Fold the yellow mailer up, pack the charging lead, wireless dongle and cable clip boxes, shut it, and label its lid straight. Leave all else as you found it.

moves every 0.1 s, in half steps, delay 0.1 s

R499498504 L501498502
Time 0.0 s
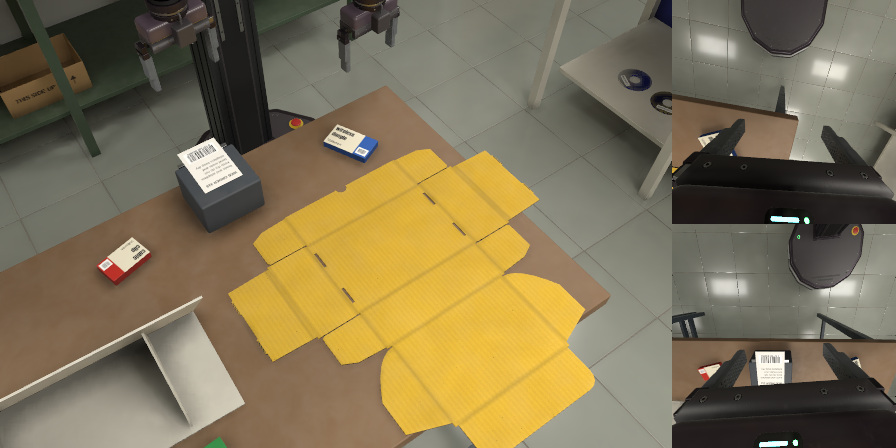C554 R428697480500600500577500564110e361600493 L512725523500600500577500564110e492696607

B502499500
R501498502 B508495498
L501500502 B516490496
B525485495
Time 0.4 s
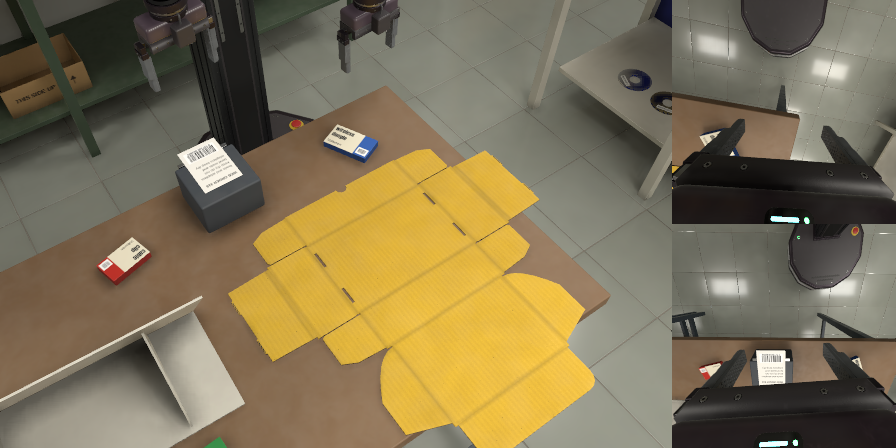C554 R428697477500600500577500563110e361600490 L512724519500600500577500563110e493696603

B532481494
B538477493
B543473492
B546471491
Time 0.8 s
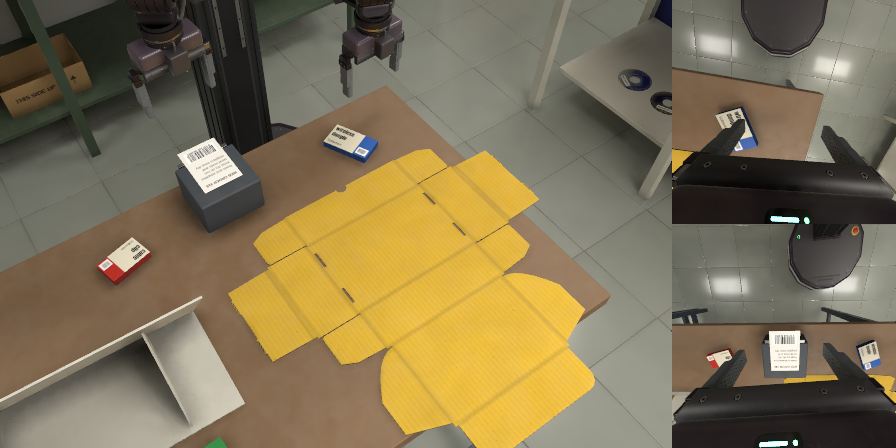C554 R429697457500600500579500562110e362600472 L513725498500600500579500562110e495696582

B548470490
B550469489
B551469489
B549470490
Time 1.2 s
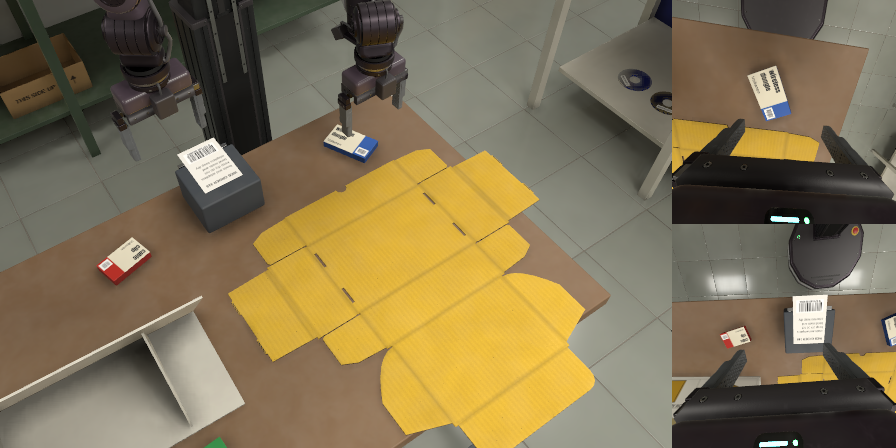C554 R427697432500600500581500559110e361600449 L513724470500600500581500559110e498696555

B546472491
B542474492
R499496509 B537477493
B531481494
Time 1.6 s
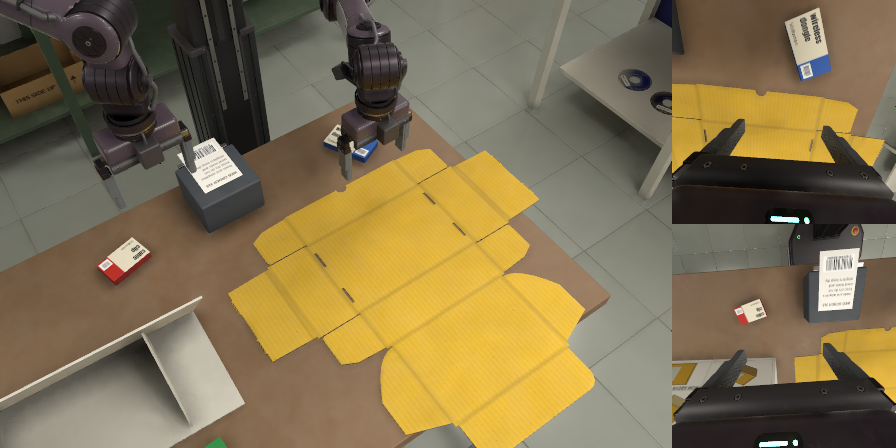C554 R426697410500600500582500557110e360600429 L512725446500600500582500557110e500696532

B524486495
B516490496
B508495498
hold
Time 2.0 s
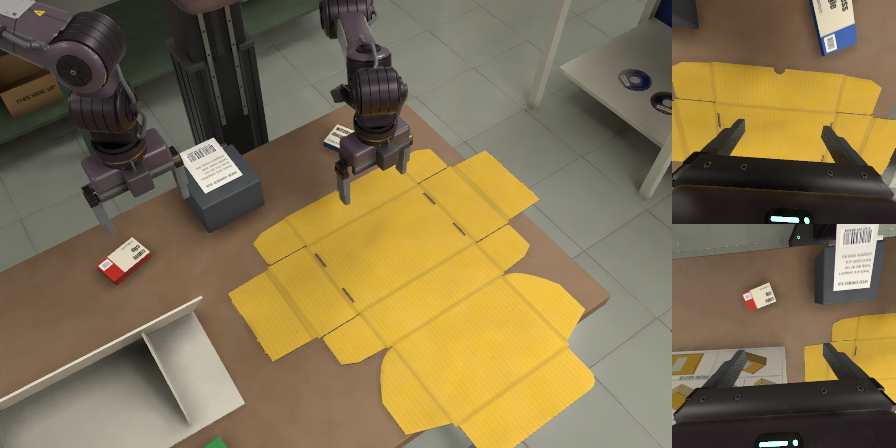C554 R425697401500600500583500556110e359600421 L512725436500600500583500556110e500696523

hold
hold
hold
hold
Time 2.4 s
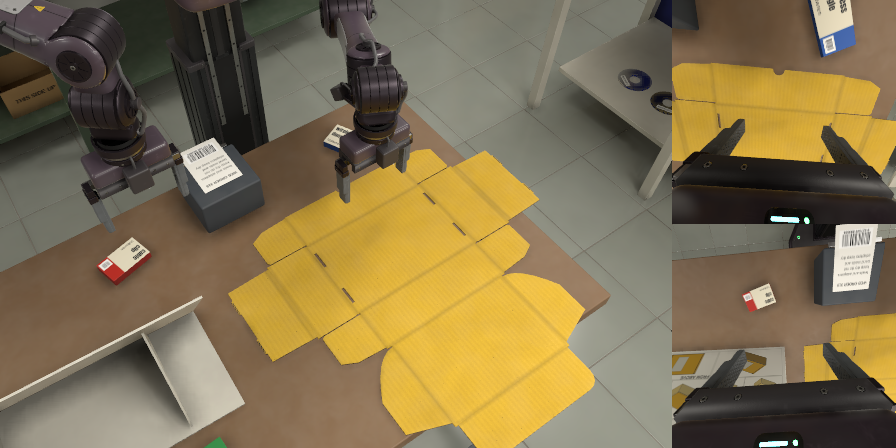C554 R425697402500600500583500556110e359600421 L512724437500600500583500556110e500696522

hold
hold
hold
hold
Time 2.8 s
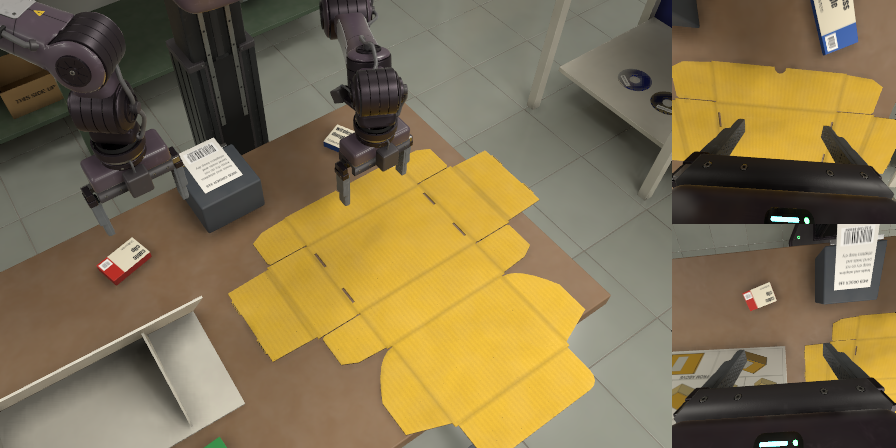C554 R425697402500600500583500556110e359600421 L512725436500600500583500556110e500696522

hold
L502498499
L503494491497504497500
L505488477491508490500
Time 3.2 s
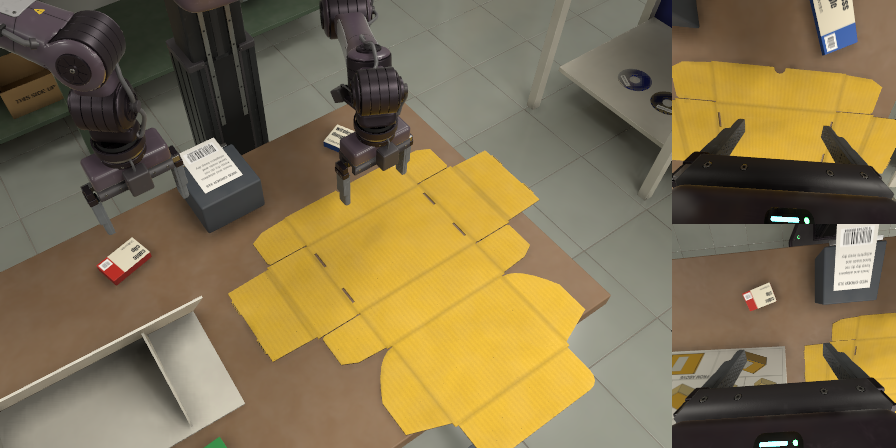C554 R425697402500600500583500556110e359600421 L512724435501600499583499555110e501696522

L508480461483512487500
L510472446477518482500
L509462432473524477500
L505454420470530472500
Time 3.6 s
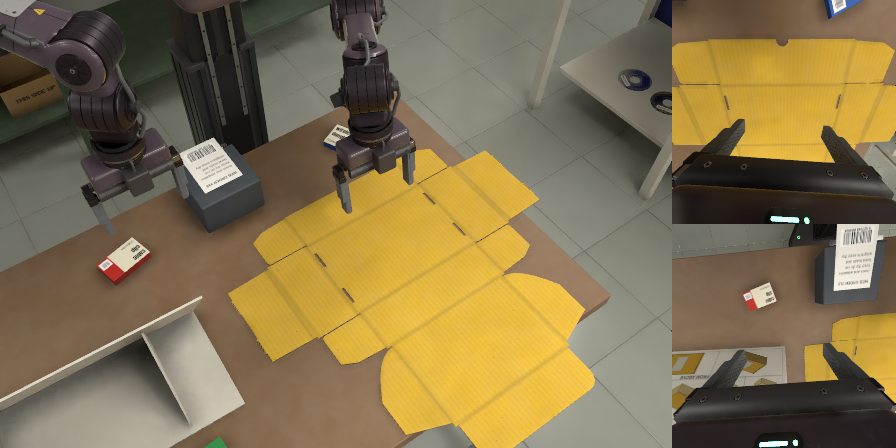C554 R425697402500600500583500556110e359600421 L514718423514598483590495544110e508694518

L498446410465536470500
L489442409462542468500
L481438410462548468500
L470440415463554466500e568460463
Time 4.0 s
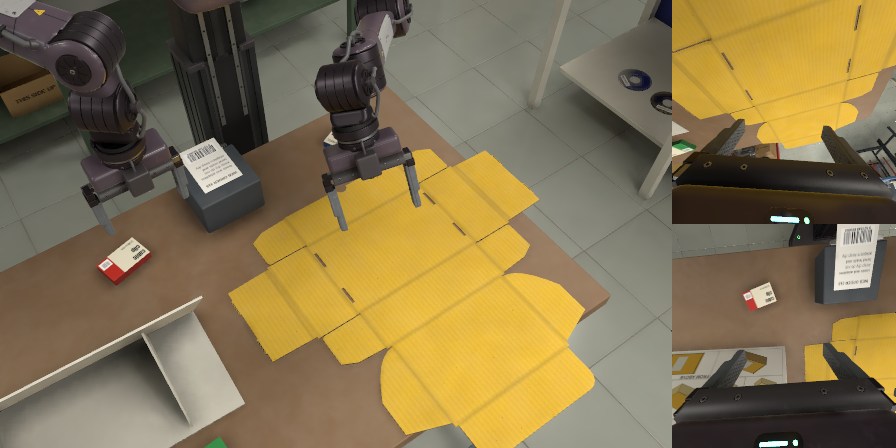C554 R425697402500600500583500556110e359600421 L513706402527584453596479518110e521689511

L463450426468558466500e574450463
L459466440474560466500e575442467
L460482456483562468500e575436471
L471502476492564469500e574430475
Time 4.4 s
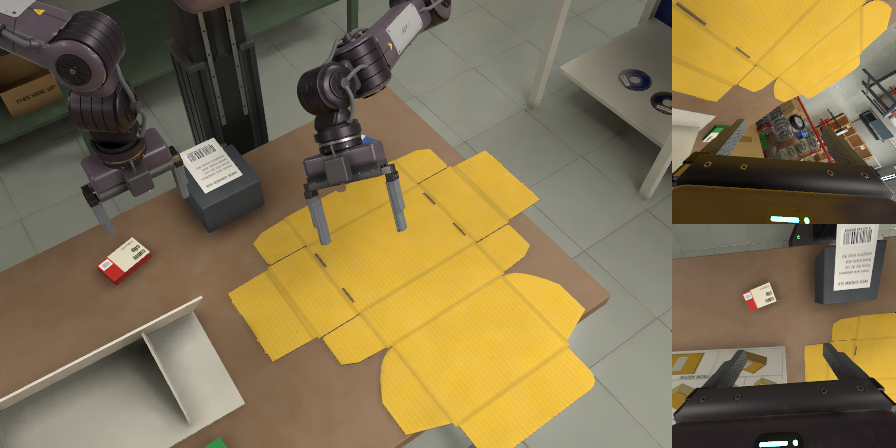C554 R425697402500600500583500556110e359600421 L504699388519566428587454482110e538676504

L489522497501562470500e572422482
L510540518510558472500e570416487
L537554536521550474500e563414494
L566560552530542475500e557412500
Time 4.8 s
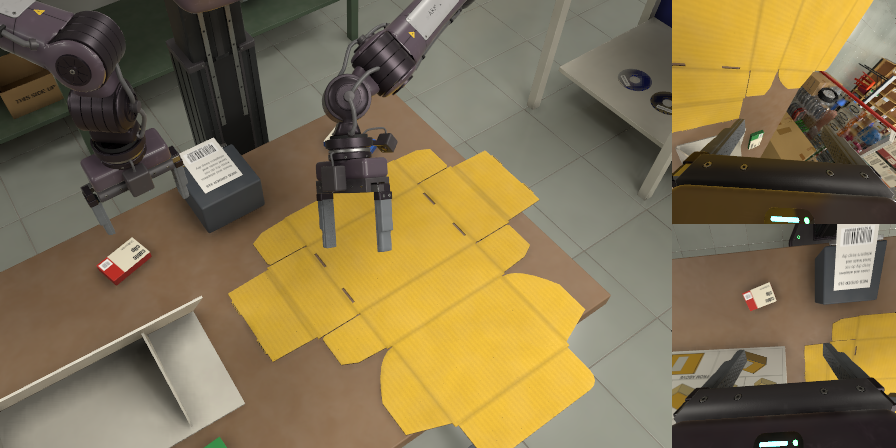C554 R425697402500600500583500556110e359600421 L506707390503569428559441445110e553659502

L590556567535534480500e553410508
L611550581539524483500e546410512
L626540593542514486500e540414518
L631526602543506490500e533418523
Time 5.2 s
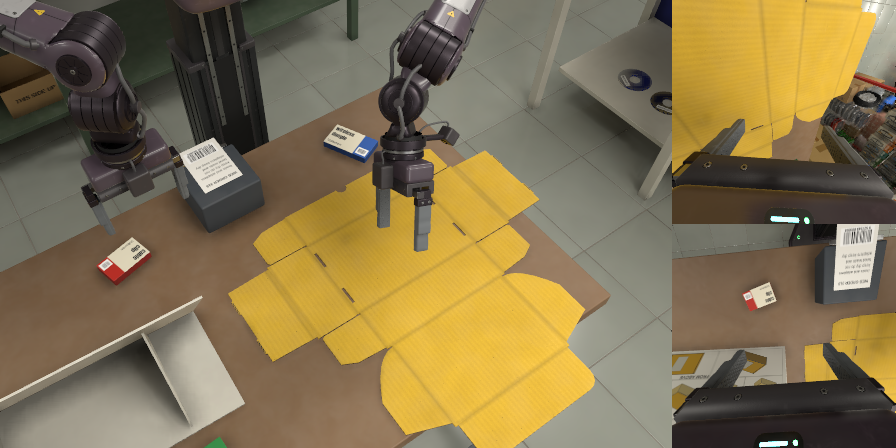C554 R425697402500600500583500556110e359601421 L529718407501587450539454420110e564639506

L628512605542500494500e525430525
L620498608539494498500e519438525
L607490606535488499500e516440524
L594484599532484502500e510446524
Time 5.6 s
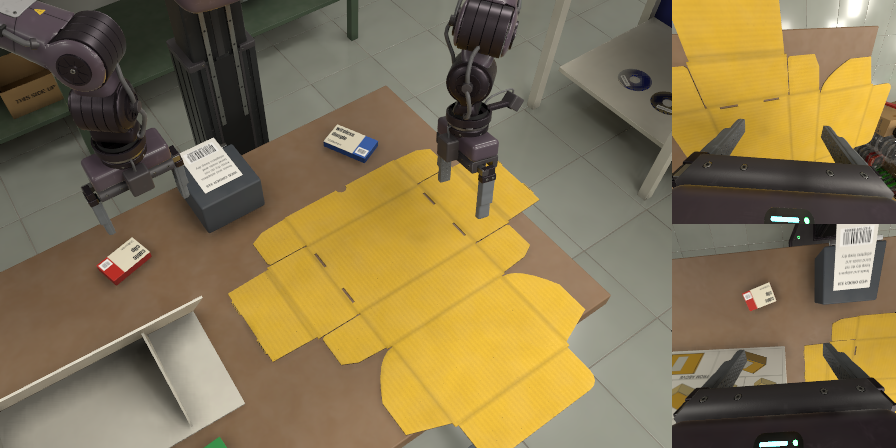C554 R425697402500600500583500556110e359601422 L554719431503597477542478412110e569625514

L576480591528484503500e507458521
L562478579524486503500e503464516
L545482567518486504500e503474514
L534482552514488504500e502482512
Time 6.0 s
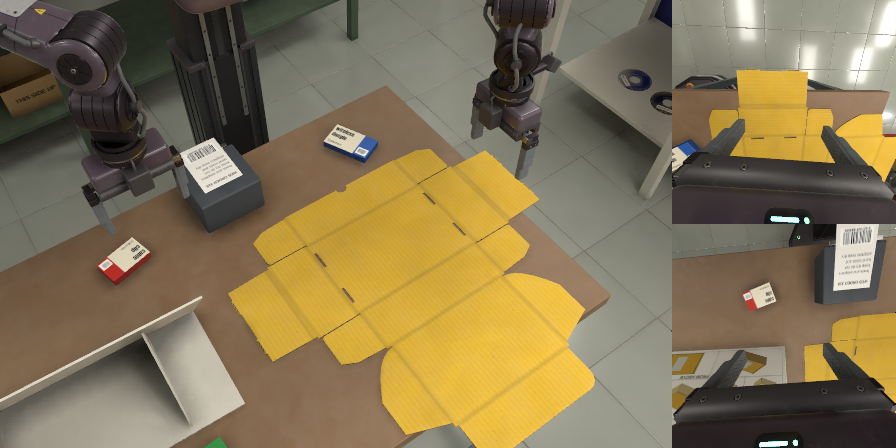C554 R425697402500600500583500556110e359601422 L568715448501600495553495415110e570617520

L523486537509492503500e499486504
L511494522506496500500
L503496508
L499498503500500500500
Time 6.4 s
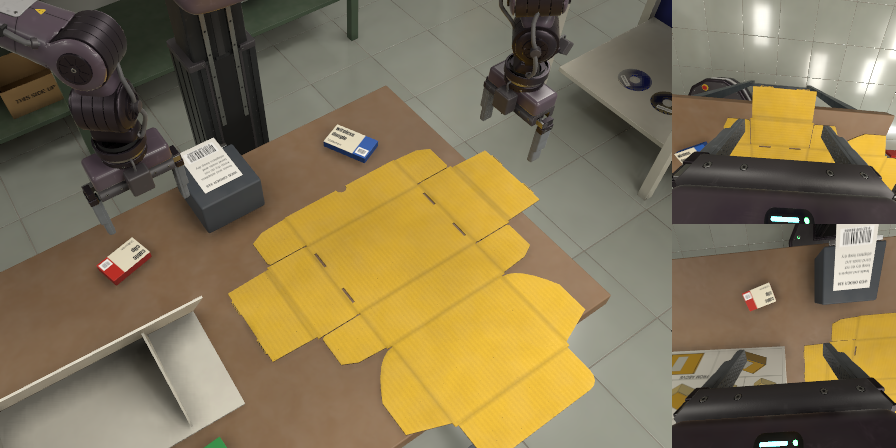C554 R425697402500600500583500556110e359601422 L571713453500600500556500417110e571614522

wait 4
L499498503
hold
L499498503
hold
hold
hold
R496498501
R494498500e503494497
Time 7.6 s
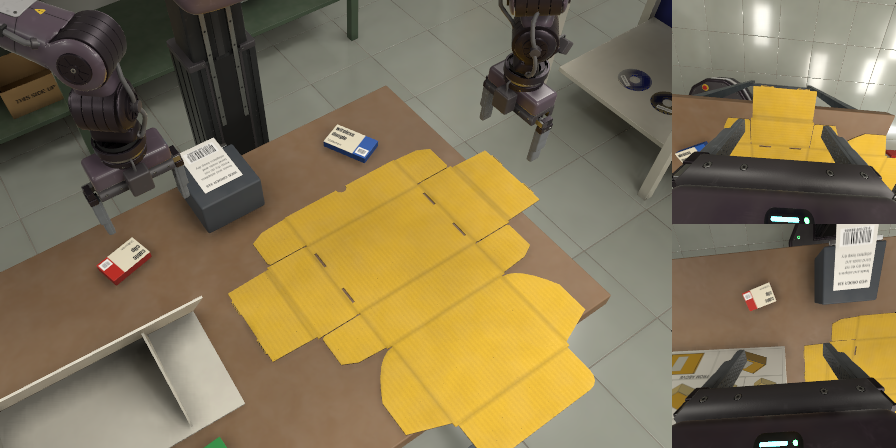C554 R425697402500600500583500556110e358601422 L571713453500600500556500417110e571614522

R491498497e500492500
R488500496499500498500e497492505
R485500494
R483498493499500498500
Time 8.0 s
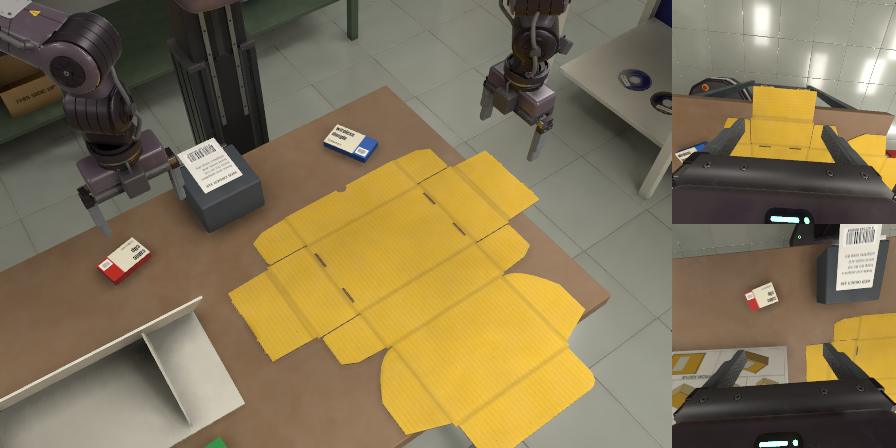C554 R423697401501600500583499556110e357601423 L571713453500600500556500417110e571614522

R480500492499500496500e487506511
R480500492499498496500e487502513 L499498503
R481502494499498496500e485504513
R480504496501498496500e485508513
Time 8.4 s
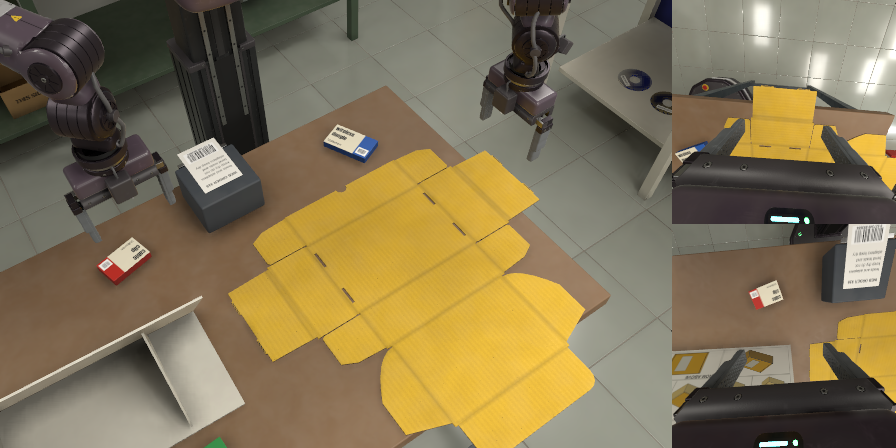C554 R419697398503600500582497557110e352604427 L571713453500600500556500417110e571614522

R482506497501496496500e485514511
R485508499502494493500e485520511
R488512502502494493500
R493514504501492491500
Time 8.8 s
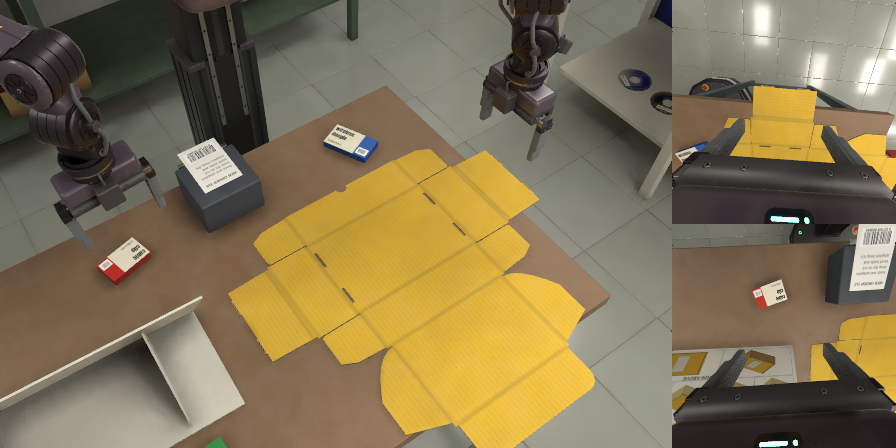C554 R416699397508600501580493560110e348609430 L571713453500600500556500417110e571614522

R498516507503490491500e486532509
R504516507503488491500e491544503
R510520511503484491500e492548501
R517520513503480489500e494550500
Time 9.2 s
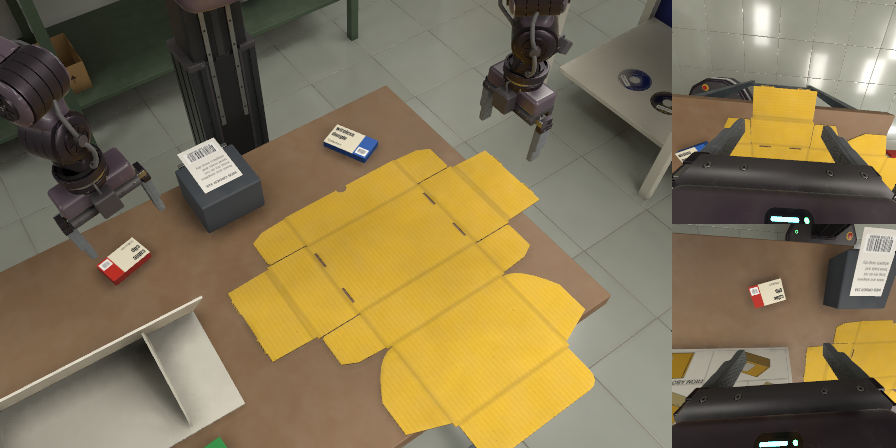C554 R417704398515599505574486566110e345615431 L571713453500600500556500417110e571614522

R526520515502480487500e499552496
R533520516500478487500e507552489
R537520517501474489500e510552484
R541520516501470489500e515550480
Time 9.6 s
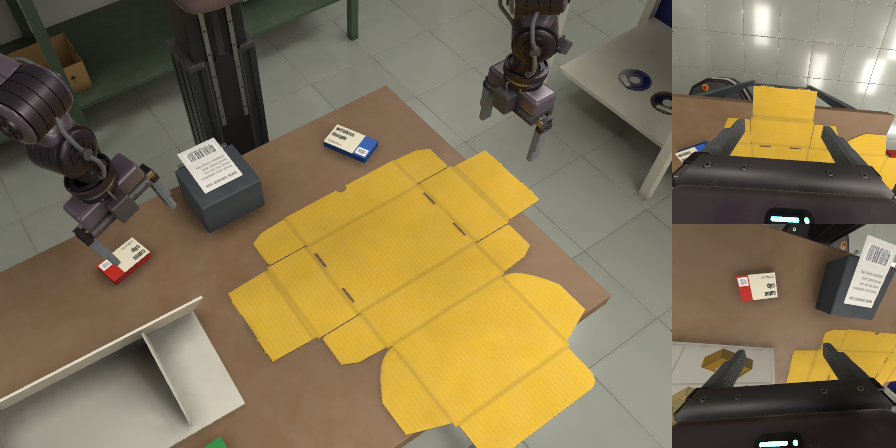C554 R423708400523597510560478577110e346625430 L571713453500600500556500417110e571614522

R547516514499468490500e522544476
R549514515497466491500e527538472
R547512516497466492500e529530472
R547508514496464493500e534522468
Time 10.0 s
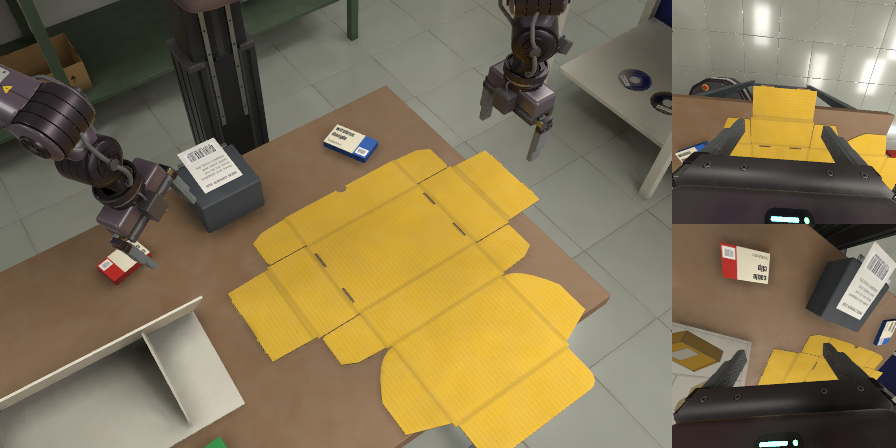C554 R433712403527595516537475589110e351632425 L571713453500600500556500417110e571614522

R544506513494462496500e539516464
R539506510492464496500e537510467
R536504507491464499500e539504466
R531502504490462501500e541496465
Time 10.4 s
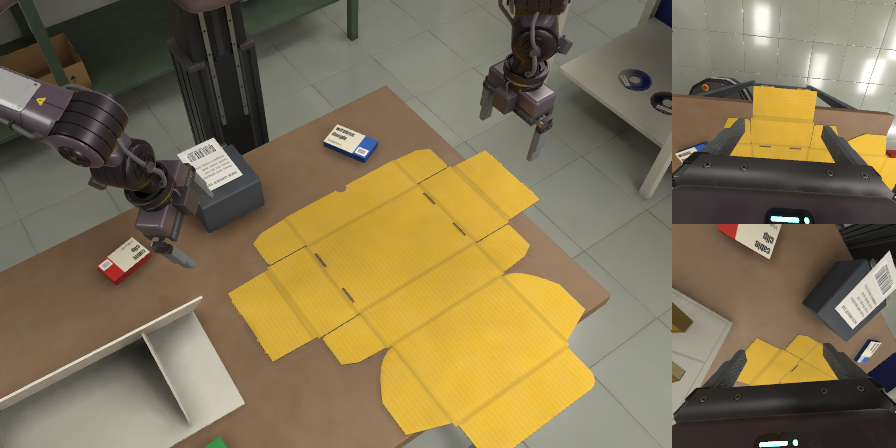C554 R443714406525595519510478597110e359634418 L571713453500600500556500417110e571614522

R525500500488464502500e540490468
R520498496488466502500e539484470
R514496491489466504500e537484473
R509496489487468506500e536482475
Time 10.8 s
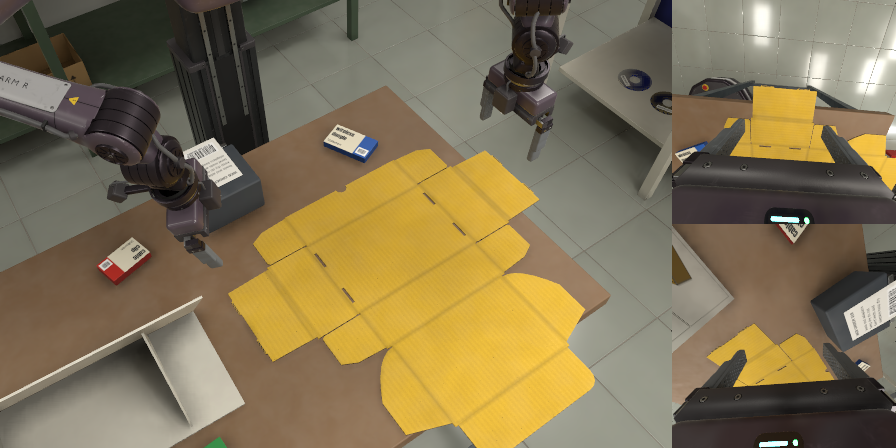C554 R448714405519597517482487598110e367631412 L571713453500600500556500417110e571614522

R506496485488472508500e535478478
R501494485488474508500e535470478
R498492482488476508500e532472481
R496490480490478508500e527476485
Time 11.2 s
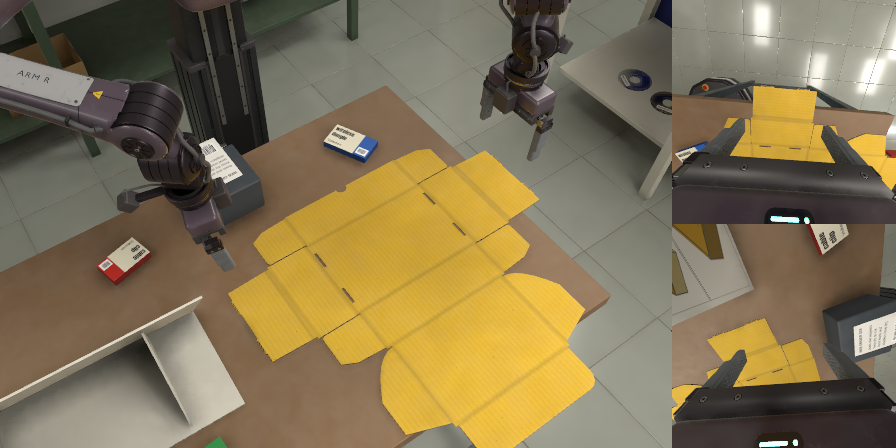C554 R449714401510599511462494592110e373625408 L571713453500600500556500417110e571614522

R494490481490480508500e526476489
R492492482490484508500e522478491
R492492484492486507500e520478491
R493490485494488506500e515480493
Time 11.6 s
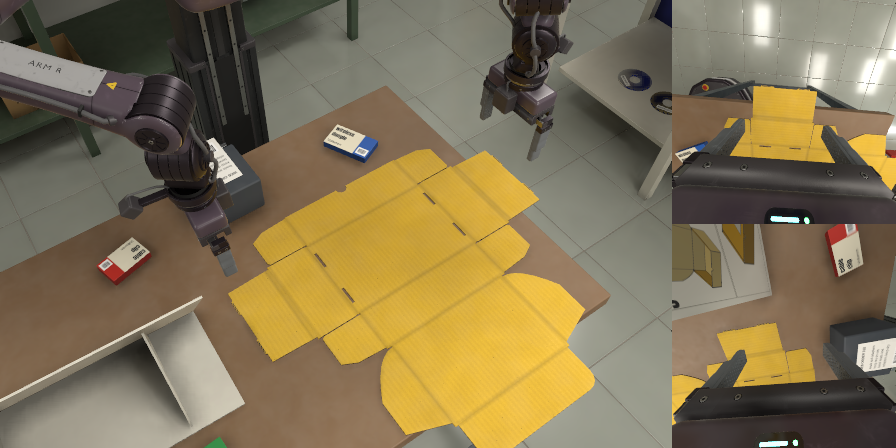C554 R448712396504600504450498586110e377620407 L571713453500600500556500417110e571614522

R494490487493492504500e515484495
R495494491495494504500e513490496
R496496495e511492496
R497498499498498501500
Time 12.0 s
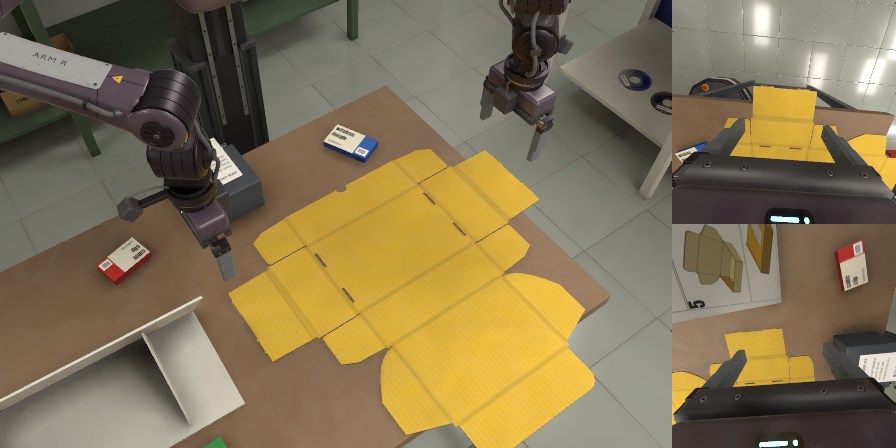C554 R447711394500600501444500583110e379617406 L571713453500600500556500417110e571614522

hold
hold
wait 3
R497498505
hold
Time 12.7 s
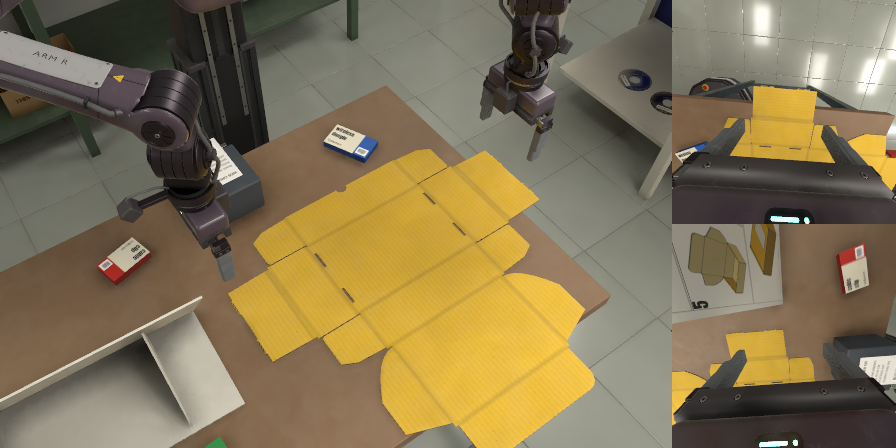C554 R447710393500600500444500583110e378617406 L571713453500600500556500417110e571614522

hold
hold
R499502503 L499502503
R499514503e508516497 L499514503e498522494
R499530503e508534497 L499532503e498540494
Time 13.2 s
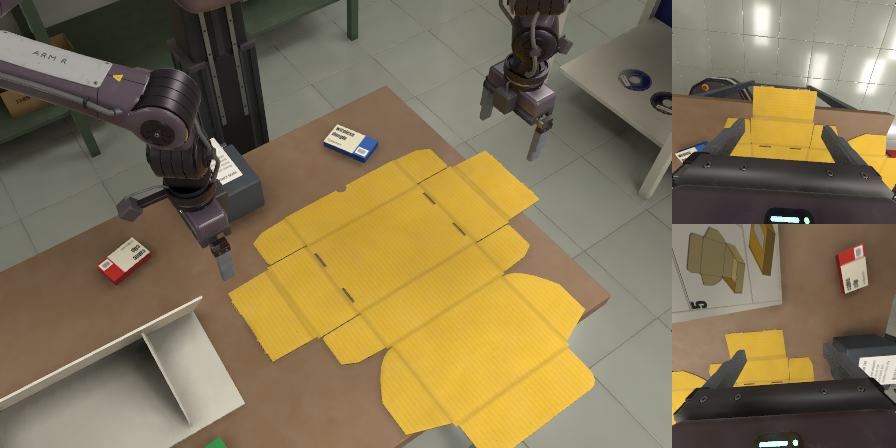C554 R447711394500600500444500583110e378618406 L571713453500600500556500417110e571616522

R501544502e506548498 L499546504e498550494
R500548500e508548497 L501548502e497548492
R499546503e506546498 L499546503e497548492
R499534503e506542498 L499534503e498542494
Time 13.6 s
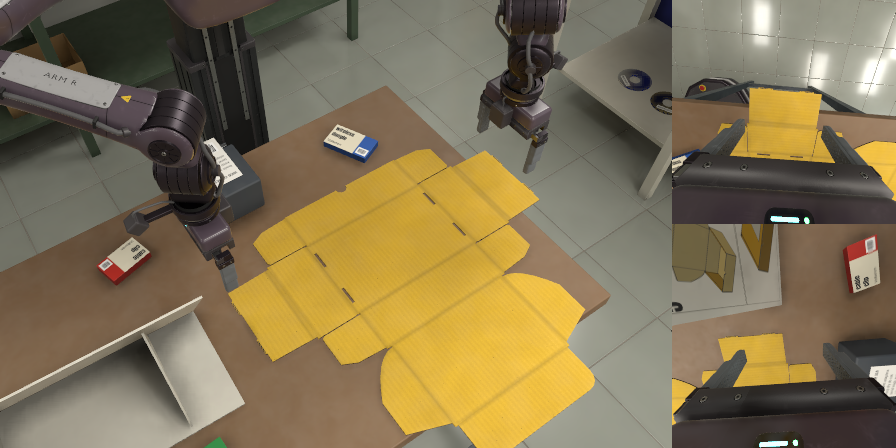C554 R447721394500600500444500583110e379628406 L571724453500600500556500417110e571626522

R499520503e506526498 L499520503e498524494
Le497508492
hold
hold
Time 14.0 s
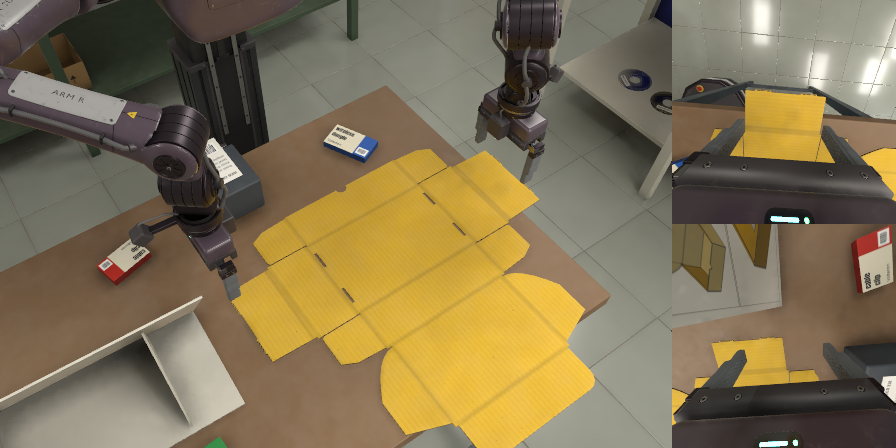C554 R447725394500600500444500583110e378632406 L571728453500600500556500417110e571629522

hold
hold
R541500491500500500477 L511504465500500500460
R584502479500500500460 L524508427500500500460
R599506469501500502460 L529512410500500500460
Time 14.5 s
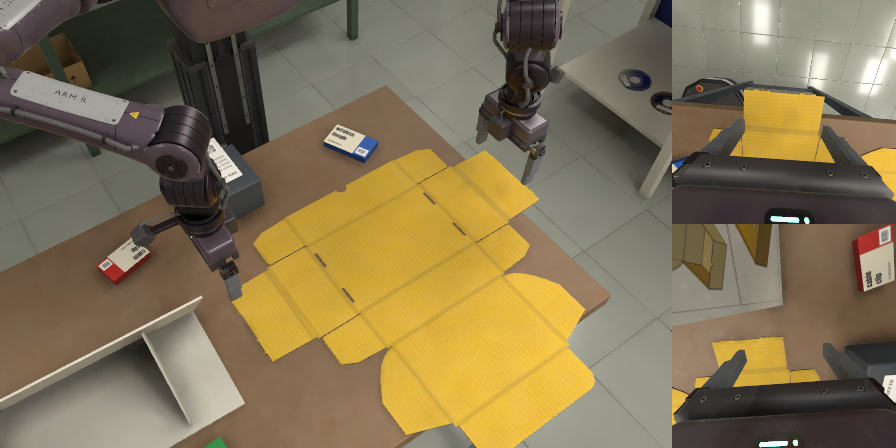C554 R453725392500600500444500583110e388632403 L573728448500600500556500417110e568630514

R598506465500500500460e606494482 L530514412
R590506460e604494491 L526520420499500498460
R580506448499500498460e602504498 L520524434499500498460
R567510436500500500460e598514503 L511516463497500499460
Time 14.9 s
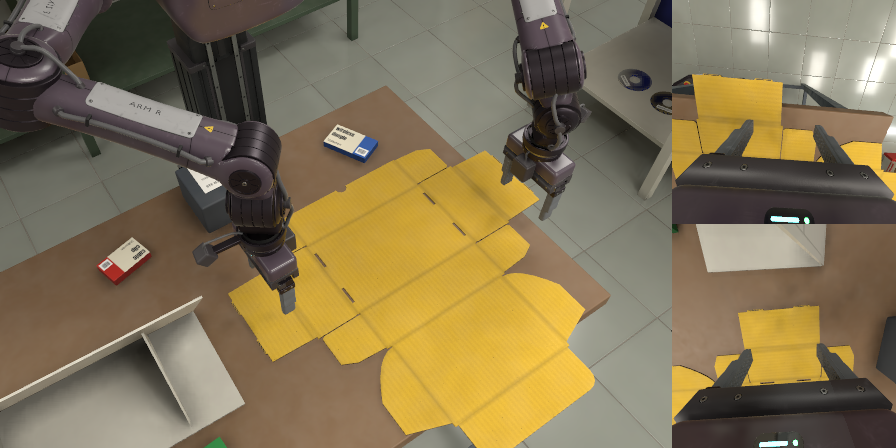C554 R475727384500600501444499583078e410631402 L580733429500600501556501417072e558636494

R558516426498500501460e600520509 L503504489497500499460
R546524430498500501460e601526517 L499498504499500498460
R534528438499500498460e590536523 L500498506500500500464
R520520458497500499473
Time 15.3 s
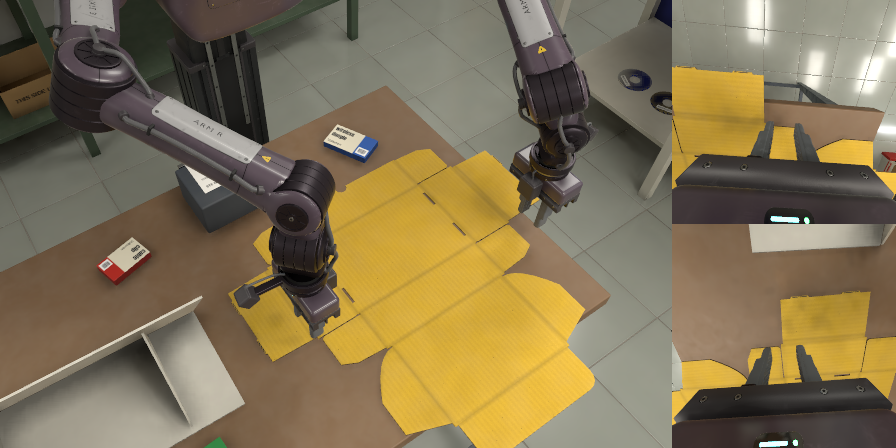C554 R487732368499600501444499583020e430636405 L581734426500600500556500417014e556637492

R506510481
R498502494
hold
hold
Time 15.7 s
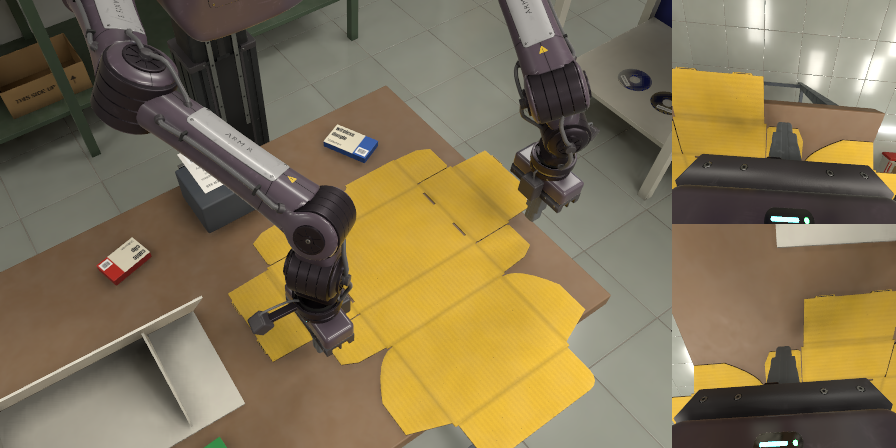C554 R489734364499600500444499583000e434638407 L581734426500600500556500417000e556637492

hold
hold
hold
L496498506
R495500504
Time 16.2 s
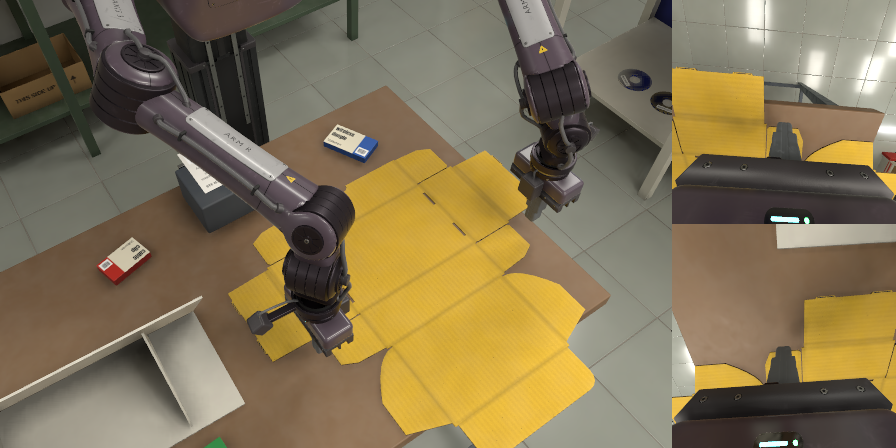C554 R489734364499600500444500583000e433638407 L581734426500600500556500417000e556637492

hold
hold
hold
R497534505 L494536502
R499566504 L494566502
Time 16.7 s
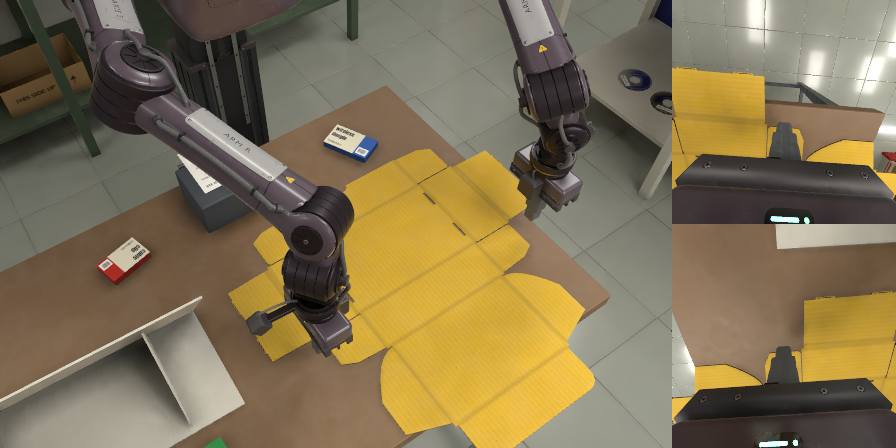C554 R489737364499600500444500583000e434640407 L581737426500600500556500417000e556639491

R499556503 L496554501
R499524503 L498524501
R496510506 L497512505
R496512506 L498512507
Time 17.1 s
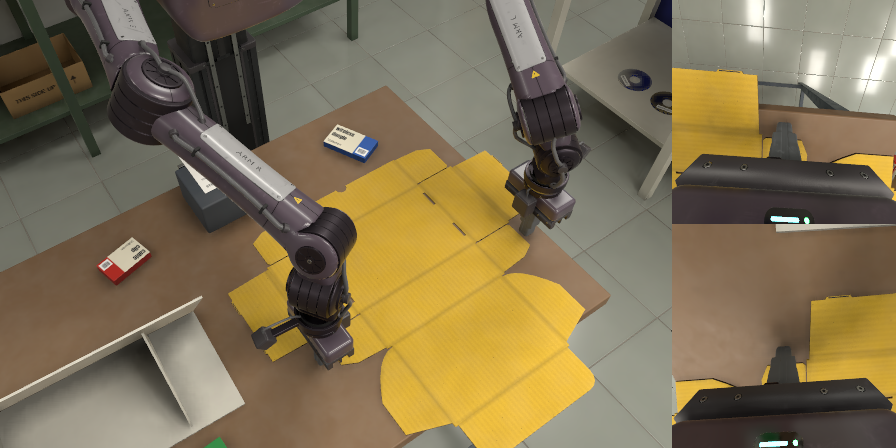C554 R490745363500600500444500583000e437645409 L581745425500600500556500417000e554644489

R496514506 L498514507
hold
hold
R496508506 L498508507
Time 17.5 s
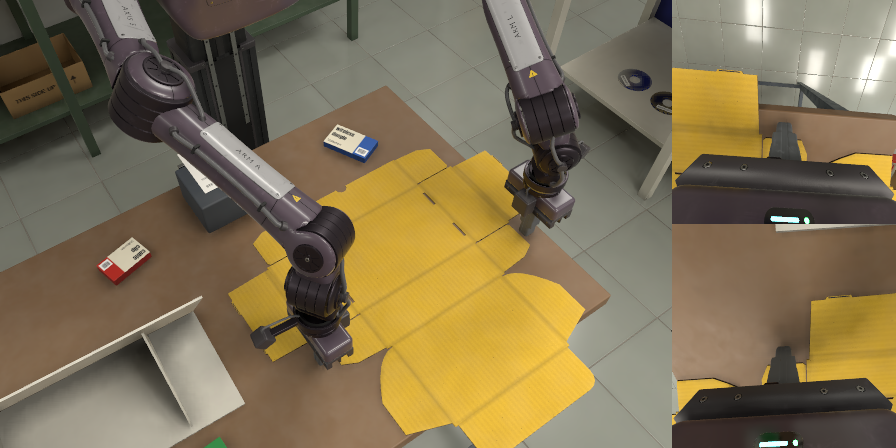C554 R490745363500600500444500583000e438646409 L581745425500600500556500417000e553644488

R496504506 L498502507
R499502509 L493502504
R504502511 L488500502
R511502515 L482500497500500500500
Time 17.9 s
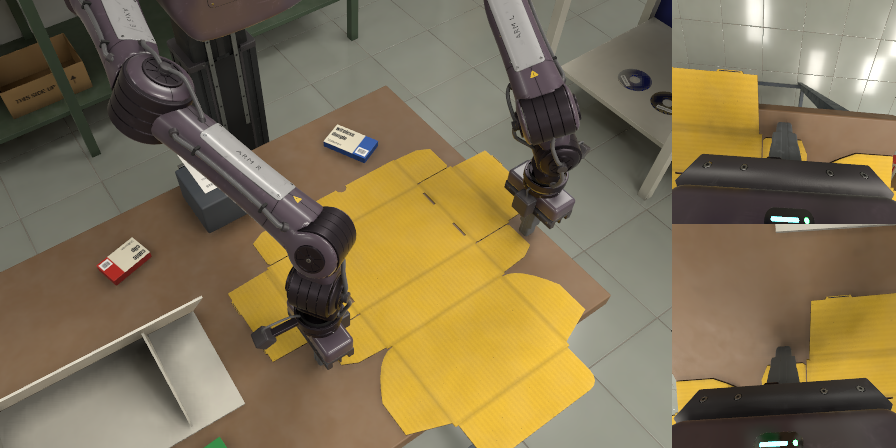C554 R490745364499600500444500583000e437645409 L580745425500600500556500417000e553644489

R515500518 L482500496
L489498497
R506498511 L491496499
R506494511 L491494499
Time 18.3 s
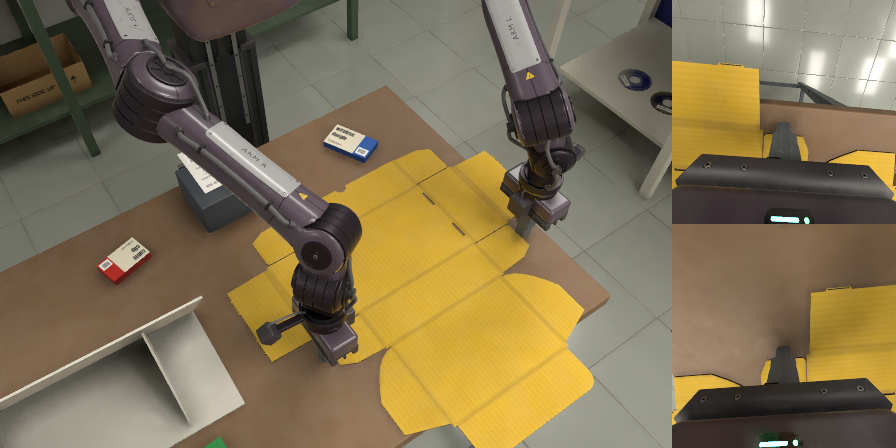C554 R491744365499600499444500583000e438645409 L579744424501600501556500417000e553644488

R506492511 L492492501
R500492506 L495492504
R495494504 L500494506
R492500503 L502500506
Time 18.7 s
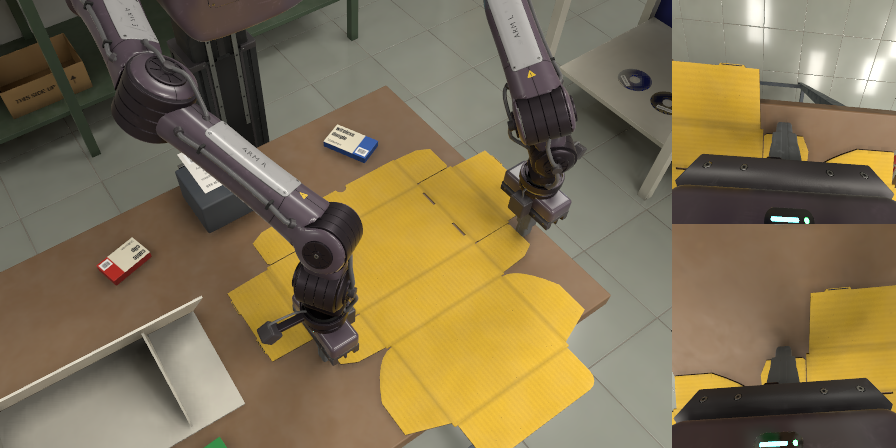C554 R491744365499600500444500583000e438645409 L579744424500600500556500417000e554643489

R494506502 L499504504
R500504506 L492504501
R506498511 L489498497
R508488510 L489486497
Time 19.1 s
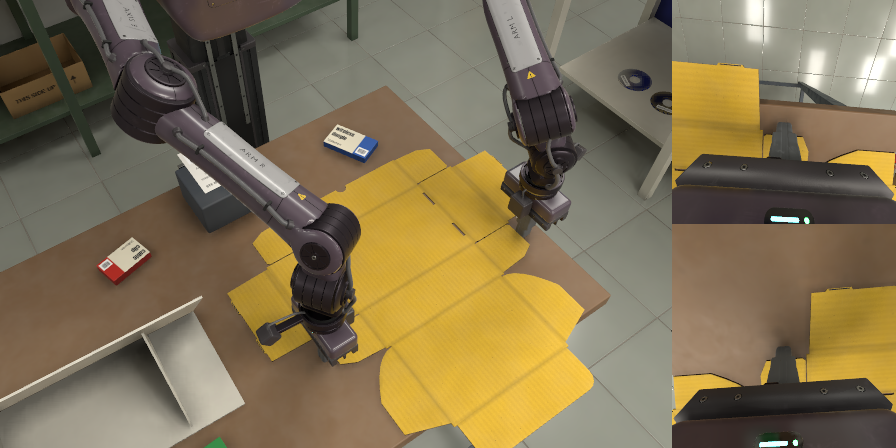C554 R491745365499600500444500583000e438645409 L579745424500600501556500417000e553644488

R510476511 L486474496
R511468515 L482468496
R512468517 L479468494
R515470518 L477470493
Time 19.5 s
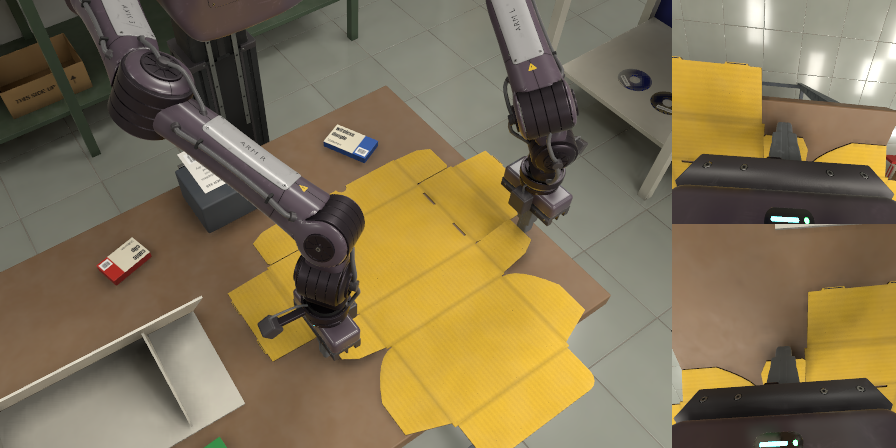C554 R492739365498600499444500583000e437642408 L578739424501600501556500417000e554640489

R518472517 L476472491
R519474519 L475476489
R524476522 L472478486
R537480530504500494500 L457478478496500506500
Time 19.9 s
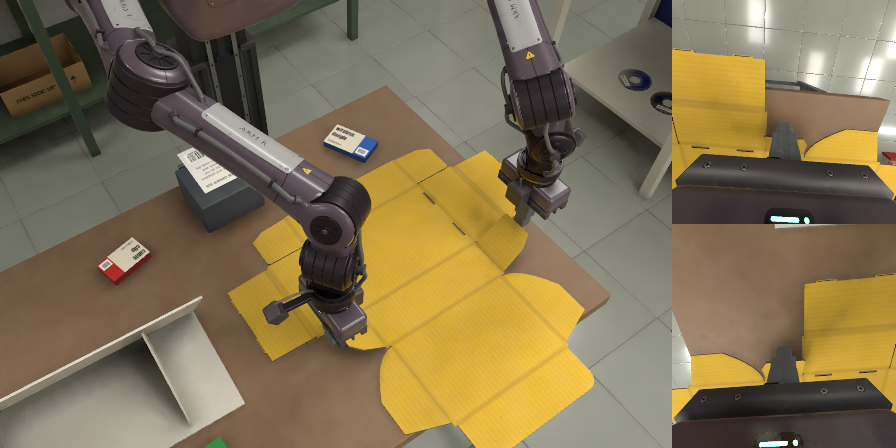C554 R495733368499600499444500583000e438639409 L575733422501600501556500417000e554637489

R551482540506500492500 L441480469494500508500
R559488544507500489500 L436488464493500511500
R561494543508500487500 L435494463492500513500
R556508542510500484500 L438508466490500516500
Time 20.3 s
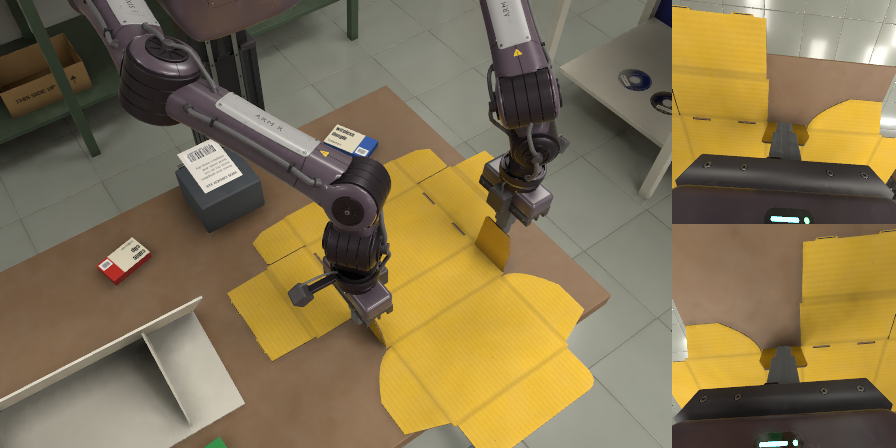C554 R508731376506600505444500583000e442639411 L562730413493600495556500417000e552637486

R554522541510500484500 L441524467490500516500
R548536537508500487500 L446536471492500513500
R542542532507500489500e539534527 L452542476492500509500
R527538523 L467536484496500506500
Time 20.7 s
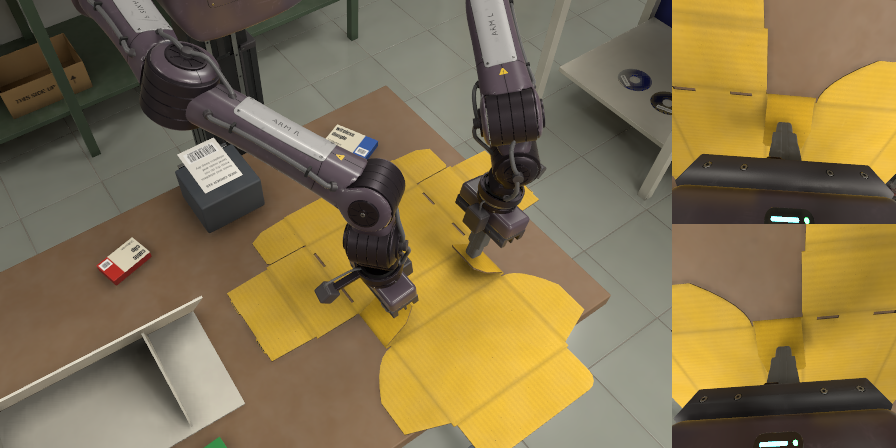C554 R519738384516598512444499583000e447645415 L551738406484598489556500417000e548644483

R513526513 L481526494
R501512508 L492512501
L495504504
R496500506
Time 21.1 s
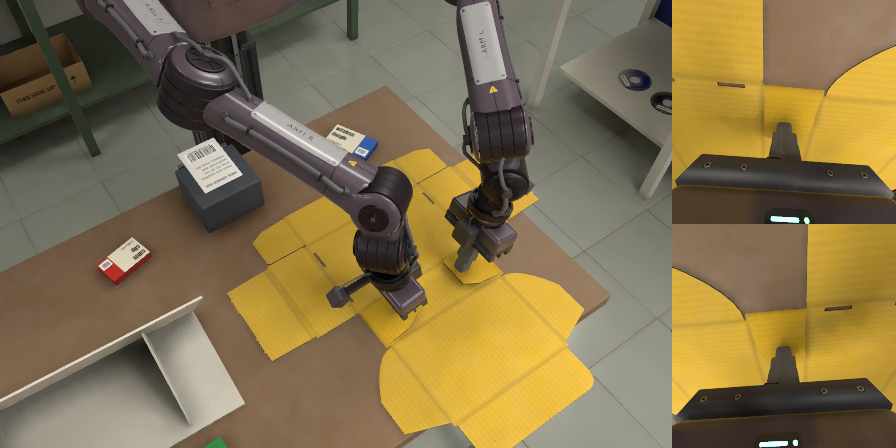C554 R521742385517598512444499583000e450648417 L549742404482598489556500417000e545647482

R492496503 L500496506
R480476496 L513474515499500498500e510480505
R465452484497500503500 L529452524503500495500e518464511
R452448476494500508500 L540448531506500492500
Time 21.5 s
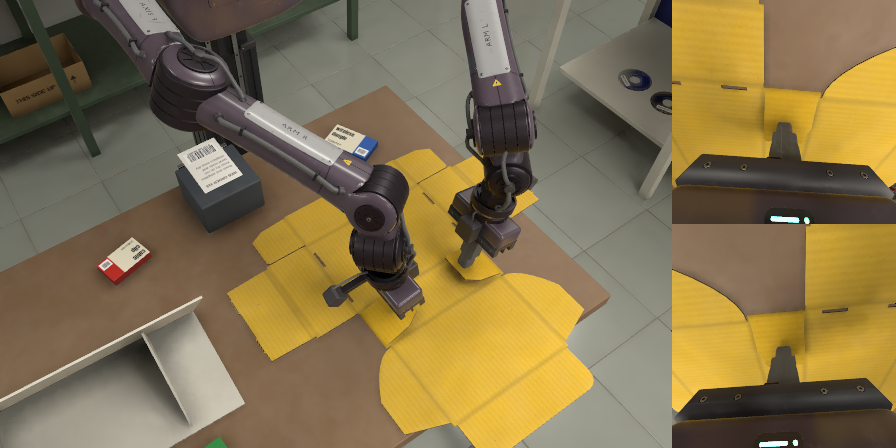C554 R518737383516598511444500583000e446644413 L552736406484598489556500417000e549642484

R442456473492500513500 L546458537508500487500
R439470468490500516500 L556470541510500484500
R430486468490500516500 L561486549512500485500
R410496483494500513500 L553494571508500491500
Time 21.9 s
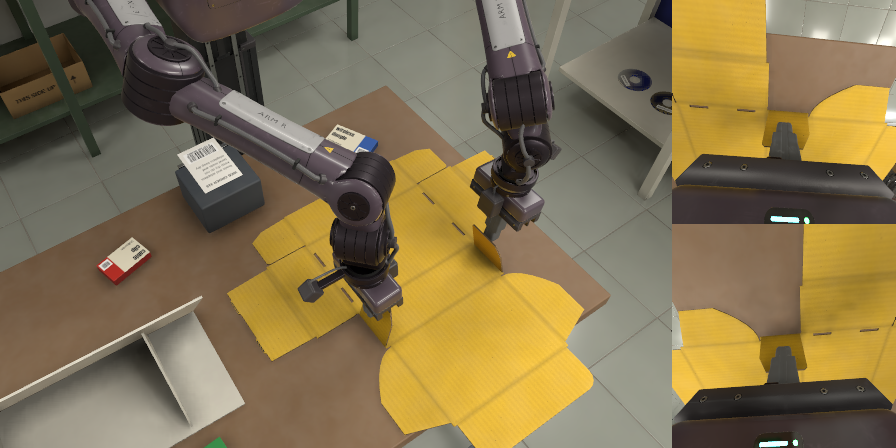C554 R506730375506600504444500583000e440638410 L564730415494600496556500417000e552636487

R394500506 L536498596503500495500
R398504542499500503500e392486466 L503502611501500496500
R410506572e402488478 L472508613501500497500e549492585
R419510586499500503500 L458510609502500499500e538492576
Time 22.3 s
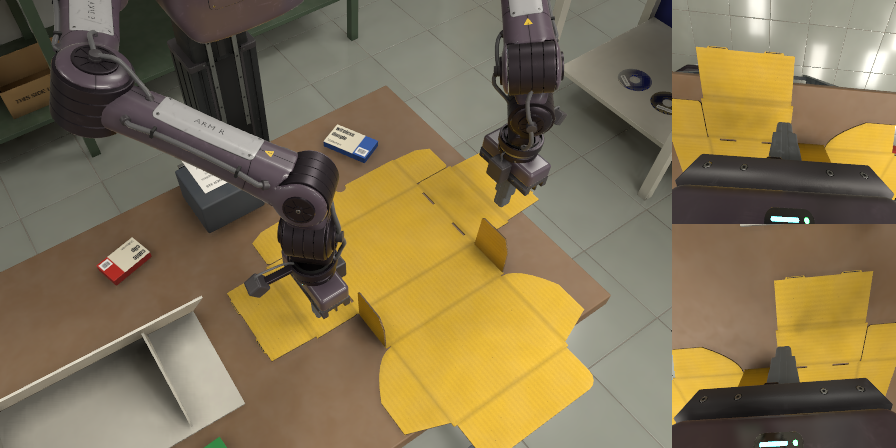C554 R484731382503600502444500583000e416635402 L566731437498600498556499417000e566633508

R423514587 L455514606504500499500
R425516586 L454516604503500497500
R427514583501500504500 L454514602
R428512581499500504500 L457512599502500499500
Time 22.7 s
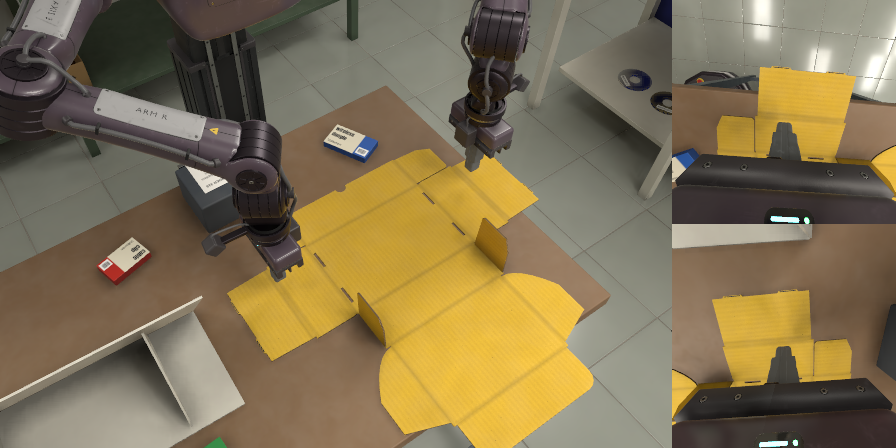C554 R467734400501600501444500583000e399636401 L555734459499600499556499417000e572634526

R435510572 L462510588502500499500
R457506548 L473506559
R480504523 L486502528
R494502508 L496502508
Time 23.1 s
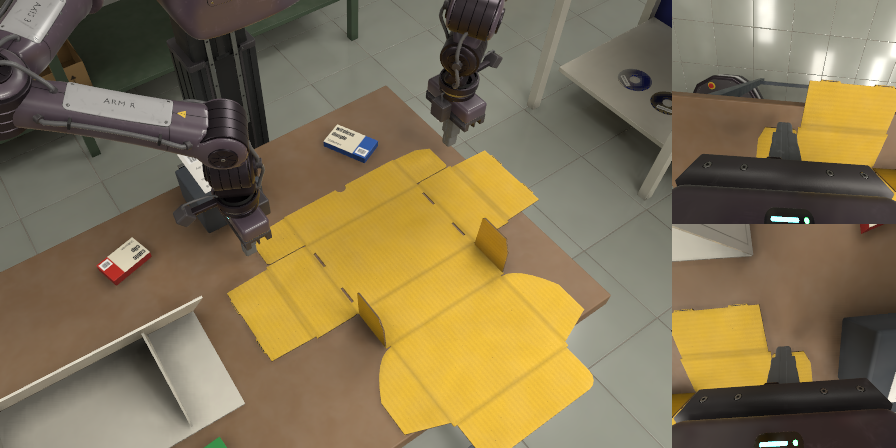C554 R457736411500600500444500583000e390637403 L549736473500600499556500417000e573635535

hold
hold
hold
hold
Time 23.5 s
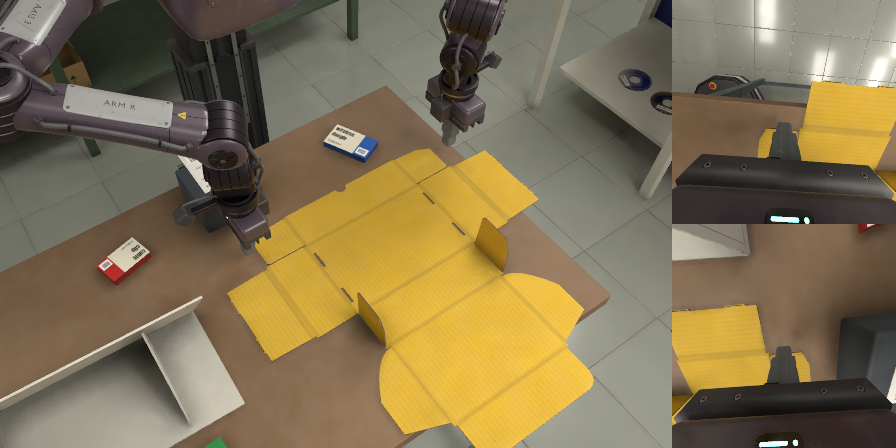C554 R457736411500600501444499583000e390637403 L549736473500600500556500417000e573635535

hold
hold
R500498500 L499498498
R500498500
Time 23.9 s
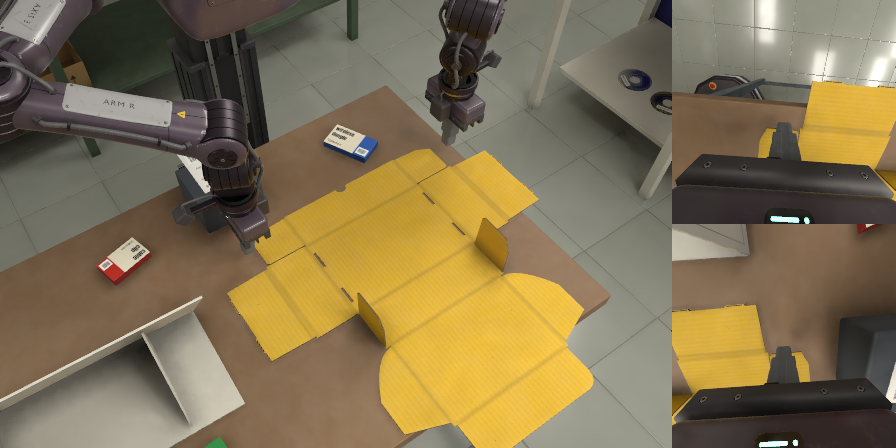C554 R457736411500600501444499583000e390637403 L549736473500600500556500417000e573635535

hold
hold
R499530503 L499528503e497508480
R499556503e522520495 L498554501e499514473
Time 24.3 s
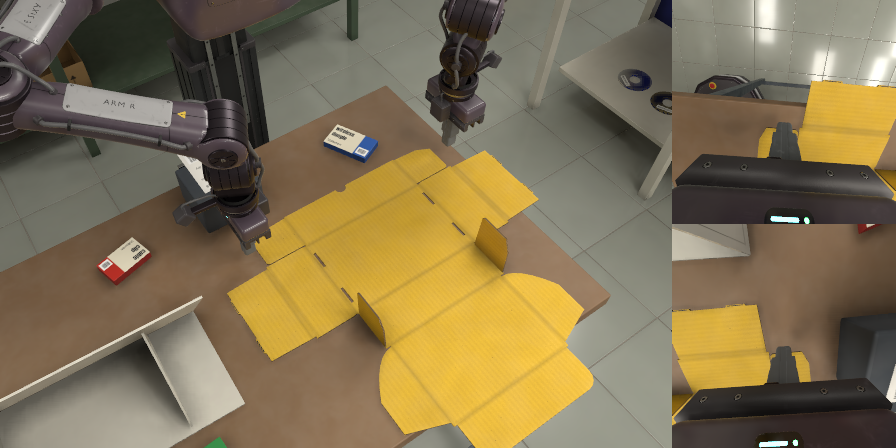C554 R458738411500600501444499583000e391638402 L549738472500600500556500417000e573636534

R500546500 L498546501e499516479
R502518499 L498520501
R502504506 L494506500
R506502511 L489500497
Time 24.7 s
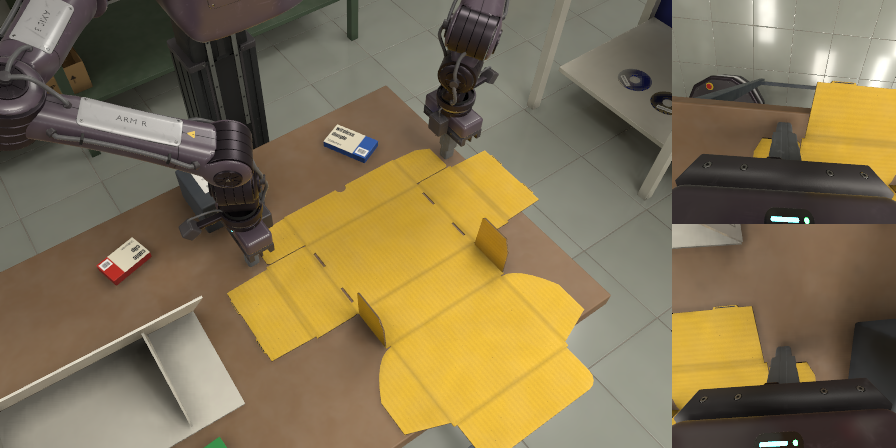C554 R458745410500600500444500583000e393640402 L549745472500600500556500417000e573638531

R513500513500498500500 L484500495
R515500514 L485500492
R511498509500500500500 L490498495
R509496508 L492496496
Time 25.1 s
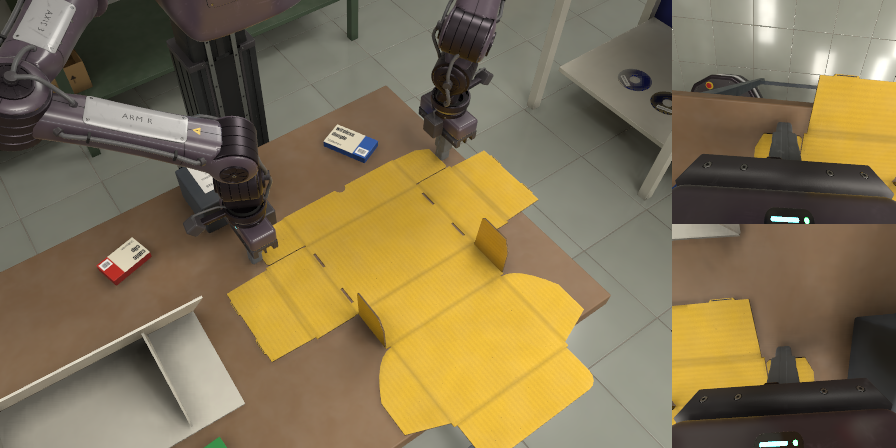C554 R459745412499600500444500583000e396641402 L547745471500600501556500417000e573638529

R509494508 L492492496
R507492508 L492490496
R503492503 L497492499
R498496501 L501496502
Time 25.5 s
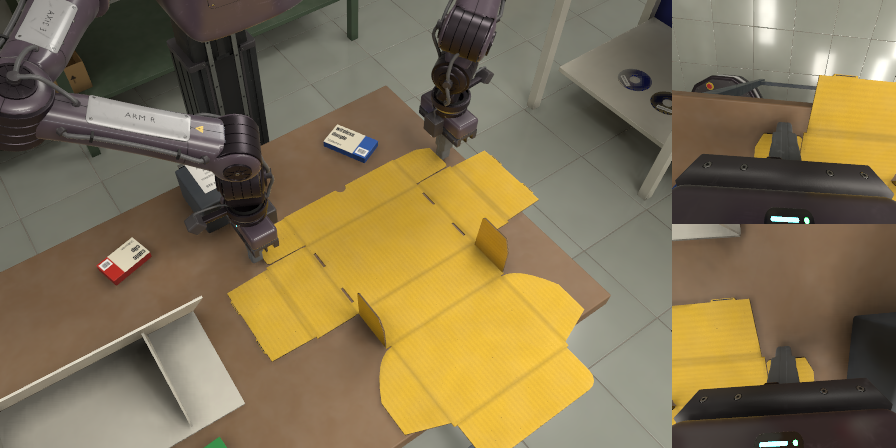C554 R459744412499600500444499583000e396640402 L547744471500600501556500417000e573638530

R496502499 L503502503
R496506501 L501506504500500500500
R504504505 L496504499
R509498508 L487498494
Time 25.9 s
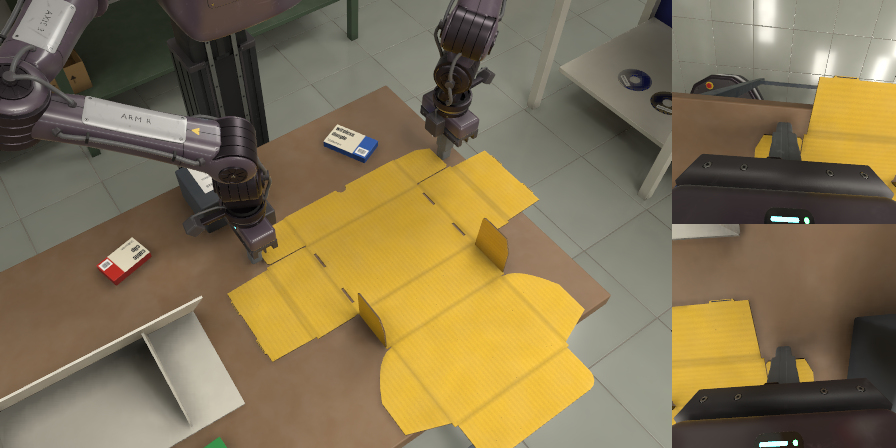C554 R460745412500600500444500583000e395641402 L547745471500600500556500417000e573638530

R509488508 L489486493
R511474509 L487474492
R515468512 L485468492
R517468513 L482468491
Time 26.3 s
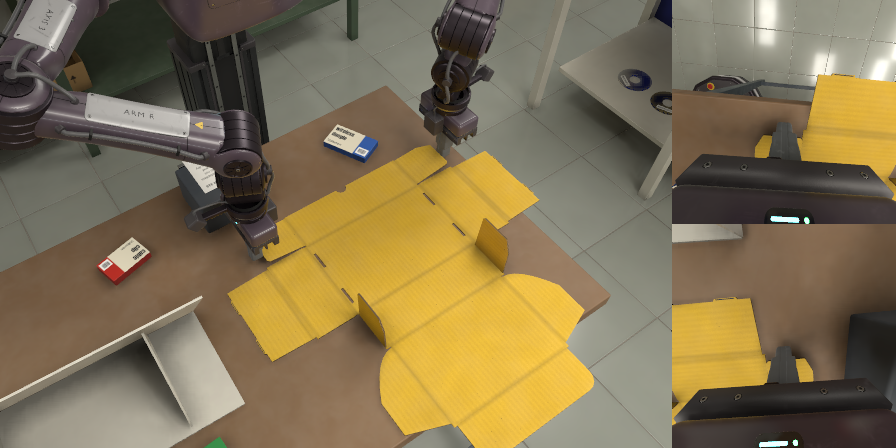C554 R460741412498600499444499583000e396639402 L547740471501600501556500417000e573637530

R520470515 L480470490
R521472514 L477472489
R522474516 L477476487
R527476518 L474478485
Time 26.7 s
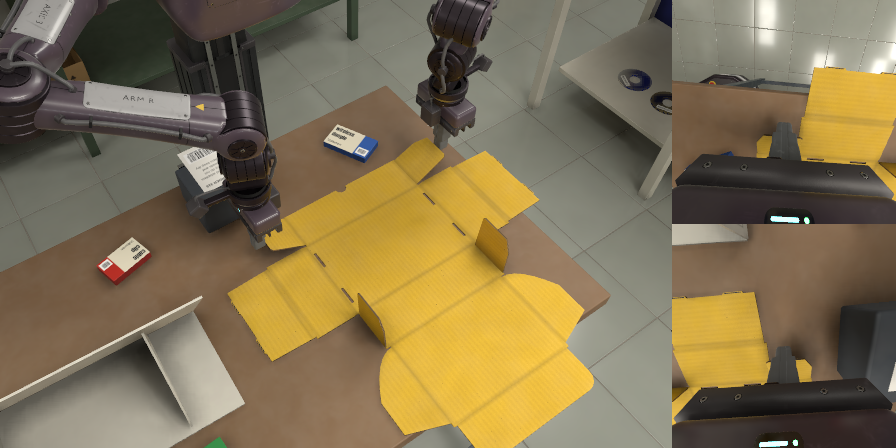C554 R462734414498600499444500583000e397637402 L544734469501600501556500417000e573634529

R540478527504500494500 L458480476496500506500
R554480535506500492500 L445480468494500508500e490492463
R560488541507500489500e539496498 L437486464493500511500
R563496542508500487500e535502497 L435494463492500513500
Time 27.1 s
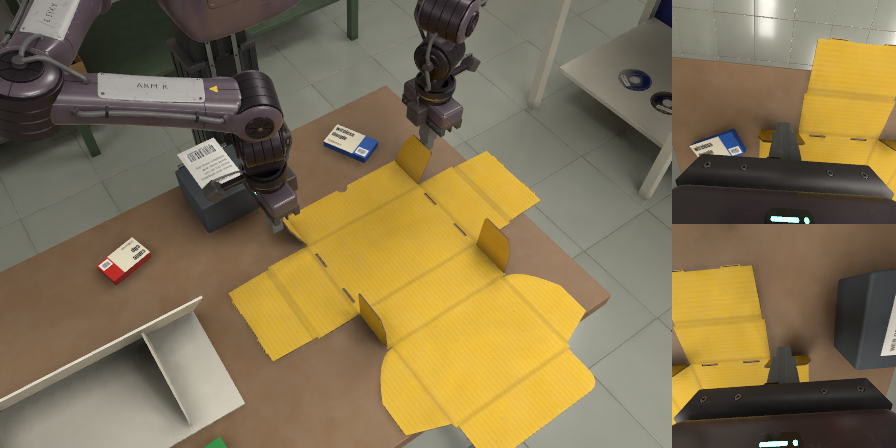C554 R473730421503600503444499583000e404636401 L534730462496600497556500417000e571633523

R560508541510500484500 L437510464490500516500
R555524539510500484500 L442524465489500516500
R551536534508500485500 L447536467490500514500
R544542532506500487500 L453542473493500511500
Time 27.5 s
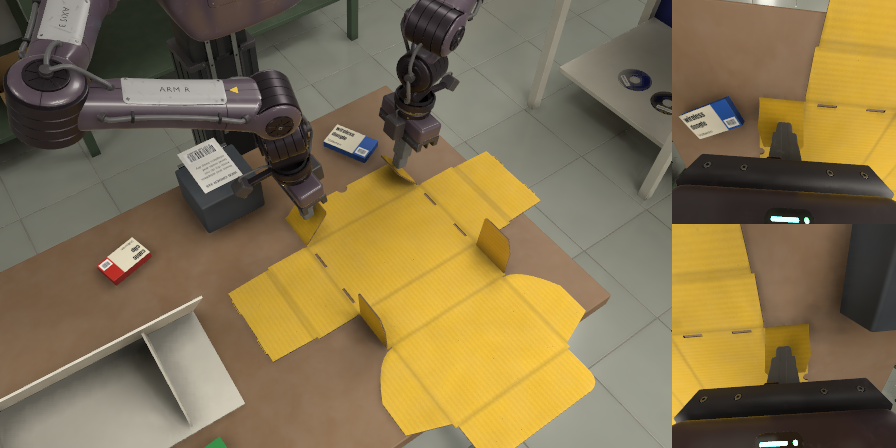C554 R485735429514599510444500583000e409641401 L522735454485598490556500417000e570638517

R528538522 L467538484
R515528512501500497500 L482528491
R506514504 L493514498
hold
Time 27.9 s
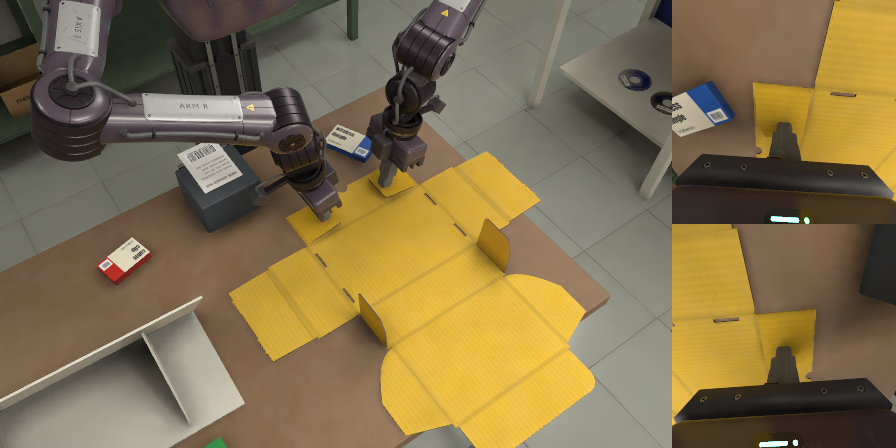C554 R490742432517598512444500583000e413646402 L517742451483598489556500417000e569642513

hold
R496496501 L501496504
R483474493501500502500 L512474511
R469452483499500503500 L528452520501500497500
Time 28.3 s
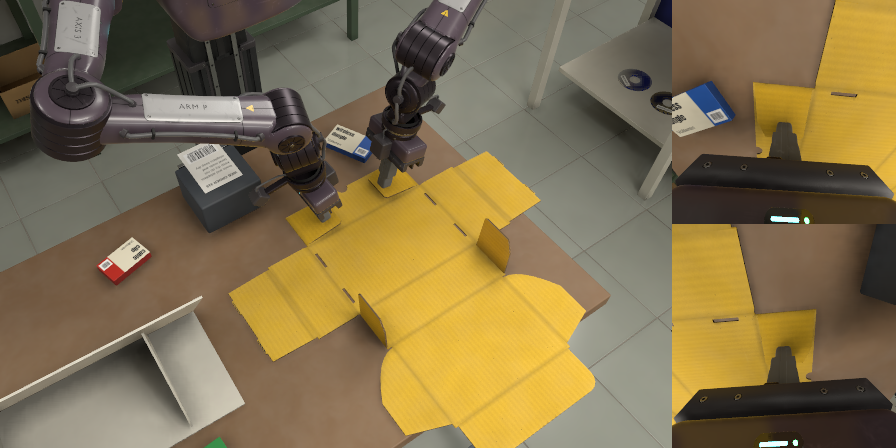C554 R488739431516598512444499583000e411645402 L519739452483598489556500417000e569641515

R456448475494500508500e473458496 L541450529505500490500
R446458470490500514500 L549458534510500484500
R442474465489500516500 L557472538511500484500e506470517
R441482463490500516500 L559484537508500487540e506474523
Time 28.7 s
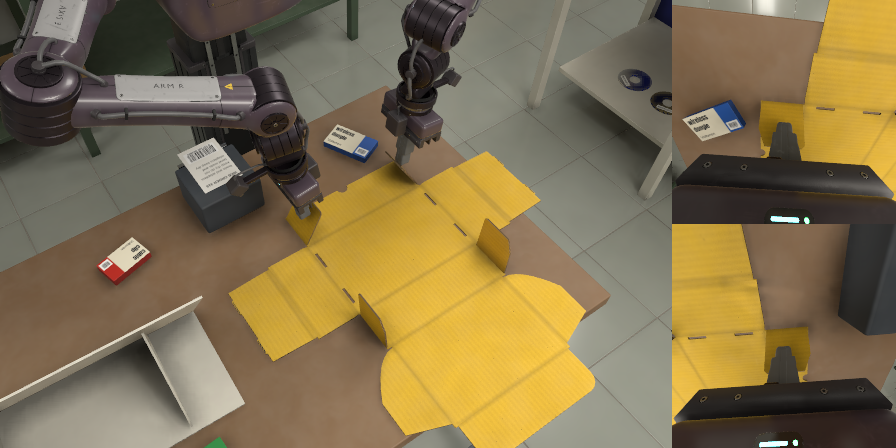C554 R478730424508599505444500583000e405637401 L529730459492600494557500418000e571634521

R457470472495500510500 L539494527499502503540e508494542
R478452490499500503514e480468503 L516496518490500516540
R508444516496498493507e492466503 L507498515486500521540
R535450537490494482516e500478500 L506500513485500524540
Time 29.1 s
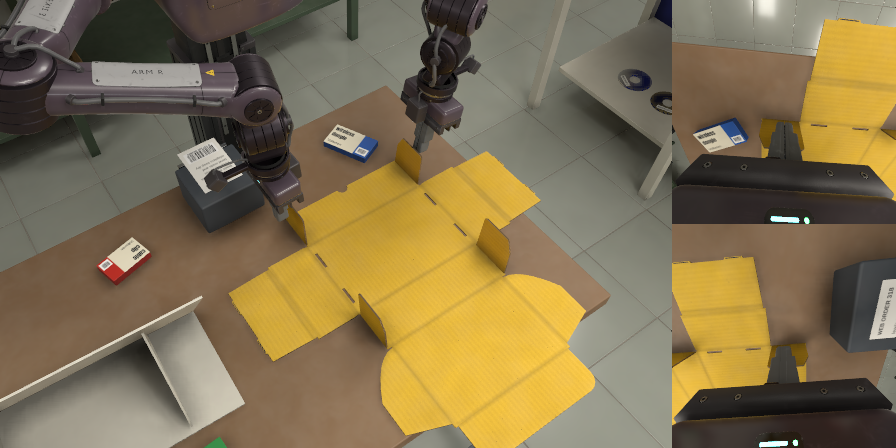C554 R473721421507600502444502583000e401630402 L535729463484598489556500417015e573634534

R557478553484490465500e504504501 L504506511484500527540
R573504560480488452528e501528497 L502510506483500525540
R574514564477486444500e498544494 L496514501485500524540
R572514565477486442514e497552499 L493514498485500524532
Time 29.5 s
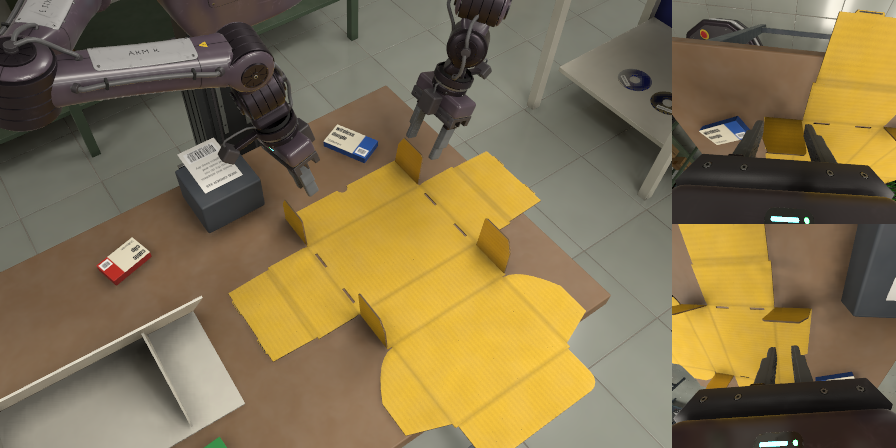C554 R488720435539592491442532575028e401635401 L536732465466591477556500417072e573638548

R559512556482490451500e492564503 L491512499488500521500
R547510548485492461500e483574506 L492510501489500516500
R543510541486492465500e472580511 L493508498490500514500
R540518539487492468500e480580515 L493510498490500516500
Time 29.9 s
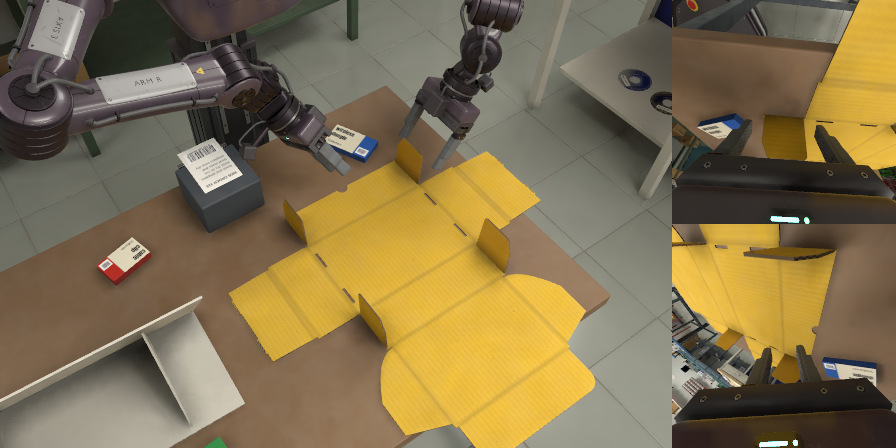C554 R500723446566573485451557566034e399650402 L534734464454583469556500417090e572641552

R535532537489494474500e504576518 L493510498489498518500
R526530527492498482500e515558514 L494508500490498516500
R513518515494500489500 L496504499492500509500
R504508507
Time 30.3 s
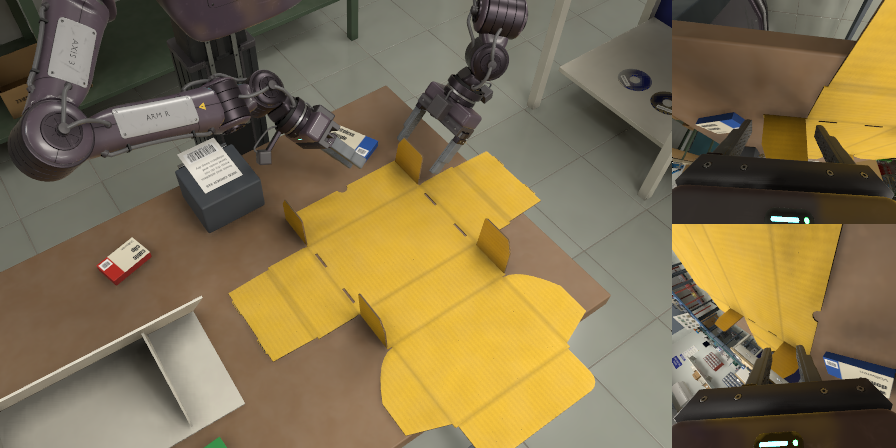C554 R506728452576563483458567561034e401662405 L534736464446576463556500417090e572643554

hold
R496502501499498498500
hold
hold
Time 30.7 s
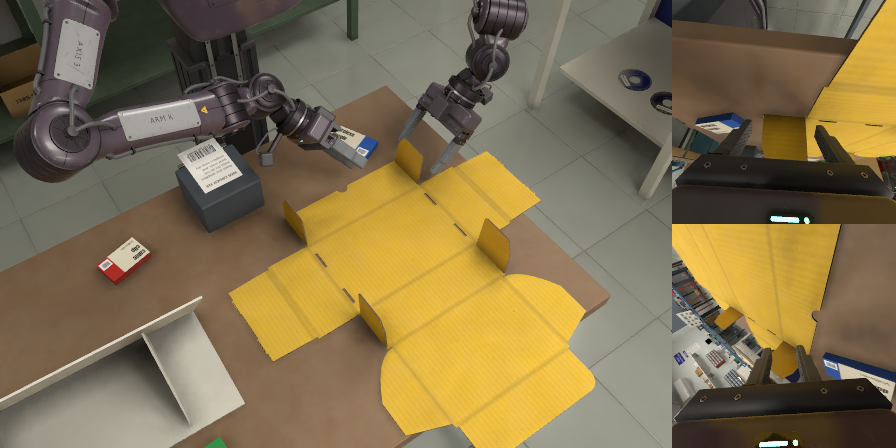C554 R506729452577562484458568561034e402662405 L533736464446576463556500417090e572643554

R498498501 L496498501
L487498494
L477498487
L469498483
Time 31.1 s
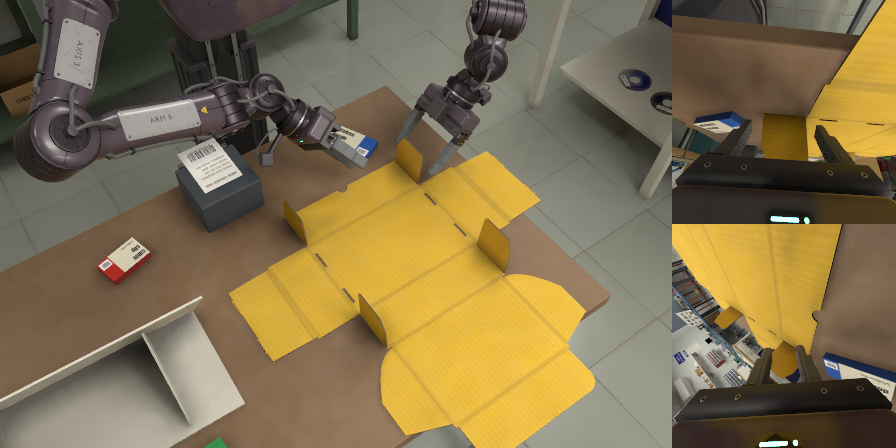C554 R506728452577562484458568561034e402662405 L531736462446576463556500417090e572643553

L472498484500502500500
L482500491
hold
hold
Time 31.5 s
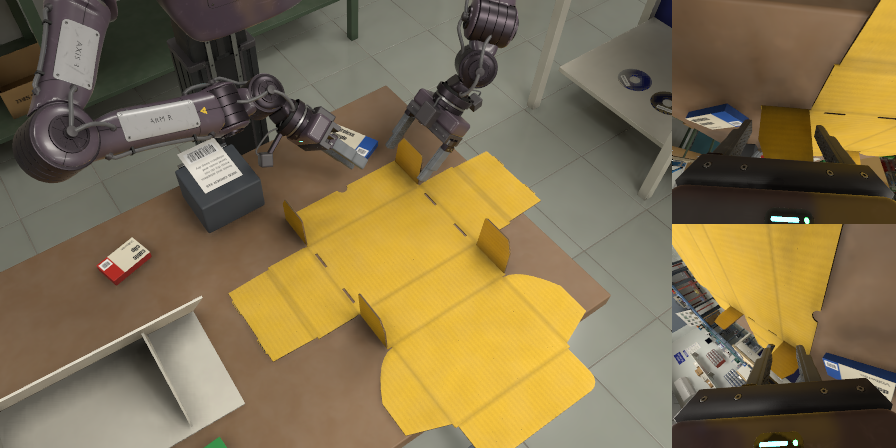C554 R506728452577562484458568561034e401662405 L528736460445576464555500417090e572644550

L499498503500500500470
L498498501
hold
hold
hold
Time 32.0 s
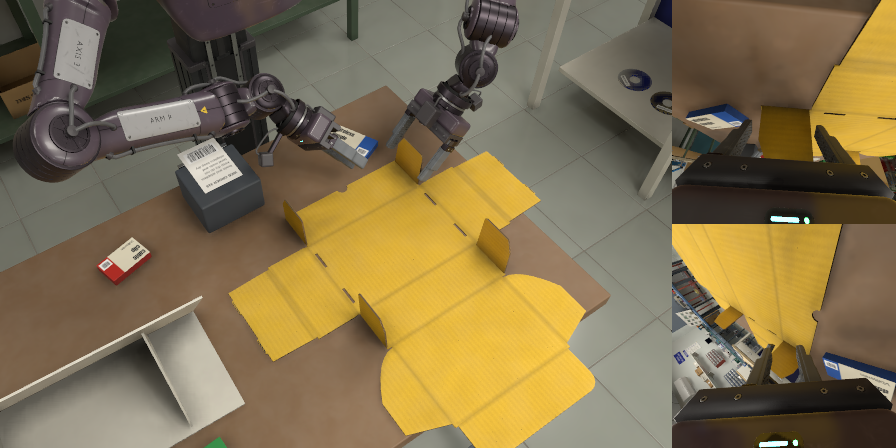C554 R506728452577562484458568561034e402662405 L528736460445576464556500417086e572644550

hold
hold
hold
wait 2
L499498498511500507500
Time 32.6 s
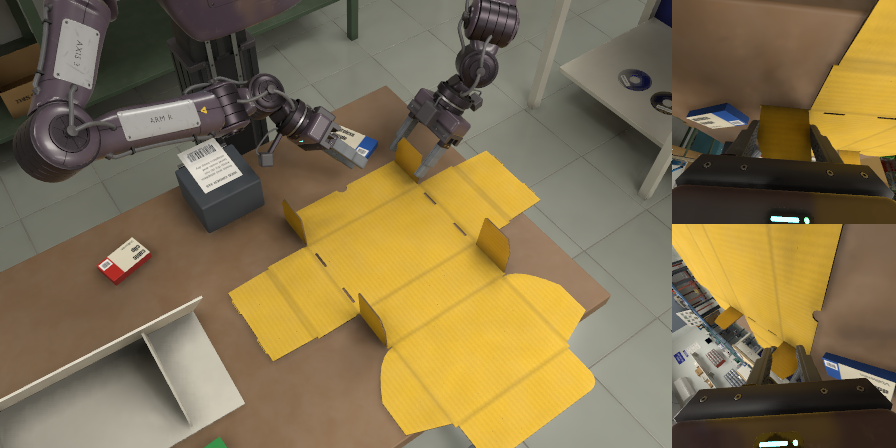C554 R506728452577562484458568561034e402662405 L528736460445575464555501417069e572644550

L503494495523500513500
L505492490529500518500
L504494488531500517500
L505494490531498517500
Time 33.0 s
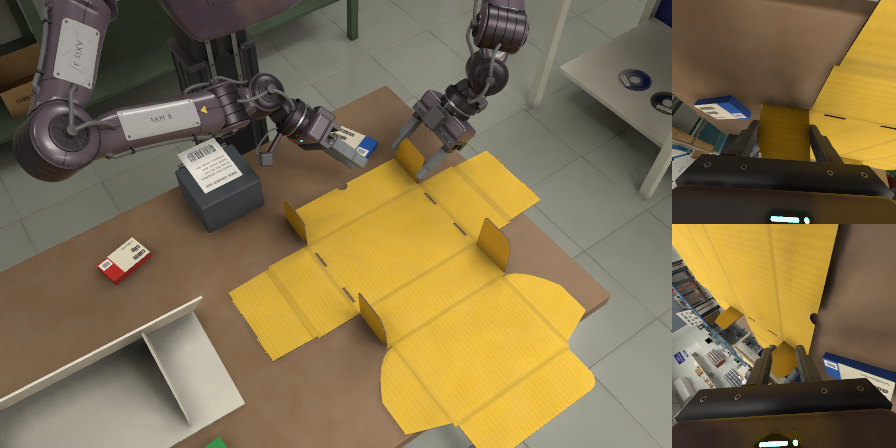C554 R506728452577562484458568561034e402662405 L529735458437574476554520418069e573644540

L505496490531498517500
L505496490532498519500
L505498490531498517500
L505498490531500517500
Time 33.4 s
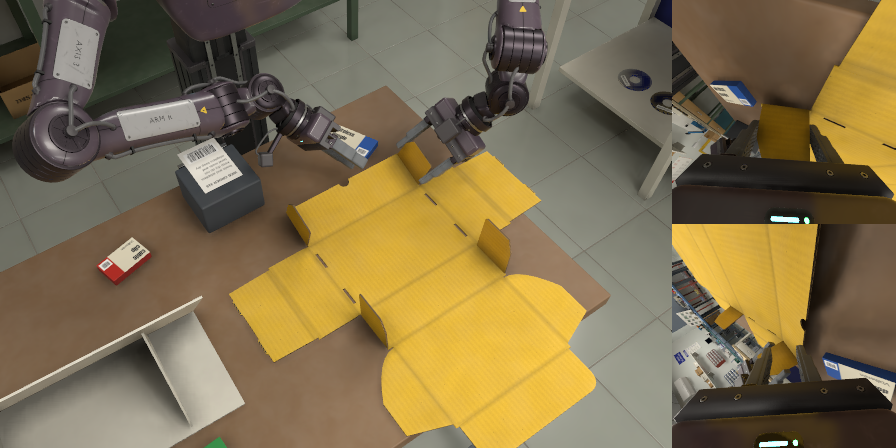C554 R506728452577562484458568561034e402662405 L530733456426567491549544425069e572644526

L505500490531500517500
L505502490531500517500
R501502502 L503504491531498517500
R515512499 L503504491531498517500
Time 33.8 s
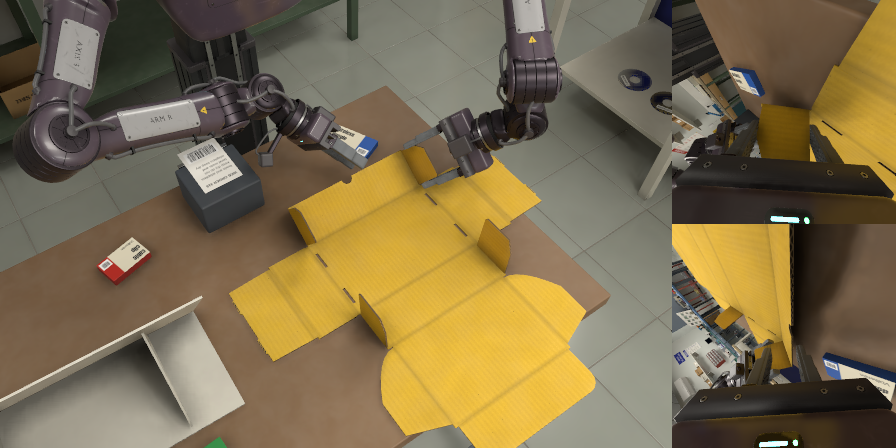C554 R506728452577562484458568561034e402662405 L532732453417556505541566437069e566645508

R528522495500500500497 L503506491528498514500
R534526493500502500500 L500506494517498507500
R534526493 L497506499
R534526495
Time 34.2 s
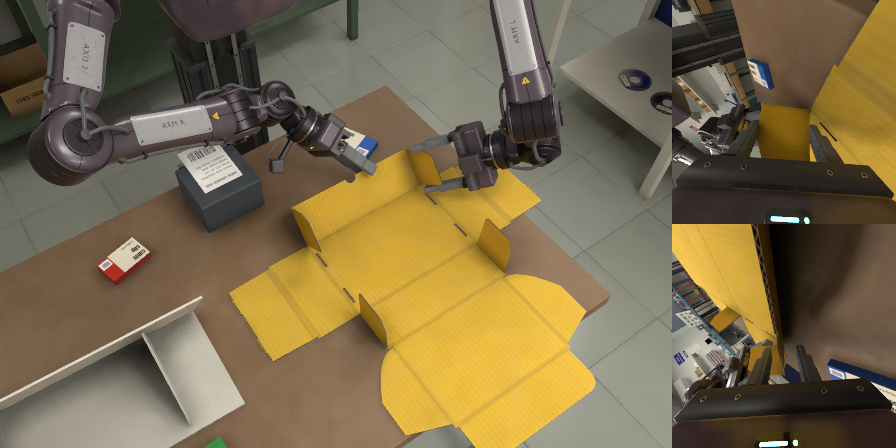C554 R512733451577562483459568561034e408666407 L533732451412546513534579449069e560647497

R532526496500500500469
R520514496 L499506503502500499500
hold
R495508504
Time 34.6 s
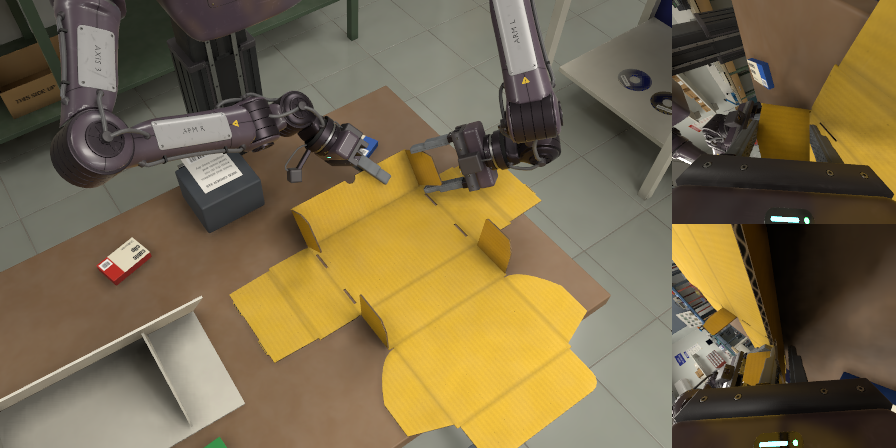C554 R519736450577561482460568561003e411668408 L533732451412546513534578448070e560647497

L498506501502500499515
hold
hold
hold
hold
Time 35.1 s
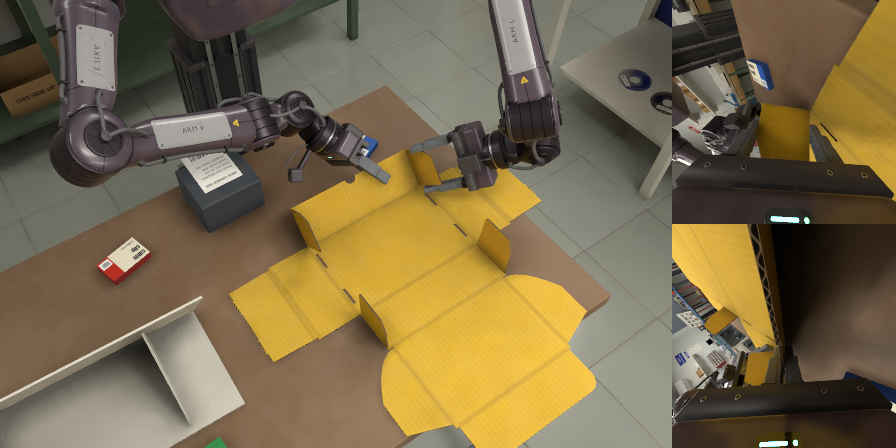C554 R518737450577561482460568561003e411668408 L533732452413547513535578448075e559647497

hold
L499498504
L511498513
L526498521
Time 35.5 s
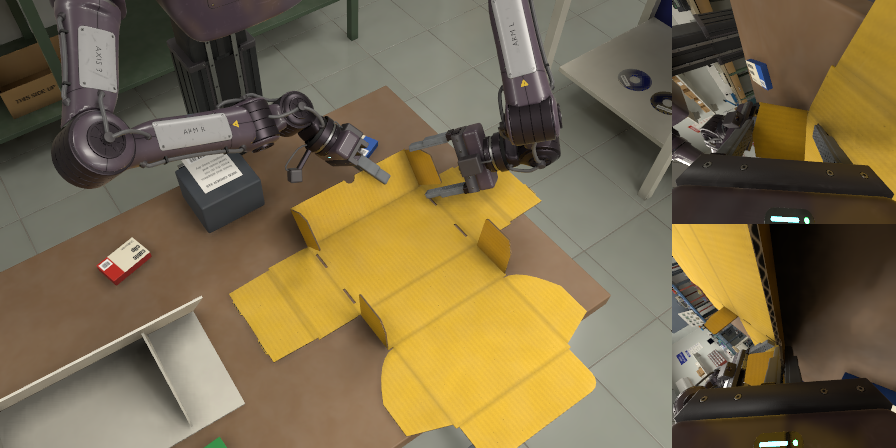C554 R518737450577561482460569560003e412668408 L534732452413547513534579449085e559647497

L531498523
R496506501505500503500 L533498516499500498500
R500502500514498510500 L537492490494506483500
R501500497527498516500 L539484460488512464500
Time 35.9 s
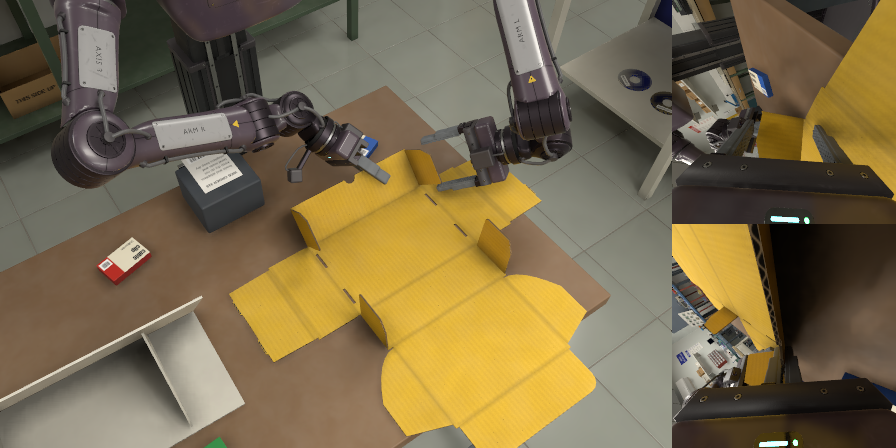C554 R519737450577562483459568561003e410668408 L541732455414549513536578448085e560644496

R500500494532498519500 L541480444486514456500
R499500492532498521500 L541482444486514456503
R499500492532500521500e513488496 L542484444486516456500
R499502492530500522500e519484494 L544486443486516456500
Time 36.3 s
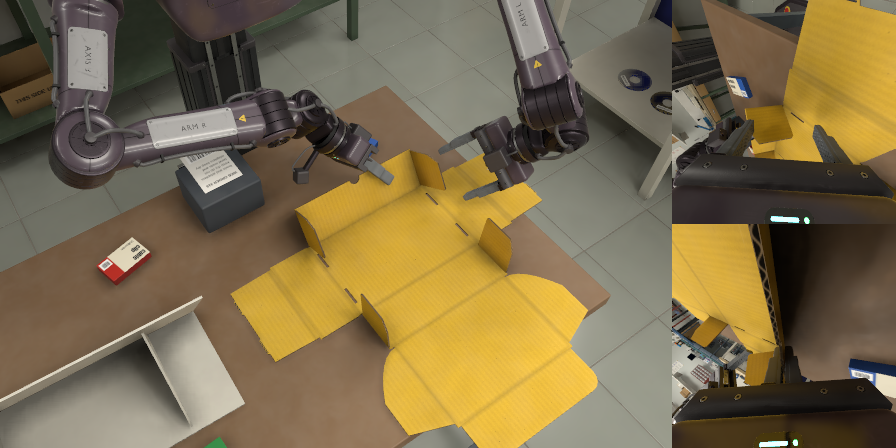C554 R520735448567574498451547573003e410667407 L551729444435575515551558437085e556634491

R499504492530500522500 L543496439484514457500
R499504492530500522500 L540506436484514457500e468504466
R499506492530500522500 L536516436486516456500e461520460
R499506492530500520500 L534522436486516456500e458526463
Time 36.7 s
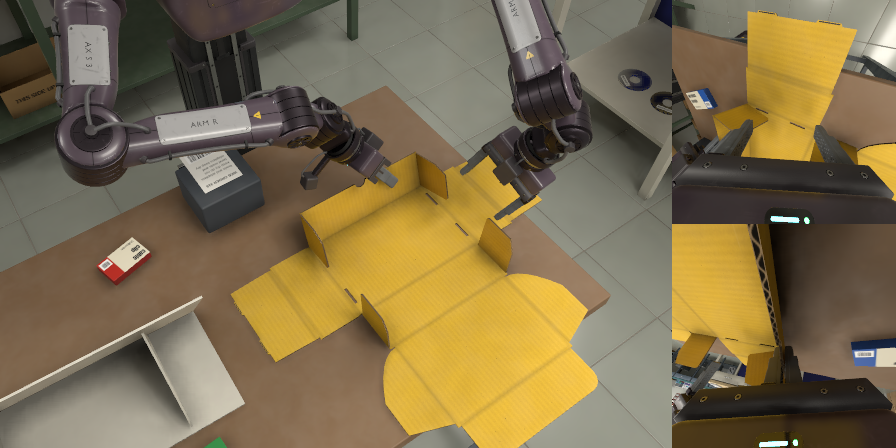C554 R521734446556582515446522581003e415665406 L561729430465593512558532425088e550633485

R499508492528500520500 L532522439484514459500e465530470
R500508494525500517500 L529518448486512465503e468532473
R497508497516500511500 L516512467492508475500e472530478
R496508499509500508500 L506506485496504487500e483520487
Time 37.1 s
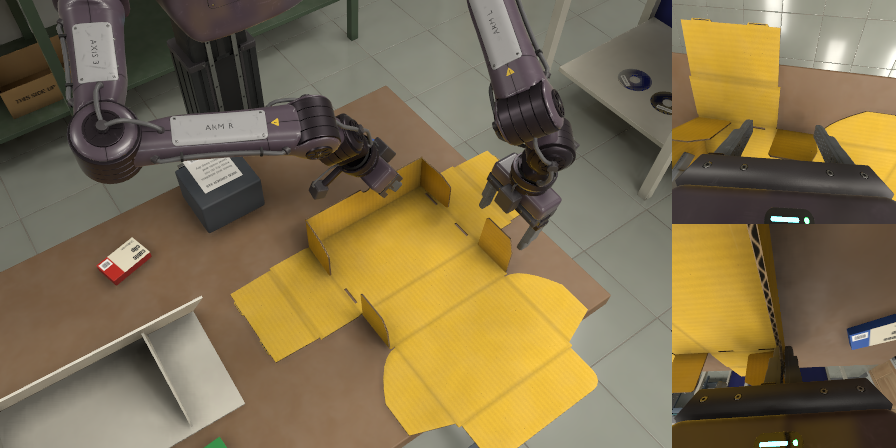C554 R522734444545584531444500583003e419663407 L569733417493600505556508417088e544638480

L501502497
hold
hold
hold
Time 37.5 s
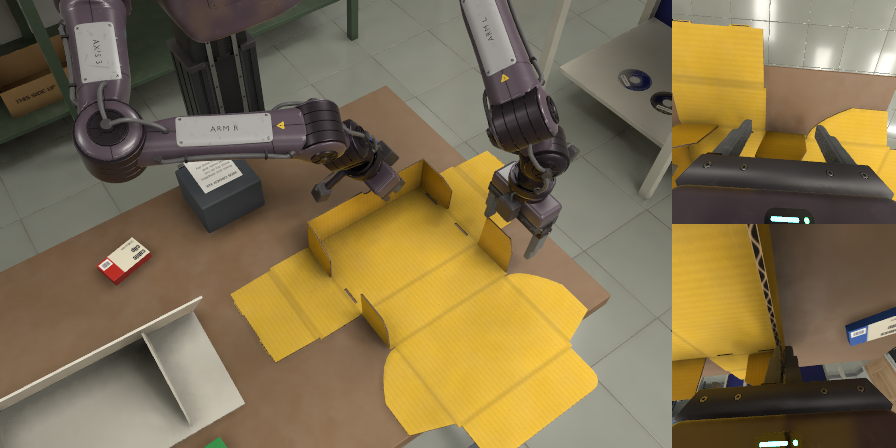C554 R523734444544584533444497583003e420663407 L570734416497600504555505417091e543639479

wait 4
L496500508
L495500510
L496498508
hold
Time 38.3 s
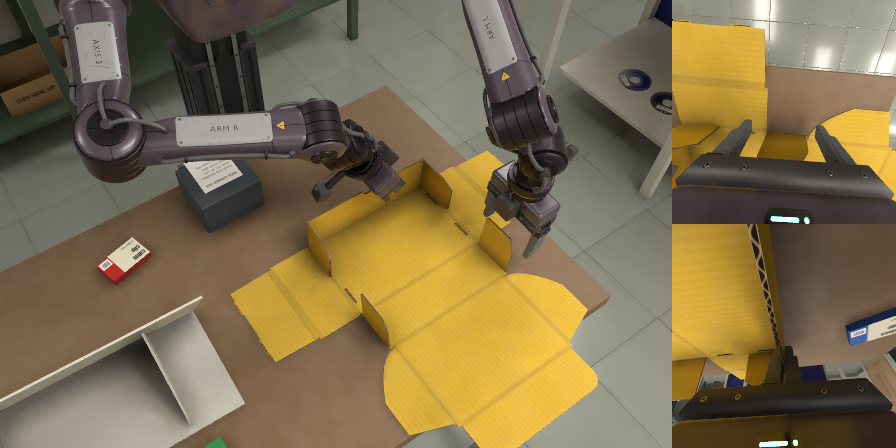C554 R523734444544584532444497583003e420663407 L569734416497600504555505417091e545638480

hold
L486504496
L475510489
L471514489500498500500
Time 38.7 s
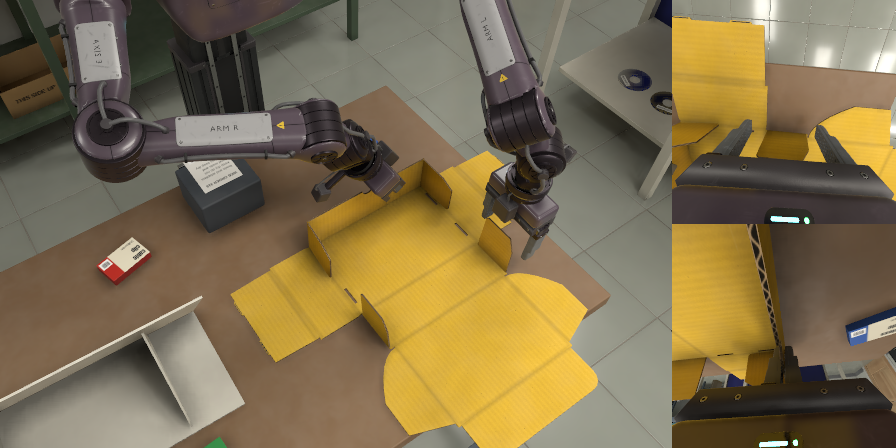C554 R523734444544584532444497583003e420663407 L567735415497600504555506417091e542640479

L475510489
L481506500
L487498511
L490480520505500503500
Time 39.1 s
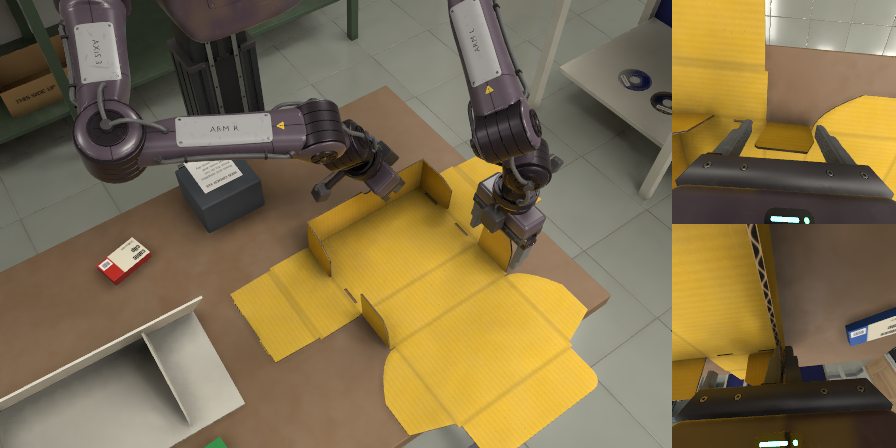C554 R523734444544584533444497583003e420663407 L563737413497600504556505417091e542640478

L485466526513500506500
L480462528513500506500
L477464531508500506500
L477470539
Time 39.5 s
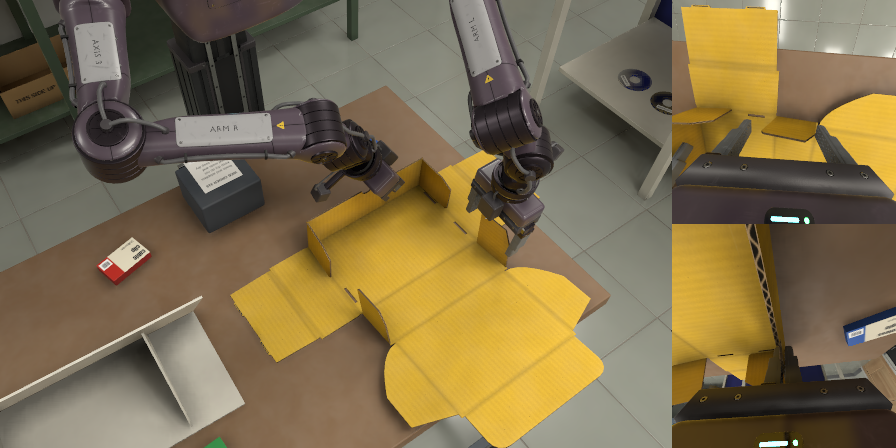C554 R522734444543584533443496582003e420663407 L561729417493599510556512418092e542635478

L475476544
L471482547
L470490548
L468500549503500501500
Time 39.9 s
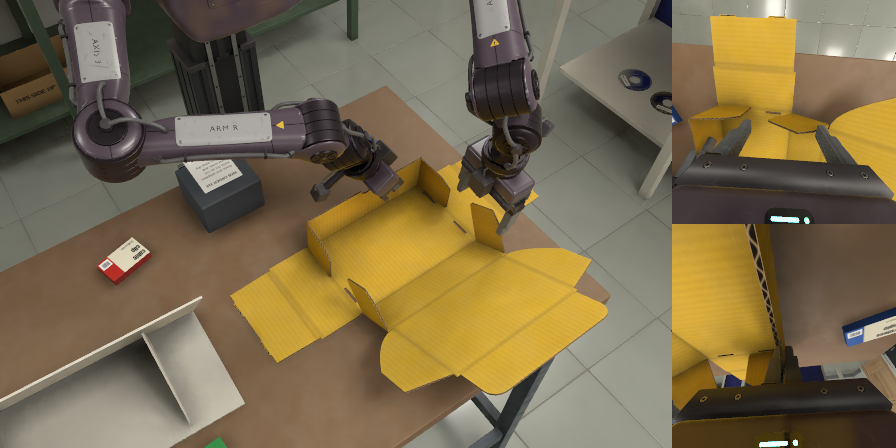C554 R522734444543584533443496582003e420663407 L556723424494599509556511418092e552629488

L470508548499500498500
L470516548497500499500
L471522545497500499500
L472528543497502499500
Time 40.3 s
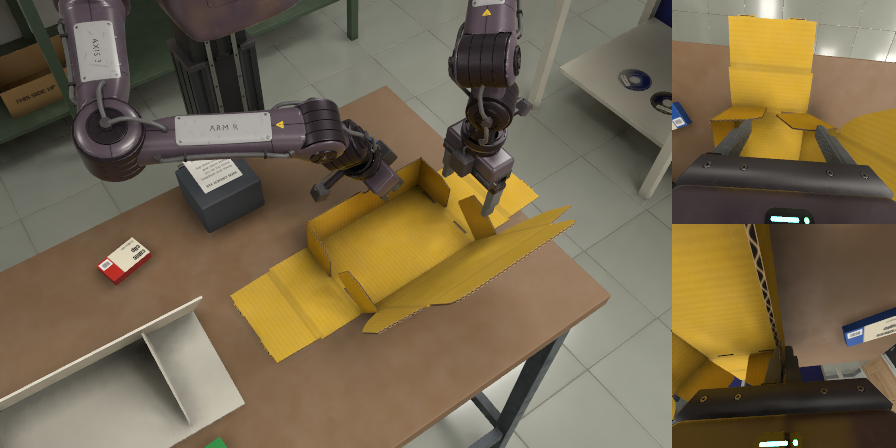C554 R522734444543584533443496582003e420663407 L550723431498600503557503418091e560627498

L475534540497502499489
L480532530500500500500
L487528517503500501474
hold
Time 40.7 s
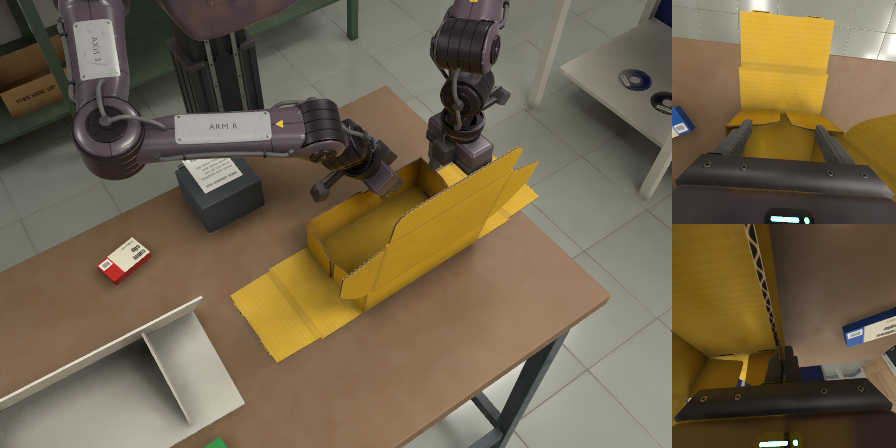C554 R522734444543584533443497582003e420663407 L546726437502600498557497418079e563628503

L495516504
L499514498
hold
hold
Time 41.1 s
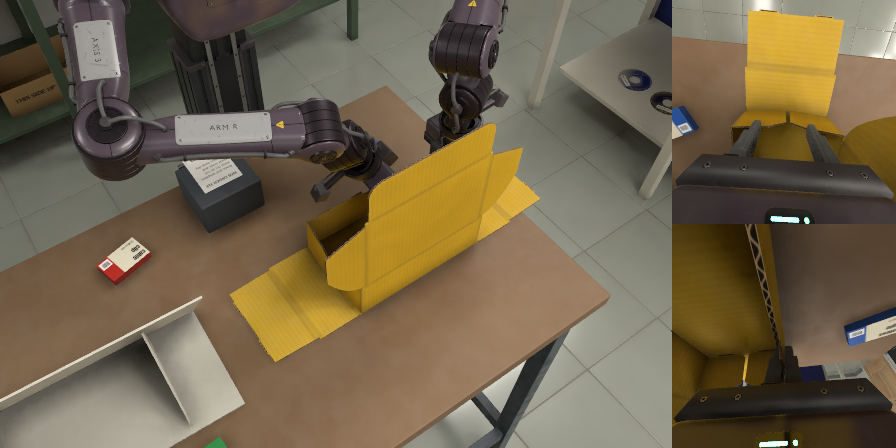C554 R522734444544584533444496583003e420663407 L545726437500600501556501417065e563628502

R499508503501500502517
hold
hold
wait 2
R500506500
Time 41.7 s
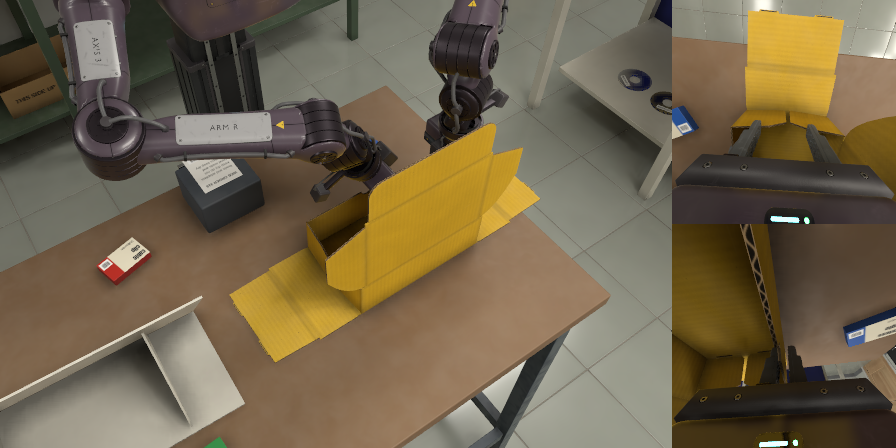C554 R522735444543584533444496583020e420663407 L545726437500600501556501417065e563628502

hold
hold
R484480490496498499500
R460444475487494500500
R443426460475484502504
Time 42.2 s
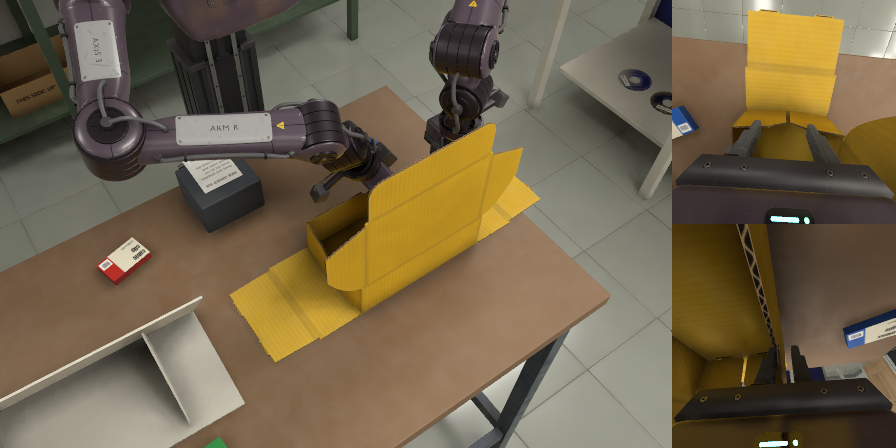C554 R520732443543585531443498582020e417660405 L545726437500600501556501417065e563628502

R437430449463470502500
R438450440450454502509
R446474438441438505500e492434490
R451490436438428510508
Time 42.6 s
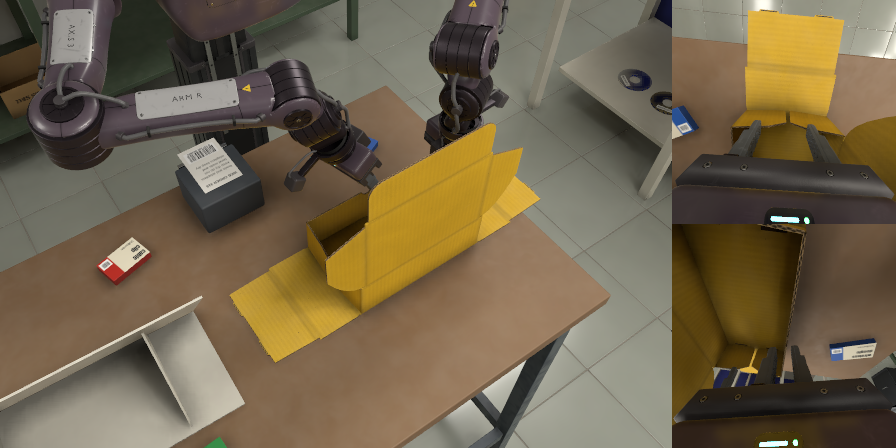C554 R507719431537592514424521561029e411646402 L545726437500600501556501417065e563628502

R455494435439424514500
R456496437441422520504
R456498437445420525500
R460508437450424527500
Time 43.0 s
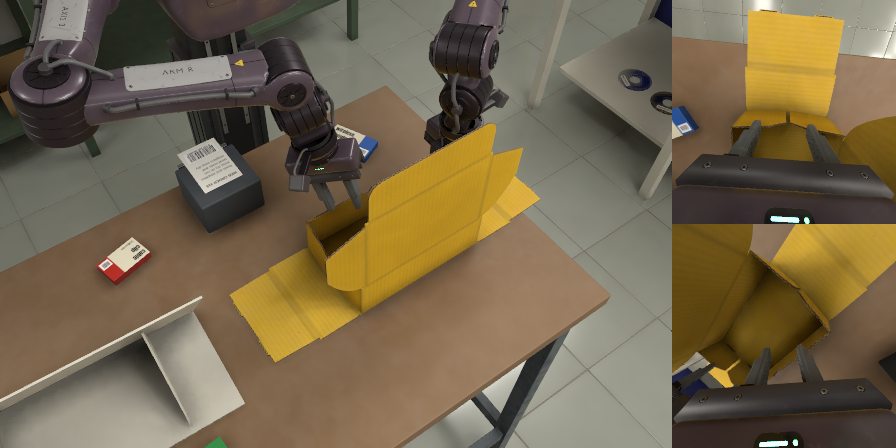C554 R497718416526596488403526496037e411637401 L545726437500600501556501417065e563628502

R469522439456428525500e509476501
R479524450467442521500e503488501
R488514470481466513500e504494501
R496506489493486504500e502498499 Le499504498
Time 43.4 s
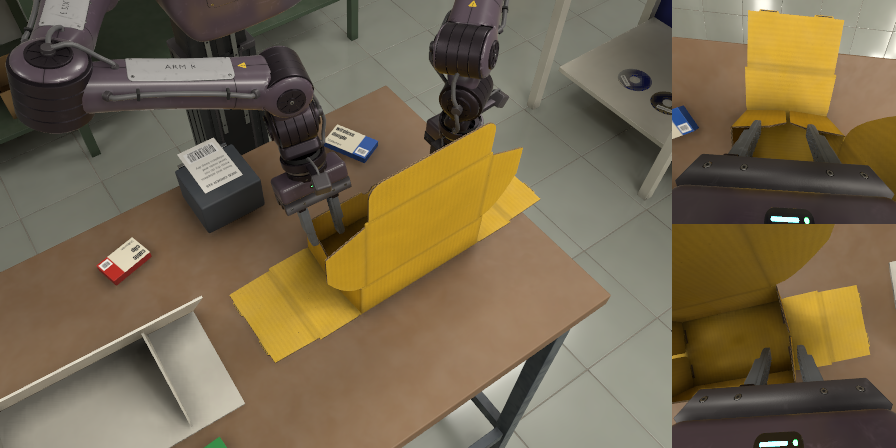C554 R491721404520594471415502447037e412633402 L545726437500600501556501417064e563628502

R499502498
R500500500500500500500
hold
hold
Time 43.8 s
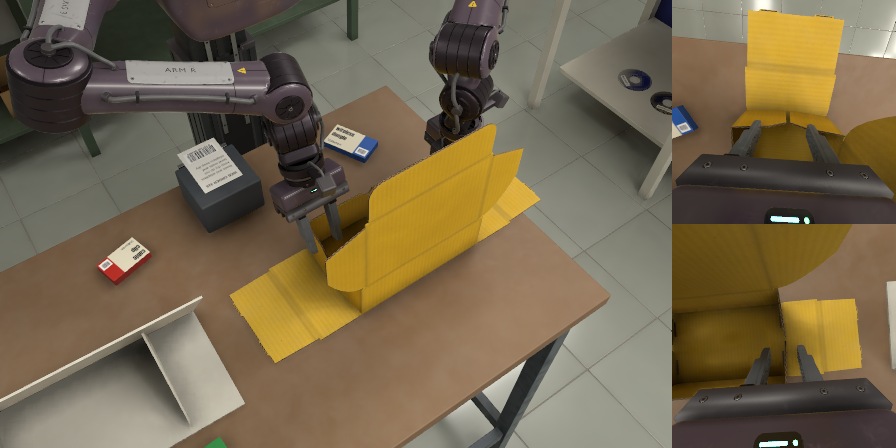C554 R491722404520593470417500444037e412633402 L545726437500600501556501417064e563628502

hold
hold
R501500502
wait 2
R500500500
hold
R502504499
R504522492
R508542485
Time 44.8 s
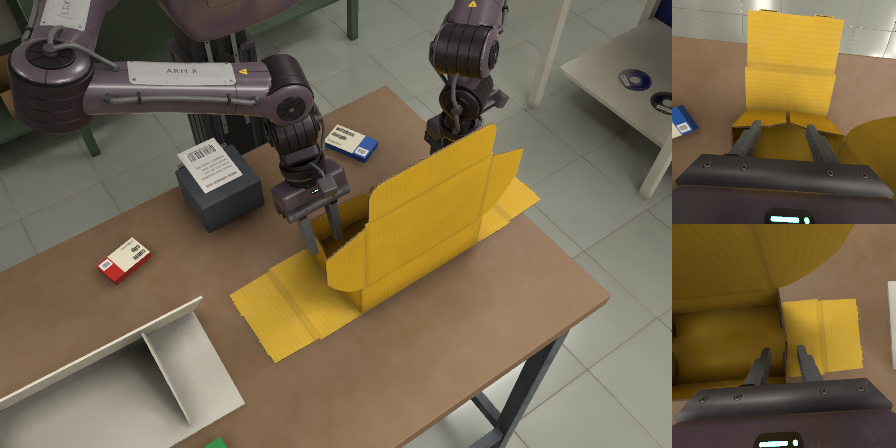C554 R492724403520593470417500444037e412634402 L545726437500600501556500417064e563628502

R509552482
R509554482
R508552480
R509546482
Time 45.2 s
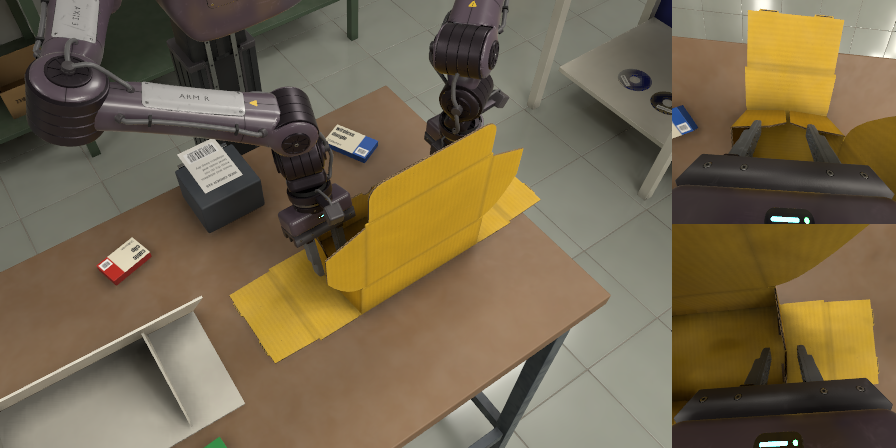C554 R494736399520593470417500444037e415640402 L545726437500600501556501417064e563628502

R508528491
R506510500
R503500503
hold
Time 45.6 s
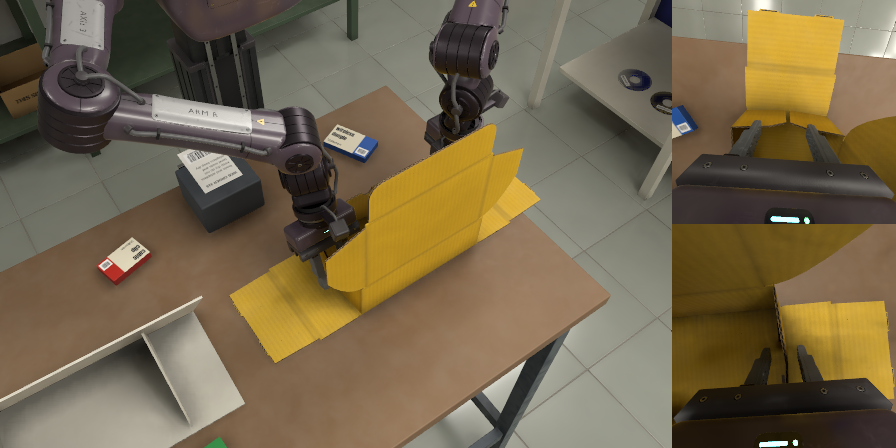C554 R495740398520593470417500444037e416643402 L545726437500600501556501417064e563628502

hold
R500498500500500500463
hold
hold
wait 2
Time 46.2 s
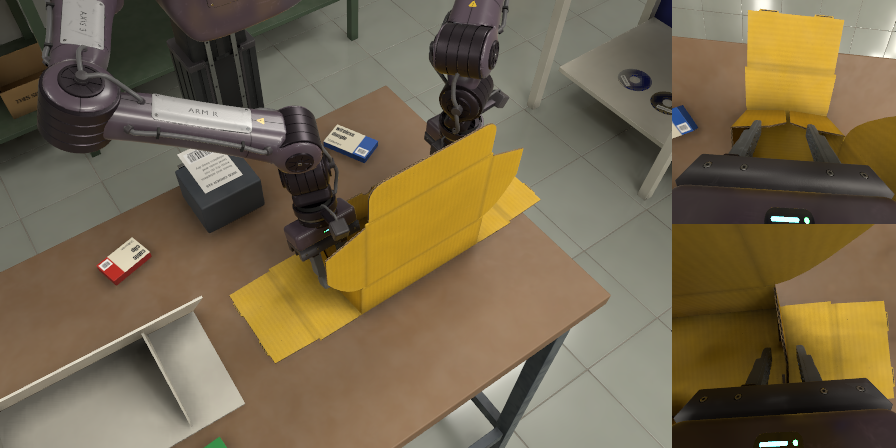C554 R495740398520593470417500444020e416643402 L545726437500600501556501417064e563628502

hold
hold
hold
hold
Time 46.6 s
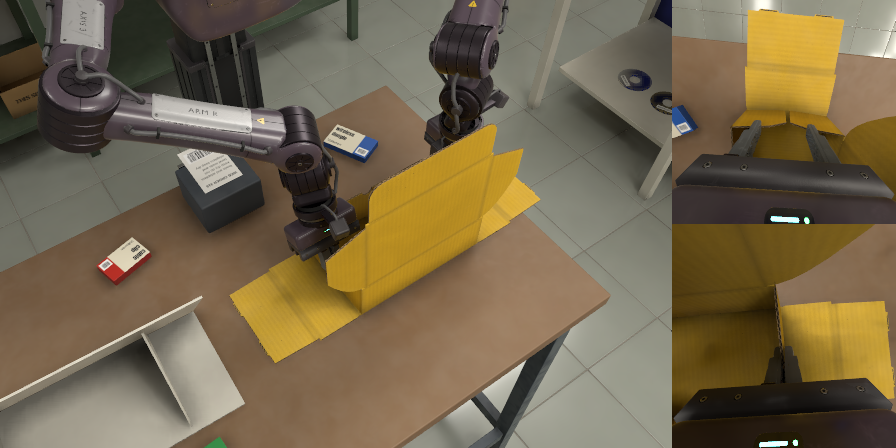C554 R495740398520593470417500444003e416643402 L545726437500600501556500417064e563628502

hold
L492510494
L484504489
L486484490
L503464501496504499479
L532466527485532501500
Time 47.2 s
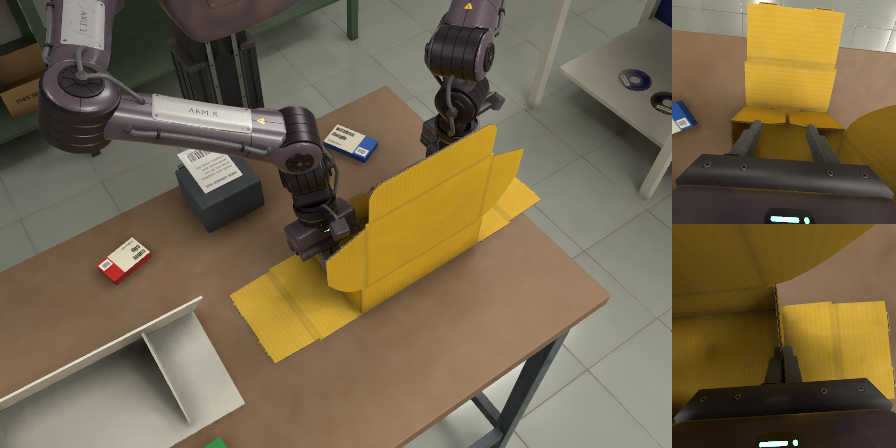C554 R496740397520593470417500444003e416642402 L544724435500600500556500417064e563626502

L558484554473564502463e549482610
L568502566466574501500
L568510564465574497465
L566522558462574494500
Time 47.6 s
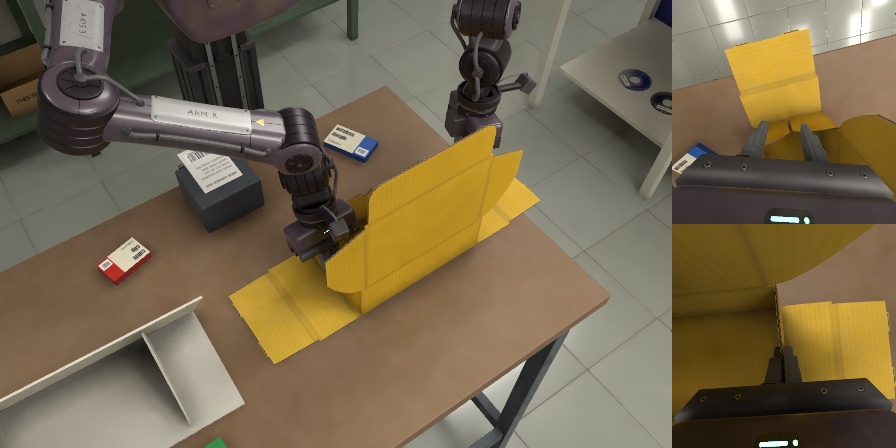C554 R496740398520593470417500444003e416642402 L556721446496598481514481403032e572625531

L564530554459572490486
L563536555457568485500e494554628
L563536555456566481490e485554614
L565540556456560477500e477544590
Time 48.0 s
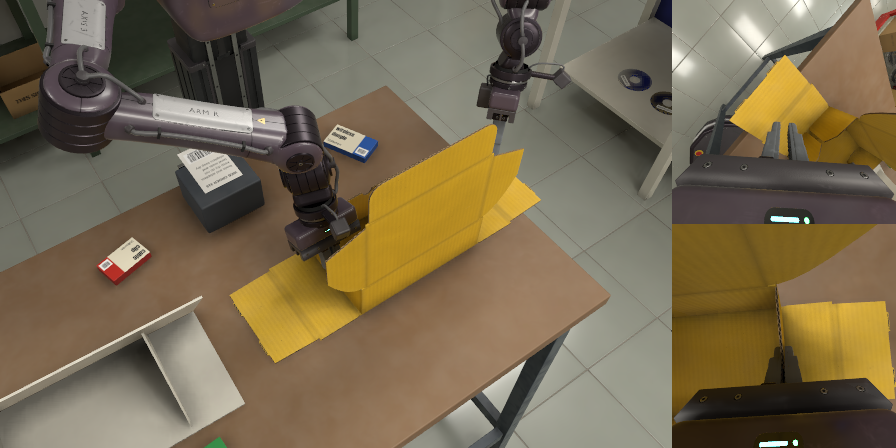C554 R496740398520593470417500444003e416642402 L570728459488589456462455419004e570636561

L559546550456552477500e480532559
L535566530463536489500e496528508
L511578509472518505500e510530467
L492564490485506507500e511528458
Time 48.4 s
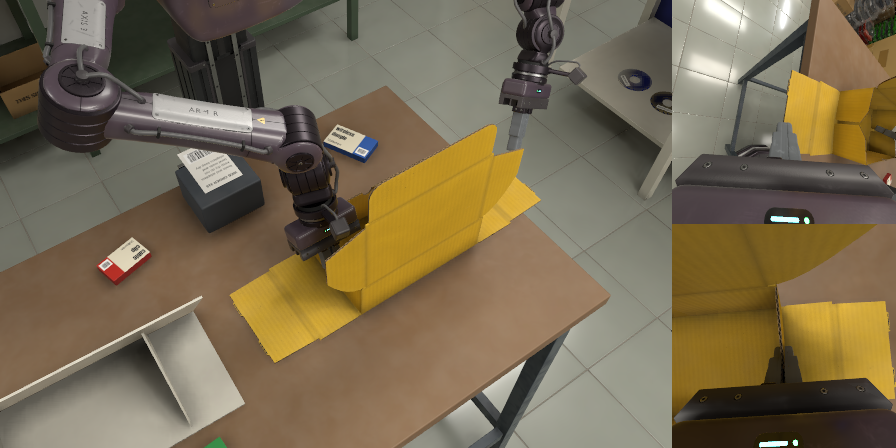C554 R496739398520593470417500444003e416643402 L581741468480575436434442452000e568642566

L483542480
L478528478
L478526478
L480528477
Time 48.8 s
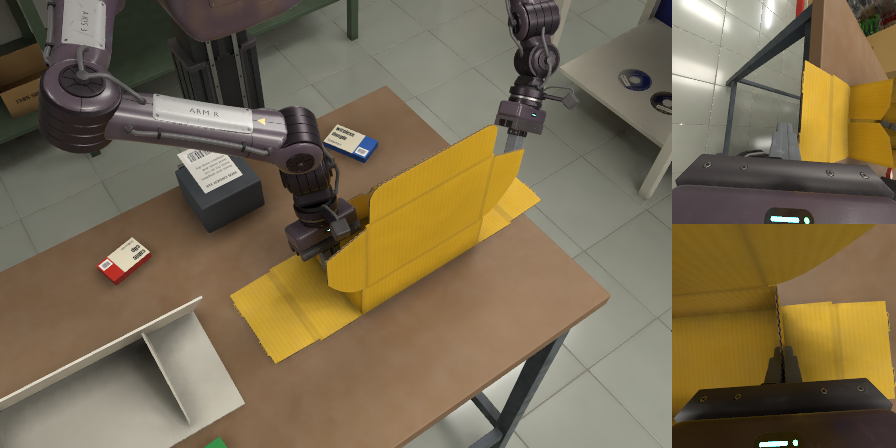C554 R496740398520593470417500444003e416642402 L578751464478571434435438456000e570646559

L480524479
L483494487
L487464494499500498500
L488450496
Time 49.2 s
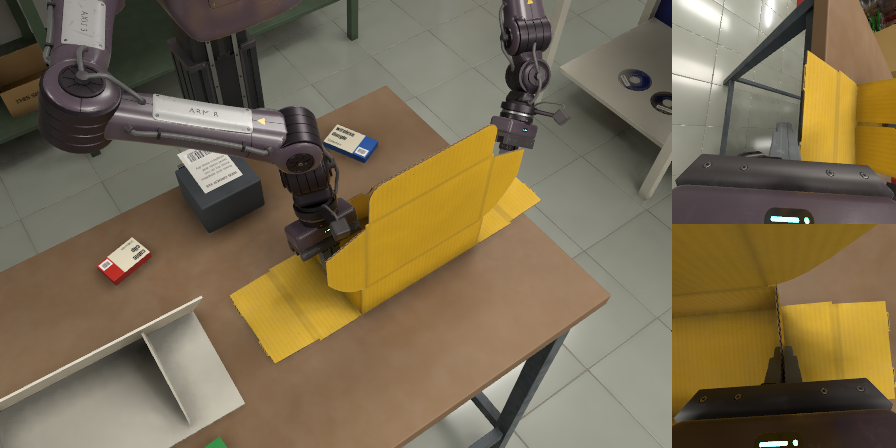C554 R496740398520593470417500444003e416642402 L575753460478571434435438456000e571647558

L485448494501498497500
L485450492501498497500
L482452489501500497500
L479456488501500497500
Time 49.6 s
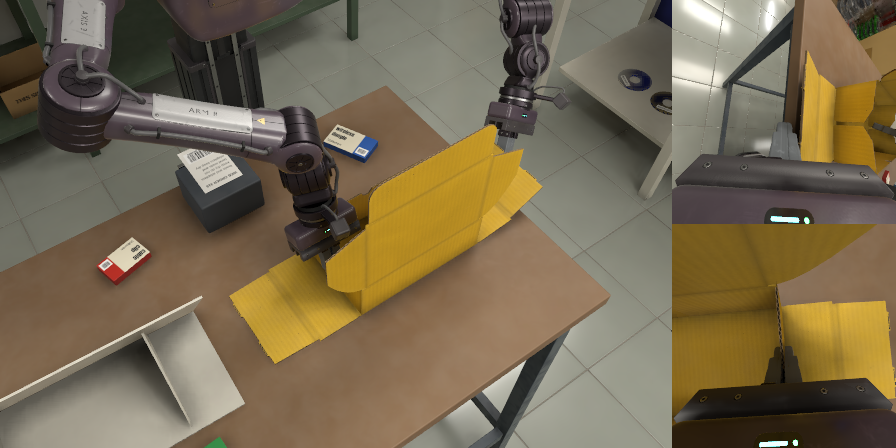C554 R496740398520593470417500444003e416642402 L572742458480572434434440455000e569643563

L479458488
L477462489499500498500
L477464487501500496500
L472460484501498496500
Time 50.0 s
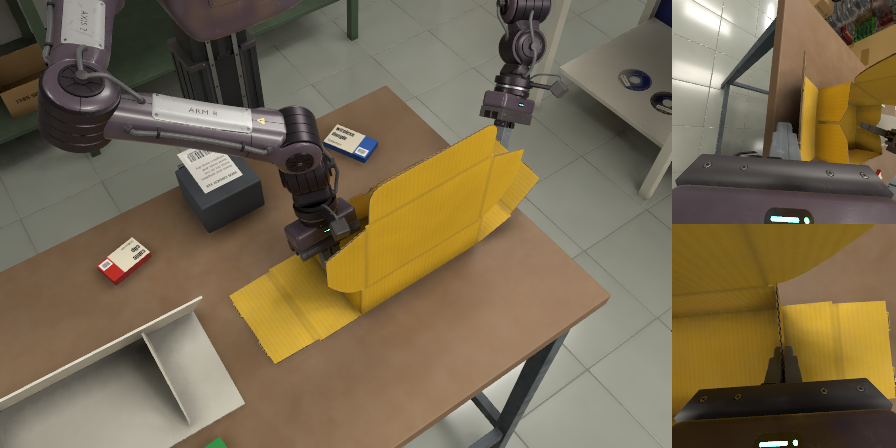C554 R496739398520593470417500444003e416642402 L568733456481572434433441454000e569642565

L468458481501498496500
L477472489
hold
hold
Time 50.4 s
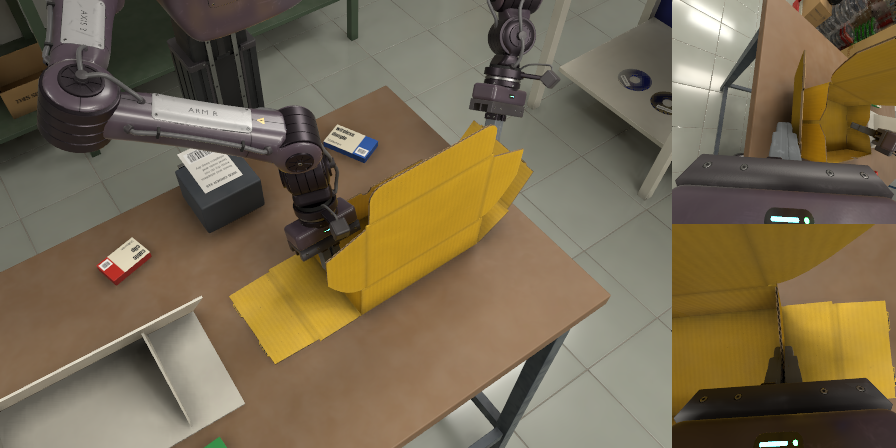C554 R496739398520593470417500444003e416642402 L564727453483573434432443454000e568641566

hold
hold
L496498499
L497498497
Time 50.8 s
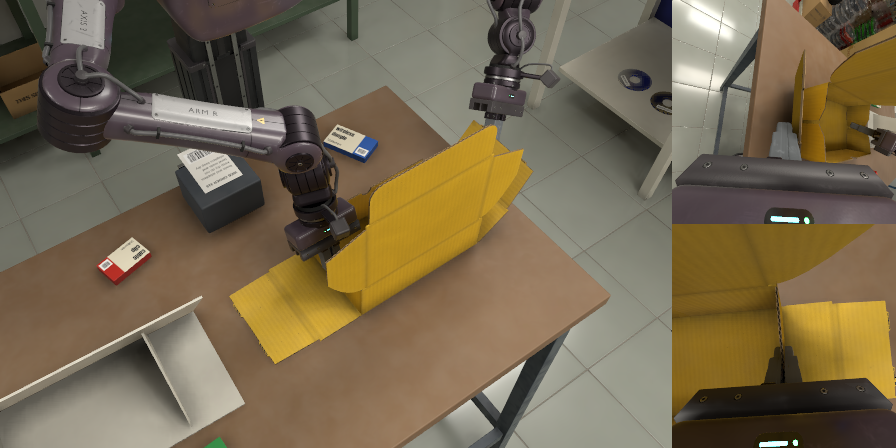C554 R496739398520593470417500444003e416642402 L564727453483573434432443454000e568641566

L496498495
hold
hold
L498498501
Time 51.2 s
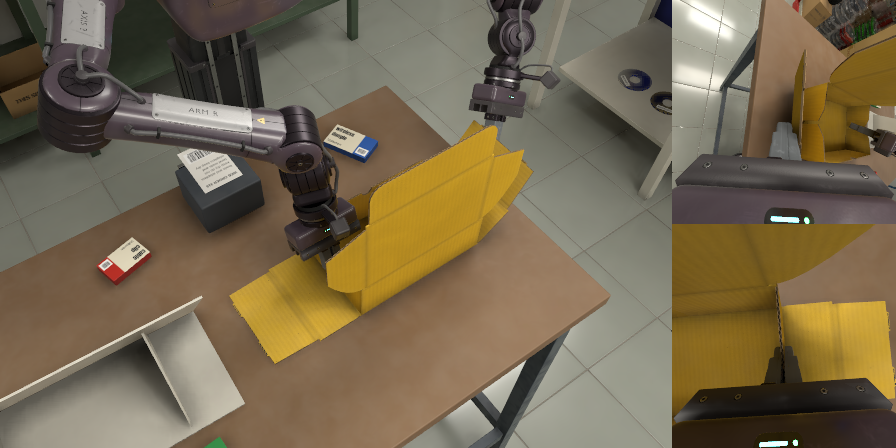C554 R496739398520593470417500444003e416642402 L564727452483573434432443454000e569641565

L496496499
L482482491499500498500
L467466482501498496524
L461462479500498494500
L464470480499498492540e508490480
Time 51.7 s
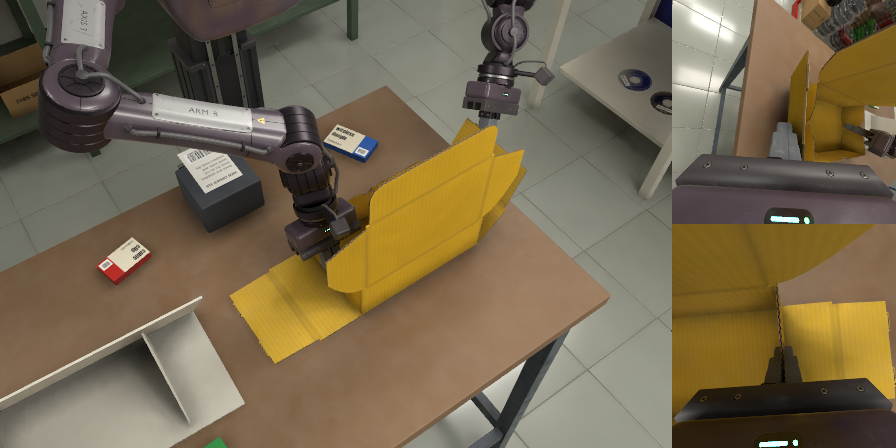C554 R496739398520593470417500444003e416642402 L559721449486574434431445453000e569640564

L464476480500498494540
L464482480502498493540
L461490479502498493540
L461496479500498494540
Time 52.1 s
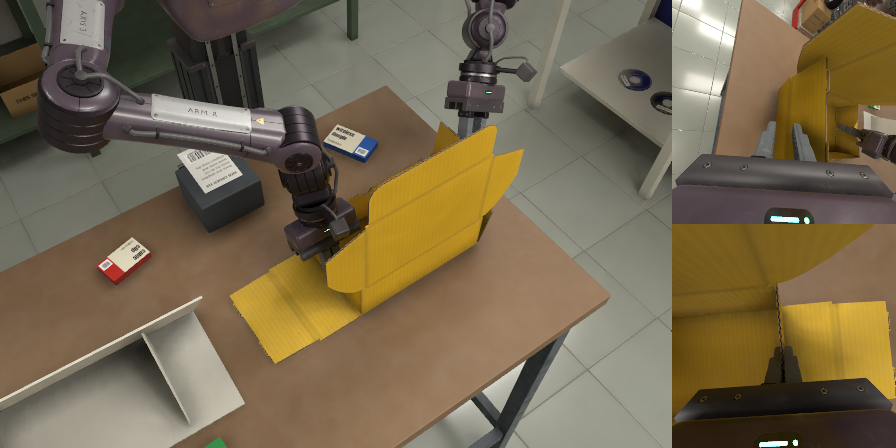C554 R496739398521593470417500444003e416642402 L551718444491575434429449451037e571639559

L473506482501500497540
L482514485505504503540
R498502501499500503500 L485520486506504504534
L484524484503504503513
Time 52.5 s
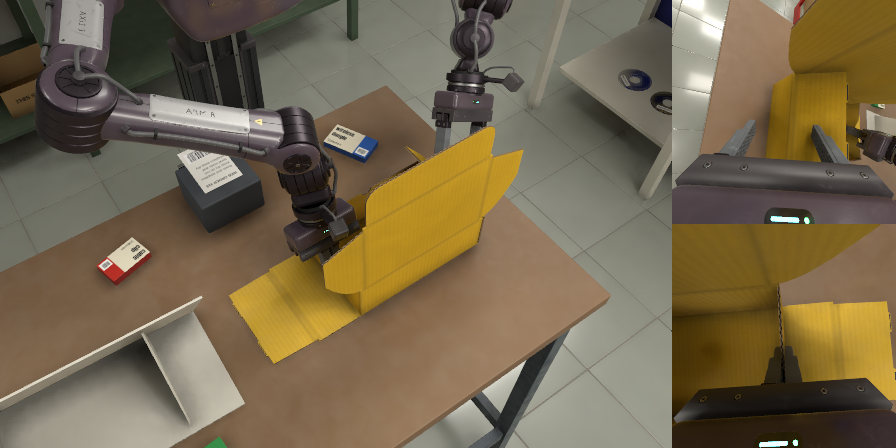C554 R496739398521593470417500444003e416642402 L547721440490577437429450451095e572639552

L482522483503504503500
L477518482505504503476
L477512482508502497500
L480508484510502491465
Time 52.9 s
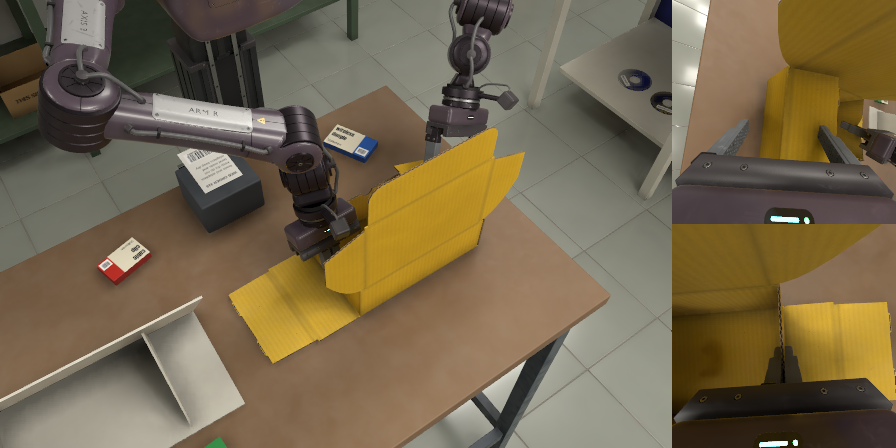C554 R496739398520593470417500444003e416642402 L543725436488579440428451451087e573640544

L485508486513502483500
L487508487518500479490
L490510489520500477500e491482417
L493512492520500477500e487484418
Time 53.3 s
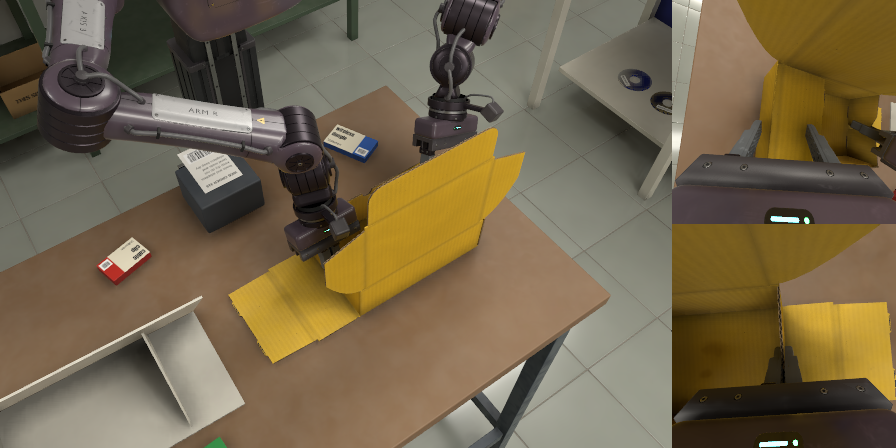C554 R496739398520593470417500444003e416642402 L541727433498587450422468447063e573638530

L496520495518500479500e485492423
L499528498518502479492e480496427
L503532497519502481500
L504536499518500484480
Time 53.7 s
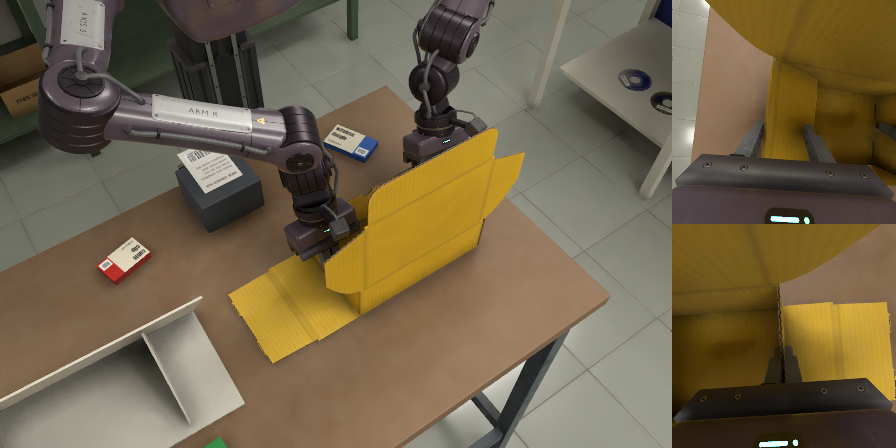C554 R496739398520593470417500444003e416642402 L541732432512592463418488444055e569636515

L509538503515500487500
L509538503511502490481
L509526508
L504514507501500502490
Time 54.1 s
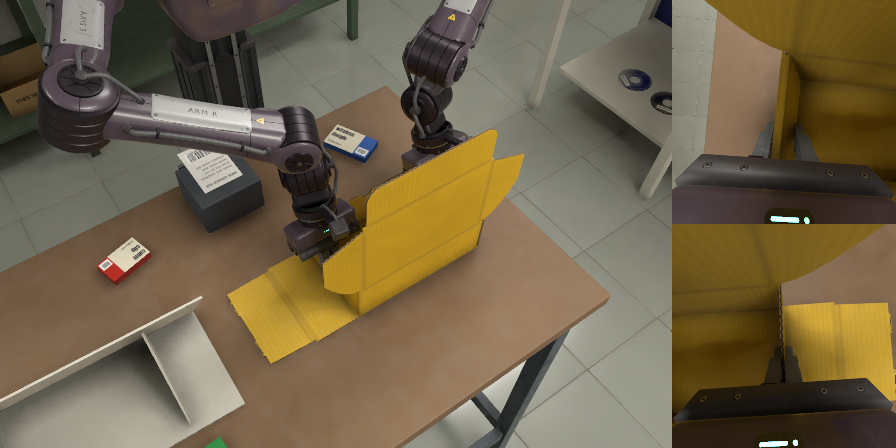C554 R495739397520593470417500444003e416642402 L544737433520594471417500444027e566637508

L509510510501498502490
L512510511502498499490
L512510511503500497490
L509510510503500497490
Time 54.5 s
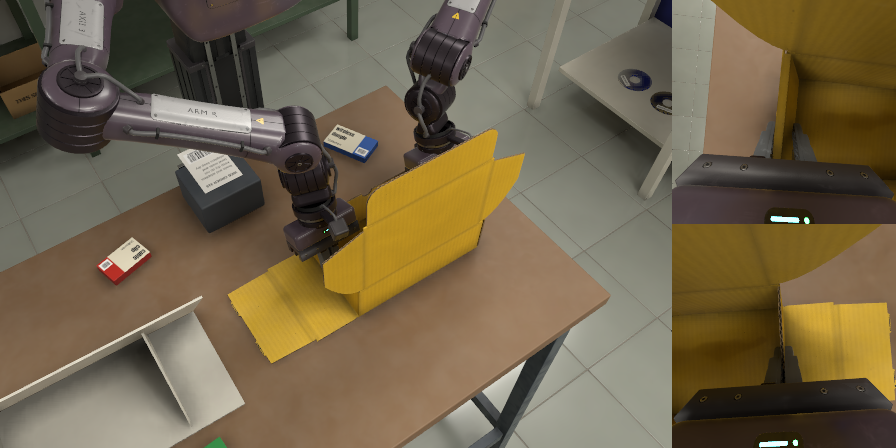C554 R495739398520593470417500444003e416642402 L544737433518594470417498444024e567637510

hold
L506512506503498497490
L506512506503498497490
L506512506503498497490
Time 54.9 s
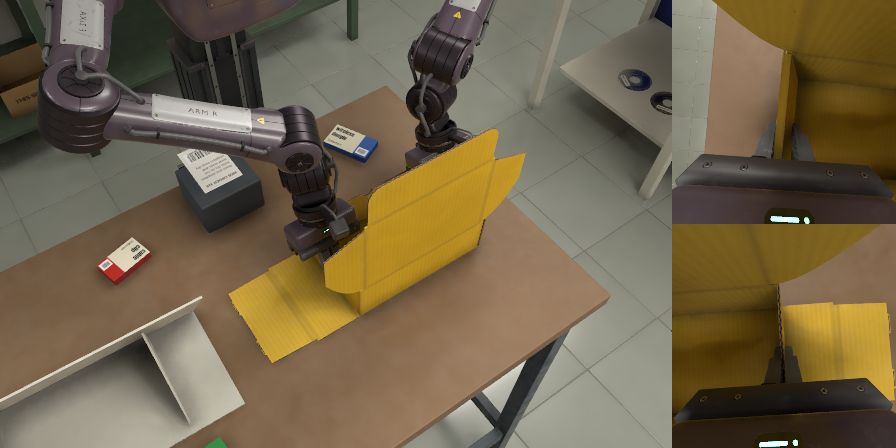C554 R495739398520593470417500444003e416642402 L545737433518594470417498444022e568637511

hold
hold
hold
L504512505
L501514504505498496515
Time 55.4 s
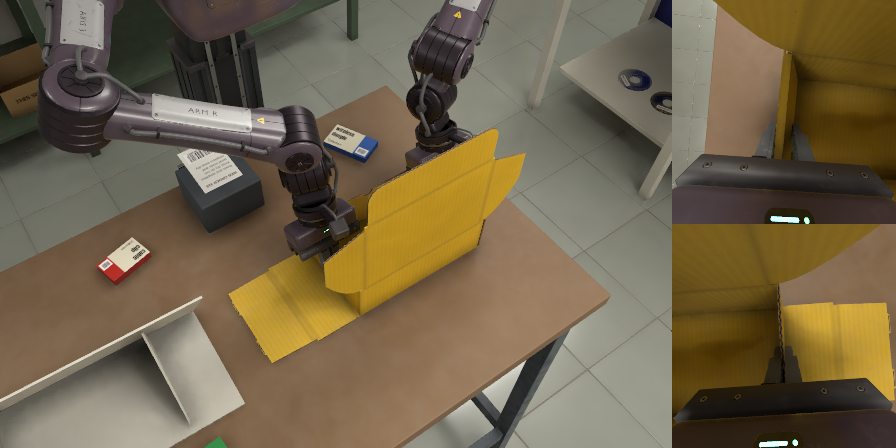C554 R495739398520593470417500444003e416642402 L545737433518594470417498444021e568637511

L499516503
L499516503503500497513
L496518501
L496518499
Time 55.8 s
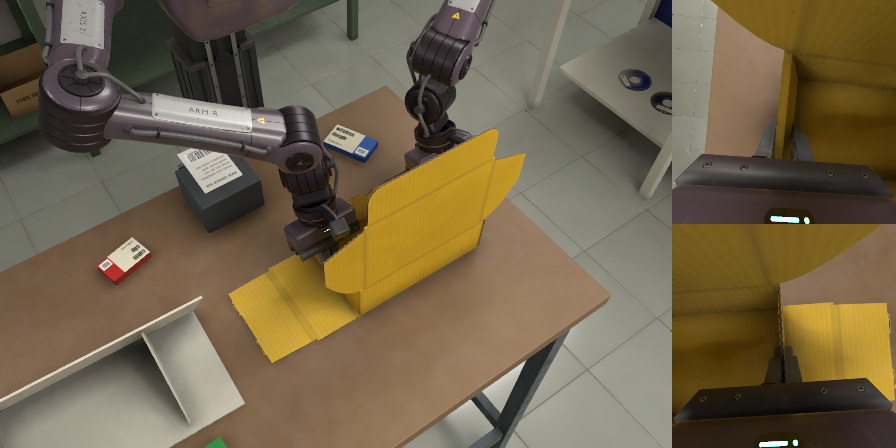C554 R496739398520593470417500444003e416643402 L544738434518594471417499444029e567638509

L497510499
L499500503499498498490
L502496506
L504494505500500500490
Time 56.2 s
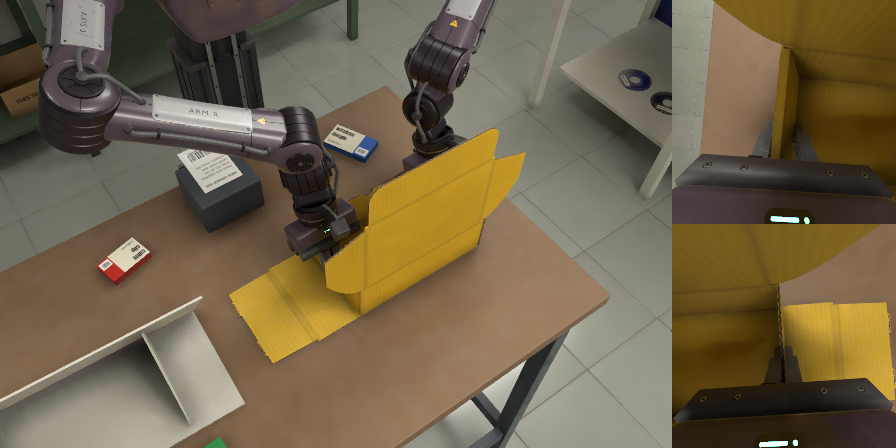C554 R496739398520593470417500444003e416642402 L544739433519594471418500443027e567639508

L506494506500500500490
L506494506502500499490
hold
hold
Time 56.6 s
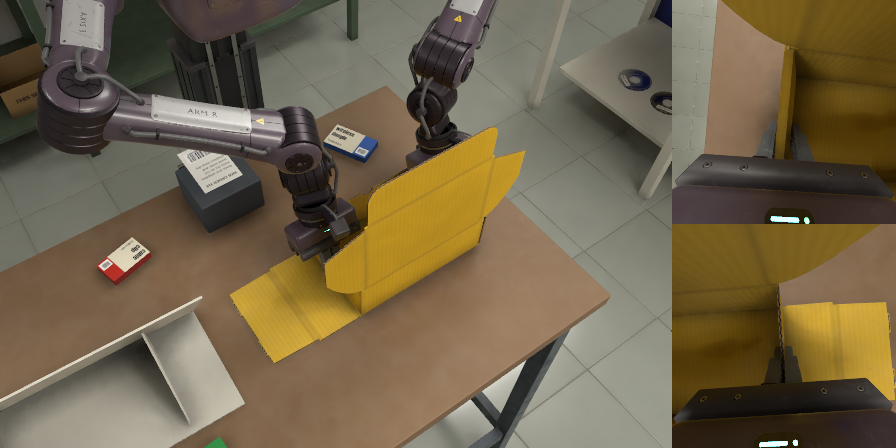C554 R496739398521593470417501444003e416642402 L545738434518594471417498444019e568638510

L501498502501500497490
L501498502501500497490
L498500501501500497492
L498500501501500497493
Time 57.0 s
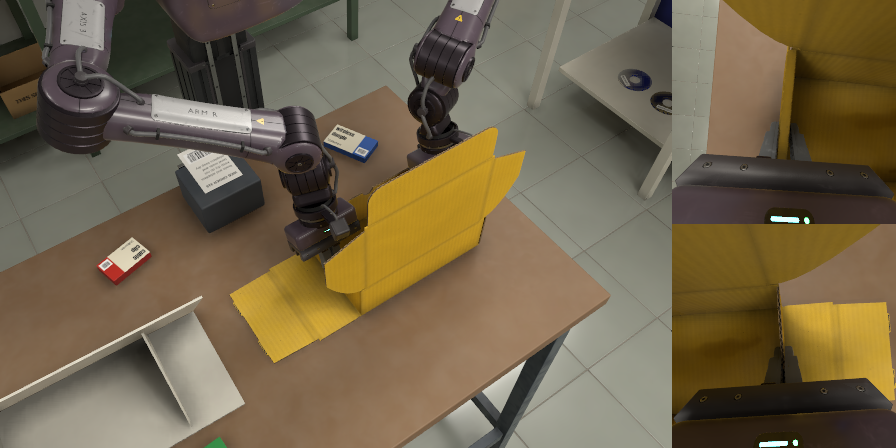C554 R496739398520593470417500444003e416642402 L546739434518594472417499444013e567638510

L496498501499500498493
L496498499500500500495
L495496497500500500495
L495496497500500500495
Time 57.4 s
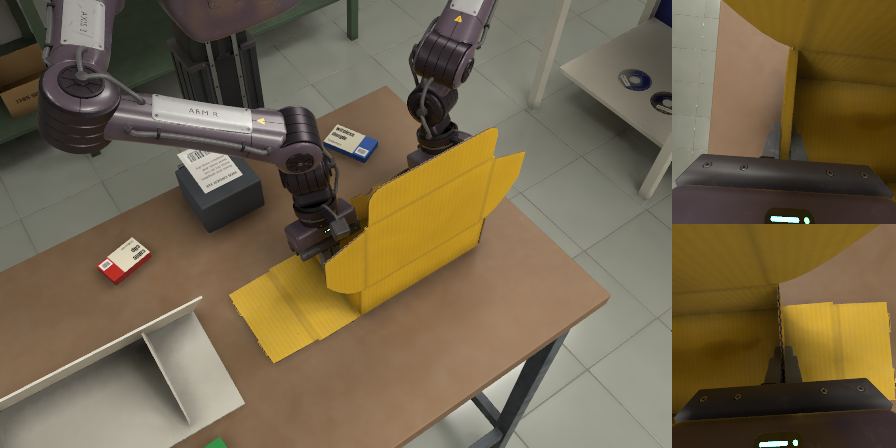C554 R496739398520593470417500444003e416642402 L546739435519594472417500444009e567638510

L496498499500498500497
L496506499
L496512499
L498518501500500500505
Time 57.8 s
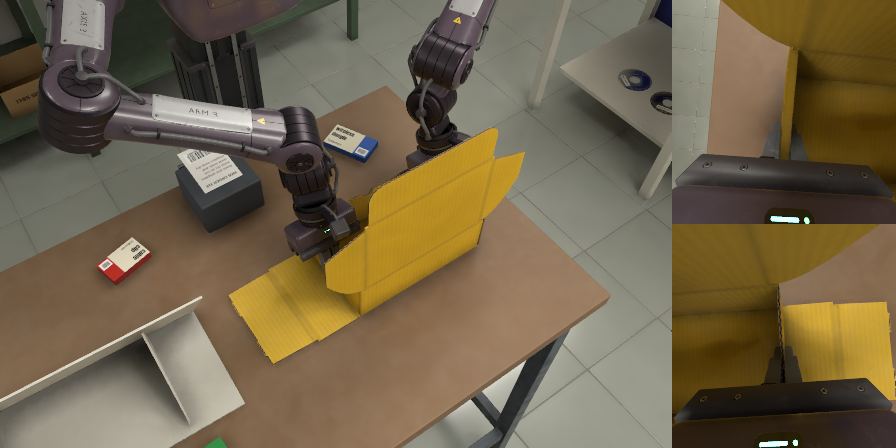C554 R496739397520593470417500444003e416642402 L546739434519594472417500444009e567638510

L498526501
L498530501
L499532503
L499532503
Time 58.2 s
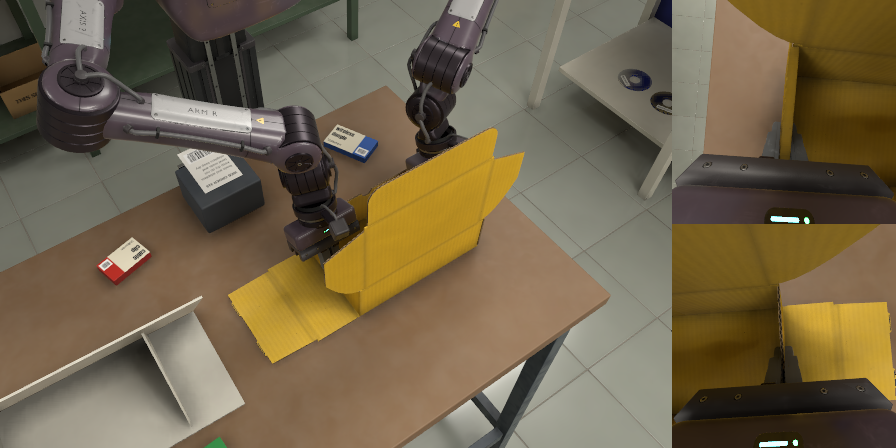C554 R495739398520593470417500444003e416642402 L546741434519594472417500444010e567640509

L499534503
L499532503
hold
hold
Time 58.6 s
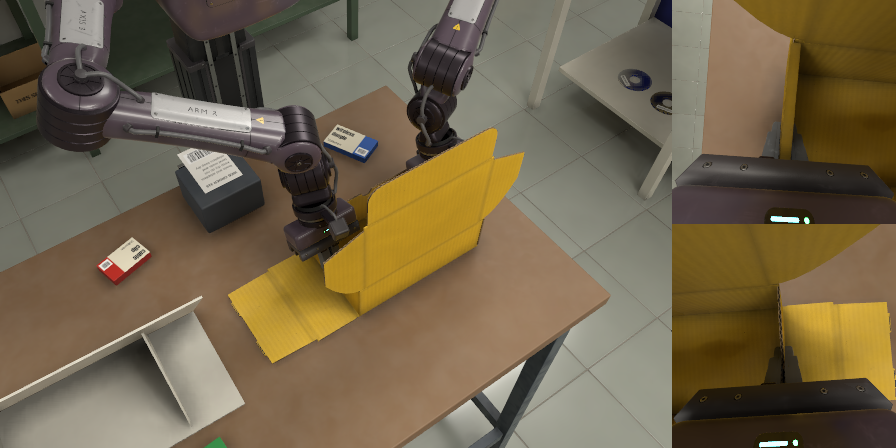C554 R495739398520593470417500444003e416643402 L545742434518595473417500444010e567640509

L500530500
hold
L500522500496498499490
L500506500e498500501
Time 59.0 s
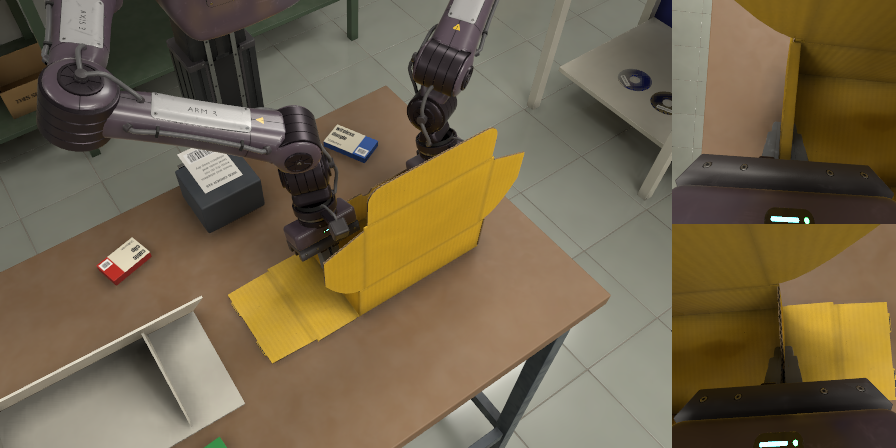C554 R495739398520593470417500444003e416643402 L545742434518595473417500444009e567640509

R509502514 L508498512e506490513
R521502533 L519496532e517490532
R529502549 L528496547497500497500e520494546
R528502554 L529496549
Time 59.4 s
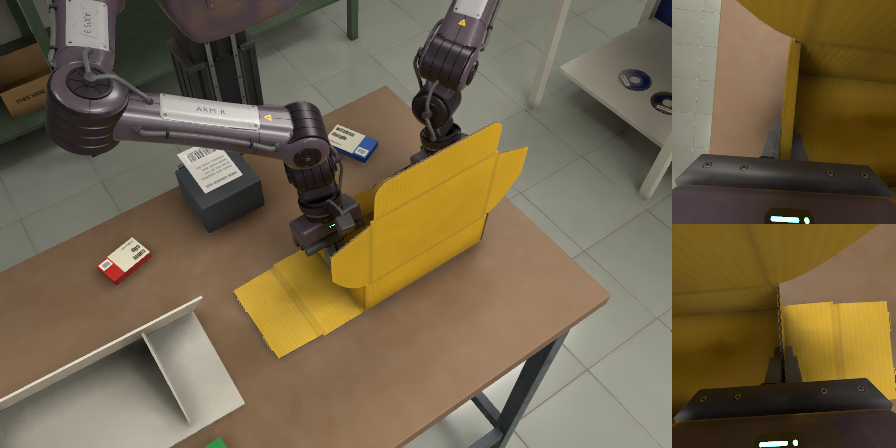C554 R499739403520593470417500444003e421643403 L549742440518595473418500443009e569638515

R523502543 L523496537
R511502526 L511496520
R503502509 L502496506
hold
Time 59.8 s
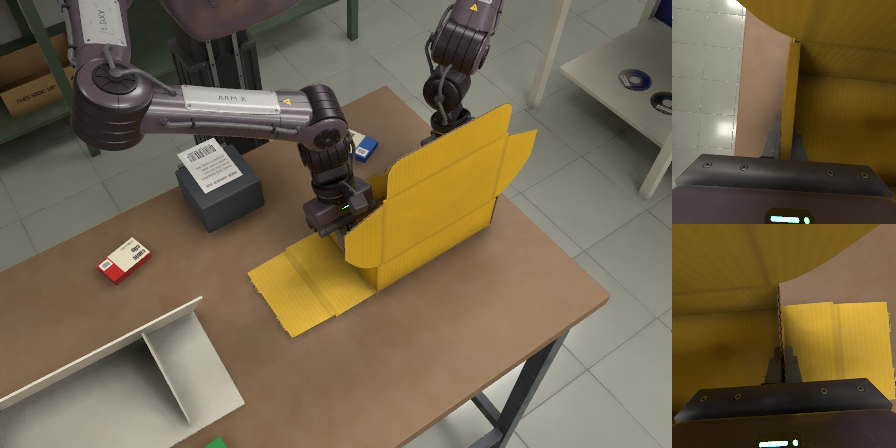C554 R503739409520593470417500444003e425644404 L553742446518594473417500444009e571638521

hold
R499502503500500500530 L497498499
hold
L497498499
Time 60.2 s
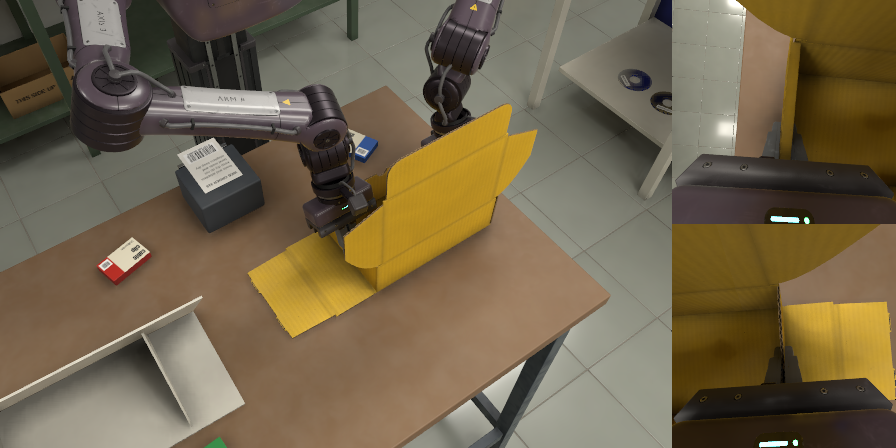C554 R503739409521593470417500444003e425644404 L553742446518594473417500444009e571638521

hold
hold
hold
R492474507
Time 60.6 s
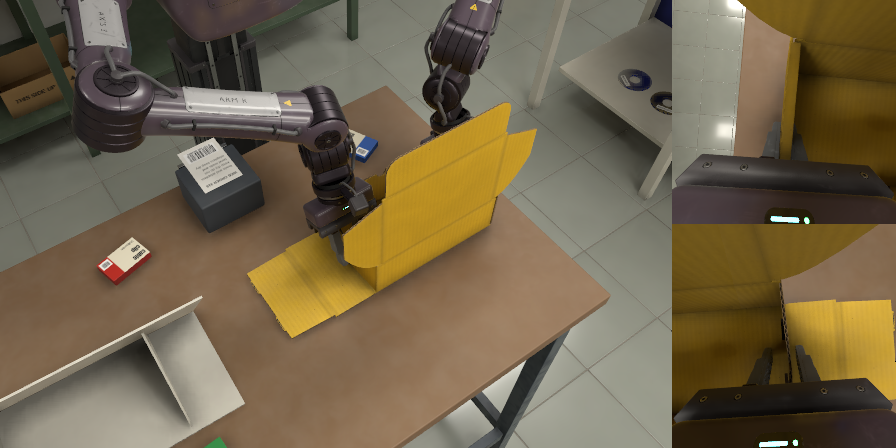C554 R503740409520593470417500444033e426644404 L553742446519594472417500444009e571638522

R484434516
R477408520500502500496e483452493
R468404519501502497500e477436495
R453424503503500491490e434440492
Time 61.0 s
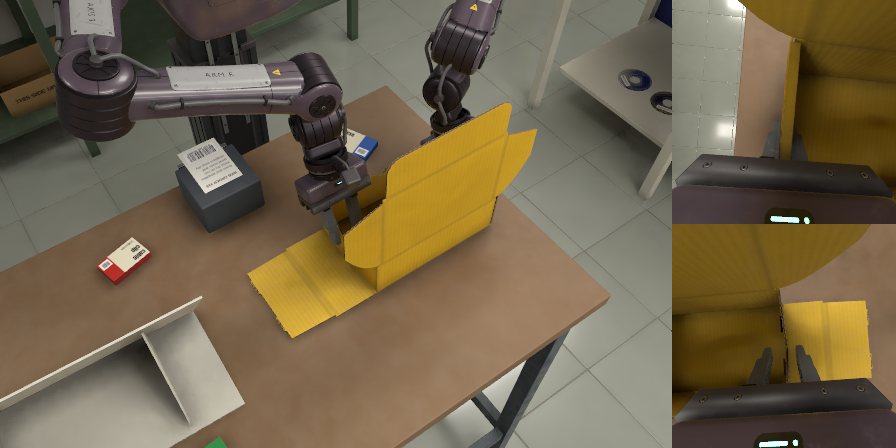C554 R499723413521593470417501444029e421634403 L553742446519594472417500444009e571637521

R430456479506500481500e373474492
R415482461510502473493e329506504 L497498499498500501500
R408496452513502470500e311526527 L496498499495500504500e504504513
R411498454513502468494e315534551 L498498501492500507500
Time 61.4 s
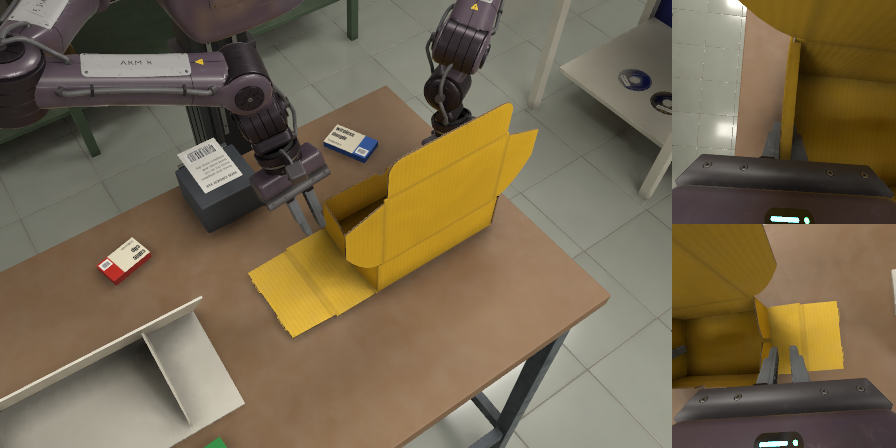C554 R482717405537590477418520446016e387633404 L553742446517594471417498444009e572638523

R413498455511502469500e334528572 L501498502490498509500
R414504457511502469491e356524588 L501500504491500511500
R417504454510502467500 L501498502491500511500
R437526462514502466500 L501498504493500511500
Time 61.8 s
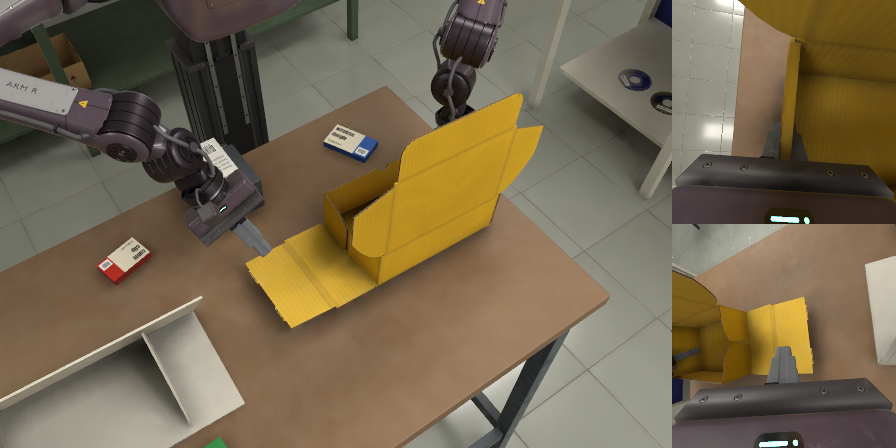C554 R464717394557580484425543450000e354638422 L553742446511593466418489444009e573639529

R469562477518502467500 L501498502493500511500
R497572491515502474500 L502500499494500508500
R517552501506500487500
R526534508
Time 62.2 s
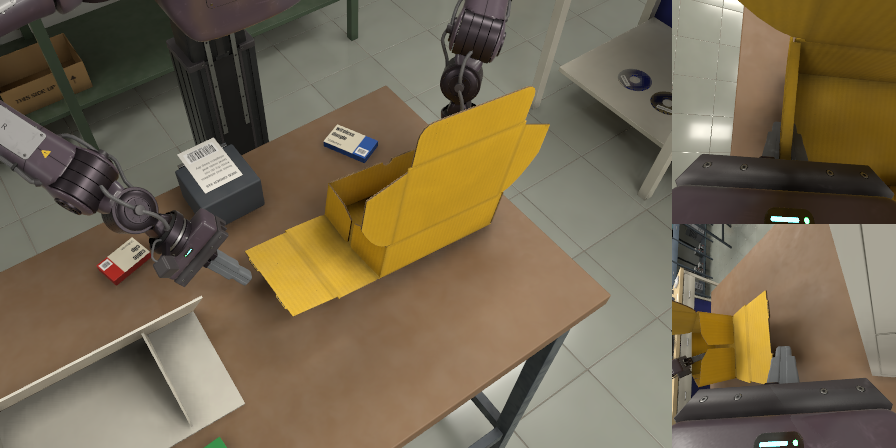C554 R461730391571570491434561456000e352642423 L553742446505593463419482444009e573639533

R527528512 L501498502498500501500
R527528510
R528528510
R524518509 L499498503499500498500
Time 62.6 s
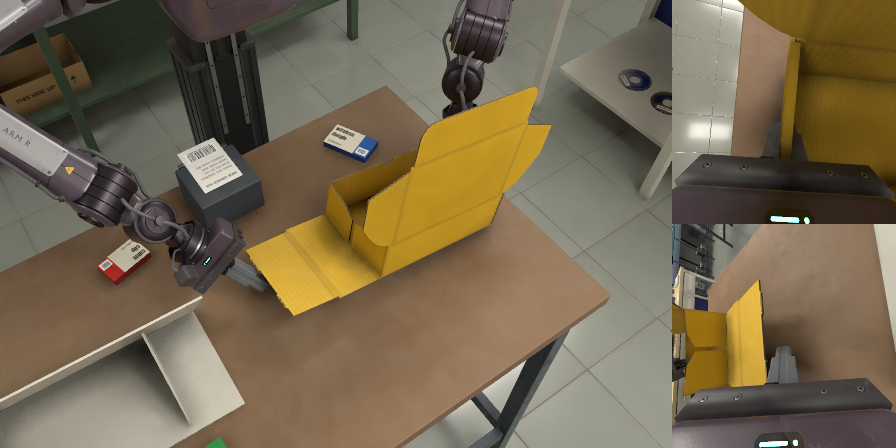C554 R467737393571570491434561456000e358644418 L553742446505593463419482444009e573639533

R516496510498502501500 L499498503503500495500
R511482509 L498498501504500492500
R512478511497500503500 L498498501505500490500
R513482513 L498498501505500490500
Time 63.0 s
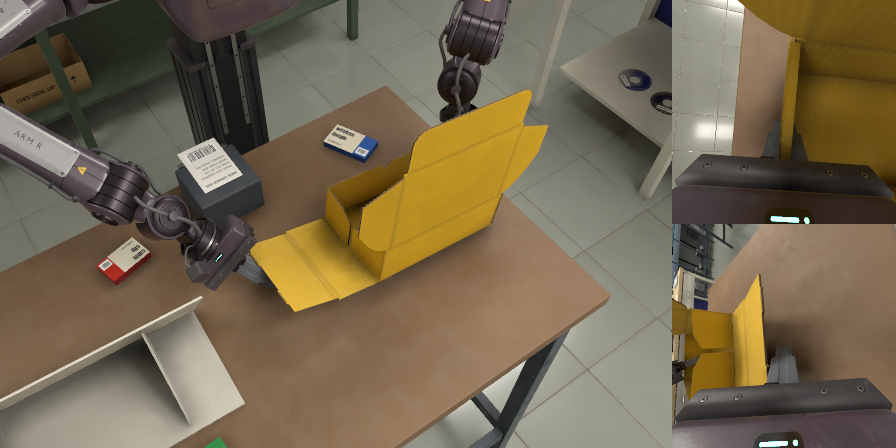C554 R470735394570570490433560455000e360644417 L553742446510593466418489444009e573639529

R517482513499500503500 L498500501505500490500
R517488513499500503500 L498500501507500489500
R517492513 L498498501507500489500
R520486516498502501500 L498498501503500491500
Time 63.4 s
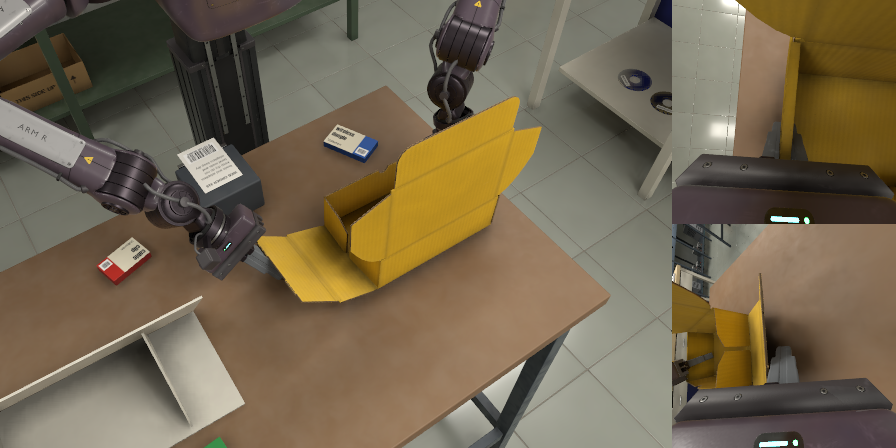C554 R474732397569571489433559455000e361644416 L553742446517594471417498444009e572638523

R528468520497502503500e520490485
R525466519497500503500
R514480510
hold
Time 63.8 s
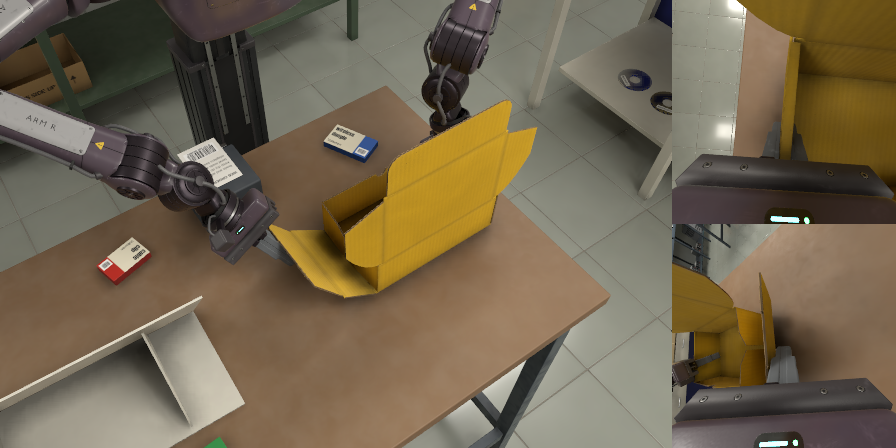C554 R478727400568572488432557454000e363642414 L553742446519594471418499443009e571638522

hold
hold
R515482514499500503500
R531464523497500503524
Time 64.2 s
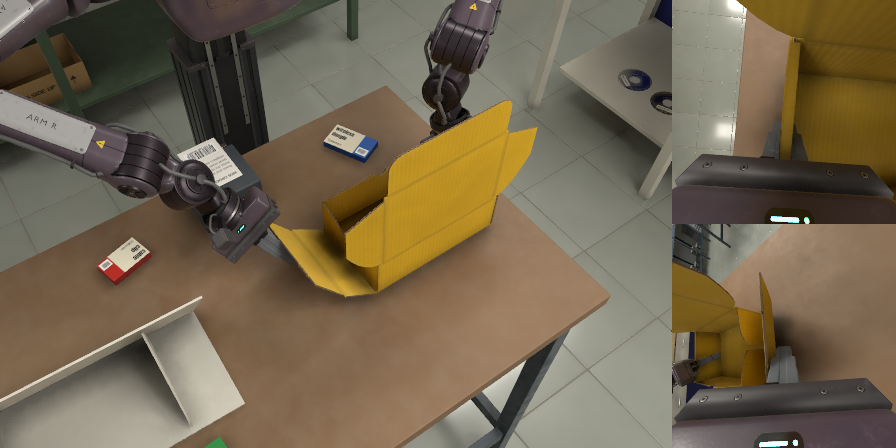C554 R480726401568572488431556454000e364642413 L553742445519594471417500444009e571638522

R536462526495502504500
R533470525495502504540
R533478525496500506540
R533484525496500506540
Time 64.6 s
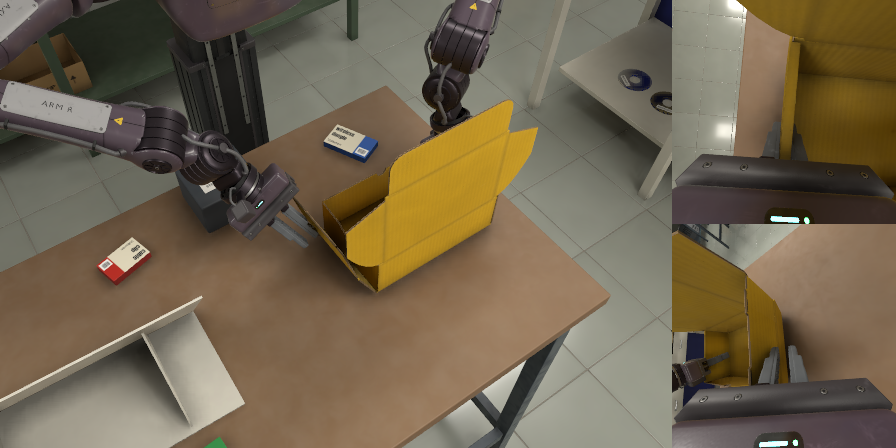C554 R487719406565574485429553453027e370640410 L553742445519594471418499443009e571638522

R534490527495500504538
R533496525497500503540
R527506516501500502531e542496482
R520514508505498503530
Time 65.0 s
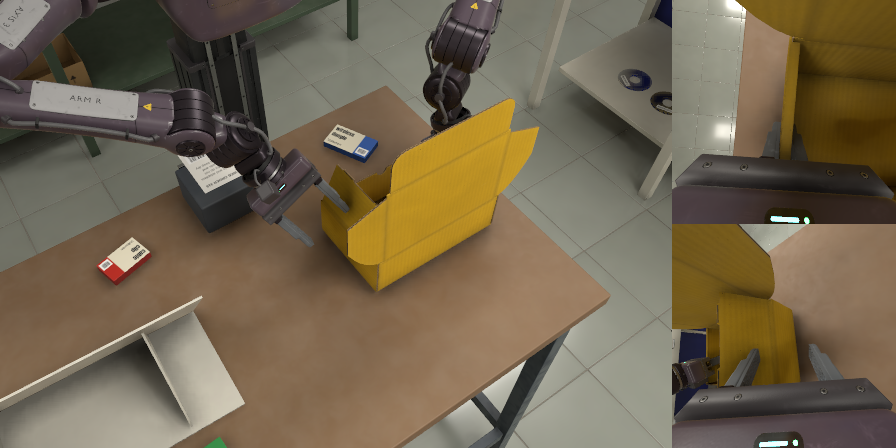C554 R494719410563576483428549452084e380640406 L553742446518594471418498443009e572638523

R519520506505496503500
R519526506505496503494
R521524508505496503500
R523518511503496503475
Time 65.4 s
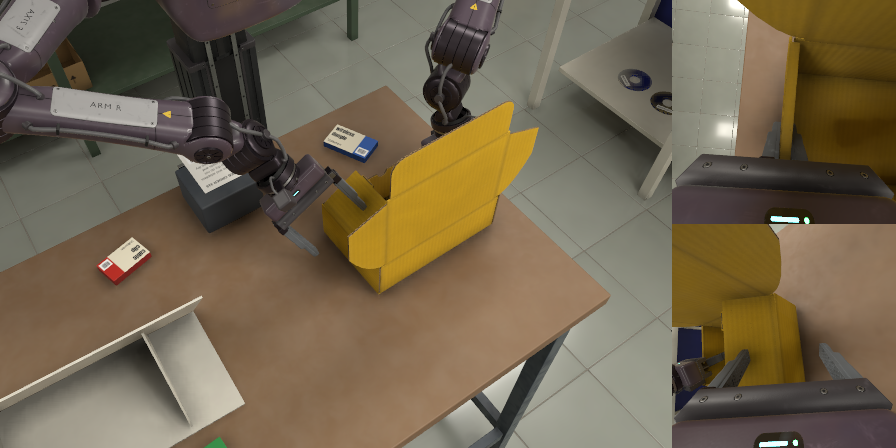C554 R498724411562578488428550452100e386641404 L553742446519594472418500443009e571638522

R521512512499498509500
R521508512496498514465
R520508508492500520500
R516508505487500525491
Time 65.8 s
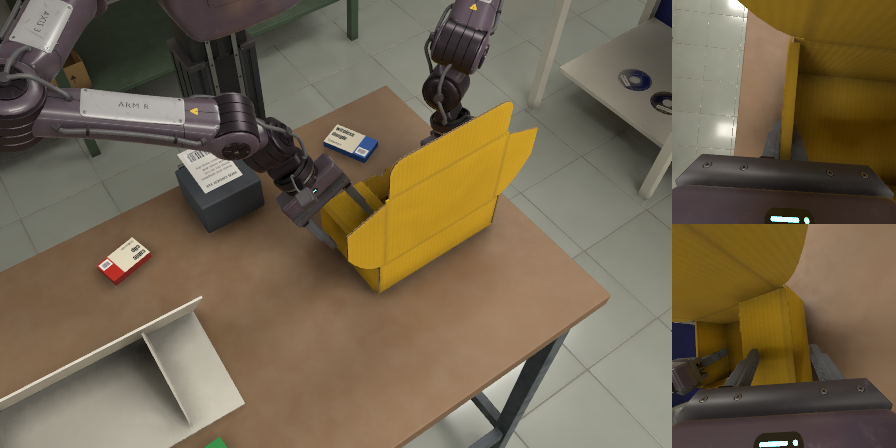C554 R503726414555583487424542449065e398641402 L553742446519594472418500443009e571638522

R512510504486500528500
R507514502488500527500
R504520501487498525500
R502528499489498525492
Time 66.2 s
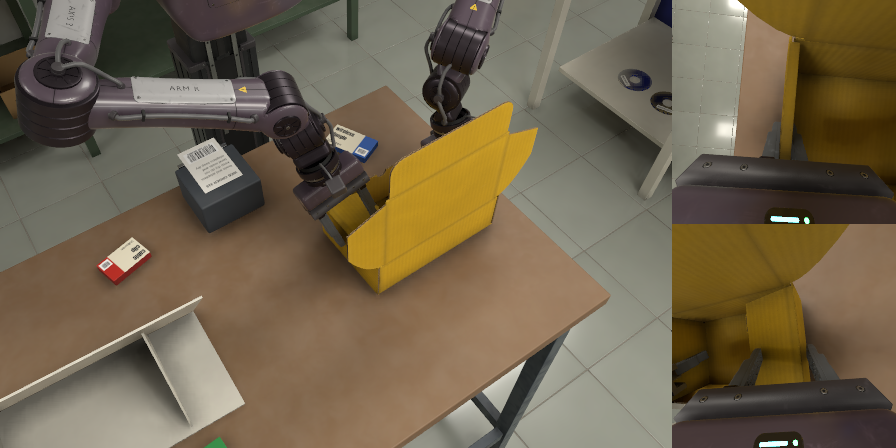C554 R505729414538590478419521445063e415638402 L553742446519594472418500443009e571638522

R499534496491500524500
R498536494493500523480e568502513
R491538490494500521500
R489534491496500514490
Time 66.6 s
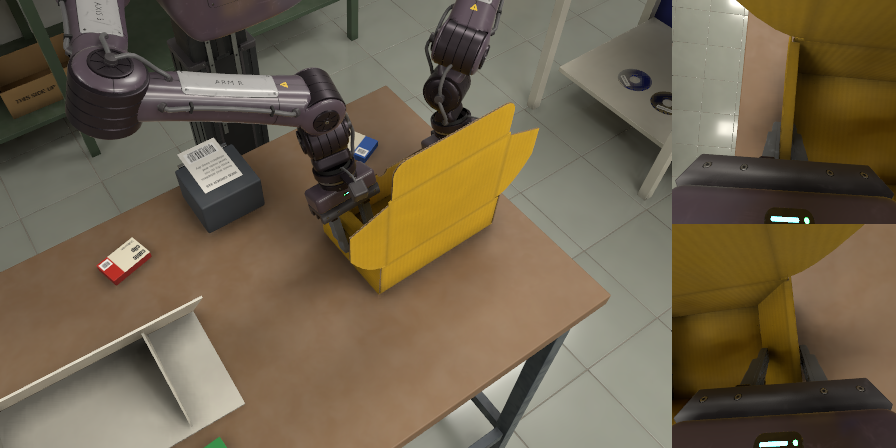C554 R505736412521594472417502445037e428638405 L553742446519595474418500443009e571638521

R487524494498500507488 L494496496
R485510494501500502480
R487504494500500500500
R485504492498500501490
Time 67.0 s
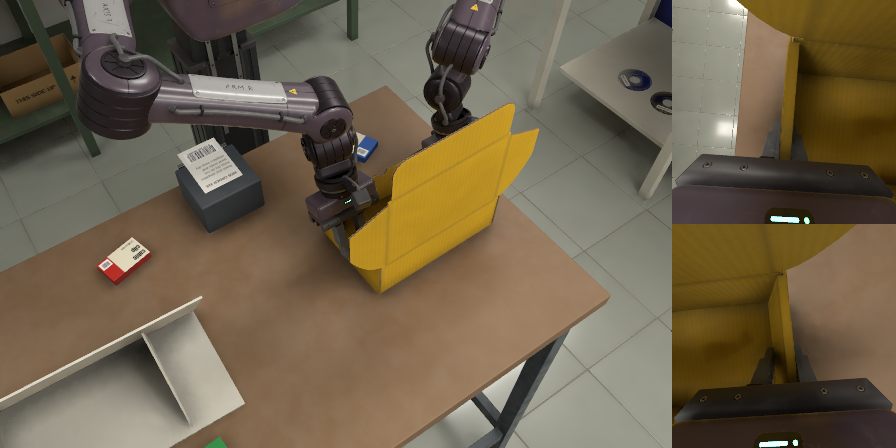C554 R503738411520594472417501444025e428639405 L553742446519594473418500443009e571638521

R487504494499500503490
R490506495497500505490
R491506497497500505490
R491506497497502505490
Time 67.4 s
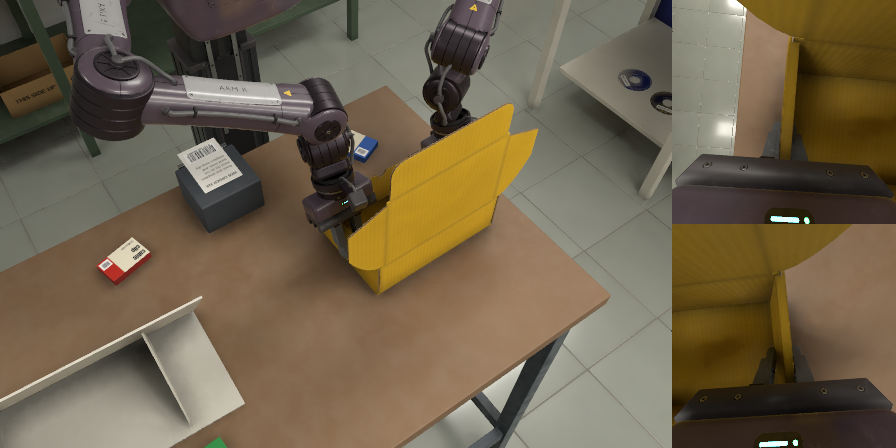C554 R503738411521594472417502444022e427639404 L553742446519594473418500443009e571638521

R491506497497502505490
hold
hold
hold
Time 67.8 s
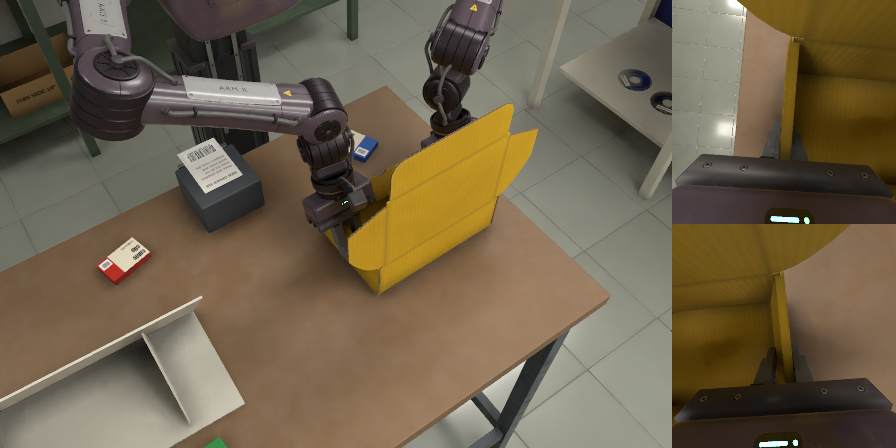C554 R503738411520594472417502444021e427639404 L553742446519594473418500443009e571638521

R493506498
R496508499497500505514
R498510501
R499510503499500503513
R501512504
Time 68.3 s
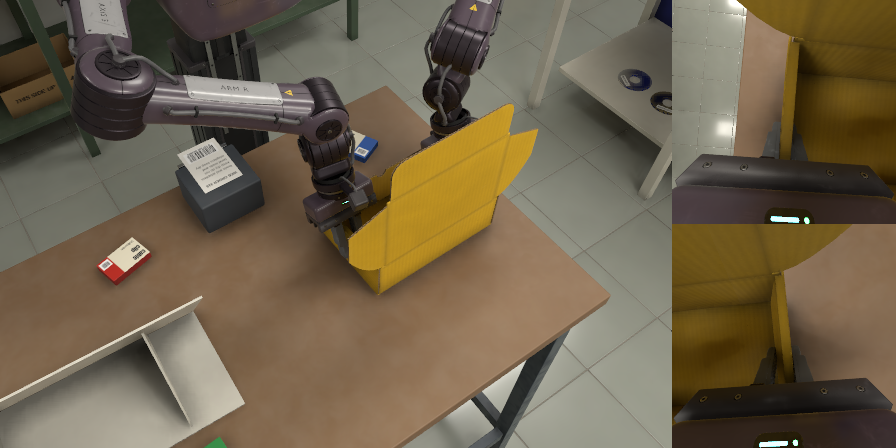C554 R503738411520594472417501444026e427640405 L553742446519594473418500443009e571638521

R503510503
hold
R496498501498500501490
R493496498
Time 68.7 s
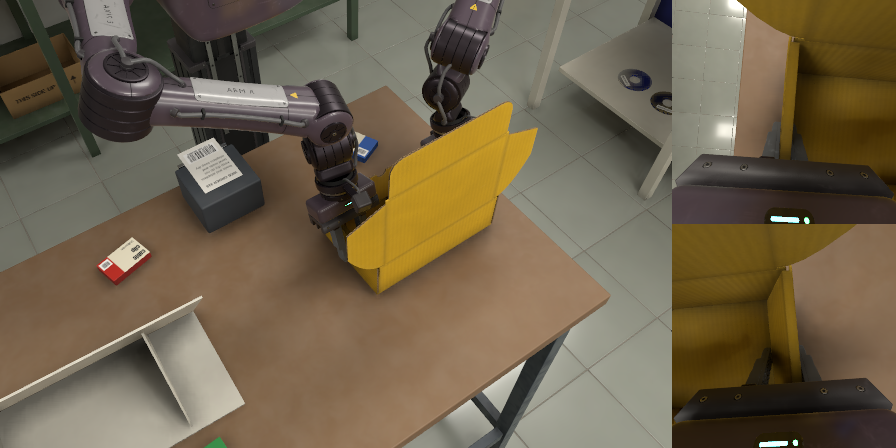C554 R503740411519594472417500444027e429640405 L553742446519594472418500443009e571638522

R492494496500502500490
R491494497500502500490
R491496497498500501490
R492496496
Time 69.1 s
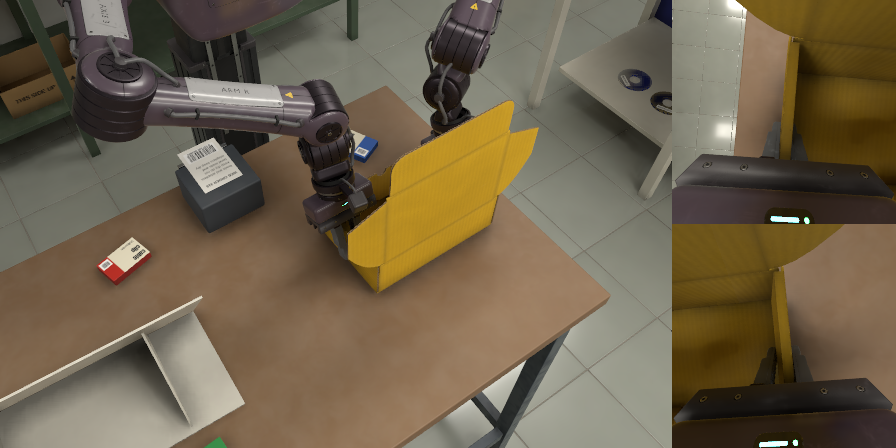C554 R502739411520594472417501444019e427640404 L553742446519594471417499444009e571638522

hold
hold
R496500499499500503491
R496500499499500503491
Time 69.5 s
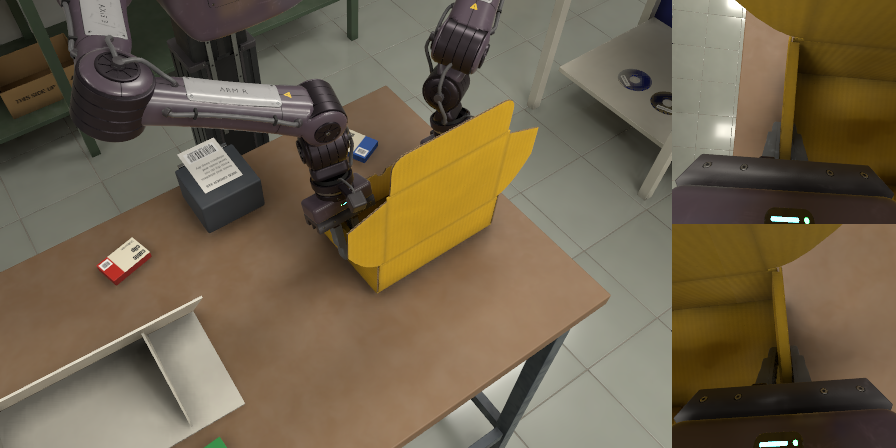C554 R502739410520594472417500444013e427640404 L553742446519594471418499443009e571638522

R499500503499502503494
R501498502501502502495
R501498502500500500495
R501498502500500500495
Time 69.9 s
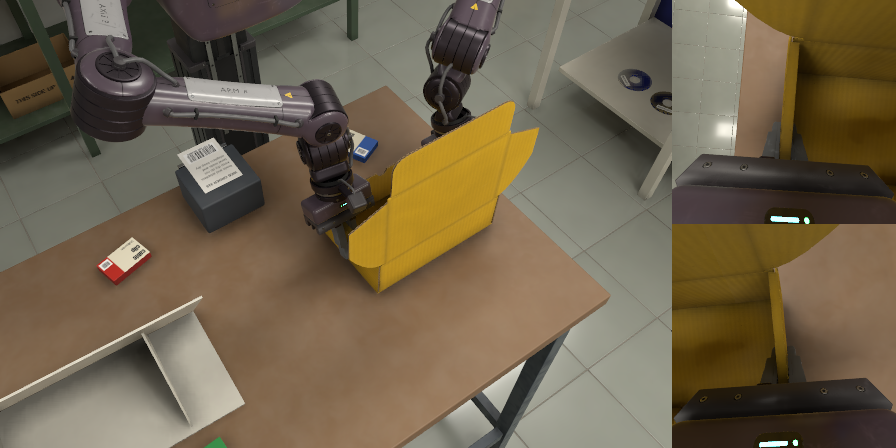C554 R502739410519594471417499444009e427640404 L553742446519594472418500443009e571638522

hold
R499498503500502500505
R499506503
R499512503
R498516501
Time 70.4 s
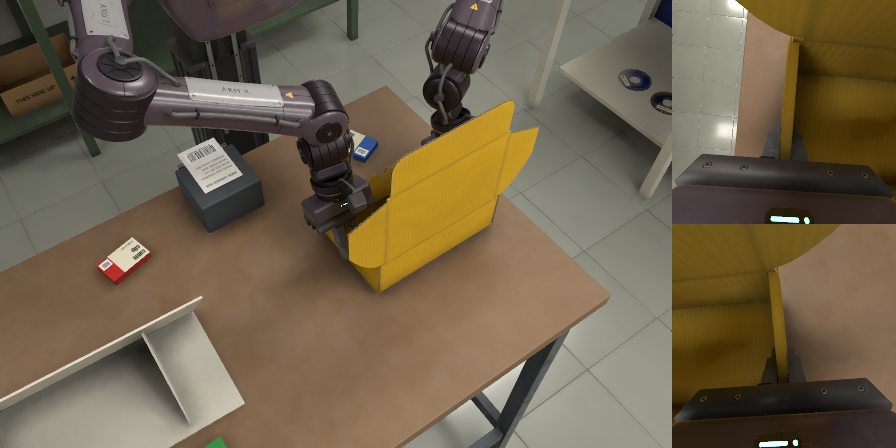C554 R502740410519594471417500444009e427640405 L553742446519594472418500443009e571638522

R496524501
R496528501
R494532502
R494534502
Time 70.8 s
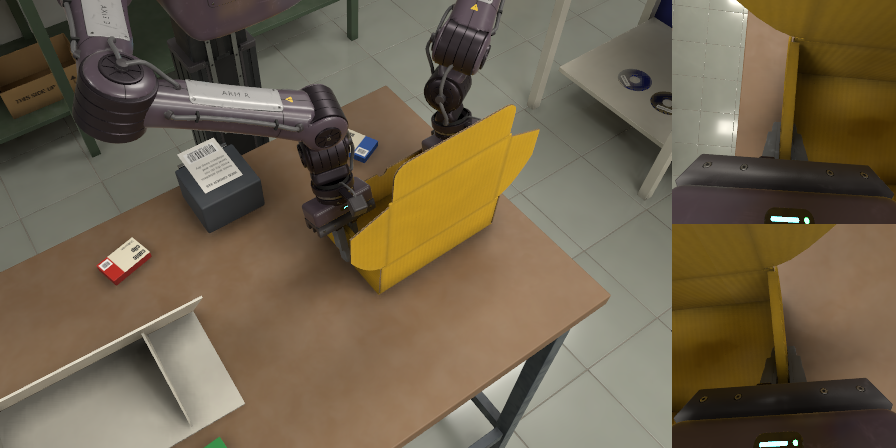C554 R502741410519594472417500444010e428641405 L553742446518595474418500443009e571638521

R494536502
hold
R496532499
R496532499
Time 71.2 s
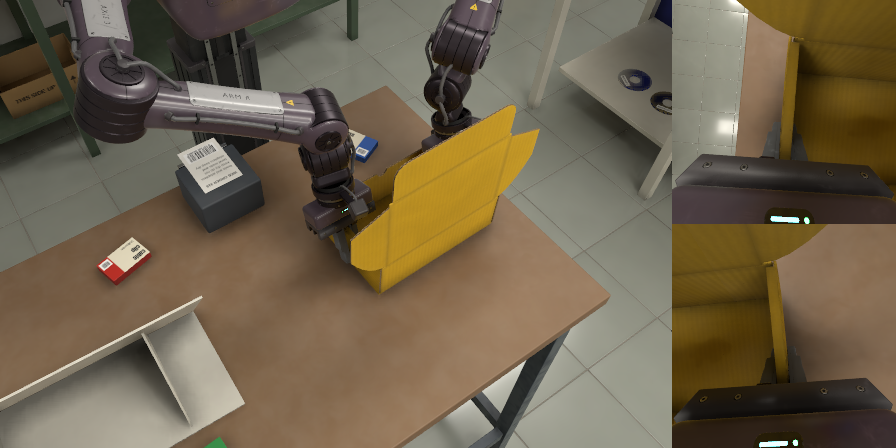C554 R502742410518595473417500444010e428642405 L553742447518595474418500443009e571638521

hold
hold
R496516499495502497490
R496502499495502497519 L496496493494502496519
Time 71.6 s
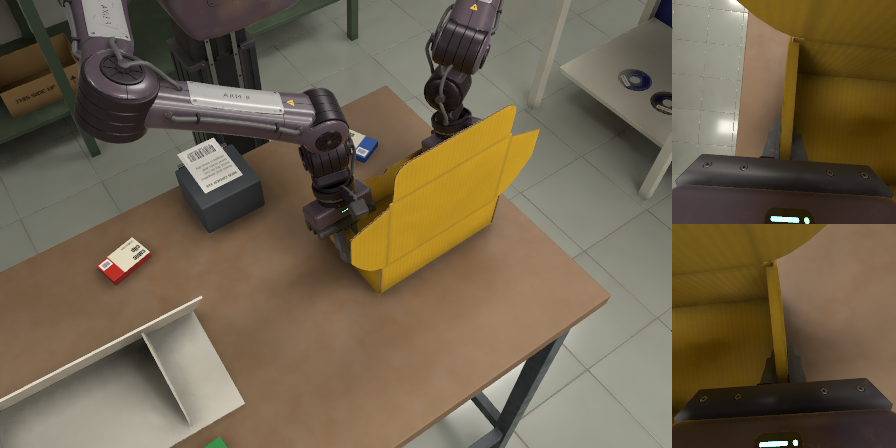C554 R502742410518595473417500444010e428642405 L553742446518595474418500443009e571638521

R496500499
L495496497495502497500
R498500501
hold
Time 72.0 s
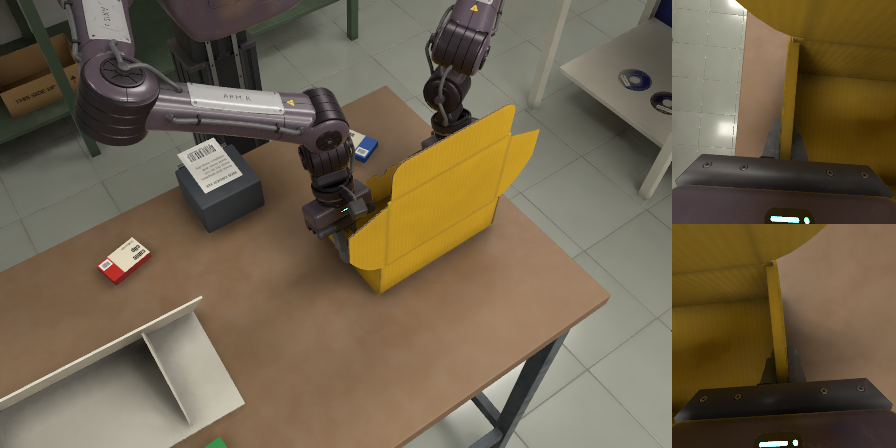C554 R502742410518594472417500444020e427642405 L553742446519594472418500443010e571638522

hold
R496496506 L497494503
R490464514497500499500 L490464514497498499500
R483428525495498497500 L484428527497498497500
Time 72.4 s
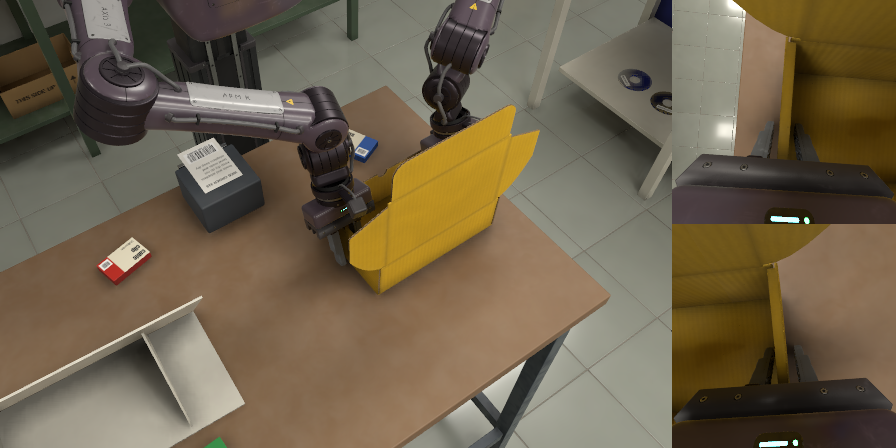C554 R501741410518594472417500444029e427640404 L552740446519594472417500444028e572637523

R478410528e482450496 L480410534497498497500e504460532
R472410530497500497506e482450497 L480408536497496499506e503458535
R463416527501506496500e475444500 L487416544498490501500
R451426525505512496512e468422506 L493426555499484504512
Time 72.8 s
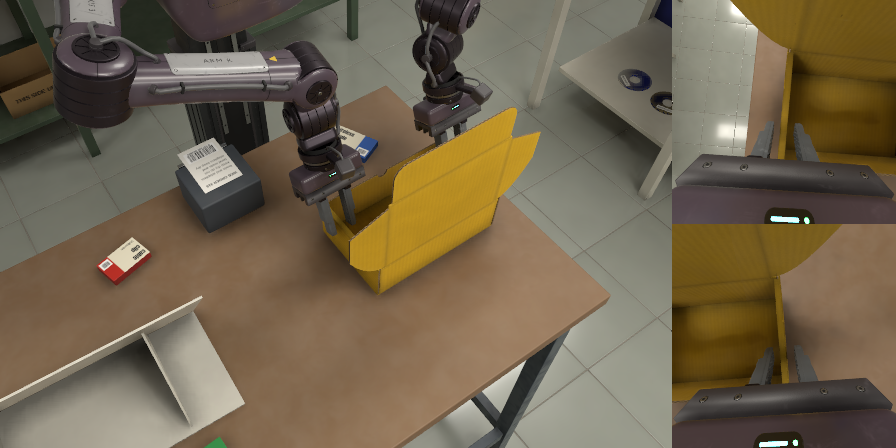C554 R496721417521593469417500444029e421628403 L548721453521593470419499441028e573629533

R444436521508518497500e464414512 L499434559499480509500
R442446521508520497500e457436510 L501444561501480508500
R459464516506514498500 L501464542501486504500
R479484507 L498482520501494502500
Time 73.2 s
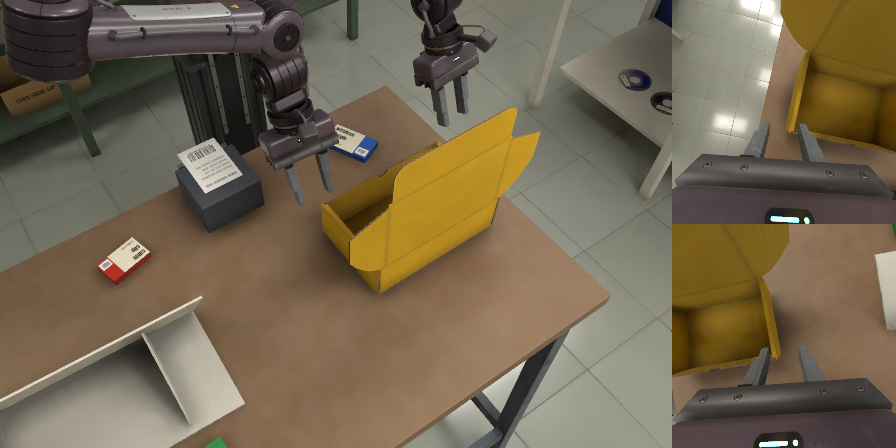C554 R485708421520594471411505455041e413615405 L548708466520594471428494431040e572626546

R492496501503502501500 L499494504501498502500
hold
hold
hold
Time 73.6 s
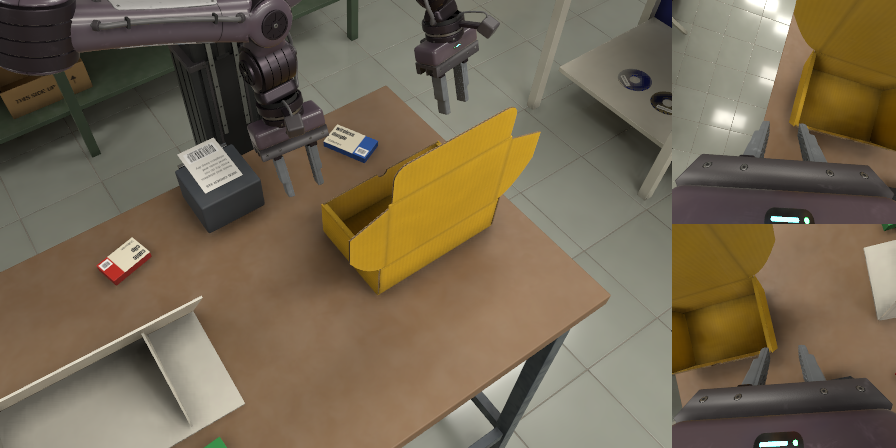C554 R483707421519594472410505456041e412614405 L548707467519594472429494430040e572626547

hold
hold
hold
R496500499
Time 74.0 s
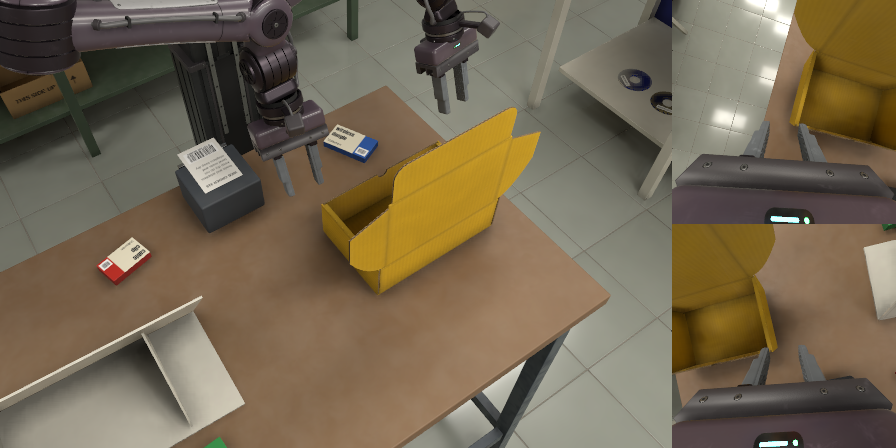C554 R483707421519594472410505456041e412614405 L548707467520594472429494430040e572626547

hold
hold
R497498503
hold
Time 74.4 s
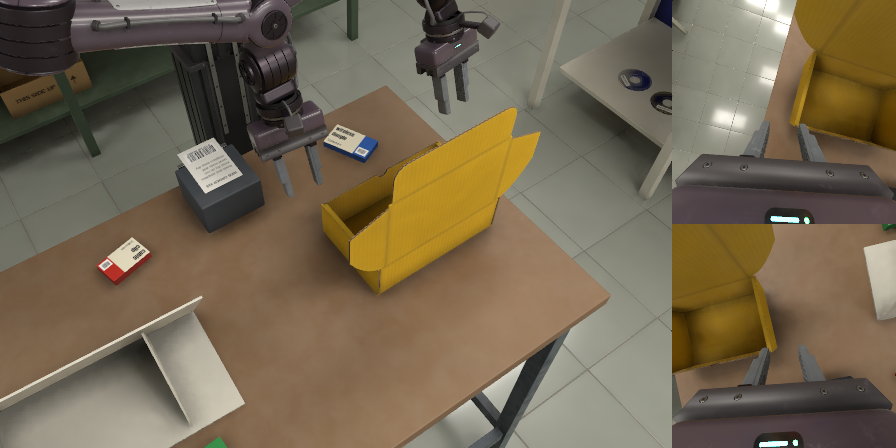C554 R483707421519594472410505456041e412614405 L548707467519594472429494430040e572626547

L470506504503496501515
L422520505508490504500e495474409
L387532508511484507535e480456363
L377538509513480508500e462454348
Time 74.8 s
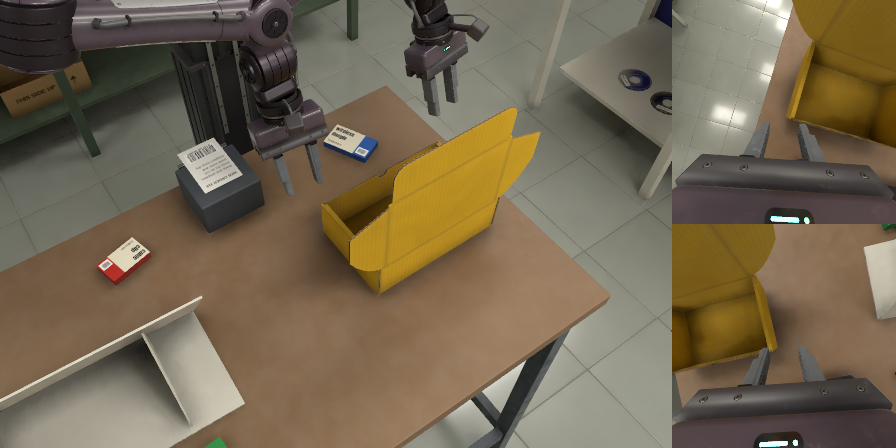C554 R483707422519594472410505456041e412614405 L537710468519595476433495426051e571621530

L379538521513478508527e452476356
L380534538514478510500e441482372
L397538547511482509500e442492395
L426550550508488504500
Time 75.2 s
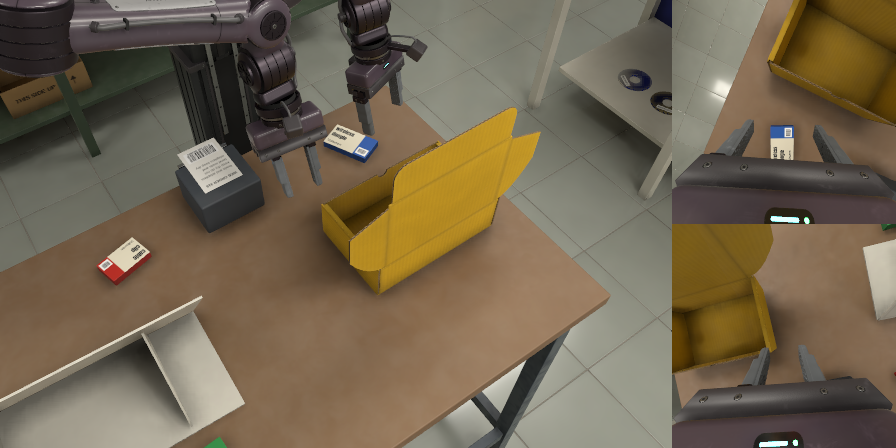C554 R483707421519594472410505456041e412614405 L511719472515598489446499416085e559616501

L451546542503494503500
L475528525
L489512512501498502500
hold
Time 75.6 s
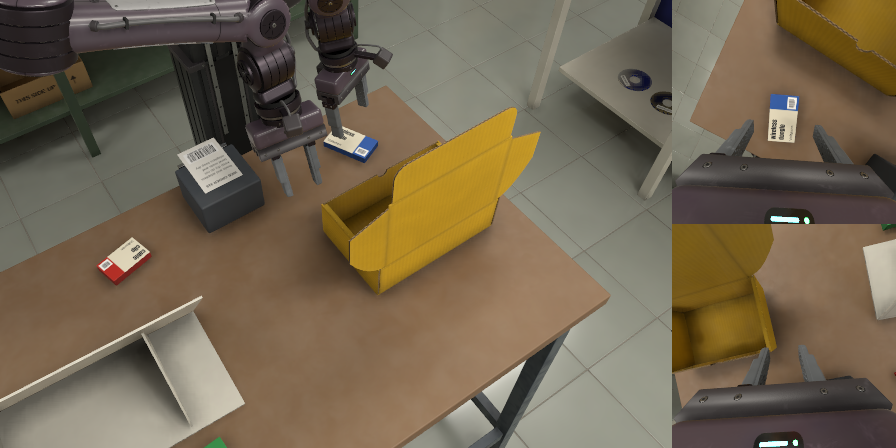C554 R483707421519594472410505456041e412614405 L502727479514599492449500414085e555622492

hold
hold
hold
L501500502
L501500504
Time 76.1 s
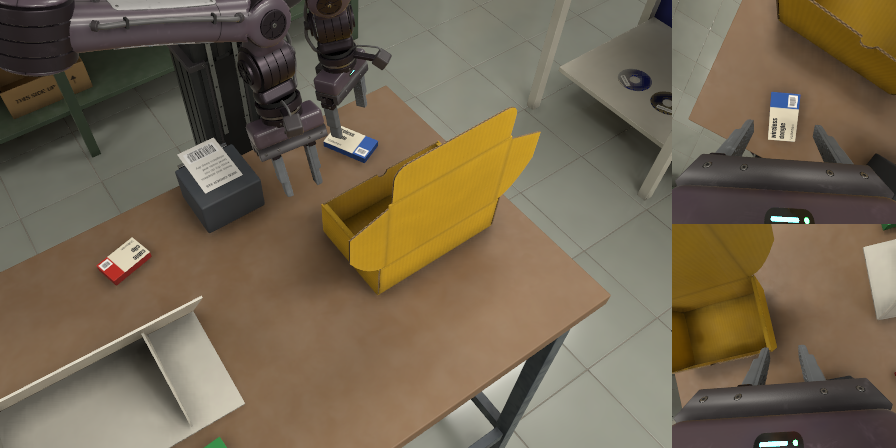C554 R483707421519594472410506456041e412614405 L502727479513599492450500414085e555622493

L501500504
hold
hold
hold
L500520500
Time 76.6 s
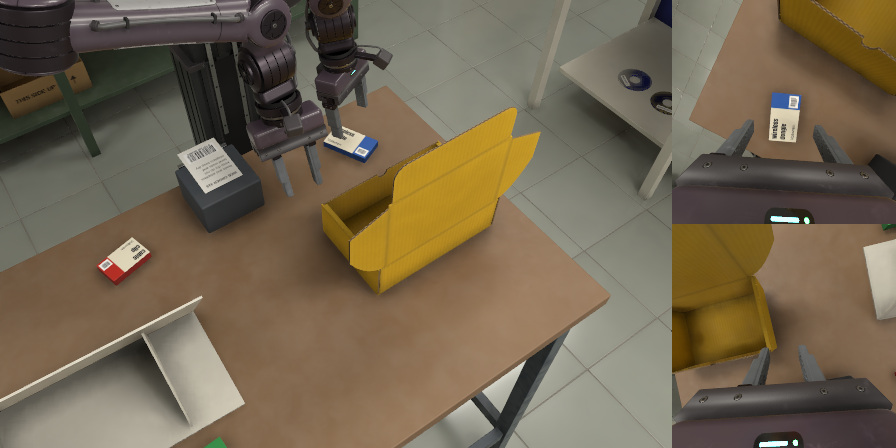C554 R483707421519594472410505456041e412614405 L502727480513599492450500413085e555622493

L500540500
L500548500
L500548500
L501548502
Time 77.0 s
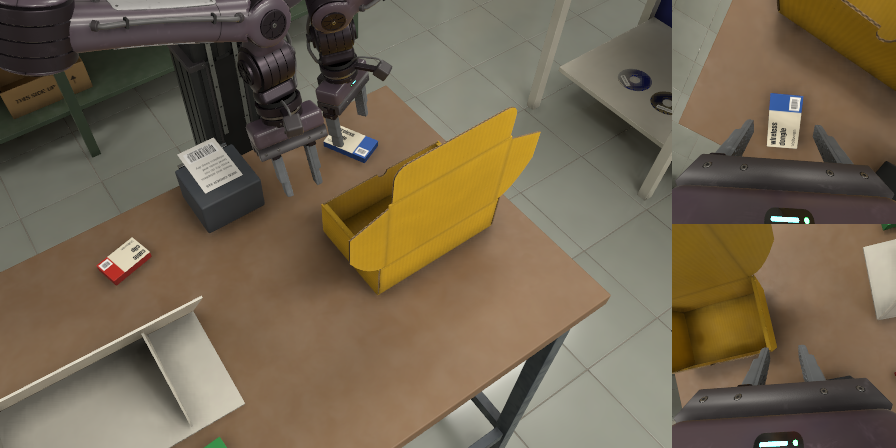C554 R483707421519594472410505456041e412614405 L502736479514599492450500413085e555630490

L499544503
L499526503
hold
hold
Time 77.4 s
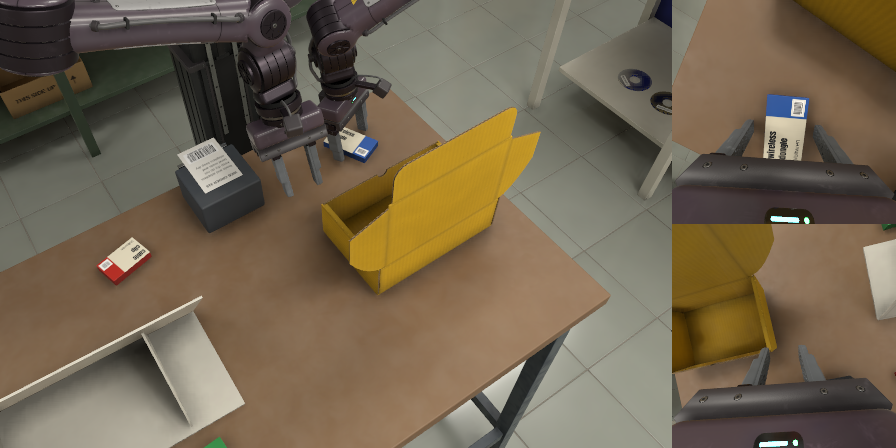C554 R483707421519594472410505456041e412614405 L502744479514599492450500414085e554635489

L498498501500500500461
hold
hold
hold
hold
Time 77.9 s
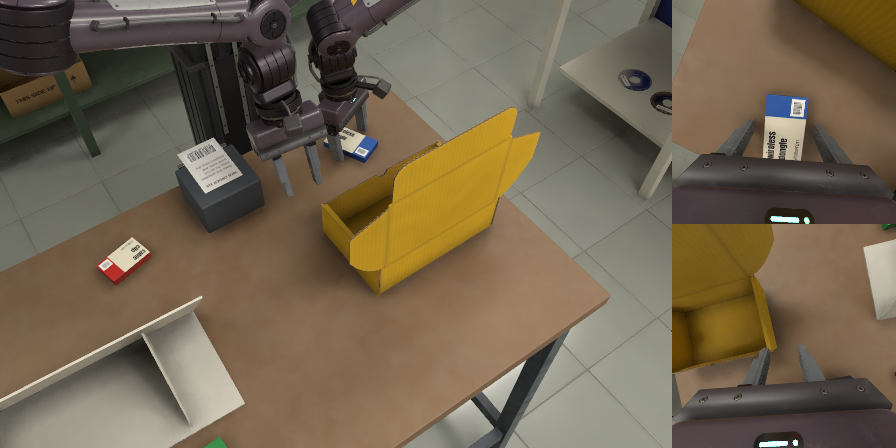C554 R483707421519594472410505456041e412614405 L502743479513599492450500414071e554635489

hold
hold
hold
L501498502500500500492
hold
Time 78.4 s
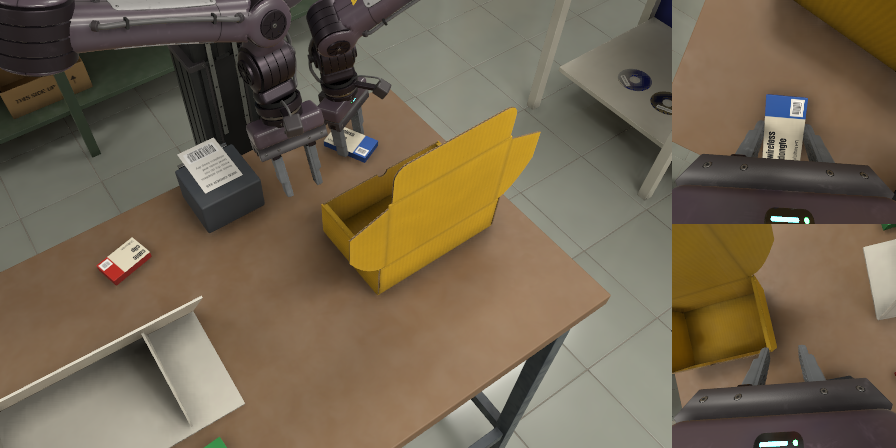C554 R483707421519594472410505456041e412614405 L502743479513599492450500414053e554635490

hold
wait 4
L499470503e501474504
L499438498e506450513
L506416479500502500500e508434523
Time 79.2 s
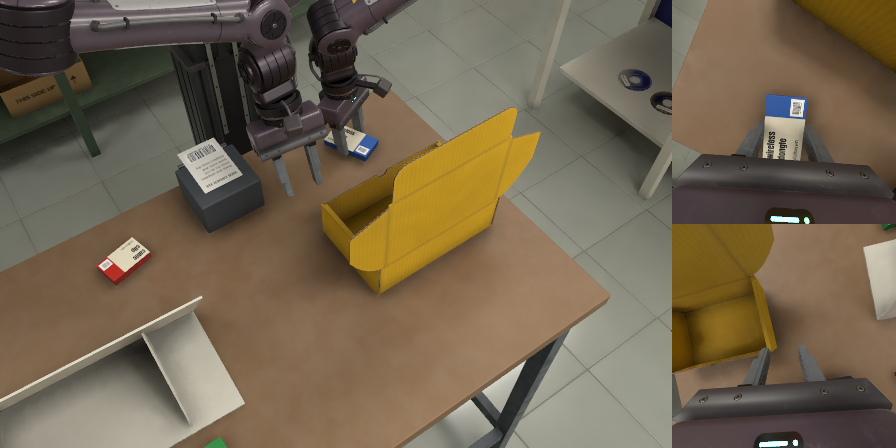C554 R483707421519594472410505456041e412614405 L503739479513599492450500414053e555629491

L515406457500504500500
L532418430500512500500
L547438413500522500500
L565450411500530500500
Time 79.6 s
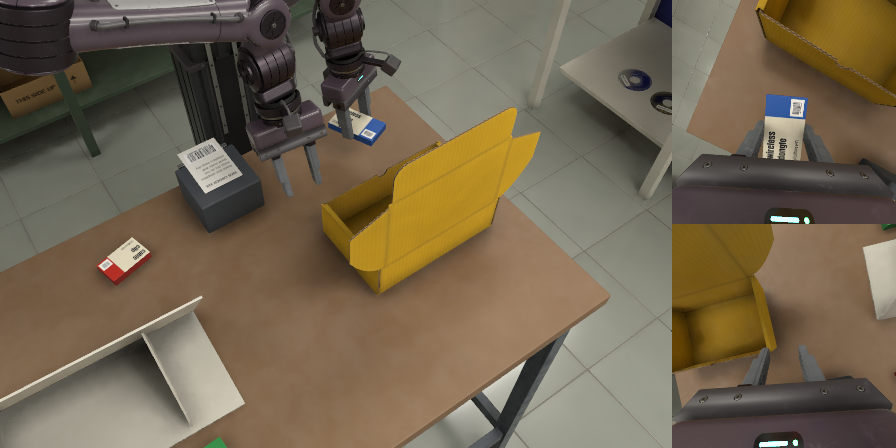C554 R483707421519594472410506456041e412614405 L508721467513599491444500417053e558616500

L581456420500532500500
L592466427500534500500e520482546
L593480431499534498500e513490532
L581508439497526499500e508508510
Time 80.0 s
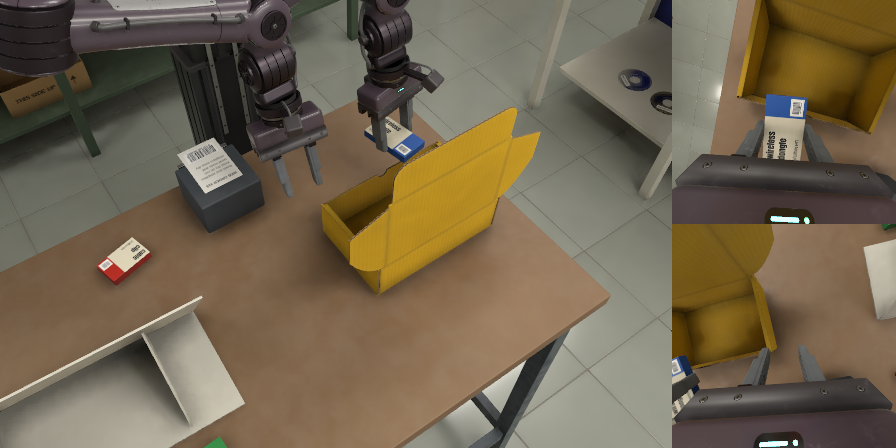C554 R483707421519594472410505456041e412614405 L527713450510599489425500434053e562612510

L565530453497518499500
L539528472499510498500
L517516488
L503504497500502500500
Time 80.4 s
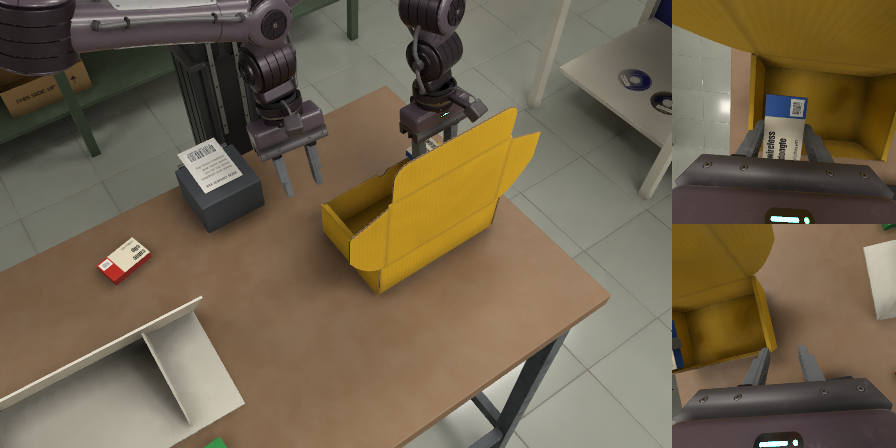C554 R483707421519594472410505456041e412614405 L539717441509599488418500443053e563615509

hold
hold
hold
L500524500
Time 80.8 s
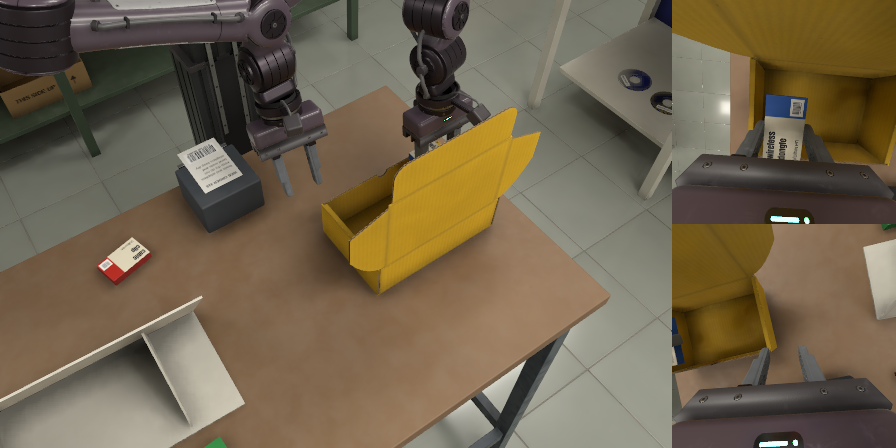C554 R483707421519594472410505456041e412614405 L540718441509599488418500443053e563616509

L499550498
L499560498
L498560501
L497558503e504550488
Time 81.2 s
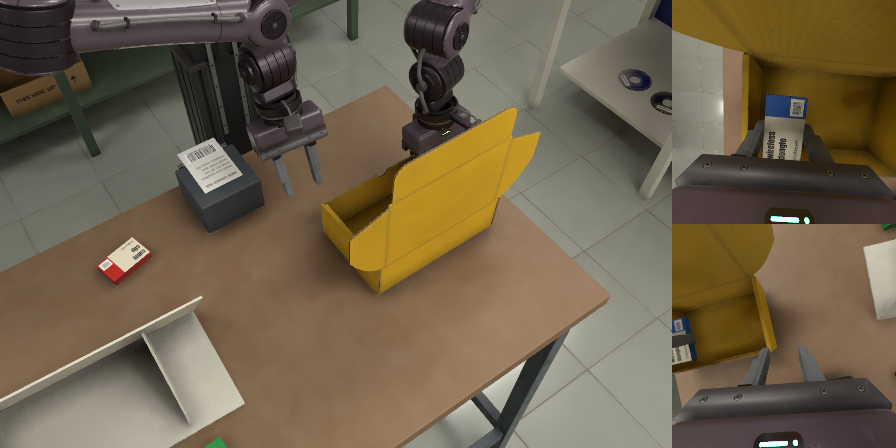C554 R483707421519594472410505456041e412614405 L540728440509599488418500443053e563622505

L499556503497500499500
L501552502
L498544501498500501515
L499524503500500500508
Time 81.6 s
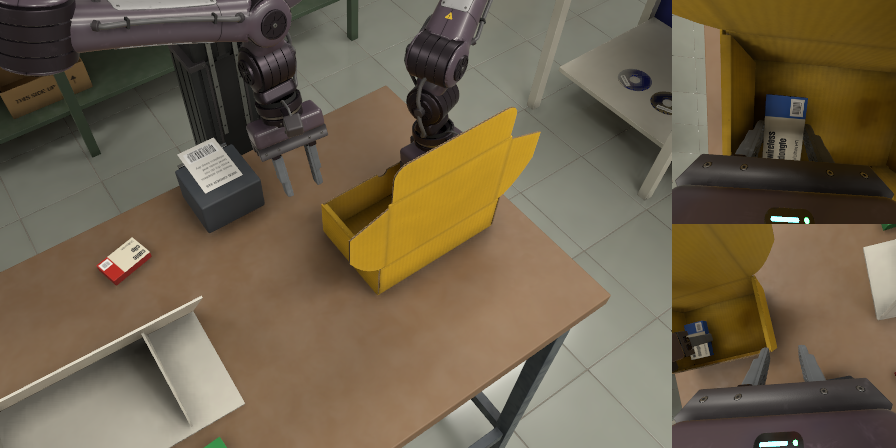C554 R483707421519594472410505456041e412614405 L540741440509599487418500443053e564631503

hold
L499500503
hold
hold
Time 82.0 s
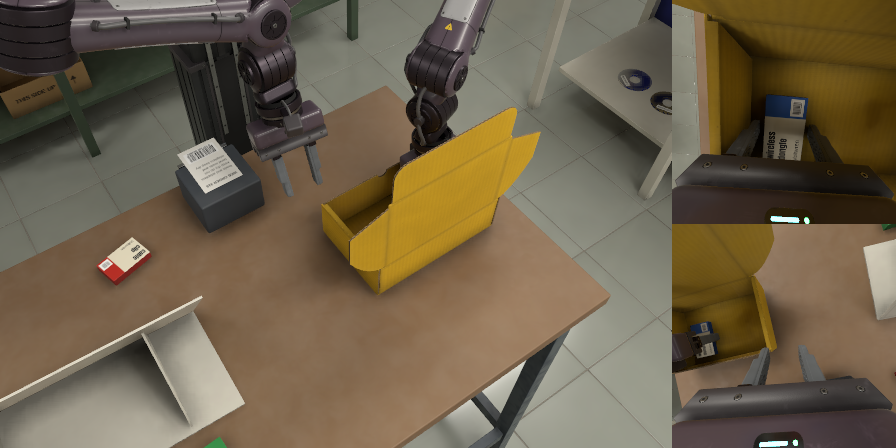C554 R483707421519594472410505456041e412614405 L540743440509599487418500443068e564632503

hold
hold
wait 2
R471488482502526499500e484476508 L498450501
R444478464506552500500e464466512 L498402501
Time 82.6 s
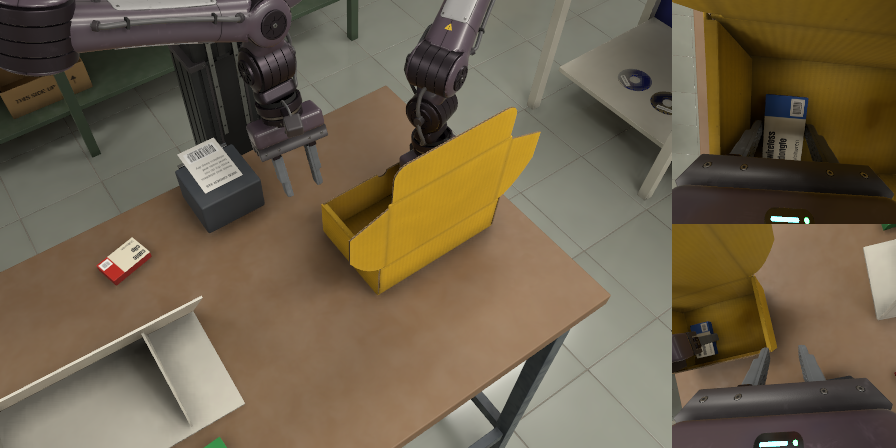C554 R482707421519594472409506458041e410612406 L540742441509599488418500443061e564630504

R434482459510568499500e460468513 L498382501
R430494460510574499500e465484508 L501386508
R430498456508572499500e464490506 L518406534
R436500458509564501500e465490508 L538434563
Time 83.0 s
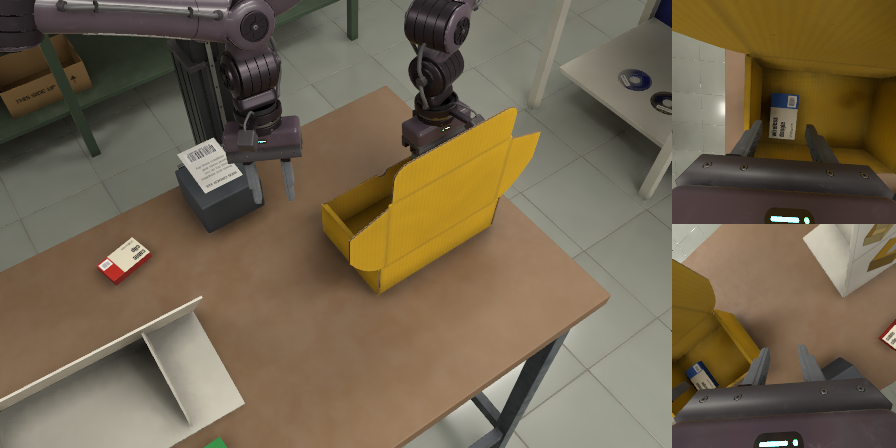C554 R468704411505596473401508510041e401607408 L540717442509599487418500443061e566617513

R461498477504540501500e478494505 L554460587
R488498496 L561478600
L562486606
L562488604
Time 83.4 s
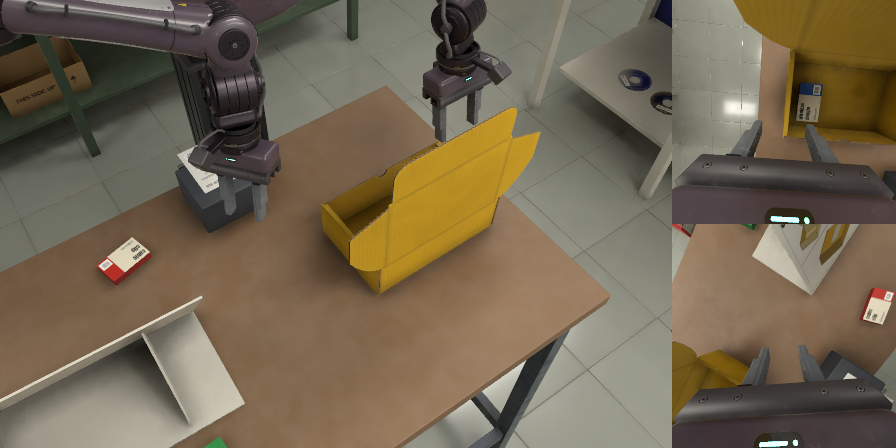C554 R461705406498597475406507534041e397607408 L552709461509599487418500443061e571618539

L561488602
L554488594
L532494559
hold
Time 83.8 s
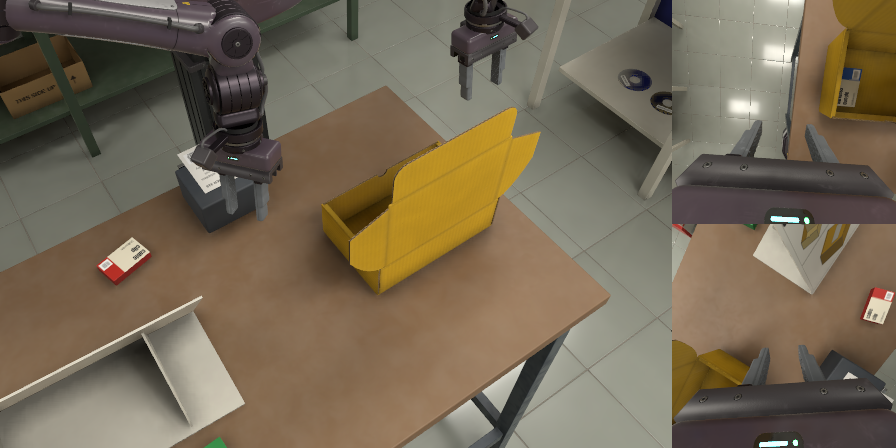C554 R461704406498597475406507533041e398607408 L564707482508599486418499443061e569628563

hold
R497500497502500499500 L497498497
hold
hold
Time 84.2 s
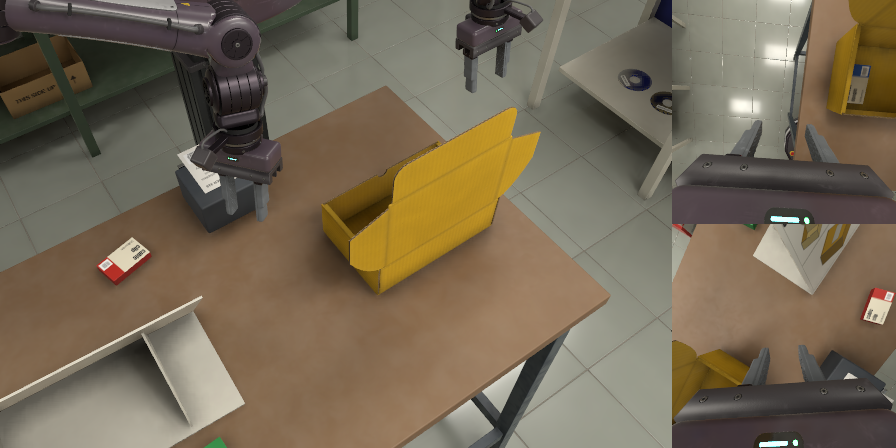C554 R461705405498597476406506533041e397607408 L564707482509599487418500443061e569627563

hold
hold
B502497503
B510488512
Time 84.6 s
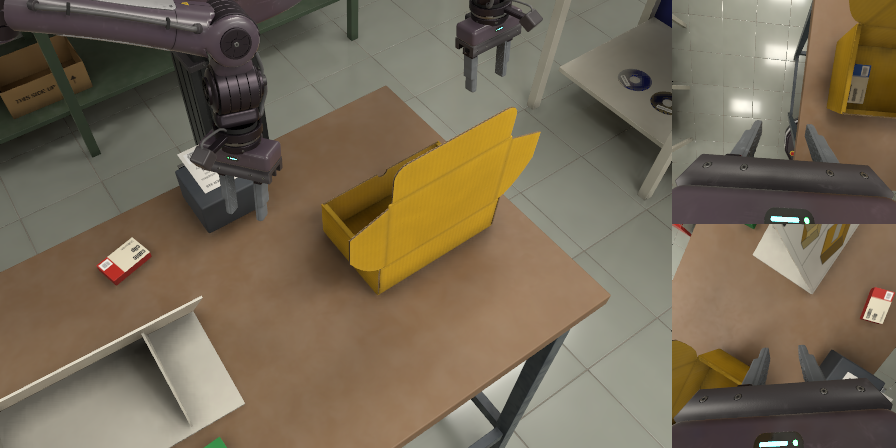C554 R461704406498597476406506533041e397607408 L564707483509599487418500443061e568627563

B520477525
B529467535
B535461541
B537459543
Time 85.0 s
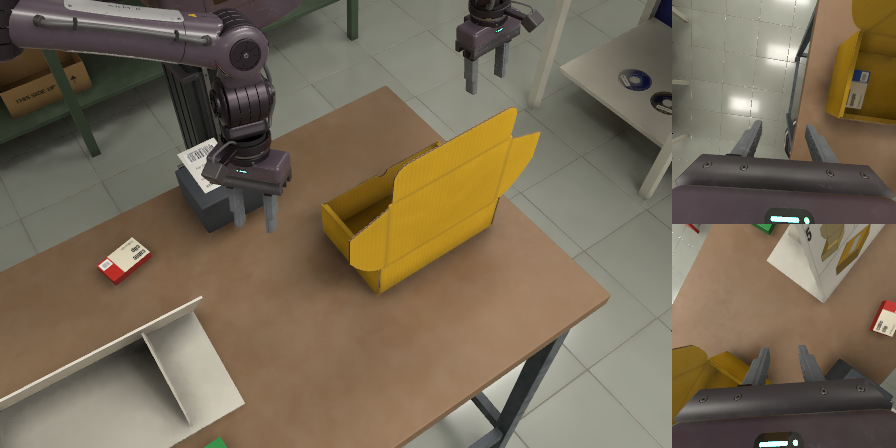C554 R467704394500597475403507525041e404607387 L564707479510599488423500437061e560627557

B534462541
B528468535
B519478525
B508490511
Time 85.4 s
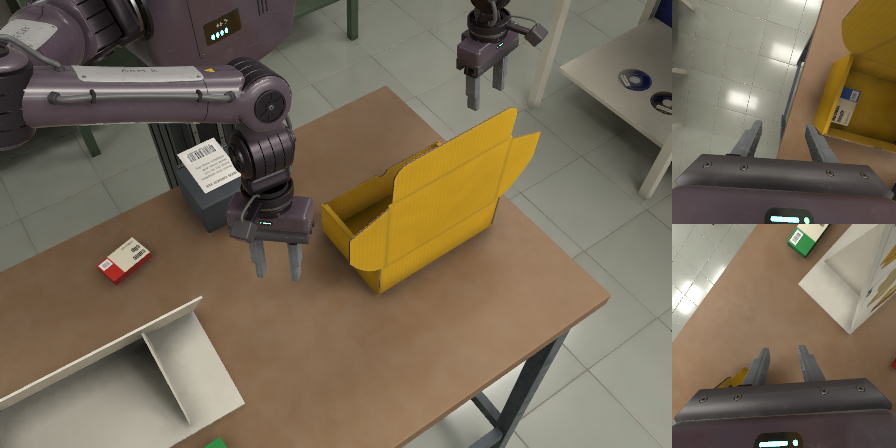C554 R477705376503597476401506514041e415607365 L563707472511599490431500428061e551628552

hold
hold
hold
hold
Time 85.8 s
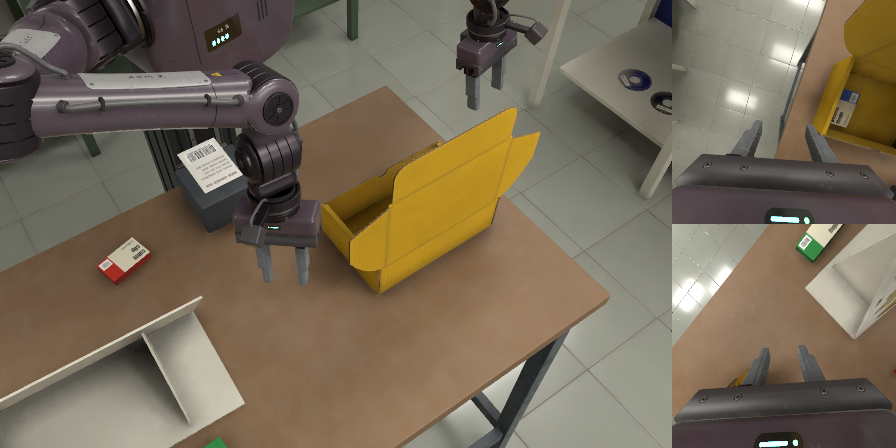C554 R478704377503597476401507513041e415607365 L563707473511599489431500427061e551627552

hold
hold
hold
hold
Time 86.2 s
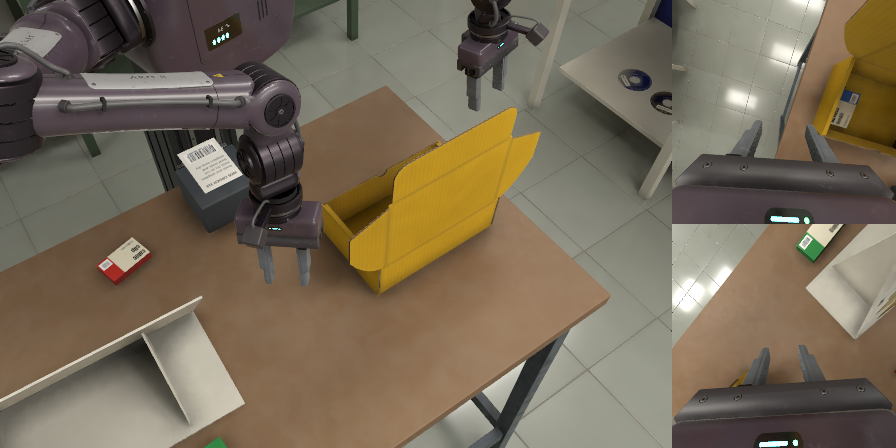C554 R478705375503597476401506513041e415607365 L563707472511599489431500427061e551627552

hold
R496504451502512499508
R496510400504524501520
R492518380504532501500
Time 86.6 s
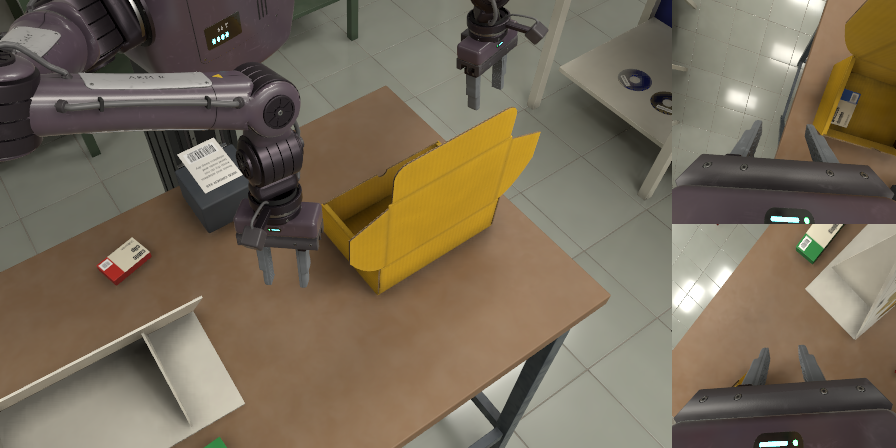C554 R479705369502597477402506519041e412609364 L563707473511599489431500427061e551627552

R488522380504538501534
R479522387504542501500e506518494
R469520392504544501536
R448522401504546501500
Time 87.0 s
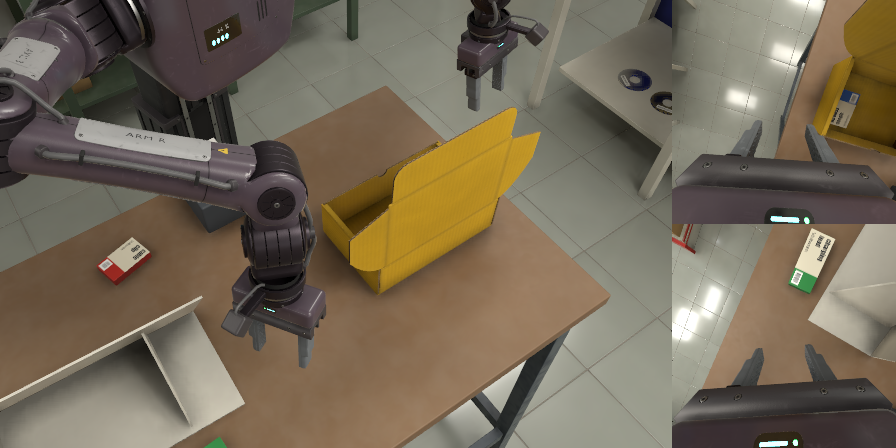C554 R476710342494598481412504547073e412614362 L563707472511599489431500427061e551627552

R425526415504546501500
R406530432504542501500
R398534447504536499500e454522496
R412548464502524499500e461530496
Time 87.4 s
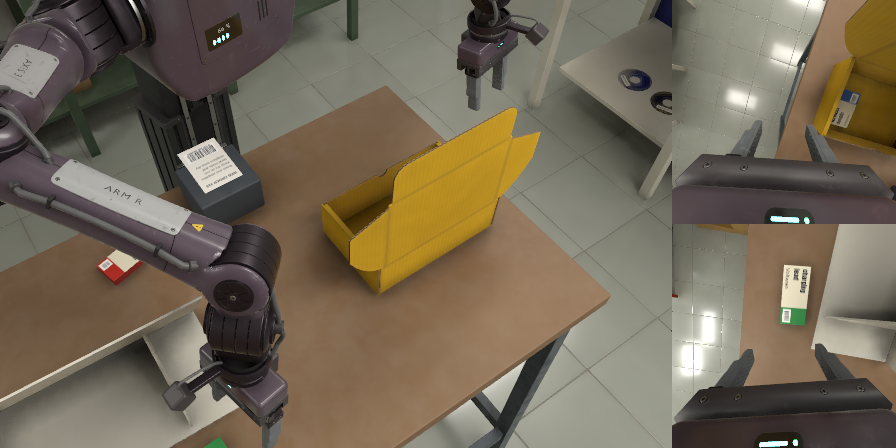C554 R460716324489599489432500573088e403619360 L563707472511599489431500427061e551627552

R436558479500512500500e473542494
R463546489
R484522495498502501500
R494506500
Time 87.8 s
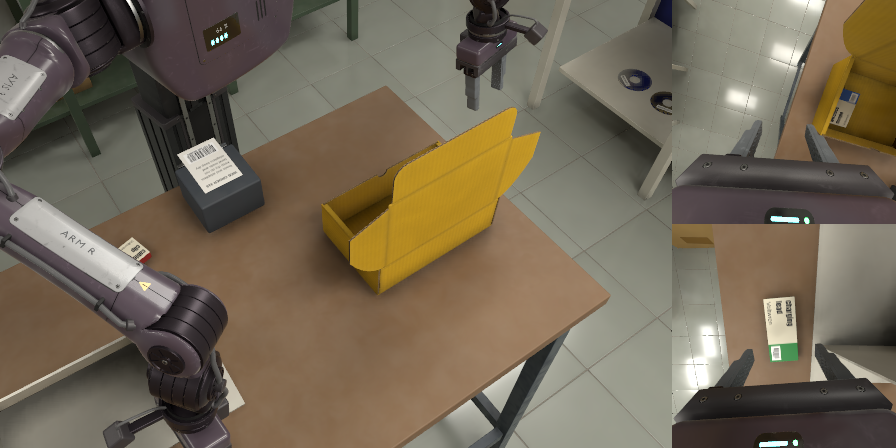C554 R448727319488599491439500579088e399625359 L563707472511599489431500427061e551627552

hold
R499498503500500500500
hold
R498502501
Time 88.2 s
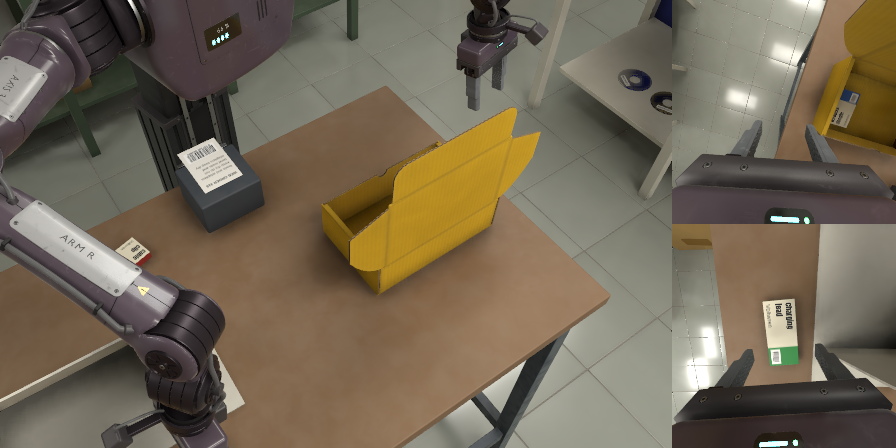C554 R448727319488599490439500579088e399626359 L563707472511599489431500427061e551627552

R497518499e505520496
R497538499e513532494
R496548499e511536494
R497546499e513534496
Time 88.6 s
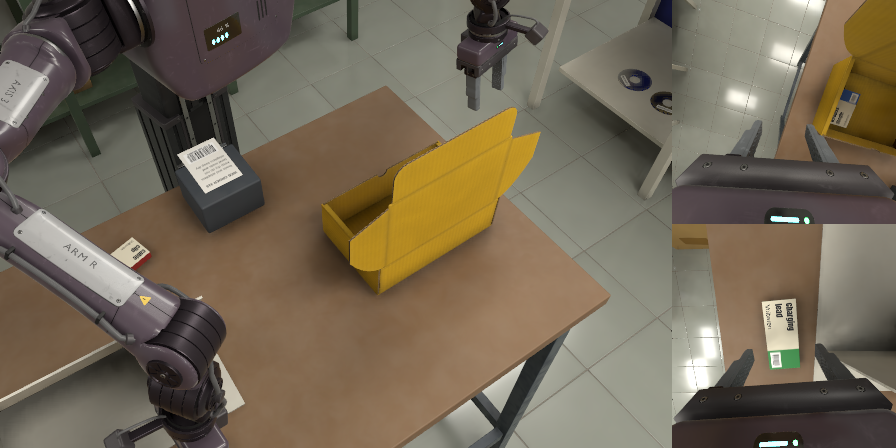C554 R447733319487599490439500579088e399631359 L563707472511599489431500427061e551627552

R498546501e513532496
R499542503e516526497
R498526501e514512497
R499508503
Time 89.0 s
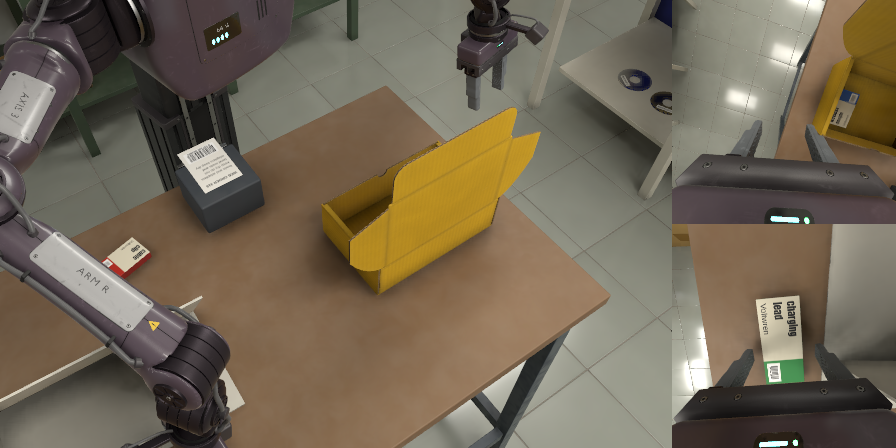C554 R447743318487599491439500579088e401636358 L563707472511599489431500427061e551627552

hold
R499498503500500500462
hold
hold
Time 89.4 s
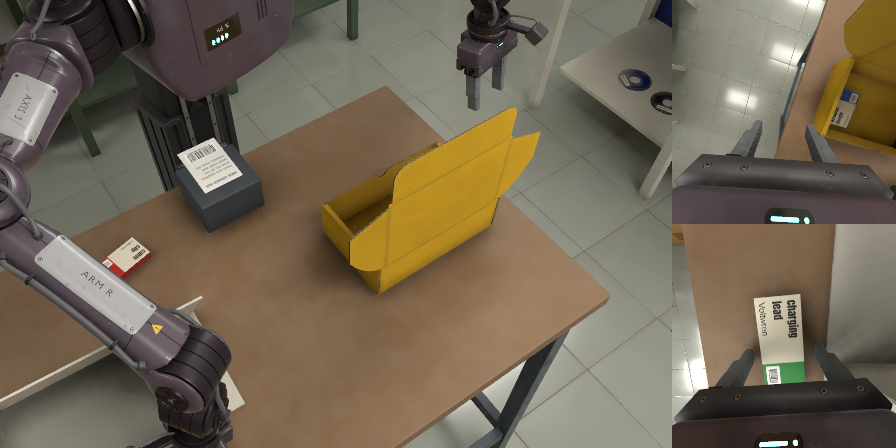C554 R447743318487599490439500579088e402636358 L563707472511599489431500427061e551627552

hold
hold
hold
hold
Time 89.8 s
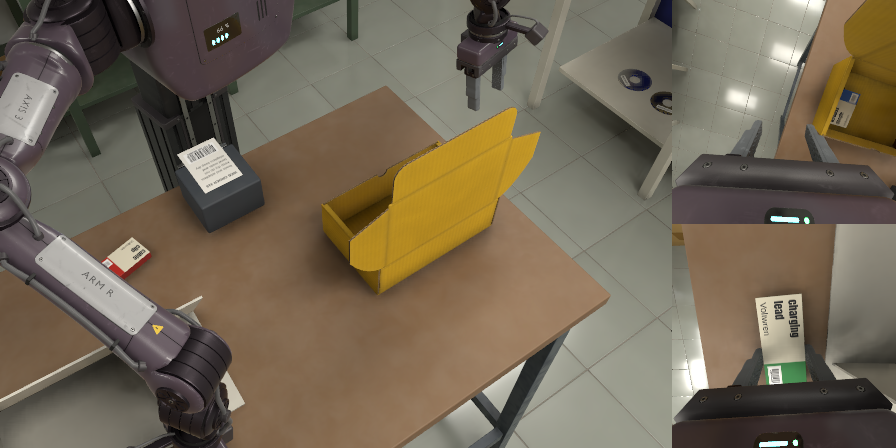C554 R447743318487599491439500579057e402636358 L563707472511599489431500427061e551627552

R498498501500500500492
hold
R499498503
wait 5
R501498502
hold
hold
hold
R499468503
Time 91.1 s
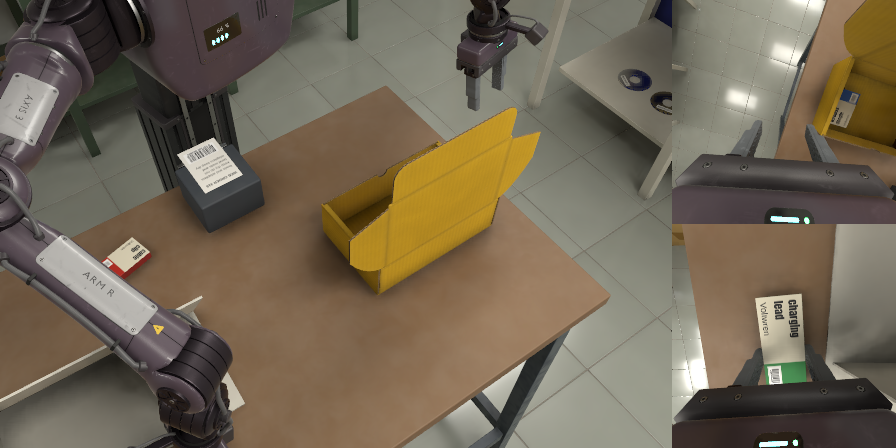C554 R447743318487599491439500579057e402636358 L563707472511599489431500427061e551627552

R503438503
R525416513
R551408525500498500500
R576420538500486500500e542466499
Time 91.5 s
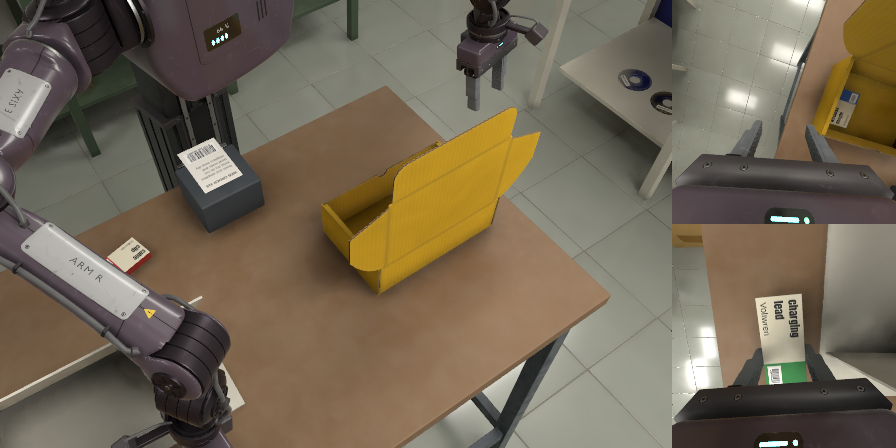C554 R451730320488599490439500579057e400630359 L563707472511599489431500427061e551627552

R591438552501474502500e557464500
R590450567500466500500e558466502
R580458581500462500500e551462506
R556464597500458500500e530466507
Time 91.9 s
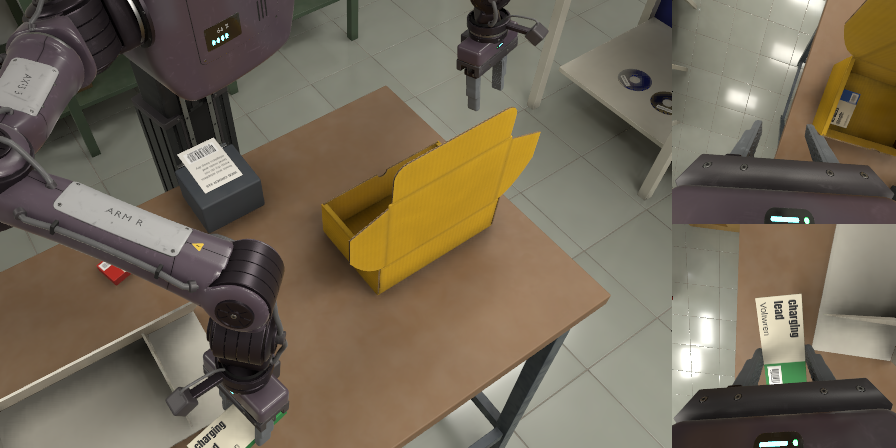C554 R470717333490599488424500565057e411622359 L563707472511599489431500427061e551627552

R534468609500456500500e516464510
R516476617502456499500e508462510
R502484621502458499500e505472509
R496490621502460499500e508484506
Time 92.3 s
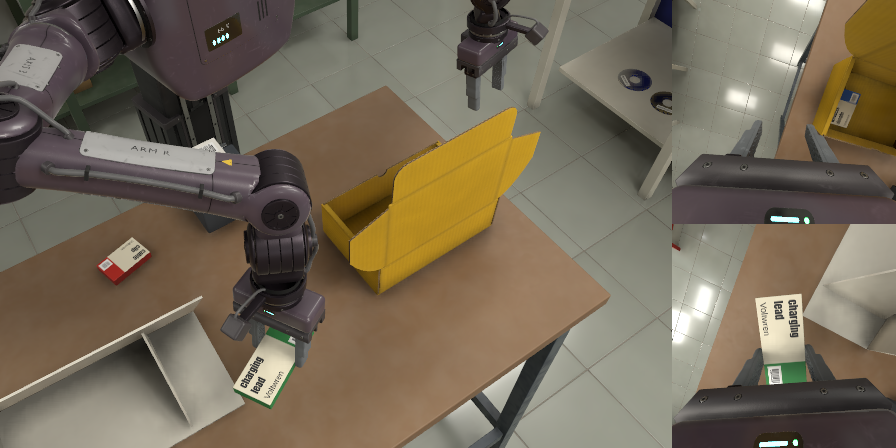C554 R476711357494599485407500536057e412614362 L563707472511599489431500427061e551627552

R496492621502460499500e519486506
R505494623500460500500e544474513
R513498622500460500500e566466520
R527500620503460501500e582474525
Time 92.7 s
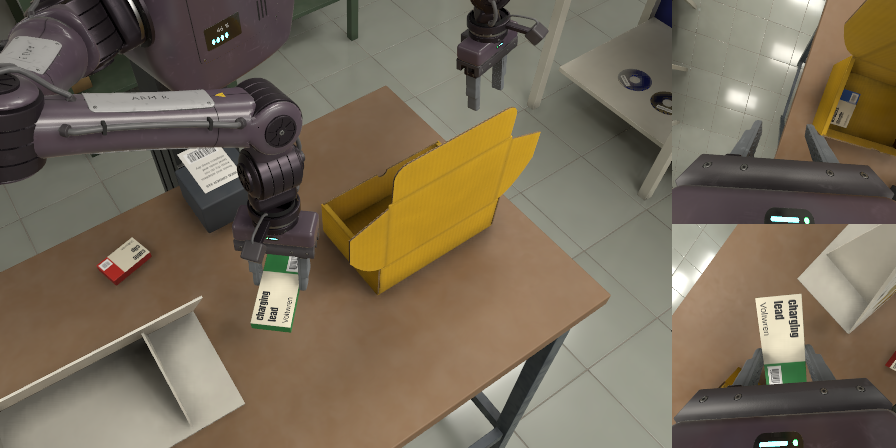C554 R476709384499599483400500506057e420608365 L563707472511599489431500427061e551627552

R544502614503458501500e596486529
R564504603502458499500e605494537
R579504592502460499500e606500545
R592502579502464499500e600506553
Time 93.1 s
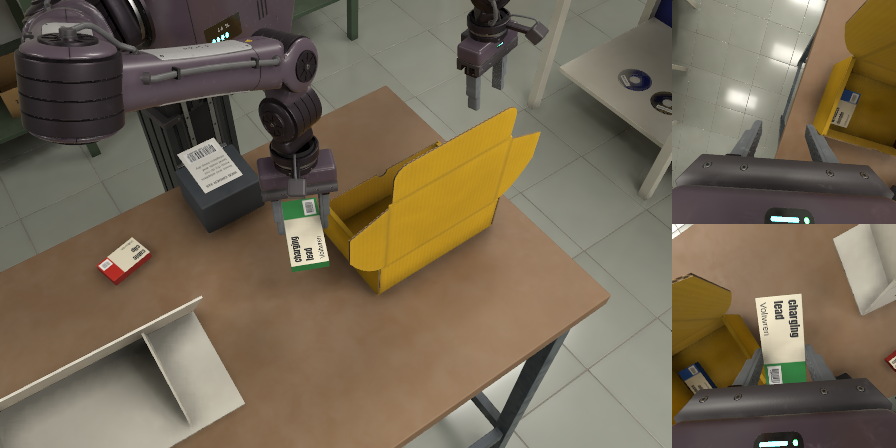C554 R487710408503599485403499475057e443606374 L563707472511599489431500427061e551627552

R599502568499464498500e590510556
R604504560499464498500e582510561
R606510553501468497500e574512564
R596522542501480497500
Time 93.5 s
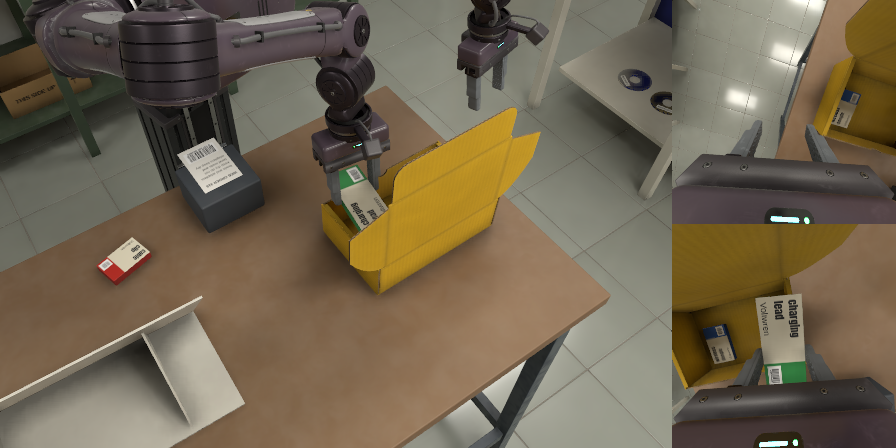C554 R510711424507599486414499449057e461608388 L563707472511599489431500427061e551627552

R580534530501492497500e557542546
R550528517e537538528
R521512506499498498500e517520513
R504502499
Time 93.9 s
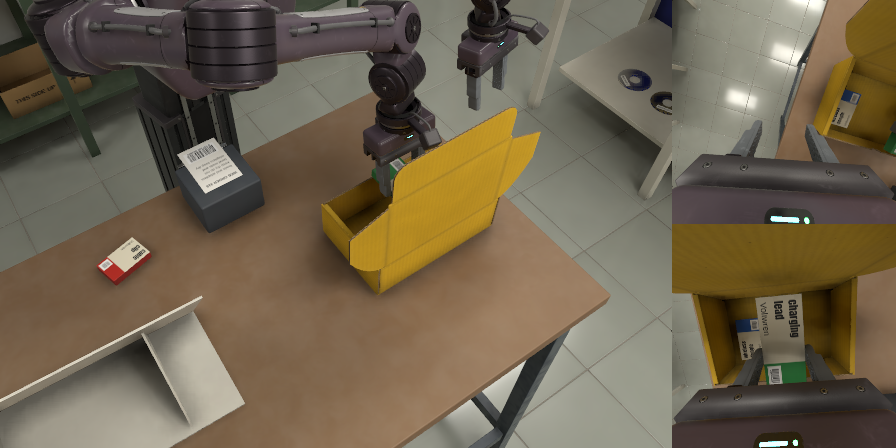C554 R525717430508599487417500444057e469615395 L563707473511599489431500427061e551627552

hold
hold
hold
hold
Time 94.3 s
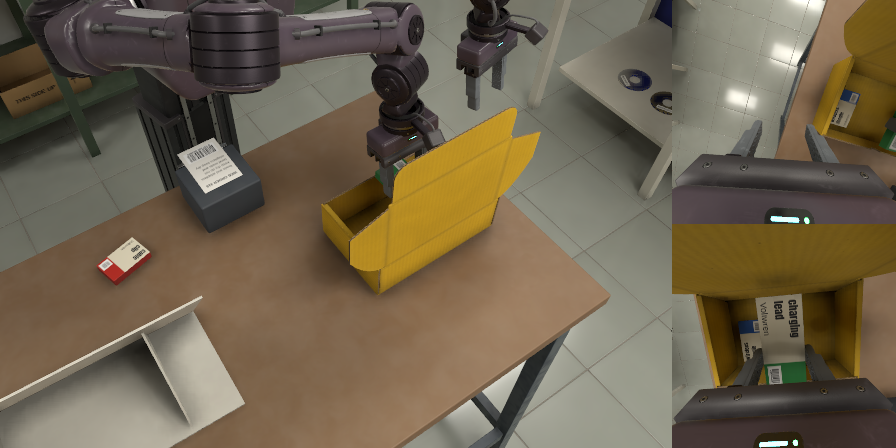C554 R525717430509599487418500443057e469615395 L563707472511599489431500427061e551627552

hold
hold
R495500497
hold
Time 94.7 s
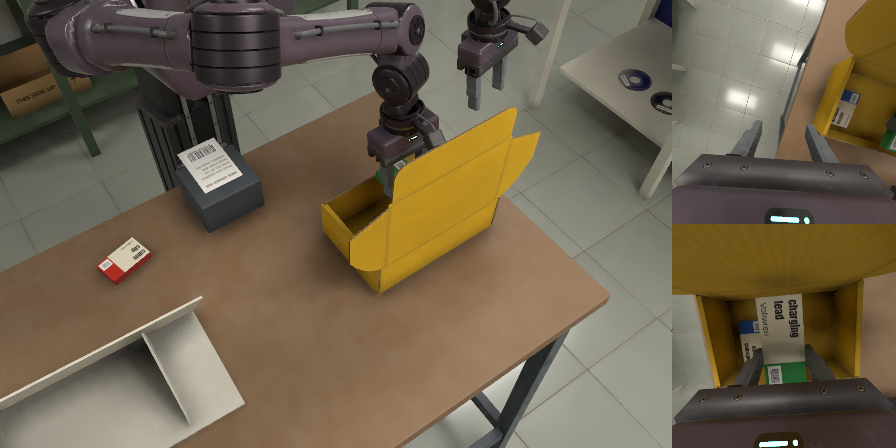C554 R525718430509599487418500443057e469615395 L563707472511599489431500427061e551627552

R496498499
hold
hold
R495524504
R493550504
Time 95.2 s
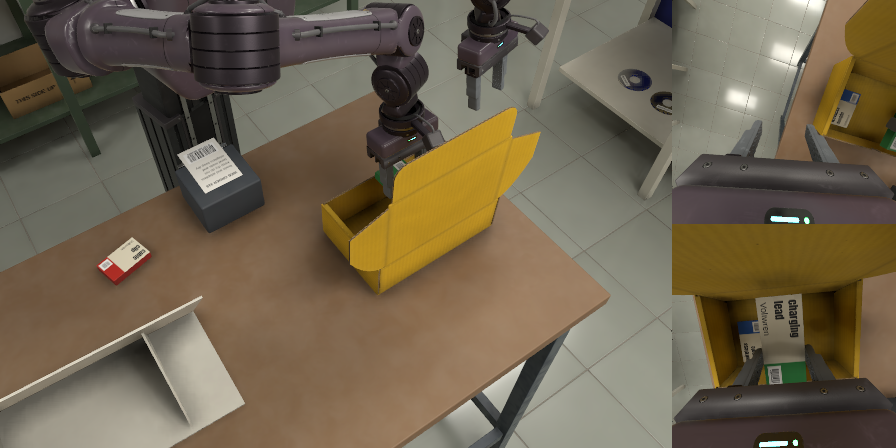C554 R525720430509599487418500443057e470616395 L563707472511599489431500427061e551627552

R495560504
R497558503
R496558501
R496556499
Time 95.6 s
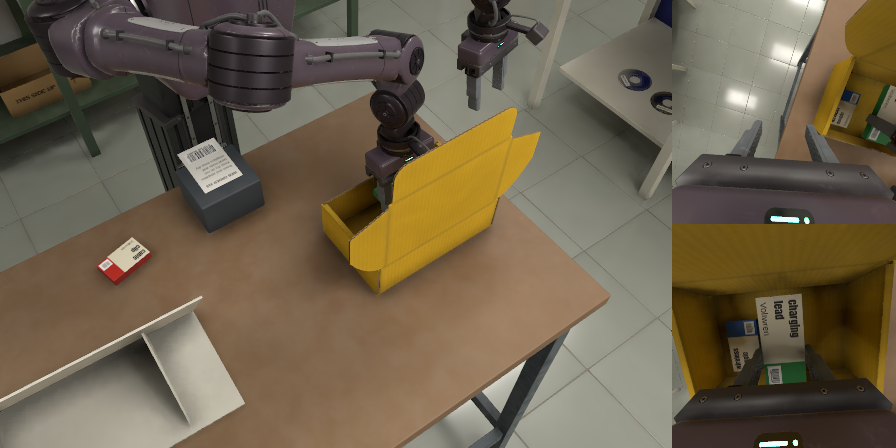C554 R524733431509599487418500443057e473625396 L563707472511599489431500427061e551627552

R496550499
R498542501499500498514
R498524501500500500508
hold
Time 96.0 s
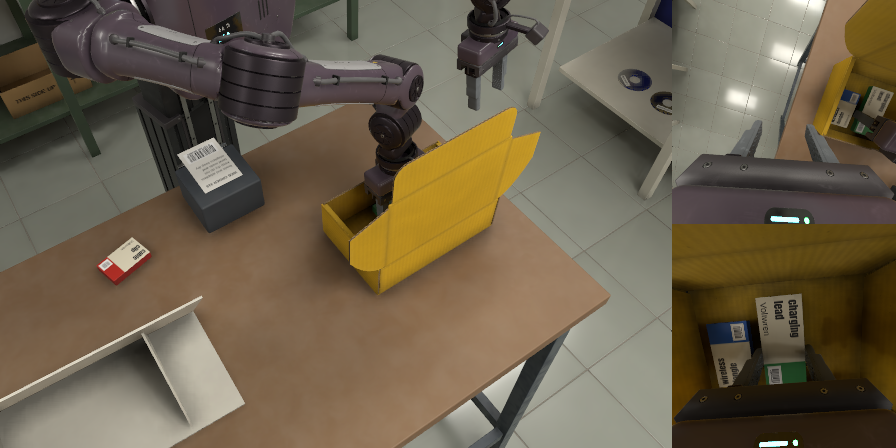C554 R524743431508599487418500443057e475631398 L563707472511599489431500427061e551627552

hold
R496498499
hold
hold
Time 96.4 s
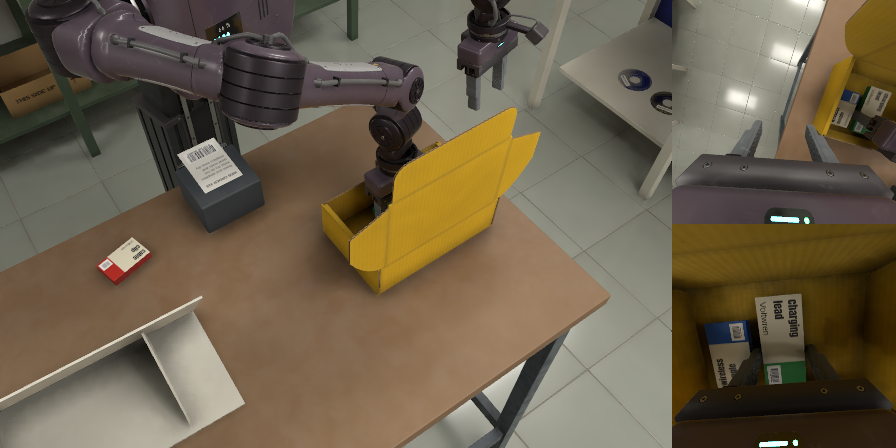C554 R524743431508599487418500443065e475631398 L563707472511599489431500427061e551627552

hold
R498452501 L499488465
R498402501 L497478434
R497382497 L495484447
R488390496500502500500 L496492480
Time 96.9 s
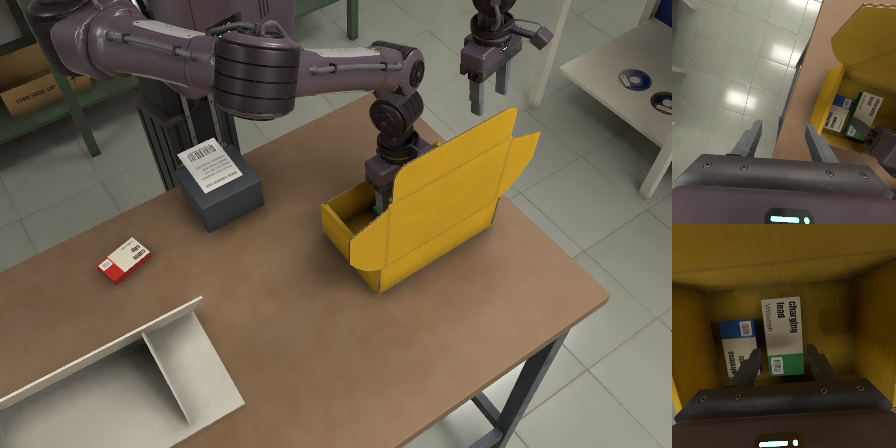C554 R525729431509599487418500443065e471621395 L563705464511599489431500427061e555622542

R460416492500508500500
R427446482500514500500
R406478464500522500500
R400500445500528500500e441480448
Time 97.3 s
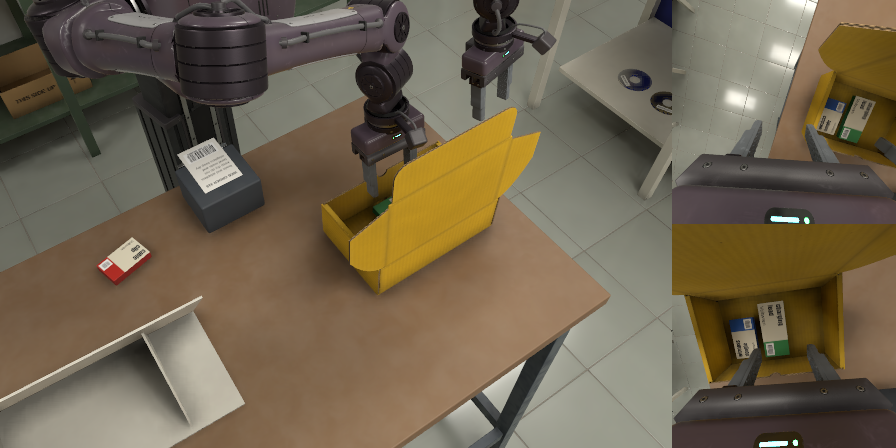C554 R514713427509599487414501450065e461613385 L563704463511599489431500427061e554622542

R403510431501530502500e437474456
R413510423501532502500e432486453
R420512419501532502500e424502447
R425512415500530500500e418508451
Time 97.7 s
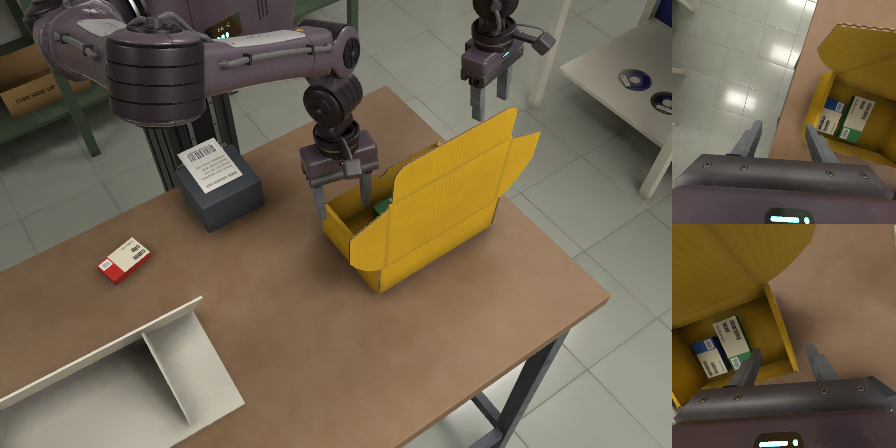C554 R495715411505599485404501471065e445610373 L563704463511599489431500427061e554622542

R429512412500526500500e411512454
R434510416500522500500e413520461
R457506447498512501500e446518476
hold
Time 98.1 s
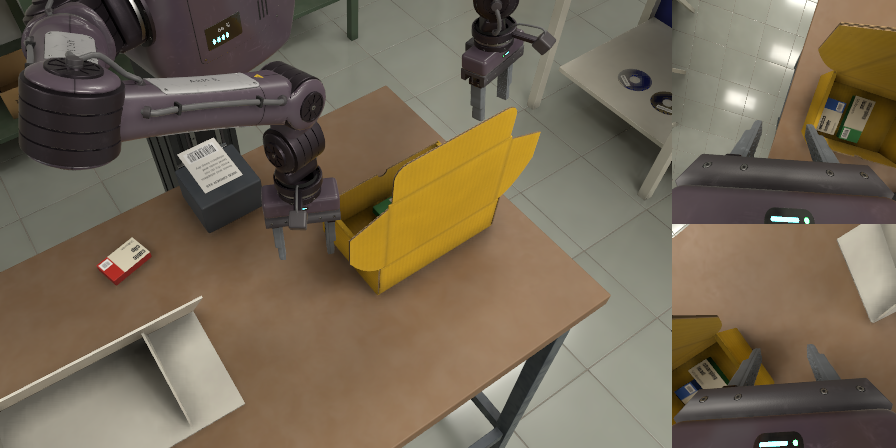C554 R481718393502599485401501490065e428613365 L563704463511599489431500427061e554622542

hold
hold
hold
hold
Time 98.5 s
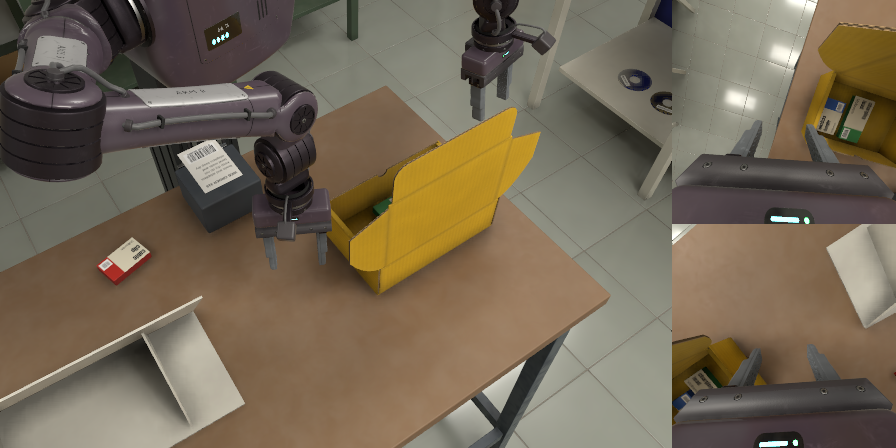C554 R481718392502599484401500490065e428613365 L564704463511599489431500427061e554622542

L495498497
L495498497
L496498499
hold
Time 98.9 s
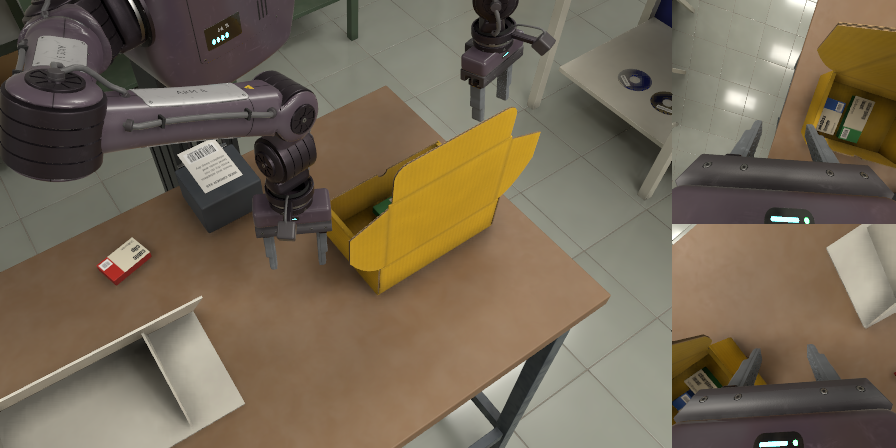C554 R481718392502599484401500490065e428613365 L563704463511599489431500427061e554622542

hold
B497502497
B489508487
B478517474
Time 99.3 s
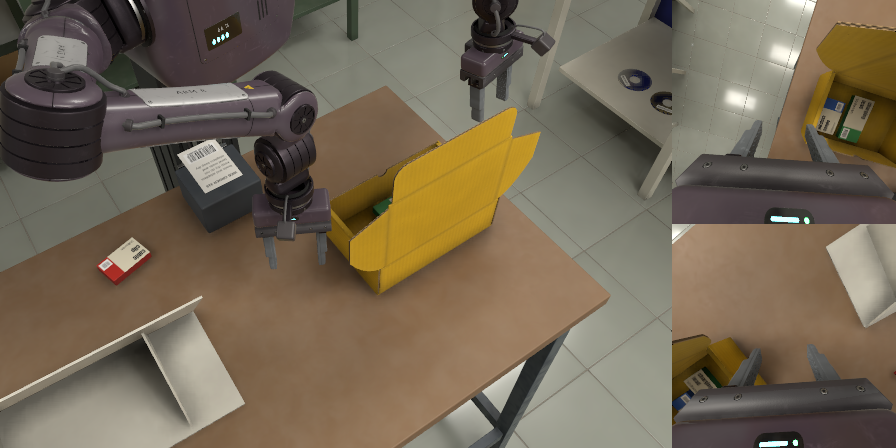C554 R479719393501599485400500491065e426613367 L563705462511599489430500428061e555622543

B468526461
B460533452
B456537447
B455537446
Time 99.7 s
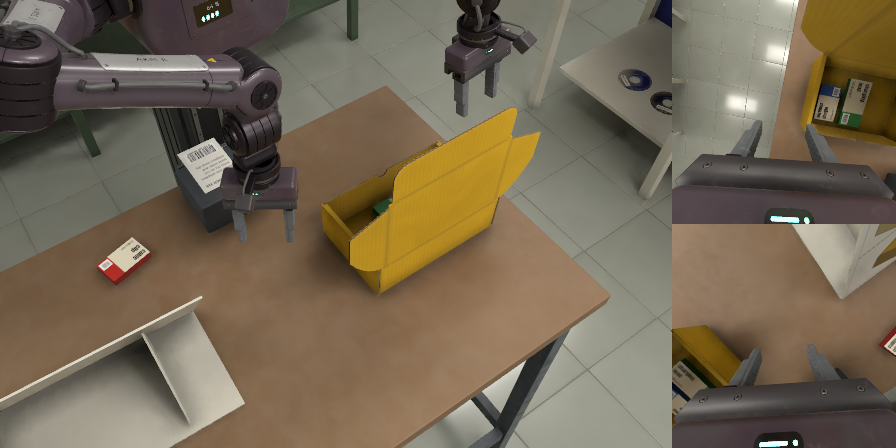C554 R463718410500599484400500505065e408613391 L555704467510599487421500439061e560622547

B457535448
B463531454
B471525464
B481516476
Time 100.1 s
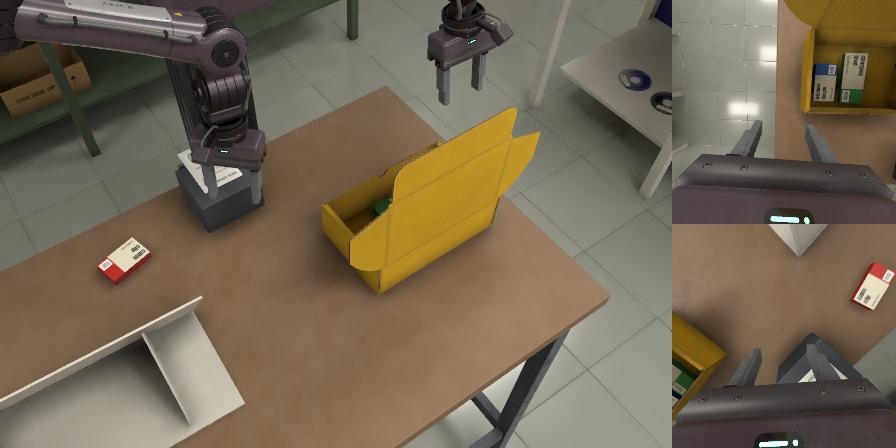C554 R451718428497599484402500519065e393613417 L550704472508599486413500451061e565622549

B491506489
hold
hold
hold
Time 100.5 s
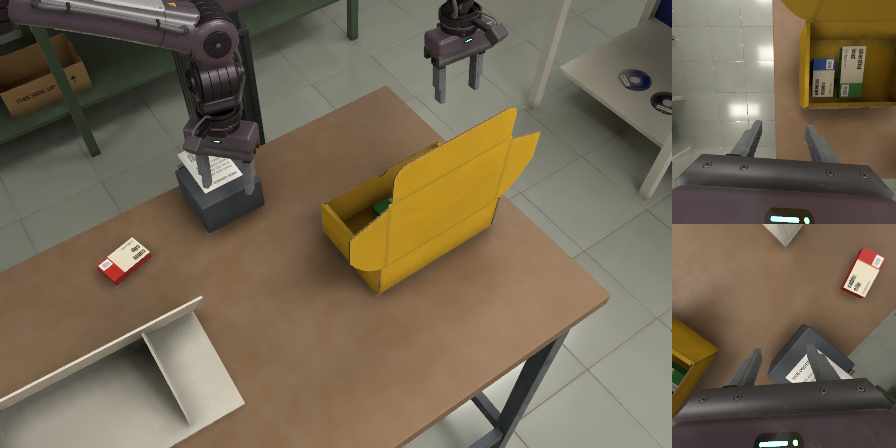C554 R449719429497599485402500521065e391613420 L549705471507599487412500452061e566622549

R498496507500500500500
hold
hold
hold
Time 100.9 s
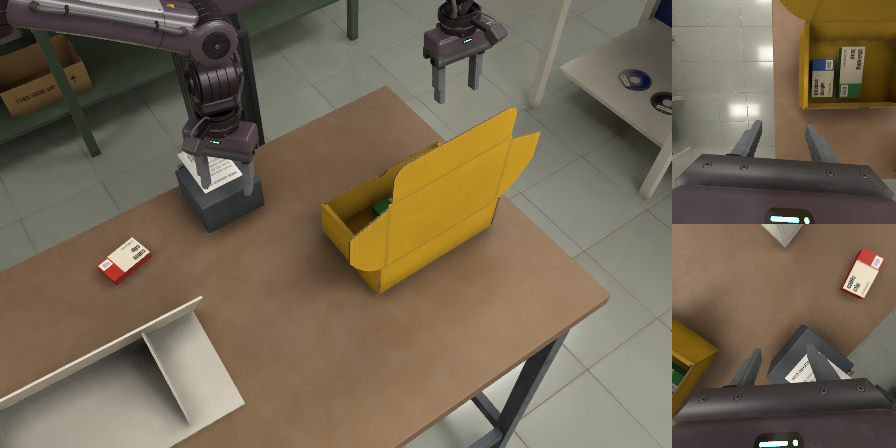C554 R449718430497599485402500521065e391613420 L549704472507599486412500452061e566622550

hold
hold
R458494487500510500504
R417490473500520500509
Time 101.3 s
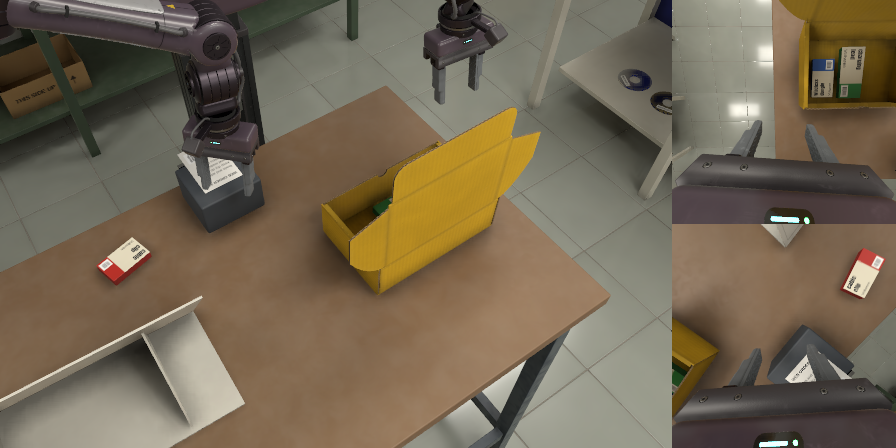C554 R446718429496599485403500524065e387613420 L550705472507599486412500452061e566622550

R400494466499526498500
R400500466500530500509e403512524
R401502463500534500500e411514531
R404504464500534500500
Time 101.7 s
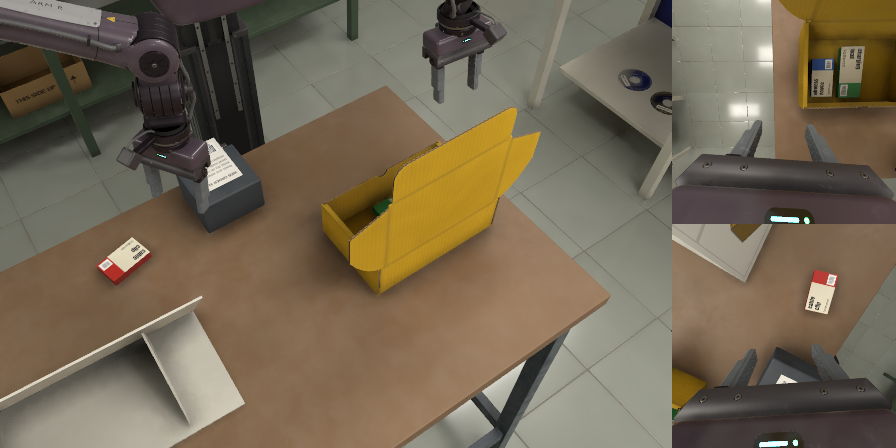C554 R425717420494599486411501545079e364616426 L549704472507599486412500452061e566622550

R405506466500532500500
R407512468499530503500
R426532474499522503500
R448548483500512500500e472540516
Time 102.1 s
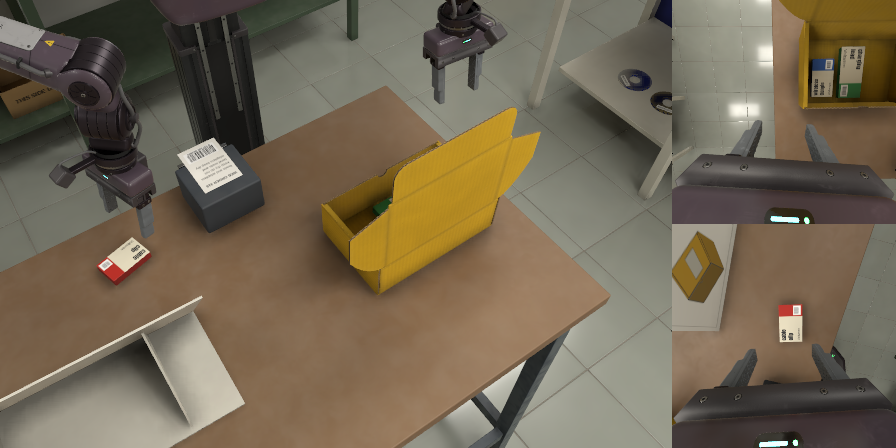C554 R406721412491599488422500563079e347624434 L549704472507599486412500452061e566622550

R470540491e482532510
R486520496498502501500e496518501
R496504499
hold
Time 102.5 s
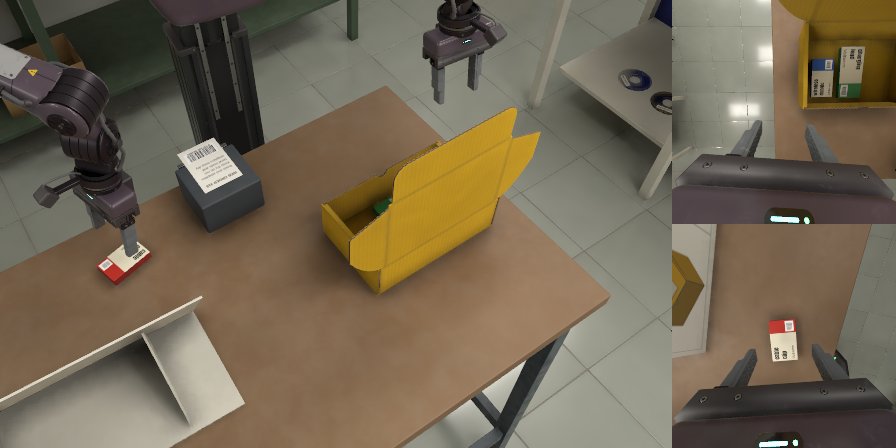C554 R402727411490599488424500565079e344629436 L549704472507599486412500452061e566622550

hold
hold
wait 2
R503498503
hold
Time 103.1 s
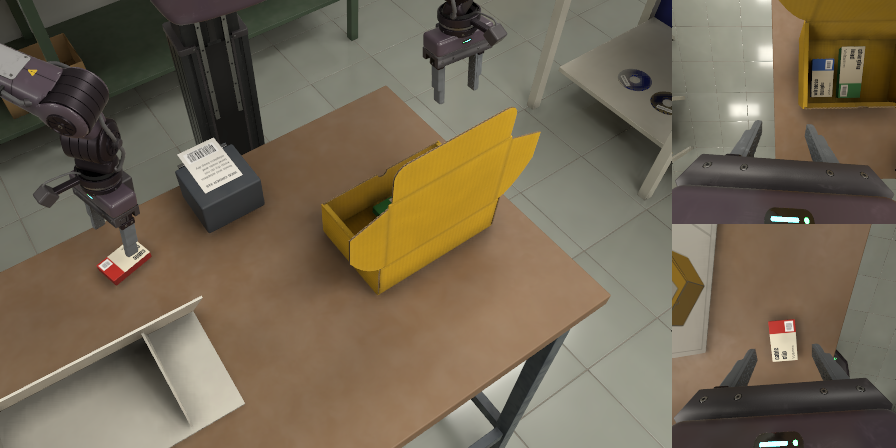C554 R402727411490599488424500565079e344629435 L549704472507599486412500452061e566622550

hold
hold
R498520501
R499542498e509520489
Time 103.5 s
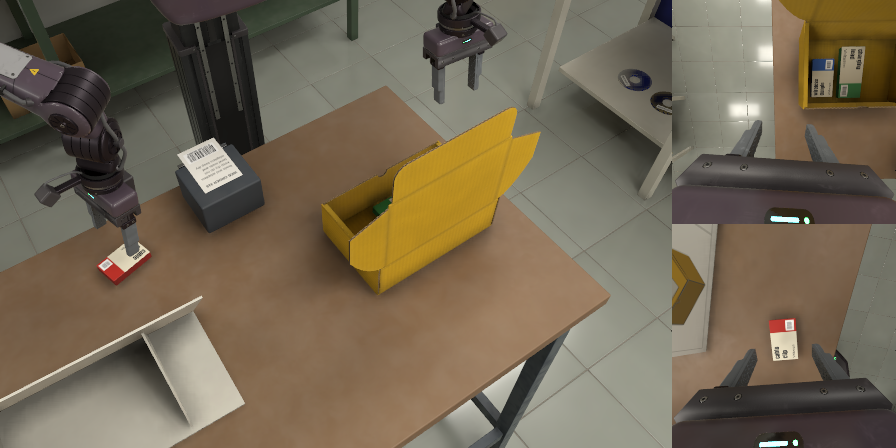C554 R402728411490599488424501565079e344629435 L549704472507599486412500452061e566622550

R497548497e509528489
R497548499e511526488
R500546500e511526488
R501542502e508528491
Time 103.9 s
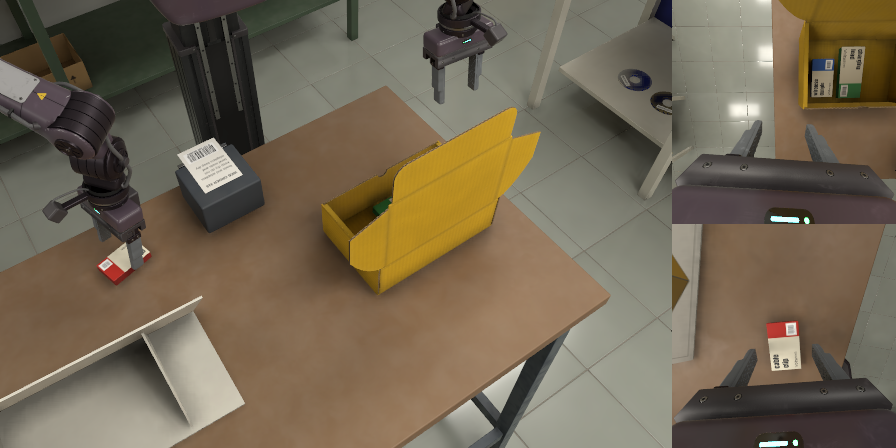C554 R402739410490599488424500565079e346635433 L549704472507599486412500452061e566622550

R499526503
R499508503
hold
R499498503500500500463
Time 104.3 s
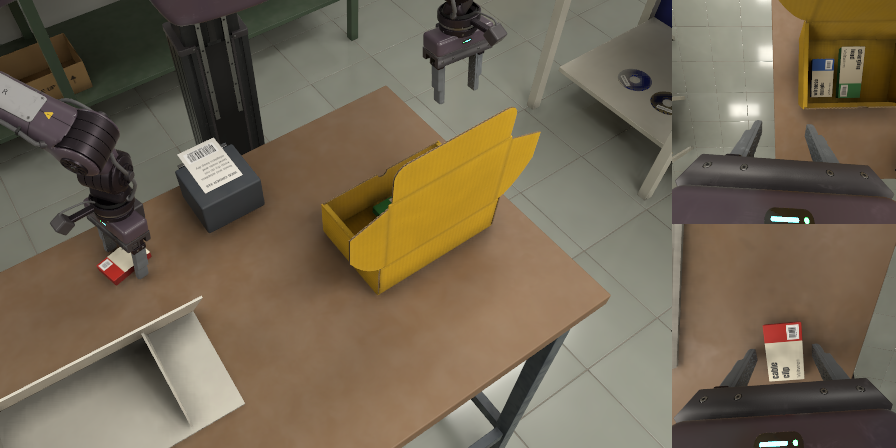C554 R402743410490599488424500565079e347638432 L549704472507599486412500452061e566622550

hold
hold
hold
hold
hold
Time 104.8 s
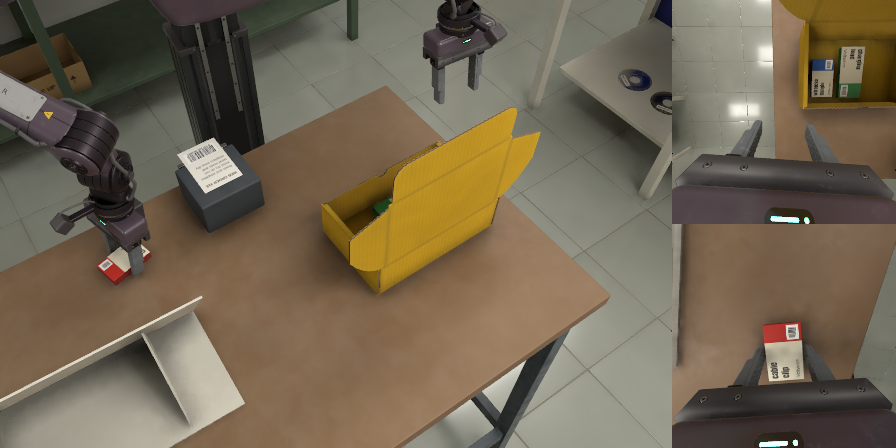C554 R402743410490599488424500565050e347637432 L549704472507599486412500452061e566622550

hold
hold
R501470502500500500490
R504438501
R525418504500498500500
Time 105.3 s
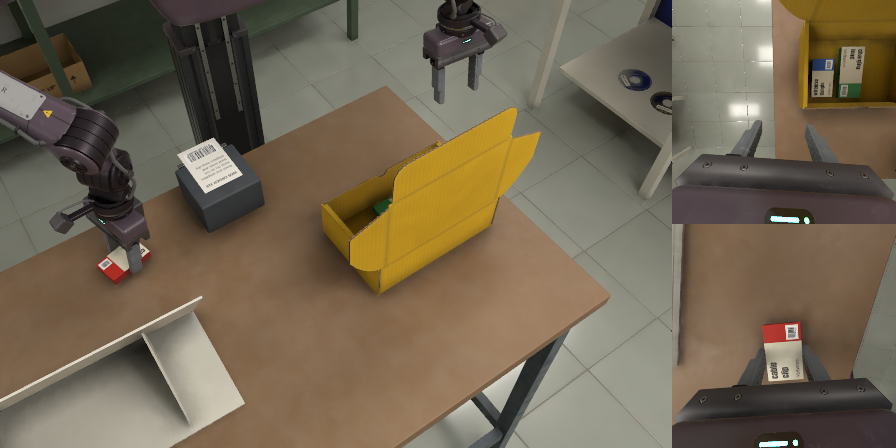C554 R402739410490599488424500565049e345636434 L549704472507599486412500452061e566622550

R551412506500494500500
R582428506501480502500e563464454
R606454507501466502500e592450442
R616470508500458500500e604452446
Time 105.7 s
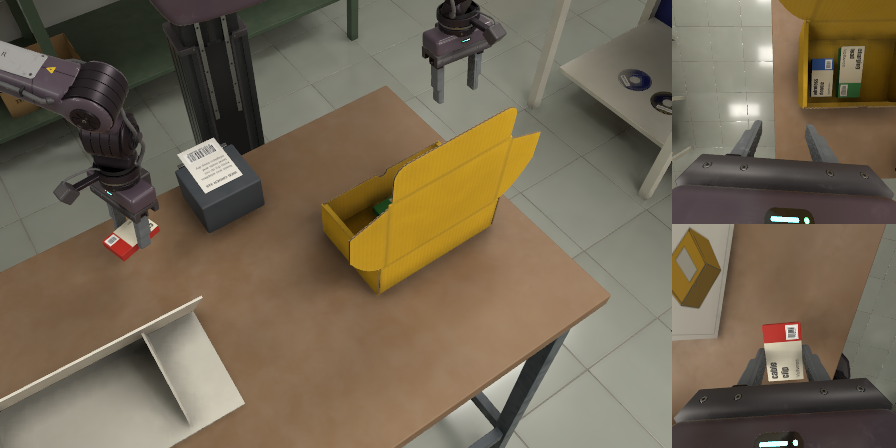C554 R416723411491599487417500556049e357628426 L549704472508599486412500452061e566622550

R617476510500454500500e606466457
R618478512499454498500e609462468
R616480514501452497500e609462479
R616482512500452500500e607474486
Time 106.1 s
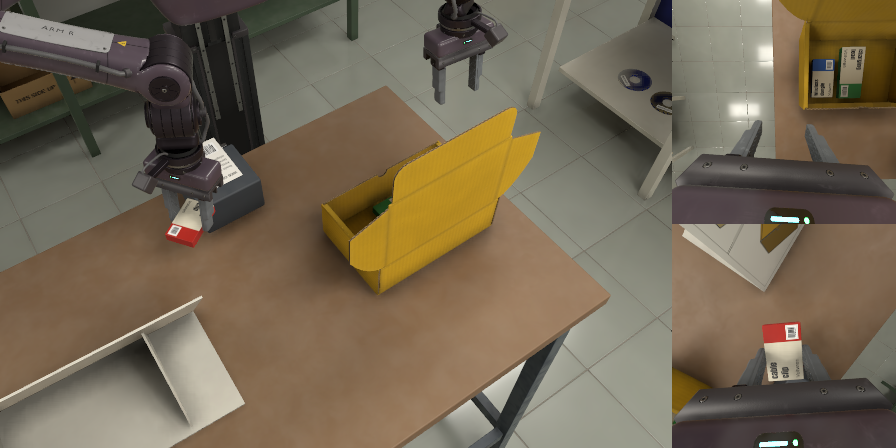C554 R442718414496599485403500525049e380619420 L549704472507599486412500452061e566622550

R618484512500452500500e602488491
R620486511499452498500e599492499
R617486510499452498500e597492506
R616486512499454498500e595494513
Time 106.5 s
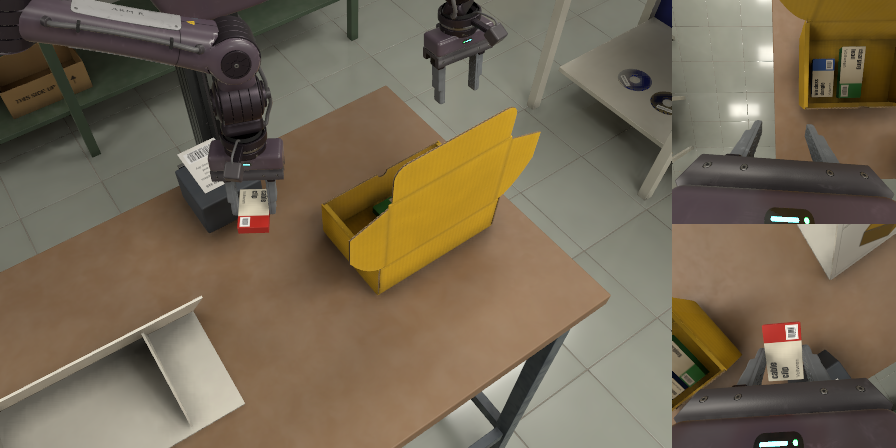C554 R469715417501599484401499488049e403617420 L549704472507599486412500452061e566622550

R616486512499454498500
R616488512499456498500
R614494513501458497500
R599512512499470498500
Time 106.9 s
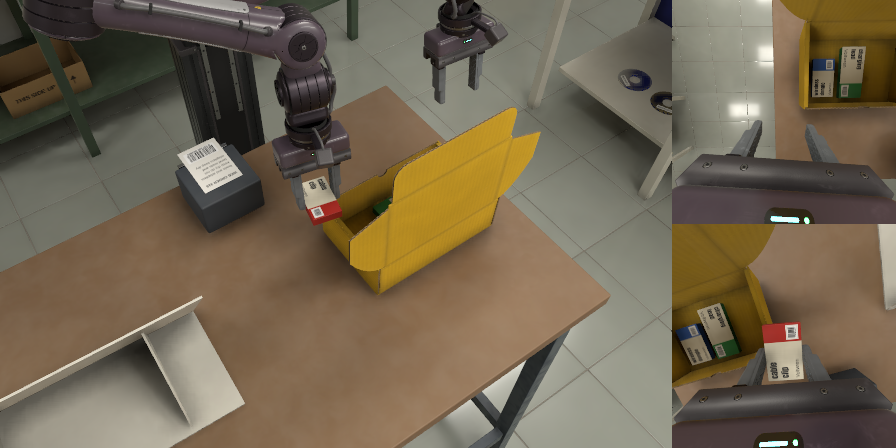C554 R495713420507599486411500455049e424617426 L549704472507599486412500452061e566622550

R578528508499482498500
R548524505499490498500
R520512502
R503504501
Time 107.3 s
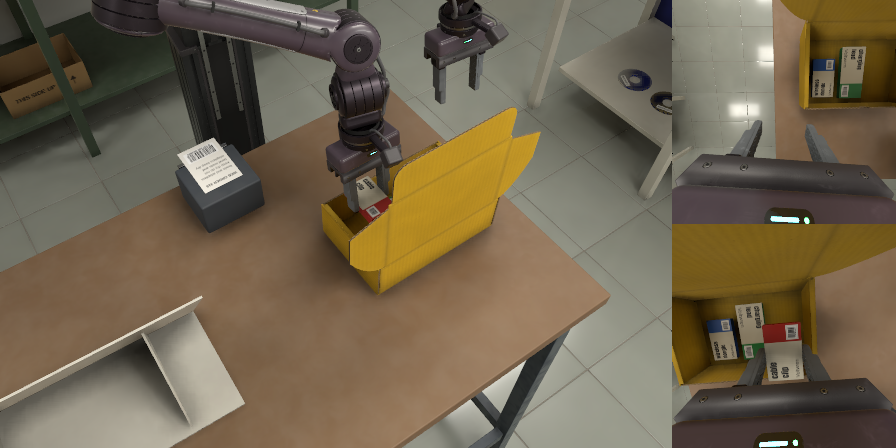C554 R511717422509599487418500443049e434621431 L550705472507599486412500452061e566622550

hold
R496498499500500500500
hold
hold
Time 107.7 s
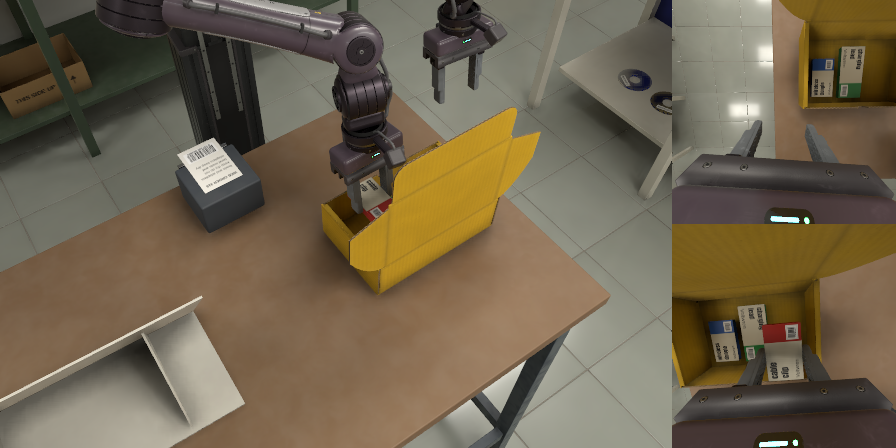C554 R511718422509599487418500443049e435622431 L549704472507599486412500452061e566622550

hold
hold
R494498500
R494498500
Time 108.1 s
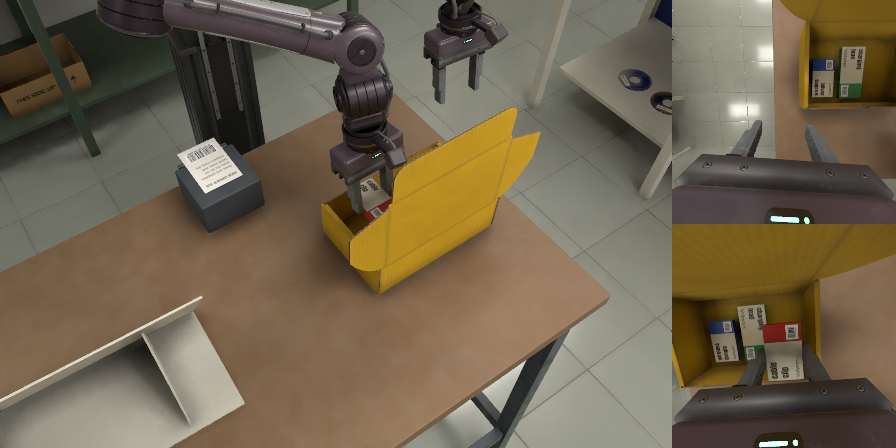C554 R511718422509599487418500443049e434622431 L549704472507599486412500452061e566622550

hold
hold
R497522497
R495548491
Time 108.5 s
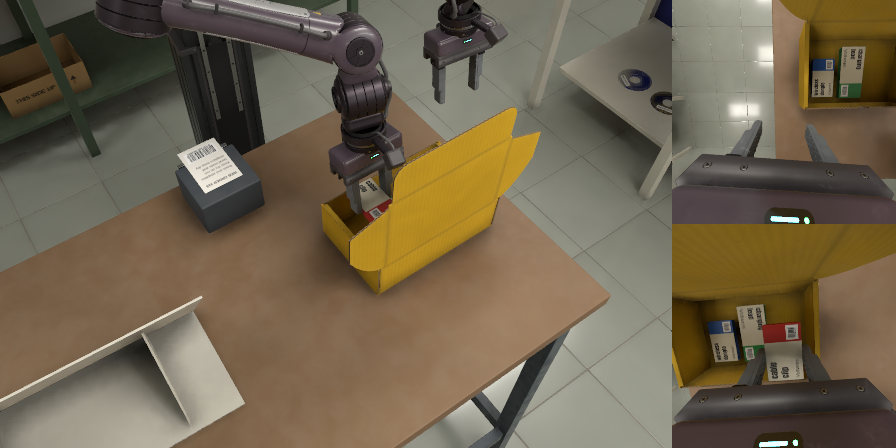C554 R510720421509599487418500443049e435623430 L549704472507599486412500452061e566622550

R496560493
R497558497
R496558501
R497558503
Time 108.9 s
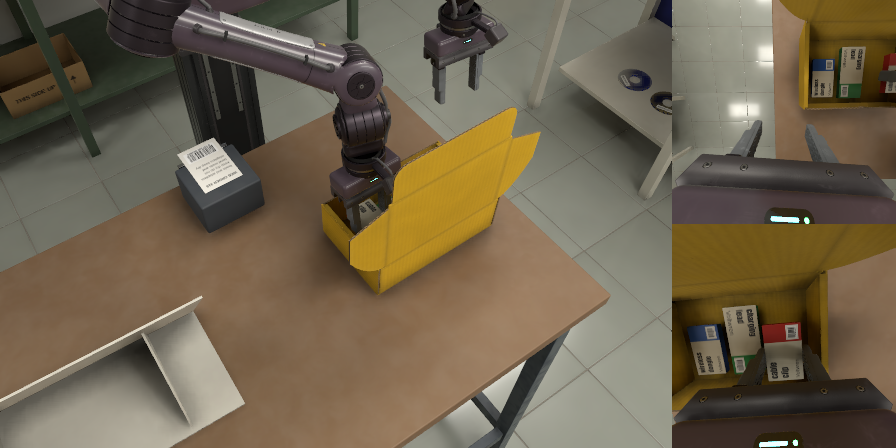C554 R510733420509599488418500443049e437631430 L549704472507599486412500452061e566622550

R497552503
R498542501500500500514
R496524501500500500508
hold
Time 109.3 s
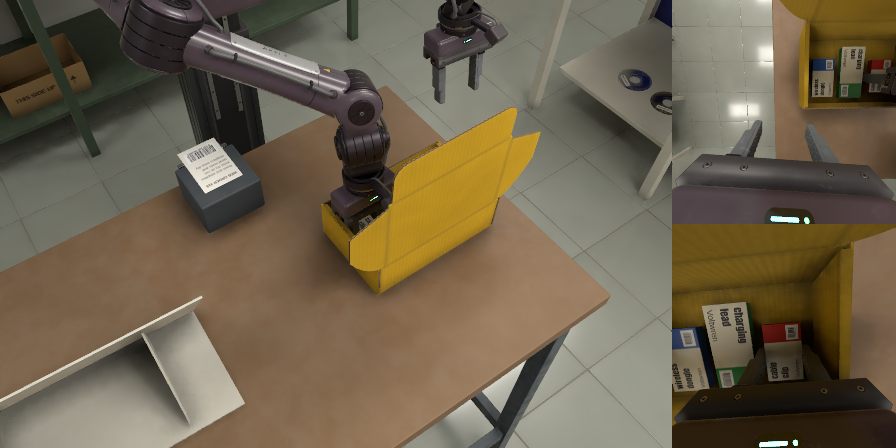C554 R510743420509599488418500443049e439637431 L549704472507599486412500452061e566622550

hold
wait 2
R498498501
hold
hold
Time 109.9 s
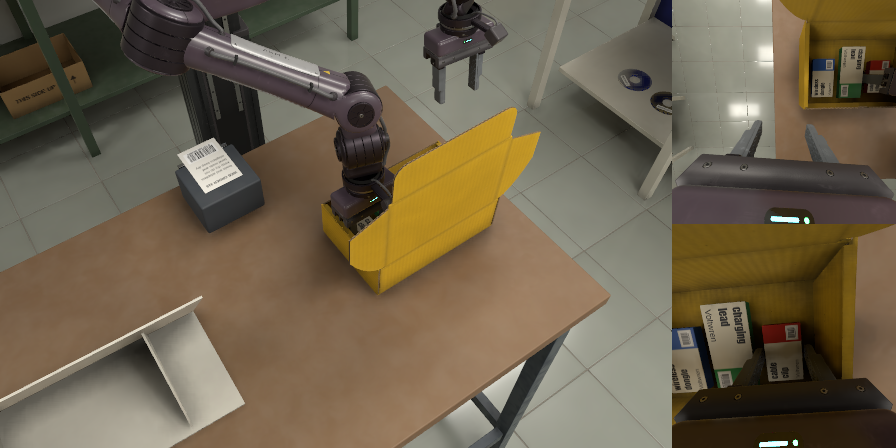C554 R510743420509599488418500443057e439637431 L549704472507599486412500452061e566622550

hold
R496450501 L505472484500524500496
R496402501 L515448463500548500490
R498382501 L517446456498564501500
R494386500 L515458457498572501484
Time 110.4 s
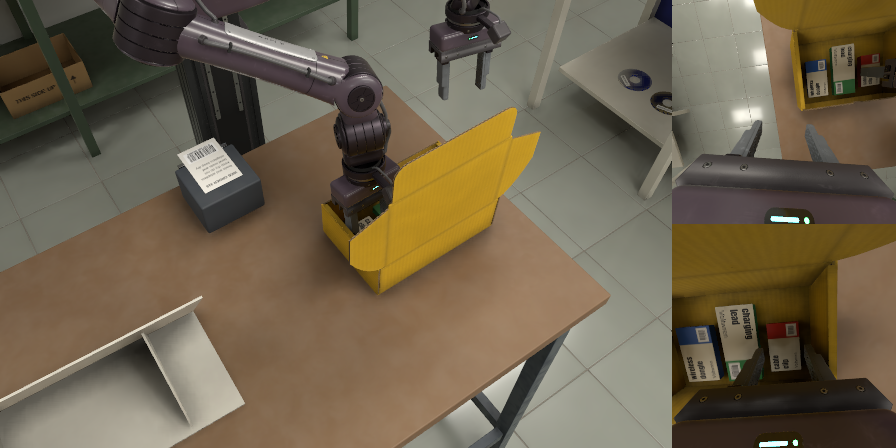C554 R510729420509599487418500443057e435627430 L552698467504599485403500474061e565619548

R487388500500492500500 L517464456498576501500e493474466
R478398499500478500495 L517464456498578501491e489466460
R468416494500456500500 L520460453497578499500e486466450
R465434490500436500491 L526460445499578498500
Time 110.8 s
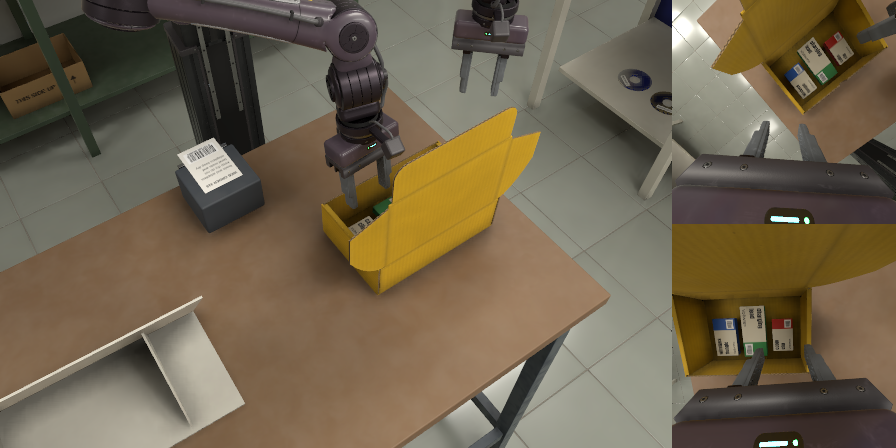C554 R508706420511599488425500434057e427614428 L557690457494599484405499532040e563613540

R468446485502428499500 L536460429499574498500
R473454482502428499492e465462503 L544466416498568501500
R477456476499426498500 L548492415498552501500
R480456473499426498496 L546516424497534499500
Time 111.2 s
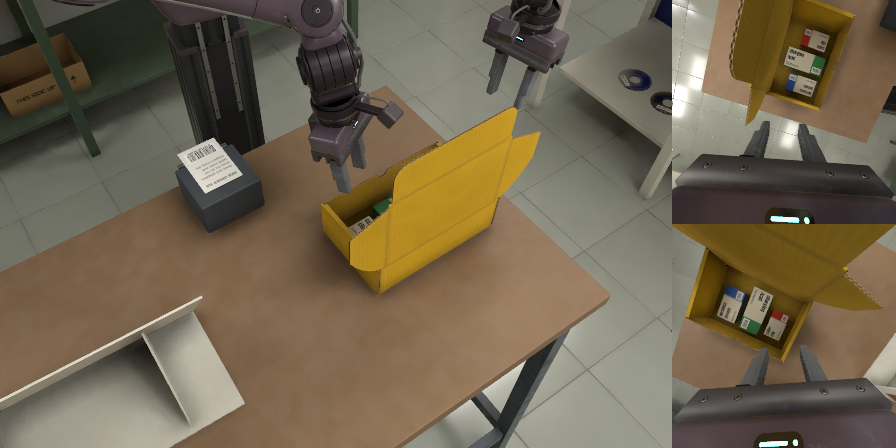C554 R501695416516599496470501404044e417604428 L566682441486598489435499576040e556607518

R484454465500426500500 L527516455499516498500
R491454454500426500500
R502458436500428500500
R513466420499434498500 L498498507497500499500
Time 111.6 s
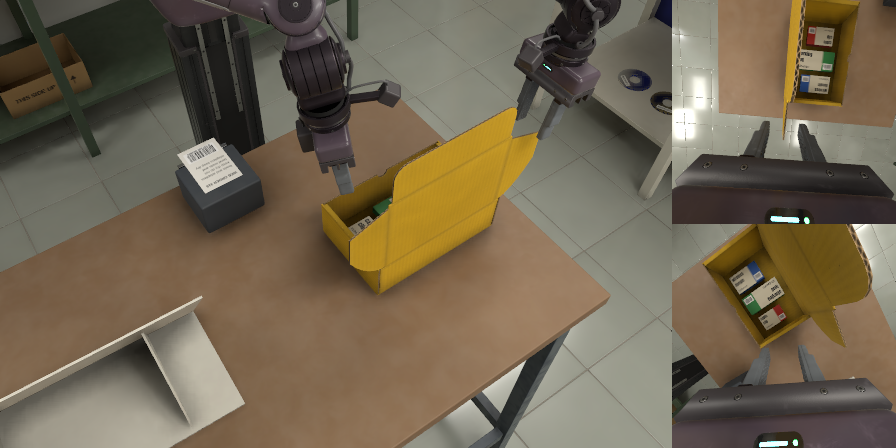C554 R500685406516599505526501403040e419599432 L571685432485598491443499582040e552608510

R521490417499452498500
R522514425500470500500 L500500500
R514518453500484500500
R504508480
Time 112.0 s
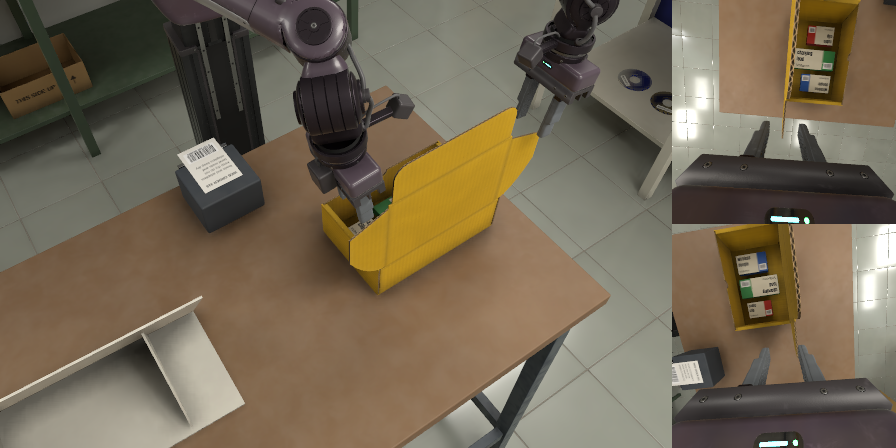C554 R505684389513599511556501417040e434607436 L572685432486598490444500583040e552608510

R495500497497498499500
R493500504
hold
hold
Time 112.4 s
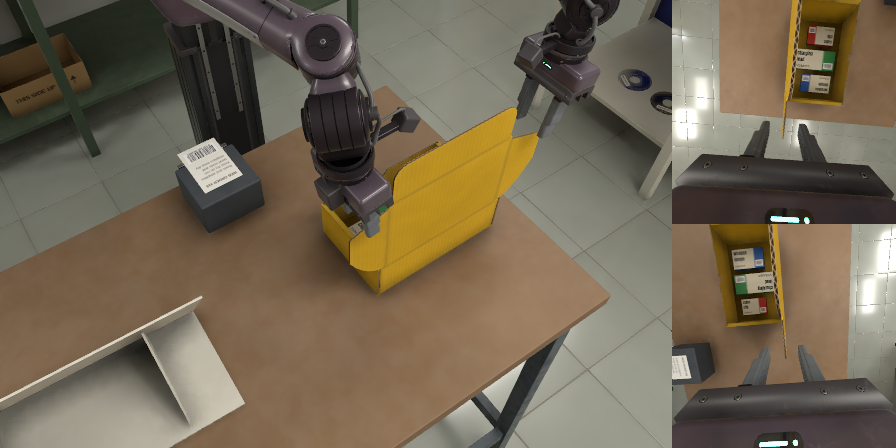C554 R505685388514599510557500418040e435607436 L571685433486598490444500583040e553608510

hold
L496500501
R494500502 L495500504
R492500503
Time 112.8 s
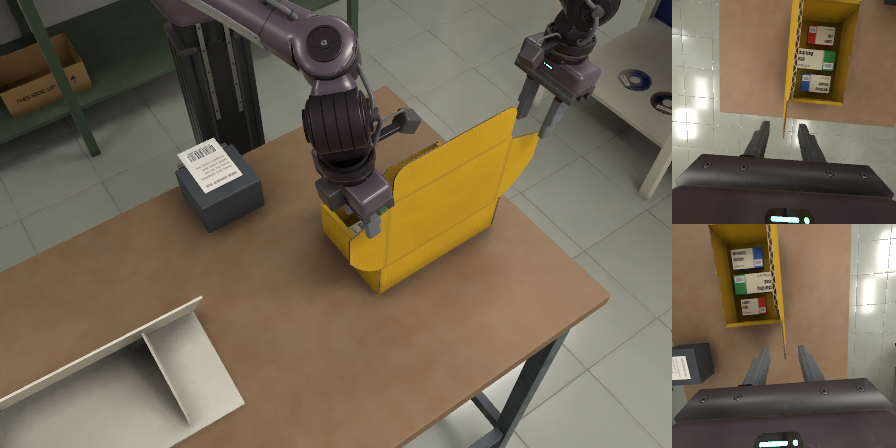C554 R506685387514599510557500418040e435607436 L572685432486598490444500583040e553608510

hold
hold
hold
R502526506 L494526500
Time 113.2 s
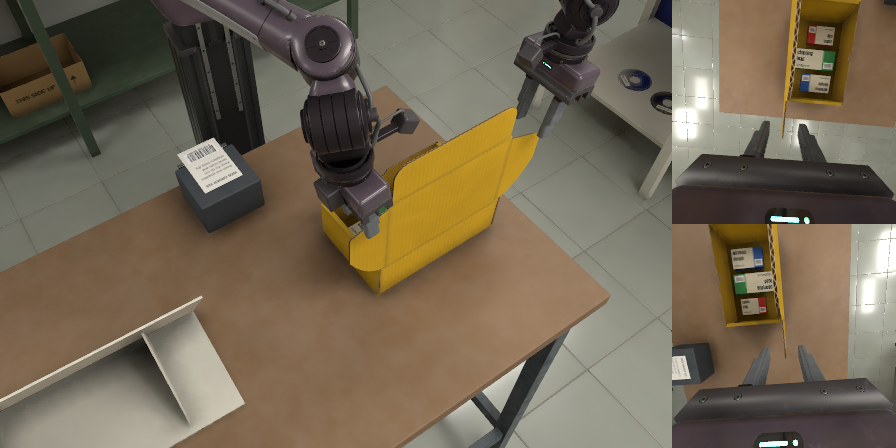C554 R505685387514599510557500418040e435608436 L572685433486598490443500583040e553608510

R507552508502502499500 L491552499503500501500
R509562510 L491562497
R508556506 L492556494
R502534506500500500500 L493534498
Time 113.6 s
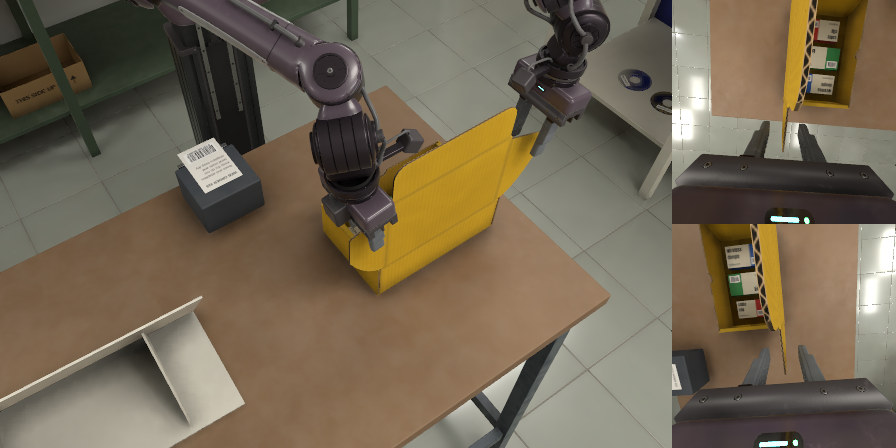C554 R508698388514598511556501417040e437614435 L571698431485598491443499582040e554614508

hold
R493496504
R493498504500500500460 L495496504500500500460
hold
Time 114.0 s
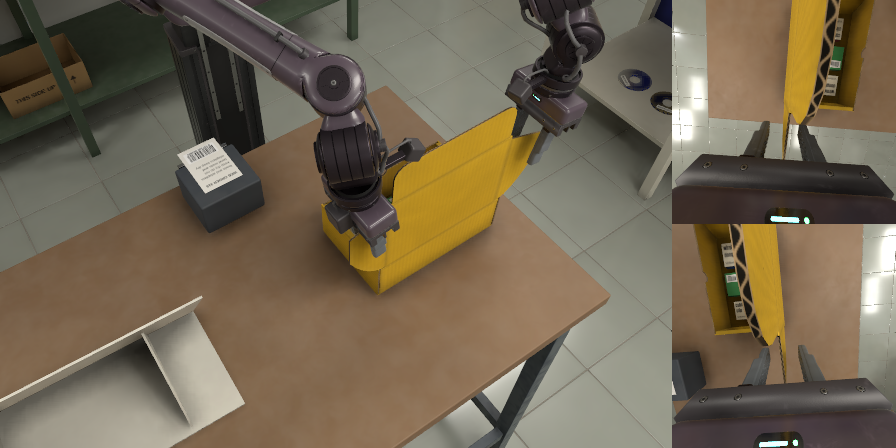C554 R508699389513599511556501417040e437615435 L570699432485598491443499582040e554615508

R496500501
hold
hold
L495496504
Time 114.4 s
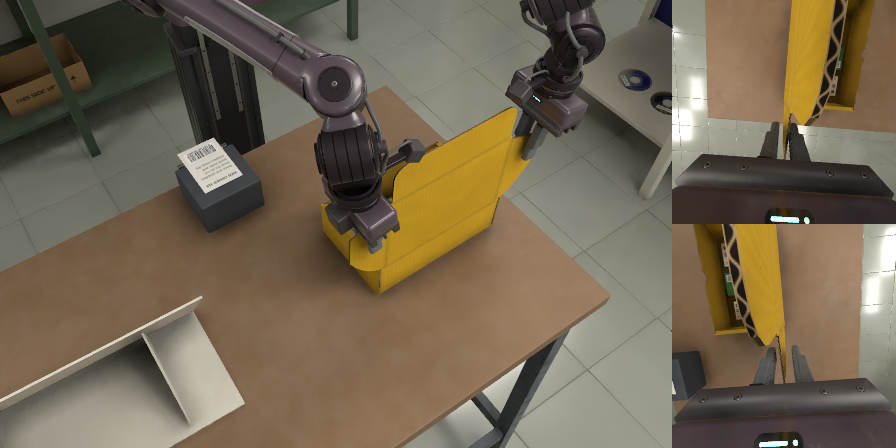C554 R508699389513599511556502418008e437615435 L570699431485598491444498583003e554615508

hold
hold
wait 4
R495496504 L497494503
hold
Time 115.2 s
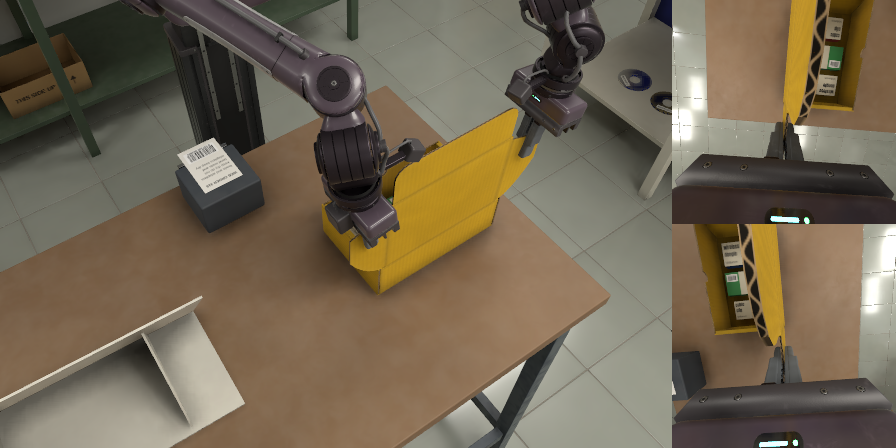C554 R508699389513598511556502417002e437615435 L570699431485598491444499583002e554615508

hold
hold
R490498509500522500500 L492498509500476500500
R489498516500546500500e482506485 L487498513500454500500
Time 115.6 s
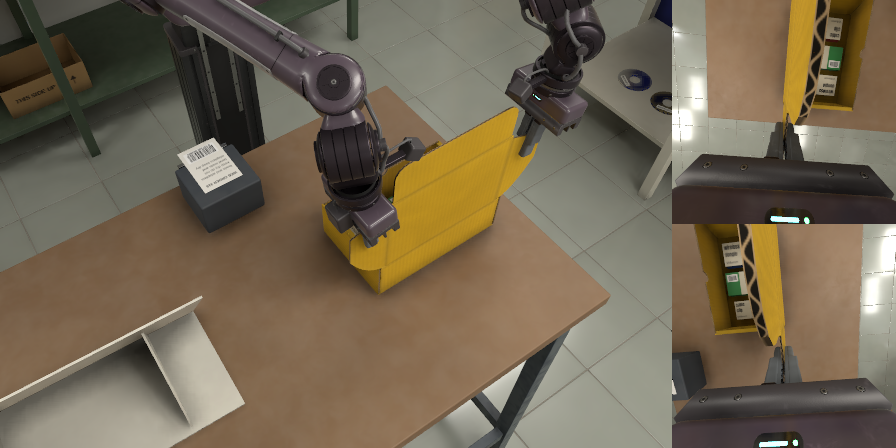C554 R508699389514598511555501416002e436614434 L570699432485598491442499581002e555615510

R490498520500554500500 L484496516500446500500
R490498520500554500500 L482496515500446500500
R492500520502554499500 L482498510500446500500
R494500519502554499500 L482498508500446500500
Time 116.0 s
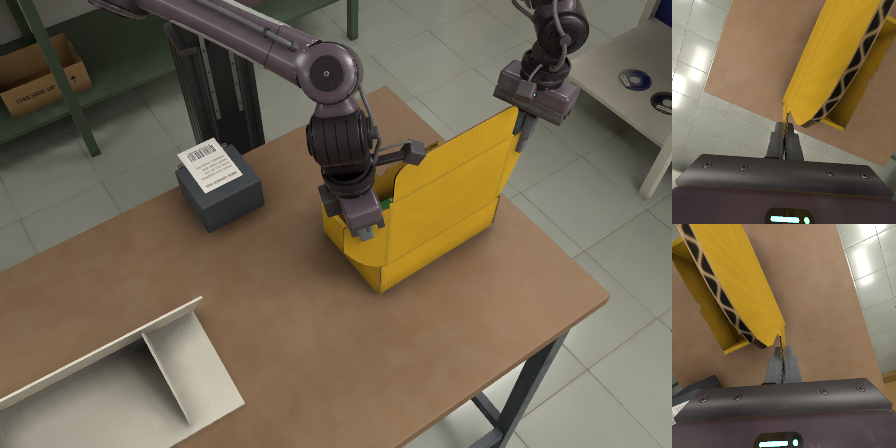C554 R507698392516599503517501401002e429614430 L568698434491599486414499552002e559617517

R497500518500554500500 L482498508500446500500
R498498520500554500500 L481498506500446500500
R498500520499554498500 L479498507497446499500
R501500521497554497500 L477500508495446497500
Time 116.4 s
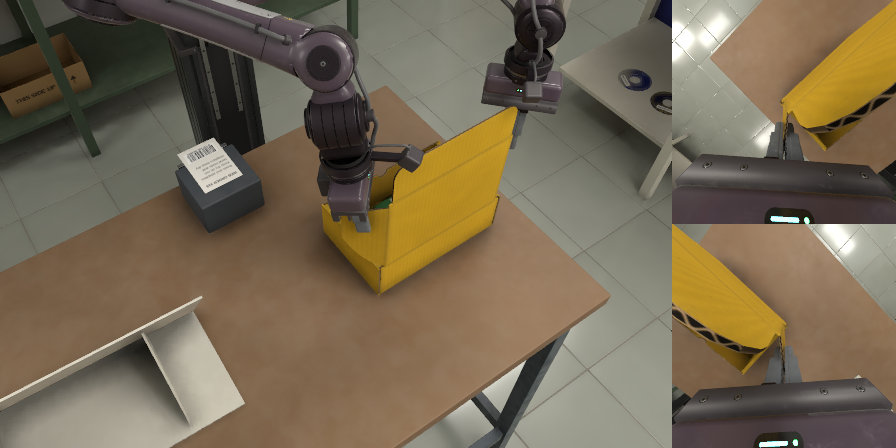C554 R507698396516599496476500403002e426615427 L564699435497599483401500513002e562619521

R501500521497554497500 L477498506495446497500e500502500
R503500520497554497500e508504504 L478498503496446499500e497500492
R504500518496554495500e515504506 L479498501496446499500e498502488
R504502518496552495500e511508503 L479502501493448498500e494496489
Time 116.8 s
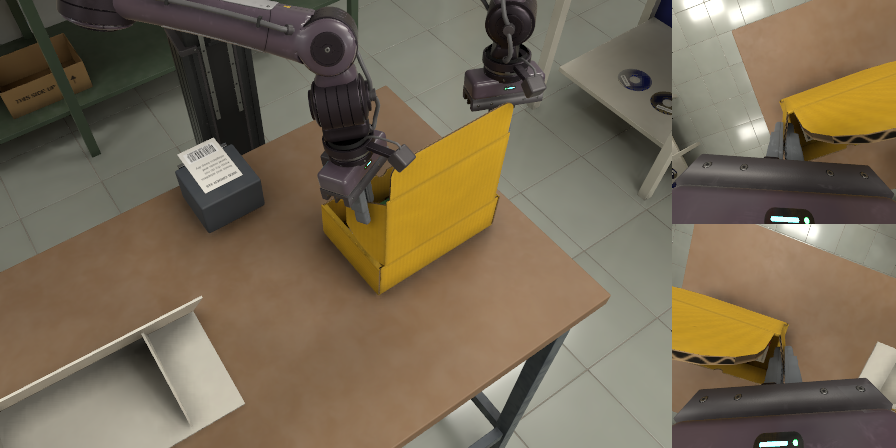C554 R508699400515598487439499421002e426615427 L560699436507598481404501472002e562619522

R497508524487546487500 L476506510483454493500
R491514530479538480500 L473510520473460488500
R482518535468528475500e464518480 L471516527463472483500
R478522537463518470500e467522482 L472522530459484478500
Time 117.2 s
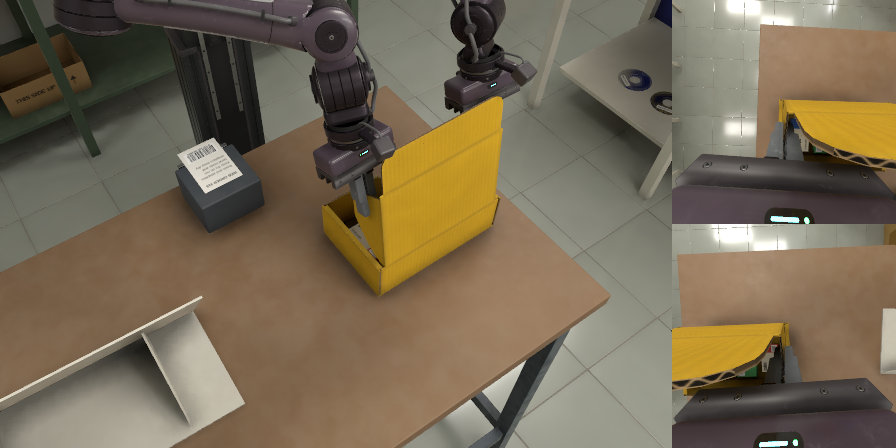C554 R507701405521593470417500444002e420618424 L556701438521593470418500442002e564622529

R478530535458508470500 L475528532456492475500
R480536530459502471500 L478534530456498475500
R484532522465500476500 L484530522463500478500
R489526516471500482500 L486526515471500482500e507528527
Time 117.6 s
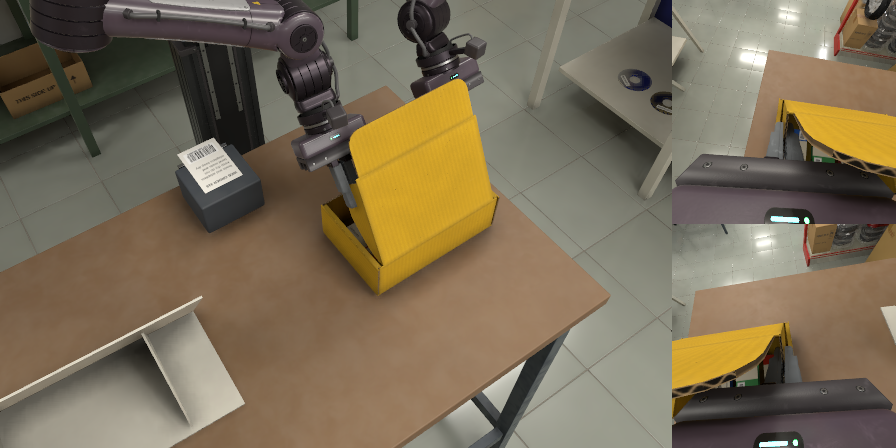C554 R503708412538573443415504448002e418622422 L550708444540573444421496439002e567630540

R490522514476500485500 L487522513476500485500
R491516511484500489500 L491514511484500489500
R494508508489500493500 L494508508489500493500e501512516
Le501512510
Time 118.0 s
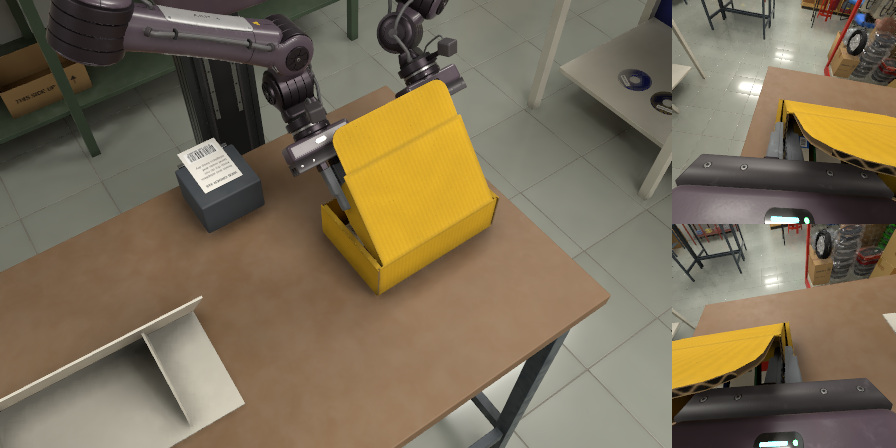C554 R501712414545559433415505447002e421626423 L549712447547558434421495439002e568633545

hold
hold
hold
hold
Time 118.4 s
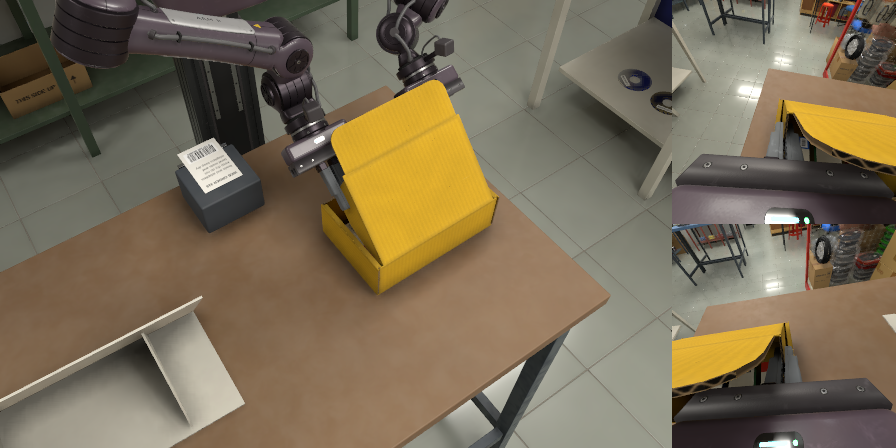C554 R501712415545558433415505447002e421626423 L549712447547558433421495439002e568634546

hold
R500498500 L497498499
hold
L497498499
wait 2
R498496501497500499538
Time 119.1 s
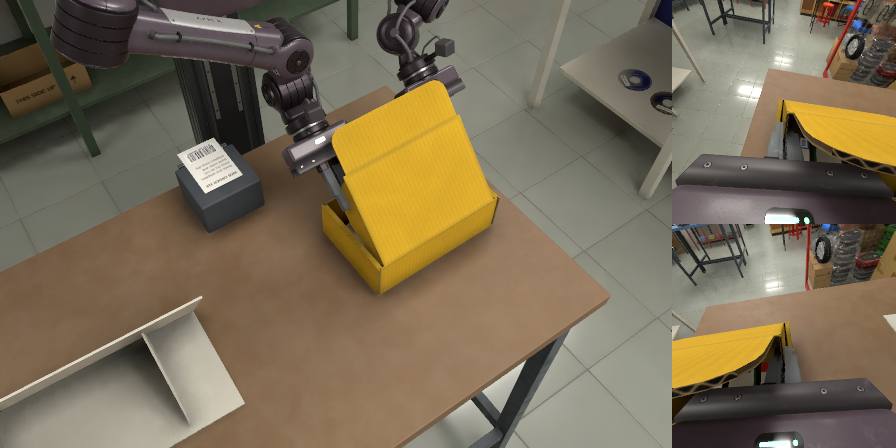C554 R502712414545558433415505447002e422626423 L549712447547558433421495439002e568634546

hold
hold
hold
hold
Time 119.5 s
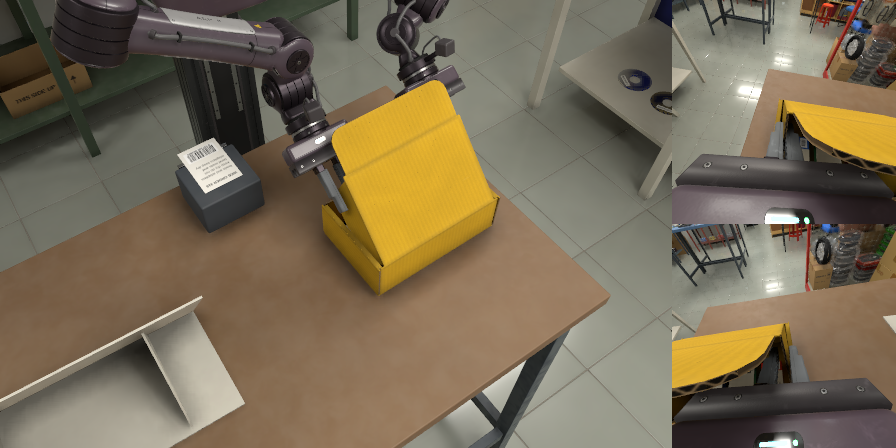C554 R502712414546558432415505447029e422626423 L549712447547558433421495439002e568634546

hold
hold
hold
R489490512508500504500
R478472530518500511500
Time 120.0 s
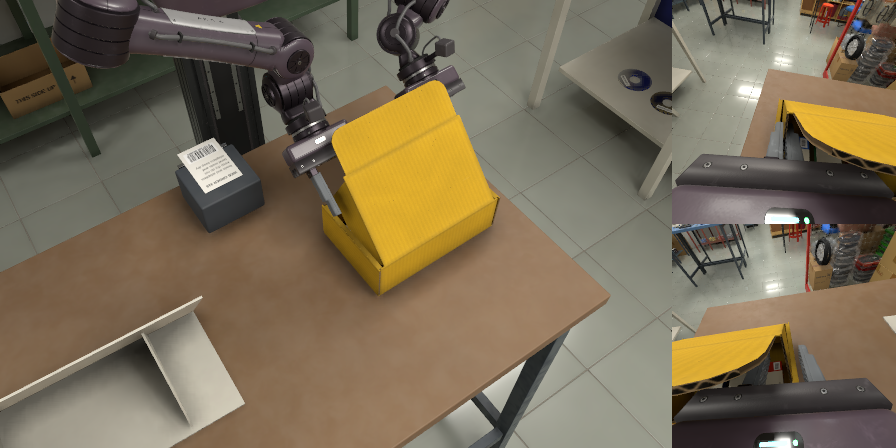C554 R502712415545558432415505447040e421626422 L549712447547557433421495439002e568634546

R466462537529498511500
R456462532538496506500
R451468518545492496500e377470484
R449476504551490483500e334490490
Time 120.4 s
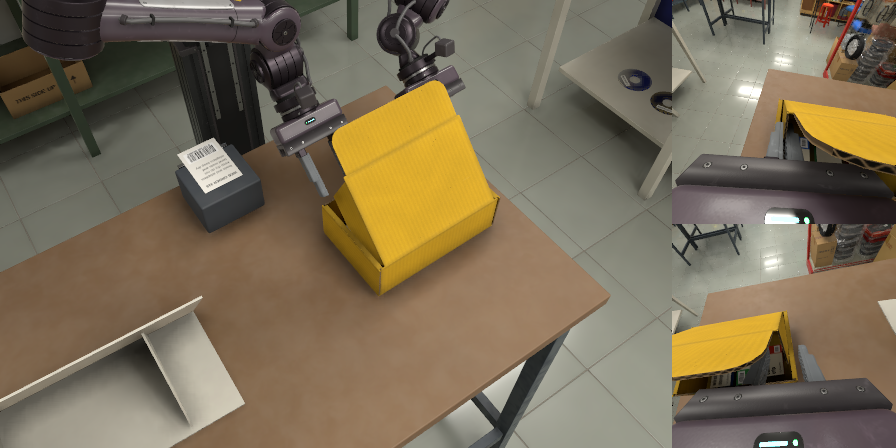C554 R494705421543575449416512447040e403619419 L549712447548557433421495439002e568634546

R454478496557492468500
R466478494560496457500
R479476494561500450497
R487476494565502449500
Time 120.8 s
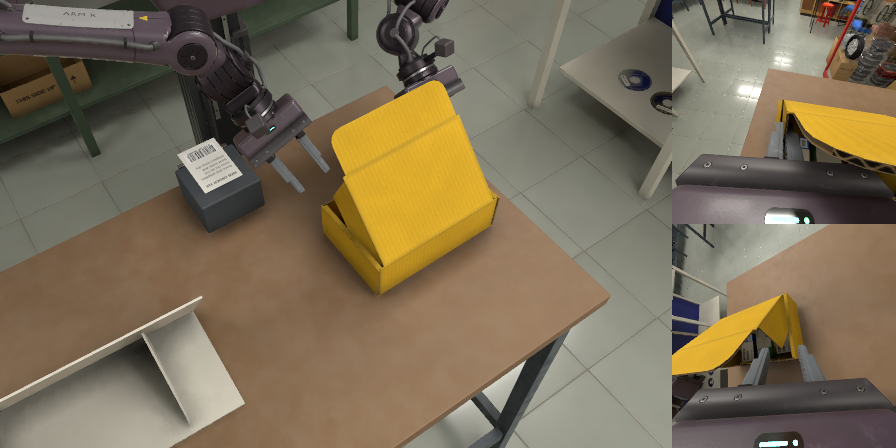C554 R486700420563576485426552458040e367629421 L549712447547558433421495439002e568634546

R492478494569502454500
R494478494573498461500e460540520
R497480497575494465500e487532506
R501480497574488469500e511540494
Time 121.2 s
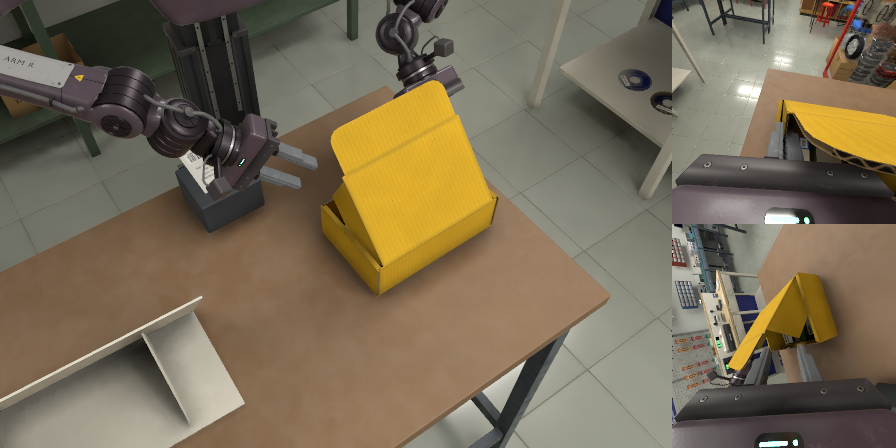C554 R485695419583552520448585497037e356638426 L549712447547558434421495439002e568634546

R506482500573482474500e531552485
R516482503573478474497e552562479
R521482506572472474500e569578479
R524482509570468477500e580600488
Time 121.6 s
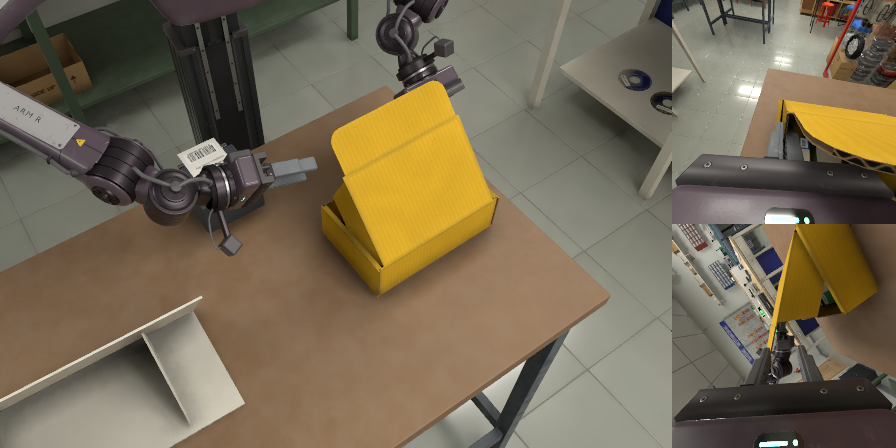C554 R487692419584515552461583539037e366651423 L549712447547558434421495439002e568635546

R528486514558472483500
R531490523528486491500
R536490532507496496500
R537492536
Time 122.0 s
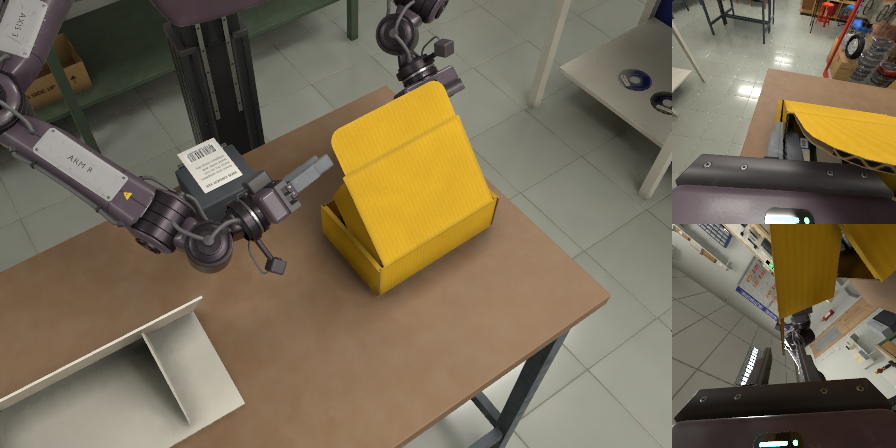C554 R493689422574488566460571558034e376663423 L549712447547558434421495439002e568635546

R530494528500500500466
R513496515
hold
hold
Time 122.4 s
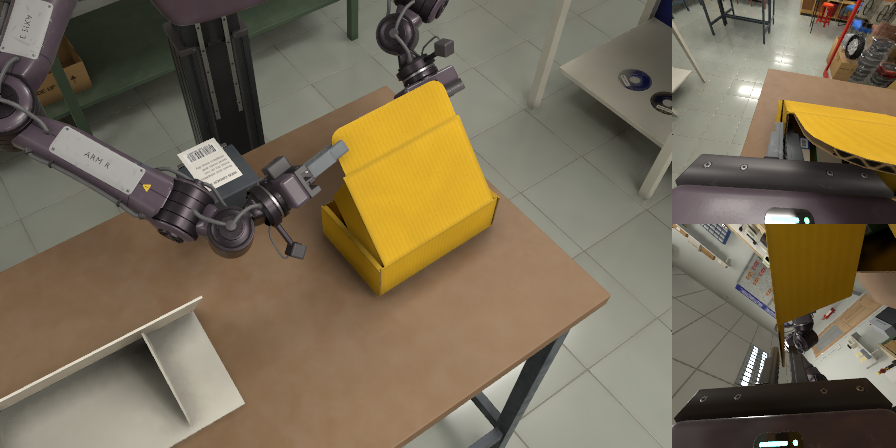C554 R499688427574487566460571558003e378664422 L549712447547558433421495439002e568635546

hold
hold
L499498503500500500538
hold
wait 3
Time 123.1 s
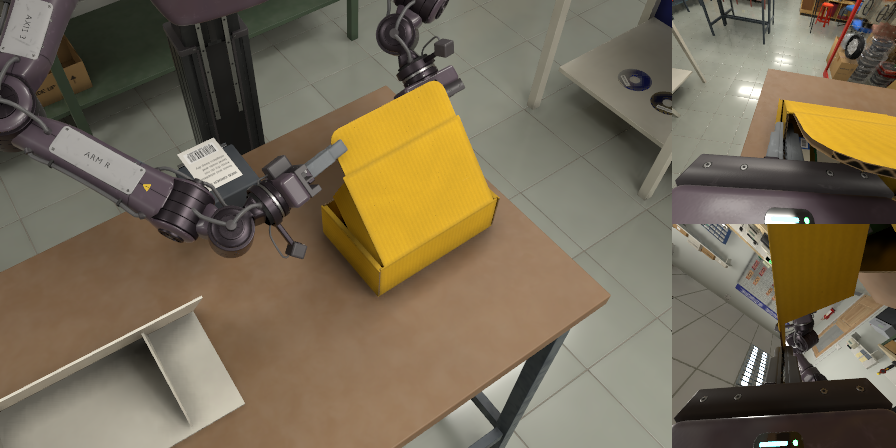C554 R499688427574487566460571558002e378664422 L549712447548557433421496439012e568635546

hold
hold
hold
L494494506503502503500
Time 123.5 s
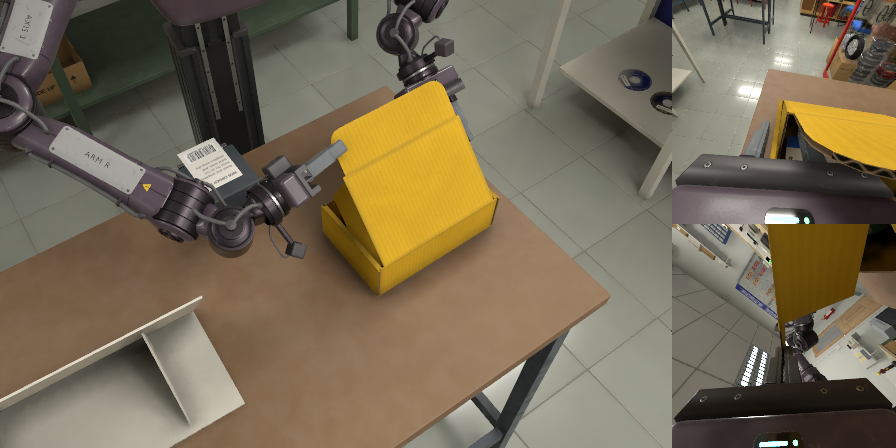C554 R499688427574487566460571558002e378664422 L549712447548557433421495439040e568635546

L485482518509502510500
L480474530516502511500
L487470538521500512500e497478492
L506468549526502515500
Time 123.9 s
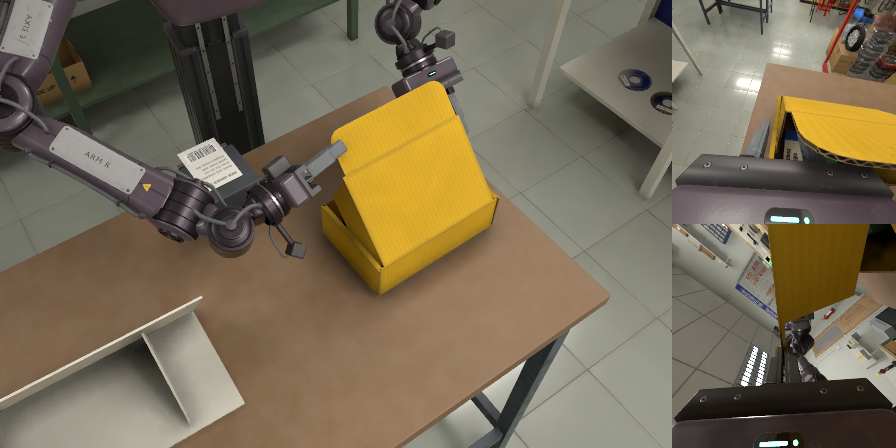C554 R499688427574487566460571558002e378664422 L546708451542566438420495440040e567633548

L523470558530504513500
L542476558529504511500
L556482547527504510503
L563488519522504510500
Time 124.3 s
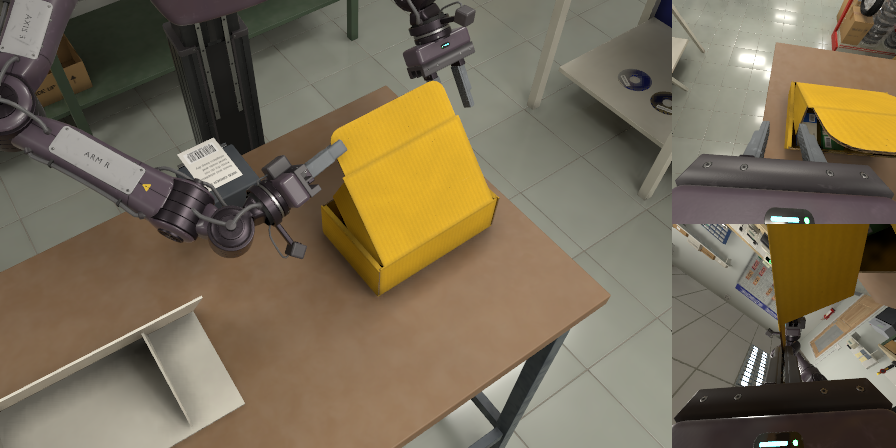C554 R498688427574487566460571558002e378664422 L552703462533581451419498442040e566632561

L565490491518504509506
L561490467515502506500
L554492455510500505506
L551492449508500506500e504474442
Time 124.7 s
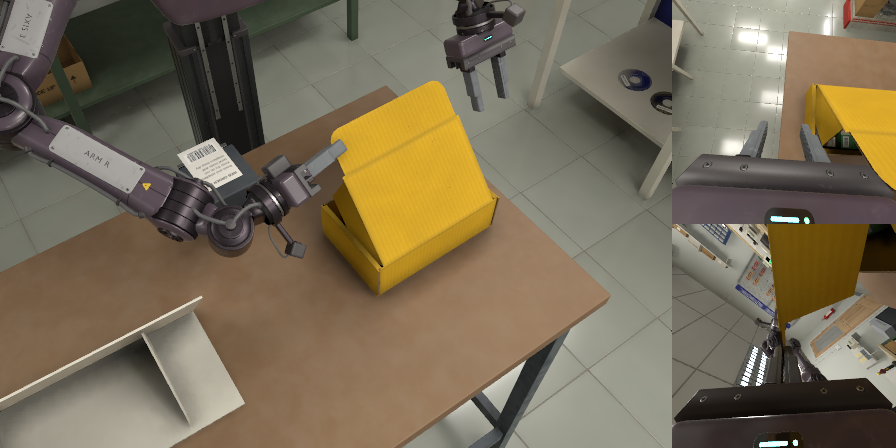C554 R498688427574487566460571558002e378664422 L566701459526588461417500444050e566630556

L547496444508500506520
L531510429510500505500
L510528417513500506524
L497534408513500506500
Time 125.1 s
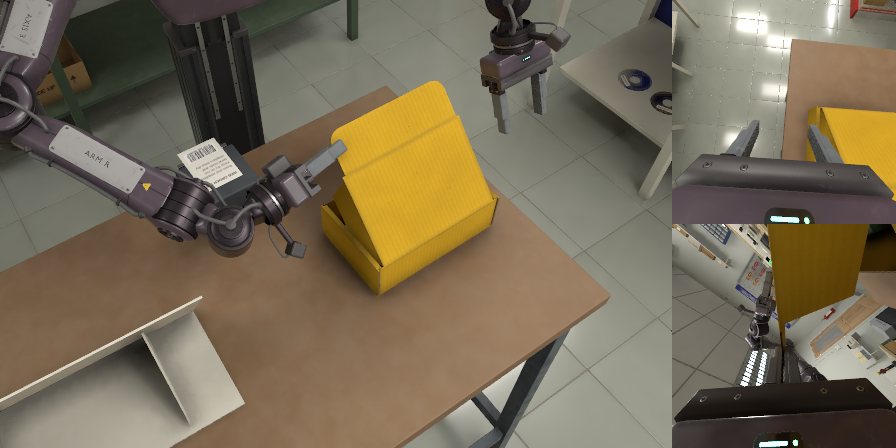C554 R499688427574487566460571558002e378664422 L575702445521592468417500444076e566626536

L487534410511498507513
L461528420508498504500
L433522432505500503506
L418520439e458504417
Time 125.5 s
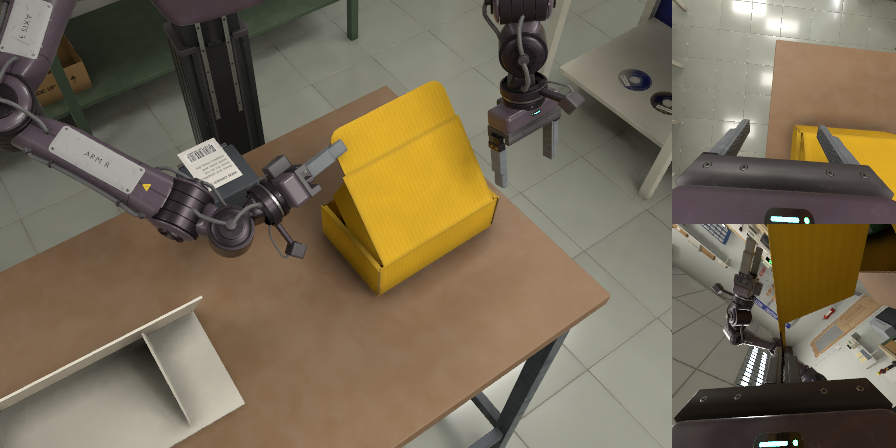C554 R499688427574487566460571558002e378664422 L570710426517596476418500443102e560627513

L418518443503500501505
L416518444503500501500
L419526447503500501500
L430550462501500502500
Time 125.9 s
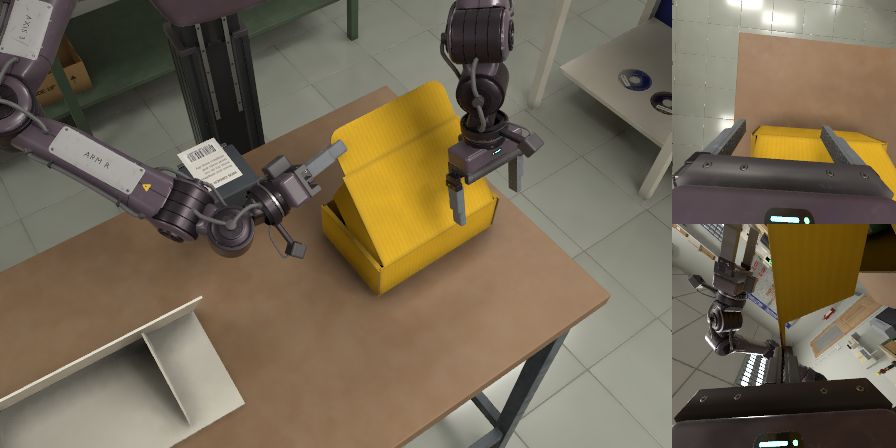C554 R499688427574487566460571558002e378664422 L553715412515596478418500443108e550629497

L449564481
L477552499
L497530511500500500500
L507522515
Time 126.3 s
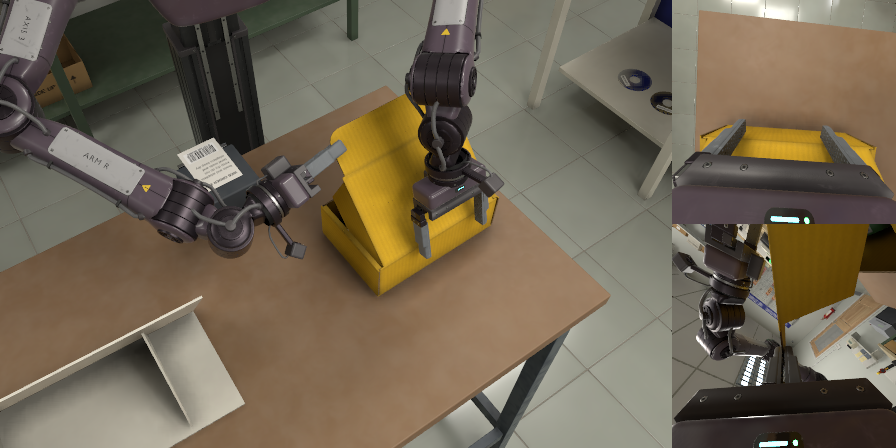C554 R498688427574487566460571558002e378664422 L544726408515597479418500443108e547635492

L505520515
L503510509
L500502506
hold
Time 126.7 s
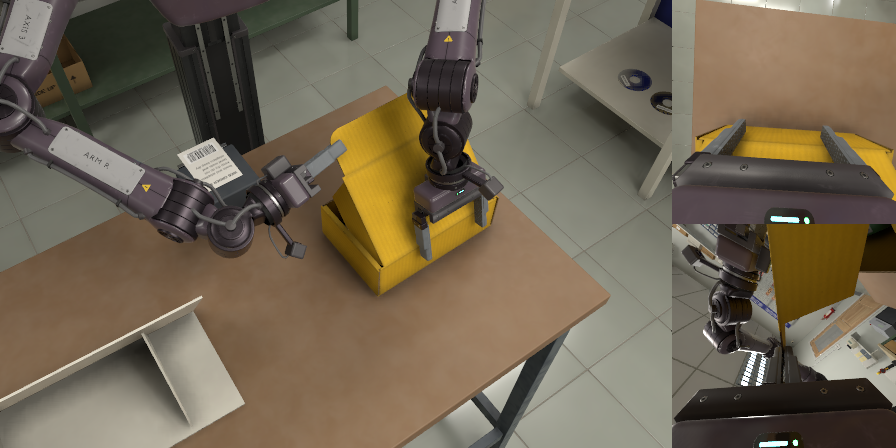C554 R498688427574487566460571558002e378664422 L545729410515597479418500443108e548636494

hold
R496508508481502487500
R492518513460502475500
R490522516453502471500
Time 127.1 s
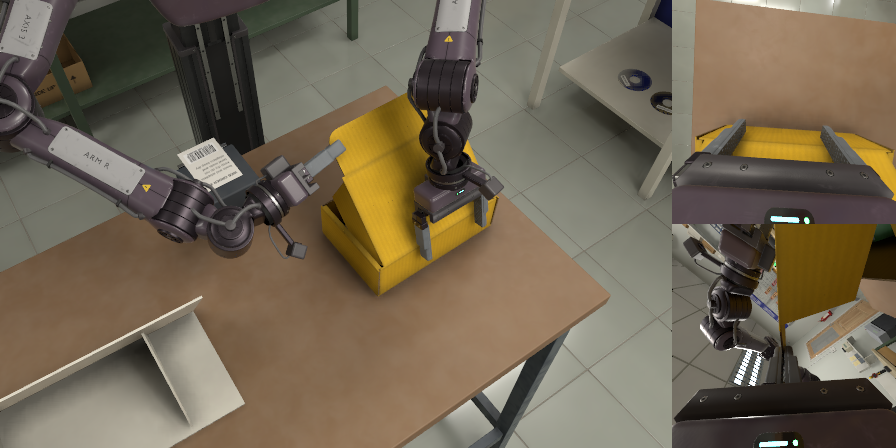C554 R497690428573489568468582548002e378662422 L545729410515597479418500443108e548636494

R492524513453502471500
R493524511452502470500
R496524508452502470500
R497524505452502470500
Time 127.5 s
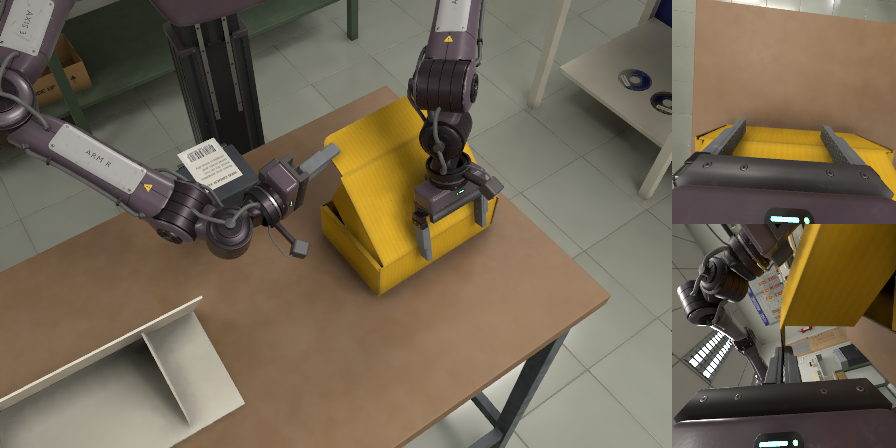C554 R496695430571496570489598517002e380658420 L545729410515597479418500443108e548636494

R497526505452502470500
R499526503452502470500
R500526500452502470500
R502526499450502470500
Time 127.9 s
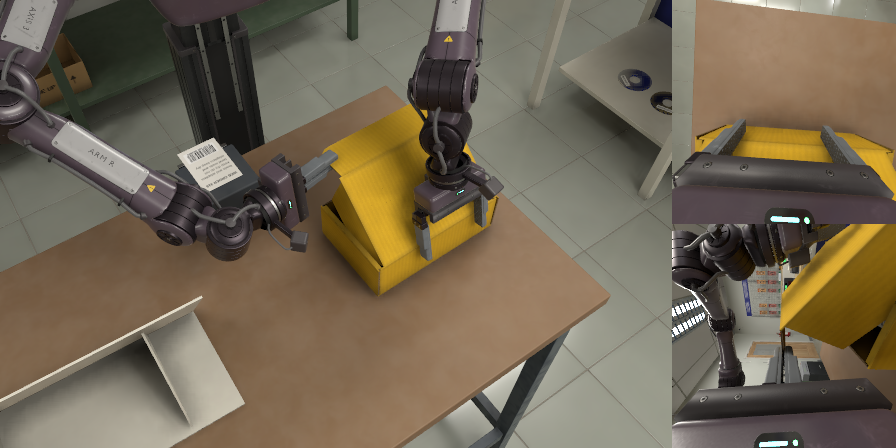C554 R495701431571503570513598483002e382655419 L545729410515597479418500443108e548636494

R503524497452502470500
R504522494453500471500
R504522494453500471500e525484494
R504522494453500471500
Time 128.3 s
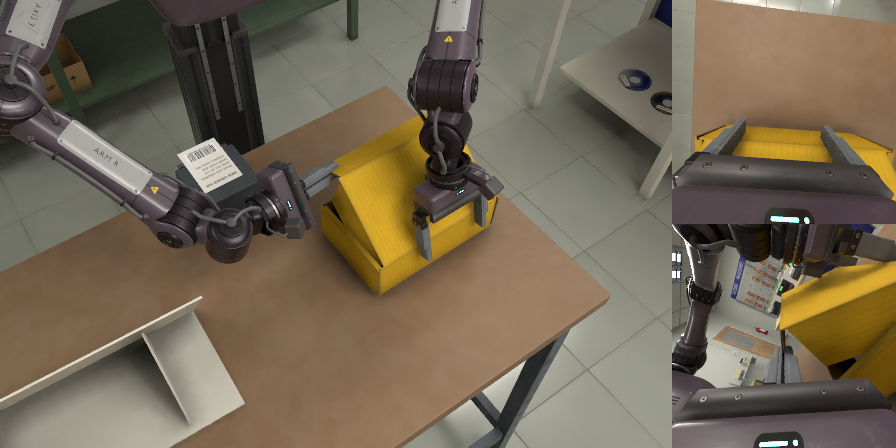C554 R496706430573510567535580451002e385651418 L545729410515597479418500443108e548636494

R506520492453500471500
R508518491453500471500 L499500504
R508516491455502473500
R503510495472500484500
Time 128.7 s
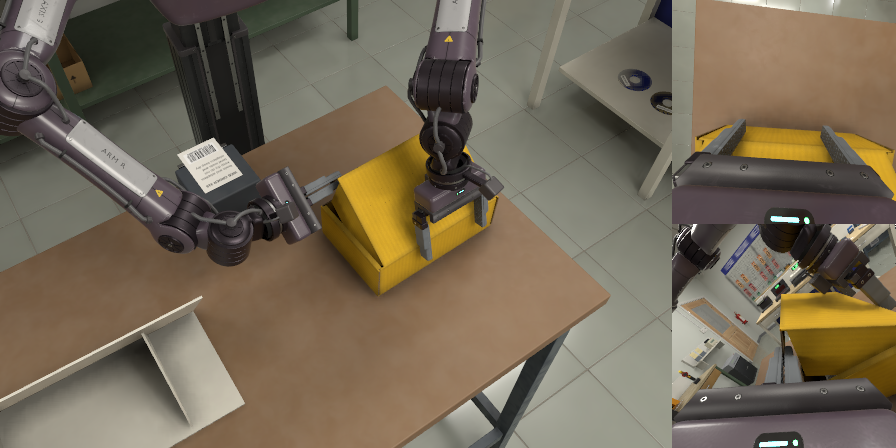C554 R498711428576514563550549429002e389649417 L545729410515597479418500443108e548636494

R500500500493500498500
R497488505520500515500
R495478510541500529500
R495472510551502534500
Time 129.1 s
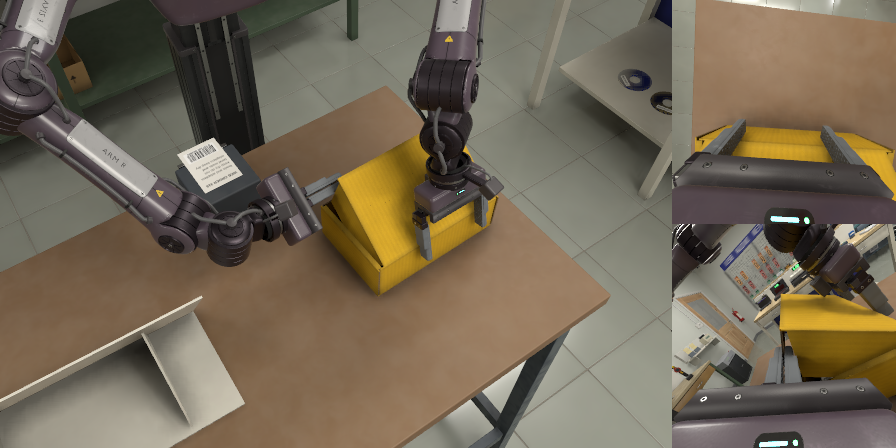C554 R497709428575513565545562436002e388650417 L545729410515597479418500443108e548636494

R495470510552502535500
R498468507554502535500
R497468505553500533500
R500466500551502534500
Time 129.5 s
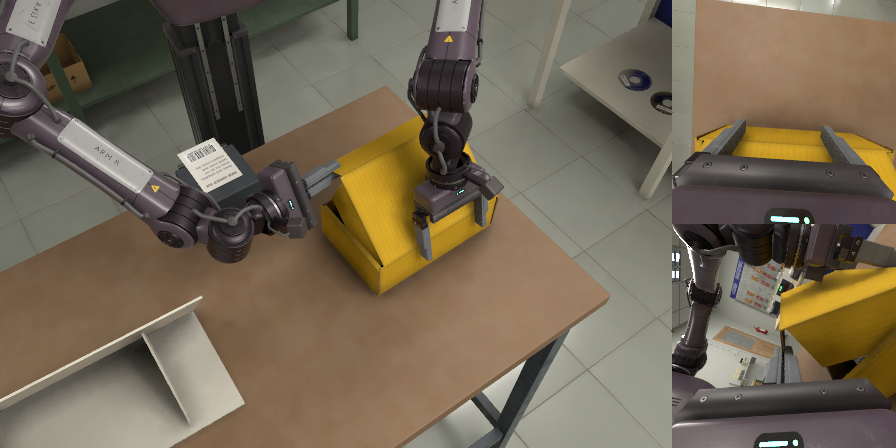C554 R496702429572507569523591467002e384652418 L545729410515597479418500443108e548636494

R502468499548502530534
R502480499530502520500
R500494500511502507500
hold
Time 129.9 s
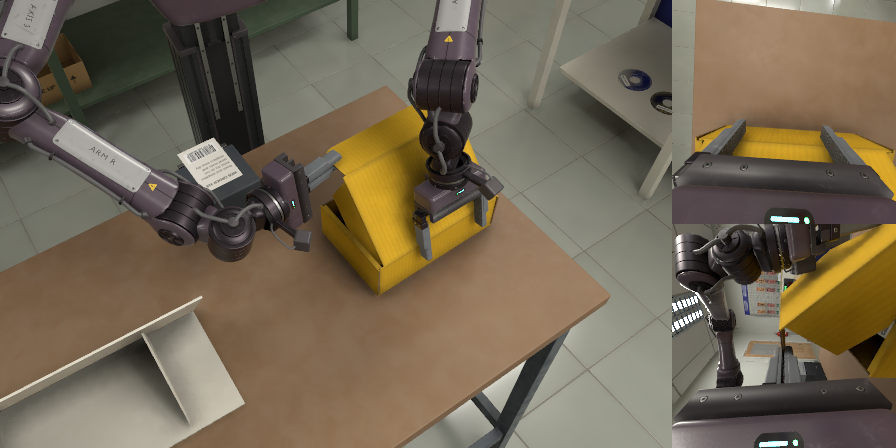C554 R497697429571502570508599489004e382654419 L545729410515597479418500443108e548636494

hold
hold
hold
hold
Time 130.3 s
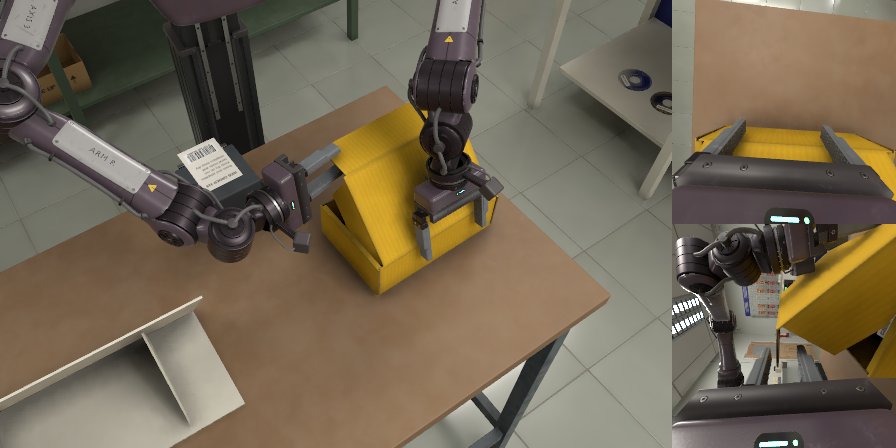C554 R497698429572502570508599489036e382655419 L545729410515597479418500443108e548636494

R496498499500500500509
R472496478
R449494456501502504520
R459480453511512520500
R484464463521522539528
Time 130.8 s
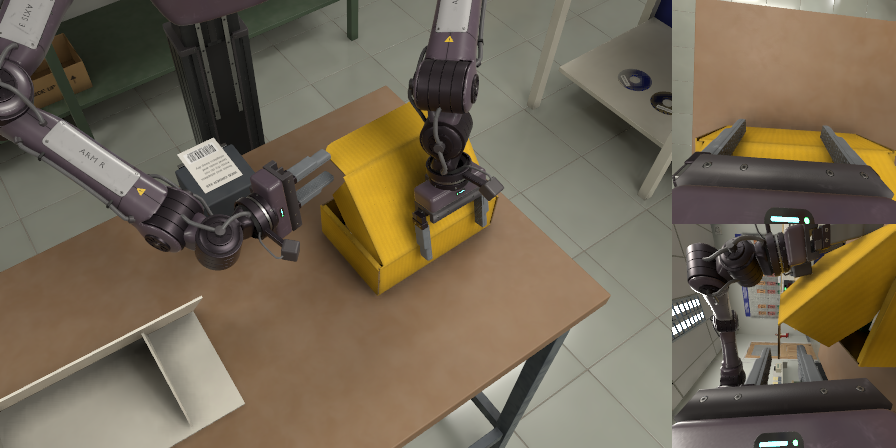C554 R490697422573503568504599491040e376652420 L545730410515597479418500443108e548636494

R500460475528528554500e465444501
R510464484533532561512
R518470496535534562500
R523474507535534562508
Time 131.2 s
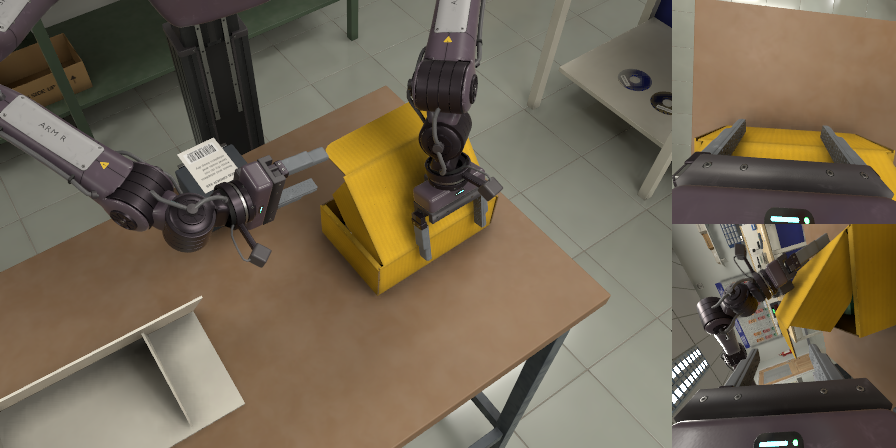C554 R491689416581522553464592516073e368640420 L545729410515597479418500443108e548636494

R523478513533532563500
R525478517533532563505
R528484520533534563500
R529492524533534563500e563454486
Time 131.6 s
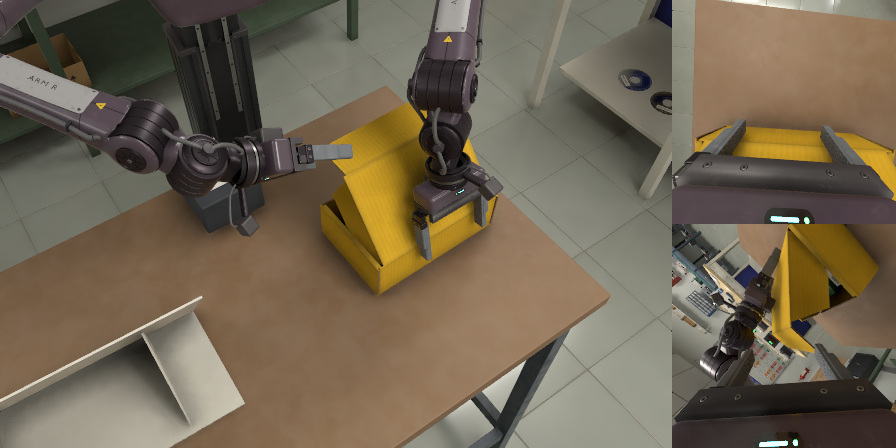C554 R496684419576549542435559549087e373631419 L545729410515597479418500443108e548636494

R529502524535532562500e582456486
R530510526535532562500
R528514529533534563500
R529516530530532558500
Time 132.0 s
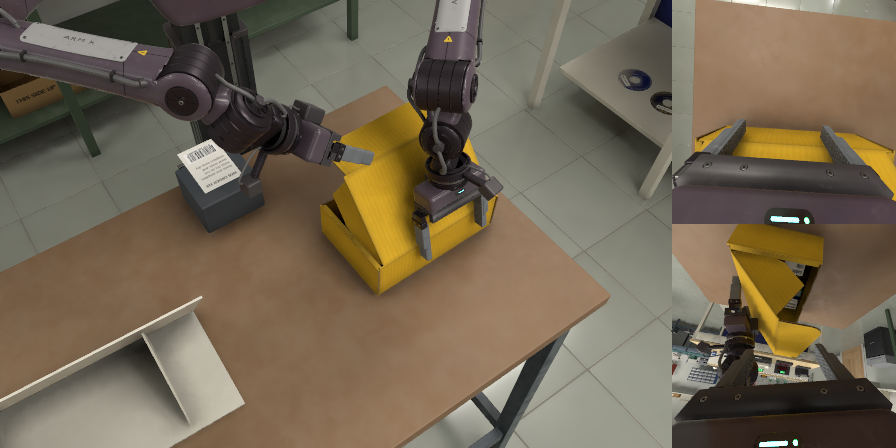C554 R502686424557571541434510575087e391623418 L545729410515597479418500443108e548636493

R546518537518520536500
R559518544
R542514532
R518506517
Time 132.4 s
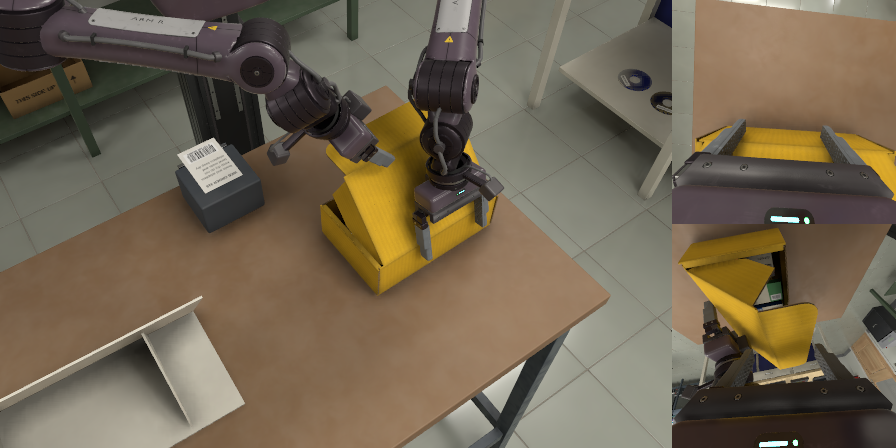C554 R513690432545578543444487582087e406624419 L545730410515597479418500443108e548636493

R504500507
hold
hold
hold
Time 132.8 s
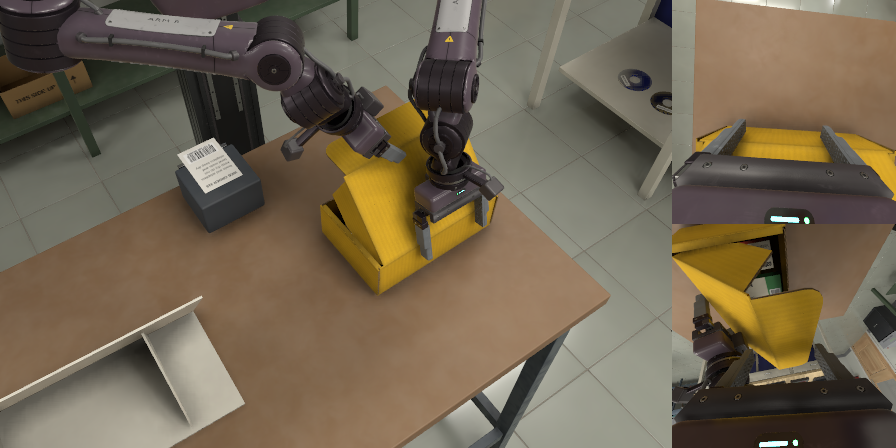C554 R514690433545578542444488582087e407624419 L545729410515597479418500443108e548636494

R505514503503498501500
R510530505
R508530506489498493500
R500522506475498483500e475502496
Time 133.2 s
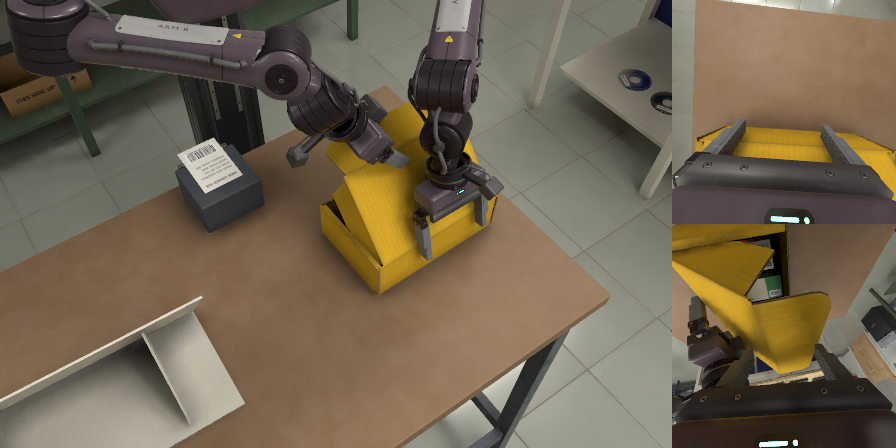C554 R516695434546579542443490581087e409626419 L545730410514597479418500443108e548636494

R494518506470500478500e465500495
R495520504468502479494e471510495
R498522501468500479500
R499520498468500479486
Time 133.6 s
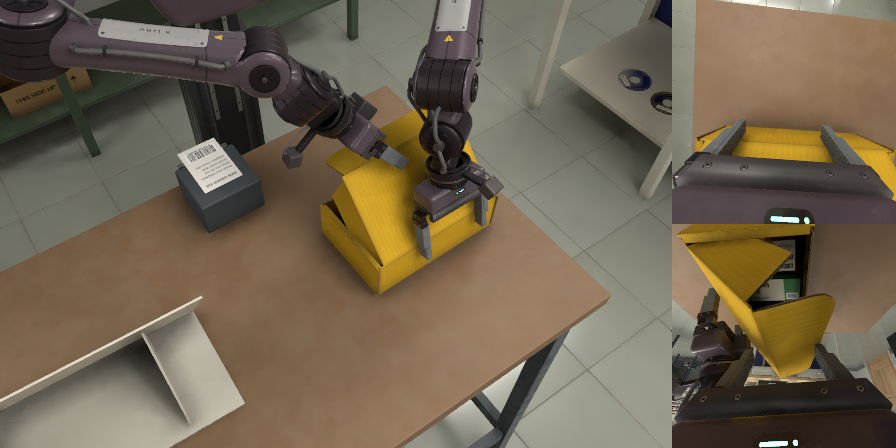C554 R516700434559577523444519580087e401627417 L545729410515597479418500443108e548636494

R501518496468500479500
R503518495470500478483
R502520493473500484500
R503524491482500489496
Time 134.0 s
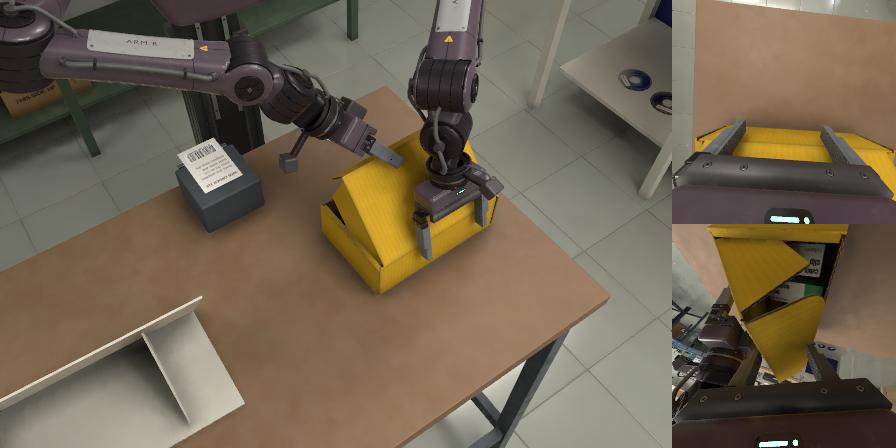C554 R517704433570571507448544573064e397631417 L545729410515597479418500443108e548636493

R506522487500502500500
R508518487516502510500
R510516486525500517500e534498501
R508514487528500520500e541494503
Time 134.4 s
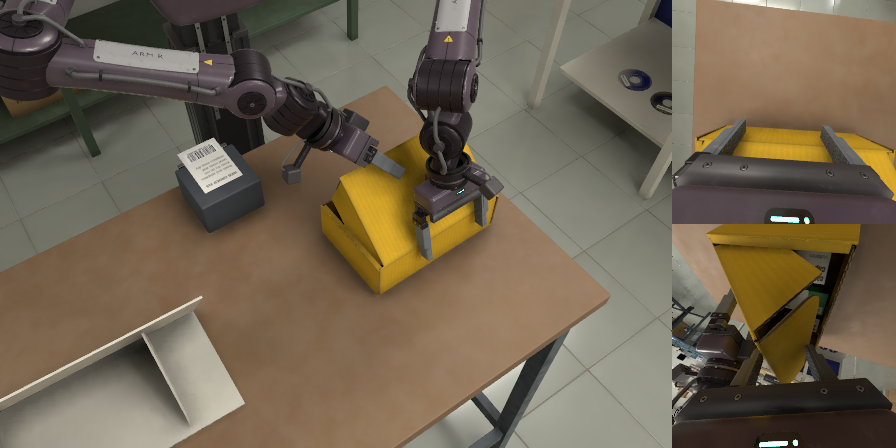C554 R518708431567573513446536577061e400633417 L545729410515597479418500443108e548636493

R504518492522500516500
R498524501511500509500
R494530506503502503500
R491530511495502497500
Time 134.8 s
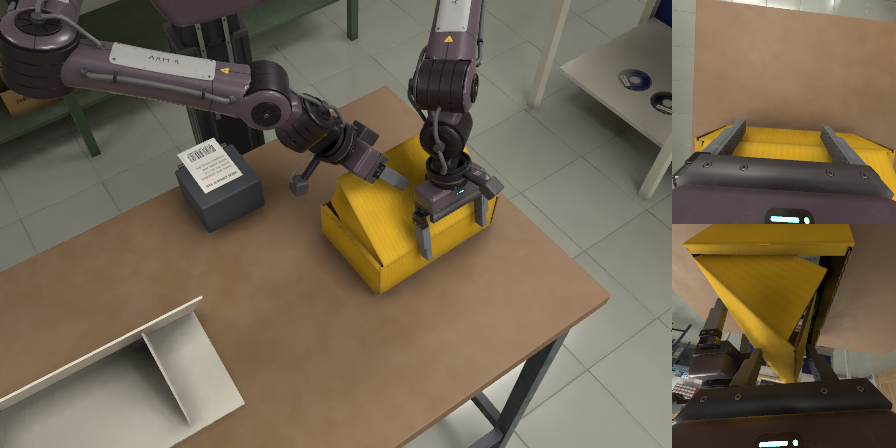C554 R519712430562576520445525579062e403634417 L545729410515597479418500443108e548636494

R490530514490500495500
R490526514490500495500
R493518511495500497500
R494510508498500501500
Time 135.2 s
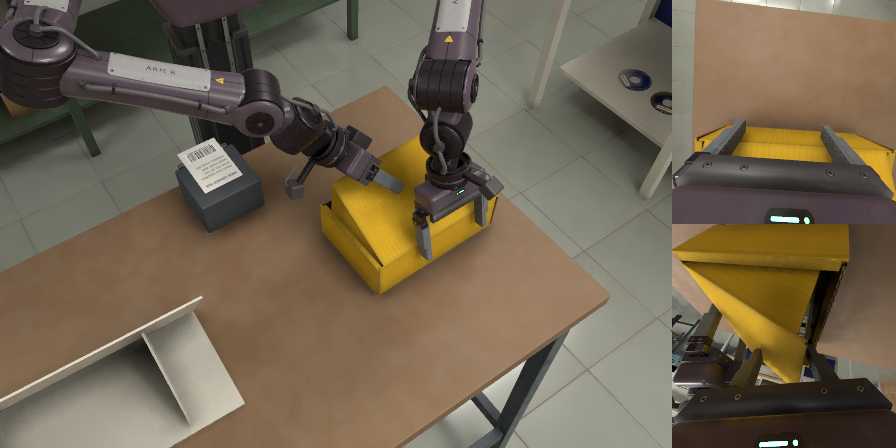C554 R517716432566574514446534577062e401637417 L545729410515597479418500443108e548636494

hold
hold
hold
R487500517514500510508
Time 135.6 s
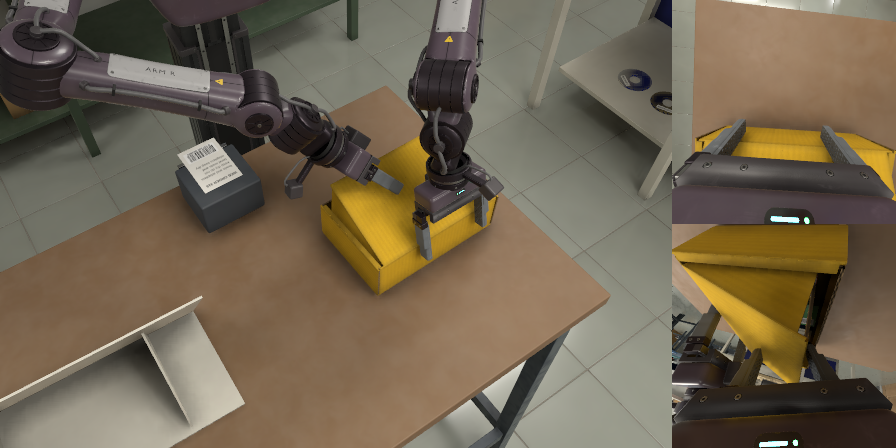C554 R517717432566574513446534577063e401637417 L545729410515597479418500443108e548636494

R478498530527500516518
R478496535530500520500
R479498532527498518500
R486508521519498513500
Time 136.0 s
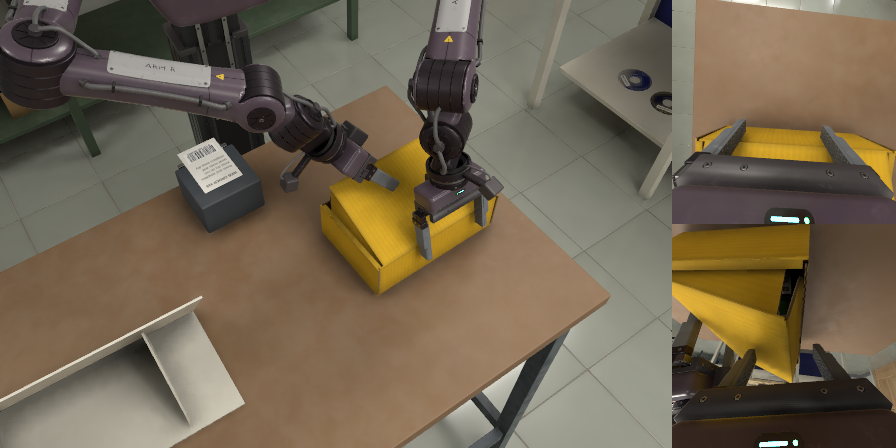C554 R513716438557578526443514581081e402636417 L545729410515597479418500443108e548636494

R493522511 L501492502500500500493
R496528506e515510499 L508456504
R497530505e515508501 L518422511500498500482
R499528503 L536428539
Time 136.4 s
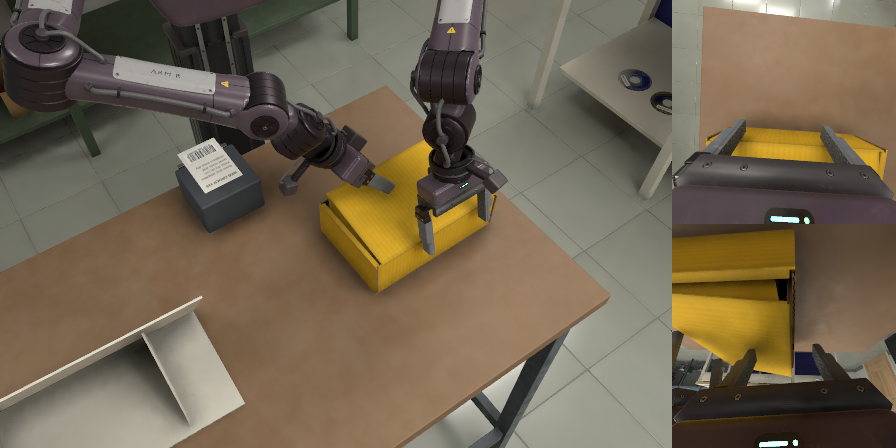C554 R512721439555578529443510581080e403638417 L547721411515597479418500443100e549632496

R499526503 L553456565500500500480
R499516503 L564474578500500500500
R499500503 L566480579500500500490e540484571
R499478503 L564482580
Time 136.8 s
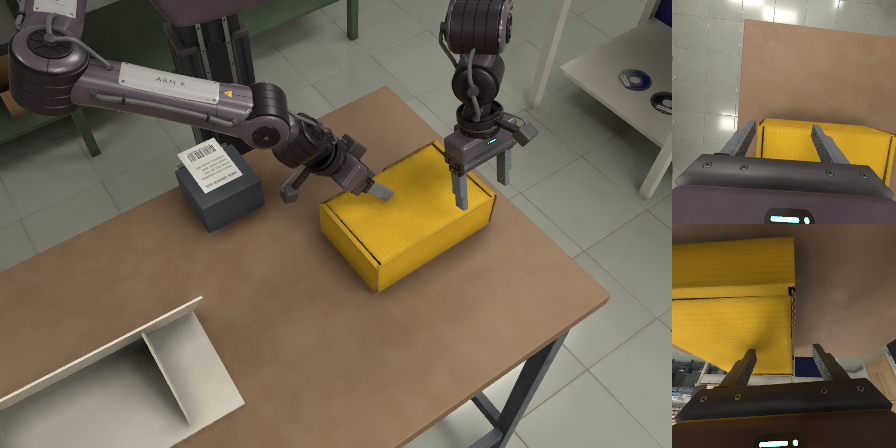C554 R512725439555578529443509582081e404640417 L560713427515596478418500443069e560627512

R501454502 L562482579500500500491
R499446503 L557484576
R496452501 L550484568
R496468501 L532490544
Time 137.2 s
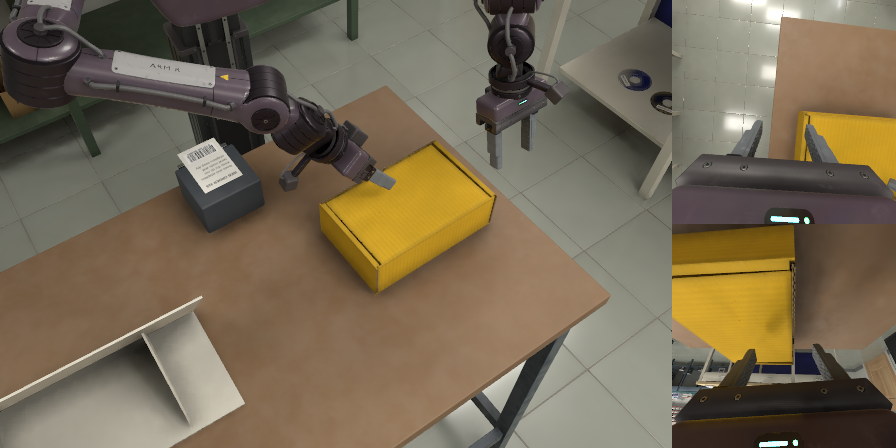C554 R512715439555578529443509582081e402635417 L573710443515596478418500443060e565627530

R497482499 L515494520
L503498508
R497498499
hold
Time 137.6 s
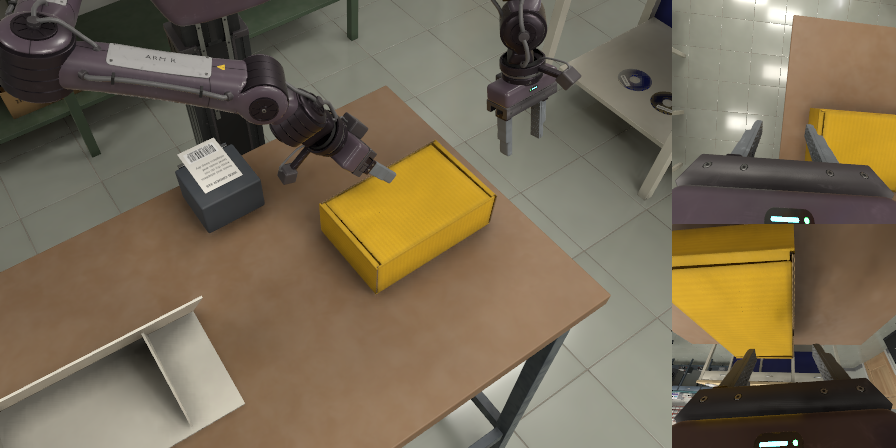C554 R512713439554578530443509582081e402635417 L575710446515597478418500443060e566627533

hold
hold
L498498501
B500500495
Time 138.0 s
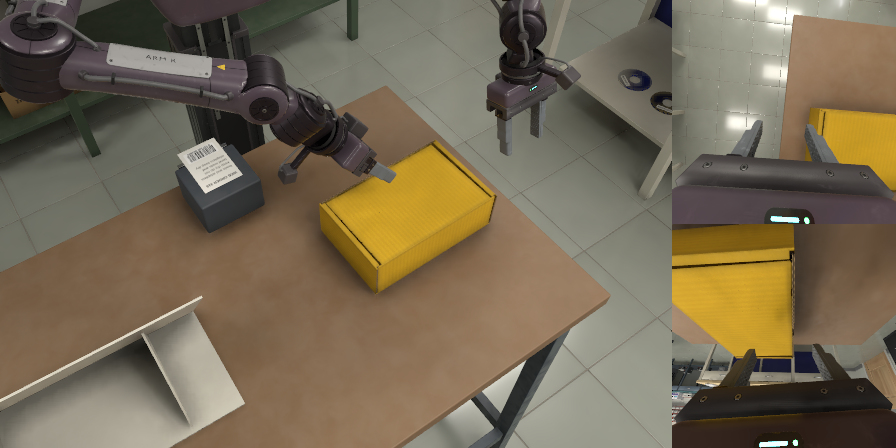C554 R512713439554578530443509582081e402635417 L575710446515596478418500443060e566627533

B499502482
B497504464
B496505450
B496505443
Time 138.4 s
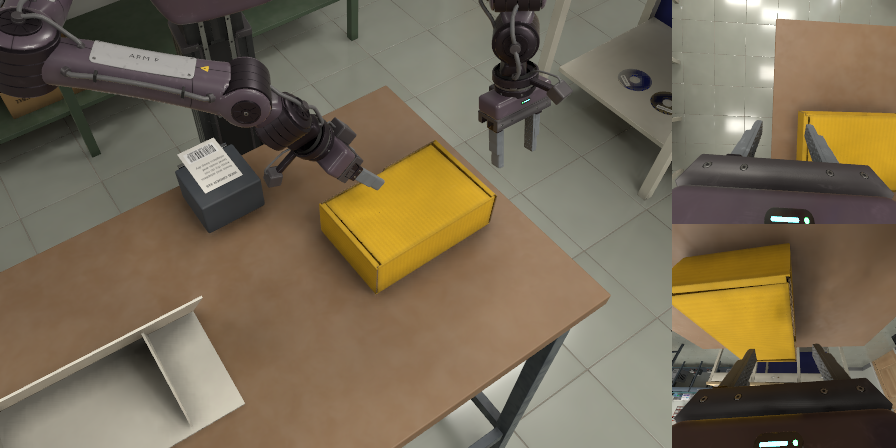C554 R504713434557579524451509587081e391635422 L567710434513597477413500451060e566627522

B496505444
B496505453
B497503468
B499501486
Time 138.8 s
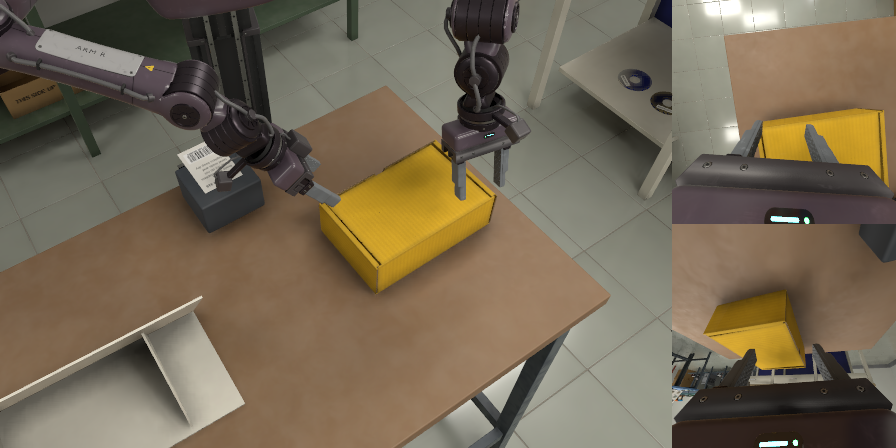C554 R489713427560578516464509593081e377635432 L552709418510597476407500464060e564627506

hold
hold
hold
hold
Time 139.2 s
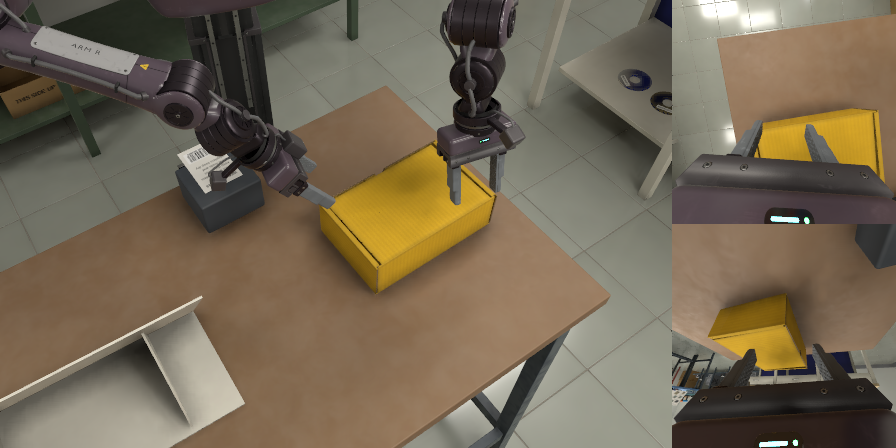C554 R490713427560578516464509593081e377635432 L552710418509597476407500464060e564627505

hold
R458486512490490489493
R418476525479478475482
R398478530471468463500
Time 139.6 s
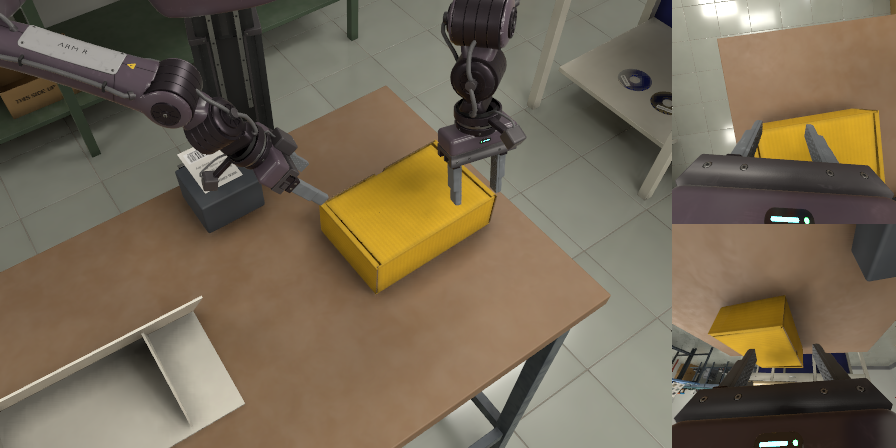C554 R481710429566574515458519589081e364635435 L552710418509597476407500464060e564627505

R397486532465460457470
R403492532461456454500e390518568
R410492532459456453477e407514569
R410490532459456453500
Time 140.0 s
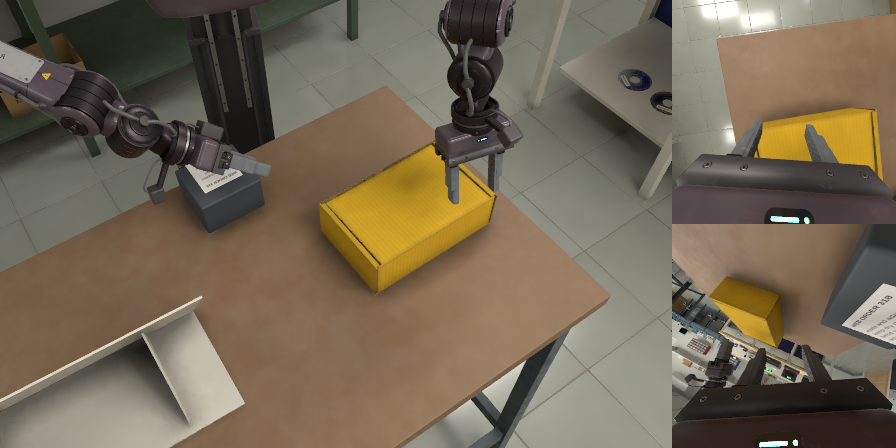C554 R459708435582553521447558562039e338638449 L551709418509596475407500464060e564627505

R408492533461458452488
R406492533461456452500
R402490535461456454500
R400488535461456454500
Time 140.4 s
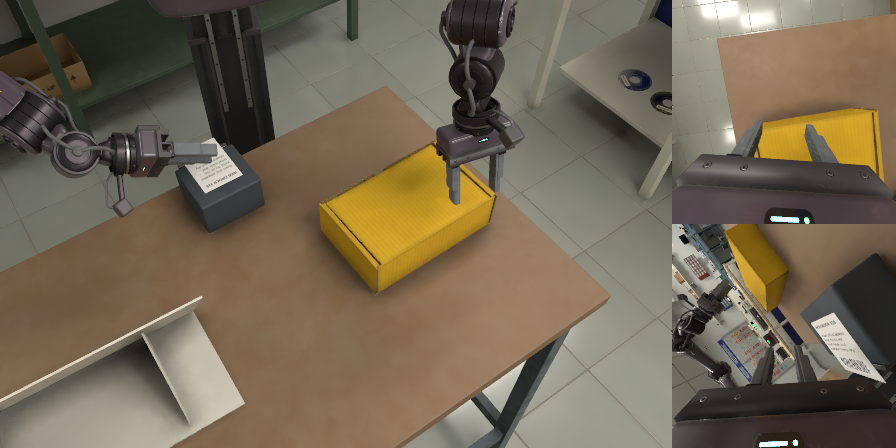C554 R438706442588529536460588525027e326640462 L552710418509597476407500464060e564627505

R398488536462458456500e482506523
R401494533469466464500e488508521
R413500529478474472500e496502508
R443500519486482484500e504498494
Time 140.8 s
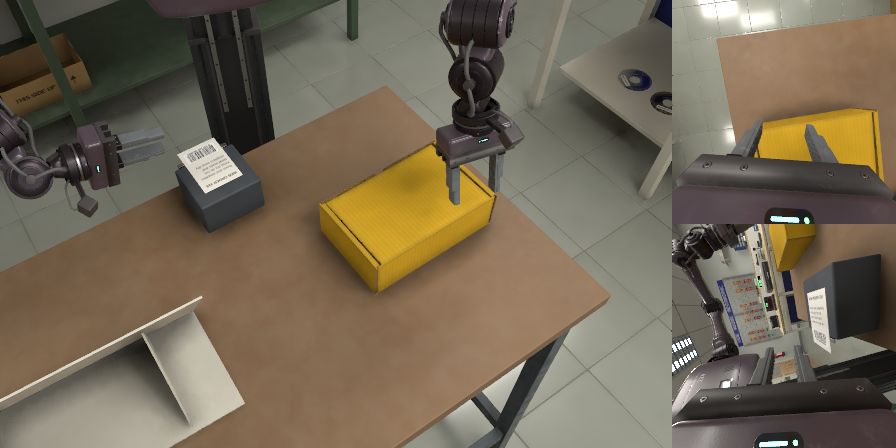C554 R417705448584515553485599496027e322641468 L552709418509596476407500464060e564627505

R473500509494490494500
R491500505
R499500503
hold
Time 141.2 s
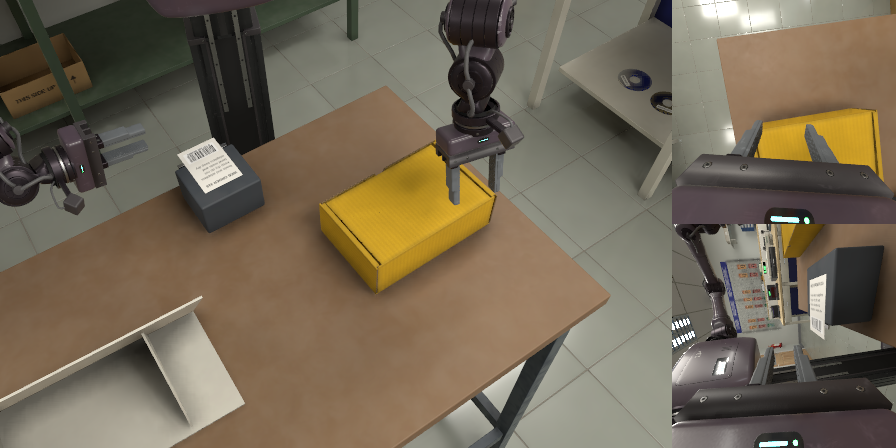C554 R414705449582514556489599492027e322640467 L552710418509597476407500464060e564627505

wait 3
R501500502
hold
R501500504
hold
hold
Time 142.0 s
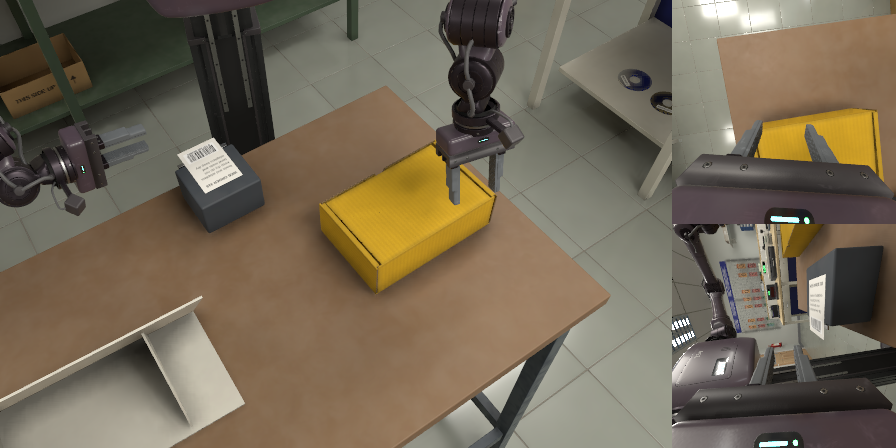C554 R414705449582514556488599493027e322640467 L552710418509597476407500464060e564627505

hold
R499522504501500496500
R500546506504500492500
R501554508506502492500
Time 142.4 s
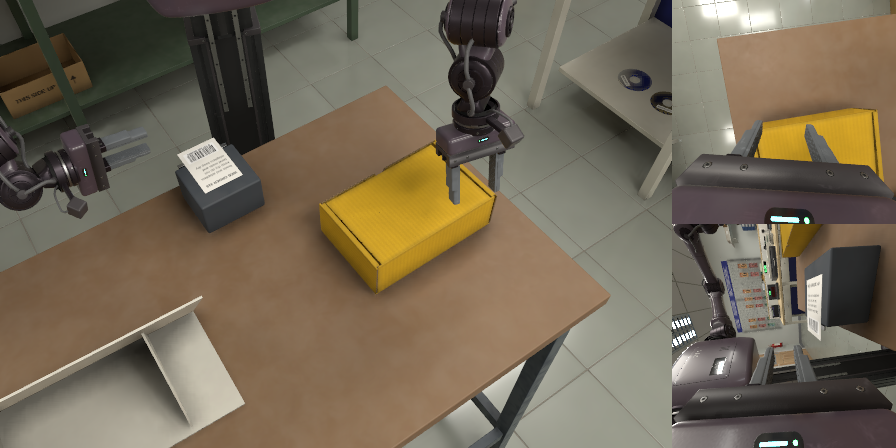C554 R414710449582511556491599494027e324643464 L552709418509596475407500464060e564627505

R503552508504502492500
R504552511503502495500
R509550514503500497500
R521538520
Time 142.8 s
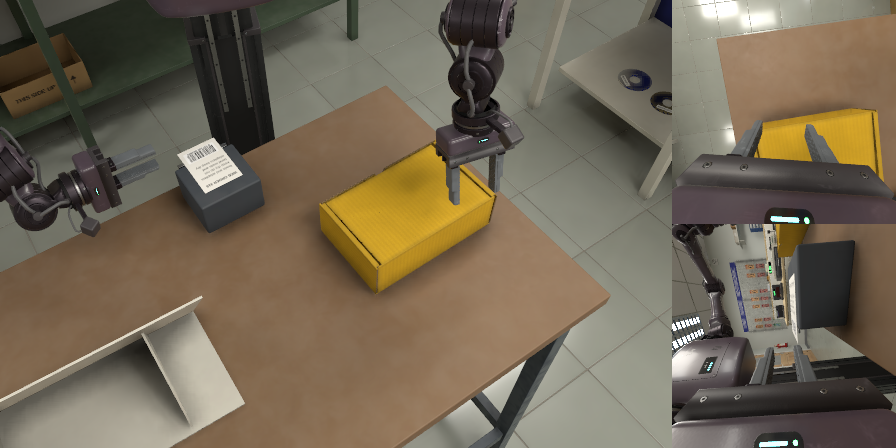C554 R415722451583505556496600497027e328649460 L552710418509596476407500464060e564627505

R536526526
R544514530
R544504530
R526500521
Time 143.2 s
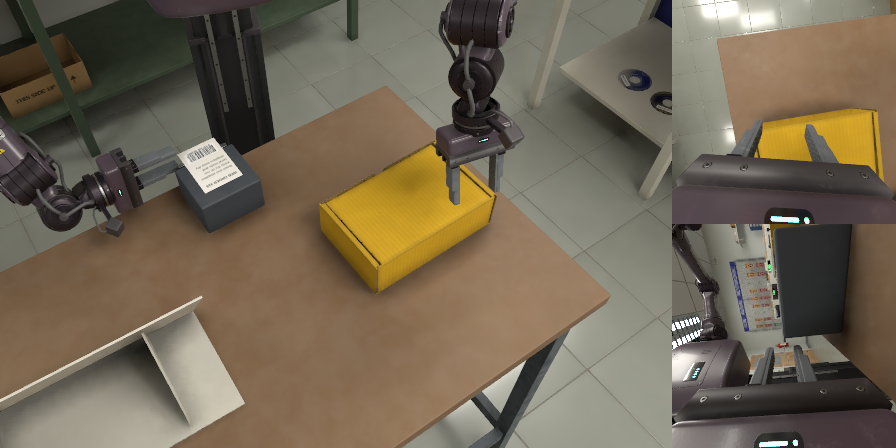C554 R424726457583505556496600497027e330654459 L552710418509597476407500464060e564627505

hold
hold
R500498500500502500473
hold
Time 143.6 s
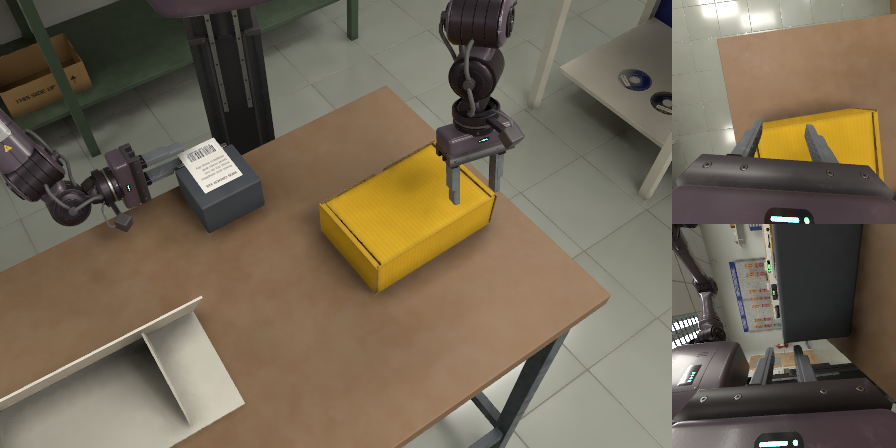C554 R425726458583505556496600497027e330654459 L552710418509597476407500464060e564627505

hold
R499500503
hold
hold
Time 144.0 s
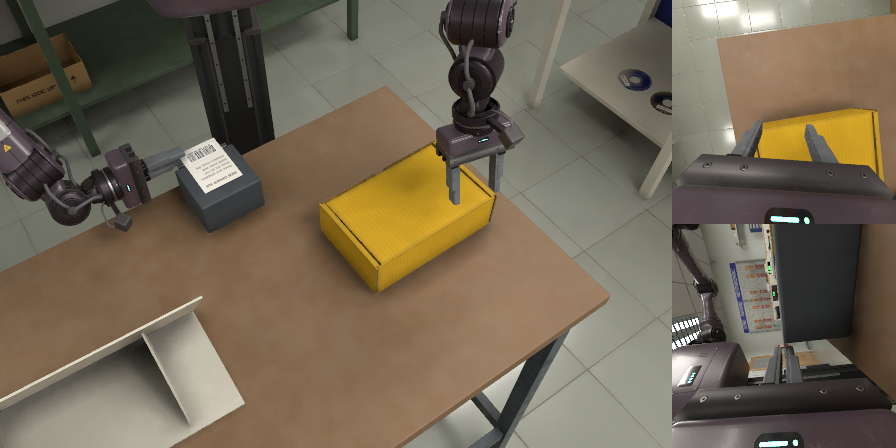C554 R425726458583505555496600497000e330654459 L552710418509597476407500464060e564627505

hold
hold
R496484508
R492468513
R489460518
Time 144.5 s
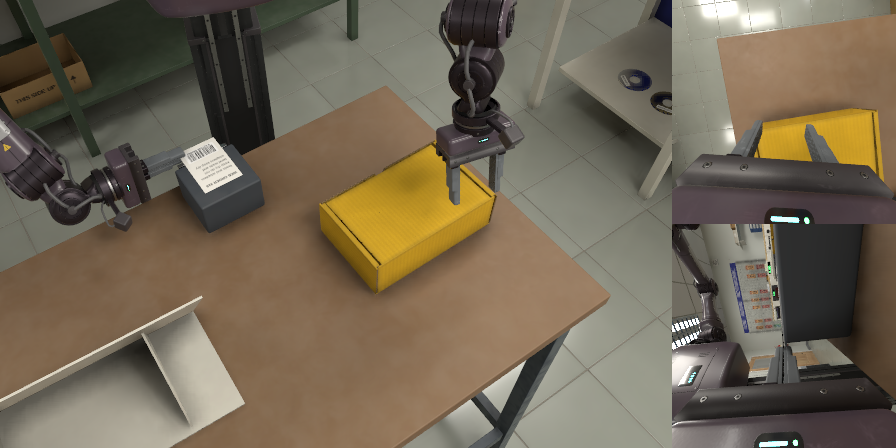C554 R424723458583505555496600498000e328652461 L552710418509597476407500464060e564627505

R490460516
R492460513
R498456507500498500500
R523438482
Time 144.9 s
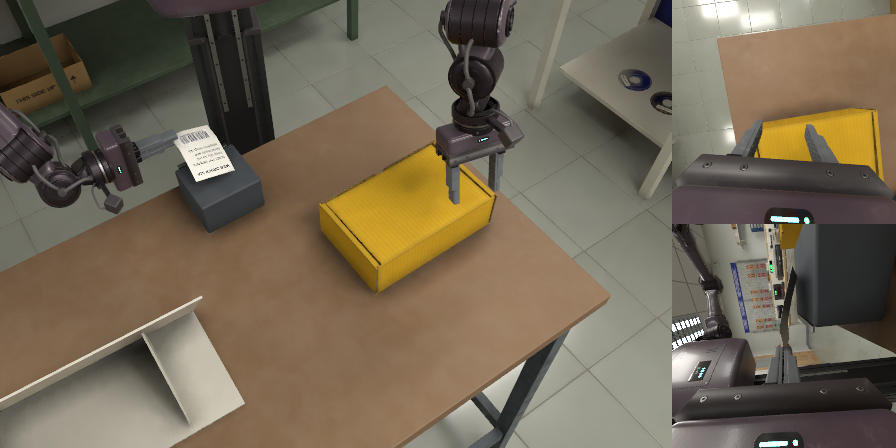C554 R422715461583505555496600497000e324648466 L552709418509596475407500464060e564627505

R552422453499498503500
R578430436499498504500
R597446432499498504500
R610468438499500504500e562518427
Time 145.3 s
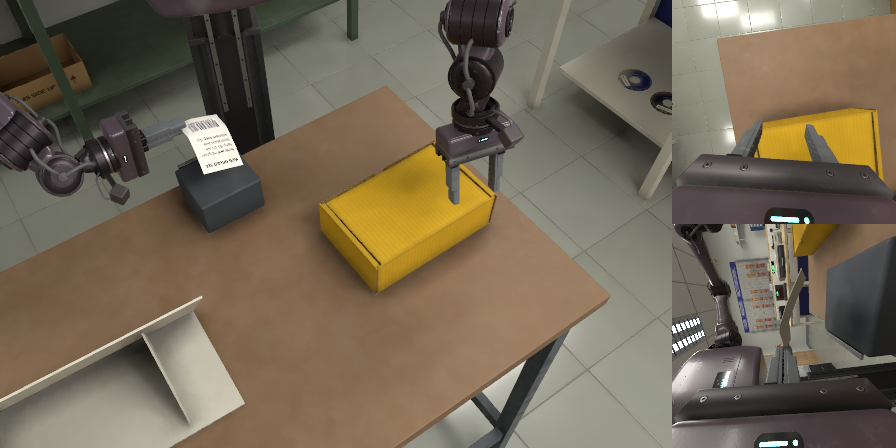C554 R436700451582508557493600497000e329648459 L552709418509596476407500464060e564627505

R619484446499500504500
R622498455
R627506462499502503500 L497496503500498500514
R628514468497502503500 L473492496500492500500
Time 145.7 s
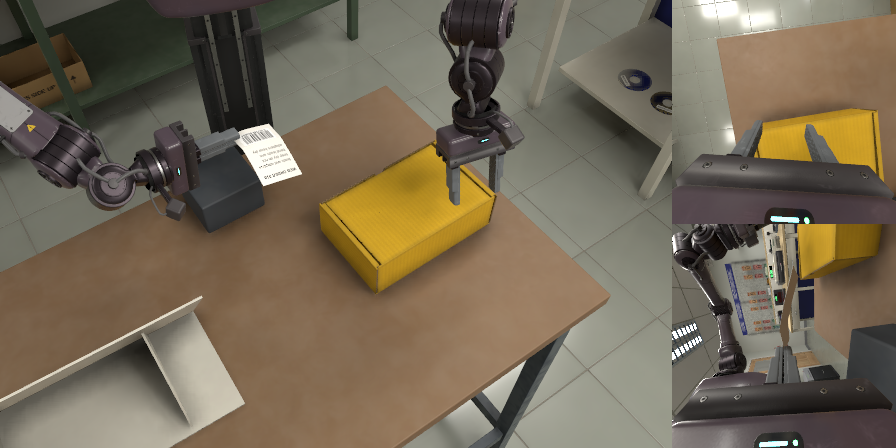C554 R462698439581510558491599496000e348654444 L552710418509597476407500464060e564627505

R628520472499502503500 L448488488503486501540
R627528475499502503500 L427492484505478503500
R623534478499500503500 L418498483507472502500
R612544482499500503500 L427494484505476503500e454484437
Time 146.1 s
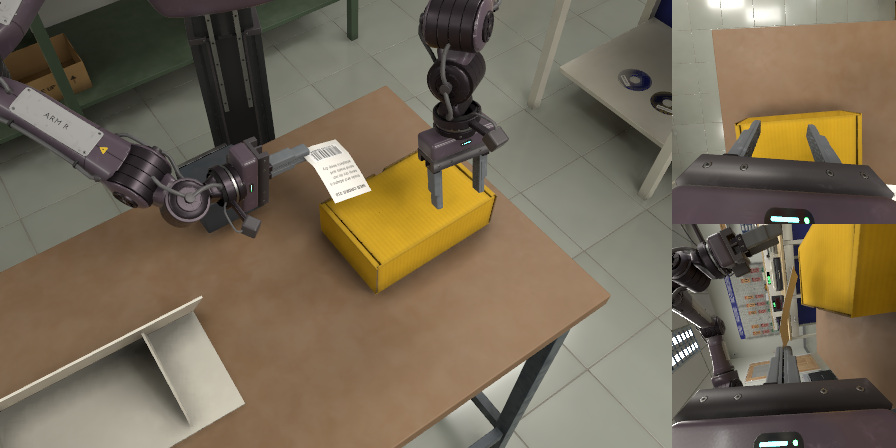C554 R491702434581512558489599495000e374661436 L540708415511597479412500452080e558626494

R594548486499502503500 L446488489503484501500e460474454
R561536494 L467486496500492500500e472478471
R530520501 L484492501500496500500e485488486
Le491494490
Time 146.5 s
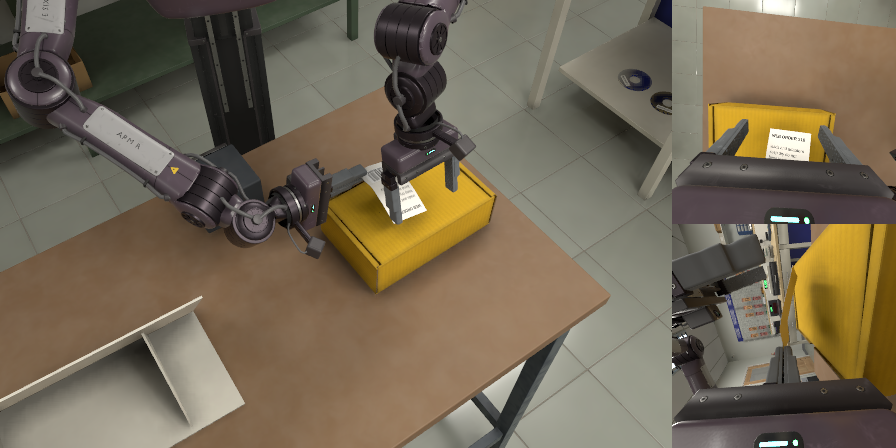C554 R509710431581513558487599495000e391665436 L530707412512598483418500443100e553621488

R498502501
hold
hold
hold
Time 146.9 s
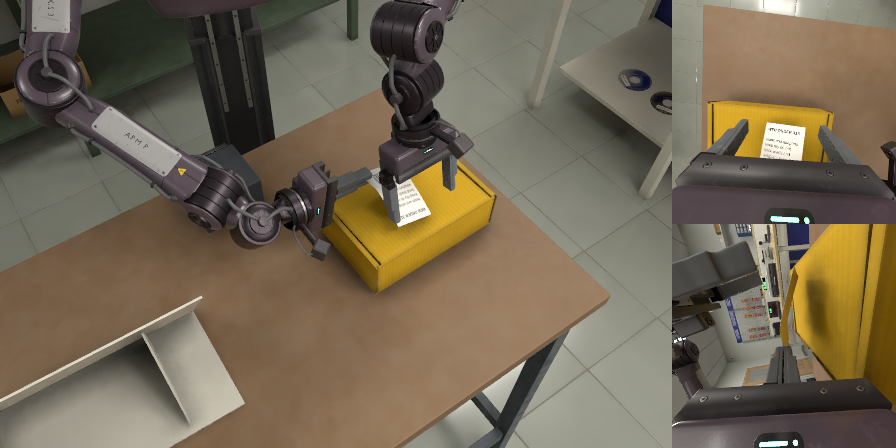C554 R509711431581513557487599495000e391665436 L530707412512598483418500442100e553620488

hold
hold
R494498502
hold
hold
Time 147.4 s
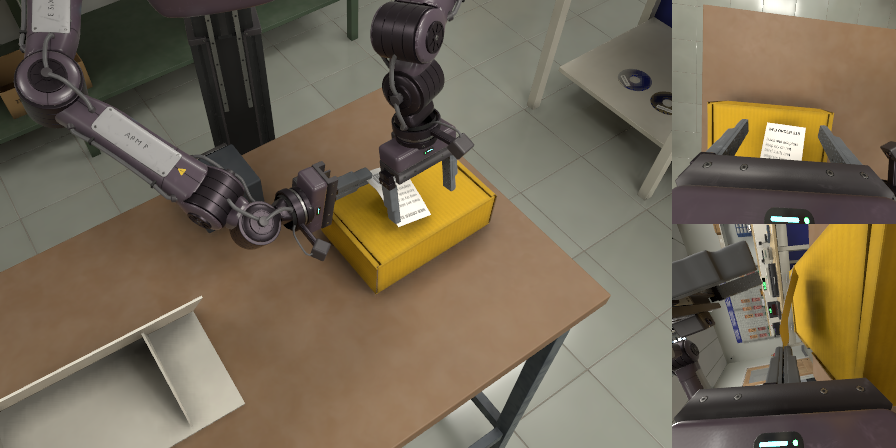C554 R509711431581513557487599495000e391665436 L530707412512598483418500442100e553620488

hold
R497510505503500501500 L494512508500500500466
R498522507506500504500 L490526514500500500460
R497526505506500504500 L490534516500500500460
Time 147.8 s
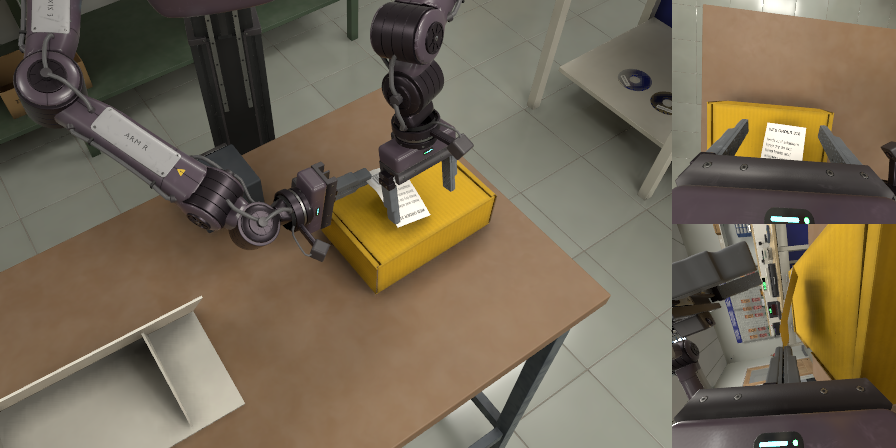C554 R509713431581513557486599496000e392666437 L529709413512598483418500442100e553622488

R497526503506500504500 L490532514500500500460
R497526503506502504500 L490532514
R497524503506502504500 L490532514500500500460
R497514503 L493530511500500500462
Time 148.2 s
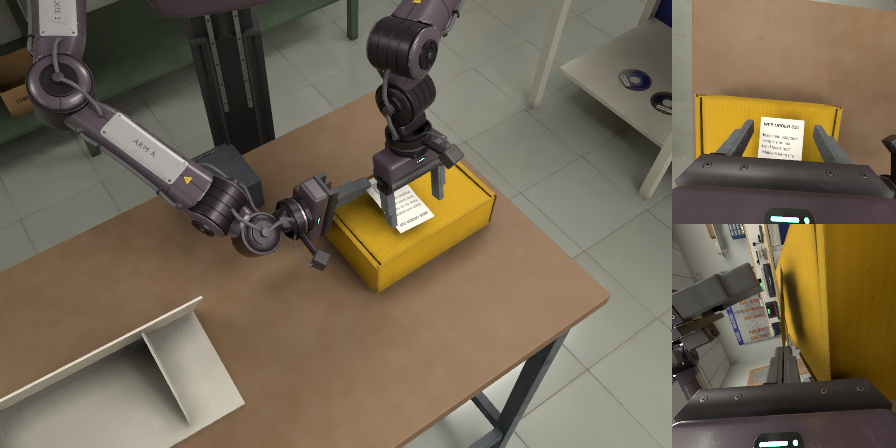C554 R509719432581514557482598501000e394669438 L528716415512598483418500442071e554625488

L496532506
L498530501
R498496501500500500514 L498528501
R498492501 L498516501
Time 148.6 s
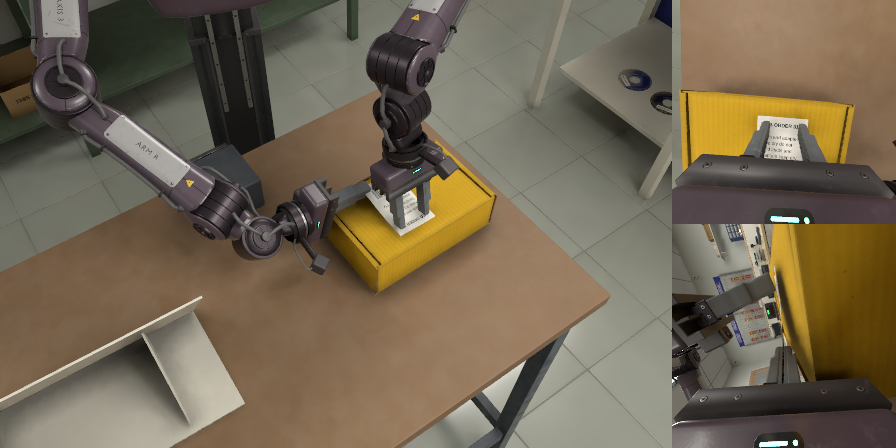C554 R509720432581514558482598502000e394669438 L527724416512598483418500442040e553628487

R497486503
R497488503
hold
hold
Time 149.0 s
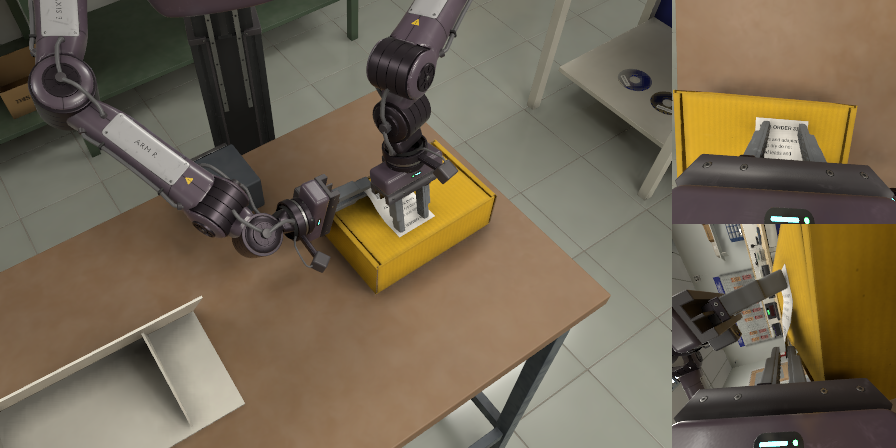C554 R509719432581514558481598502014e394669438 L527724416512598483418500443040e553629487

R496498499
R485496492
R472492484
R465492478
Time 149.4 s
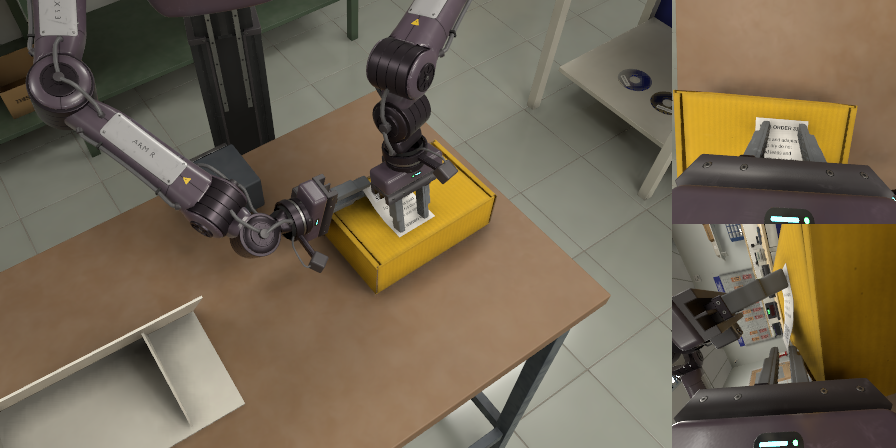C554 R507718430581514557482598502014e392668438 L527724416512598483418500443040e553629487

R463490477 L497504505
R455484471 L495494510
R442476465 L487482519
R435472463 L476478535
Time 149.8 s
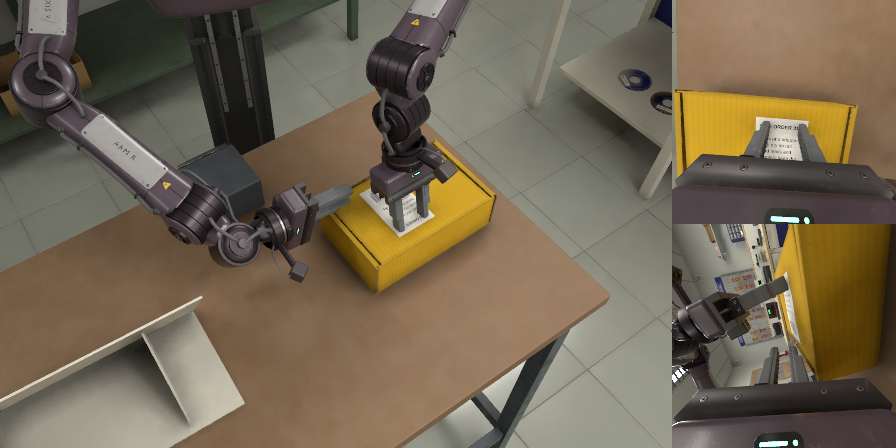C554 R498716423581514557481598502014e385665436 L527724417512598483418500443040e554628488

R435472463 L466488549e505490509
R435472463 L475508538
R439476463 L489524518
R465486476 L496520506
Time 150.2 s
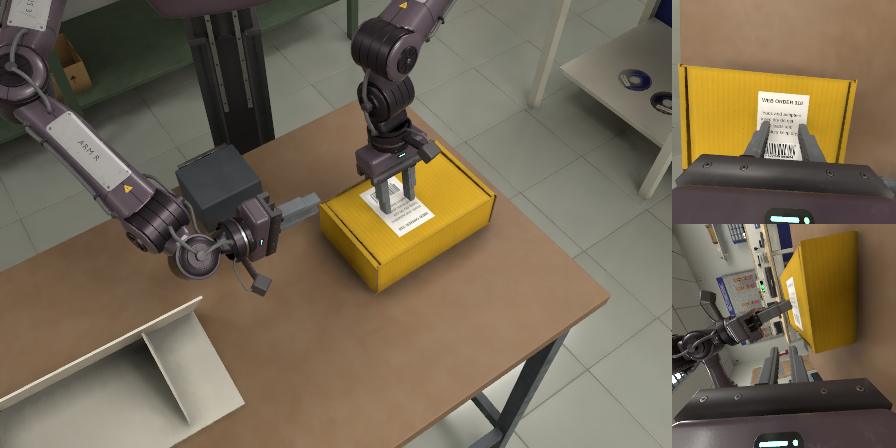C554 R484710414581514557482598502014e378660435 L521723424512598483418500442040e555628490

L497506503
L494492508500500500500
R499498503 L489480518
L476478535
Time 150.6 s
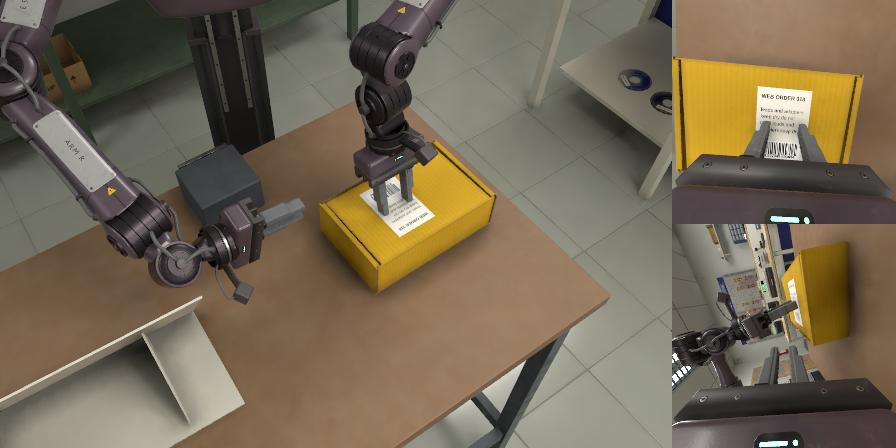C554 R482709412581514558481598502014e378659435 L520723425512598483418500442040e556627490

L468488549
L474510536
L489524518
L496520508
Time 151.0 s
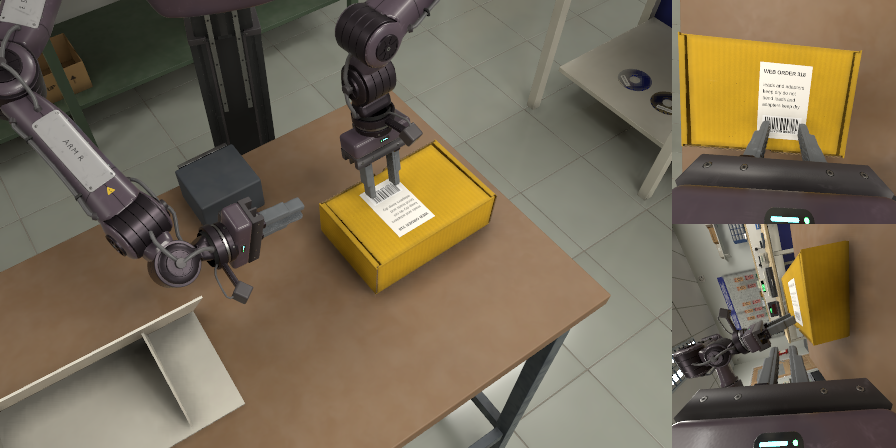C554 R481709412581514558482598502014e377659435 L515723433512598483418500442040e556628491

L498502501
L498468501
L500436500
L499420503e497456509
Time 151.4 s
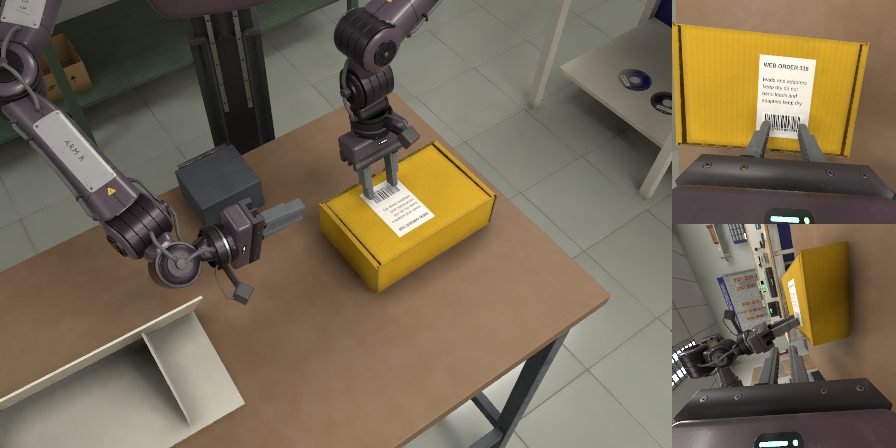C554 R482709412581514558482598502014e378659435 L515720433512598483418500442040e557626492

L499420503e490440509
L499424503e484434509
L499434503e482438510
L499456503e485456507
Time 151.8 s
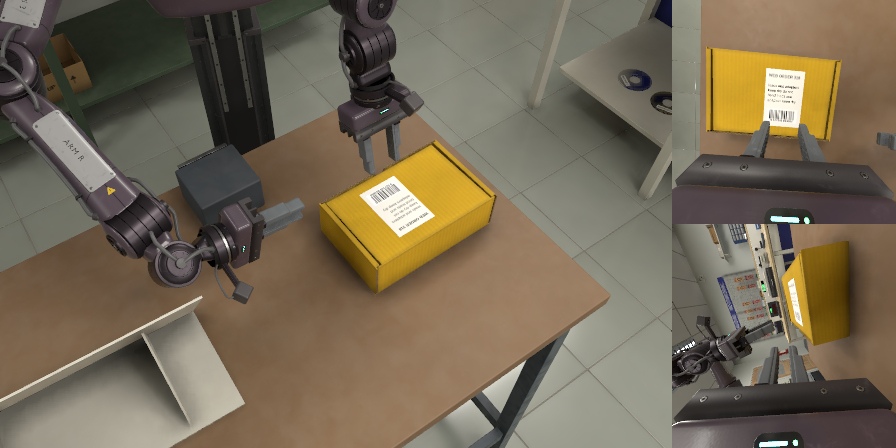C554 R481709412581514558482598502014e378659435 L515703433512598483418500442040e555612496

L499478503e490476501
L498492501e492490496
hold
hold
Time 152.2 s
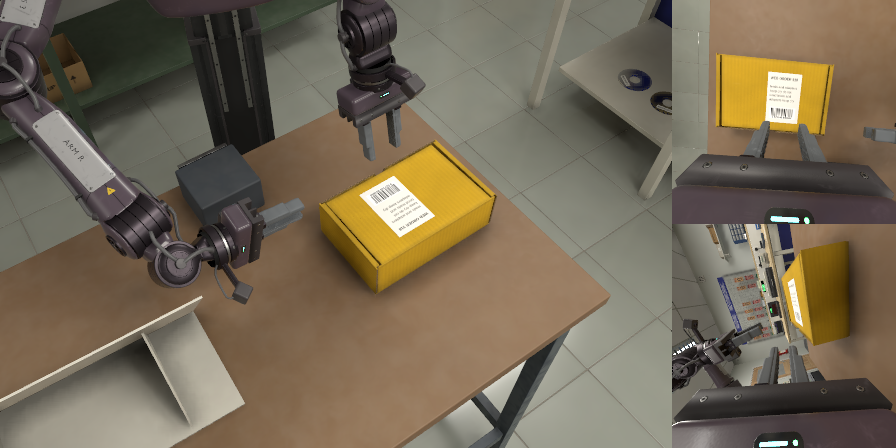C554 R482709412581514558482598502014e378659435 L515699433512598483418500442040e554608497

hold
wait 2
L501500504
hold
hold
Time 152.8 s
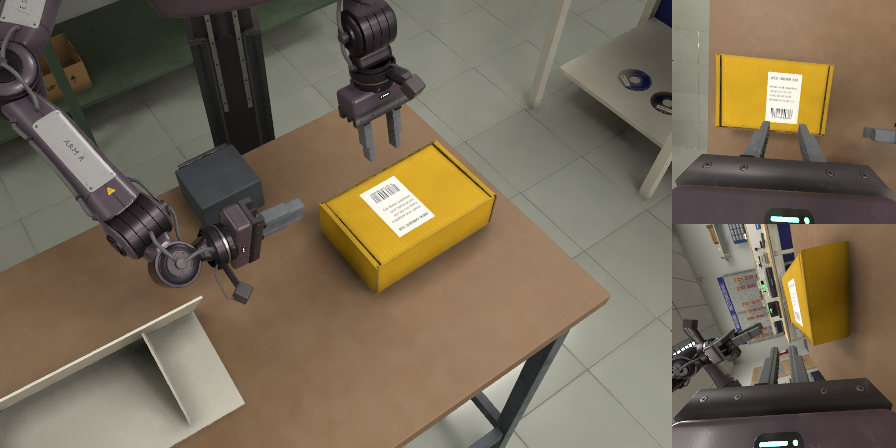C554 R482709412581514558482598502014e378659435 L515699433512598483418500442040e554609497

hold
R489476525500500500521 L500492513500500500512
R479454545500500500540 L501486521500500500525
R473444553499500498540 L502482525
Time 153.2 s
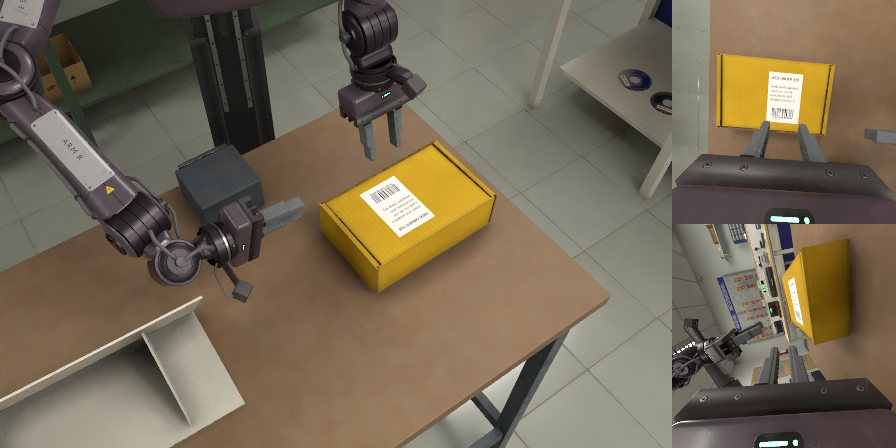C554 R480706415581514558482598502014e370657435 L515699434512598483418500442040e555608499

R473446553499500498540 L502482525499500498537
R477448546500500500540 L503484520e502490512
R481454538500498500540 L504486518500500500500e500486513
R488470527500498500533 L502490512e499486509
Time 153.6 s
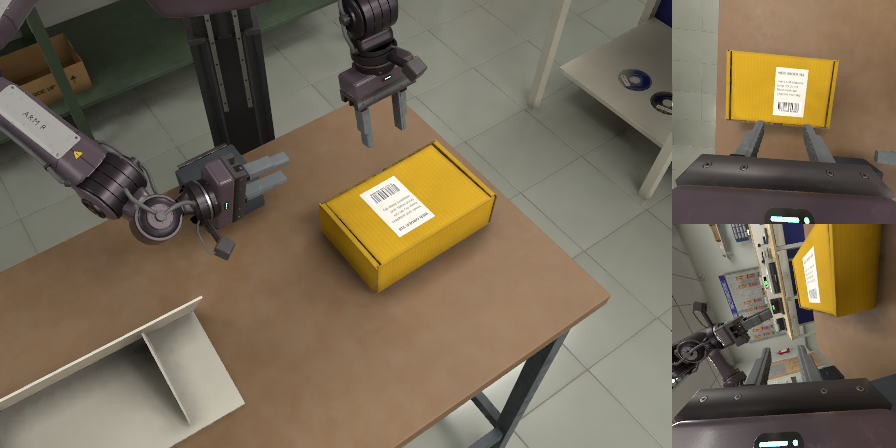C554 R475694425581514557482598502051e358653438 L516695439513598483418500442070e556606503

R493486517 L500496506e497488503
L501498504e496494499
Le497498497
hold
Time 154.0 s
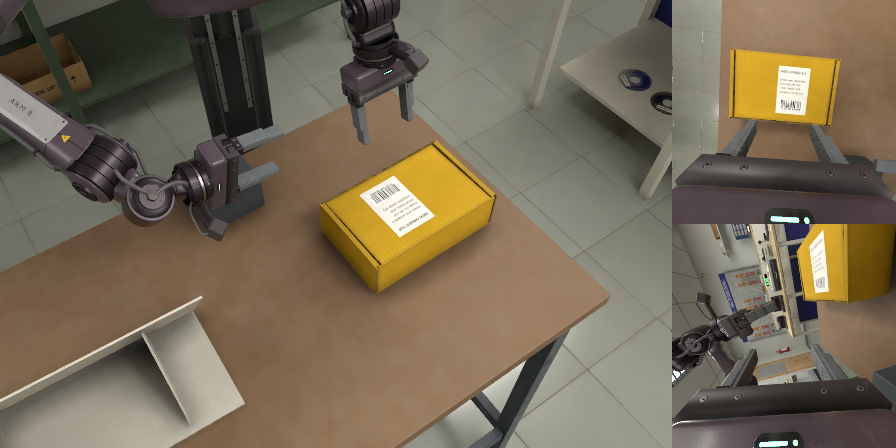C554 R473691428581514558482598502077e356653439 L516694440512598483418500442077e556605504

R499498503
hold
hold
hold
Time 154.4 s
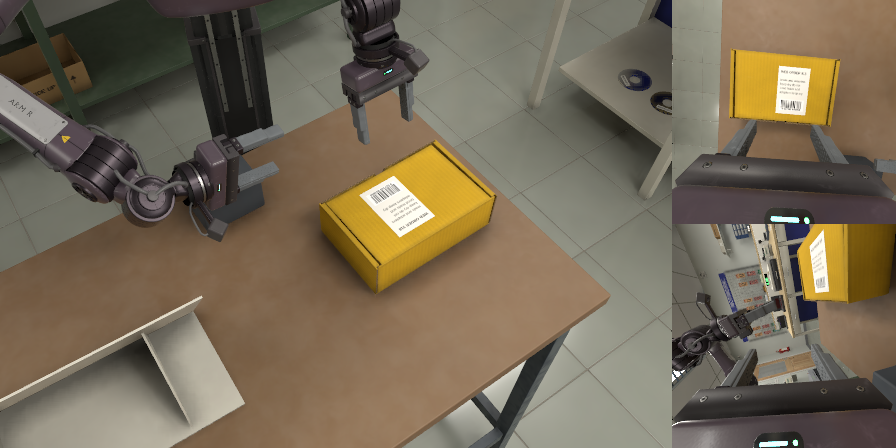C554 R473691428580514558482598502077e356652439 L516694440512598483418500442077e556605504

hold
hold
hold
hold
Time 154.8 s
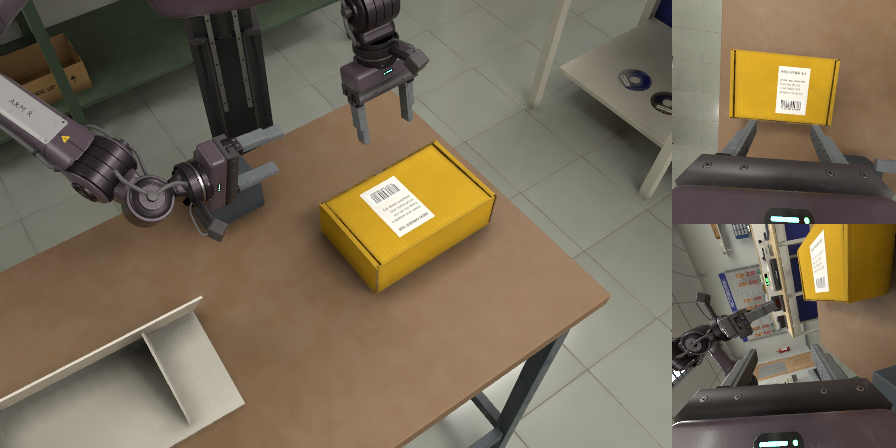C554 R473691428580514558482598502077e356652439 L516694440512598483418500442077e556605504

done
